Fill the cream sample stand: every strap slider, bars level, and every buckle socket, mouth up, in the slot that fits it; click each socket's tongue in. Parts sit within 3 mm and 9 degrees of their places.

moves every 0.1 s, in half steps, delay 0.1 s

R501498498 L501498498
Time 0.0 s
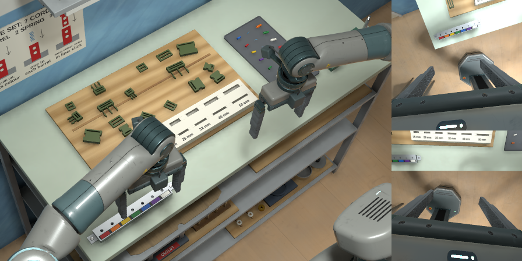C557 R581844476500600500586500551128e661791500 L503843418500600500586500551128e453789351

B500499503
B502497511
B504493522
B506490534
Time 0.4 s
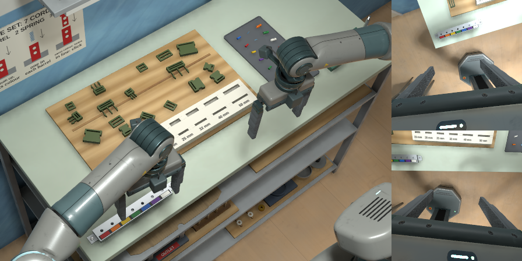C557 R578844476500600500584500554128e657791502 L502843416500600500584500554128e454789347

B507487545
B509485554
L504498498 B511482563
B513480570
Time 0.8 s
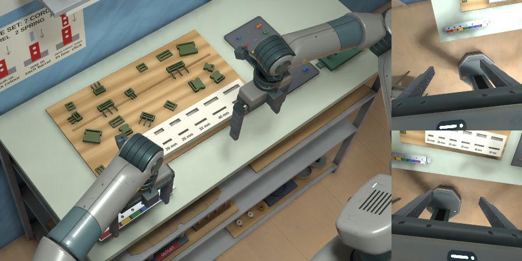C557 R565844476500600500577500564128e644791510 L497843406500600500577500564128e457789335

B514478576
B514477580
B515477583
B515477584
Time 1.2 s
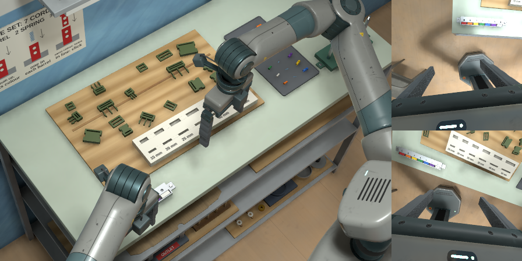C557 R540844471500600500559500581128e605791524 L492843387500600500559500581128e472789305

B515477582
B514478580
B514479575
B512480569
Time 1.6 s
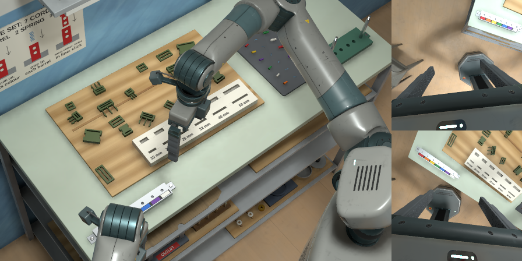C557 R521844462500600500541500591128e578791527 L491843370500600500541500591128e486789288

B511482562
B509485554
R504498500 B507488544
B505491532
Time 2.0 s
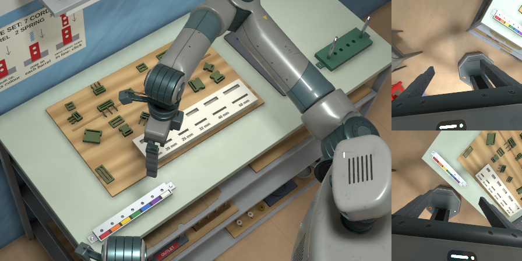C557 R506844451500600500524500597128e546791524 L494843355500600500523500597128e506789272

L503498499 B504494521
B502497510
hold
hold
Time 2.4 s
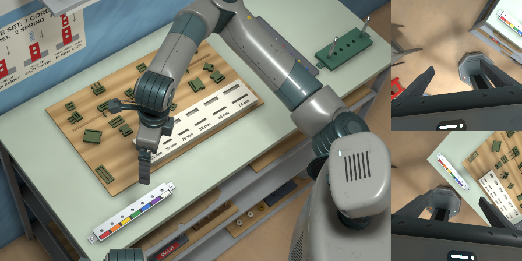C557 R503844448500600500520500598128e540791523 L494843351500600500520500598128e510789269

hold
hold
hold
R502494504507514497489
R504492509513530494468
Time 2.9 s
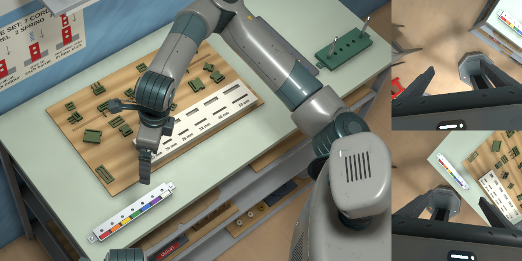C557 R503844448500600500520500598128e540791523 L494843351500600500520500598128e510789269

R506492520519542493500
R507500530523548493478e494466480
R509510546525548494500e503466488
R511520557527548496479e510464495
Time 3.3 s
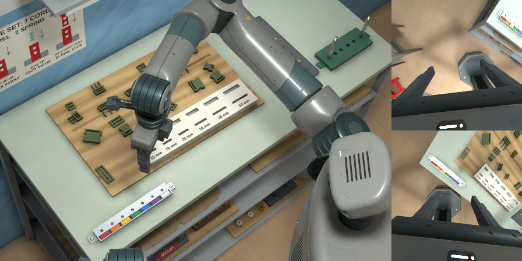C557 R504844451505599509540490591074e539786520 L494843351500600500520500598128e510789269

R513532572525548497500e516478505
R516542583524548499489e522484514
R516556598526548500500e524500525
R518564606528546501500e524512529
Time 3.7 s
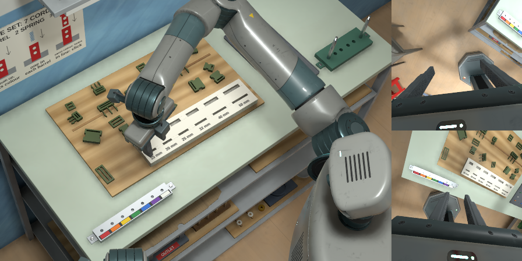C557 R505849462511597521561477576042e542783522 L494843351500600500520500598128e510789269

R519572612529546502500e522522533
R521576613528546504500e523510527
R520580614530546505500e522510526
R520580614529544507500e520516525
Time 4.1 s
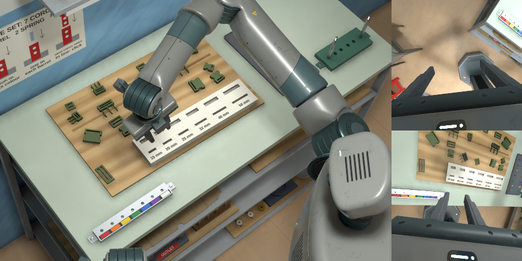C557 R508861479517594531578468554042e546785527 L494843352500600500520500598128e510789269

R520578614531544508500
R518578613532544509500
R518580613533542511500
R518582613533542511500
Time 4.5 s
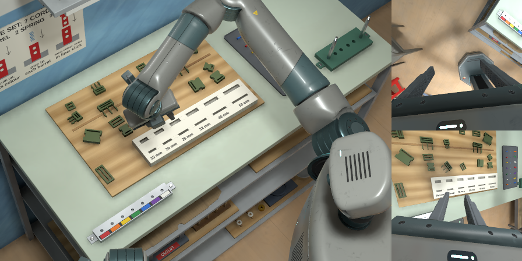C557 R510871494521589540588465531042e548788530 L494843351500600500520500598128e510789269

R520582614535540513500
R521582613536540514500
R520582607535538515500
R517580601537538516500
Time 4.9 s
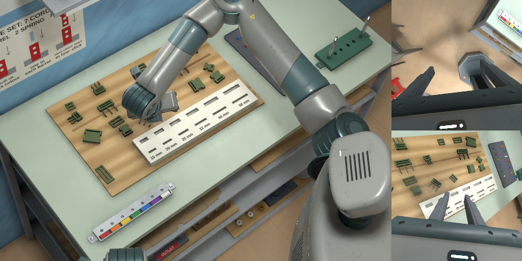C557 R513886514527581552595467501042e550798534 L494843352500600500520500598128e510789269

R515576588536536518500
R513570577538536519500
R511562564537534521500
R510554551538534522500
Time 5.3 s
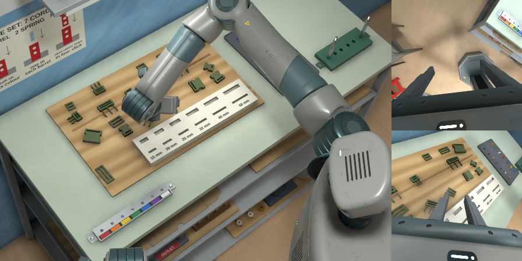C557 R515898528532573561595478476042e549806535 L494843352500600500520500598128e510789269

R508546536538532522500
R505538522537530521500
R503528514528520515500
R501520506
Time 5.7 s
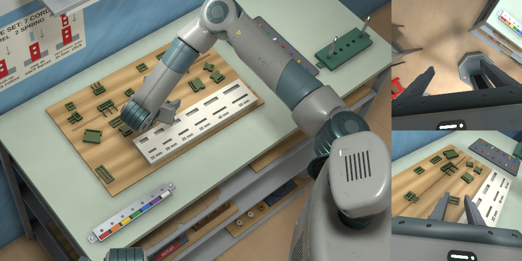C557 R516906534536564568590495457042e544813532 L494843352500600500520500598128e510789269

R502512501
hold
hold
hold
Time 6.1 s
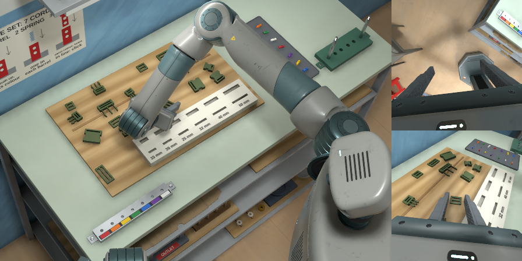C557 R516908534536561570589500455042e543814531 L494843352500600500520500598128e510789269

hold
hold
hold
R503496499
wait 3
R503506499499502502500
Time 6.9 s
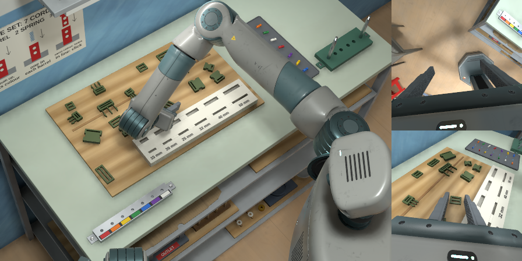C557 R516908534536561570589500455042e543814531 L494843352500600500520500598128e510789269

R501512498
R500518500
R500518500
R500516500
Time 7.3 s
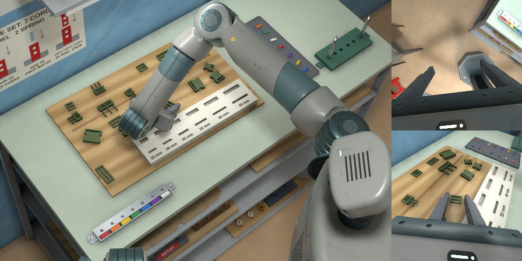C557 R516910534536562570589500454042e543816531 L494843352500600500520500598128e510789269

R503512499
hold
R503502499
hold
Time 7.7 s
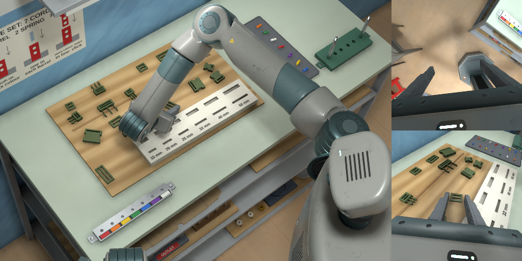C557 R516912534536562570589500454042e542817531 L494843352500600500520500598128e510789269

R501500498500500500481
hold
hold
hold
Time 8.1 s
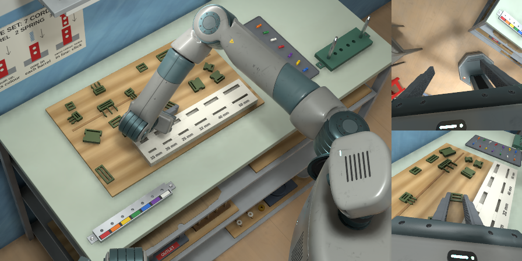C557 R516912534536562570589500454033e542817530 L494843352500600500520500598128e510789269

R502498501
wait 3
R503490499
R503482499498500499500
R502474497487496494500
R502472497473494487500
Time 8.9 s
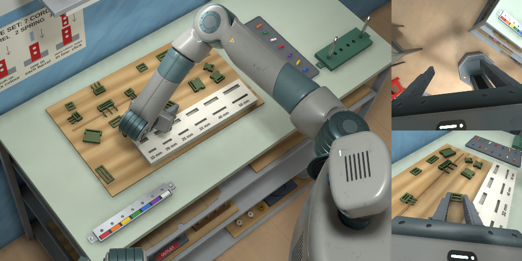C557 R516910534536562569589499454033e543816531 L494843352500600500520500598128e510789269

R503472495462492481500
R505472492456490479500
R508474488455490481500
R508474484455488481500
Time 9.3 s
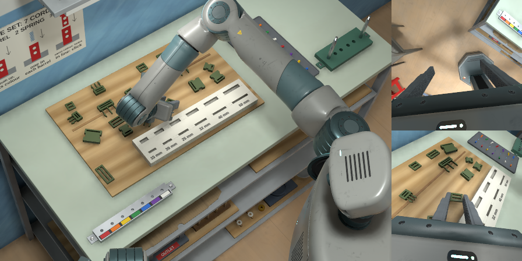C557 R516906533540572557590481461033e549812536 L494843352500600500520500598128e510789269

R510474480454488483500
R511476476453486484500
R513478473452486486500
R512480470452484486500
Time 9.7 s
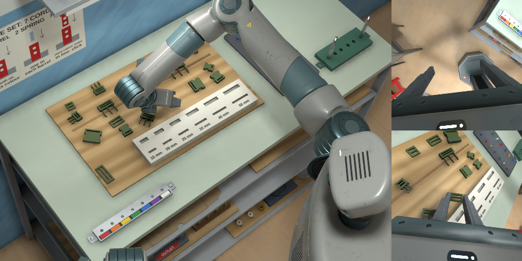C557 R517903530543579543590466472033e553810539 L494843352500600500520500598128e510789269

R513482468453484489500
R513484468453484489500
R514486466453484492500
R514488466452482493500
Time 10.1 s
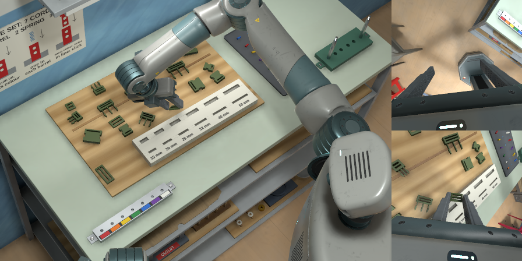C557 R519900525546586523589455493033e560810543 L494843352500600500520500598128e510789269

R516488467453482496500e531502518
R514488466452482498500
R513488468451482499500
R514488466452482501500
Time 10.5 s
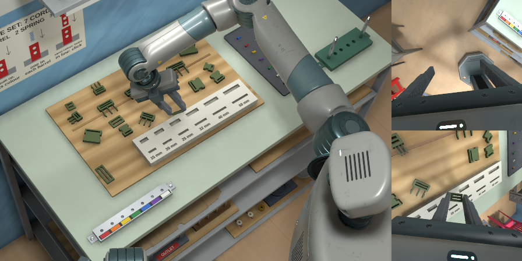C557 R521899521546588508588453511033e564810545 L494843352500600500520500598128e510789269

R513490468451482502500
R513492468452482505500
R515494469451482507500
R514498471452482508500
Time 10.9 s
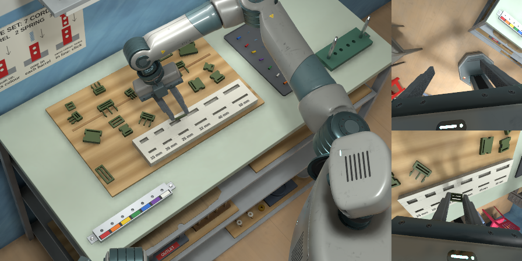C557 R523898516545589489586460531033e569812548 L494843352500600500520500598128e510789269

R512502474453482510500
R511506476453484510500
R510510480454484513500
R508512484453484515500e524524511
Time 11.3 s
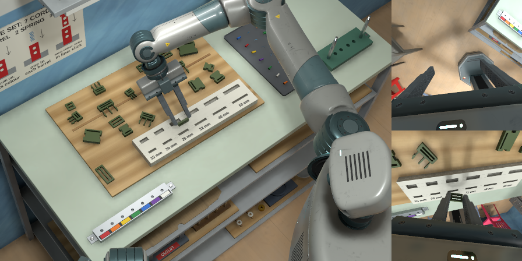C557 R525899512542585469584476549033e576817551 L494843352500600500520500598128e510789269

R505516489454484516500
R503518492456486517500
R503518495470490514500
R502516497
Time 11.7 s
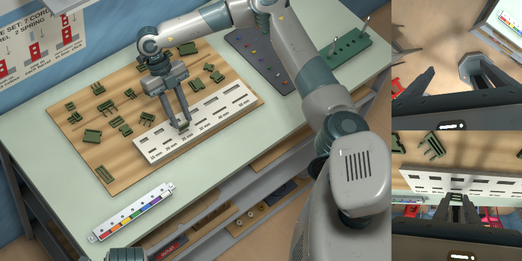C557 R525901510539580454581494559033e579820552 L494843352500600500520500598128e510789269

R503512499
R502508497497498501500
hold
hold
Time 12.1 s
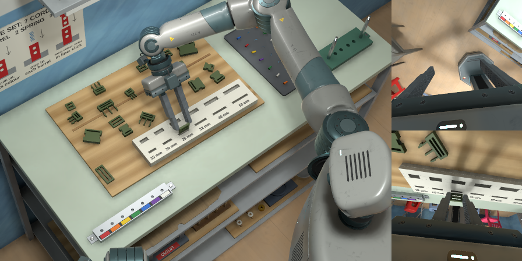C557 R525903510538578451580499560033e580822552 L494843352500600500520500598128e510789269

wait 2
R503502499502500501500
R501506498
R501510498
R501514498
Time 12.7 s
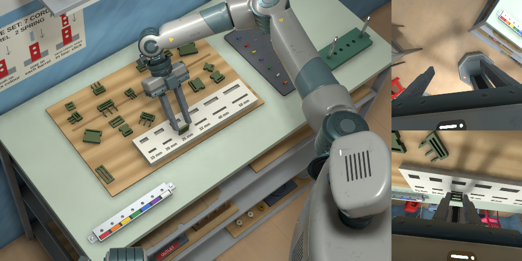C557 R525904510538579451580499560033e580822552 L494843352500600500520500598128e510789269

R501514498
R503514499
R503510499
hold
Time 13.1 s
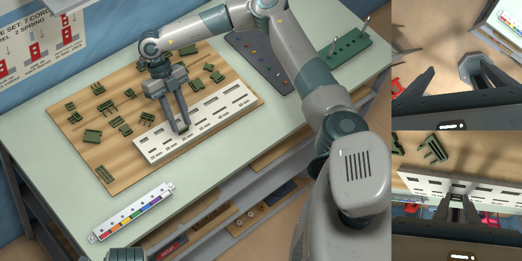C557 R525906510538579451580499560033e579823552 L494843352500600500520500598128e510789269

hold
hold
hold
R501498498501500498510
R501498498501500498506
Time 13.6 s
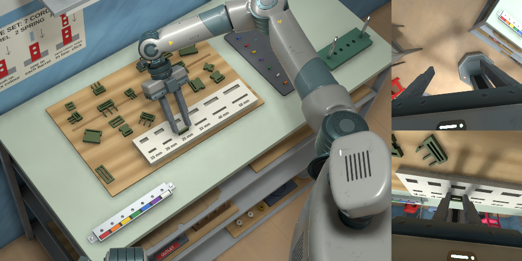C557 R525907510538579451580499560033e579824552 L494843352500600500520500598128e510789269

hold
hold
R500496500
R499492502
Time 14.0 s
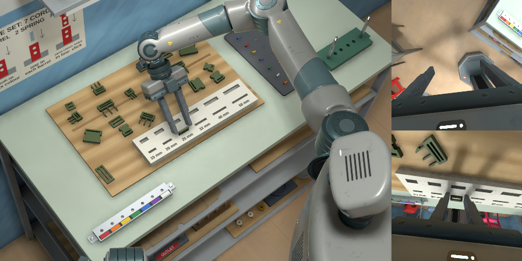C557 R525907510538579451580499560039e579824552 L494843352500600500520500598128e510789269

R496482507
R492470512
R488464511507500507500
R485462509519500515500
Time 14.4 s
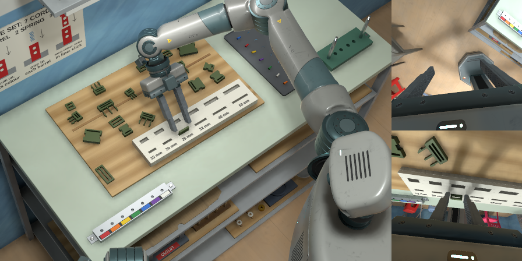C557 R524904512538579452580499560039e579822552 L494843352500600500520500598128e510789269

R477466507533500523497
R461470509539500527500
R443474511543500530500e490462496
R422478514543500530500e473464490
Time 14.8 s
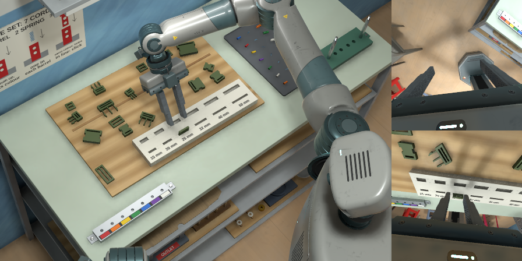C557 R520900513529589465580498560036e582819553 L495843352500600500520500598128e510789269

R403484519545502531496e454466483
R386490523545502531500e440472476
R375494525545502531500
R368498525545500531500
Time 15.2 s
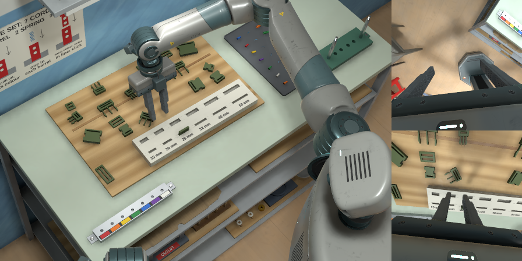C557 R503898517512599490581496559032e574813550 L494843352500600500520500598128e510789269

R365500526543500532500
R364504527543500532500
R364504527543500532500
R364504527543500532500e415494448
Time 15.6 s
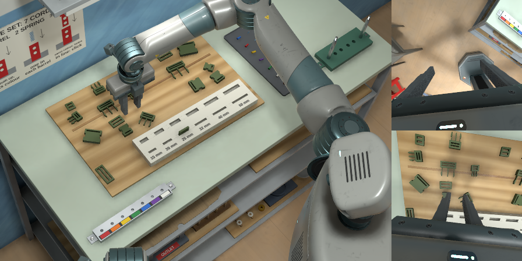C557 R484898520498599510582496558032e565811546 L494843352500600500520500598128e510789269

R364506527545500533500
R364508527544500535500
R370512526544500535500
R378516524542500534500
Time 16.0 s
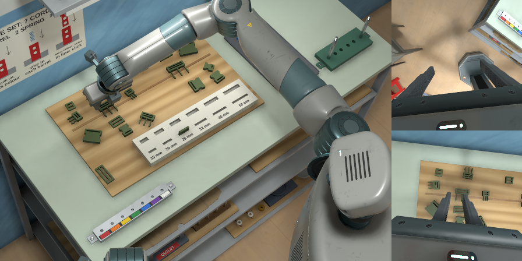C557 R463900525482593532582497557032e551811538 L494843352500600500520500598128e510789269

R396520522542500534500
R413522518544500535500
R435526513544500535500
R456528510544500535500
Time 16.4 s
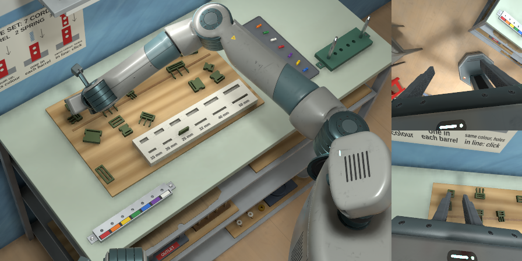C557 R445903529465576554583499556032e539817527 L494843352500600500520500598128e510789269

R472528506537500528500
R486524503
R496516500512500510500
hold
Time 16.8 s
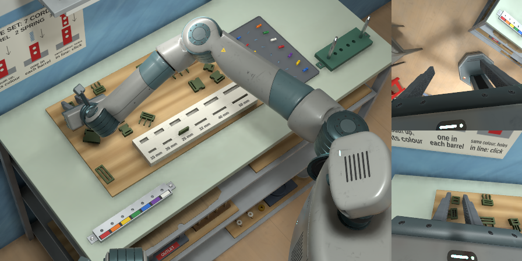C557 R441907529457563565583500555032e535822523 L494843351500600500520500598128e510789269

hold
hold
hold
R502506501
R503514502500498500500
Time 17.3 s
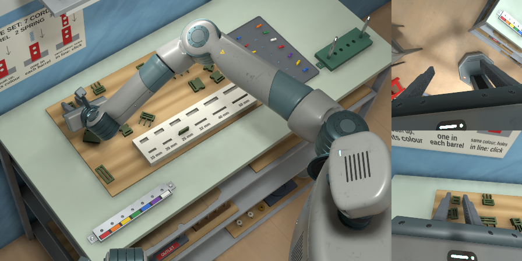C557 R441908529456562566583500555032e535823523 L494843351500600500520500598128e510789269

R503518502
R503518502
R503516499
R503512499
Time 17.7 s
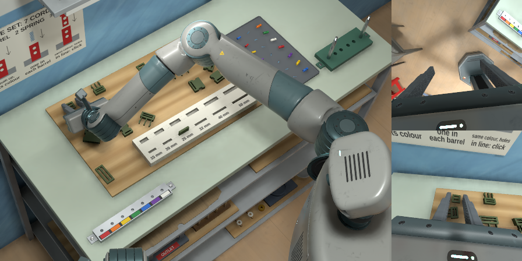C557 R442910529456562565583500556032e535825523 L494843352500600500520500598128e510789269

hold
hold
hold
R503498499500500500480
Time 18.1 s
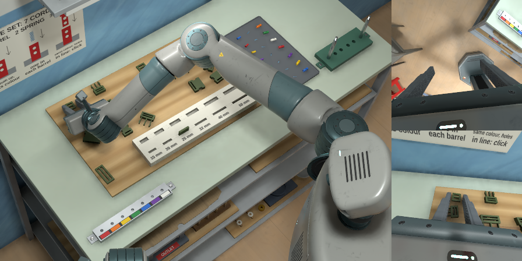C557 R442912529456562565583500556032e535826522 L494843351500600500520500598128e510789269

hold
hold
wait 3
R502490501
R503480499498500499500
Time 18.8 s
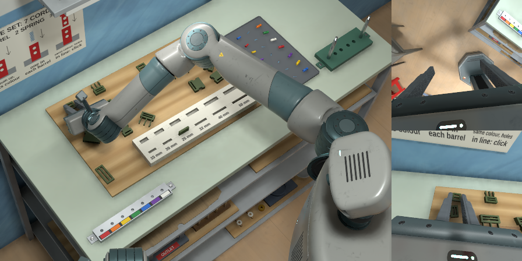C557 R442912529456562565583500556023e534826522 L494843352500600500520500598128e510789269

R506472499488500490500
R513468494474500481500
R525466487465500473500
R537466479460500470500
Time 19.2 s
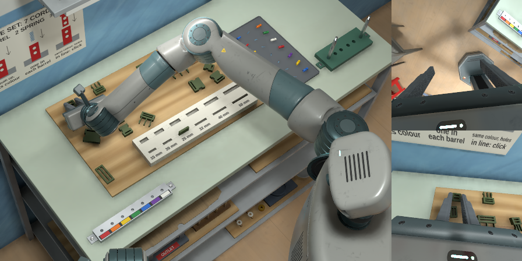C557 R443909529460568561583499556023e536823524 L494843351500600500520500598128e510789269

R553466469458500469500
R565468461457500468500
R580470452455498469500e538462534
R592474445455498467500e539468532
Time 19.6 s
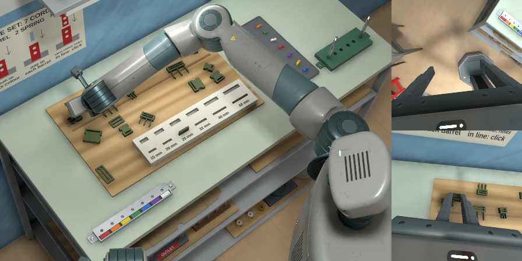C557 R452903524474587541582498557023e542815530 L494843352500600500520500598128e510789269

R600476440457498468500e539476532
R605480439455500467500
R606482437457500468500
R608486438455500467500
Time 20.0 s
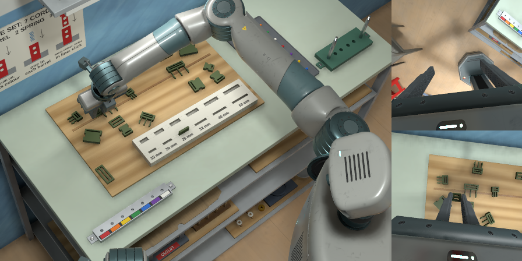C557 R467900515489597520582498558023e549811536 L494843352500600500520500598128e510789269

R606486437455498467500
R608486438455498467500
R606488437457498468500
R605492439457500468500
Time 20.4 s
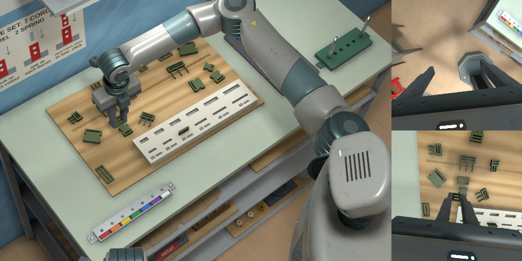C557 R481898506503600499581498559023e554812540 L494843352500600500520500598128e510789269

R599496442455500469500
R590502448454498468500e522530514
R577508457454498468500
R563514464454498468500
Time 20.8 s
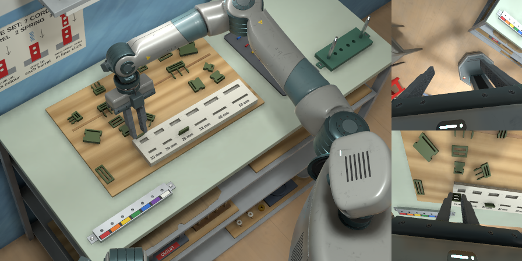C557 R497898497521594473580499560023e561817544 L494843352500600500520500598128e510789269

R547520475455500469500
R531522482459500472500
R519520488469500478500
R511516493
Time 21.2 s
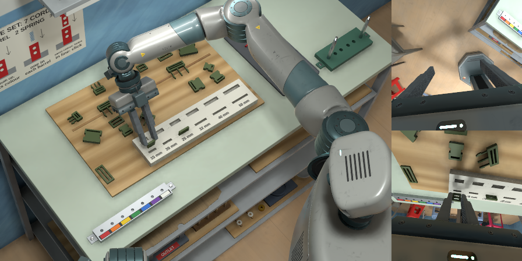C557 R502901494535581453580500560023e559824543 L494843352500600500520500598128e510789269

R505512496
R504508498
R503504499
hold
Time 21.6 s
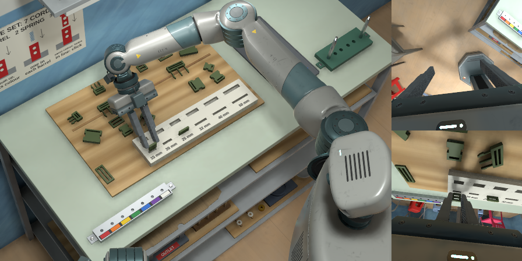C557 R503903493537579451580500561023e558826542 L494843352500600500520500598128e510789269

hold
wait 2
R501502498
R499504497501502503500
R499510497
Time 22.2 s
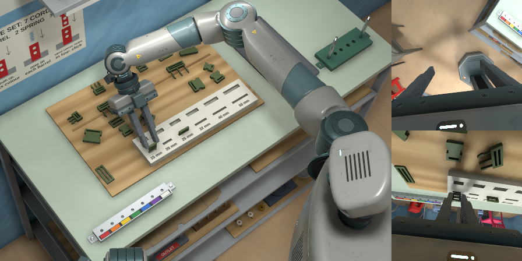C557 R503904493537579451580500561023e558826542 L494843352500600500520500598128e510789269

R501512498
R503514499
R503514499500500500500
R501512498
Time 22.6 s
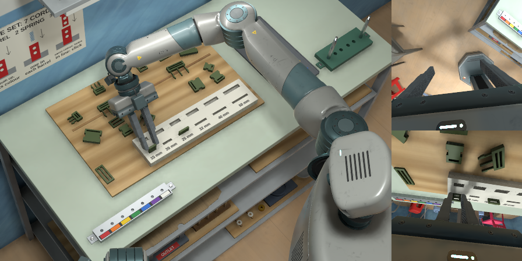C557 R503906493536579451580501560023e559827542 L494843352500600500520500598128e510789269

hold
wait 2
R503498499
hold
R503498499500500500510
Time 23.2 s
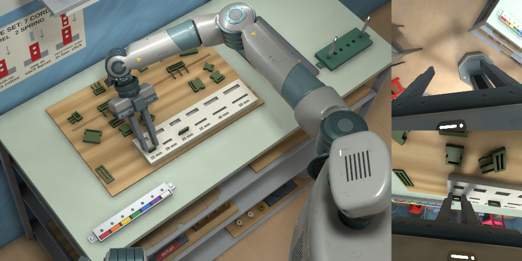C557 R503907493536579451580501560023e558828542 L494843352500600500520500598128e510789269

R503498499500500500506
hold
hold
hold
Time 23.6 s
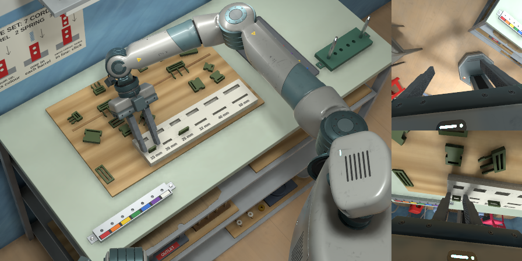C557 R503907493536579451580501560033e558828542 L494843352500600500520500598128e510789269

R499494502
R498488503
R493476507
R491466514502500501500
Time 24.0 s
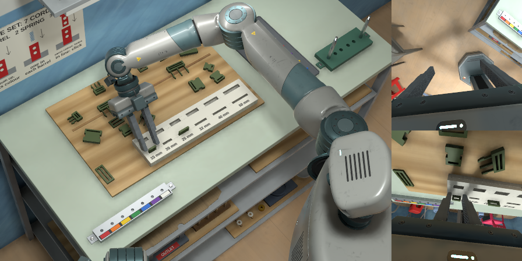C557 R502906494536579451580501560029e558827542 L494843352500600500520500598128e510789269

R491462518512500510500
R495464523525500521503e523454517
R496466536535500527500
R497470550540500530505
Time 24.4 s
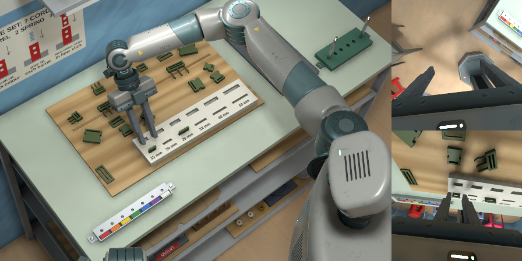C557 R501901497530586459580501560029e562822544 L494843352500600500520500598128e510788269

R495476575542500531500
R490482593542500534506
R489490614542500534500
R489496626543500532500
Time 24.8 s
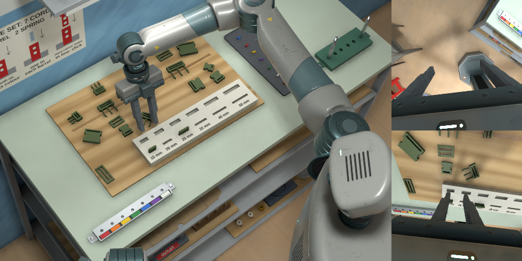C557 R500898510514597479580501560035e570816549 L494843352500600500520500598128e510789269

R489500633543500532500e559488523
R487502636543500532500e555492521
R487504636543498532500e556494519
R487504636545498533500
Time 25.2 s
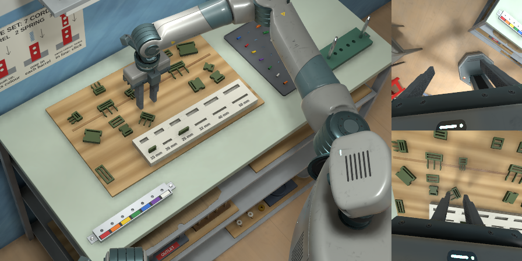C557 R498899531497600502580501561035e580814552 L494843352500600500520500598128e510788269

R487506636545500533500
R488508635545500533500
R487510629543500532500
R489516621543500532500
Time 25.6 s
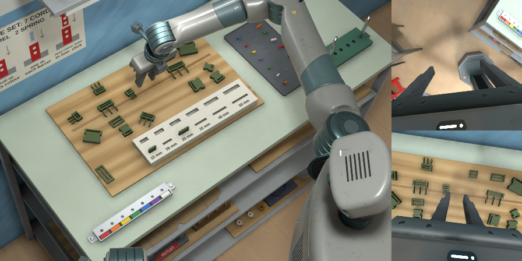C557 R495900552480595525579501561035e589816555 L494843352500600500520500598128e510789269

R491522603543500532500
R493526586545500533500
R496528562545500533500
R497528538543498532500
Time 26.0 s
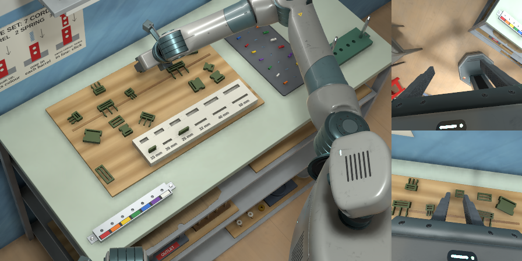C557 R494903566467584543579500561035e594819556 L494843352500600500520500598128e510789269

R498524518532498525500
R500520507
hold
hold
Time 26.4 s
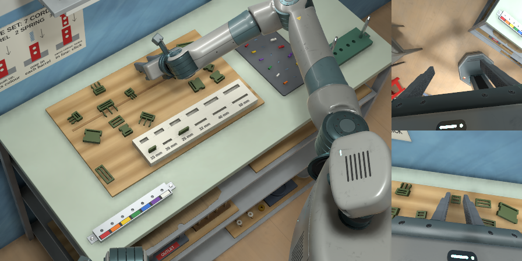C557 R494908570457571556579500561035e596824556 L494843352500600500520500598128e510789269

R501500498
hold
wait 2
R502504497
R502510497
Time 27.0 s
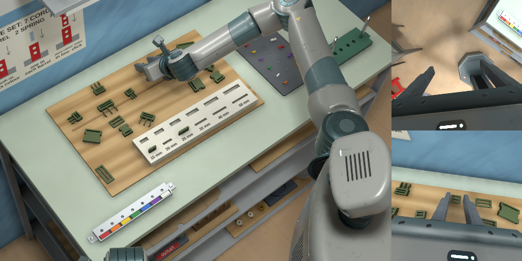C557 R493908570457571556579500561035e596824556 L494843352500600500520500598128e510789269

R502516497
R501516498e485498498
R501514498e483500496
R501510498
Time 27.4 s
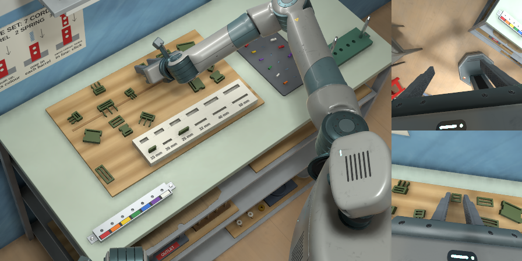C557 R494911570457571556579500561035e595825556 L494843352500600500520500598128e510789269

hold
hold
hold
R501498498500500500482
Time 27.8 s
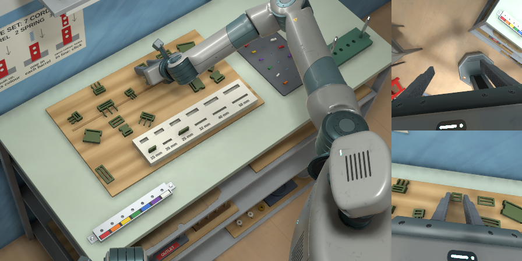C557 R493912570457571556579500561035e594824556 L494843352500600500520500598128e510789269

hold
hold
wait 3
R503488499
R504480498497500498500
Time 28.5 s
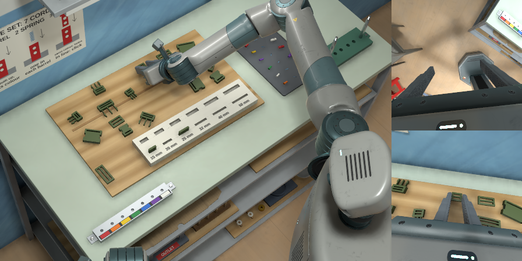C557 R493912570457571556579500562028e594824556 L494843352500600500520500598128e510789269

R504472493488502490500
R506468487474502481500
R507464474465502473500
R511464460460500470500
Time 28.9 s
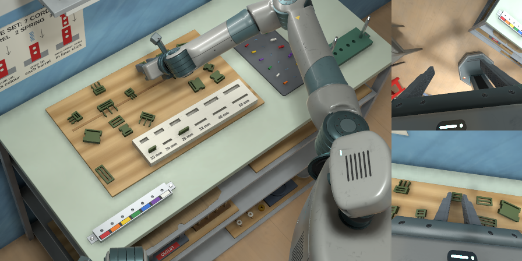C557 R494908569463579549579500561028e595821556 L494843352500600500520500598128e510789269

R517466440458500469500
R522466421457498468500
R527468406457500468500
R531470394457500468500
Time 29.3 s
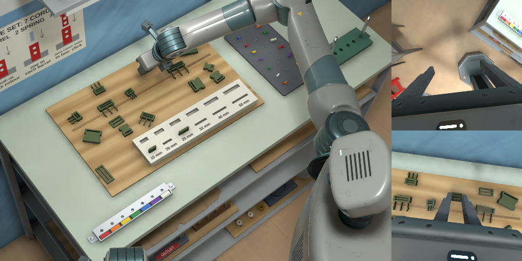C557 R497903558477593529579500561028e593817556 L494843352500600500520500598128e510789269

R534476387457500468500
R536480383457500468500e455482488
R535482382458500466500
R536484383458500466500
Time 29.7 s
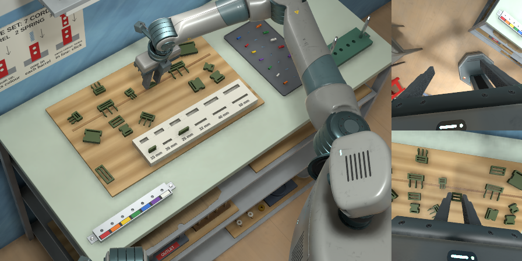C557 R502900541493600507579501561028e588815555 L494843352500600500520500598128e510789269

R536484383458500466500
R536484383457500468500
R536486383457500468500
R535488385457500468500
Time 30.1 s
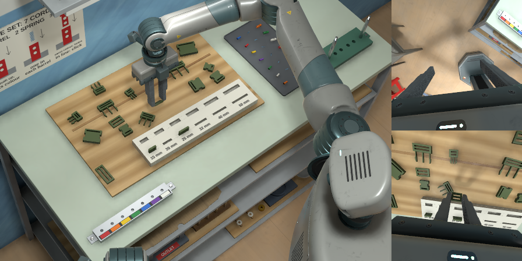C557 R507898523511598485579501561028e581815553 L494843352500600500520500598128e510789269

R534494391458500466500
R530500401458500466500e449520479
R525506416458500466500
R521512433457500468500
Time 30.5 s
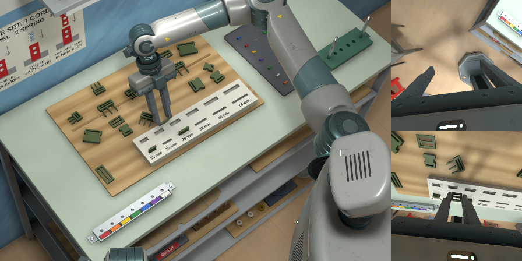C557 R512898508528589464579500561028e574817550 L494843352500600500520500598128e510789269

R517518451457502468500
R511522467458502469500
R507520481470500476500
R505516489
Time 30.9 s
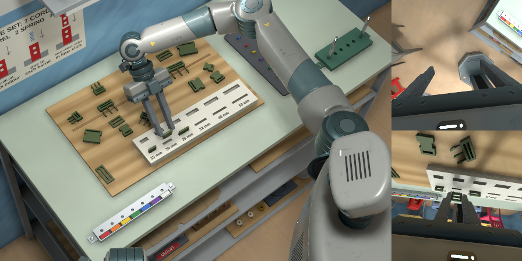C557 R513901502540575447580500560028e568823548 L494843352500600500520500598128e510789269

R502512494
R502508497
hold
hold
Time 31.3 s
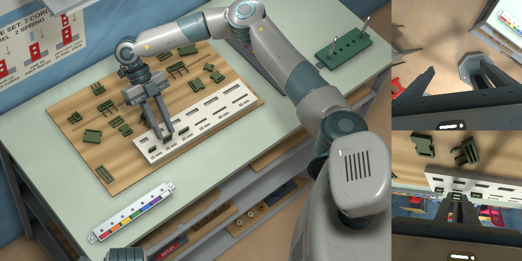C557 R514903501543570444579500561028e565826546 L494843352500600500520500598128e510789269

hold
hold
R503504499499502502500
R503508499498502503500
R503512499
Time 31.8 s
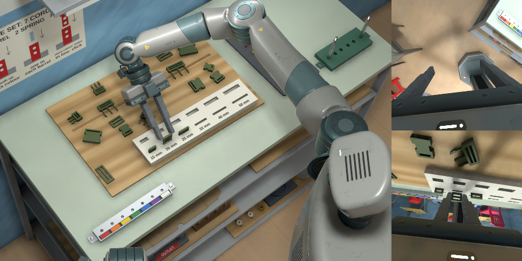C557 R514904501543570443580500560028e565827546 L494843352500600500520500598128e510789269

R503514499
R501514498499500502500
R501512498
R501508498
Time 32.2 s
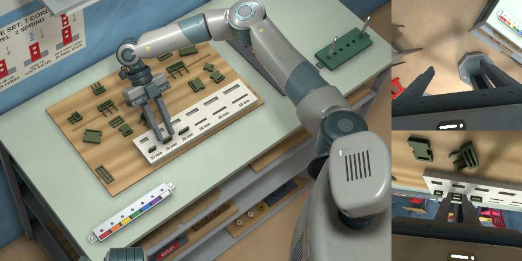C557 R514906501542570442580502560028e565828546 L494843352500600500520500598128e510789269

hold
hold
hold
R503498499500500500510
R503498499500500500506
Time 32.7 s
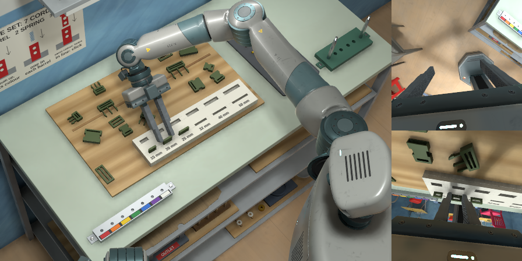C557 R514907501542570442580502560028e565829546 L494843352500600500520500598128e510789269

hold
hold
hold
R500494500
R498488503
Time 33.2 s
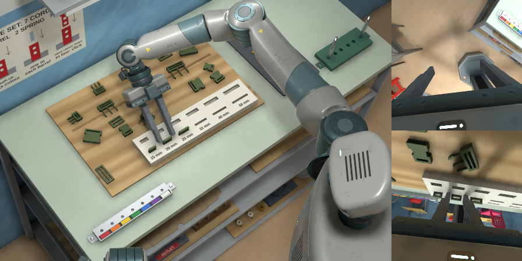C557 R514907501542570442580502560034e565829546 L494843352500600500520500598128e510789269

R492478509
R483468515502500501500
R456456522505500503500e464476482
R425450526508500505503
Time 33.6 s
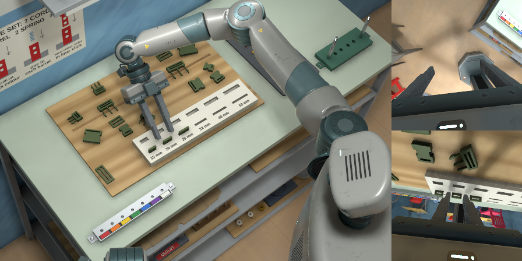C557 R511903503541571443580502560034e564827545 L494843352500600500520500598128e510789269

R393466531512498508500
R373490533514498509500
R371530532515498507500
R385558529515498507500
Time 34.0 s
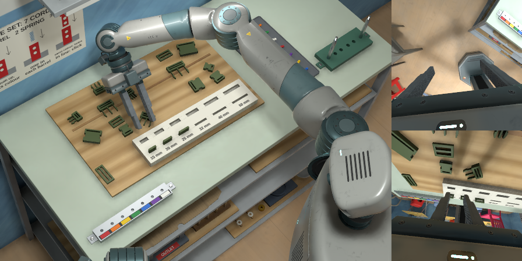C557 R496899508539575447580502561037e554825539 L494843352500600500520500598128e510789269

R422560519
R458544511
R485524505505500503500
R499510502
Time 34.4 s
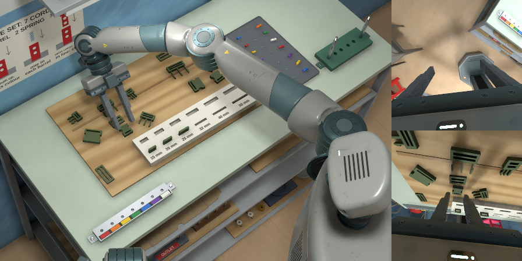C557 R483908511538578451579500561037e538832525 L494843352500600500520500598128e510789269

hold
hold
hold
hold
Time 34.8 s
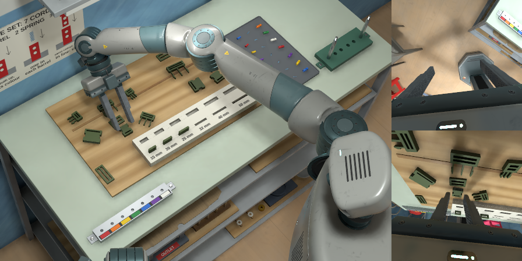C557 R483908511537579451579500561037e538832525 L494843352500600500520500598128e510789269

R506506499
R506512499
R506518499
R504518498
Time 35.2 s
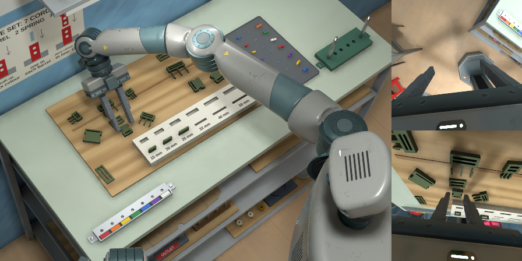C557 R483910511537579451579500561037e538832525 L494843352500600500520500598128e510789269

R503514499
R503510499
hold
hold
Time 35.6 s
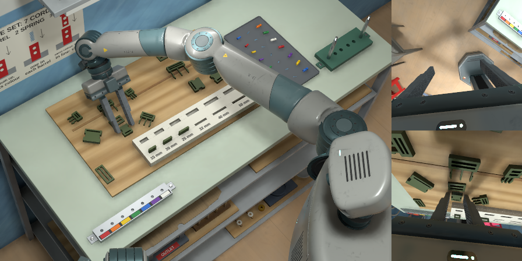C557 R483912511537579451579500561037e537834524 L494843352500600500520500598128e510789269

hold
R502498497499500502480
hold
hold
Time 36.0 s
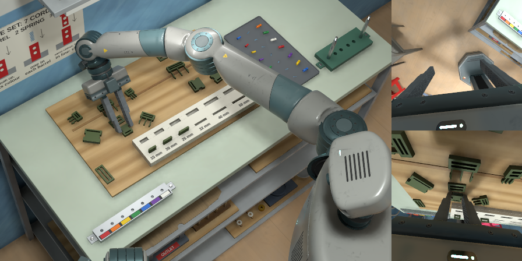C557 R483913511537579451579501561029e538834524 L494843352500600500520500598128e510789269

R503498499500500500500
hold
hold
hold
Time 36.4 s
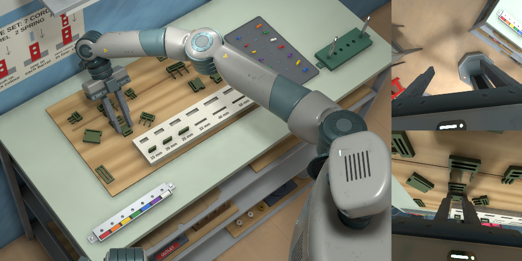C557 R483913511537579451579501561029e538834524 L494843352500600500520500598128e510789269

hold
hold
R504498498
hold
hold
R504498498
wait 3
R504486498
R504476498502500501500
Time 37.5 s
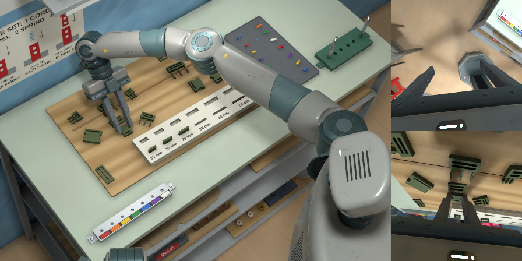C557 R483913511537579451579500561029e538834524 L494843352500600500520500598128e510789269

R506468499511500509500
R507466500523500517500e545440552
R510466499532500525500e567424566
R515464498537500528500
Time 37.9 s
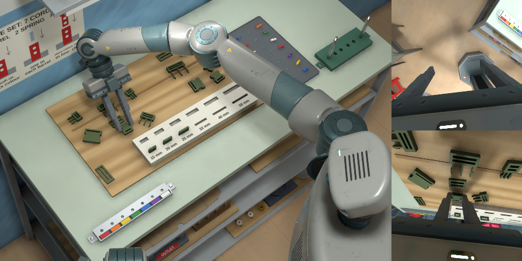C557 R483909511534584457579500561029e544826532 L494843352500600500520500598128e510789269

R522464495539500532500
R529466492539500532500
R536470492541500533500
R539470491541500533500
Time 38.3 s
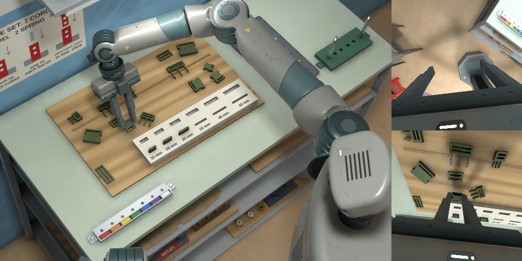C557 R486904511521594474579499561029e554817539 L494843352500600500520500598128e510788269

R543474492541500533500
R544476490541500533500
R546482491539500532500
R544482490540500530500
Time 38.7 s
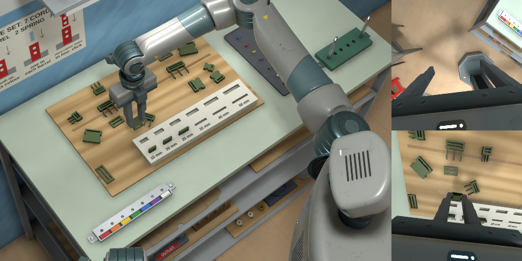C557 R493900510501600499579500561029e567809547 L494843352500600500520500598128e510789269

R544484490540500530500e523478508
R543482492542500531500e514484504
R543484492542500531500
R543486492542500531500
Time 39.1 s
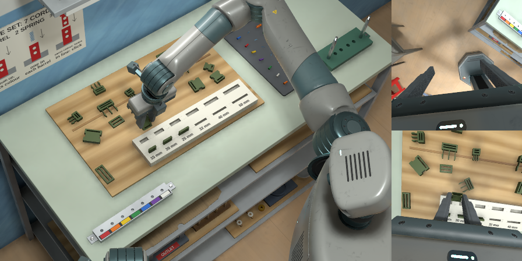C557 R499898509485597521579499561029e571807548 L494843352500600500520500598128e510789269

R543492492541500533500
R539498491541500533500
R533504493541500533500
R528508494542500534500
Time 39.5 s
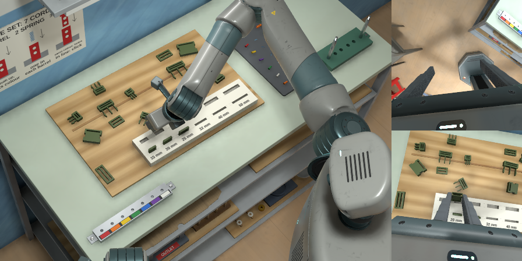C557 R505897508471588539579499561029e569808548 L494843352500600500520500598128e510789269

R521514497543500532500
R514518497542500534500
R508518495533500526500
R505518496
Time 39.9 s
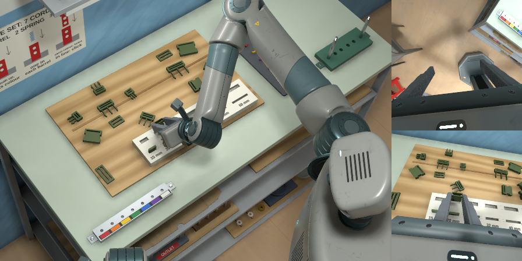C557 R509900508456568558579499561029e556818541 L494843352500600500520500598128e510789269

R504514498
R503510499
hold
R503502499
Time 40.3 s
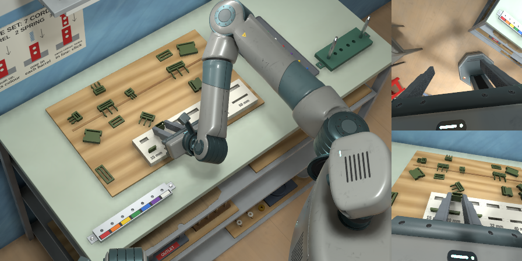C557 R509902507453562563579500561029e553821539 L494843352500600500520500598128e510789269

hold
hold
R503500499501500503500
hold
hold
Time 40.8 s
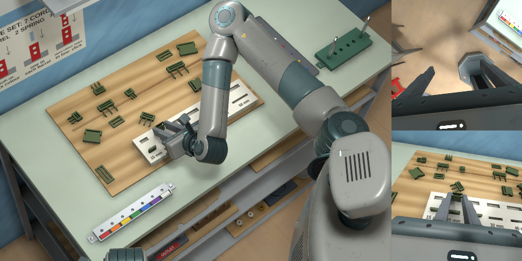C557 R509902507452562563580500561029e553821539 L494843352500600500520500598128e510789269

hold
R500502500
R499504502499500497500
R499508502
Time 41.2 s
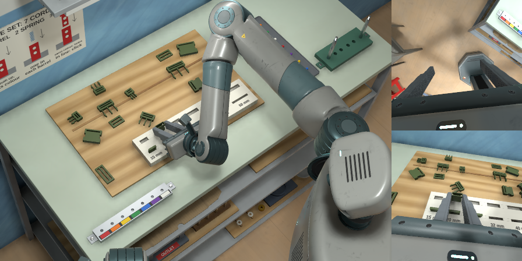C557 R509903507452561563579500561029e553822539 L494843352500600500520500598128e510789269

R499512502
R500516500
R502518501
R503514499
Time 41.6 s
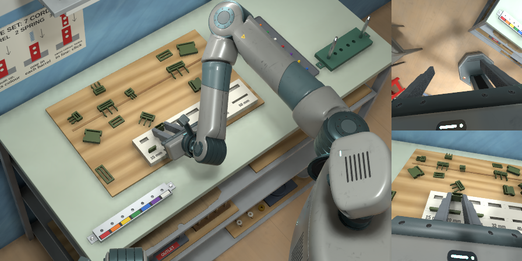C557 R509905507453562562580499561029e553823539 L494843352500600500520500598128e510789269

hold
hold
hold
R501500498500500500510
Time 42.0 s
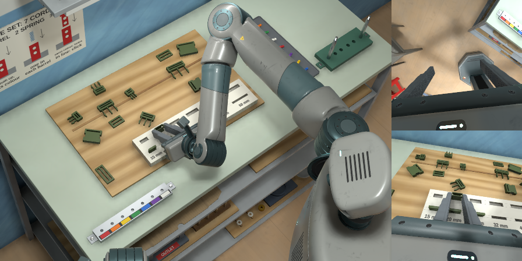C557 R509906508453562563580500561029e553824539 L494843352500600500520500598128e510789269

R501500498500500500506
hold
R502498501
hold
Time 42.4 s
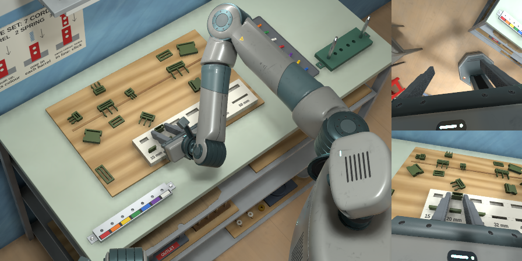C557 R509907507453562563580500561035e552824538 L494843352500600500520500598128e510789269

R504494498
R506488494e493490496
R510480488
R510470485500500500503
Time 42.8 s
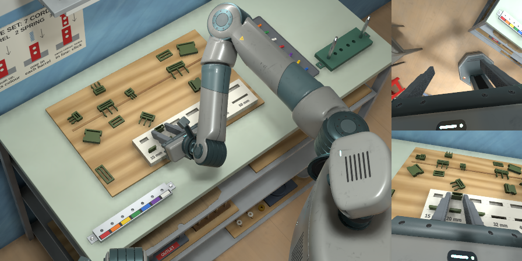C557 R509906507453562563579500561035e552823538 L494843352500600500520500598128e510789269

R484456495500498500500
R450448511500496500507
R415460529500494500500
R394480540500494500512
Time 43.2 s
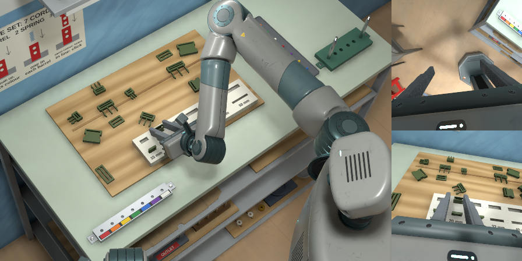C557 R504899507452562562579499562035e553817539 L494843351500600500520500598128e510789269

R382498544
R381512545500494500500e489486491
R388534542499494502500
R403552538499492502500
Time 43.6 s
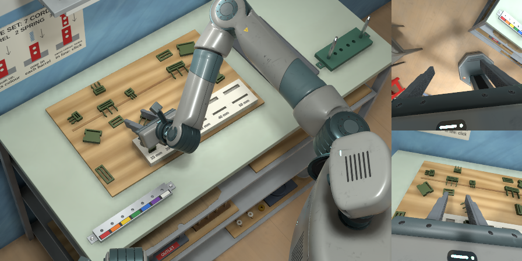C557 R488900513451562561577499563047e553815539 L494843352500600500520500598128e510789269

R435552525
R465540514500496500503
hold
hold
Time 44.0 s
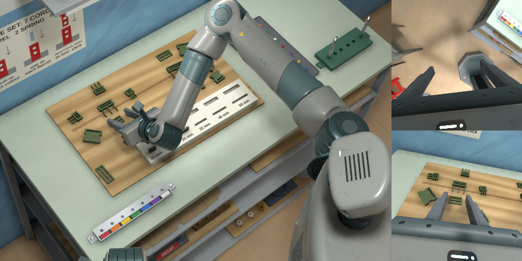C557 R477907517449562560576499565050e550818537 L494843352500600500520500598128e510789269

hold
hold
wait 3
R502506501501500503500
R503514499
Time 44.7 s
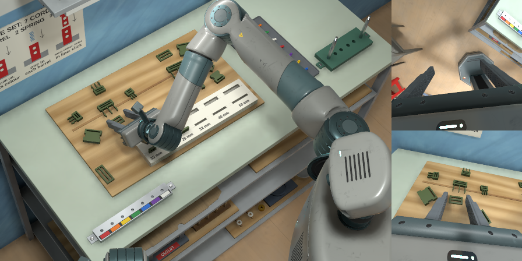C557 R477908517449562559575499566050e550818537 L494843352500600500520500598128e510789269

R503520499
R503520499
R502516501
R502512501
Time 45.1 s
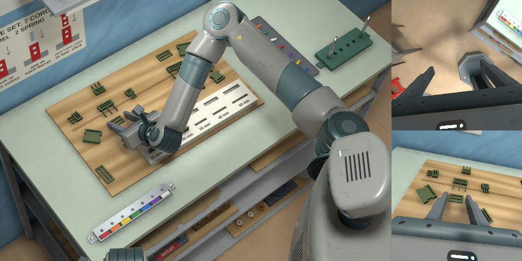C557 R477911517448561560575500566050e549820536 L494843352500600500520500598128e510789269

hold
hold
hold
R501498498500500500479
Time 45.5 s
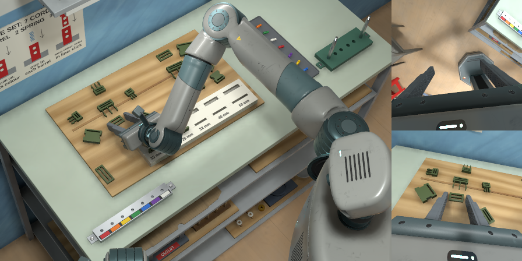C557 R477912518448561560575500566050e549821536 L494843352500600500520500598128e510789269

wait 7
R502498501
hold
hold
R502490501
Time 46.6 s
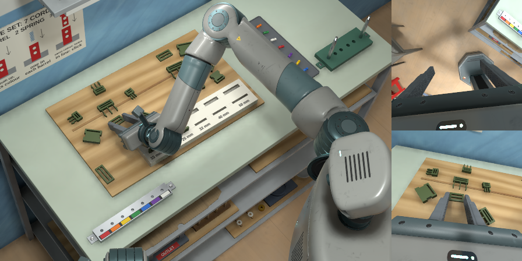C557 R477912518448561560575500566040e549821536 L494843352500600500520500598128e510789269

R502480501498500499500
R506472502486500491500
R512468500474500481500
R523466501465500473500
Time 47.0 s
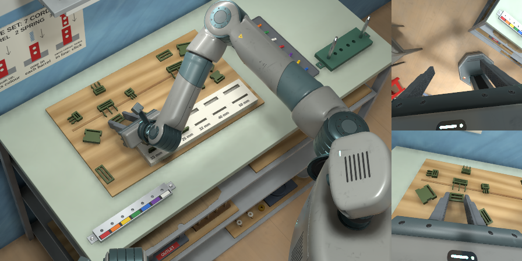C557 R477910518450564558575500566040e550820537 L494843352500600500520500598128e510789269

R538466500460500470500
R552466500457502468500e578462545
R567468500457502468500e589478550
R580472501457502468500e595486548
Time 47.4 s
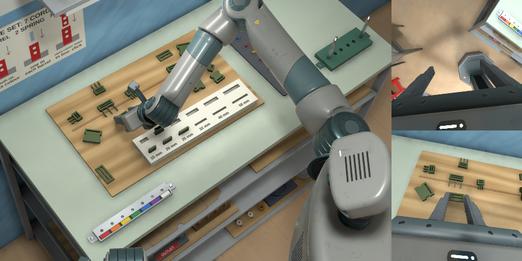C557 R484904518464584541576502565040e563811545 L494843352500600500520500598128e510789269

R592474501457500468500e594486543
R598478503457500468500
R603480502458502466500
R603482502458502466500
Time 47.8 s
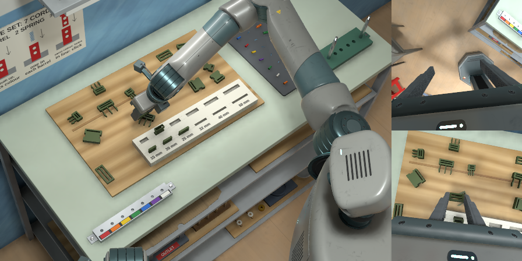C557 R496901519477595523577503564040e575809550 L494843352500600500520500598128e510788269

R605484503458502466500
R603484502458502466500
R605484503458502466500
R605488503459502464500
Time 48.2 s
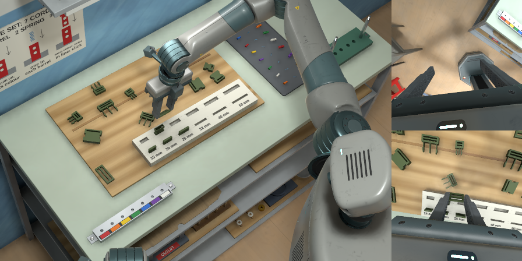C557 R512899519494600501578504563040e589810555 L494843352500600500520500598128e510788269

R603490502459500464500
R596496502460500465500
R587500501460500465500
R573506501460502465500
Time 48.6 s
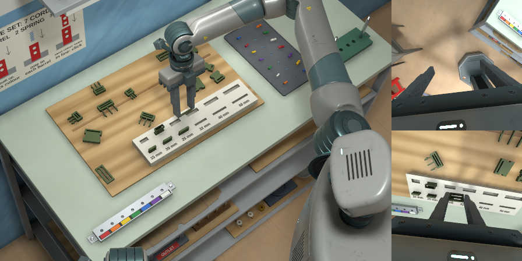C557 R529898520515596477579503561040e599813557 L494843352500600500520500598128e510788269

R561512501460502463500
R545518500460502463500e458514492
R530522498462500466500e443512490
R515520498473500476500e447510490
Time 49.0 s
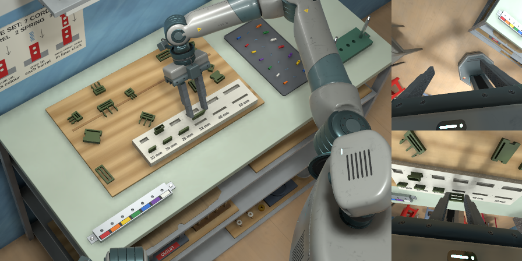C557 R537900520530586459580501560040e598815557 L494843352500600500520500598128e510788269

R507514500e464512494
R506510499e479510496
R506508499e489506498
hold
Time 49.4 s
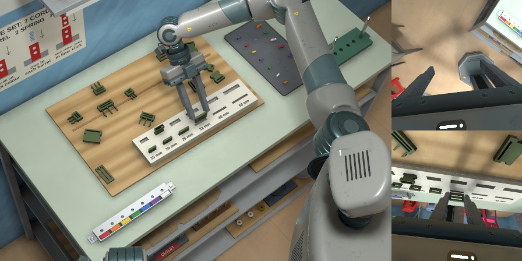C557 R538903520537579451580500560040e592817556 L494843352500600500520500598128e510789269

R501502498
hold
hold
hold
hold
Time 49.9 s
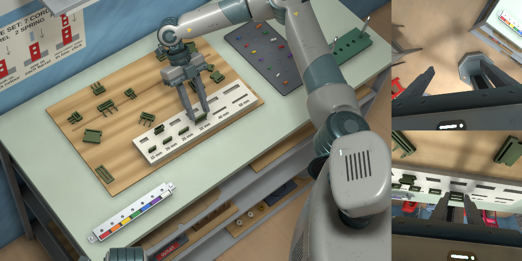C557 R538904520537579451580500560040e592817556 L494843352500600500520500598128e510789269

hold
R502500497
R502504494
R502508494498498499500
R502510494
R502512497
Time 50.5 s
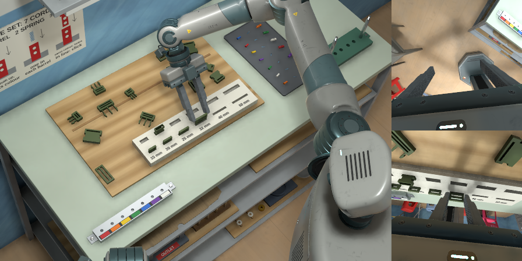C557 R538905520538578451579500561040e591818556 L494843352500600500520500598128e510789269

R501514498
hold
hold
hold
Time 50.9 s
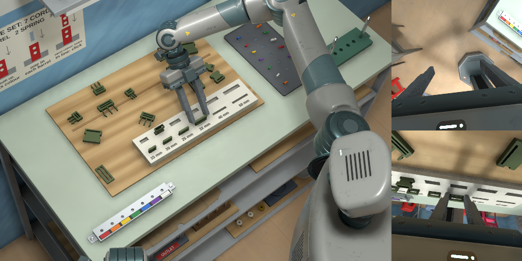C557 R538907520538578451579500561040e590818555 L494843352500600500520500598128e510789269

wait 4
R502498497
hold
hold
hold
R501498498500500500510
R501498498500500500506
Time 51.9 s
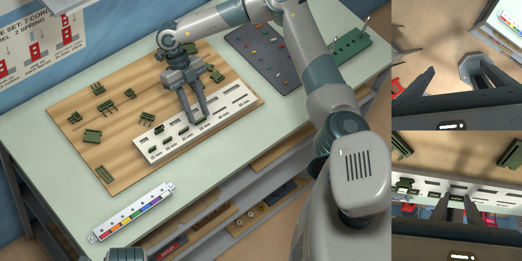C557 R538907520538578451579500561042e590818555 L494843352500600500520500598128e510789269

hold
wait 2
R500492500
R498486503
R495476508
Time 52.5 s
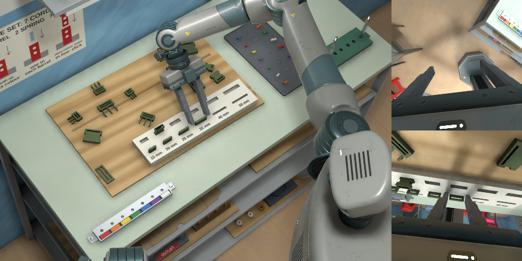C557 R538907520538578451579500561046e590818555 L494843352500600500520500598128e510789269

R491466514503500502500
R490462515515500510500
R491464518526500519504
R487468527535500527500
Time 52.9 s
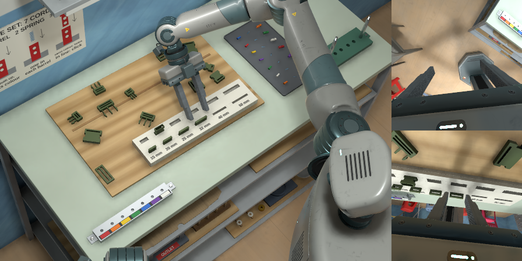C557 R536902522536581454579500561046e593816556 L494843352500600500520500598128e510789269

R484470540539500532500
R474476559542500534500
R468482577542500534505
R463490592542500534500
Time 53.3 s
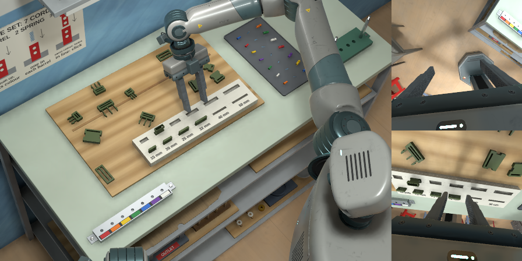C557 R534899527524592469579500561050e600814557 L495843352500600500520500598128e510789269

R458494604542500534500e534496503
R456500610543500532500e529496502
R454502610545500533500
R454504610545500533500
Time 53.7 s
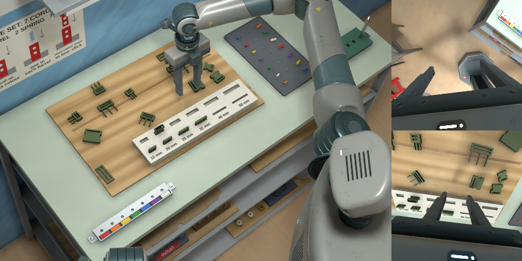C557 R527898544505600494579500561055e607814558 L494843352500600500520500598128e510789269

R454504610544500535500
R455506611542500534500
R455508611542500534500
R457514608545500533500
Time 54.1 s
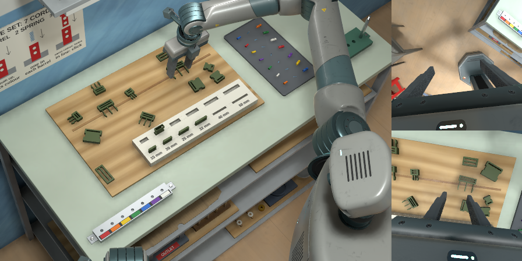C557 R520899562487598516579500561055e612816558 L494843352500600500520500598128e510789269

R460518600545498533500
R467522586545498533500
R472526570544498535500
R481528549544500535500
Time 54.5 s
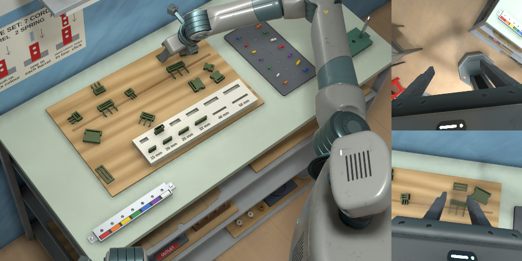C557 R513902577471588538579500561055e615818558 L494843352500600500520500598128e510789269

R486530529542500534500
R493526515532498525500
R496520502
R498510499
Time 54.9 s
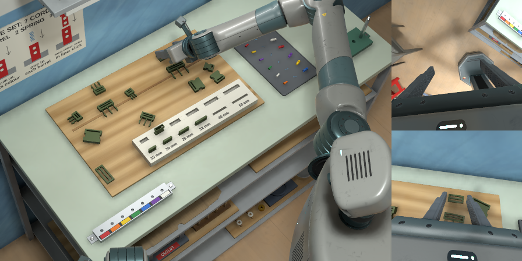C557 R511906583459574554579500561055e615821558 L494843352500600500520500598128e510789269

hold
hold
hold
hold
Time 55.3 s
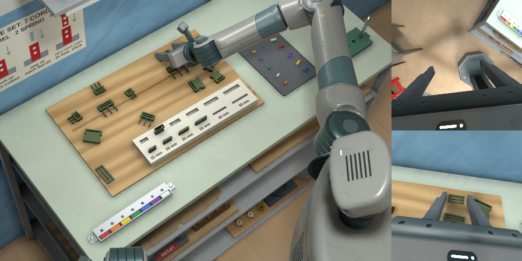C557 R511908583457571556579500562055e615821558 L494843352500600500520500598128e510789269

R504506498500502500500
R504512498
R503518499
R503518499
R503516499
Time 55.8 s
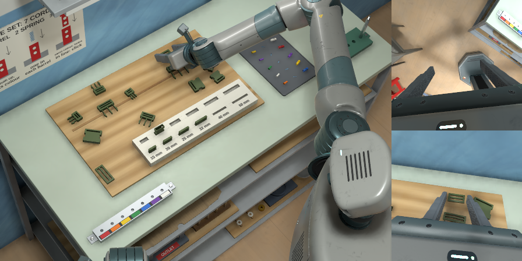C557 R511910583457571556579500561055e614822558 L494843352500600500520500598128e510789269

R503510499
hold
R501500498
hold
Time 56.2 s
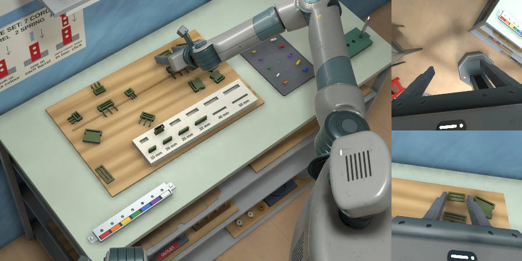C557 R511912583457571556579500561055e613822558 L494843352500600500520500598128e510789269

R502498497500500500482
hold
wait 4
R501488498
R503480499498500499500
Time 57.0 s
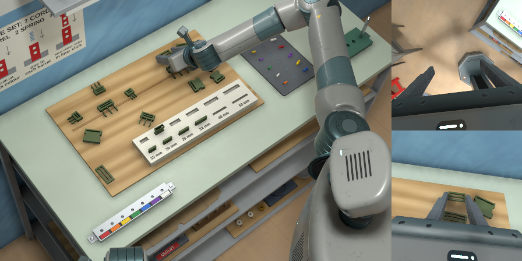C557 R511912583457571556579500561048e613822558 L494843352500600500520500598128e510789269

R505472496488500490500
R508468491476500482500
R516464479465500473500
R523464467460500470500
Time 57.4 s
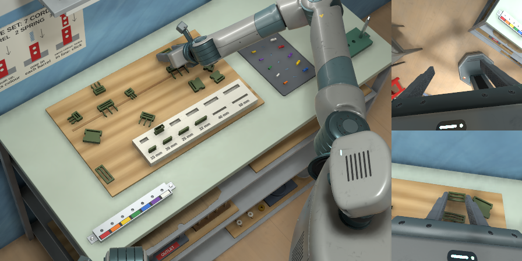C557 R512909583460575553579500561048e615821558 L494843352500600500520500598128e510789269

R536466451458500469500
R543466440457500468500
R554470426457500468500
R561472418457500468500
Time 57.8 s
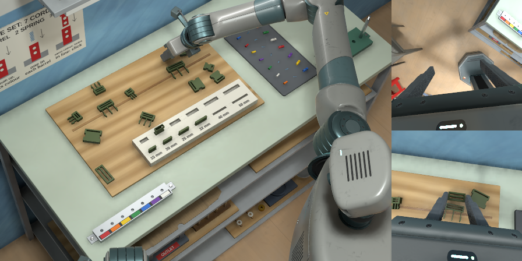C557 R516905577473590535579500561048e616819558 L494843352500600500520500598128e510789269

R567476412457500468500
R571478410457500468500
R572482409456500465500
R572482409456500465500
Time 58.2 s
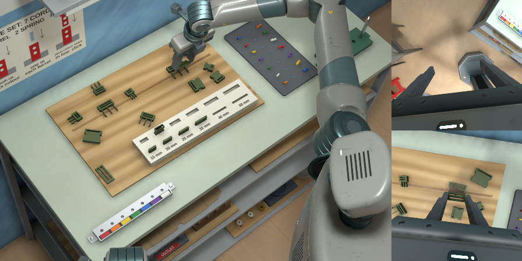C557 R527901563491599511579501561048e617817558 L494843352500600500520500598128e510789269

R572484409458500466500
R572484409458500466500
R574486410458500466500
R573490411458500466500
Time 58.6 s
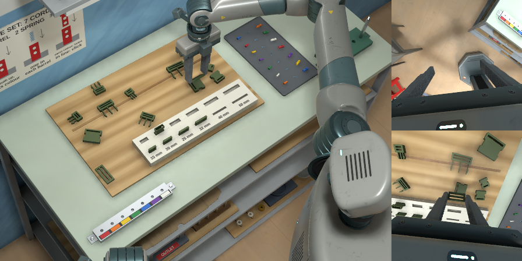C557 R536899551506599491579501561048e616817558 L494843352500600500520500598128e510789269

R567496417458500466500
R560500424458502466500e468498498
R551506435458502466500e455498500 Le499498502
R543512447458500466500
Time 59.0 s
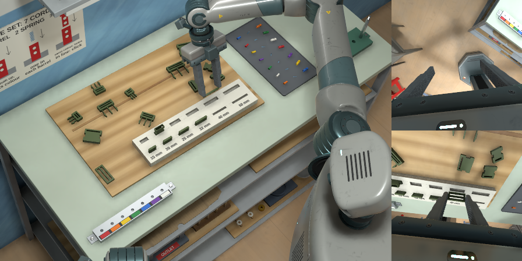C557 R546898538523592469579500561048e614818558 L494843352500600500520500598128e510789269

R532518461458500466500
R522520473460500470500
R512520484470500476500
R507516493
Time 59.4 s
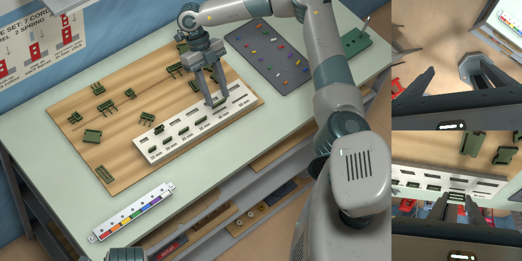C557 R552901531540575447580500561048e603819558 L494843352500600500520500598128e510788269

R503512495
R502508497
hold
hold
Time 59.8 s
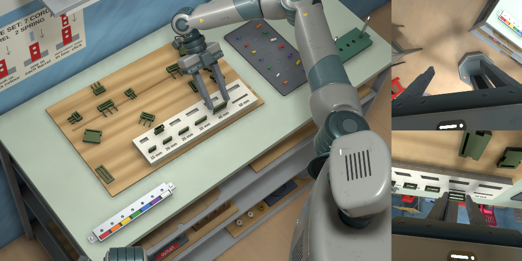C557 R553903530543570444579500561048e600820557 L494843352500600500520500598128e510788269

hold
hold
hold
R504502498
R504506498
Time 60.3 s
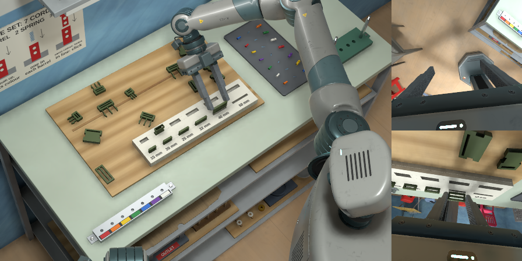C557 R552903530543570444579500561048e600820557 L494843352500600500520500598128e510788269

R504510498
R501512498
R501512498
R501512498
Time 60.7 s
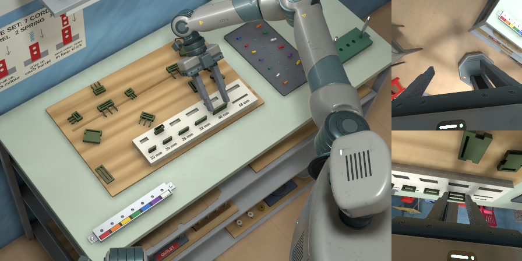C557 R553905530543570444579500561048e600820557 L494843352500600500520500598128e510788269

hold
hold
hold
hold
R501498498500500500510
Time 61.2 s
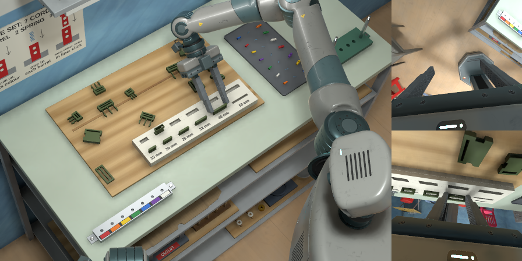C557 R553907530543570444579500561048e599821557 L494843352500600500520500598128e510788269

R501498498500500500506
hold
R500494500
R498488503
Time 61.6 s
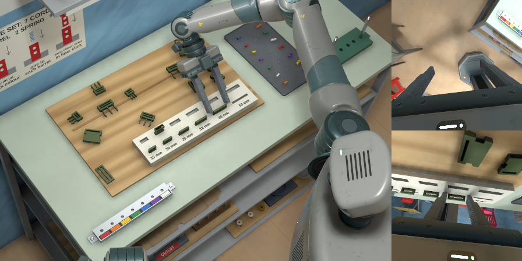C557 R553907531543570444580500561054e599821557 L494843352500600500520500598128e510788269

R494478510
R490468512503502499500
R487462509511506493503
R486458500526510486505
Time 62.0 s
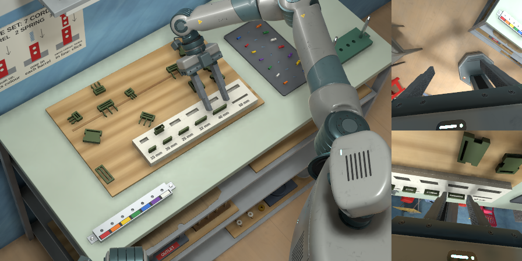C557 R552905532543570444580500561054e599821557 L494843352500600500520500598128e510788269

R483460489534514479500e476472497 Le499502502
R475460479541518476503
R466464471544520476500
R454466464544520478503
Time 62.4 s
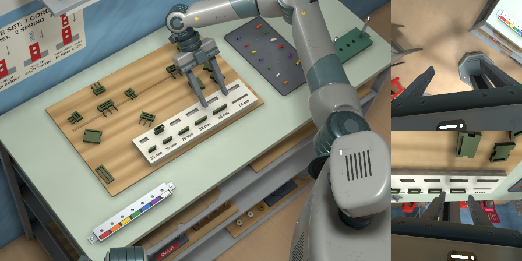C557 R548898531547575453583481552062e595816556 L494843352500600500520500598128e510788269

R445472456546520480500
R434476447545520481500
R423480439546520484500
R414484431546522484500e375464454
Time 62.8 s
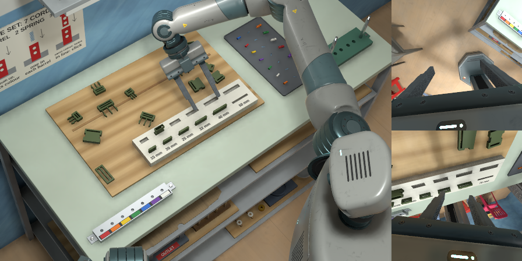C557 R541894526551579465584462538065e587813554 L494843352500600500520500598128e510788269

R407490427546522487500
R403496424546522487500
R403500424547522490500
R405502423548522492500
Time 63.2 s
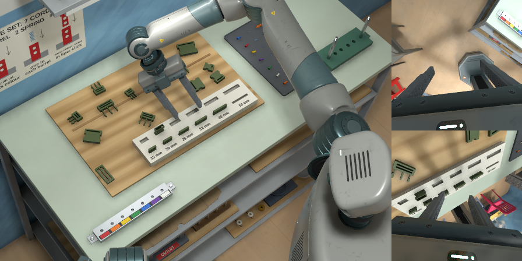C557 R527893515554581479584448517065e568807547 L494843352500600500520500598128e510788269

R405502423548522495500e369480407
R405502423547522497500e371480397
R403502424547522497500
R403504424548522499500
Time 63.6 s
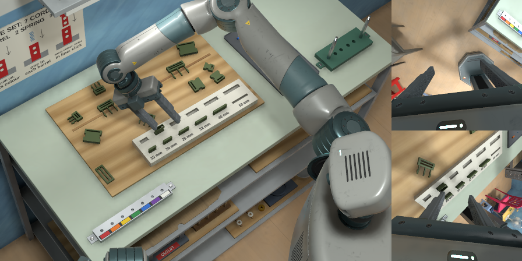C557 R510893502557582495582443490065e543803530 L494843352500600500520500598128e510788269

R402504423549522501500
R403506424548522502500
R405510426547522504500
R407512427548522507500
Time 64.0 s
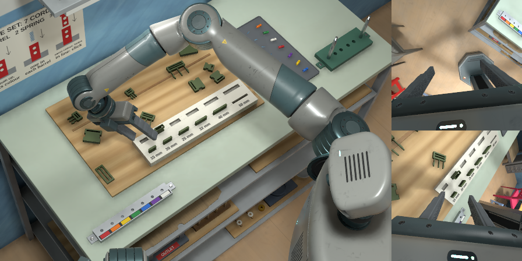C557 R494894491558581510578448466065e526804510 L494843351500600500520500598128e510788269

R412518430550522508500
R420522435548520509500
R429526443548520509500
R440528453547518511500
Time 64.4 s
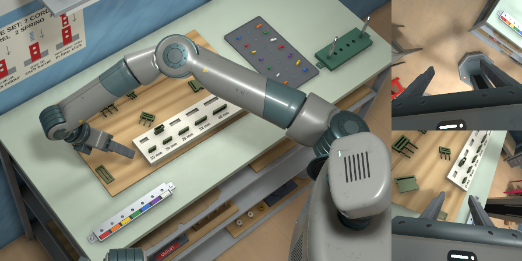C557 R482897481558579522575460448065e516808493 L494843351500600500520500598128e510788269

R451532462548518514500
R462534471547518516500
R473536478548518518500e481564407
R482536487546516517500e486562422 Le496504502
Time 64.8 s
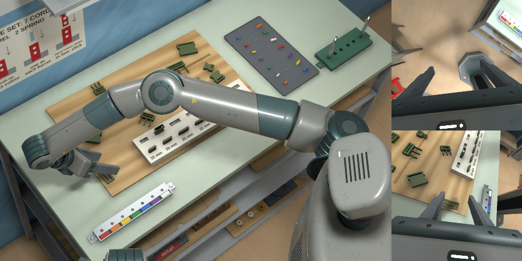C557 R473902474556575535570479432065e510816475 L494843351500600500520500598128e510788269

R491532492535512513500
R497526498
R500512500
hold
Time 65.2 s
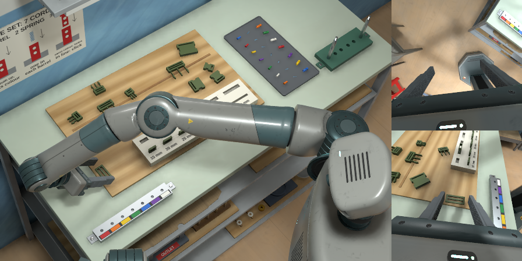C557 R470907472554570546565499424065e508824464 L494843351500600500520500598128e510788269

hold
hold
hold
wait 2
R505500503
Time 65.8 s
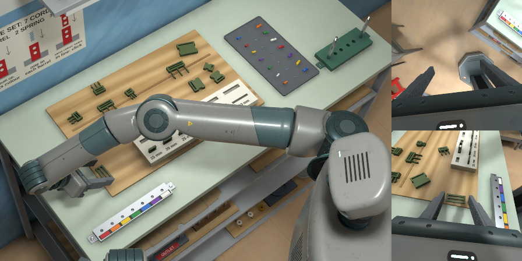C557 R470908472554570547566500424065e508824464 L494843351500600500520500598128e510788269

R506500506
hold
hold
hold
hold
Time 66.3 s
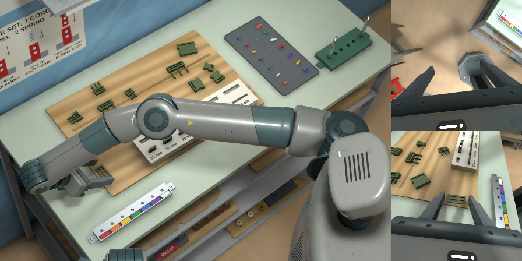C557 R470908473554570547565500424065e508824465 L494843351500600500520500598128e510788269

R504504500499500502500
R503512499
R503516499
R504518500499500502500
R503514502
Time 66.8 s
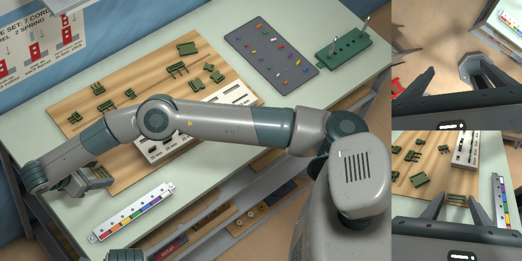C557 R470910472553571546565500424065e508825465 L494843351500600500520500598128e510788269

R503510502
R503506502
hold
hold
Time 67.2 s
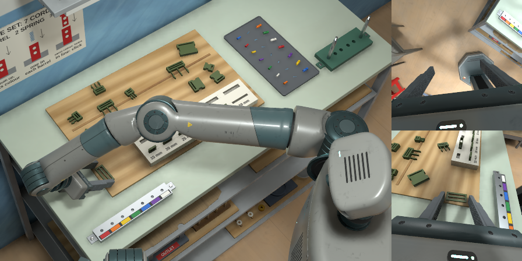C557 R470912472553571546565500424065e508826465 L494843351500600500520500598128e510788269

R504500500500500500482
hold
hold
R503498502
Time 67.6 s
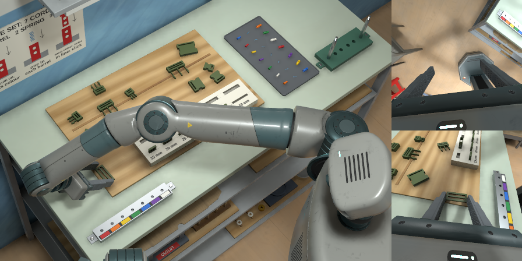C557 R470912472553571546565500424058e508827465 L494843351500600500520500598128e510788269

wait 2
R503490502
R503478502496498500500
R507462504484494495500
R514448509470488491500
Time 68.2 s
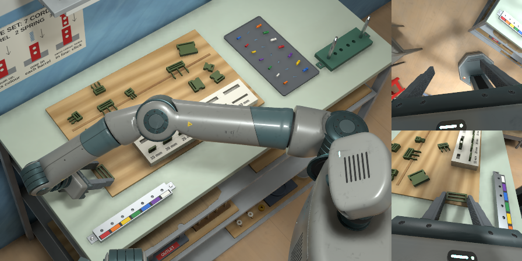C557 R470910472553571546566498425058e508824466 L494843351500600500520500598128e510788269

R524440515461486487500
R534438524455484485500
R548440533452482486500
R561442541452480486500
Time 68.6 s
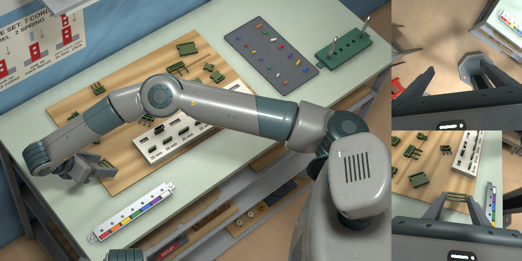C557 R474901475555576534572478434058e511815480 L494843351500600500520500598128e510788269

R577446551451480488500
R589450561450480489500
R601456572452480491500
R612462578450480492500e596468651
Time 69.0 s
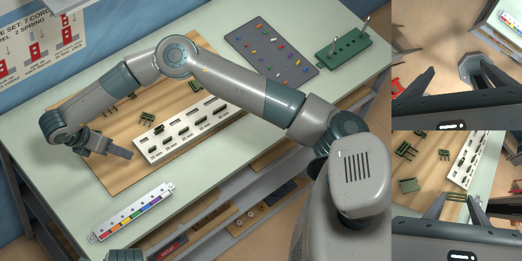C557 R486893484556580520577459451058e521806502 L494843351500600500520500598128e510789269

R618470582452480493500e606476646
R622476584451480495500e617484641
R623482585452478498500
R623486585451478499500
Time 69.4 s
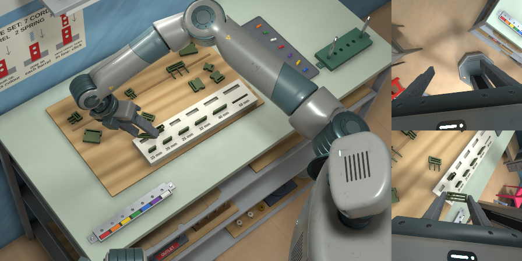C557 R504889497556582506580447472058e539802525 L494843351500600500520500598128e510788269

R623488585452478501500
R623490585454478502500
R623490585453478503500
R622488584454478506500
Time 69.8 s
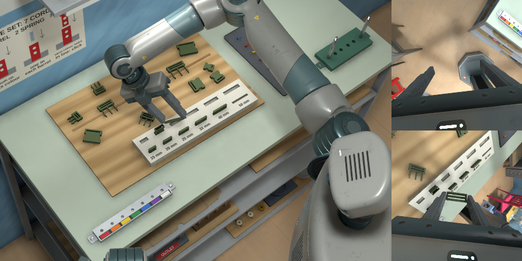C557 R523888510555583491583444496058e562804543 L494843352500600500520500598128e510789269

R623488583454478506500e652526570
R623490583454478509500e652526559
R621496582456478510500
R619502581455478512500
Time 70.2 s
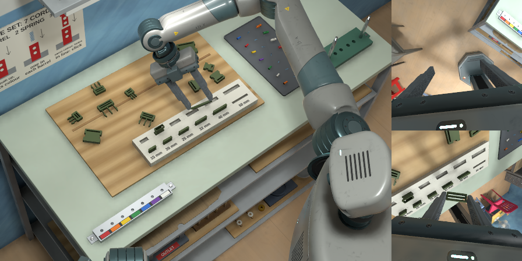C557 R541887523553582477585450519058e587809554 L494843352500600500520500598128e510789269

R614512577455478514500
R606518572454478516500
R594528564456478517500
R582534554455478519500
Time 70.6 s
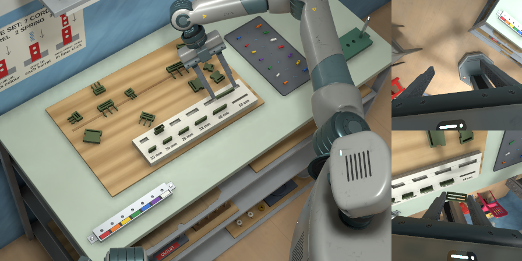C557 R556889534550579464585463537058e603814557 L495843352500600500520500598128e510789269

R566540545457478520500
R554546534457480523500
R539552525458480525500
R527554517461482525500
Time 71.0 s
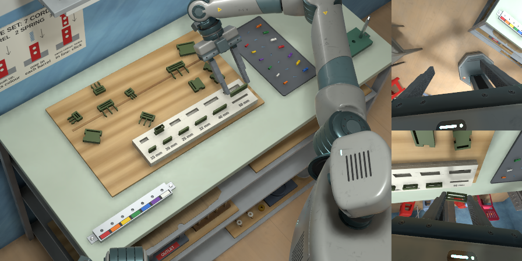C557 R567896542546573450582486555058e615819558 L494843352500600500520500598128e510789269

R516544508471486520500
R508530503
R504518500
hold
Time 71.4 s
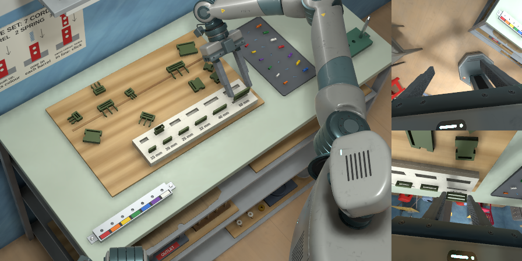C557 R569902543543570443580500560058e615821558 L494843352500600500520500598128e510789269

R501504498
hold
hold
hold
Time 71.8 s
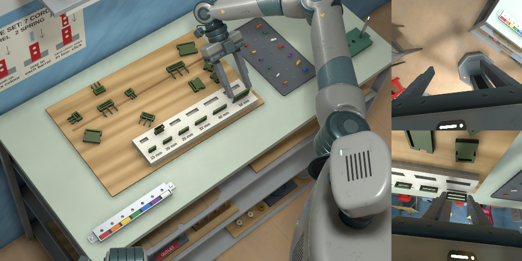C557 R569903543543570443579500561058e614821558 L494843352500600500520500598128e510789269

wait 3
R500496496
R499496494
hold
R500498496
hold
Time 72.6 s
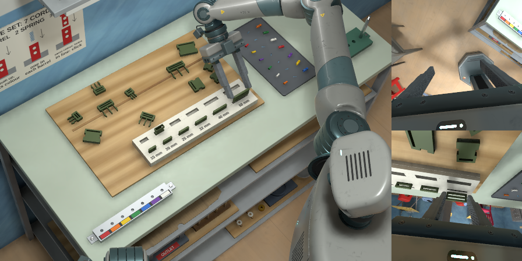C557 R569903542543570443580500561058e614821558 L494843352500600500520500598128e510789269

hold
R501502498
R500506500
R500512500503502499500
R500514500
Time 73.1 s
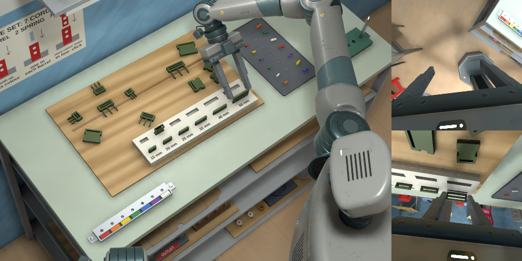C557 R568904543543570443580500561058e614821558 L494843352500600500520500598128e510789269

R503512499
R501510498
hold
R502504497
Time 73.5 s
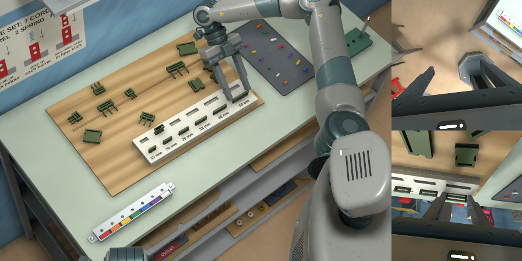C557 R568906543543571444580499560058e613821558 L494843352500600500520500598128e510789269

hold
hold
hold
R501498498500500500510
R501498498500500500506
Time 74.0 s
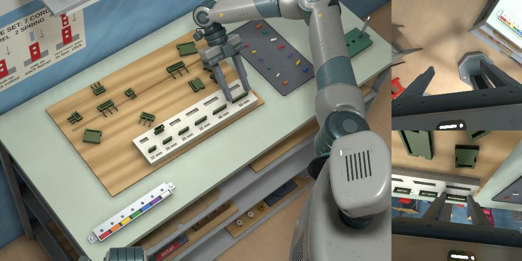C557 R568907543543571444580499560058e613821558 L494843352500600500520500598128e510789269

hold
hold
R501496498
R500492500
R498488503
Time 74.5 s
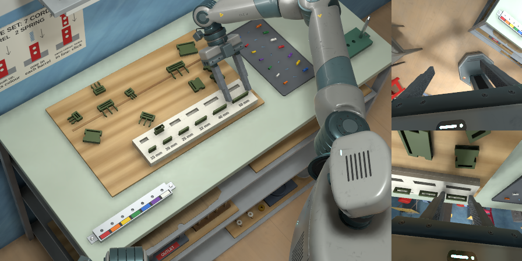C557 R568907543543571444580499560064e613821558 L494843352500600500520500598128e510789269

R495478508
R489468514502500501500
R489464514513500506500
R489464514527502510500
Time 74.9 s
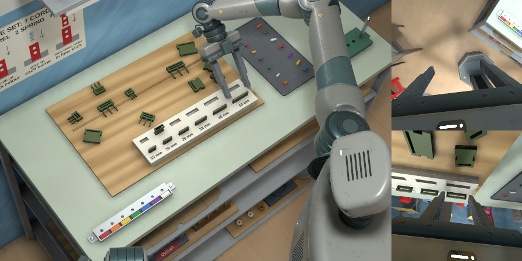C557 R567903545542572444580499560064e613821558 L494843352500600500520500598128e510789269

R487470518539504513500
R479472525544506516500
R470478536546506517500
R459482545548506518503
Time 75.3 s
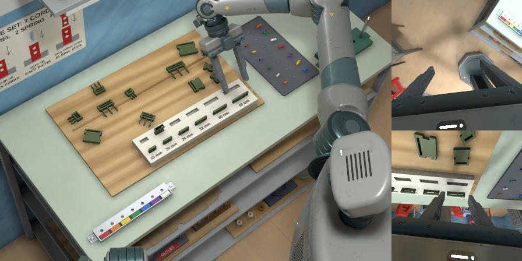C557 R564899548535585461582493557064e621820558 L495843352500600500520500598128e510789269

R450488556548506518500
R443492563546506520500
R440496568546506520500
R439500570545506522500
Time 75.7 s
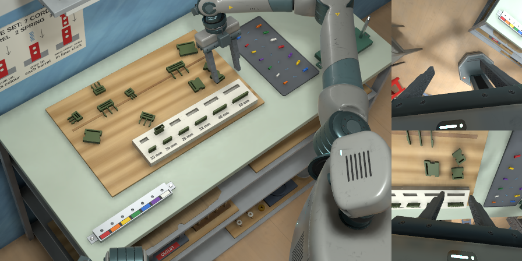C557 R556898558525595482585487552067e622819558 L494843352500600500520500598128e510789269

R438502572545506522500
R438504572546508524500
R438504572545508526500
R438504572545508526500
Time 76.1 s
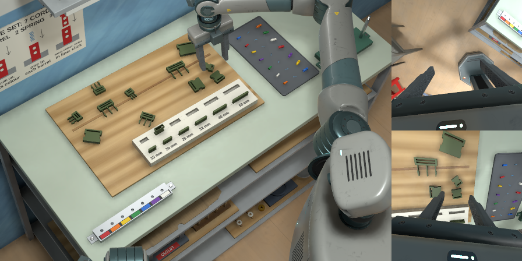C557 R547899568515599502588485546067e621819558 L494843352500600500520500598128e510789269

R439506573545506526500e488494500 Le499500502
R441510571542506527500
R443514568544506528500
R450516560543506530500
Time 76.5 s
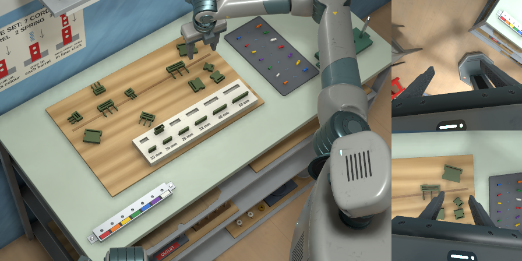C557 R537901581501596527592488539067e619818558 L494843352500600500520500598128e510788269

R458520551543506530500
R465524540542506531500
R476526527540506530500
R485526516537504531500
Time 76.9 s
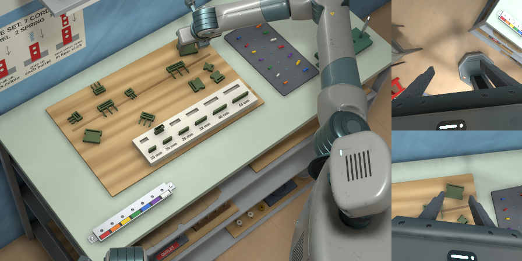C557 R531904588490588546594494534067e619819558 L494843352500600500520500598128e510788269

R492522509528502523500
R496518502
hold
hold
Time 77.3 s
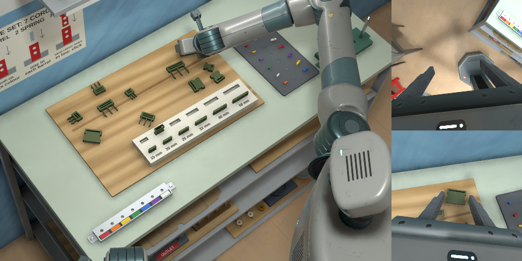C557 R529908590481579558595500532067e620821558 L494843352500600500520500598128e510788269

hold
R502498497
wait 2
R504504498500502500500
R504512498
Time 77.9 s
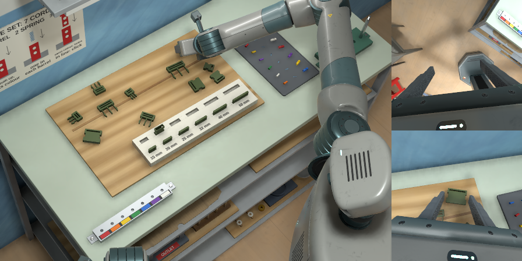C557 R529908589480579558595500532067e620821558 L494843352500600500520500598128e510788269

R504516498
R503518499
R501514498
R501510498
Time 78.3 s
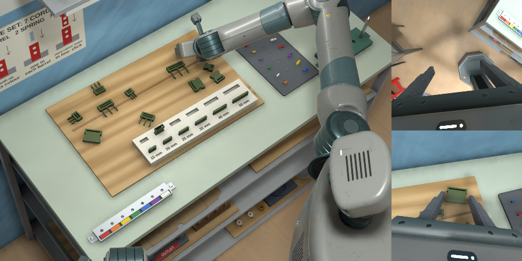C557 R530912590481579558595500531067e619821558 L494843352500600500520500598128e510788269

hold
hold
hold
R501498498500500500480
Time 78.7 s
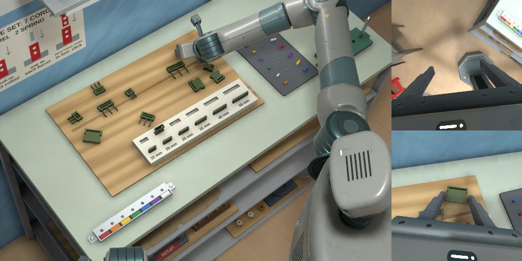C557 R529912590481579558595500531067e618821558 L494843352500600500520500598128e510788269

hold
hold
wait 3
R501486498
R502474497498500499500
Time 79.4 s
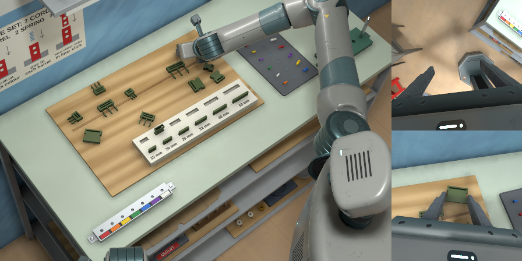C557 R529913590481579558595500531059e618821558 L494843352500600500520500598128e510788269

R505466496488498490500
R508462491477498481500
R514462485465496473500
R521464475460496470500
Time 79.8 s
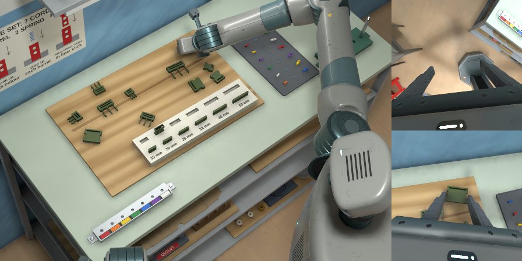C557 R530908589485584553595496532059e619821558 L495843352500600500520500598128e510788269

R527462465457494468500
R534464453455494469500
R543464444454492468500
R550468437454494471500
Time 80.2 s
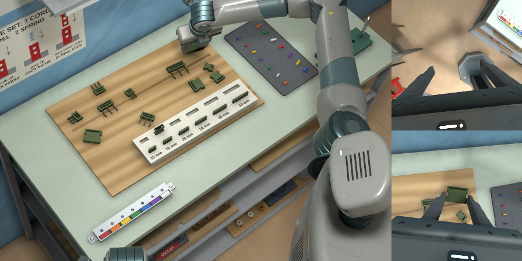C557 R534903584499595532592489536059e618819558 L494843352500600500520500598128e510788269

R553470434454492471500
R557474432454494471500
R557476432452492472500
R558478430452494472500
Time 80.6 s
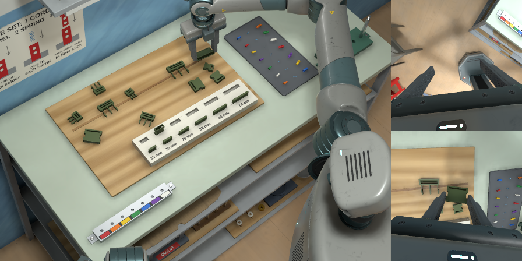C557 R543899573515599505588484544059e617817558 L494843352500600500520500598128e510788269

R558478430451494473500
R559478433452494474500
R559480433451494476500
R559484433450494478500
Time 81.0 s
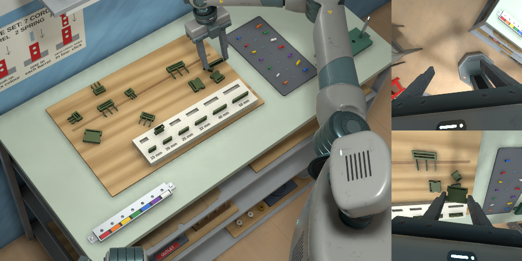C557 R552896563528594481585485551059e615817558 L494843352500600500520500598128e510788269

R554490437450494478500
R548496443449494479500
R540502452449494479500
R533508459449496479500
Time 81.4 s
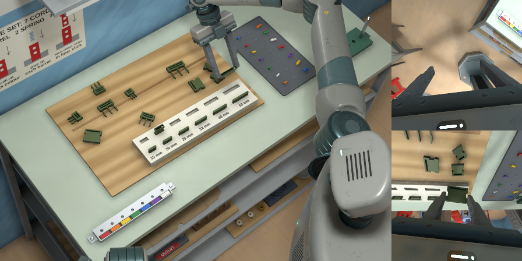C557 R559895555538584461582490557059e614818558 L495843352500600500520500598128e510788269

R524514470450496482500e431516497
R517518480451498483500e419520493
R510518488464498489500
R506516494
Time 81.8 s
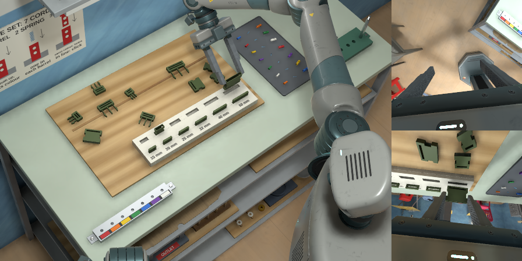C557 R563898551546566441580498560059e605820558 L494843352500600500520500598128e510788269

R503512495
R504508498
hold
hold
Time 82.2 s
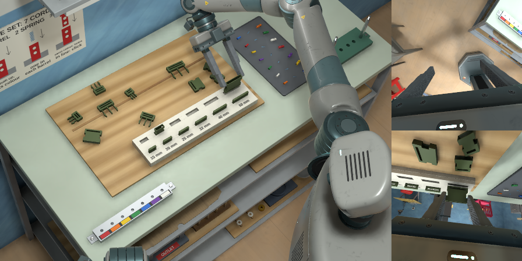C557 R563900550548562437580500561059e600822557 L494843352500600500520500598128e510789269

hold
hold
R502498497
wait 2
R499500497501500498500
R499504497
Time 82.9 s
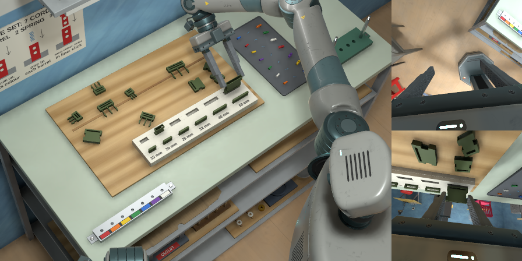C557 R563900550548562437580500561059e600822557 L494843352500600500520500598128e510789269

R499508497
R500512496
R502514497
R502516497500500500500
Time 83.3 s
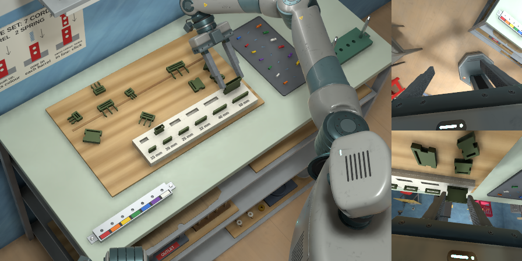C557 R563902550548561438580499561059e599823557 L494843352500600500520500598128e510789269

R501512498
hold
hold
R502500497
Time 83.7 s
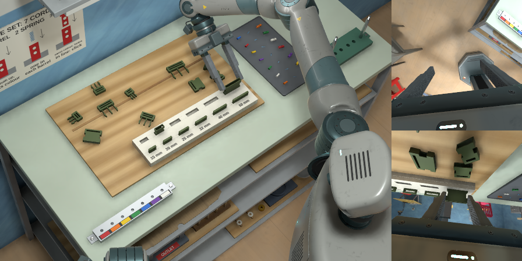C557 R563904550548561437580499561059e598824557 L494843352500600500520500598128e510789269

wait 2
R502500497500500500510
R502500497500500500506
hold
R501496498
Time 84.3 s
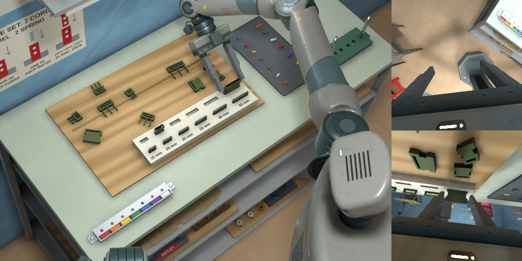C557 R563904550548561437580499561065e598824557 L494843352500600500520500598128e510789269

hold
R499492502
R497488505
R491480511
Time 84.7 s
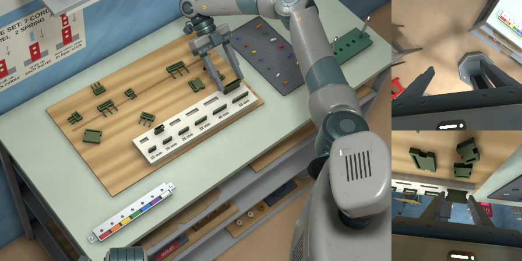C557 R563904551548561437580499561065e597824557 L494843352500600500520500598128e510789269

R486470515502500501500
R474460519514502509500
R457456523525504516500
R429466530533504523500
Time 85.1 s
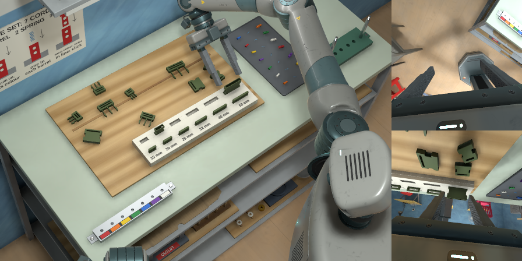C557 R559899554546566440580499560065e598822557 L494843352500600500520500598128e510789269

R402482539536504525500
R379500549536504525500e438482489
R369514554536504525500e418486484
R368526556536506525500e417488481
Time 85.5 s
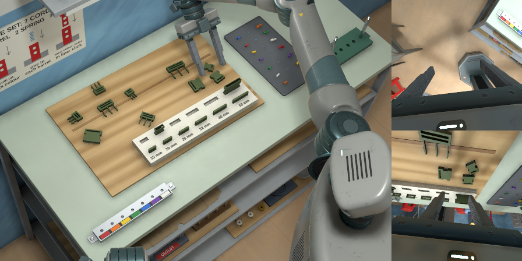C557 R545897559536579451581498558065e595819556 L495842352500600500520500598128e510788269

R371536553535506527500
R393546546537506528500
R416554535537506528500
R448548522528504523500
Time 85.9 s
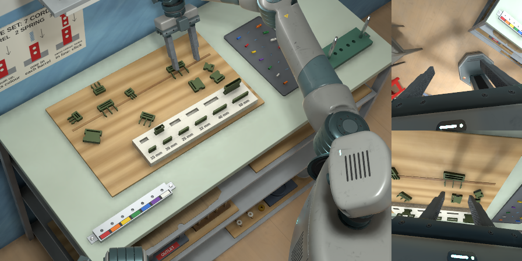C557 R526903568524591466583499555065e584818554 L494843352500600500520500598128e510788269

R475536510
hold
R498508499
hold
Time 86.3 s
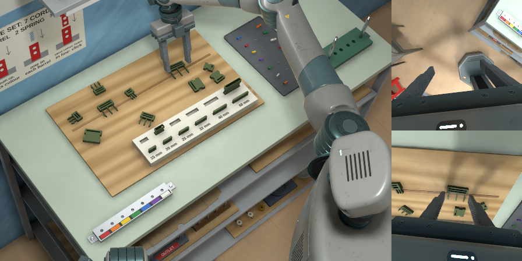C557 R521909570516595475584500554065e585819554 L494843352500600500520500598128e510788269

hold
hold
R503504499502500501500
R503512499
R503516499
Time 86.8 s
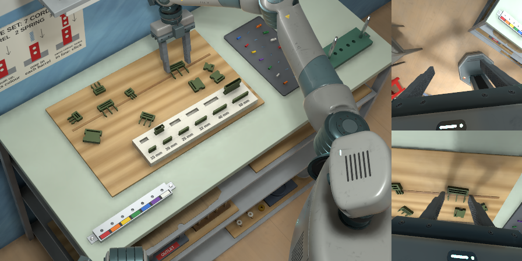C557 R521910570516596475584500554065e585819554 L494843352500600500520500598128e510788269

R503518499
R501514498
R501510498
hold
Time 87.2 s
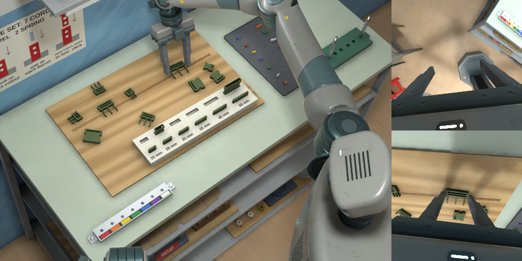C557 R521913570516596475584500554065e585820554 L494843352500600500520500598128e510788269

hold
hold
R502498497501500498482
hold
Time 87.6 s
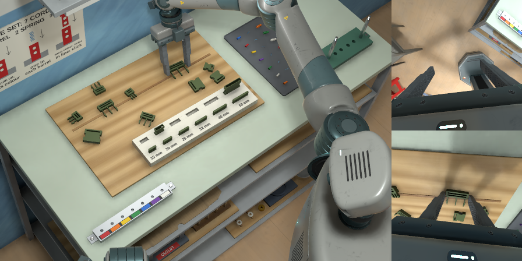C557 R521913570516596475584500554065e585821554 L494843352500600500520500598128e510788269

hold
hold
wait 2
R501486498
R500472496502504501500
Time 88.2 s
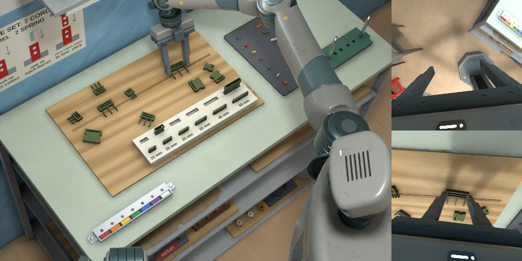C557 R521913570516596476584499554058e584821554 L494843352500600500520500598128e510788269

R496454481503516502500
R488444459508530503500
R477450424508542503500
R467466396510548504500e525478506
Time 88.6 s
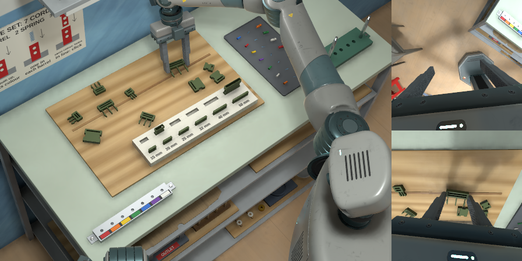C557 R519907565512597477590499543058e589817555 L494843352500600500520500598128e510788269

R459486374508550503500e511484502
R456502368507552504500e500488500
R462524384505552503500e494500498
R472540406504550505500e489506498
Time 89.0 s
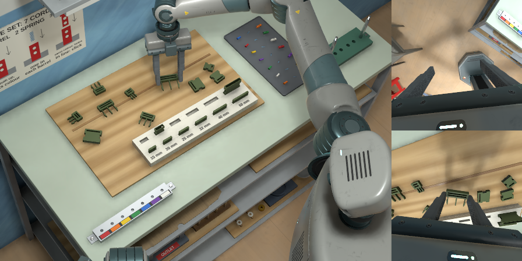C557 R514906549506598480598498521058e591815556 L494843352500600500520500598128e510788269

R484544443502536504500
R493536470501522503500
R499524487
R500512496
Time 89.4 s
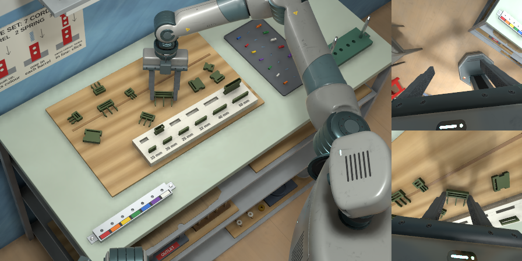C557 R511912540501598480600500502058e590816555 L494843352500600500520500598128e510788269

R502506497
hold
hold
R501498498
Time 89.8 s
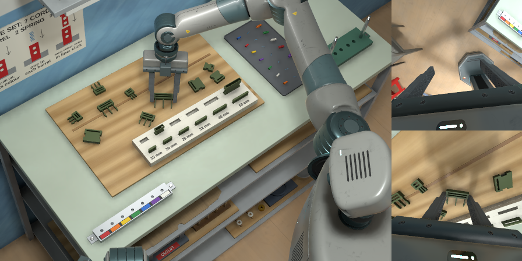C557 R511913540500598480600500501058e590817555 L494843352500600500520500598128e510788269

hold
hold
R501498498500500500510
R501498498500500500509
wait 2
R503496499
R503492499
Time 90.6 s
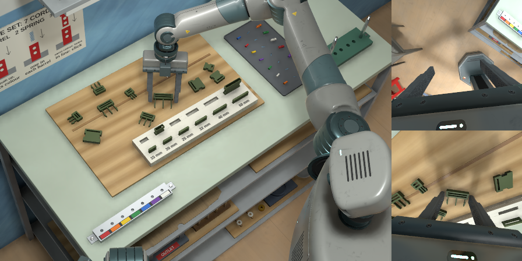C557 R511914540501598480600500501067e590817555 L494843352500600500520500598128e510788269

R503486499
R501478498
R501470498493500500500
R502466501481500500500
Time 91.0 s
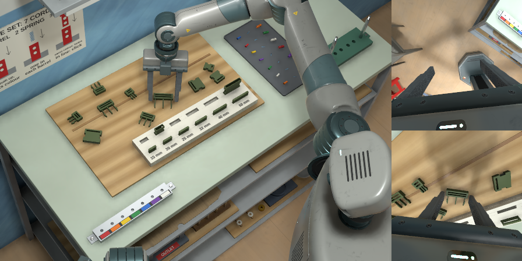C557 R511911540501598480600500501067e591816556 L494843352500600500520500598128e510788269

R502466504468500498500
R503470507461500499500
R500478507455500500500
R500492507455500500500
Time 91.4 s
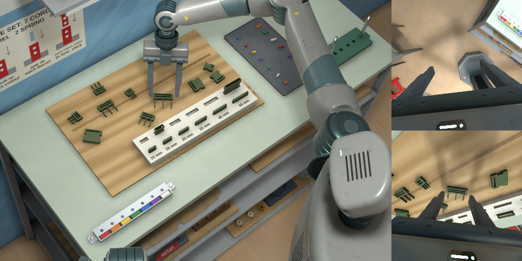C557 R511907541501593462600499501067e591818556 L494843352500600500520500598128e510788269

R500500504461500501500
R501508503
R500508500
hold
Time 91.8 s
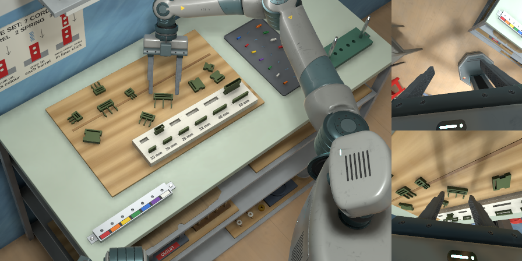C557 R511908542501585447600500502067e587822555 L494843352500600500520500598128e510788269

R502502497
hold
hold
R502504497498502499500
R502512497
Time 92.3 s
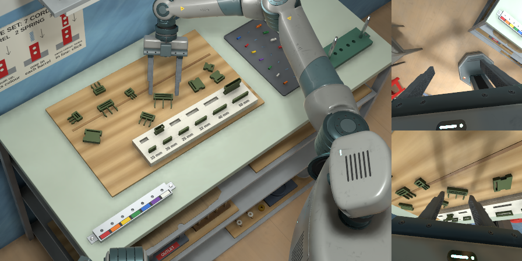C557 R511908542501585447600500501067e587822555 L494843352500600500520500598128e510788269

R502516497
R501518498499500502500
R501514498
R501512498
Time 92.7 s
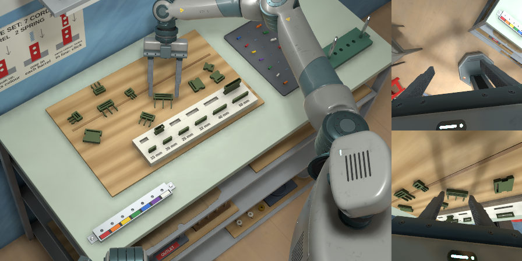C557 R511911541501584446600500501067e587823554 L494843352500600500520500598128e510788269

R501506498500500500500
hold
hold
R501498498500500500480
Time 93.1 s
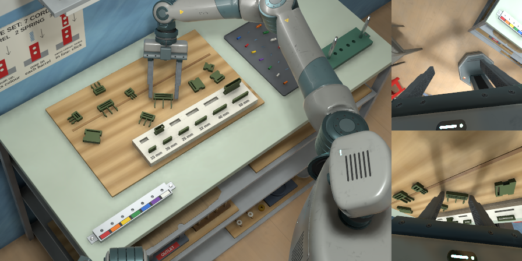C557 R511912542501584446600500501067e586824554 L494843352500600500520500598128e510788269

hold
hold
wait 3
R502486497
R502474497501502498500e497488501
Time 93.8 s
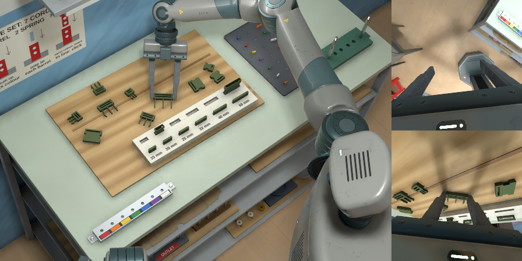C557 R511912542501584446600500501058e586824554 L494843352500600500520500598128e510788269

R504468498499512490500e491480499
R506470499500522478500e486484496
R509474501498532470500e477486495
R512476500498536466500e477490495
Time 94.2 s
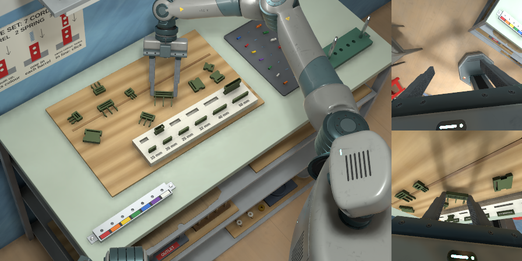C557 R511909542501584445600496496058e586822554 L494842352500600500520500598128e510788269

R516474501499536464500e479492496
R519474500500536462500
R525474502500536462500
R529472502500538462500
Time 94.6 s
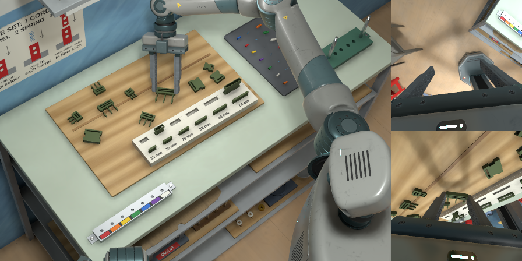C557 R513906542507583444595477478058e584820554 L494843352500600500520500598128e510788269

R534470503500538462500
R538470503502538463500
R544472505503536462500
R546470506503536462500
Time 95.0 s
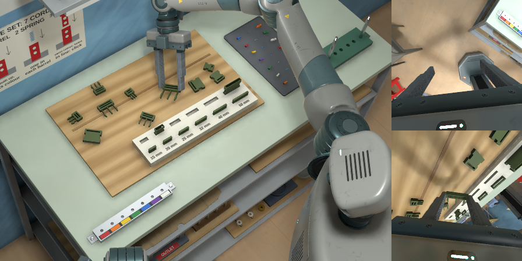C557 R517902543512581442582459459058e585818554 L494843352500600500520500598128e510788269

R551472506503536462500
R551472506504536460500
R552474507506534461500
R552474507506534461500
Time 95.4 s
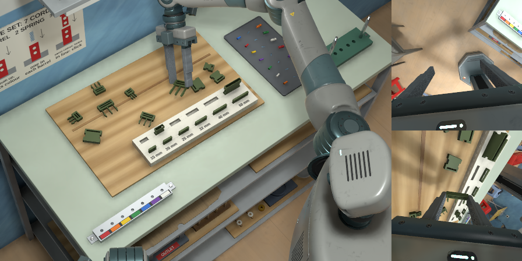C557 R525897544517579441559444442058e590816555 L494843352500600500520500598128e510788269

R552476507506534461500
R553476505507534459500e518488502
R553476505509534460500e515484502
R553476505509534460500e519488503
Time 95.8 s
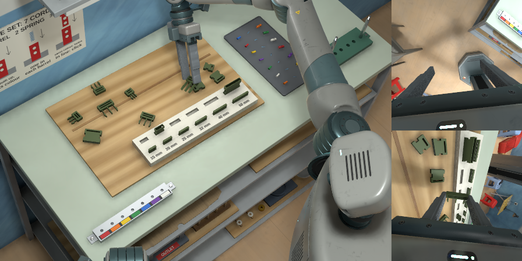C557 R532894545522577440538437433058e593815556 L494843352500600500520500598128e510788269

R552476507509534460500e519494503
R552476504509532460500e521506504
R551476506511532460500
R553478505511532460500
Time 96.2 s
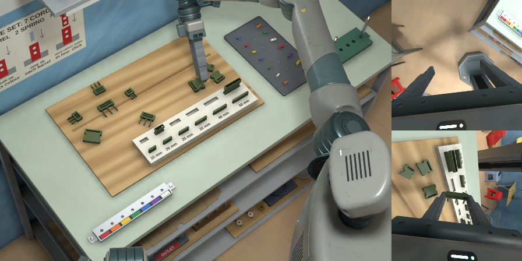C557 R541890547527574439508435425058e598814557 L494843352500600500520500598128e510788269

R552476507512532458500
R552478507513532461500
R552480507514532459500
R551482506514530459500
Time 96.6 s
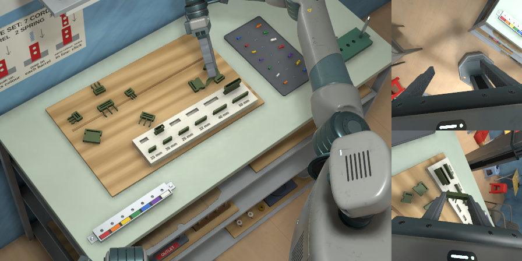C557 R549888548532572438481441421058e603814557 L494843352500600500520500598128e510788269

R547484504514530459500
R544488505514530459500
R540492504516530460500
R536494504517530459500
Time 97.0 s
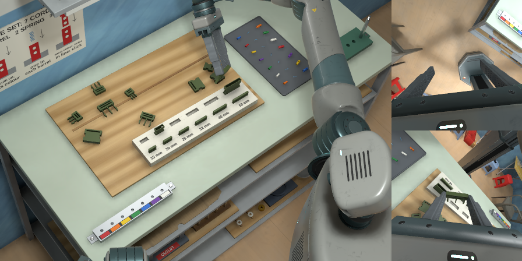C557 R556886549538569438456454423058e606815558 L494843352500600500520500598128e510788269

R531498503517530459500
R528500501517528459500
R523504501519528460500
R519506500519528460500
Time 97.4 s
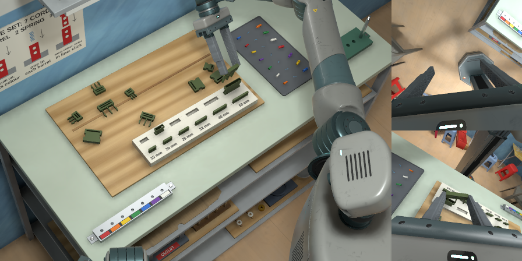C557 R561886550542565437436473428058e605815558 L494843352500600500520500598128e510788269

R514508500520528461500
R510510499519526462500
R506512499515518472500
R504512498
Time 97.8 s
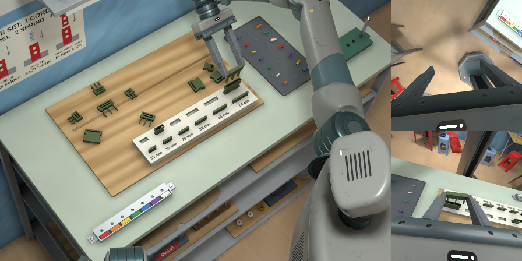C557 R562887550547562437423495437058e602815557 L494843352500600500520500598128e510788269

R502510497504504493500
R502508497
hold
hold
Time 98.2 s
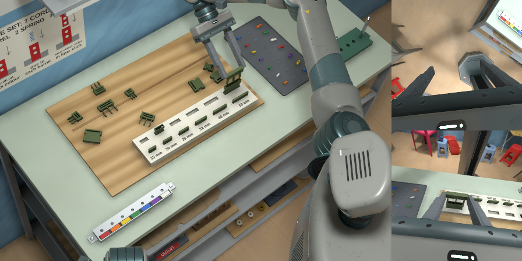C557 R563889550548562438421500439058e601815557 L494843352500600500520500598128e510788269

hold
hold
R502500497
R502504497500502500500
R502510497
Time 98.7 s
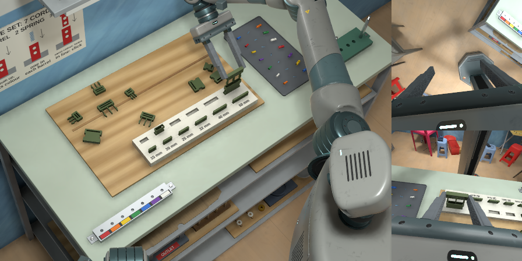C557 R563890550548562438421500439058e601816557 L494843352500600500520500598128e510788269

R502512497
R502514497500500500500
R501512498
R501508498
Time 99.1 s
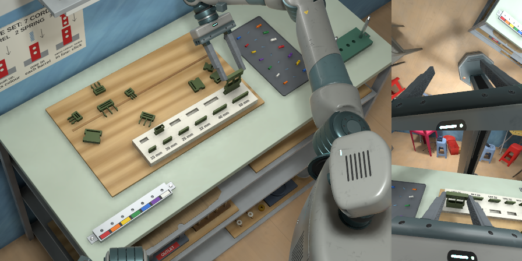C557 R563892550548561437420500440058e601816557 L494843352500600500520500598128e510788269

hold
hold
hold
R502508497
R502520497
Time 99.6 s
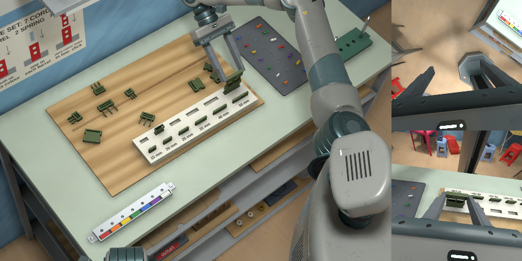C557 R563893550548562437420500440058e600817557 L494843352500600500520500598128e510788269

R502530497
R501532498
R501528498
R501524498
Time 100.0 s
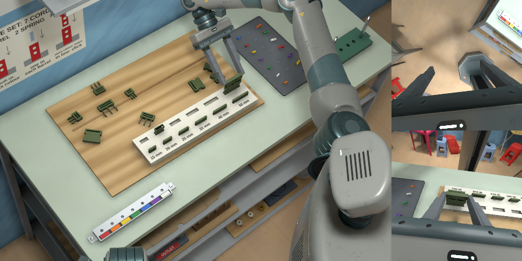C557 R563898550548561437420500440058e599818557 L494843352500600500520500598128e510788269

R501518498
R502520497
R504522498
R502518497
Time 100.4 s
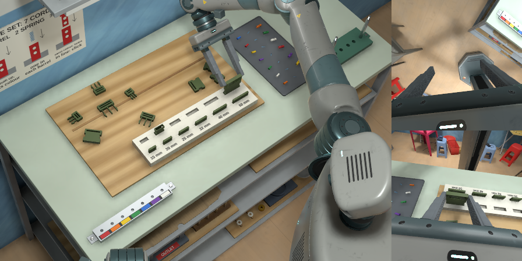C557 R563899550548560437420500440058e596819557 L495843351500600500520500598128e510788269

R504510498
R504502498
R504494498
R504488498
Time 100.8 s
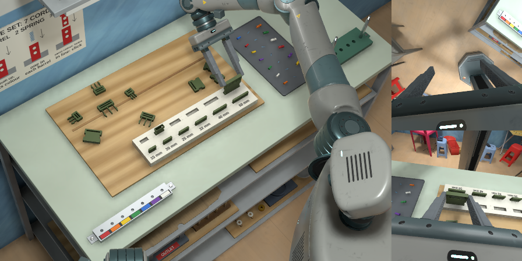C557 R563899550548561437420501440058e597819557 L494843352500600500520500598128e510789269

hold
R502488497
hold
hold
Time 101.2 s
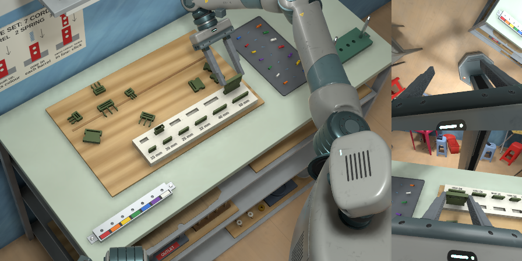C557 R563898550548562437420500440058e599818557 L494843352500600500520500598128e510788269

hold
hold
R501502498
R501506498500500500510
R501506498500500500506
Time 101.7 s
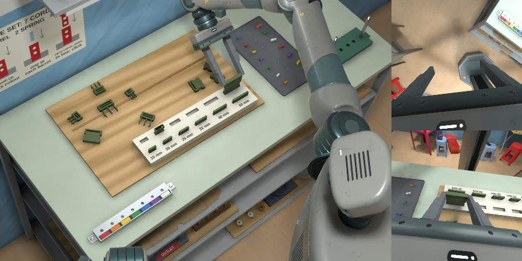C557 R563898550548562437420500440058e598818557 L494843352500600500520500598128e510788269

hold
hold
hold
R500494500
R498490503
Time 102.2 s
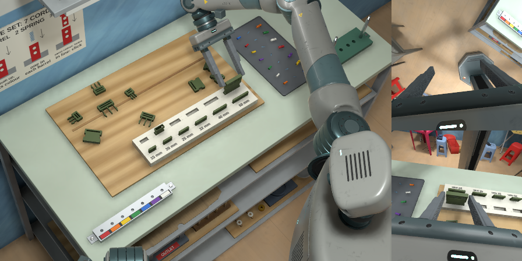C557 R563899550548561437420500440064e598819557 L494843352500600500520500598128e510788269

R492480509
R488470516500498500496
R484462521503486507500
R481460526509474513492
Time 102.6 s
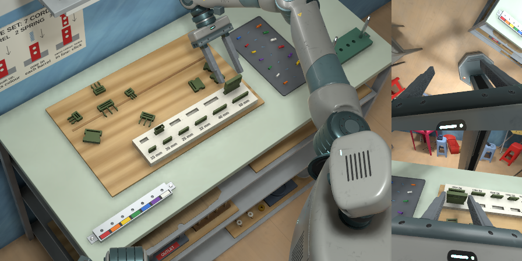C557 R561896552548561437420500439060e597818557 L494843352500600500520500598128e510788269

R472474537511462516500
R462492549513458517492
R451514562511454516500
R446530570511454516491
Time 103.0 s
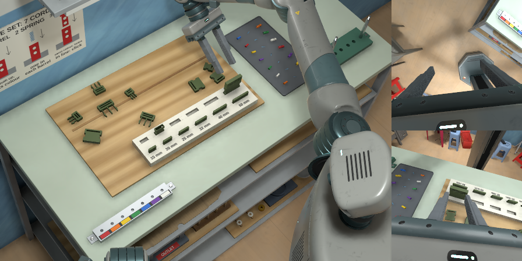C557 R556893560554570452435497424044e590815555 L495843352500600500520500598128e510788269

R445542572512452515500
R448552571512452515496
R457560556511452512500
R469564542510454511500
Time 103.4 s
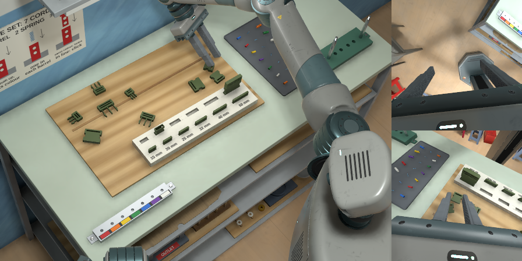C557 R547901571558576470456498410031e578818552 L494843352500600500520500598128e510788269

R482554524509464508500
R492536512
R498518503
hold
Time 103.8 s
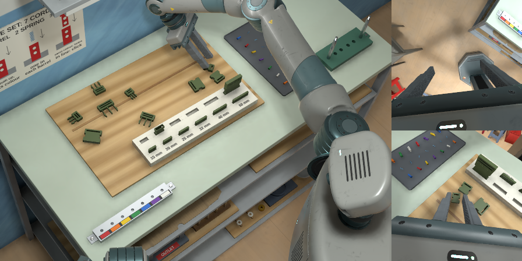C557 R545908574559578481470500404031e574819550 L494843352500600500520500598128e510788269

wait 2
R501498498
hold
R501498498
R501504498
R501512498
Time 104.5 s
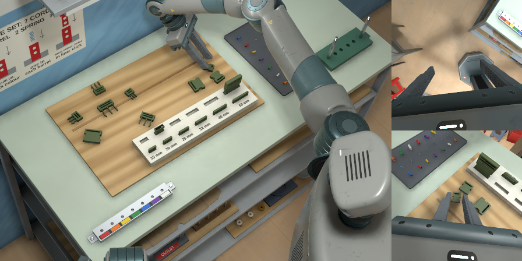C557 R545908574559579482471500404031e574820550 L494843352500600500520500598128e510788269

R502518497
R502518497
R501514498e485508493
R501510498e485504493
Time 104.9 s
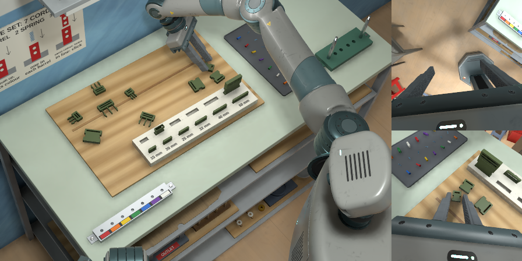C557 R545912574559579482471500404031e573821550 L494843352500600500520500598128e510788269

hold
hold
hold
R502498497500500500481
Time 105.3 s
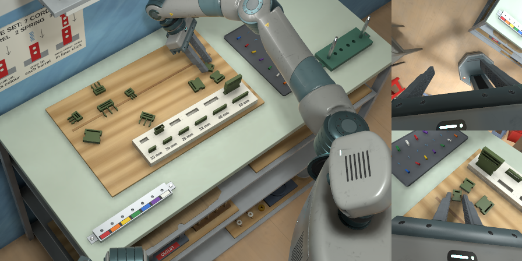C557 R545913574559579482471500404031e572821550 L494843352500600500520500598128e510788269

hold
hold
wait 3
R503486499
R501474498503502502500
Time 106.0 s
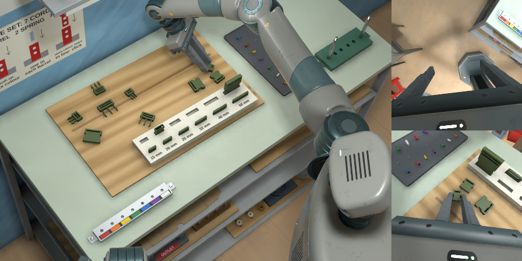C557 R545913574559579482471500404024e572821550 L494843352500600500520500598128e510788269

R500460493512504510500e548472518
R494452487526506519500e577462528
R488448474533508526500
R480446461537510531500
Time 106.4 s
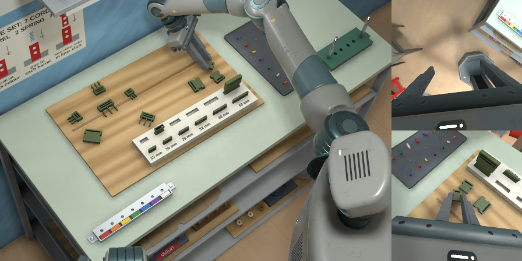C557 R544907573555583487469506405024e583816553 L494843352500600500520500598128e510788269

R469448445538510534500
R459452431538512534500
R448458415537512535500
R442462401536512537500
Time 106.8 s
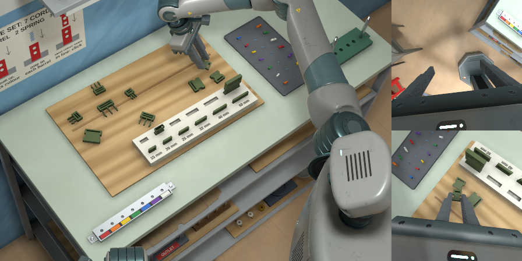C557 R539900565539592503462519409024e595811556 L495843352500600500520500598128e510788269

R434468392535512539500
R431474385533512538500
R430480382532512539500e459482490
R430482382529512540500e443476485
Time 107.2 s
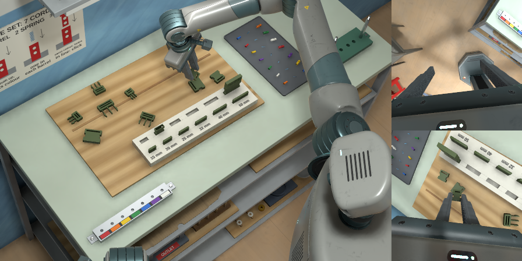C557 R530896551523596518453527416024e596810556 L494843352500600500520500598128e510788269

R430484382528512542500
R430484382527512543500
R430484382526512545500
R430486382525512547500
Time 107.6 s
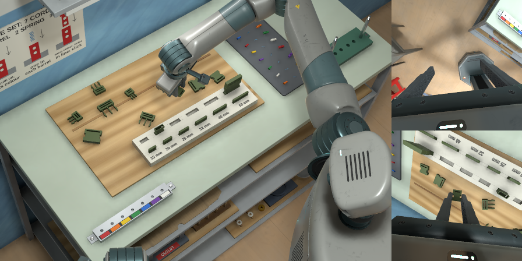C557 R519894534504594533442530424024e586807554 L494843352500600500520500598128e510788269

R432492383523512546500e379490452
R433498386522510547500e371496442
R439506395522510547500
R446514406521508549500
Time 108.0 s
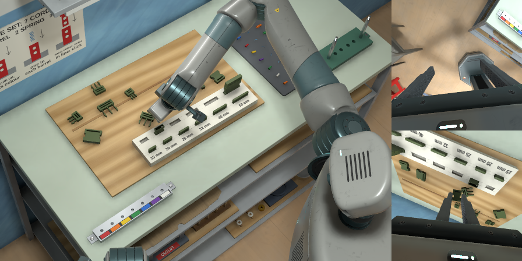C557 R507892514482586548430523433024e564805545 L494843352500600500520500598128e510788269

R454522423519508548500
R463530439518506550500
R474536455517506551500
R484540469517504548500e433572453
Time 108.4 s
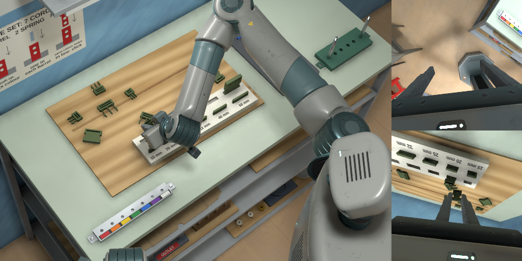C557 R500895503467575557423513437024e551810537 L494843351500600500520500598128e510788269

R491534480510504537500
R498524489506502520500
R500514496
R503510499
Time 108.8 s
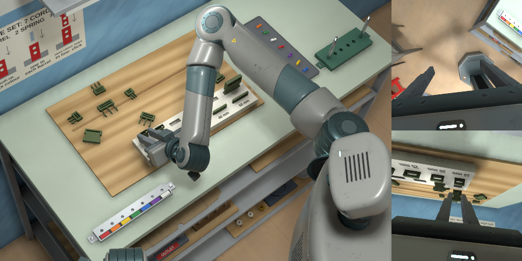C557 R498901499453563562420500440024e543820531 L494843351500600500520500598128e510789269

hold
hold
hold
hold
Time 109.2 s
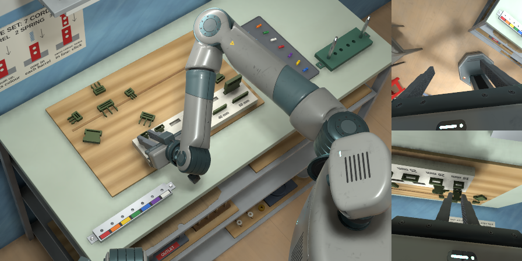C557 R498902499453562563420500440024e543821531 L494843352500600500520500598128e510789269

hold
hold
R502498501
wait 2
R503502502501498503500
R503504502500496504500
R503510502
R503512502
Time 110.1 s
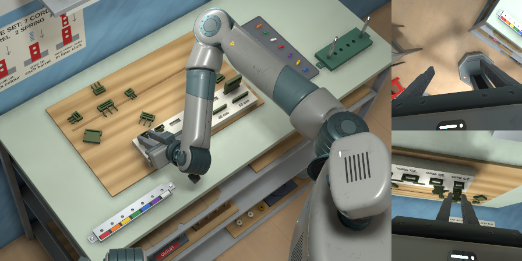C557 R498903499452561562421499439024e543822531 L494843351500600500520500598128e510789269

R502516501
R502518501
hold
R502510501
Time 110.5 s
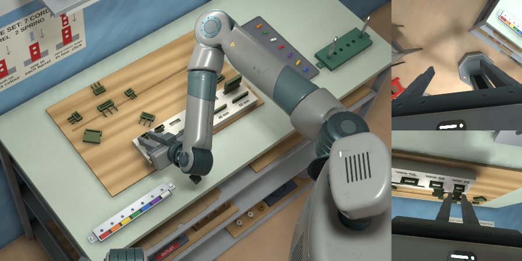C557 R498905500450561562421498438024e544824531 L494843351500600500520500598128e510789269

hold
hold
hold
R502500501500500500510
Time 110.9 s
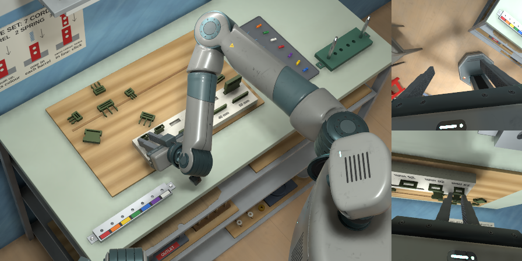C557 R498906500450561562421498438024e544824531 L494843351500600500520500598128e510789269

R502500501500500500506
hold
hold
R504496498
R505492496
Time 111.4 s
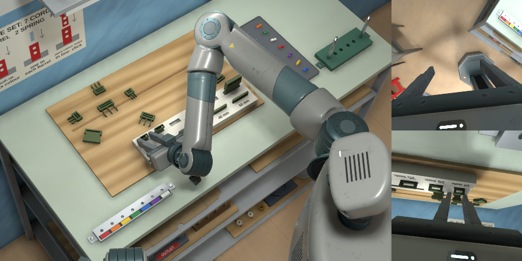C557 R498906500450561562421498438030e544824531 L494843352500600500520500598128e510789269

R509484489
R512474484
R508466484498508499503
R496458491495522497500e482476487
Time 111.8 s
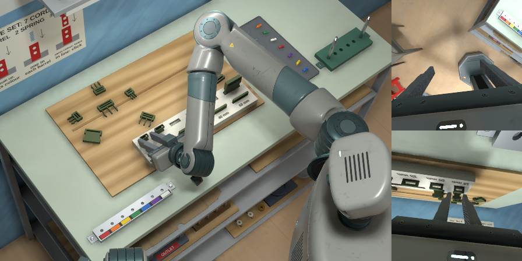C557 R499903498451561562421498439033e543823531 L494843352500600500520500598128e510789269

R471460498490534496507e477472481
R442464506489542495500e469472471
R415478510489544495507e463482465
R396490515489546495500e457494456
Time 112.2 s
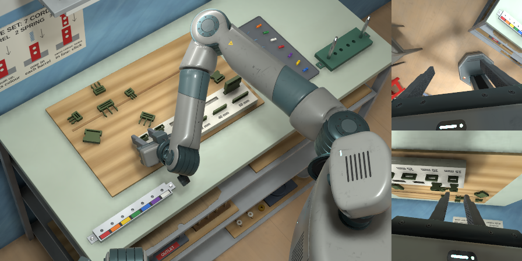C557 R492898498465565567411498455047e539819527 L494843351500600500520500598128e510788269

R385502517490546496506e448508443
R381508517492546497500e444514436
R383516516494546498504e438524423
R389522515496546500500e436532414
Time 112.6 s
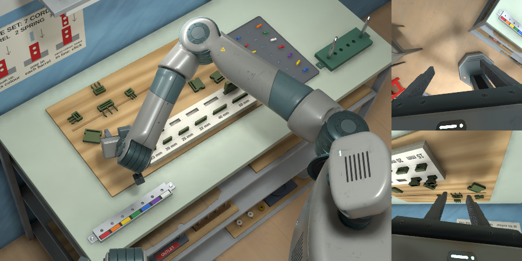C557 R476899501482569570403499476057e533820521 L494843351500600500520500598128e510788269

R404532513496546500500e437540408
R427544511498546499500
R452542508500538500500
R478536505
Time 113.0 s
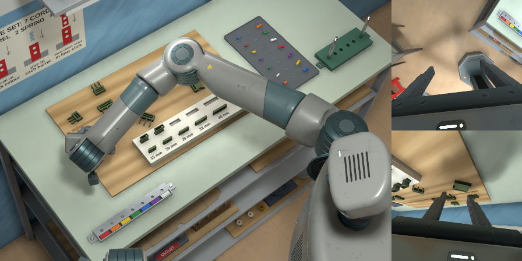C557 R462904502501571571400500502057e523825508 L494843351500600500520500598128e510788269

R493522503
hold
hold
hold
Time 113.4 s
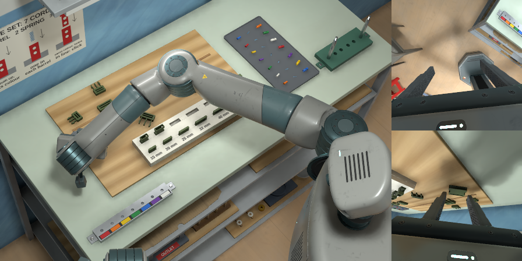C557 R460908503506570571400500509057e520829502 L494843351500600500520500598128e510788269

R502500501500500500500
hold
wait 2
R503506499
R504512498
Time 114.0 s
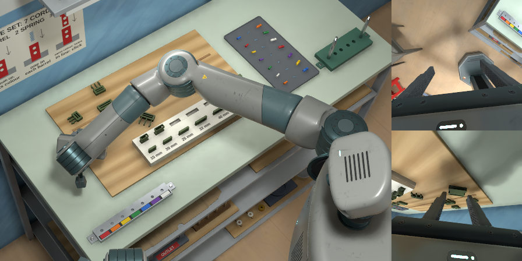C557 R460908503506570571400500509057e520830501 L494843351500600500520500598128e510788269

R504518498
R503520499
R503516499
R502512501
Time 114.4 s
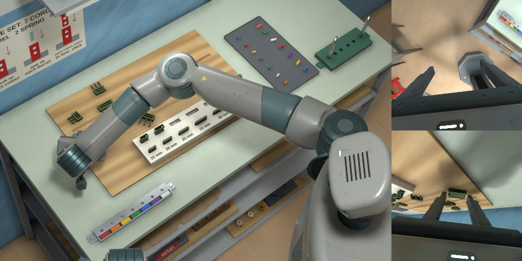C557 R460911502506570571400500509057e520832501 L494843351500600500520500598128e510788269

hold
R502502501
hold
R502498501500500500480
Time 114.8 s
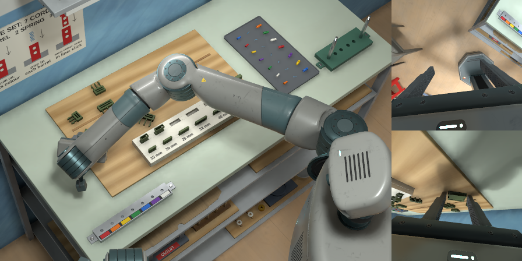C557 R460912502506570571400500509057e520832500 L494843351500600500520500598128e510788269

hold
hold
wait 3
R503486499
R504476500497500498500
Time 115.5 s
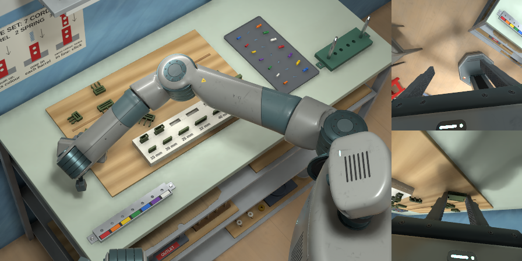C557 R460912502506570571400500509049e520832500 L494843351500600500520500598128e510788269

R508468503486498491500
R515466507474496481500
R529468514462494474500
R545468519457492470500
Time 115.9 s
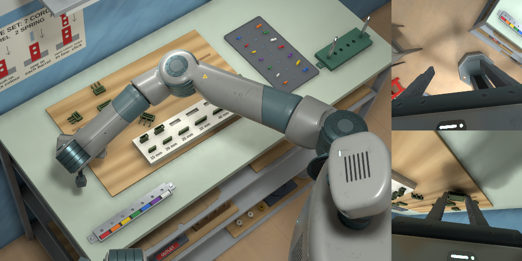C557 R460908503508573567400504508049e521829503 L494843351500600500520500598128e510788269

R564468526454490471500
R579468532453490473500
R600470540452488474500
R615472547452488474500
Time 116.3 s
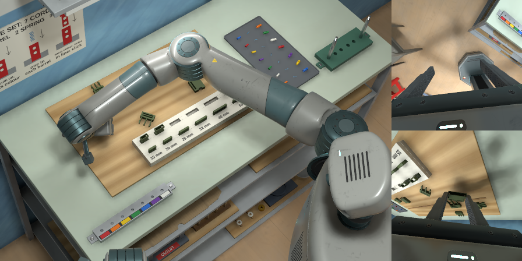C557 R470903507519586547402522499049e531824518 L494843351500600500520500598128e510788269

R626476552451488476500
R632478553452488479500
R636480555451488481500
R638482555451486481500
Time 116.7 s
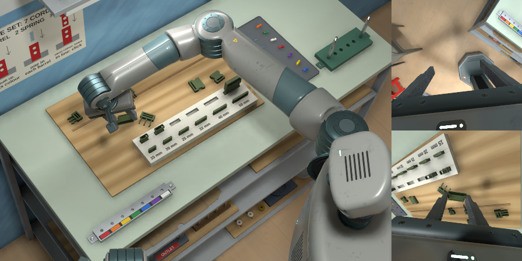C557 R488900514527593526406531485049e549823536 L494843352500600500520500598128e510788269

R638482555450486482500e628498581
R637482554449486484500e629496573
R637484554448486486500
R636486555448488488500
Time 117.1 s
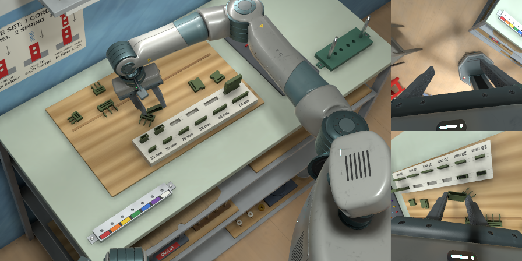C557 R507898522533594506410533471049e564822546 L494843352500600500520500598128e510788269

R634486554447488490500
R630490552448488493500
R620494546447488495500
R609500541448488496500
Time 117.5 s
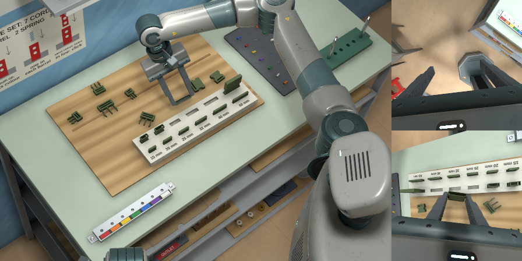C557 R529896532539590479415527455049e589823555 L494843352500600500520500598128e510789269

R589504535447488497500
R573510527448488500500
R552516519447490502500
R535518513450492504500
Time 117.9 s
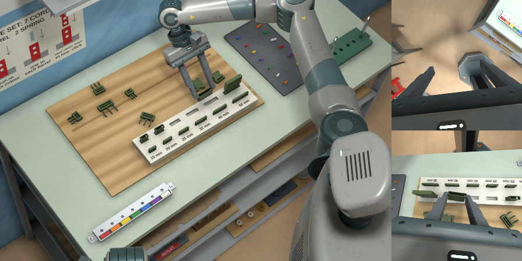C557 R543897537542580458419513444049e598826557 L494843352500600500520500598128e510789269

R520518506463494502500
R511516502
R506512499
R502508497
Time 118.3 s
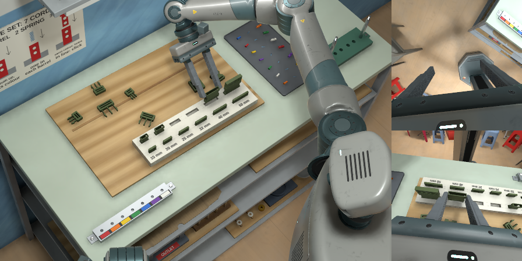C557 R546900539543571444420501440049e597828556 L494843352500600500520500598128e510789269

hold
hold
R503500499
hold
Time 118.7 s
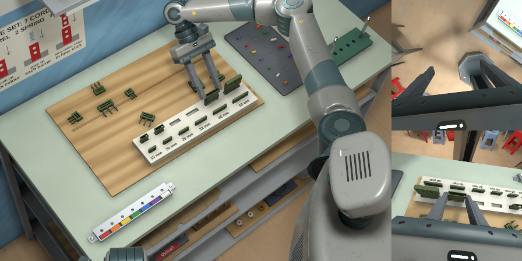C557 R546901539543571444420500439049e597829556 L494843352500600500520500598128e510789269

hold
hold
hold
hold
R500496496
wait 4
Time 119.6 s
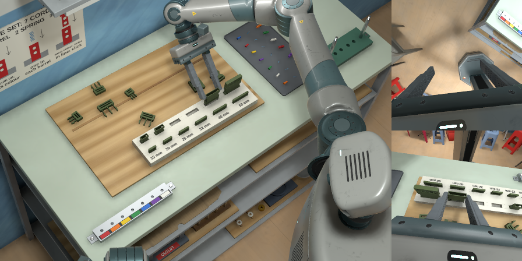C557 R546901538543571444420500440049e597829556 L494843352500600500520500598128e510789269

R500500496499500502500
R500504496
R502508497
R501512498499500502500
R501516498
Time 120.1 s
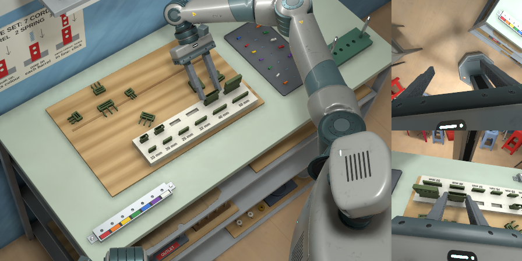C557 R546902538542571443420499440049e597829556 L494843352500600500520500598128e510789269

R501518498
hold
hold
hold
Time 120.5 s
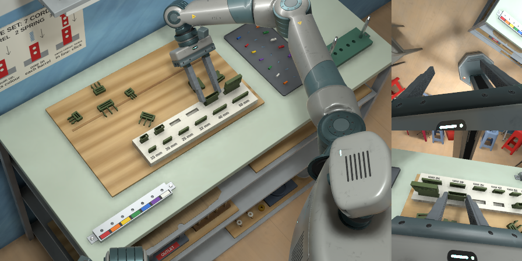C557 R546905538542571443420499439049e596830556 L494843352500600500520500598128e510789269

hold
R502498497500500500510
R502498497500500500506
R501498498
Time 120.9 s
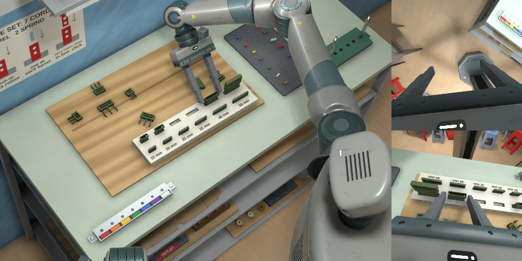C557 R546905538542571443420499439055e596830556 L494843352500600500520500598128e510789269

R500494500
R498488503
R492476509
R487468513502502501500
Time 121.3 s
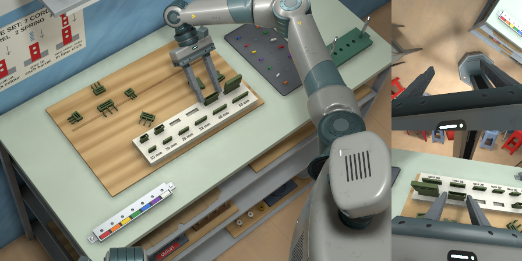C557 R546904539542571443420499439055e596830556 L494843352500600500520500598128e510789269

R482464510505514503497
R477464502507530504500
R461468494508542505496e527478505
R442472487508550505492
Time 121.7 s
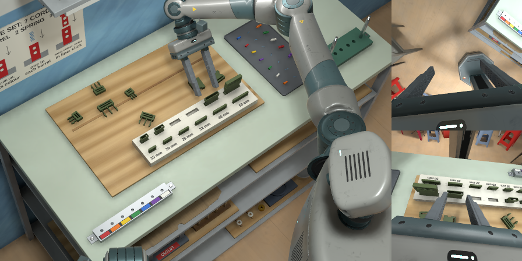C557 R543899540536573442416499446048e597829556 L494843352500600500520500598128e510789269

R411478479508552505500
R388484474507552504495
R367490470504550505500
R355496467501550506500
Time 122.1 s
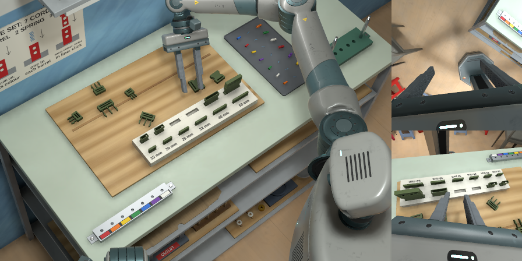C557 R530896537518576437404499471039e598826557 L494843352500600500520500598128e510789269

R349500466501550506500
R345504463500550504500
R344504465498548503500
R344506465497548505497
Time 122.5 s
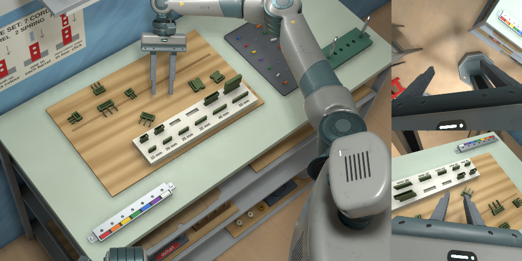C557 R503897532498576435400497500039e586829554 L494843352500600500520500598128e510789269

R344508465494548506500
R344508465494548506500e421514468
R346510466492548505500e421518464
R347512465492548505500
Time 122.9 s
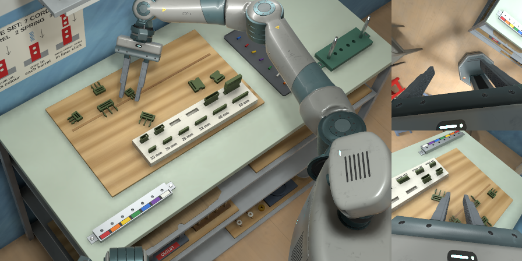C557 R482898528482574435402496522036e577831551 L494843352500600500520500598128e510789269

R353516466490548505500
R359520468489550507500
R378524472486550508500
R398526478483550508500
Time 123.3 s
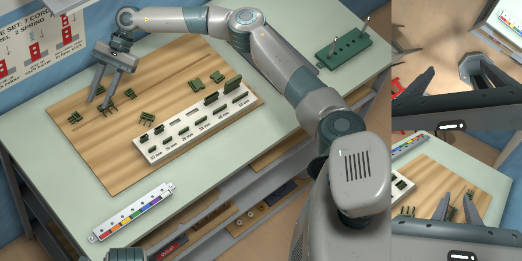C557 R459901523465570438411496546036e565834545 L494843352500600500520500598128e510788269

R427528484481550507500
R452528491481548507500
R475526494485536505500
R490520496
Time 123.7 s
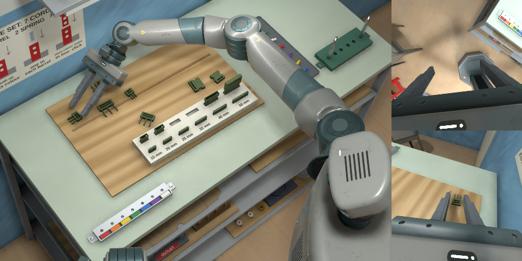C557 R447906520446562443428499569036e565841543 L494843352500600500520500598128e510788269

R497512498
hold
hold
hold
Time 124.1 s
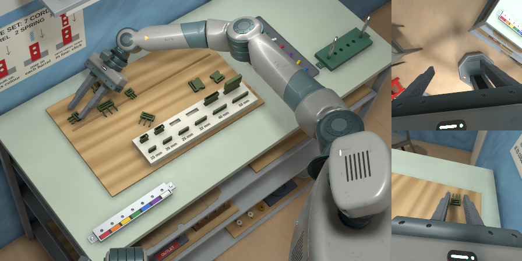C557 R446908520443560444430500572036e566842544 L494843352500600500520500598128e510788269

hold
R504504500501500503500
R506510502
R506516502
R504516500
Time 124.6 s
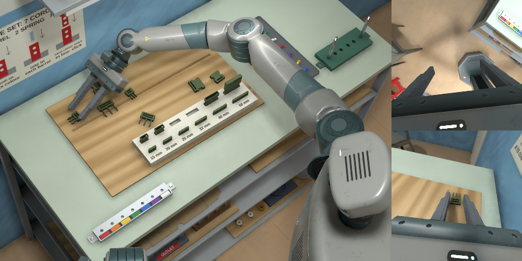C557 R446909520442560445430499572036e566843544 L494843352500600500520500598128e510788269

R504516498
R502512497
hold
hold
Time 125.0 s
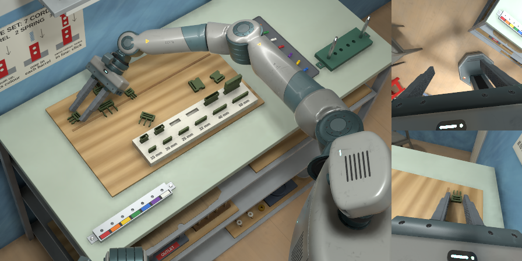C557 R447912520442560444430499572036e566845543 L494843352500600500520500598128e510788269

hold
R501498498500498500481
hold
hold
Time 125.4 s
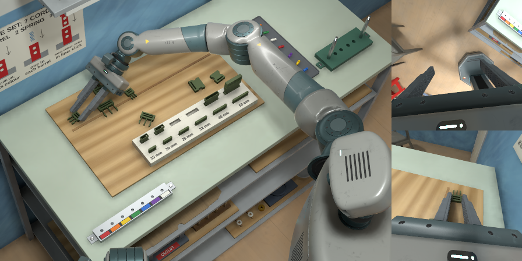C557 R447912520442560444430499571028e566845543 L494843352500600500520500598128e510788269

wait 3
R503486499
R503476499504500500500
R506468499516498505500
R508468498530492509500
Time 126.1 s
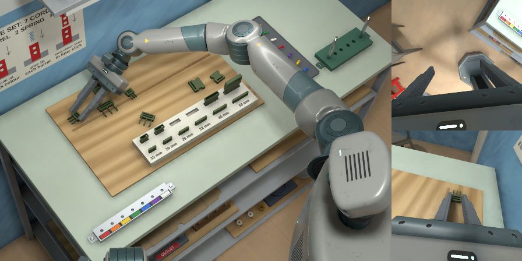C557 R447911520443560444430499571028e566844543 L494843352500600500520500598128e510788269

R515470495539488513500
R520468494545486515500
R530470490546484513500
R540470490547484511500
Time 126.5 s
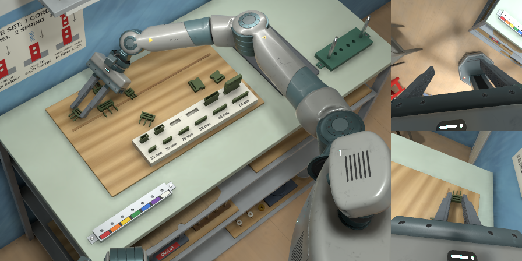C557 R449906520441567454427480565028e571835548 L494843352500600500520500598128e510788269

R548470488548484509500
R555468488550482508500
R563468486548482507500
R570470483549480505500e539442517
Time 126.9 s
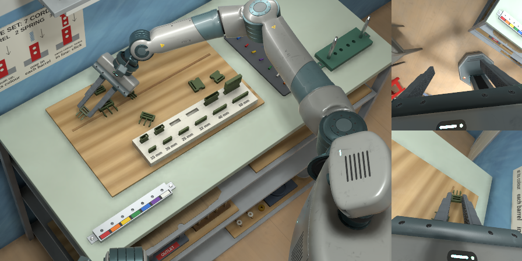C557 R456902518441574468423461551028e577826551 L494843352500600500520500598128e510788269

R575474483547480504500e540450516
R576476482548480502500
R577478483548480499500
R577478483548478499500
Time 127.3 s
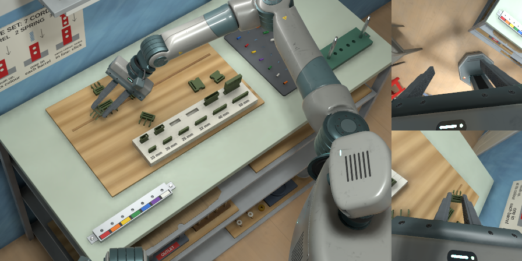C557 R465898516442579479420450533028e583820553 L494843352500600500520500598128e510788269

R577476483547478497500
R579478484548478495500
R577478483546478494500
R577480483548478492500e511484502
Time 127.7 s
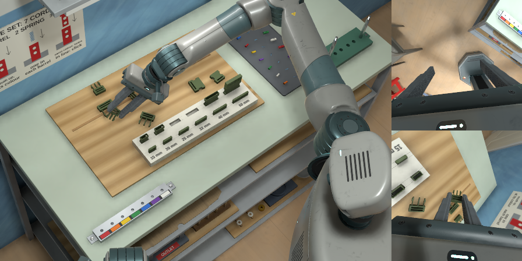C557 R479895514444583495417445507028e589817555 L494843352500600500520500598128e510788269

R577480483546478491500e503484499
R577480483547478490500e496478500
R577480483546478487500 Le496500502
R577484483545476486500e479482492
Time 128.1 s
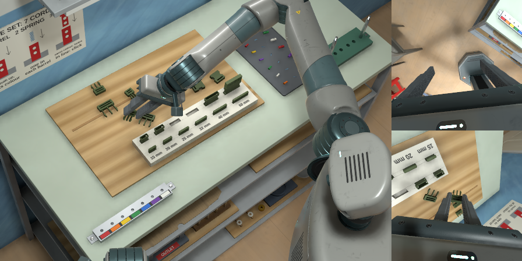C557 R490892511448585510415450484028e591814555 L494842352500600500520500598128e510788269

R573490482546476484500
R566492485544476483500
R558496487543478480500
R552502488543478480500
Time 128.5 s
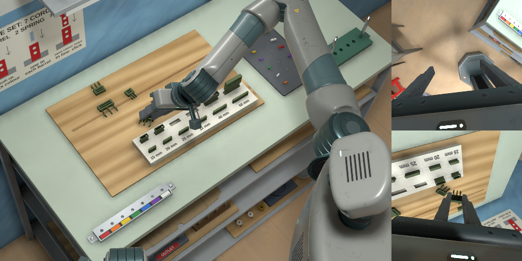C557 R501890509452585524415463462028e587812554 L494843352500600500520500598128e510789269

R541506491543478477500
R536510492543478477500
R525512494542480475500e410484467
R518514495539480475500e409486461
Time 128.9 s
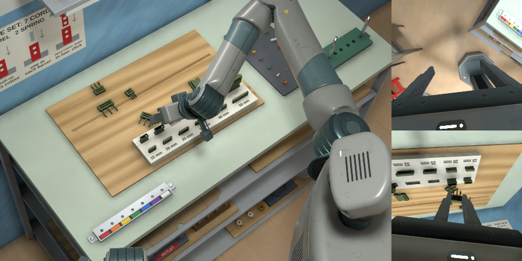C557 R508892507458583538418483446028e576810551 L494843352500600500520500598128e510789269

R511514498529486480500e429490469
R506514499e455498478
R504512500
R503508499
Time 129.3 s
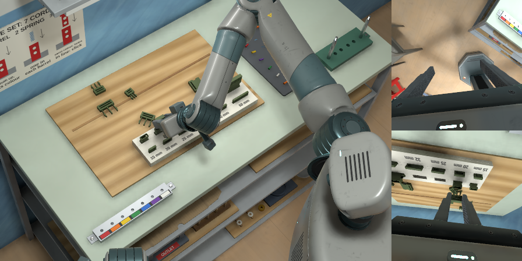C557 R509894507463580547421499439028e568809547 L494843352500600500520500598128e510789269

R503504499
hold
R501500498
hold
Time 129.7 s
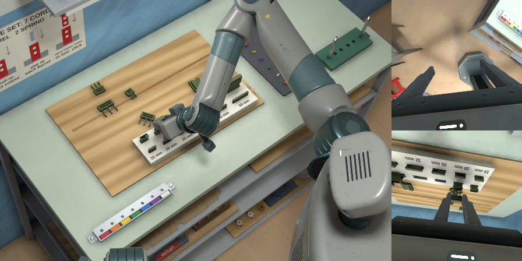C557 R509895507463580547421500439028e567810547 L494843352500600500520500598128e510789269

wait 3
R502500501
hold
hold
R503498499
hold
hold
R503500499499500502500
R501504498
R503508499
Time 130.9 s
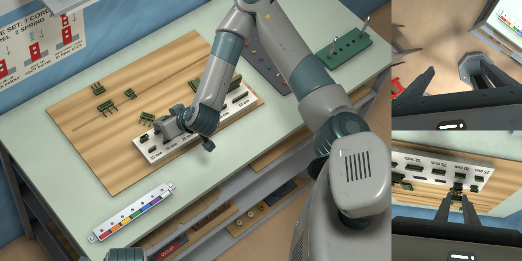C557 R509895507463580547421500439028e567810547 L494843352500600500520500598128e510789269

R503512499
R503514499
R501514498
hold
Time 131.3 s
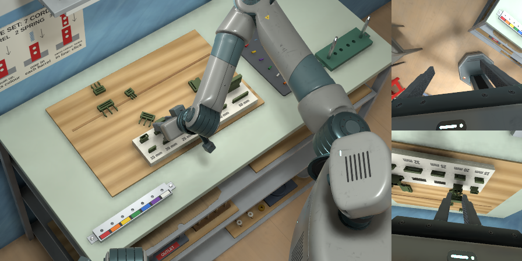C557 R509897507463580547421499439028e567811547 L494843352500600500520500598128e510789269

R501504498
hold
hold
hold
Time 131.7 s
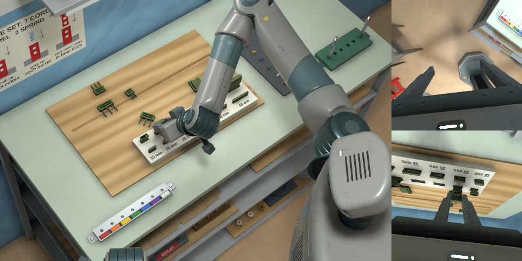C557 R509899507463580547421499439028e567812547 L494843352500600500520500598128e510789269

R503508499
R503518499
R503524499
R502524501
R501522498
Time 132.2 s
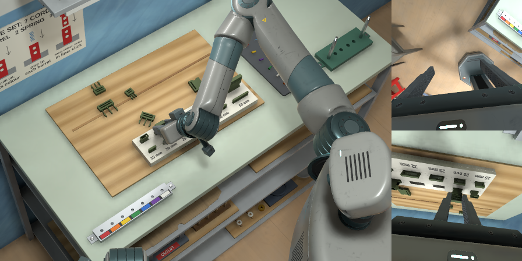C557 R509901507463580547421499439028e566814546 L494843352500600500520500598128e510789269

R503524499e494510498
Re493510496
hold
R502512501495500497500
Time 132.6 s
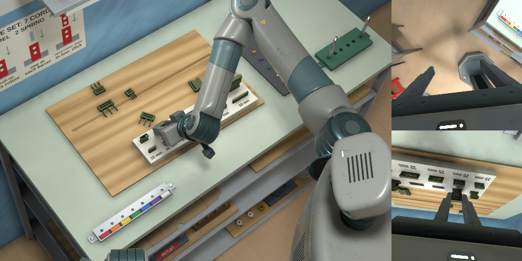C557 R509902507462578549421499439028e565815546 L495843351500600500520500598128e510789269

R502500501
R503494502
R503488502
hold
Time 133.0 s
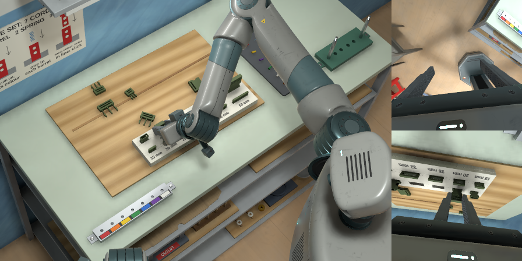C557 R509901507463580547421499439028e566814547 L494843352500600500520500598128e510789269

R503488499
hold
hold
hold
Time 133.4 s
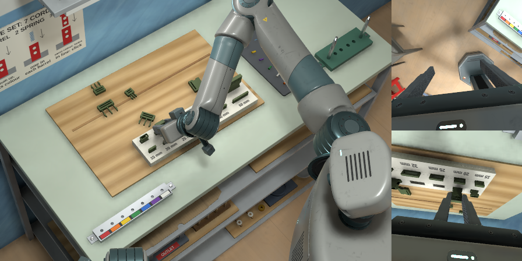C557 R509900507463580547421499439028e566813547 L494843352500600500520500598128e510789269

hold
R503504499
R503508499500500500510
R503508499500500500506
hold
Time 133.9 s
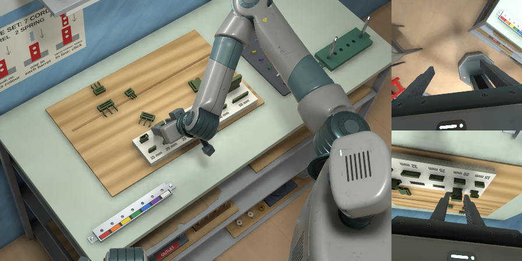C557 R509901507463580547421499439035e566814547 L494843352500600500520500598128e510789269

R502496497e493494496
R506488494e495488497
R509476489
R509466489498500499500
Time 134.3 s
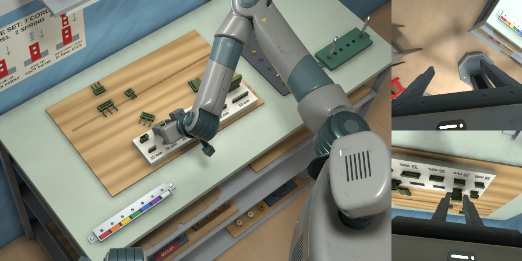C557 R510901507463580547421499439034e566813546 L494843352500600500520500598128e510789269

R500460504489500491500
R486458526480498480500
R465470556473496476500
R449486581469494473500
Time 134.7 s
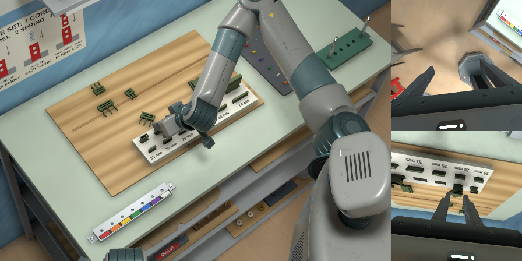C557 R509895508468585542421501439034e569809548 L494843351500600500520500598128e510789269

R439506596470494476500
R432518604472494477497e527500510
R431524605472496480500e506502502
R431528605474496481500e483504494
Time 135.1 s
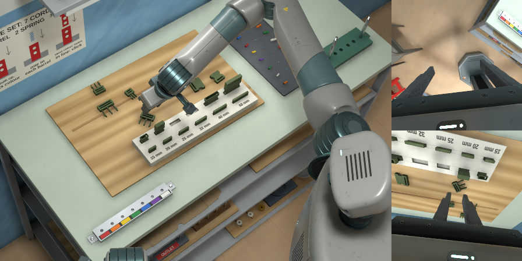C557 R498897524481595525423502436031e579807552 L494843352500600500520500598128e510789269

R433532602474496481500
R435538599474494481500
R445552586472494477500
R457560568470494476500
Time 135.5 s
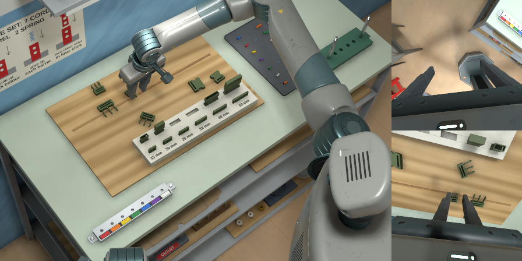C557 R488903540492599510425501434031e573810550 L494843352500600500520500598128e510789269

R473552542476496482500
R487536520
R497518505495498497500
hold
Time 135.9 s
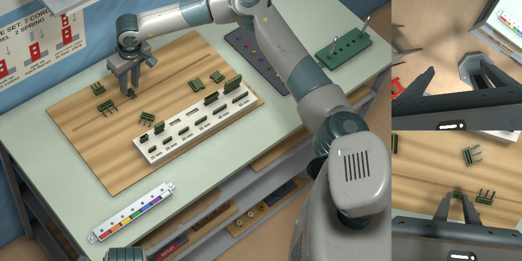C557 R484910546500600499426500433031e566815546 L494843352500600500520500598128e510789269

R501500498
hold
hold
hold
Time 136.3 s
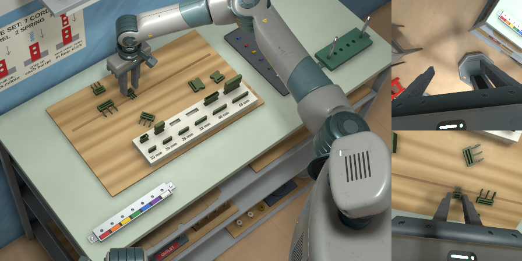C557 R484910545500600500426500432031e565815546 L494843352500600500520500598128e510789269

R502504497
R503512495
R503516495
R502518497
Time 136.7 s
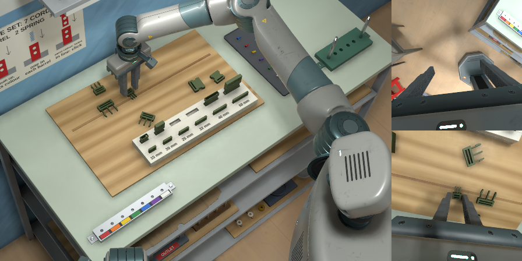C557 R484912545500600500426500432031e565816546 L494843352500600500520500598128e510789269

R503514499
R503512499
hold
hold
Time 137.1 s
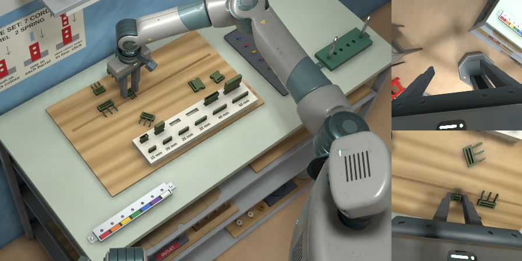C557 R484914545500600500426500432031e565817546 L494843352500600500520500598128e510789269

hold
R501498498502500501481
hold
hold
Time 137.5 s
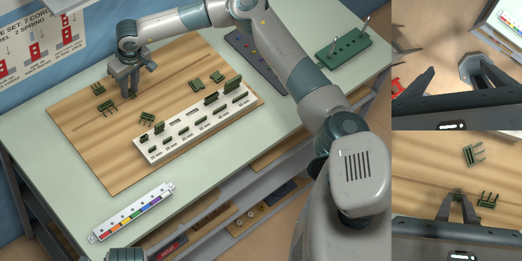C557 R484914545500600500426500432023e565817546 L494843352500600500520500598128e510789269

R503496499500500500500
hold
hold
R501498498
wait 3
R501486498
R503472492
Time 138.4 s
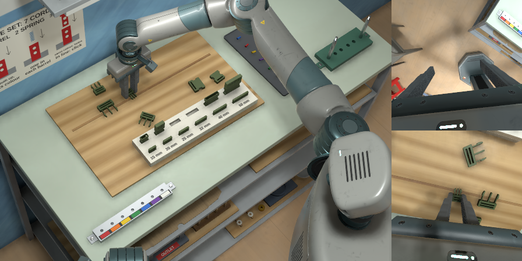C557 R484914545500600500426500432023e565817546 L494843352500600500520500598128e510789269

R498452463500506500500
R493444425500512500500
R489450387500514500500e475464484
R485466363500514500500
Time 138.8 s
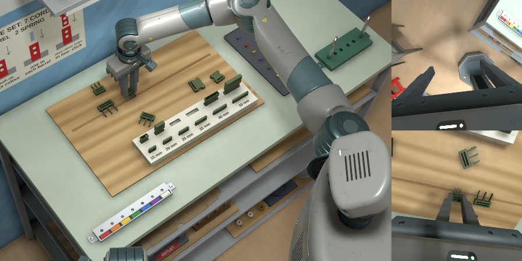C557 R484908539499600500424500435023e565813546 L494843352500600500520500598128e510789269

R486484351500512500500
R485494348498512499500
R486500347498512499500
R485506348500512500500
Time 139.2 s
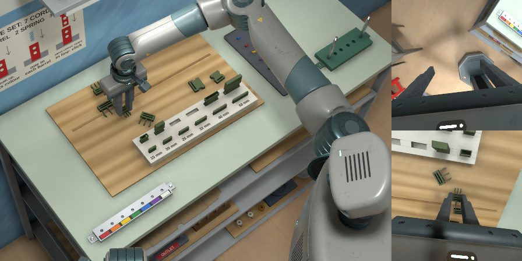C557 R481906520499600501420500440023e559810543 L494843352500600500520500598128e510789269

R488526355500514500500e426506448
R488542369500516500500e427514447
R494546409e442516456
R497538448e465518473
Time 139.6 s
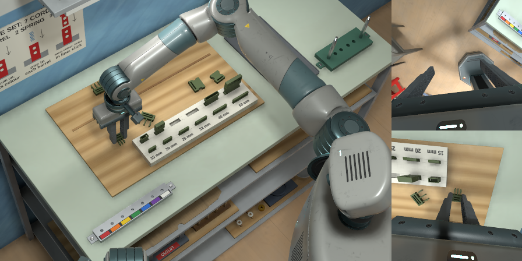C557 R479908497500600501416500446023e549810535 L494843352500600500520500598128e510789269

R501524479499504502500
R502514494
hold
hold
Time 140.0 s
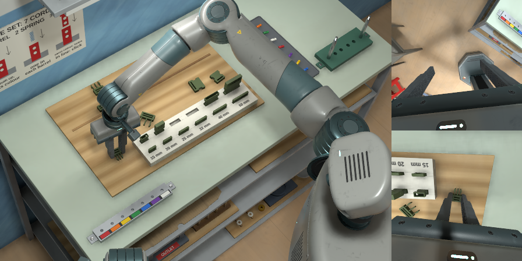C557 R478914491500600501414500449023e545812532 L494843352500600500520500598128e510789269

hold
hold
R502498501500500500510
hold
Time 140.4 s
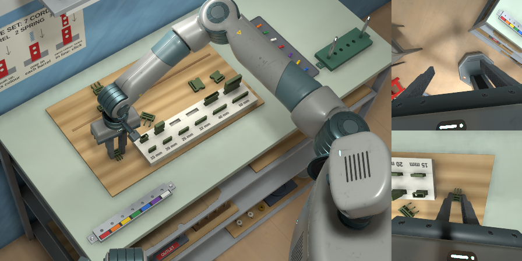C557 R478914491499600501414500449023e545813532 L494843351500600500520500598128e510789269

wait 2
R503496499
R503494499
R503488499
R501478498
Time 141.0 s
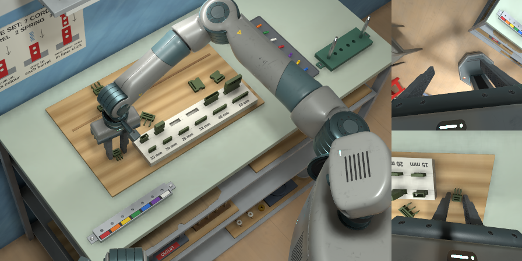C557 R478914491500600501414500449033e545813532 L494843352500600500520500598128e510789269

R503474499493500496500
R503472499481500488500
R503474499470500481500
R503476499463500476500
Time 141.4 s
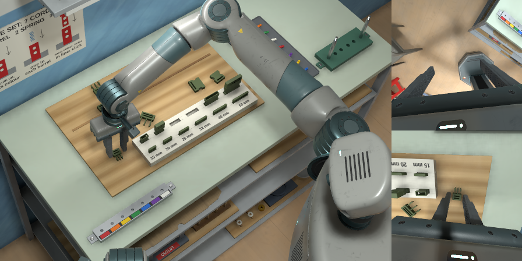C557 R478910491503600496414500449033e546812533 L494843351500600500520500598128e510789269

R502478497458500476500
R502480497457500475500
R503484495457500475500
R502486497457500475500
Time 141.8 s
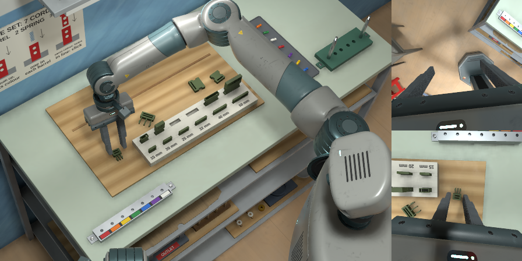C557 R478907491516595475414501449033e545818533 L494843352500600500520500598128e510789269

R502492497457500475500
R502500497457500475500
R504506498463500479500
R504510498
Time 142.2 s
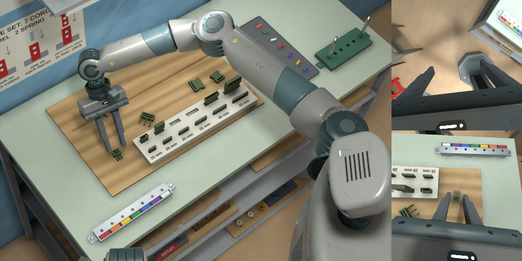C557 R478906490527586456414501449033e542824530 L494843352500600500520500598128e510789269

R504510498
hold
hold
hold
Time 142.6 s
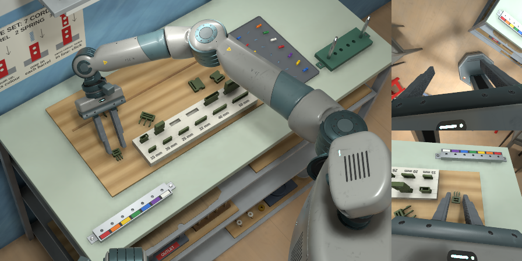C557 R479908490531579448414500449033e539829527 L494843352500600500520500598128e510789269

hold
R500506500500500500500
R500514500497500501500
R500518500
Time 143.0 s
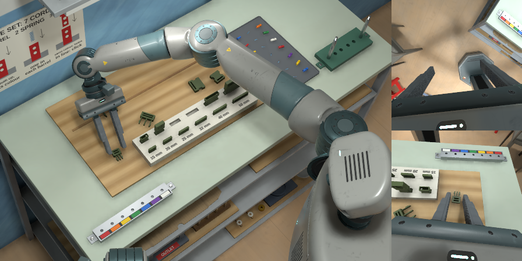C557 R478909490531579448414500449033e539829527 L494843352500600500520500598128e510789269

R501520498
R501516498
R503512499
hold
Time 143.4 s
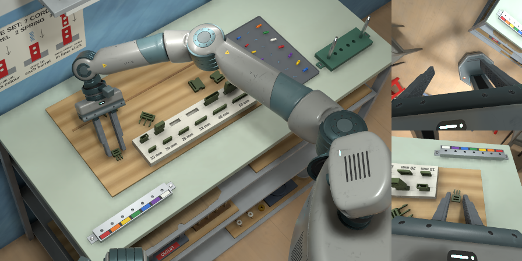C557 R478912490531579447414499449033e538832526 L494843352500600500520500598128e510789269

R503502499
hold
R503498499500500500479
hold
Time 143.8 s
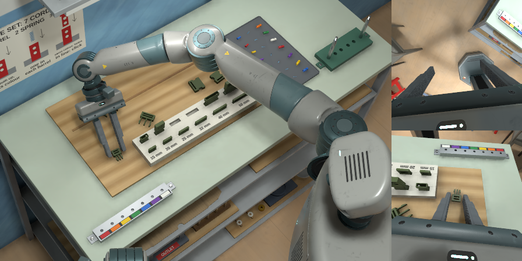C557 R478913490531579447414499449032e538832525 L494843352500600500520500598128e510789269

R503498499
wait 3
R503486499
R503474499503500502500
R503466499512500510500
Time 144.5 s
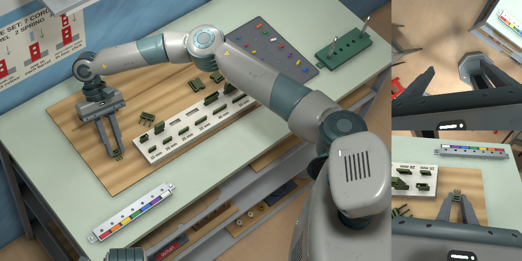C557 R478913490532579447414499449023e538832525 L494843352500600500520500598128e510789269

R506464502526500519500
R509462501535498527500
R514460504539498532500
R519460507541498533500e553418543
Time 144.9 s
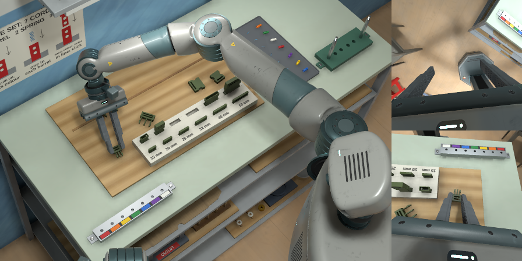C557 R479907491524588458415498448023e545822533 L494843352500600500520500598128e510789269

R522460509541498533500e552422538
R527462510542498531500
R531462510542498531500
R533466511542498531500
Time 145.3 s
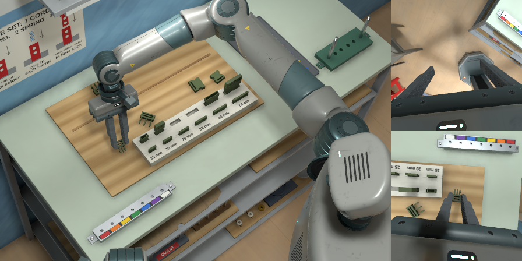C557 R482901492508597479416495446023e553810539 L494843352500600500520500598128e510789269

R534470514543498530500
R534472514543496530500
R534472514543496530500
R536472514543496530500
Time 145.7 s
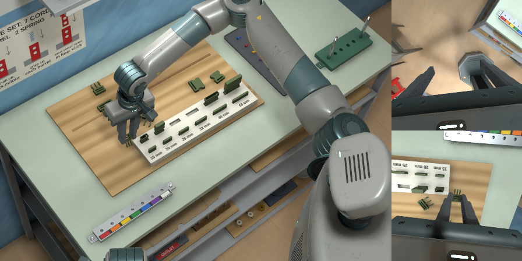C557 R486897494493600499417494444023e558804541 L494843352500600500520500598128e510789269

R536472514546498529500
R536476514546498529500
R534478514546498529500
R530484512546498529500
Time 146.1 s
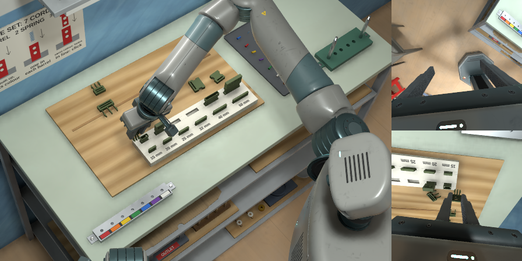C557 R492893497476594525419495441023e559799541 L494843352500600500520500598128e510789269

R527490513546498529500e457518478
R524498511544500528500e450544475
R519506507544500528500e438552468
R516514505546500529500e422558451
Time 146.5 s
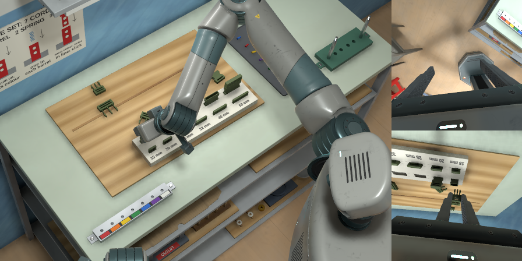C557 R496892499462581546420497440023e553804538 L494843352500600500520500598128e510789269

R511518502544498528500
R506518499532498520500
R504514498519500512500
R503510499
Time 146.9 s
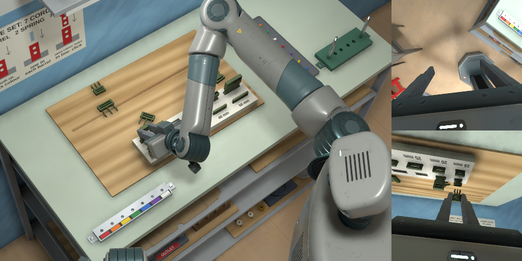C557 R498895499453565560421499439023e544810532 L494843352500600500520500598128e510789269

R504508500
hold
hold
hold
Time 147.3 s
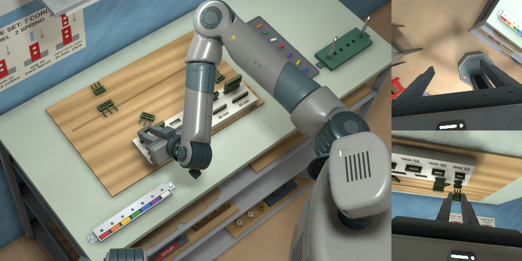C557 R498896499452562562421500439023e542812530 L494843352500600500520500598128e510789269

hold
R502504501500498500500
R502506501
R501510503
R502512501500498500500
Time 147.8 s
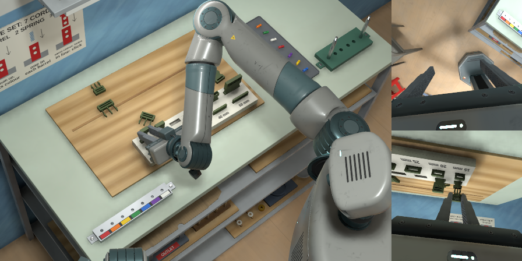C557 R498897499452562562421500439023e542813530 L494843351500600500520500598128e510789269

R502514501
R503514499
R502510501
hold
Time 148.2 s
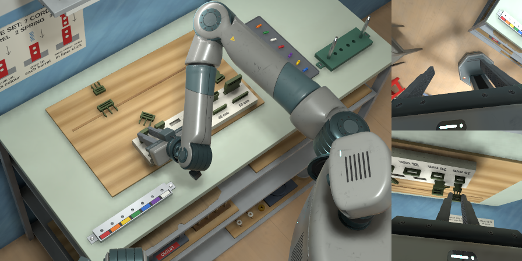C557 R498899500451562562421500438023e542815530 L494843351500600500520500598128e510789269

hold
hold
hold
R503506499
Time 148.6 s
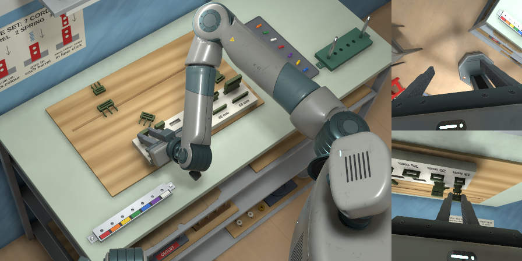C557 R498900500451562562421500438023e542815530 L494843352500600500520500598128e510789269

R503514499
R503520499
R503522499
R503520499
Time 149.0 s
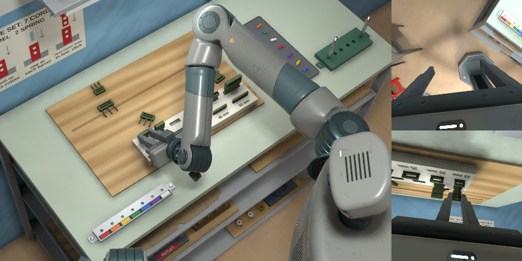C557 R498902500451561562421500438023e541817529 L494843351500600500520500598128e510789269

R503524499e493510493
Re496508495
hold
R501512503
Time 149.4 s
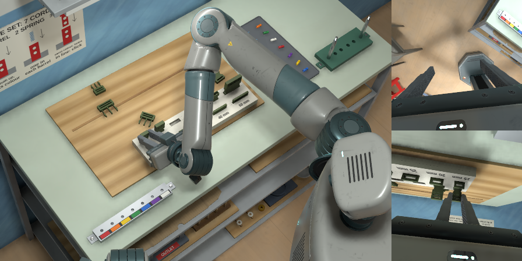C557 R498902499450559563421500438023e540817528 L495842351500600500520500598128e510789269

R501504503
R501496503
R502492501
R502490501
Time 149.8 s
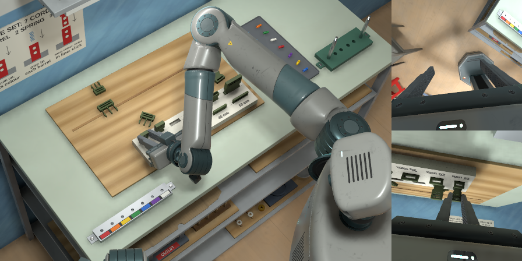C557 R498902499451561562421500438023e541816529 L494843351500600500520500598128e510789269

R502490501500500500500
hold
hold
hold
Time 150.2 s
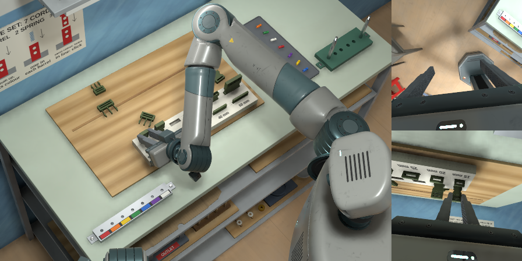C557 R498901500451562562421500438023e541816530 L494843351500600500520500598128e510789269

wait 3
R502500501
hold
hold
R502504501
R502508501500500500510
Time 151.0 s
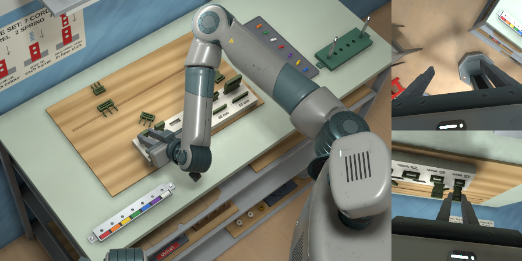C557 R498901500451562562421500438023e541816529 L494843351500600500520500598128e510789269

R502508501500500500506
R502504501
hold
hold
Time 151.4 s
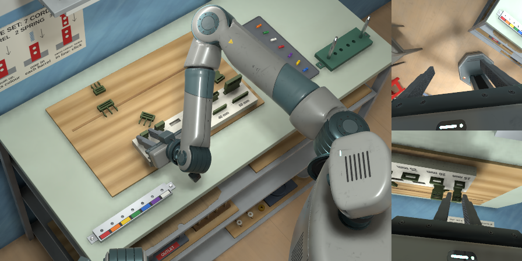C557 R498902500452562562421500438029e541817529 L494843352500600500520500598128e510789269

R504494498
R506490494
R512480489
R515472484498500499504e494480494
R507464493489500491500
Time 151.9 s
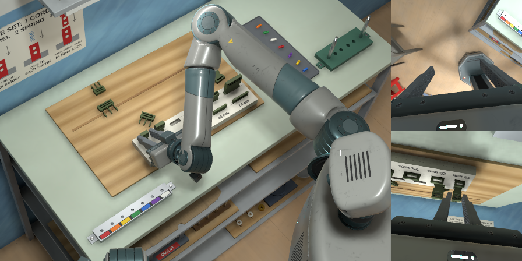C557 R499900498452562562421500438029e541816529 L494843352500600500520500598128e510789269

R496464507477500483510
R476468530468500475500
R457478549463500472507
R439492566461500473500
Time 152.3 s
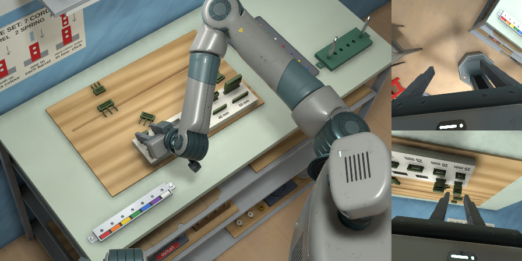C557 R496896501459574553421501438046e550807536 L494843351500600500520500598128e510789269

R426506579461500473507e574476544
R419514586461500473500
R415520588461500473503
R415522588461500473500
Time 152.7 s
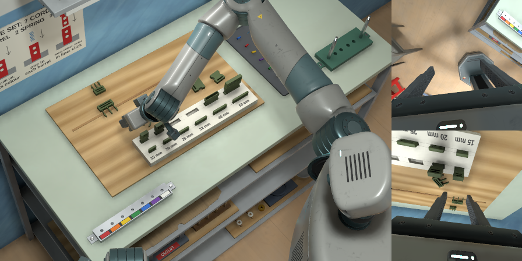C557 R485898514473589537421501439056e560804542 L494843352500600500520500598128e510789269

R418526588462500474500
R423532584462500474500
R431540575462500474500
R447546557462500474500
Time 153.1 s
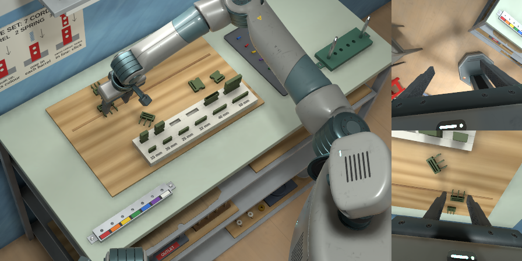C557 R472903527488598517421501439056e557808541 L494843352500600500520500598128e510789269

R464546539464500475500
R481538519473500483500
R493528507
hold
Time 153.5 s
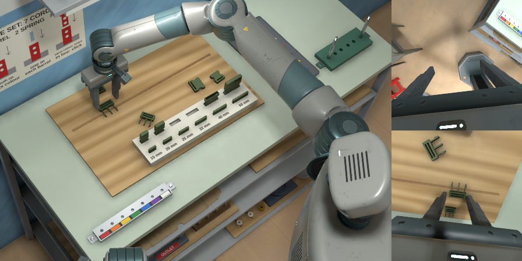C557 R467909532499600501421500439056e550815536 L494843352500600500520500598128e510789269

R503506499
hold
hold
hold
hold
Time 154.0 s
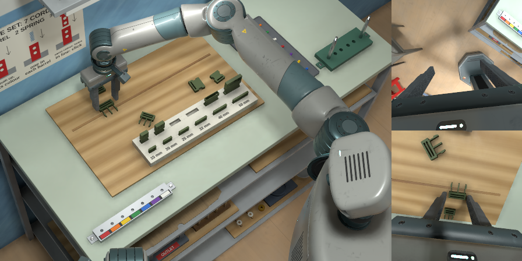C557 R467910532499600500421499439056e549816536 L494843352500600500520500598128e510789269

hold
R502496497
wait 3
R502506497
R502512497499500497500
R502518497
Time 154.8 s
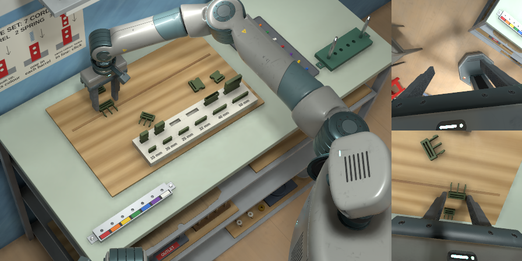C557 R467911532499600500421500439056e549817536 L494843352500600500520500598128e510789269

R501518498
R501514498
R501510498
hold
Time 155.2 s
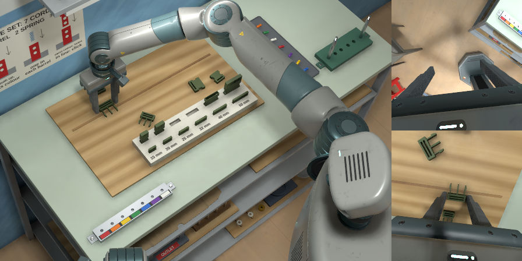C557 R467914532501600500421500439056e548818535 L494843352500600500520500598128e510789269

R503502499
hold
R503498499502500501481
R503498499
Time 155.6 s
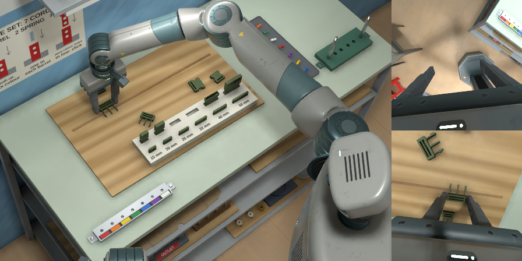C557 R467914532500600500421500439056e548819535 L494843352500600500520500598128e510789269

hold
hold
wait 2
R501486498
R502474497500496500500e498484496
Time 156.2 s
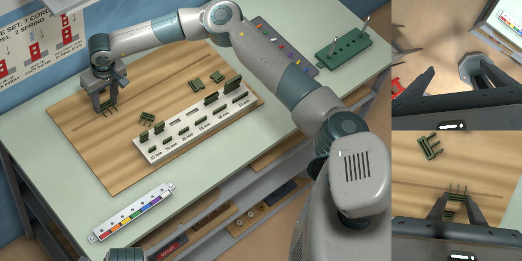C557 R467914532500600501421500439048e548818535 L494843352500600500520500598128e510789269

R505462489499484502500
R511456476500470504500
R519458451500458504500
R525462423500454504500
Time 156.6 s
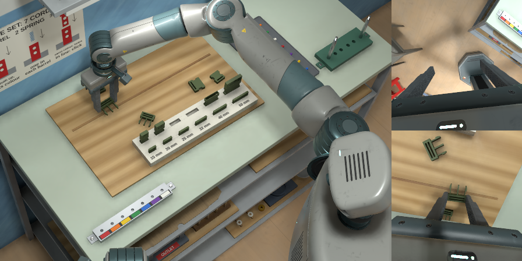C557 R468908529498600500429499430048e550814537 L494843352500600500520500598128e510789269

R534474398500452504500
R538482380501452506500
R543492369501452506500
R544496364501452506500e491482492
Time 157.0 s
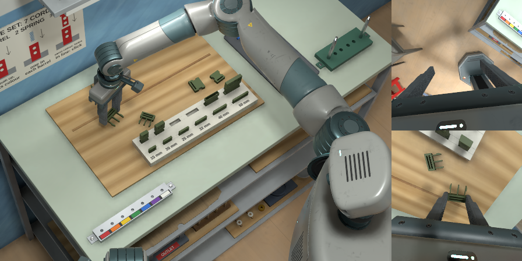C557 R472905515496600501446498416048e553811538 L494843352500600500520500598128e510789269

R545498363501452506500e484488488
R544502364502452504500e473488478
R541510372502450504500
R537520386502450504500
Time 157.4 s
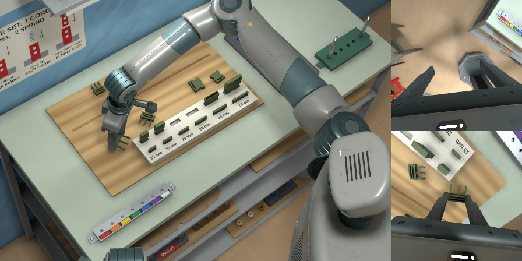C557 R479906494493600501470498405048e552809537 L494843352500600500520500598128e510789269

R530528412502450504500
R524536437501452506500
R515534465502466504500
R509528482501480503500
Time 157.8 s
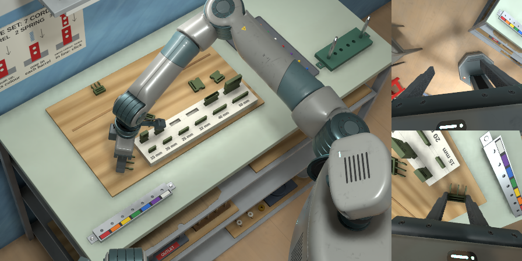C557 R483911480490599500498500400048e547811534 L494843351500600500520500598128e510789269

R504520493
R502512497
hold
hold
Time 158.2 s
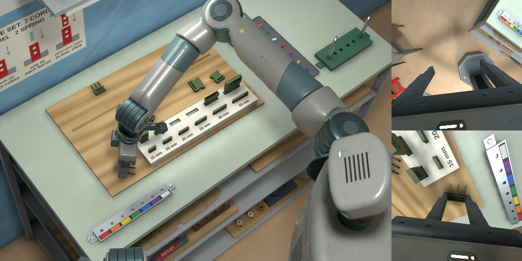C557 R483914479489599500502500400048e547812534 L494843352500600500520500598128e510789269

R502500501
hold
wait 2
R503498499500500500510
R503498499500500500509
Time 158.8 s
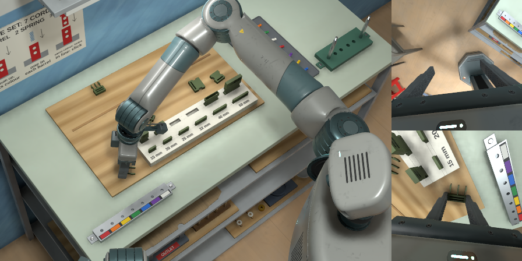C557 R483914479489599500502500400049e546813534 L494843352500600500520500598128e510789269

hold
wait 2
R501496498
R501492498
R501484498
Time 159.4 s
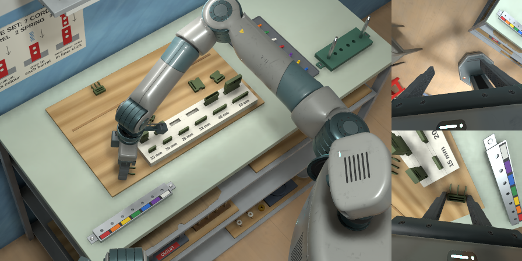C557 R483914479489599500502500400057e546813534 L494843352500600500520500598128e510789269

R502476501501500498500
R502474501501500487500
R502474501501500472500e464482468
R503476499500500460500
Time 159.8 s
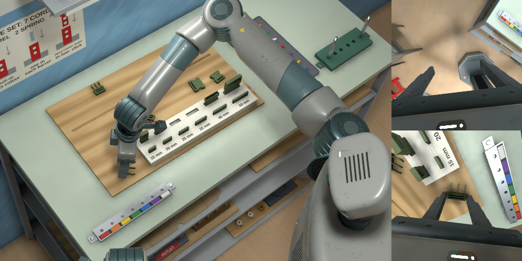C557 R483910479495600500502500400057e545811532 L495843352500600500520500598128e510789269

R503478499501500453500
R506480499501500451500
R506482499501500451500
R506482499501500451500
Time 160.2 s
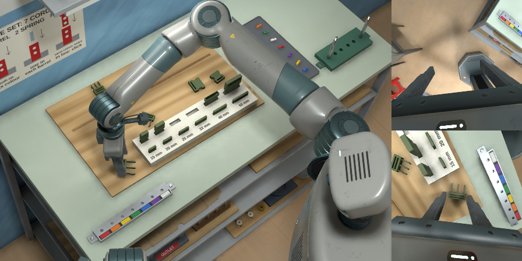C557 R484908479520598501502500400057e536810524 L494843351500600500520500598128e510789269

R507484497501500451500
R507488497502500452500
R506492499502500452500
R506500499502498452500
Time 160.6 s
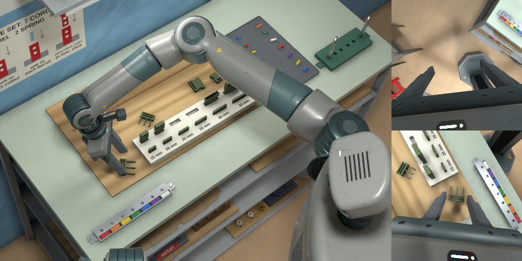C557 R484906479542591501502500400057e529813516 L494843351500600500520500598128e510789269

R504504498500498455500
R504510498500500467500
R504510498500500481500
R504508500
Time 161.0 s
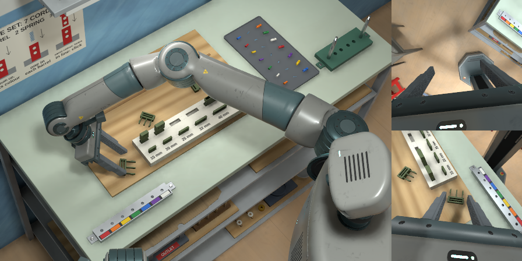C557 R484907479561579501502500400057e520822502 L494843351500600500520500598128e510789269

hold
hold
hold
hold
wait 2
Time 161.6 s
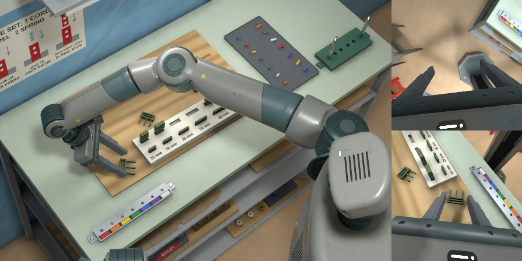C557 R484908479563578501502500400057e519824500 L494843351500600500520500598128e510789269

R503498502
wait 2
R503506502
R503514502
R503520502
R502520501
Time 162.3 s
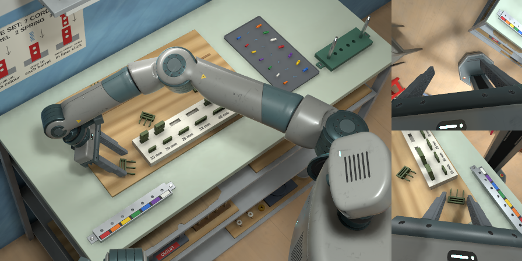C557 R485909479563578501502500400057e519824500 L494843351500600500520500598128e510789269

R503516499
R503512499
hold
hold
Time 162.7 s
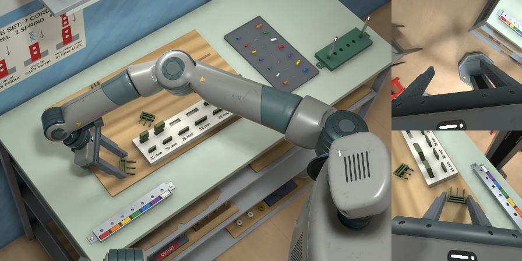C557 R484912479563578501502500400057e519826499 L494843351500600500520500598128e510789269

R503500502
R503500502500500500480
hold
hold
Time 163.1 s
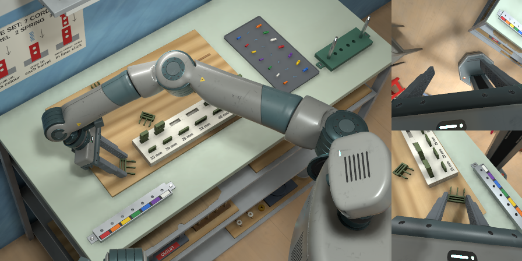C557 R485912479563578501502500400048e519827499 L494843351500600500520500598128e510789269

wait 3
R503486499
R503474499497498501500
R503458502487490501500
R507450504475482503500
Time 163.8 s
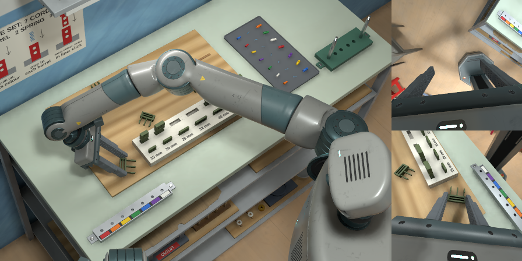C557 R484910479563578501503499400048e519826499 L494843351500600500520500598128e510789269

R512444510463474502500
R518442516457470504500
R524440522456468505500
R531442527456468505500e536474559
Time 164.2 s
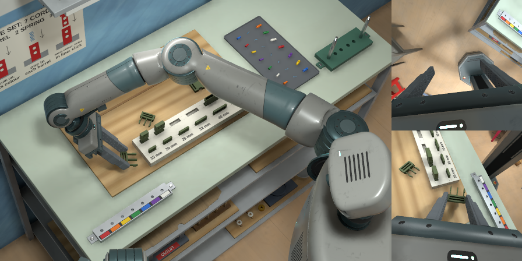C557 R486901481561579494518479404048e523821508 L494843351500600500520500598128e510789269

R538444534458466506500e541476562
R544446540458466506500e549478564
R552450545457466508500e553482569
R558452551457468508500
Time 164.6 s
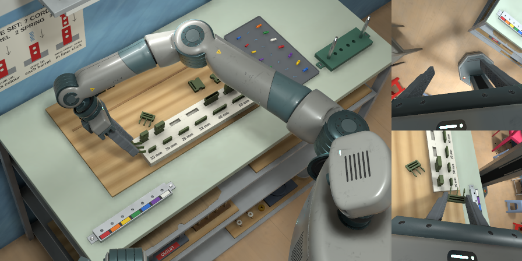C557 R492893487560579488536460416048e531816519 L494843351500600500520500598128e510789269

R562456556457468508500
R566460561458468511500
R569466563459466512500
R571470564459466512500
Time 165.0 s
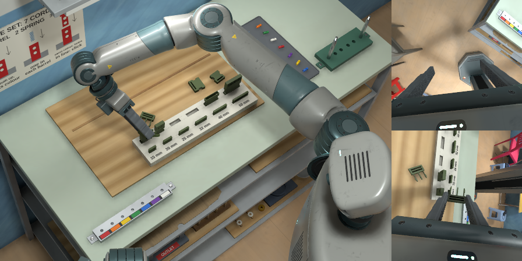C557 R500887494558579481550446432048e540815528 L494843352500600500520500598128e510789269

R571474564459466512500
R571476564460468515500
R569478563460468515500
R569478563460468518500
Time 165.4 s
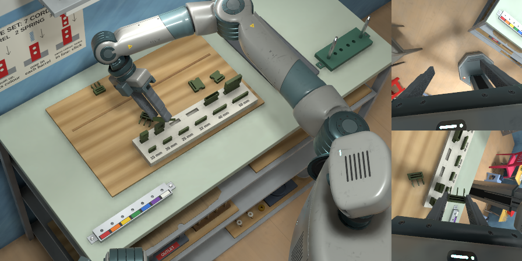C557 R511884504556578474565438455048e553815539 L494843352500600500520500598128e510789269

R569478563460466518500
R569478563460466518500
R569478563462468519500e581504537
R571478564462468519500e578500533
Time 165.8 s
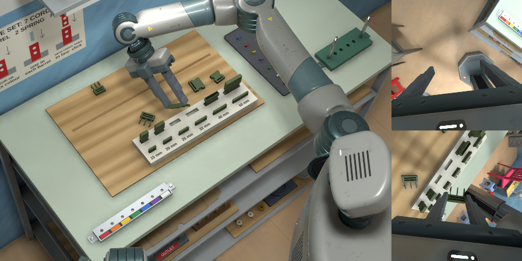C557 R523880516554577466578439485048e570817549 L494843352500600500520500598128e510789269

R569480563463468521500
R569484563462468523500
R567492562462468523500
R565500558463468524500
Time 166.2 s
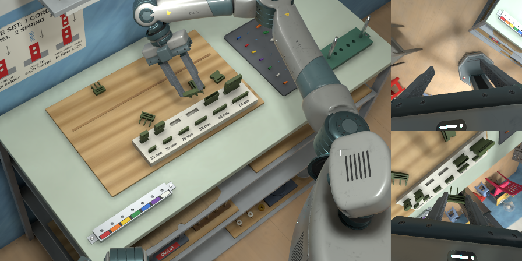C557 R533878526551576459585449510048e584817554 L494843352500600500520500598128e510789269

R559508552463468524500
R553514548465468525500
R547520542465468525500
R540526535467468526500
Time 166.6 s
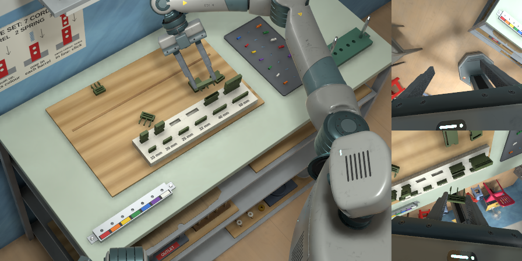C557 R541880534548574453587465534048e593820556 L494843352500600500520500598128e510789269

R534534529466470528500
R527538522467470529500
R521544516466470531500
R514544509469472530500
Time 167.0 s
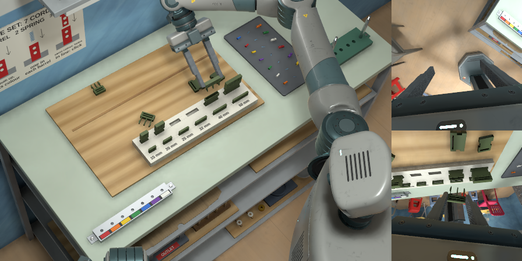C557 R545885538546572448585483550048e597822557 L494843352500600500520500598128e510789269

R510538504478478524500
R504526500
R503516499
R501508498
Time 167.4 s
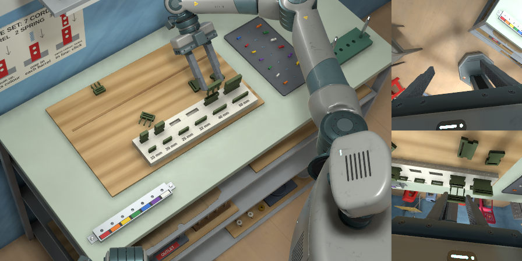C557 R547891539543571444580499561048e599824557 L494843352500600500520500598128e510789269

R501504498500500500500
hold
hold
R502498497
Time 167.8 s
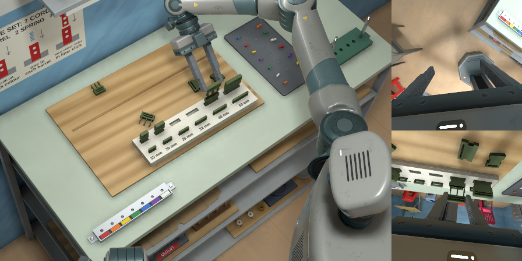C557 R547892539543571444579500561048e598825557 L494843352500600500520500598128e510789269

hold
hold
hold
hold
R500496496
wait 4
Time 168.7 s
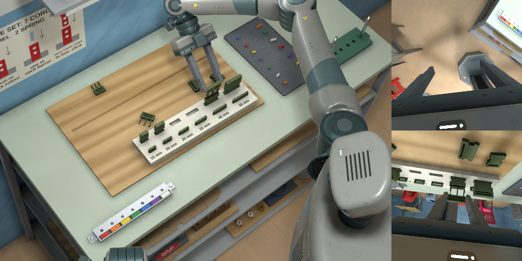C557 R547892538543571444579499561048e598825557 L494843352500600500520500598128e510789269

R500500496497500501500
R500504496
R500510496
R502512497498500499500
R502514497
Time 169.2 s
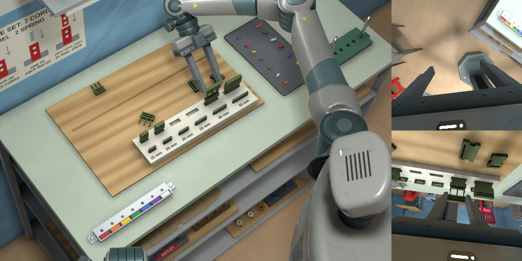C557 R546893538543570443579500561048e598825557 L494843352500600500520500598128e510789269

R501512498
R501508498
R501504498
hold
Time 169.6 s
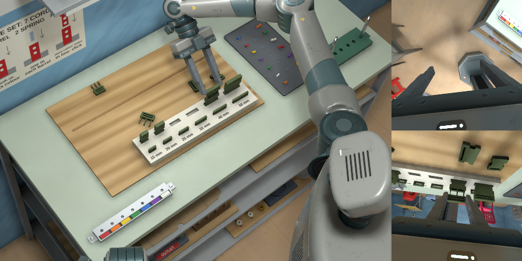C557 R546895538544569443579500561048e597826557 L494843352500600500520500598128e510789269

hold
hold
R501506498
R501516498
R502524497
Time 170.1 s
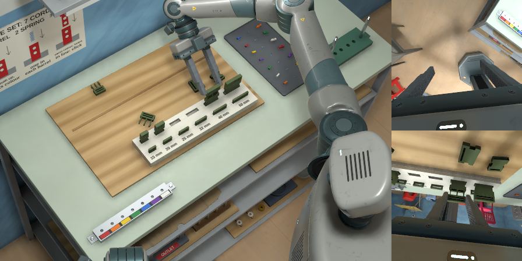C557 R546896538544569443579500561048e597826556 L494843352500600500520500598128e510789269

R502526497
R502524497e485502498
R501520498
R501518498
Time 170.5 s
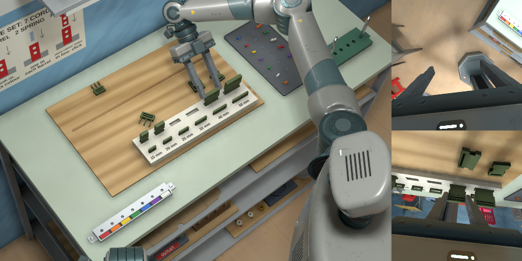C557 R546900538544569443579500561048e596827556 L494842352500600500520500598128e510789269

R501522498
hold
hold
R502510497
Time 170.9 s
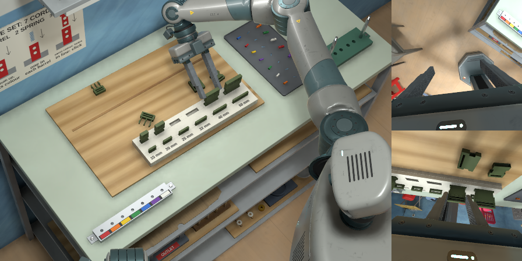C557 R546900538544568442579500561048e594827556 L495843351500600500520500598128e510789269

R502500497
R502494497
R502488497
hold
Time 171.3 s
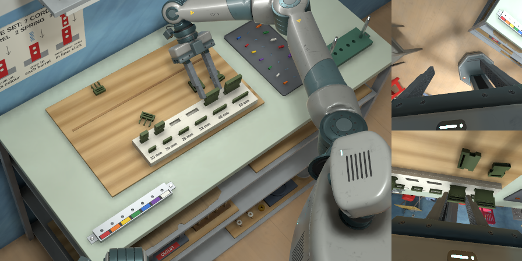C557 R546900538544569443579500561048e595827556 L494843352500600500520500598128e510789269

R502488497
hold
hold
hold
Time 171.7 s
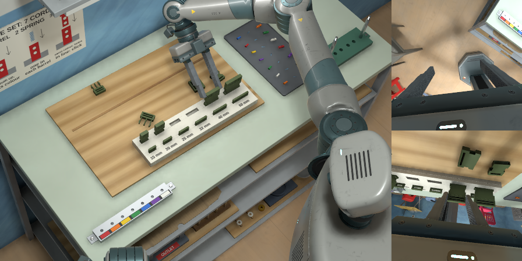C557 R546899538544570443579500561048e596826556 L494843352500600500520500598128e510789269

hold
R501502498
R501506498500500500510
R501506498500500500506
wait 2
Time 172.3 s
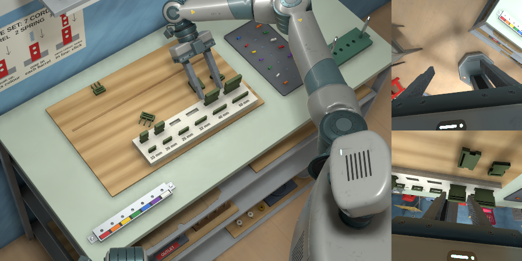C557 R546900538544569443579500561058e596827556 L494843352500600500520500598128e510789269

hold
R500494500
R498488503
R492478509
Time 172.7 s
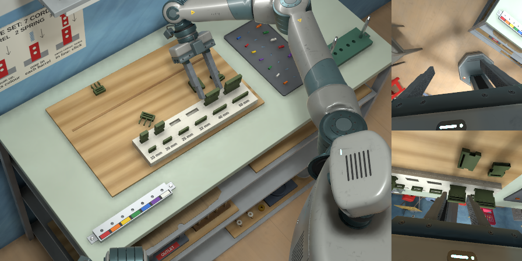C557 R546900538544569443579500561054e596827556 L494843352500600500520500598128e510789269

R490470512502502501500
R490466512506514502500
R495468508512528503500
R497472505517540504497
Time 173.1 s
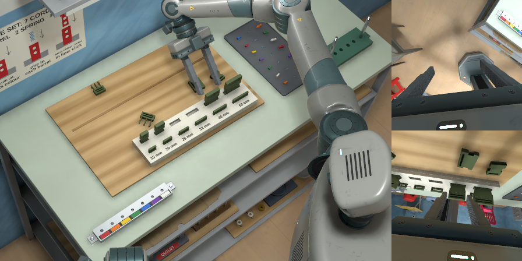C557 R545896540543570443580500560054e595826556 L494843352500600500520500598128e510789269

R498476506518546505500
R497482508517550504500
R494486513516552505500
R492492516514552504500
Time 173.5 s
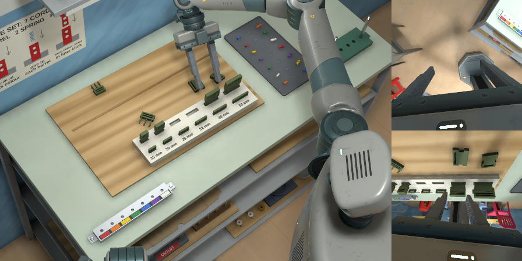C557 R544893542526577441593497537051e608823558 L495842352500600500520500598128e510789269

R491498518513552506497
R492504521511552505500
R492508521508552505500
R492510521506554506500
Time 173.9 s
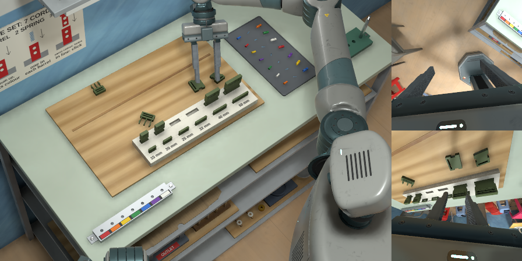C557 R543893544510581442599497513048e616822558 L494843352500600500520500598128e510789269

R491512522504554505500
R491514522503554507500
R491514522501552506500
R491514522500554507500
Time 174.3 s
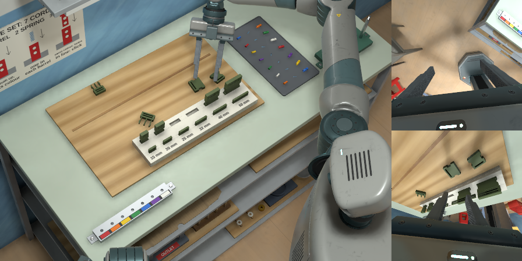C557 R541895548492582444599499485048e625821558 L494843352500600500520500598128e510789269

R491516522498554506500
R491518522496554507500e550498489
R492520521495552508500e547500490
R493522519492552509500e546500491
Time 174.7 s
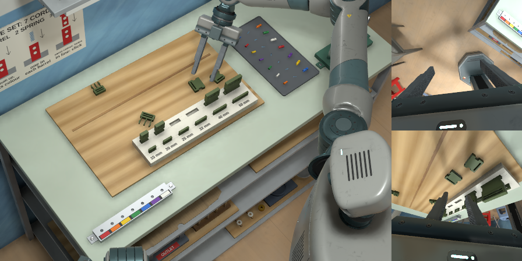C557 R539898552474582448590502457048e633819556 L494843352500600500520500598128e510789269

R494524517490552508500e545500488 Le497502501
R496526514489552510500
R497526512488552511500
R497528508485550512500
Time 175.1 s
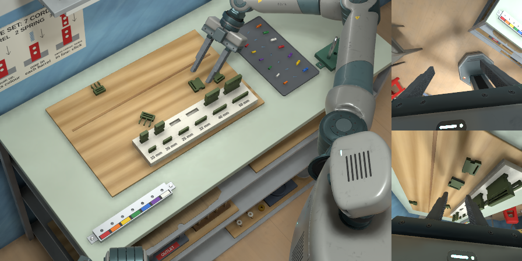C557 R538902555455577455573503432048e643819554 L494842352500600500520500598128e510789269

R500526504485548512500
R501524503487534509500
R502518501
hold
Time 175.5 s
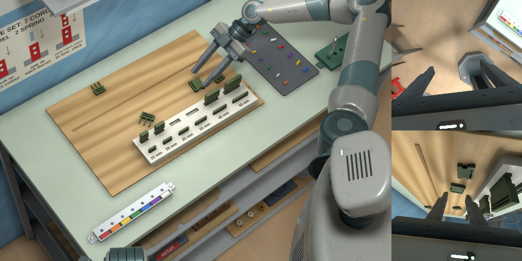C557 R538907556441571462555501416048e647819553 L495843352500600500520500598128e510789269

R501504498500504500500
hold
hold
hold
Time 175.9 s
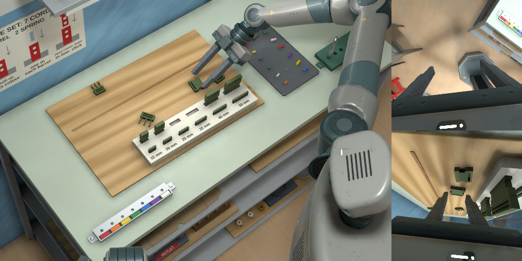C557 R537908556440571463553500415048e647819553 L494843352500600500520500598128e510789269

hold
R501506498
R501512498
R501518498
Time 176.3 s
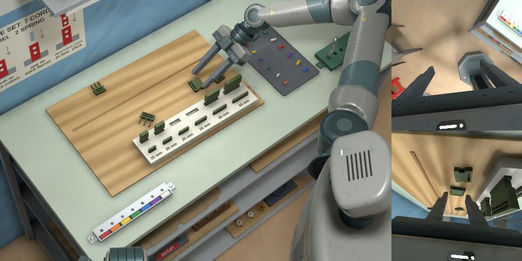C557 R538908556440571463553500415048e647819553 L494843352500600500520500598128e510789269

R501518498
R501516498
R501512498
hold
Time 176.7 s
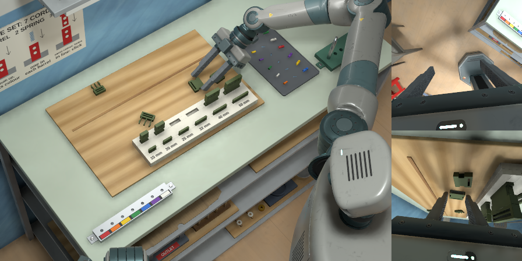C557 R537911556440571463553500415048e646820553 L494843352500600500520500598128e510789269

hold
hold
R502498497500500500481
hold
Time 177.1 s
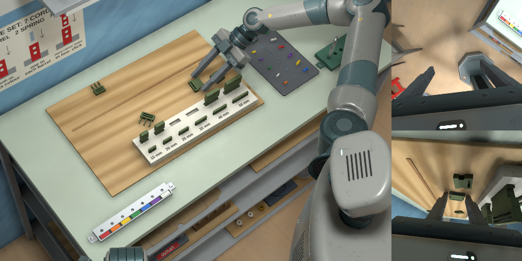C557 R537912556440571463553500415048e645820554 L494843352500600500520500598128e510789269

hold
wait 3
R501486498
R501474498499500497500
R501468498491504487500
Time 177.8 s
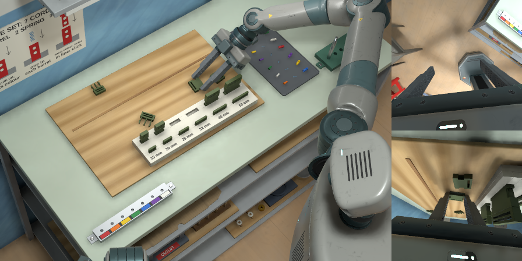C557 R537912556440571463553500415041e645820554 L494843352500600500520500598128e510789269

R500468496483510478500
R500472493475514468500
R499474490474518462500
R498474485474518460500
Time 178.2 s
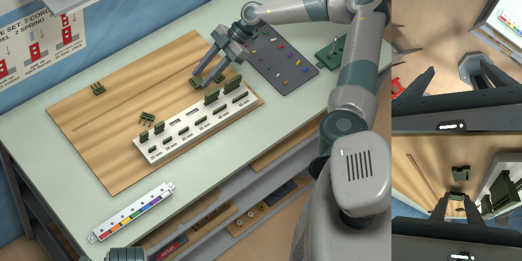C557 R537907556446574459548487413041e643819554 L494843352500600500520500598128e510789269

R497474482475520458500
R498474477477520457500
R497474475478520456500
R496476469480520457500
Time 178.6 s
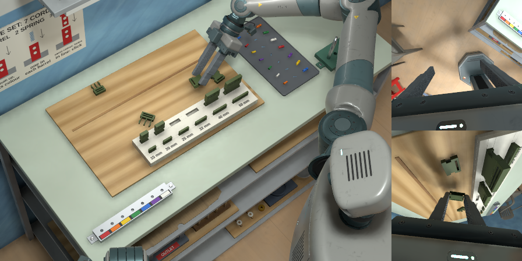C557 R537904554457578454535468412041e639819555 L494843352500600500520500598128e510789269

R495478466481520455500
R495480463483522456500
R495482463484522454500
R495484463486522455500
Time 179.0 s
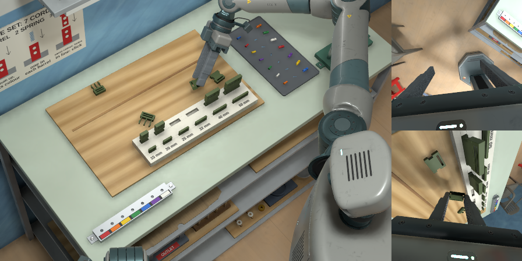C557 R536901548473582449513451414041e631820557 L494843352500600500520500598128e510789269

R495484463487522454500
R496486462488522455500
R494486461490522453500
R495486463492522452500
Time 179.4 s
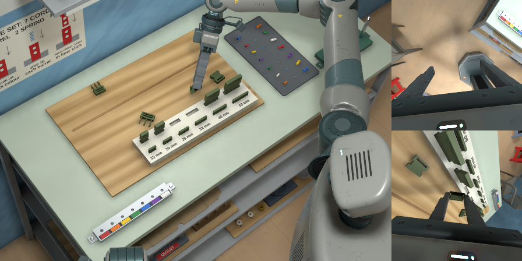C557 R535899544485583446493445417041e625821558 L494843352500600500520500598128e510789269

R495486463494522454500
R495486463497522453500
R496486462497520453500
R496488462498520451500
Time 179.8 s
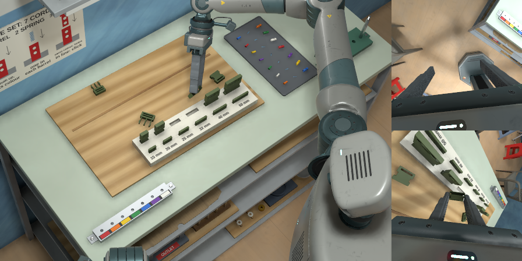C557 R534897538501582443466447422041e614823558 L494843352500600500520500598128e510789269

R495490463499520452500e428502497
R494494465502520452500
R494498468504520453500
R497502472505520451500
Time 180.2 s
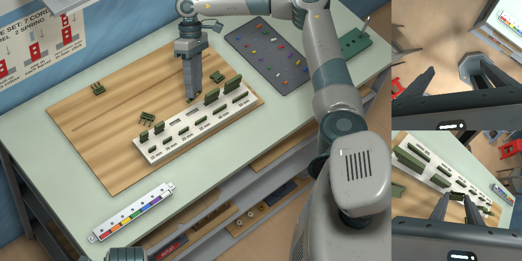C557 R533896532516580442446458427041e603824557 L494843352500600500520500598128e510789269

R497506475507520452500
R500508478509520452500
R499510483511518453500
R500514486512518451500
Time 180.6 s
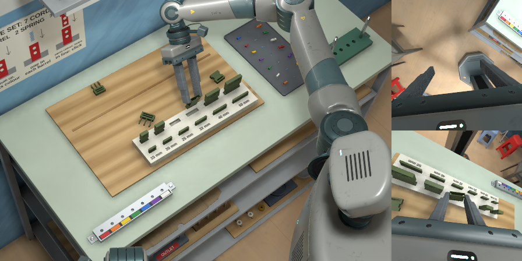C557 R532897529530576442429477433041e593825556 L494843352500600500520500598128e510789269

R499516490512516455500
R502516494510512466500
R502514497
R504510498
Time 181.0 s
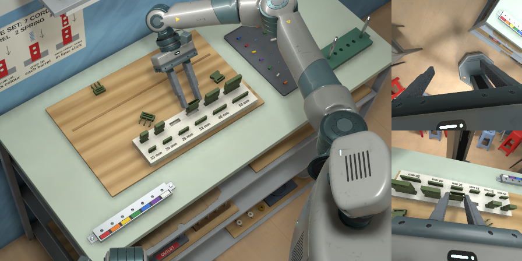C557 R532900527541571443422496438041e585827554 L494843352500600500520500598128e510789269

R502508497
hold
R501502498
hold
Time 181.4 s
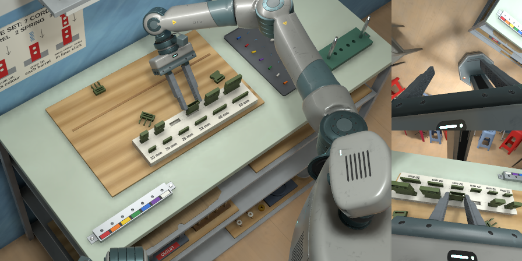C557 R532901527543571444421500439041e584828553 L495843352500600500520500598128e510789269

hold
hold
R503502499
R503506499503502499500
R503510499
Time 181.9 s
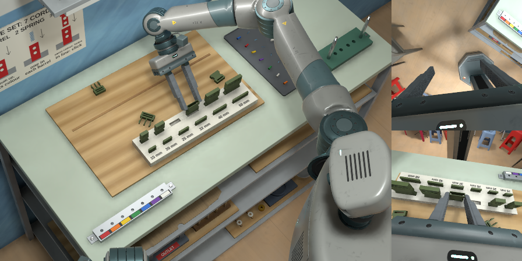C557 R532902527543571444421500439041e584828553 L494843352500600500520500598128e510789269

R504512498
R504516498
R501518498
R501514498
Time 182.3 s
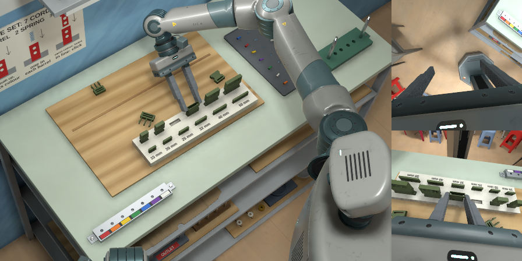C557 R532904527543571444420501440041e583829553 L494843352500600500520500598128e510789269

hold
hold
hold
R503498499500500500510
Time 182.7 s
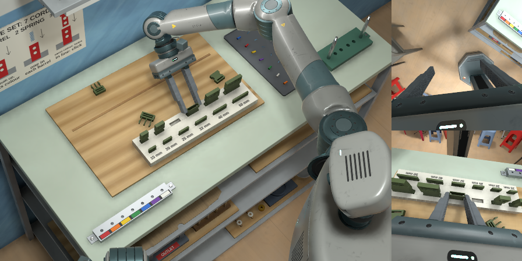C557 R532906528543571444420501440041e583829553 L494843352500600500520500598128e510789269

R503498499500500500506
hold
R500494500
R498488503
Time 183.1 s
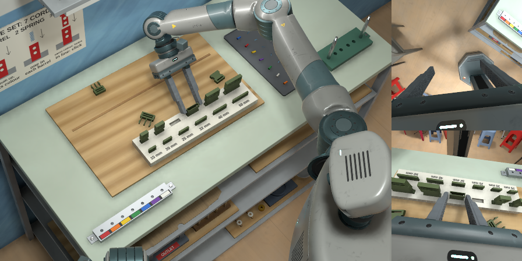C557 R532906528543571444420501440047e583829553 L494843352500600500520500598128e510789269

R492478509
R491466518
R509454541502496504500
R534448569506492506497
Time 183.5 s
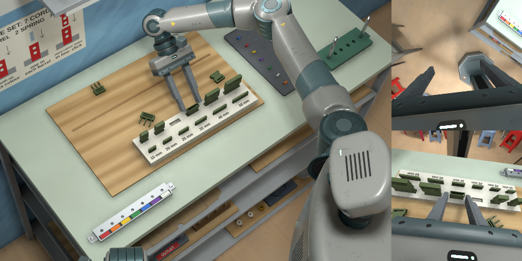C557 R531903529543571444420500440047e583829553 L494843352500600500520500598128e510789269

R558464596507490507500
R573484613507490507500
R579504621507492507500
R578520623507492507500e532494509
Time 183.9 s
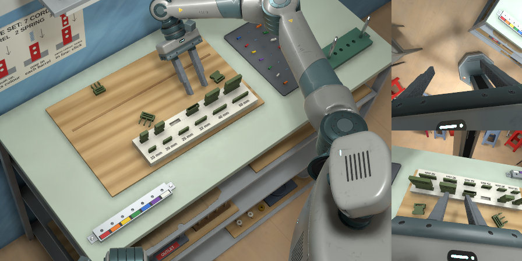C557 R539898544542575448423499436044e591826555 L495843352500600500520500598128e510789269

R575540617508490505500
R566556601508488505497
R548554571
R527540539505494503500
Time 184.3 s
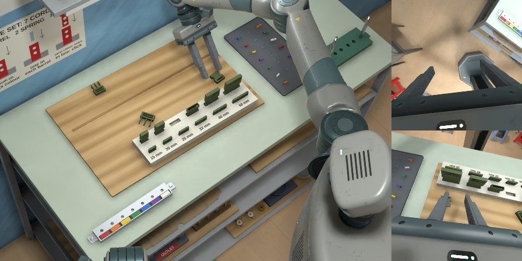C557 R550904562542577453426499433041e594826556 L494843352500600500520500598128e510789269

R512522515
hold
hold
hold
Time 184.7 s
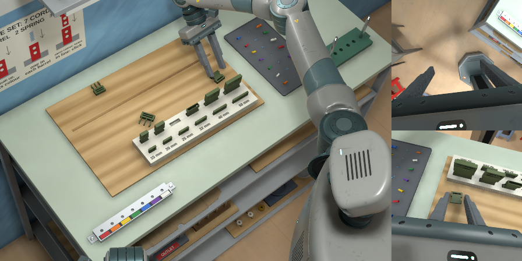C557 R552908565542578455427499431041e594827556 L494843352500600500520500598128e510789269

hold
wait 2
R500504496503500499500
R500512496503498499500
R500518496
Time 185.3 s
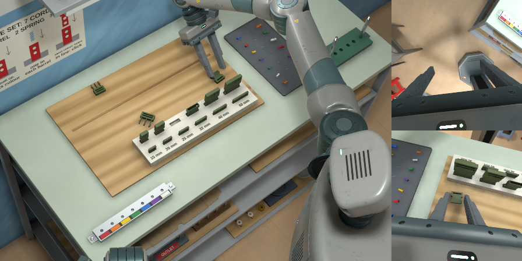C557 R552908565542579455427499431041e594827556 L494843352500600500520500598128e510789269

R499518497
R501514498
R501510498
hold
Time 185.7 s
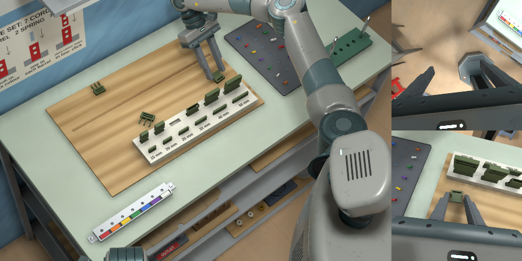C557 R552911565543579456428500431041e593828556 L494843352500600500520500598128e510789269

hold
hold
R501498498502500501481
hold
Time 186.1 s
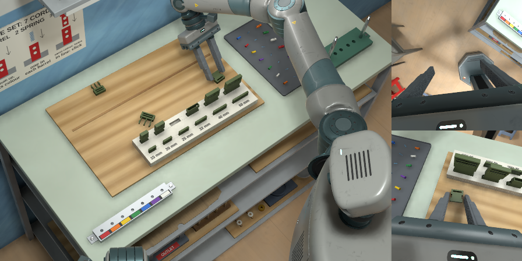C557 R552912565543579456428500431041e593829555 L494843352500600500520500598128e510789269

hold
hold
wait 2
R502486497
R502476497499498502500
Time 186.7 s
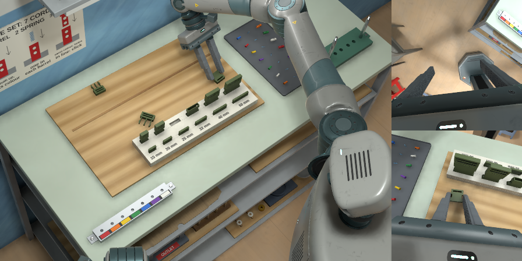C557 R552912565543579456428501431034e593828556 L494843352500600500520500598128e510789269

R500468496491488506500
R500466496483476513500
R498466492477466518500
R496468491474462522500
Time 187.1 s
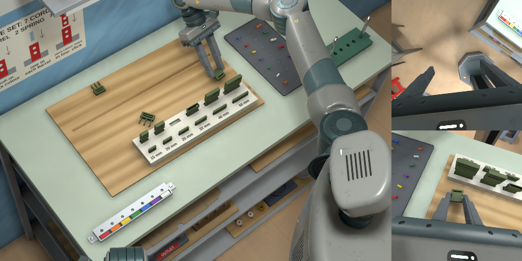C557 R552908565543579455435492424034e594827556 L494843352500600500520500598128e510789269

R494468487472460522500
R492468483472460522500
R490468479472460522500
R486470477473460523500
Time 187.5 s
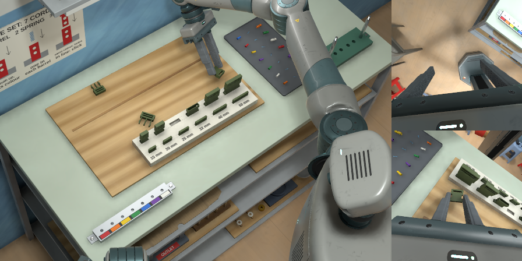C557 R551904563543577453452476416034e594827556 L494843352500600500520500598128e510789269

R484472473473460523500
R483472470472460525500
R481474467472460525500
R478474464472460525500
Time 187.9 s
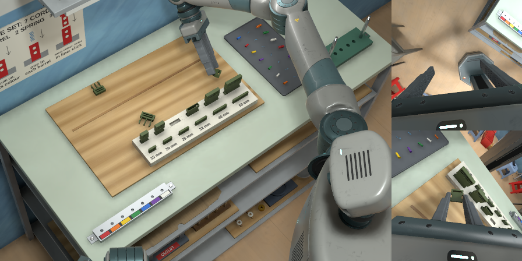C557 R548899559543576451478456413034e593826556 L494843352500600500520500598128e510789269

R477478462472460525500
R475480458471462524500
R474482455471462524500
R474484455472462525500
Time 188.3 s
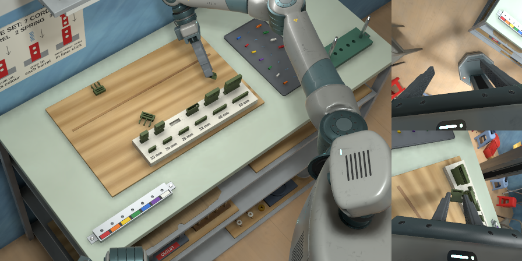C557 R544896553544574449503442419034e591827555 L494843352500600500520500598128e510789269

R474486455471462527500
R474488455471462527500
R474488455471462527500e475500494
R474490455471462527500
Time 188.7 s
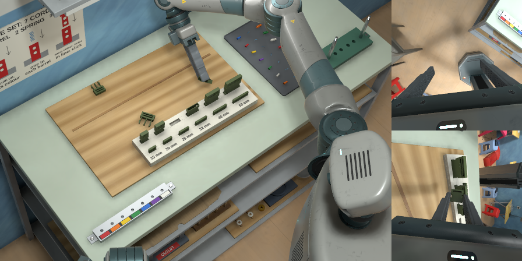C557 R540895547544572447525434429034e589827555 L494843352500600500520500598128e510789269

R471490456471462527500
R471488456471464527500
R473488457471464527500
R474490455471464527500
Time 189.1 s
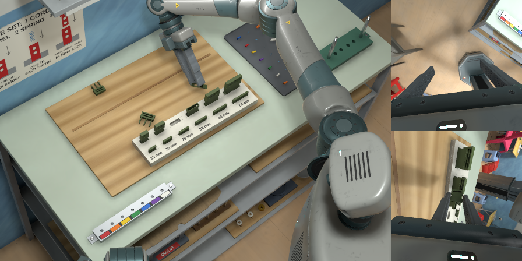C557 R535894541545571445547429447034e585827554 L494843352500600500520500598128e510789269

R474490455470464528500
R472490454472464529500
R473490457472464529500
R473490457472464529500
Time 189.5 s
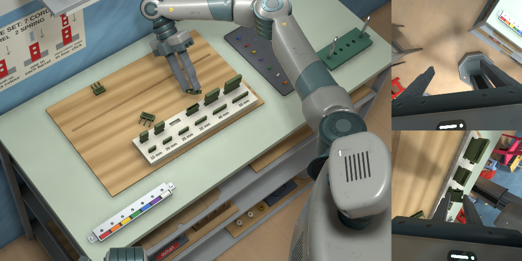C557 R531893534546569443566431469034e582829553 L494843352500600500520500598128e510789269

R473492457470464528500
R474496455470464528500
R475498458470466528500
R476502459472466529500
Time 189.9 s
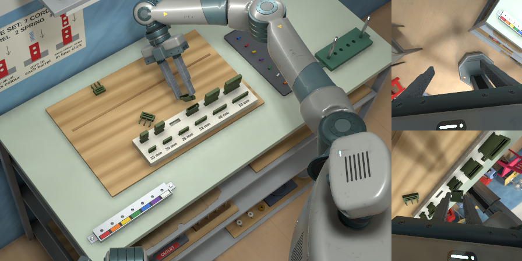C557 R526892528546567442580440494034e578831551 L494843352500600500520500598128e510789269

R477504462472466529500
R479508466471466531500
R482510469471466531500
R484514473471466531500
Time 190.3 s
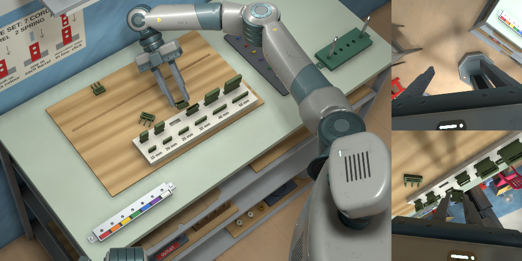C557 R522893522547565440588456521034e574834549 L494843352500600500520500598128e510789269

R487516475472466529500
R488518478471466531500
R490520482471466531500
R494522487471468531500
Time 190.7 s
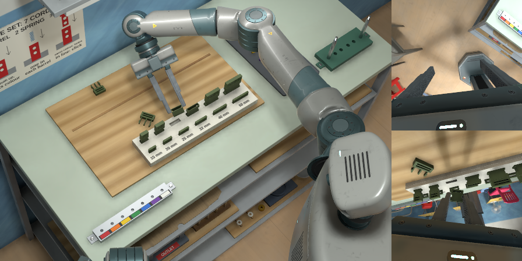C557 R520896519547563439588473540034e572836548 L494843352500600500520500598128e510789269

R496524488471468531500
R498524492472470529500e482518487
R500522493481478523500
R502516497489486514500
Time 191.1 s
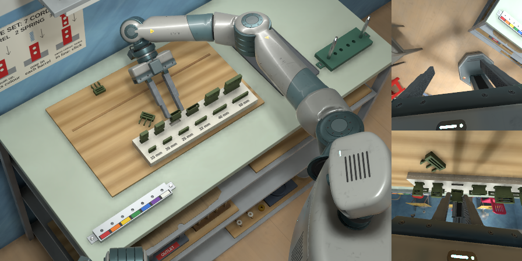C557 R519899517548561437582495557034e570840546 L494843352500600500520500598128e510789269

R501512498
R501508498
hold
hold
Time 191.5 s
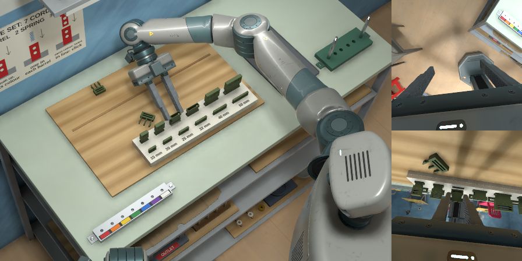C557 R519902517548561437580500560034e569841546 L494843352500600500520500598128e510789269

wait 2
R504502500503500499500
R504506500504502498500
R504510500
R504512500
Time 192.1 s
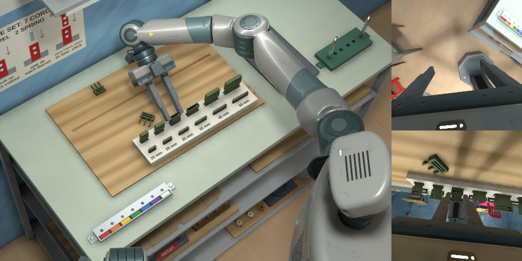C557 R519903517548561437580499560034e569841546 L494843352500600500520500598128e510789269

R503516499
R503518499
R501514498
hold
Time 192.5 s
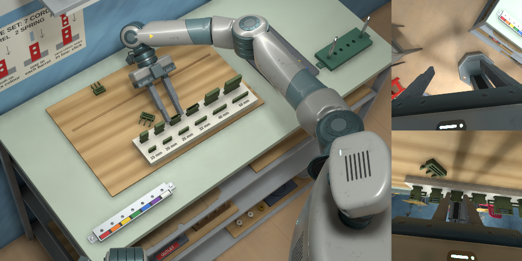C557 R520905518548561437580499560034e569842545 L494843352500600500520500598128e510789269

hold
hold
R501500498500500500510
R503500499500500500506
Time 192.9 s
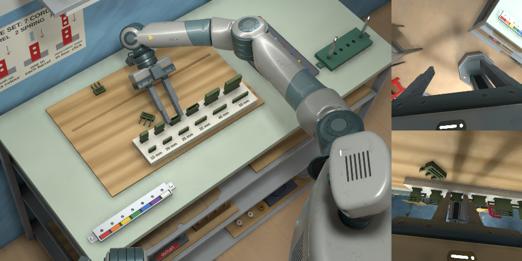C557 R520906518548561437580499560034e568843545 L494843352500600500520500598128e510789269

hold
hold
R501494498
R499492502
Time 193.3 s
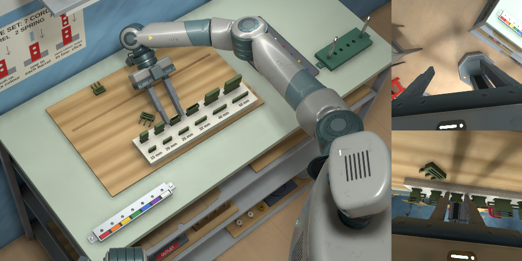C557 R520906518548561437580499560040e568843545 L494843352500600500520500598128e510789269

R494484506
R490476512
R486468515508500505500e489466502
R487468513520500513500e509450515
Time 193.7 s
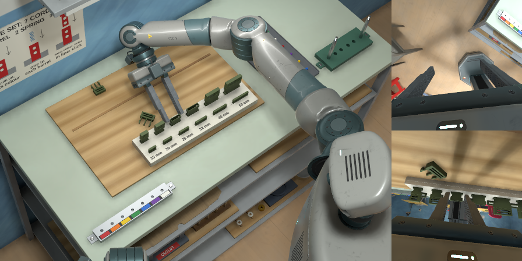C557 R519905519548561437580499560040e568842545 L494843352500600500520500598128e510789269

R485468512531500522500
R481472512539500527500
R469476516542500531500
R455480519542500531500
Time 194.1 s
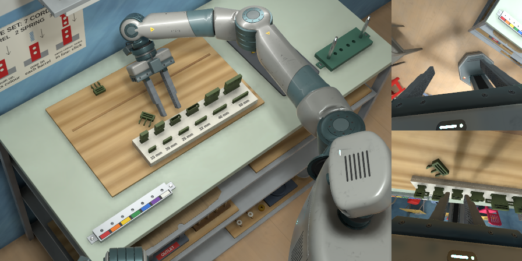C557 R516900521542573446580498560040e571834548 L494843352500600500520500598128e510789269

R442484525542500531500
R431488530542500531500
R424492534543500532500
R420496537543500532500
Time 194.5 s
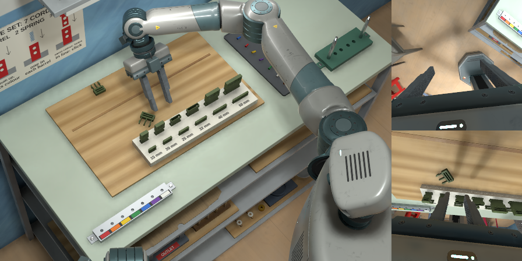C557 R507898525527590467581497559040e573828550 L494843352500600500520500598128e510789269

R417498537543500532500
R416502539542500531500
R414502538541500533500
R413504540542500534500
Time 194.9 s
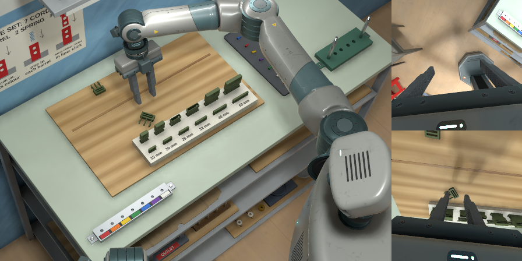C557 R494898531512599489581497559040e570826548 L494843352500600500520500598128e510789269

R414504538543498532500e474490488
R414504538543500532500
R414506538543500532500
R417508537542500534500
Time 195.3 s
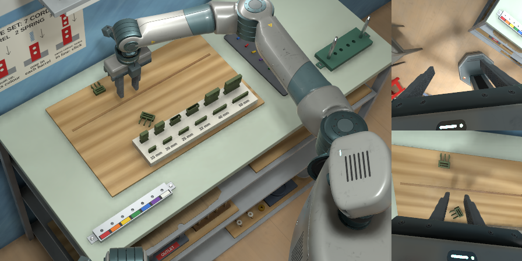C557 R480899537495599511581498558040e567825547 L494843352500600500520500598128e510789269

R423512536542500534500
R430516532543498532500
R440520528543500532500
R450522523543500532500
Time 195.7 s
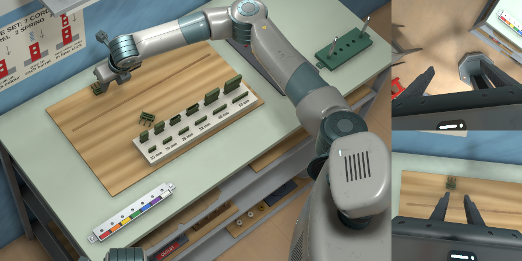C557 R468902543478592533582498558040e563827545 L494843352500600500520500598128e510789269

R463524517542500534500
R475526510542498534500
R485522505534498529500
R493520500523498519500
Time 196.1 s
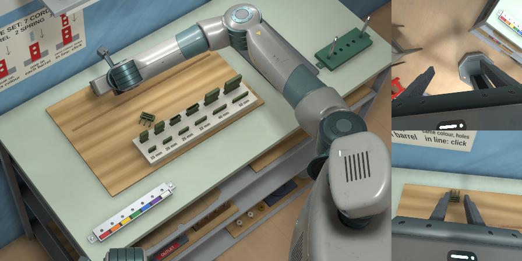C557 R462905546466579550582499557040e562831544 L494843352500600500520500598128e510789269

R497512501
R500508500
hold
hold
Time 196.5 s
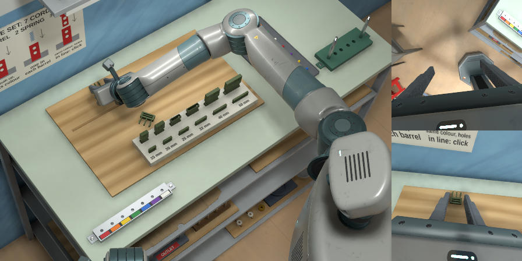C557 R461908546459571558581500558040e562835543 L494843352500600500520500598128e510789269

hold
hold
R503506499
R503512499
R503518499
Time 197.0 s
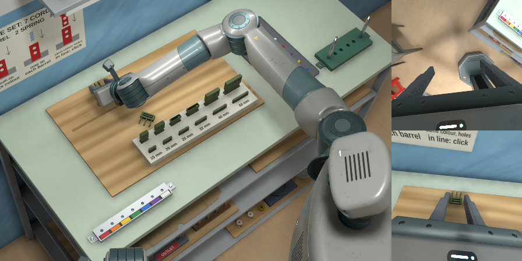C557 R461909546459571558581500558040e562835543 L494843352500600500520500598128e510789269

R501518498
R501514498
R501510498
hold
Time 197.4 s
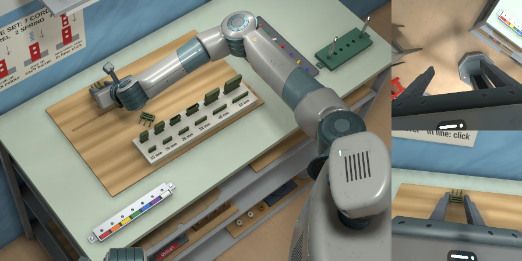C557 R461912546459571558582500558040e562836543 L494843352500600500520500598128e510789269

hold
hold
R501498498501500498482
hold
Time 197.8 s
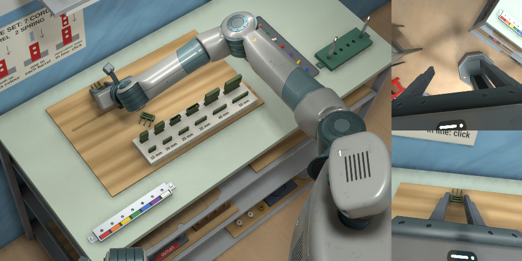C557 R461912546459571558581500558038e561837543 L494843352500600500520500598128e510789269

hold
R502498501500500500500
hold
hold
hold
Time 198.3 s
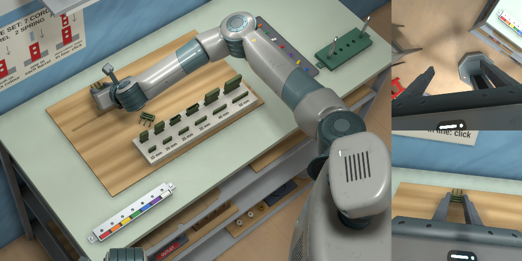C557 R461912546459571558581499558033e561837542 L494843352500600500520500598128e510789269

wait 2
R501486498
R503474499498500499500
R507464497488500490500
R513462494474500481500
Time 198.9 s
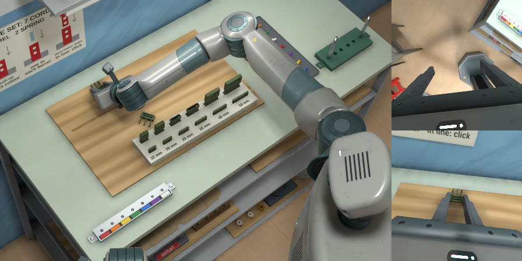C557 R461911546460571558581499558033e562835543 L494843352500600500520500598128e510789269

R524462489465500473500
R535460482460500470500
R549460474457500468500
R562458466457500468500
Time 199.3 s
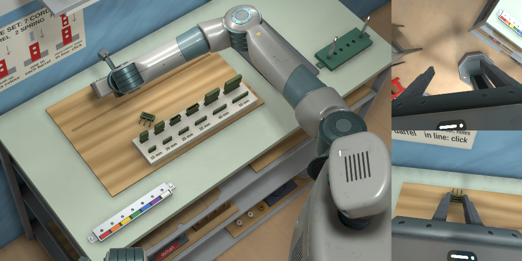C557 R465905545470585544581498558033e563829545 L494843352500600500520500598128e510789269

R578458459457500468500
R588460454457500468500
R597464452457498468500
R598466451457498468500
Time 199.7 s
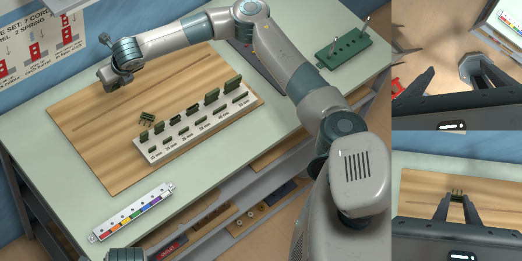C557 R474900540483595526581498558033e567826547 L494843352500600500520500598128e510789269

R600470450455498467500
R600470450455500467500
R602470451456500465500
R602470451458500466500e522494509
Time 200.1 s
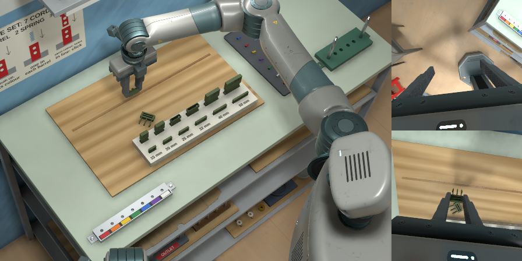C557 R491895532502600500580499560033e574824550 L494843352500600500520500598128e510789269

R602472451458500466500e521498508
R600476450457500468500e521502508
R594484453455500467500
R586490458455500467500
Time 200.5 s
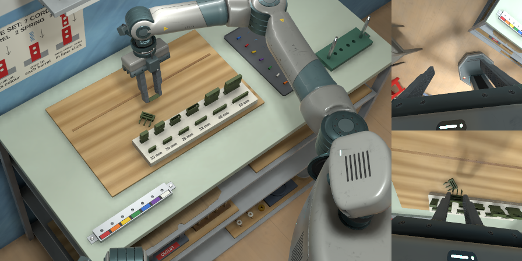C557 R504891525516597481580498560033e577823551 L494843352500600500520500598128e510789269

R572498465457500468500
R558504473457500468500
R543512480457498468500
R530518483457498470500
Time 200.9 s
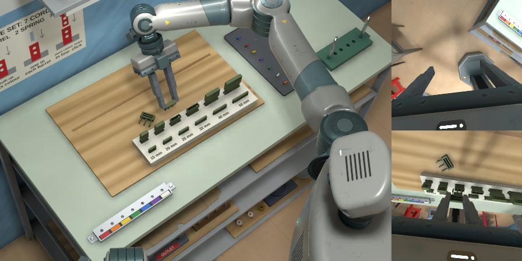C557 R516890520532585459580499560033e579826552 L494843352500600500520500598128e510789269

R518518490469500478500
R509516494
R505512496
R504508498
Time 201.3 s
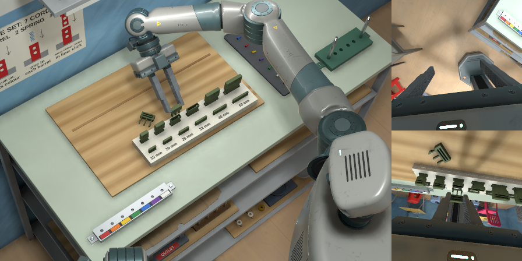C557 R519893518543570444580500561033e574832550 L494843352500600500520500598128e510789269

hold
R503502499
hold
hold
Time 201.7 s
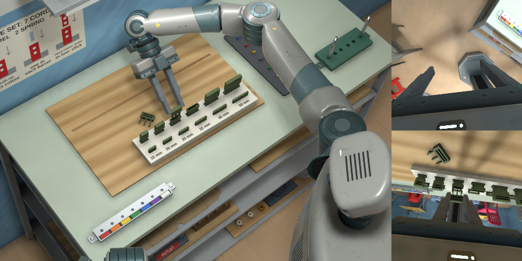C557 R519895518543570443580500561033e574832550 L494843352500600500520500598128e510789269

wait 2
R501500498
R502504497
R502510497502498501500
R502512497
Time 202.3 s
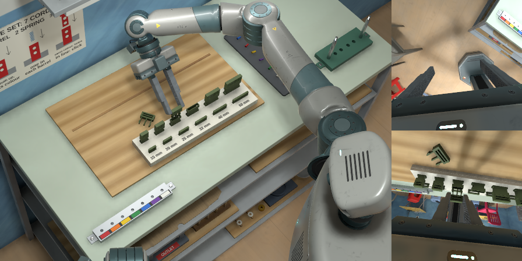C557 R519895518543570443580500561033e574832550 L494843352500600500520500598128e510789269

R501514498
R501512498
R501510498
hold
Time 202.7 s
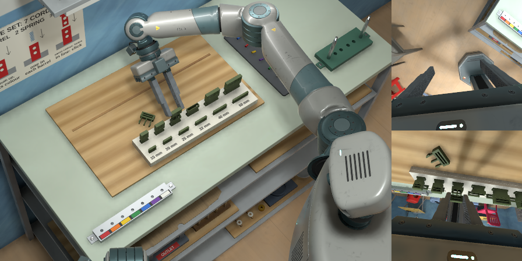C557 R519897518543571444579500561033e574833549 L494843352500600500520500598128e510789269

hold
hold
hold
R503508499
R503520499
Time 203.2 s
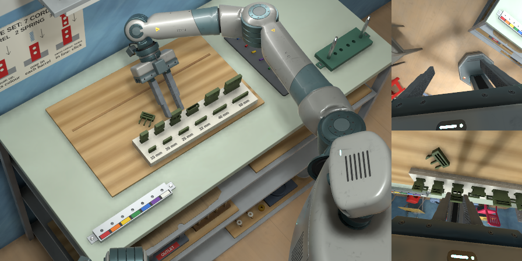C557 R519898518543571444579500561033e574833549 L494843352500600500520500598128e510789269

R503526499
R501526498
R501522498
R501522498
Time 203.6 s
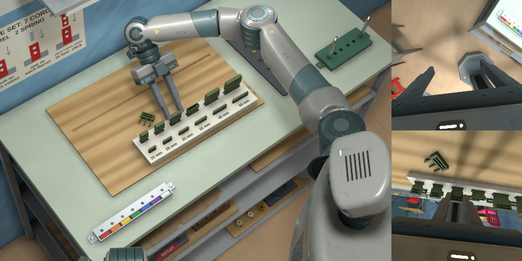C557 R519901518544570444579500561033e573835549 L494843352500600500520500598128e510789269

R501524498
R501520498
R503510499
R504502498
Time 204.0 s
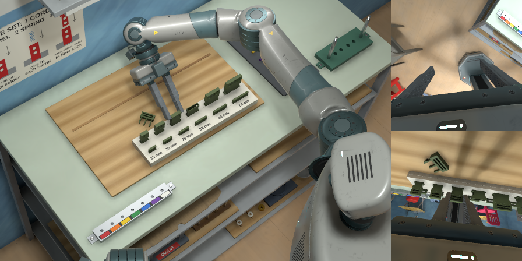C557 R519901518544569443579500562033e572836548 L495843351500600500520500598128e510789269

R504494498
R504488498
hold
hold
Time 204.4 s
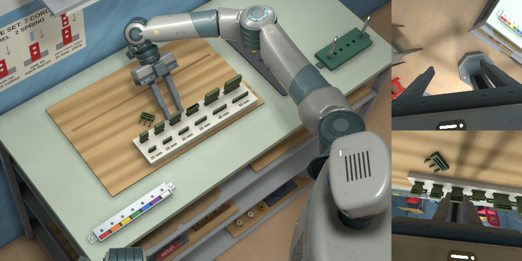C557 R519901518543571444579500561033e574835549 L494843352500600500520500598128e510789269

R501492498
hold
hold
hold
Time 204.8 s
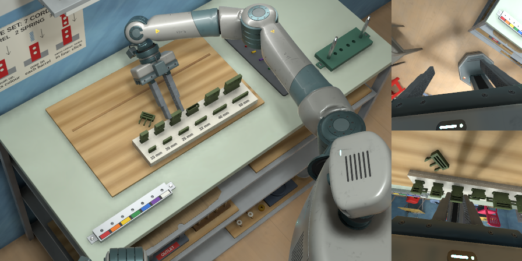C557 R519900518543571444579500561033e574835549 L494843352500600500520500598128e510789269

R501502498e495498497
R504506498500500500510e492498497
R504508498500500500506
R501504498
R499496502
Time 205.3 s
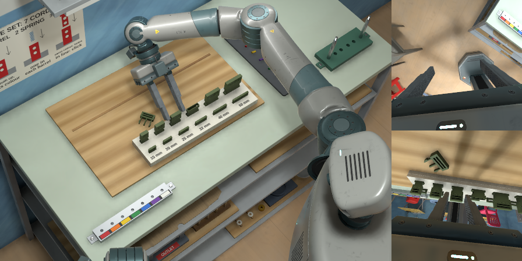C557 R520901518544571444579500561043e573834549 L494843352500600500520500598128e510789269

R496490502
R494478510
R490468512500504500500
R487462513503516502500
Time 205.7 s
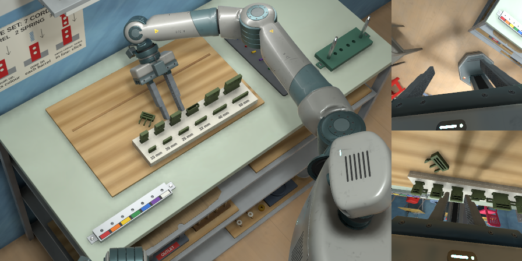C557 R519900518543571444579500561039e573834549 L494843352500600500520500598128e510789269

R487460509505530503504
R482466505507542504500
R476476504507548504500
R467492503505552503500
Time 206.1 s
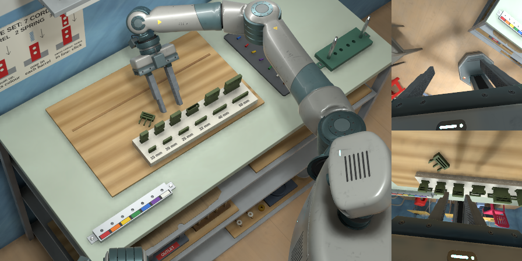C557 R516894520534573440587499549043e578831551 L494843352500600500520500598128e510789269

R460504503505552503504
R455514504503552502500
R454518506501552503500
R454522506499552502500
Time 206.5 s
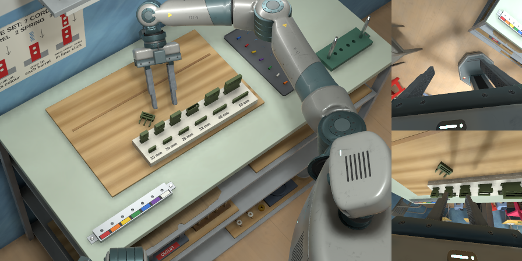C557 R511895521518575436596500526047e583831553 L494843352500600500520500598128e510789269

R455526507496554502500
R456532505496554502500
R462540504493554503500e531508508
R472544503492552502500e538510507
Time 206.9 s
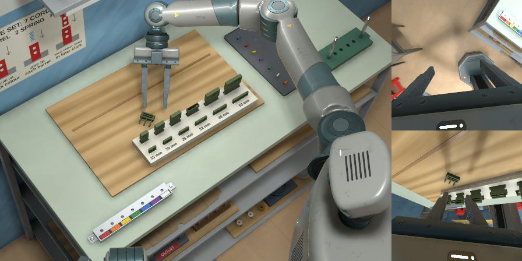C557 R503900522496574433600500495047e588833554 L494843352500600500520500598128e510789269

R482546503492548502500
R490538501494536501500
R497526501
R499514497
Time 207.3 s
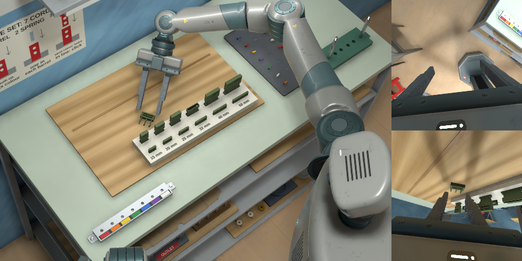C557 R499907523480571433596500471047e594834555 L494843352500600500520500598128e510789269

hold
hold
R501498498
hold
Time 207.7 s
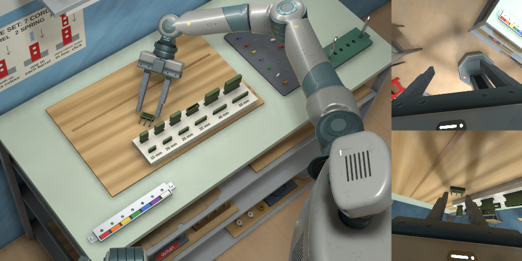C557 R499908523478571433595500469047e595834555 L494843352500600500520500598128e510789269

hold
R501504498
R501510498498500499500
R501516498
R501516498
R501514498
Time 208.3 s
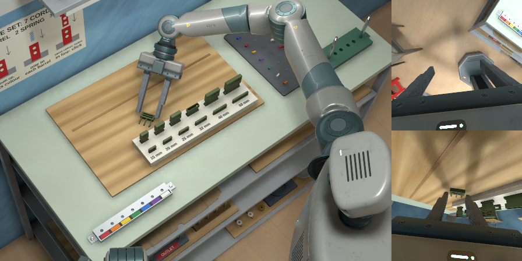C557 R499910523478570432595500469047e594835555 L494843352500600500520500598128e510789269

R502512497
hold
hold
hold
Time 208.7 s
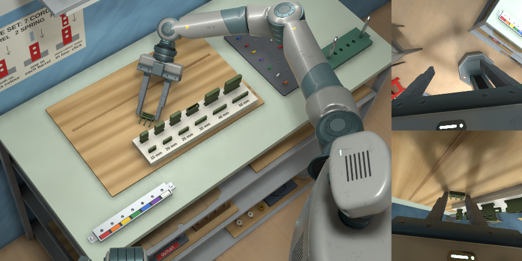C557 R499912523478570432595500469047e593836555 L494843352500600500520500598128e510789269

R501498498500500500482
hold
hold
hold
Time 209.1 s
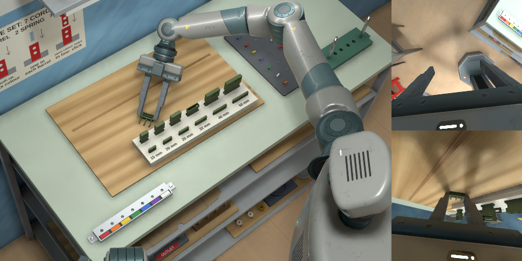C557 R499912523478570432595499469040e593836555 L494843352500600500520500598128e510789269

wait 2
R501486498
R501476498501502498500
R503468499499508487500
R504470498496516476500
R506474499494522465500
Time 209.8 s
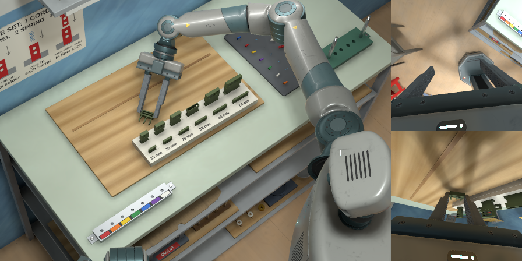C557 R499909523479571433594495466040e593835555 L494843352500600500520500598128e510789269

R508474498492524460500
R512474500495526456500
R514474500495526456500
R519474500496528455500
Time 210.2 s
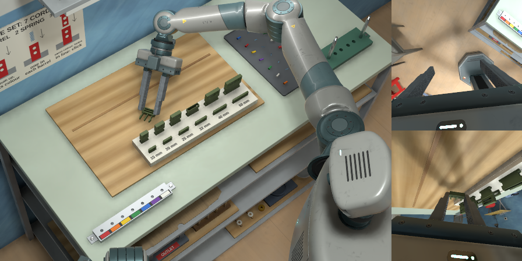C557 R500905523485572432586476456040e591833555 L494843352500600500520500598128e510789269

R521474501497528456500
R525472502497528456500
R527472503499526457500
R531474503499526457500e496478500
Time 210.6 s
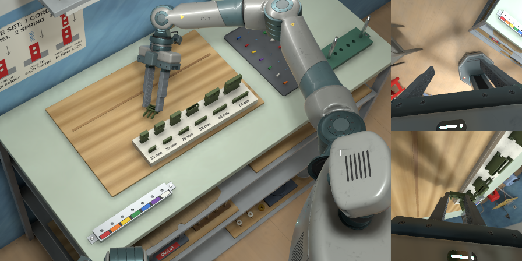C557 R504901523493574433568454443040e590831555 L494843352500600500520500598128e510789269

R534474503500528455500
R534474503502528456500
R534476503502528456500
R536478504503528457500
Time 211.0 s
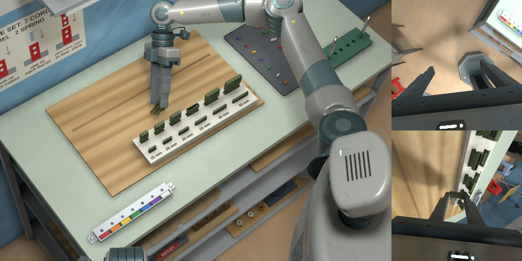C557 R508898524500574433549442435040e590828555 L494843352500600500520500598128e510789269

R536478504503528457500
R536478504505528456500
R536478504506528457500
R537480502506528457500
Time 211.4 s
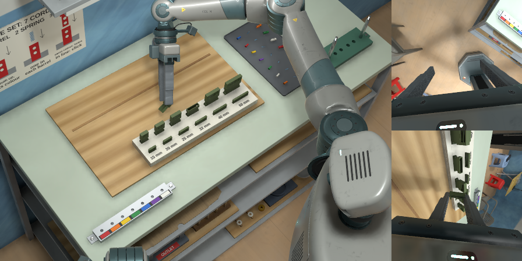C557 R514895525508575434521434428040e591825555 L494843352500600500520500598128e510789269

R534480503508528458500
R537480502509528456500
R536480504511528457500
R536478504511528457500
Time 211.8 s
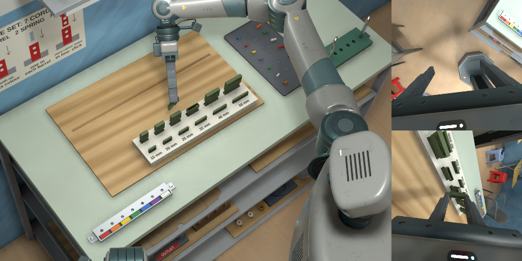C557 R518893526514575435498435424040e591824555 L494843352500600500520500598128e510789269

R536480504511528457500
R537482502512528458500
R534484503512526458500
R534486503514526459500
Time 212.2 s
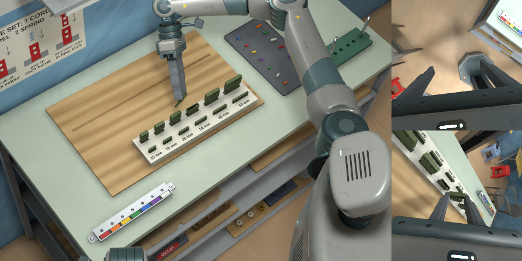C557 R524890526522575437472443423040e592823556 L494843352500600500520500598128e510789269

R531488503514526459500
R529492502517528459500e487486499
R526496500517528459500
R523500501519528460500
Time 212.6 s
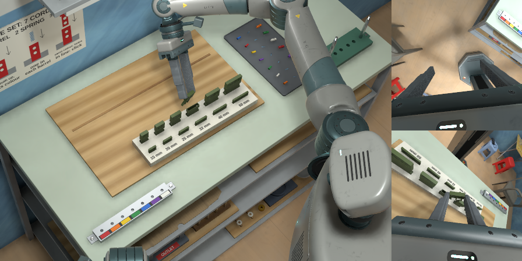C557 R529889527530574439447460425040e591821556 L494843352500600500520500598128e510789269

R519502500519526460500
R516504501520526461500
R514506500520526461500
R510510499522526462500
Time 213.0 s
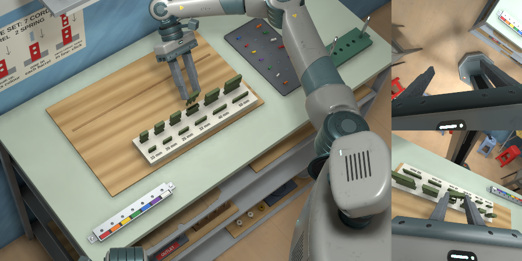C557 R531889527537572442432478430040e589820555 L494843352500600500520500598128e510789269

R507512500521526463500
R506514499517518473500
R504512498
R502510497504504493500
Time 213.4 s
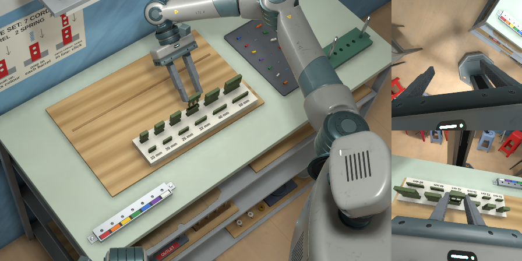C557 R532891528542571444421498438040e585820554 L494843352500600500520500598128e510789269

R501508498501502498500
hold
R501502498
hold
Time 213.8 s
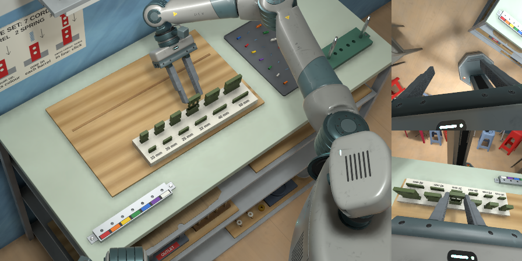C557 R532893528543571444421500439040e584821554 L494843352500600500520500598128e510789269

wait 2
R504502498
R504506498501502503500
R503510499
R501512498
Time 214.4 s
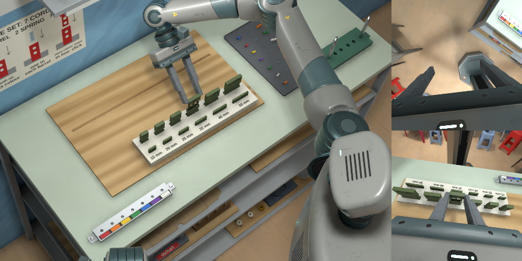C557 R532894527542571444420500440040e585821554 L494843352500600500520500598128e510789269

R501514498
R501514498
hold
hold
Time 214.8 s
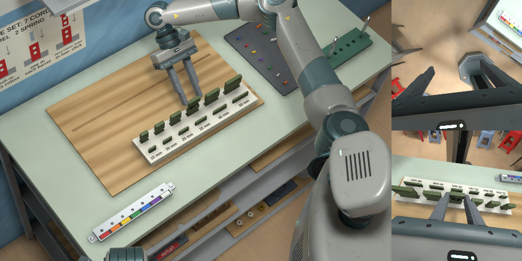C557 R532896528542571444420499440040e585822554 L494843352500600500520500598128e510789269

hold
hold
R502506497
R502512497
R502520497
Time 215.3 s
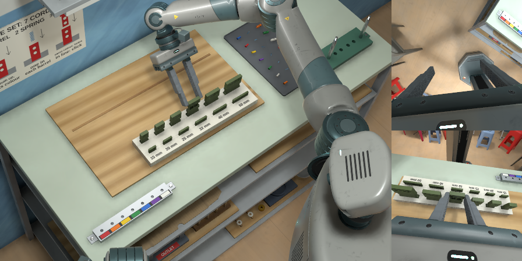C557 R532897528542572444420499440040e585822554 L494843352500600500520500598128e510789269

R501522498
R501522498
R501520498
R501518498
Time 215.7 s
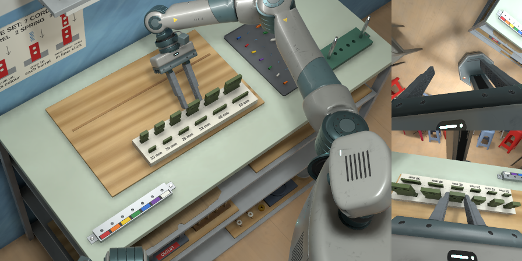C557 R532900528542571444420499440040e584823554 L494843352500600500520500598128e510789269

R501522498
R503524499
R504520498
R504510498
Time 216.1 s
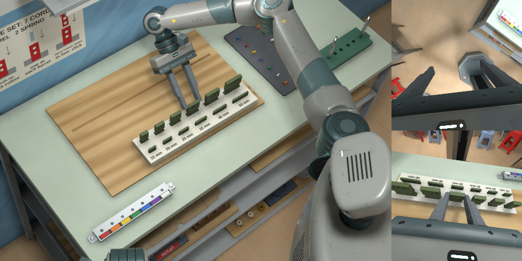C557 R532901528542570443420499440040e582824553 L495843351500600500520500598128e510789269

R504502498
R504494498
R504488498
hold
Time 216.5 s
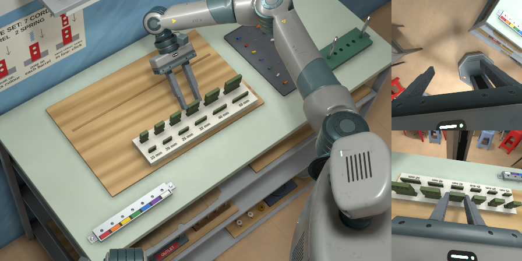C557 R532901528542571444420500440040e583824553 L494843352500600500520500598128e510789269

hold
hold
R501494498
hold
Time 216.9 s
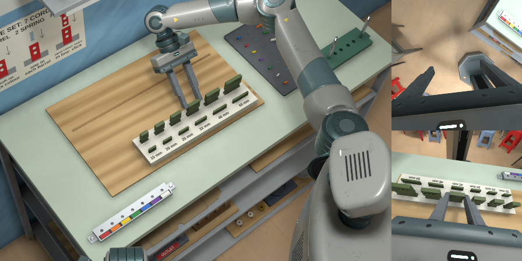C557 R532900527542572444420499440040e584823554 L494843352500600500520500598128e510789269

hold
hold
R501502498
R501506498500500500510
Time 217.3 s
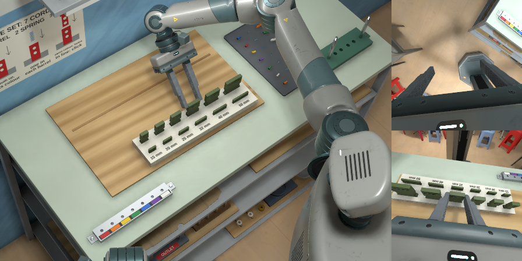C557 R532899528542572444420499440040e584823554 L494843352500600500520500598128e510789269

R501508498500500500506
R501504498
R500496500
R498488503
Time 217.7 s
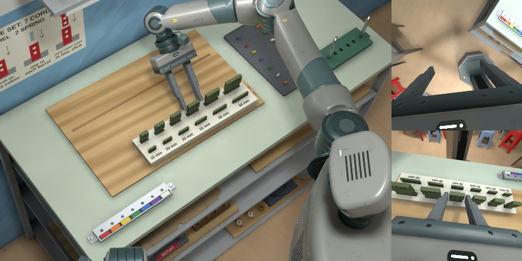C557 R532901528542571444420499440046e584824554 L494843352500600500520500598128e510789269

R495478508
R491464514
R490432515
R491402514500500500515e499464502
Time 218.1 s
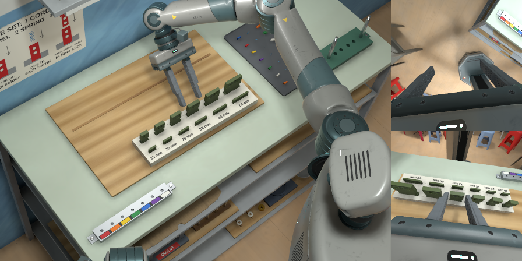C557 R531896530541572444420499440046e583822553 L494843352500600500520500598128e510789269

R494384513e503456499
R497386512500500500516
R498408511
R499434509
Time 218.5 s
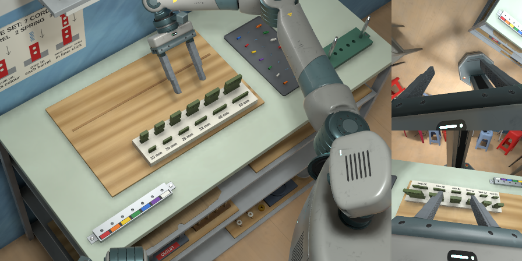C557 R530879532541572444420499440077e585816554 L495843352500600500520500598128e510789269

R500460504
hold
hold
R501496498
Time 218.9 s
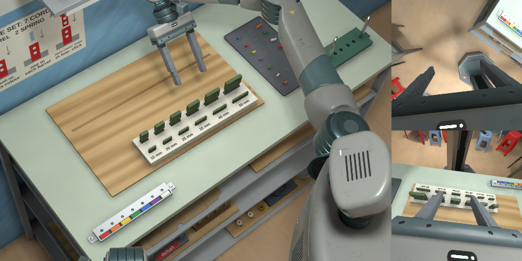C557 R529875533541572444420499440077e585815554 L494843352500600500520500598128e510789269

hold
hold
hold
hold
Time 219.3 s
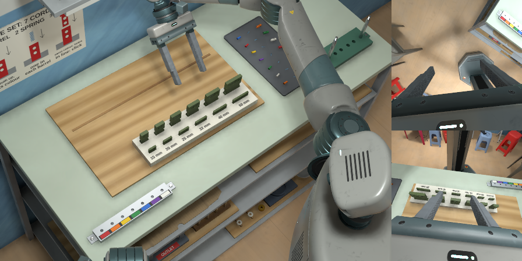C557 R529875533541572444420499440077e584815554 L494843352500600500520500598128e510789269

hold
hold
hold
hold
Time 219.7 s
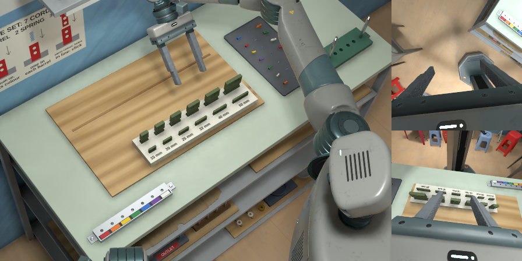C557 R529875533541571444420499440077e584815554 L494843352500600500520500598128e510789269

done
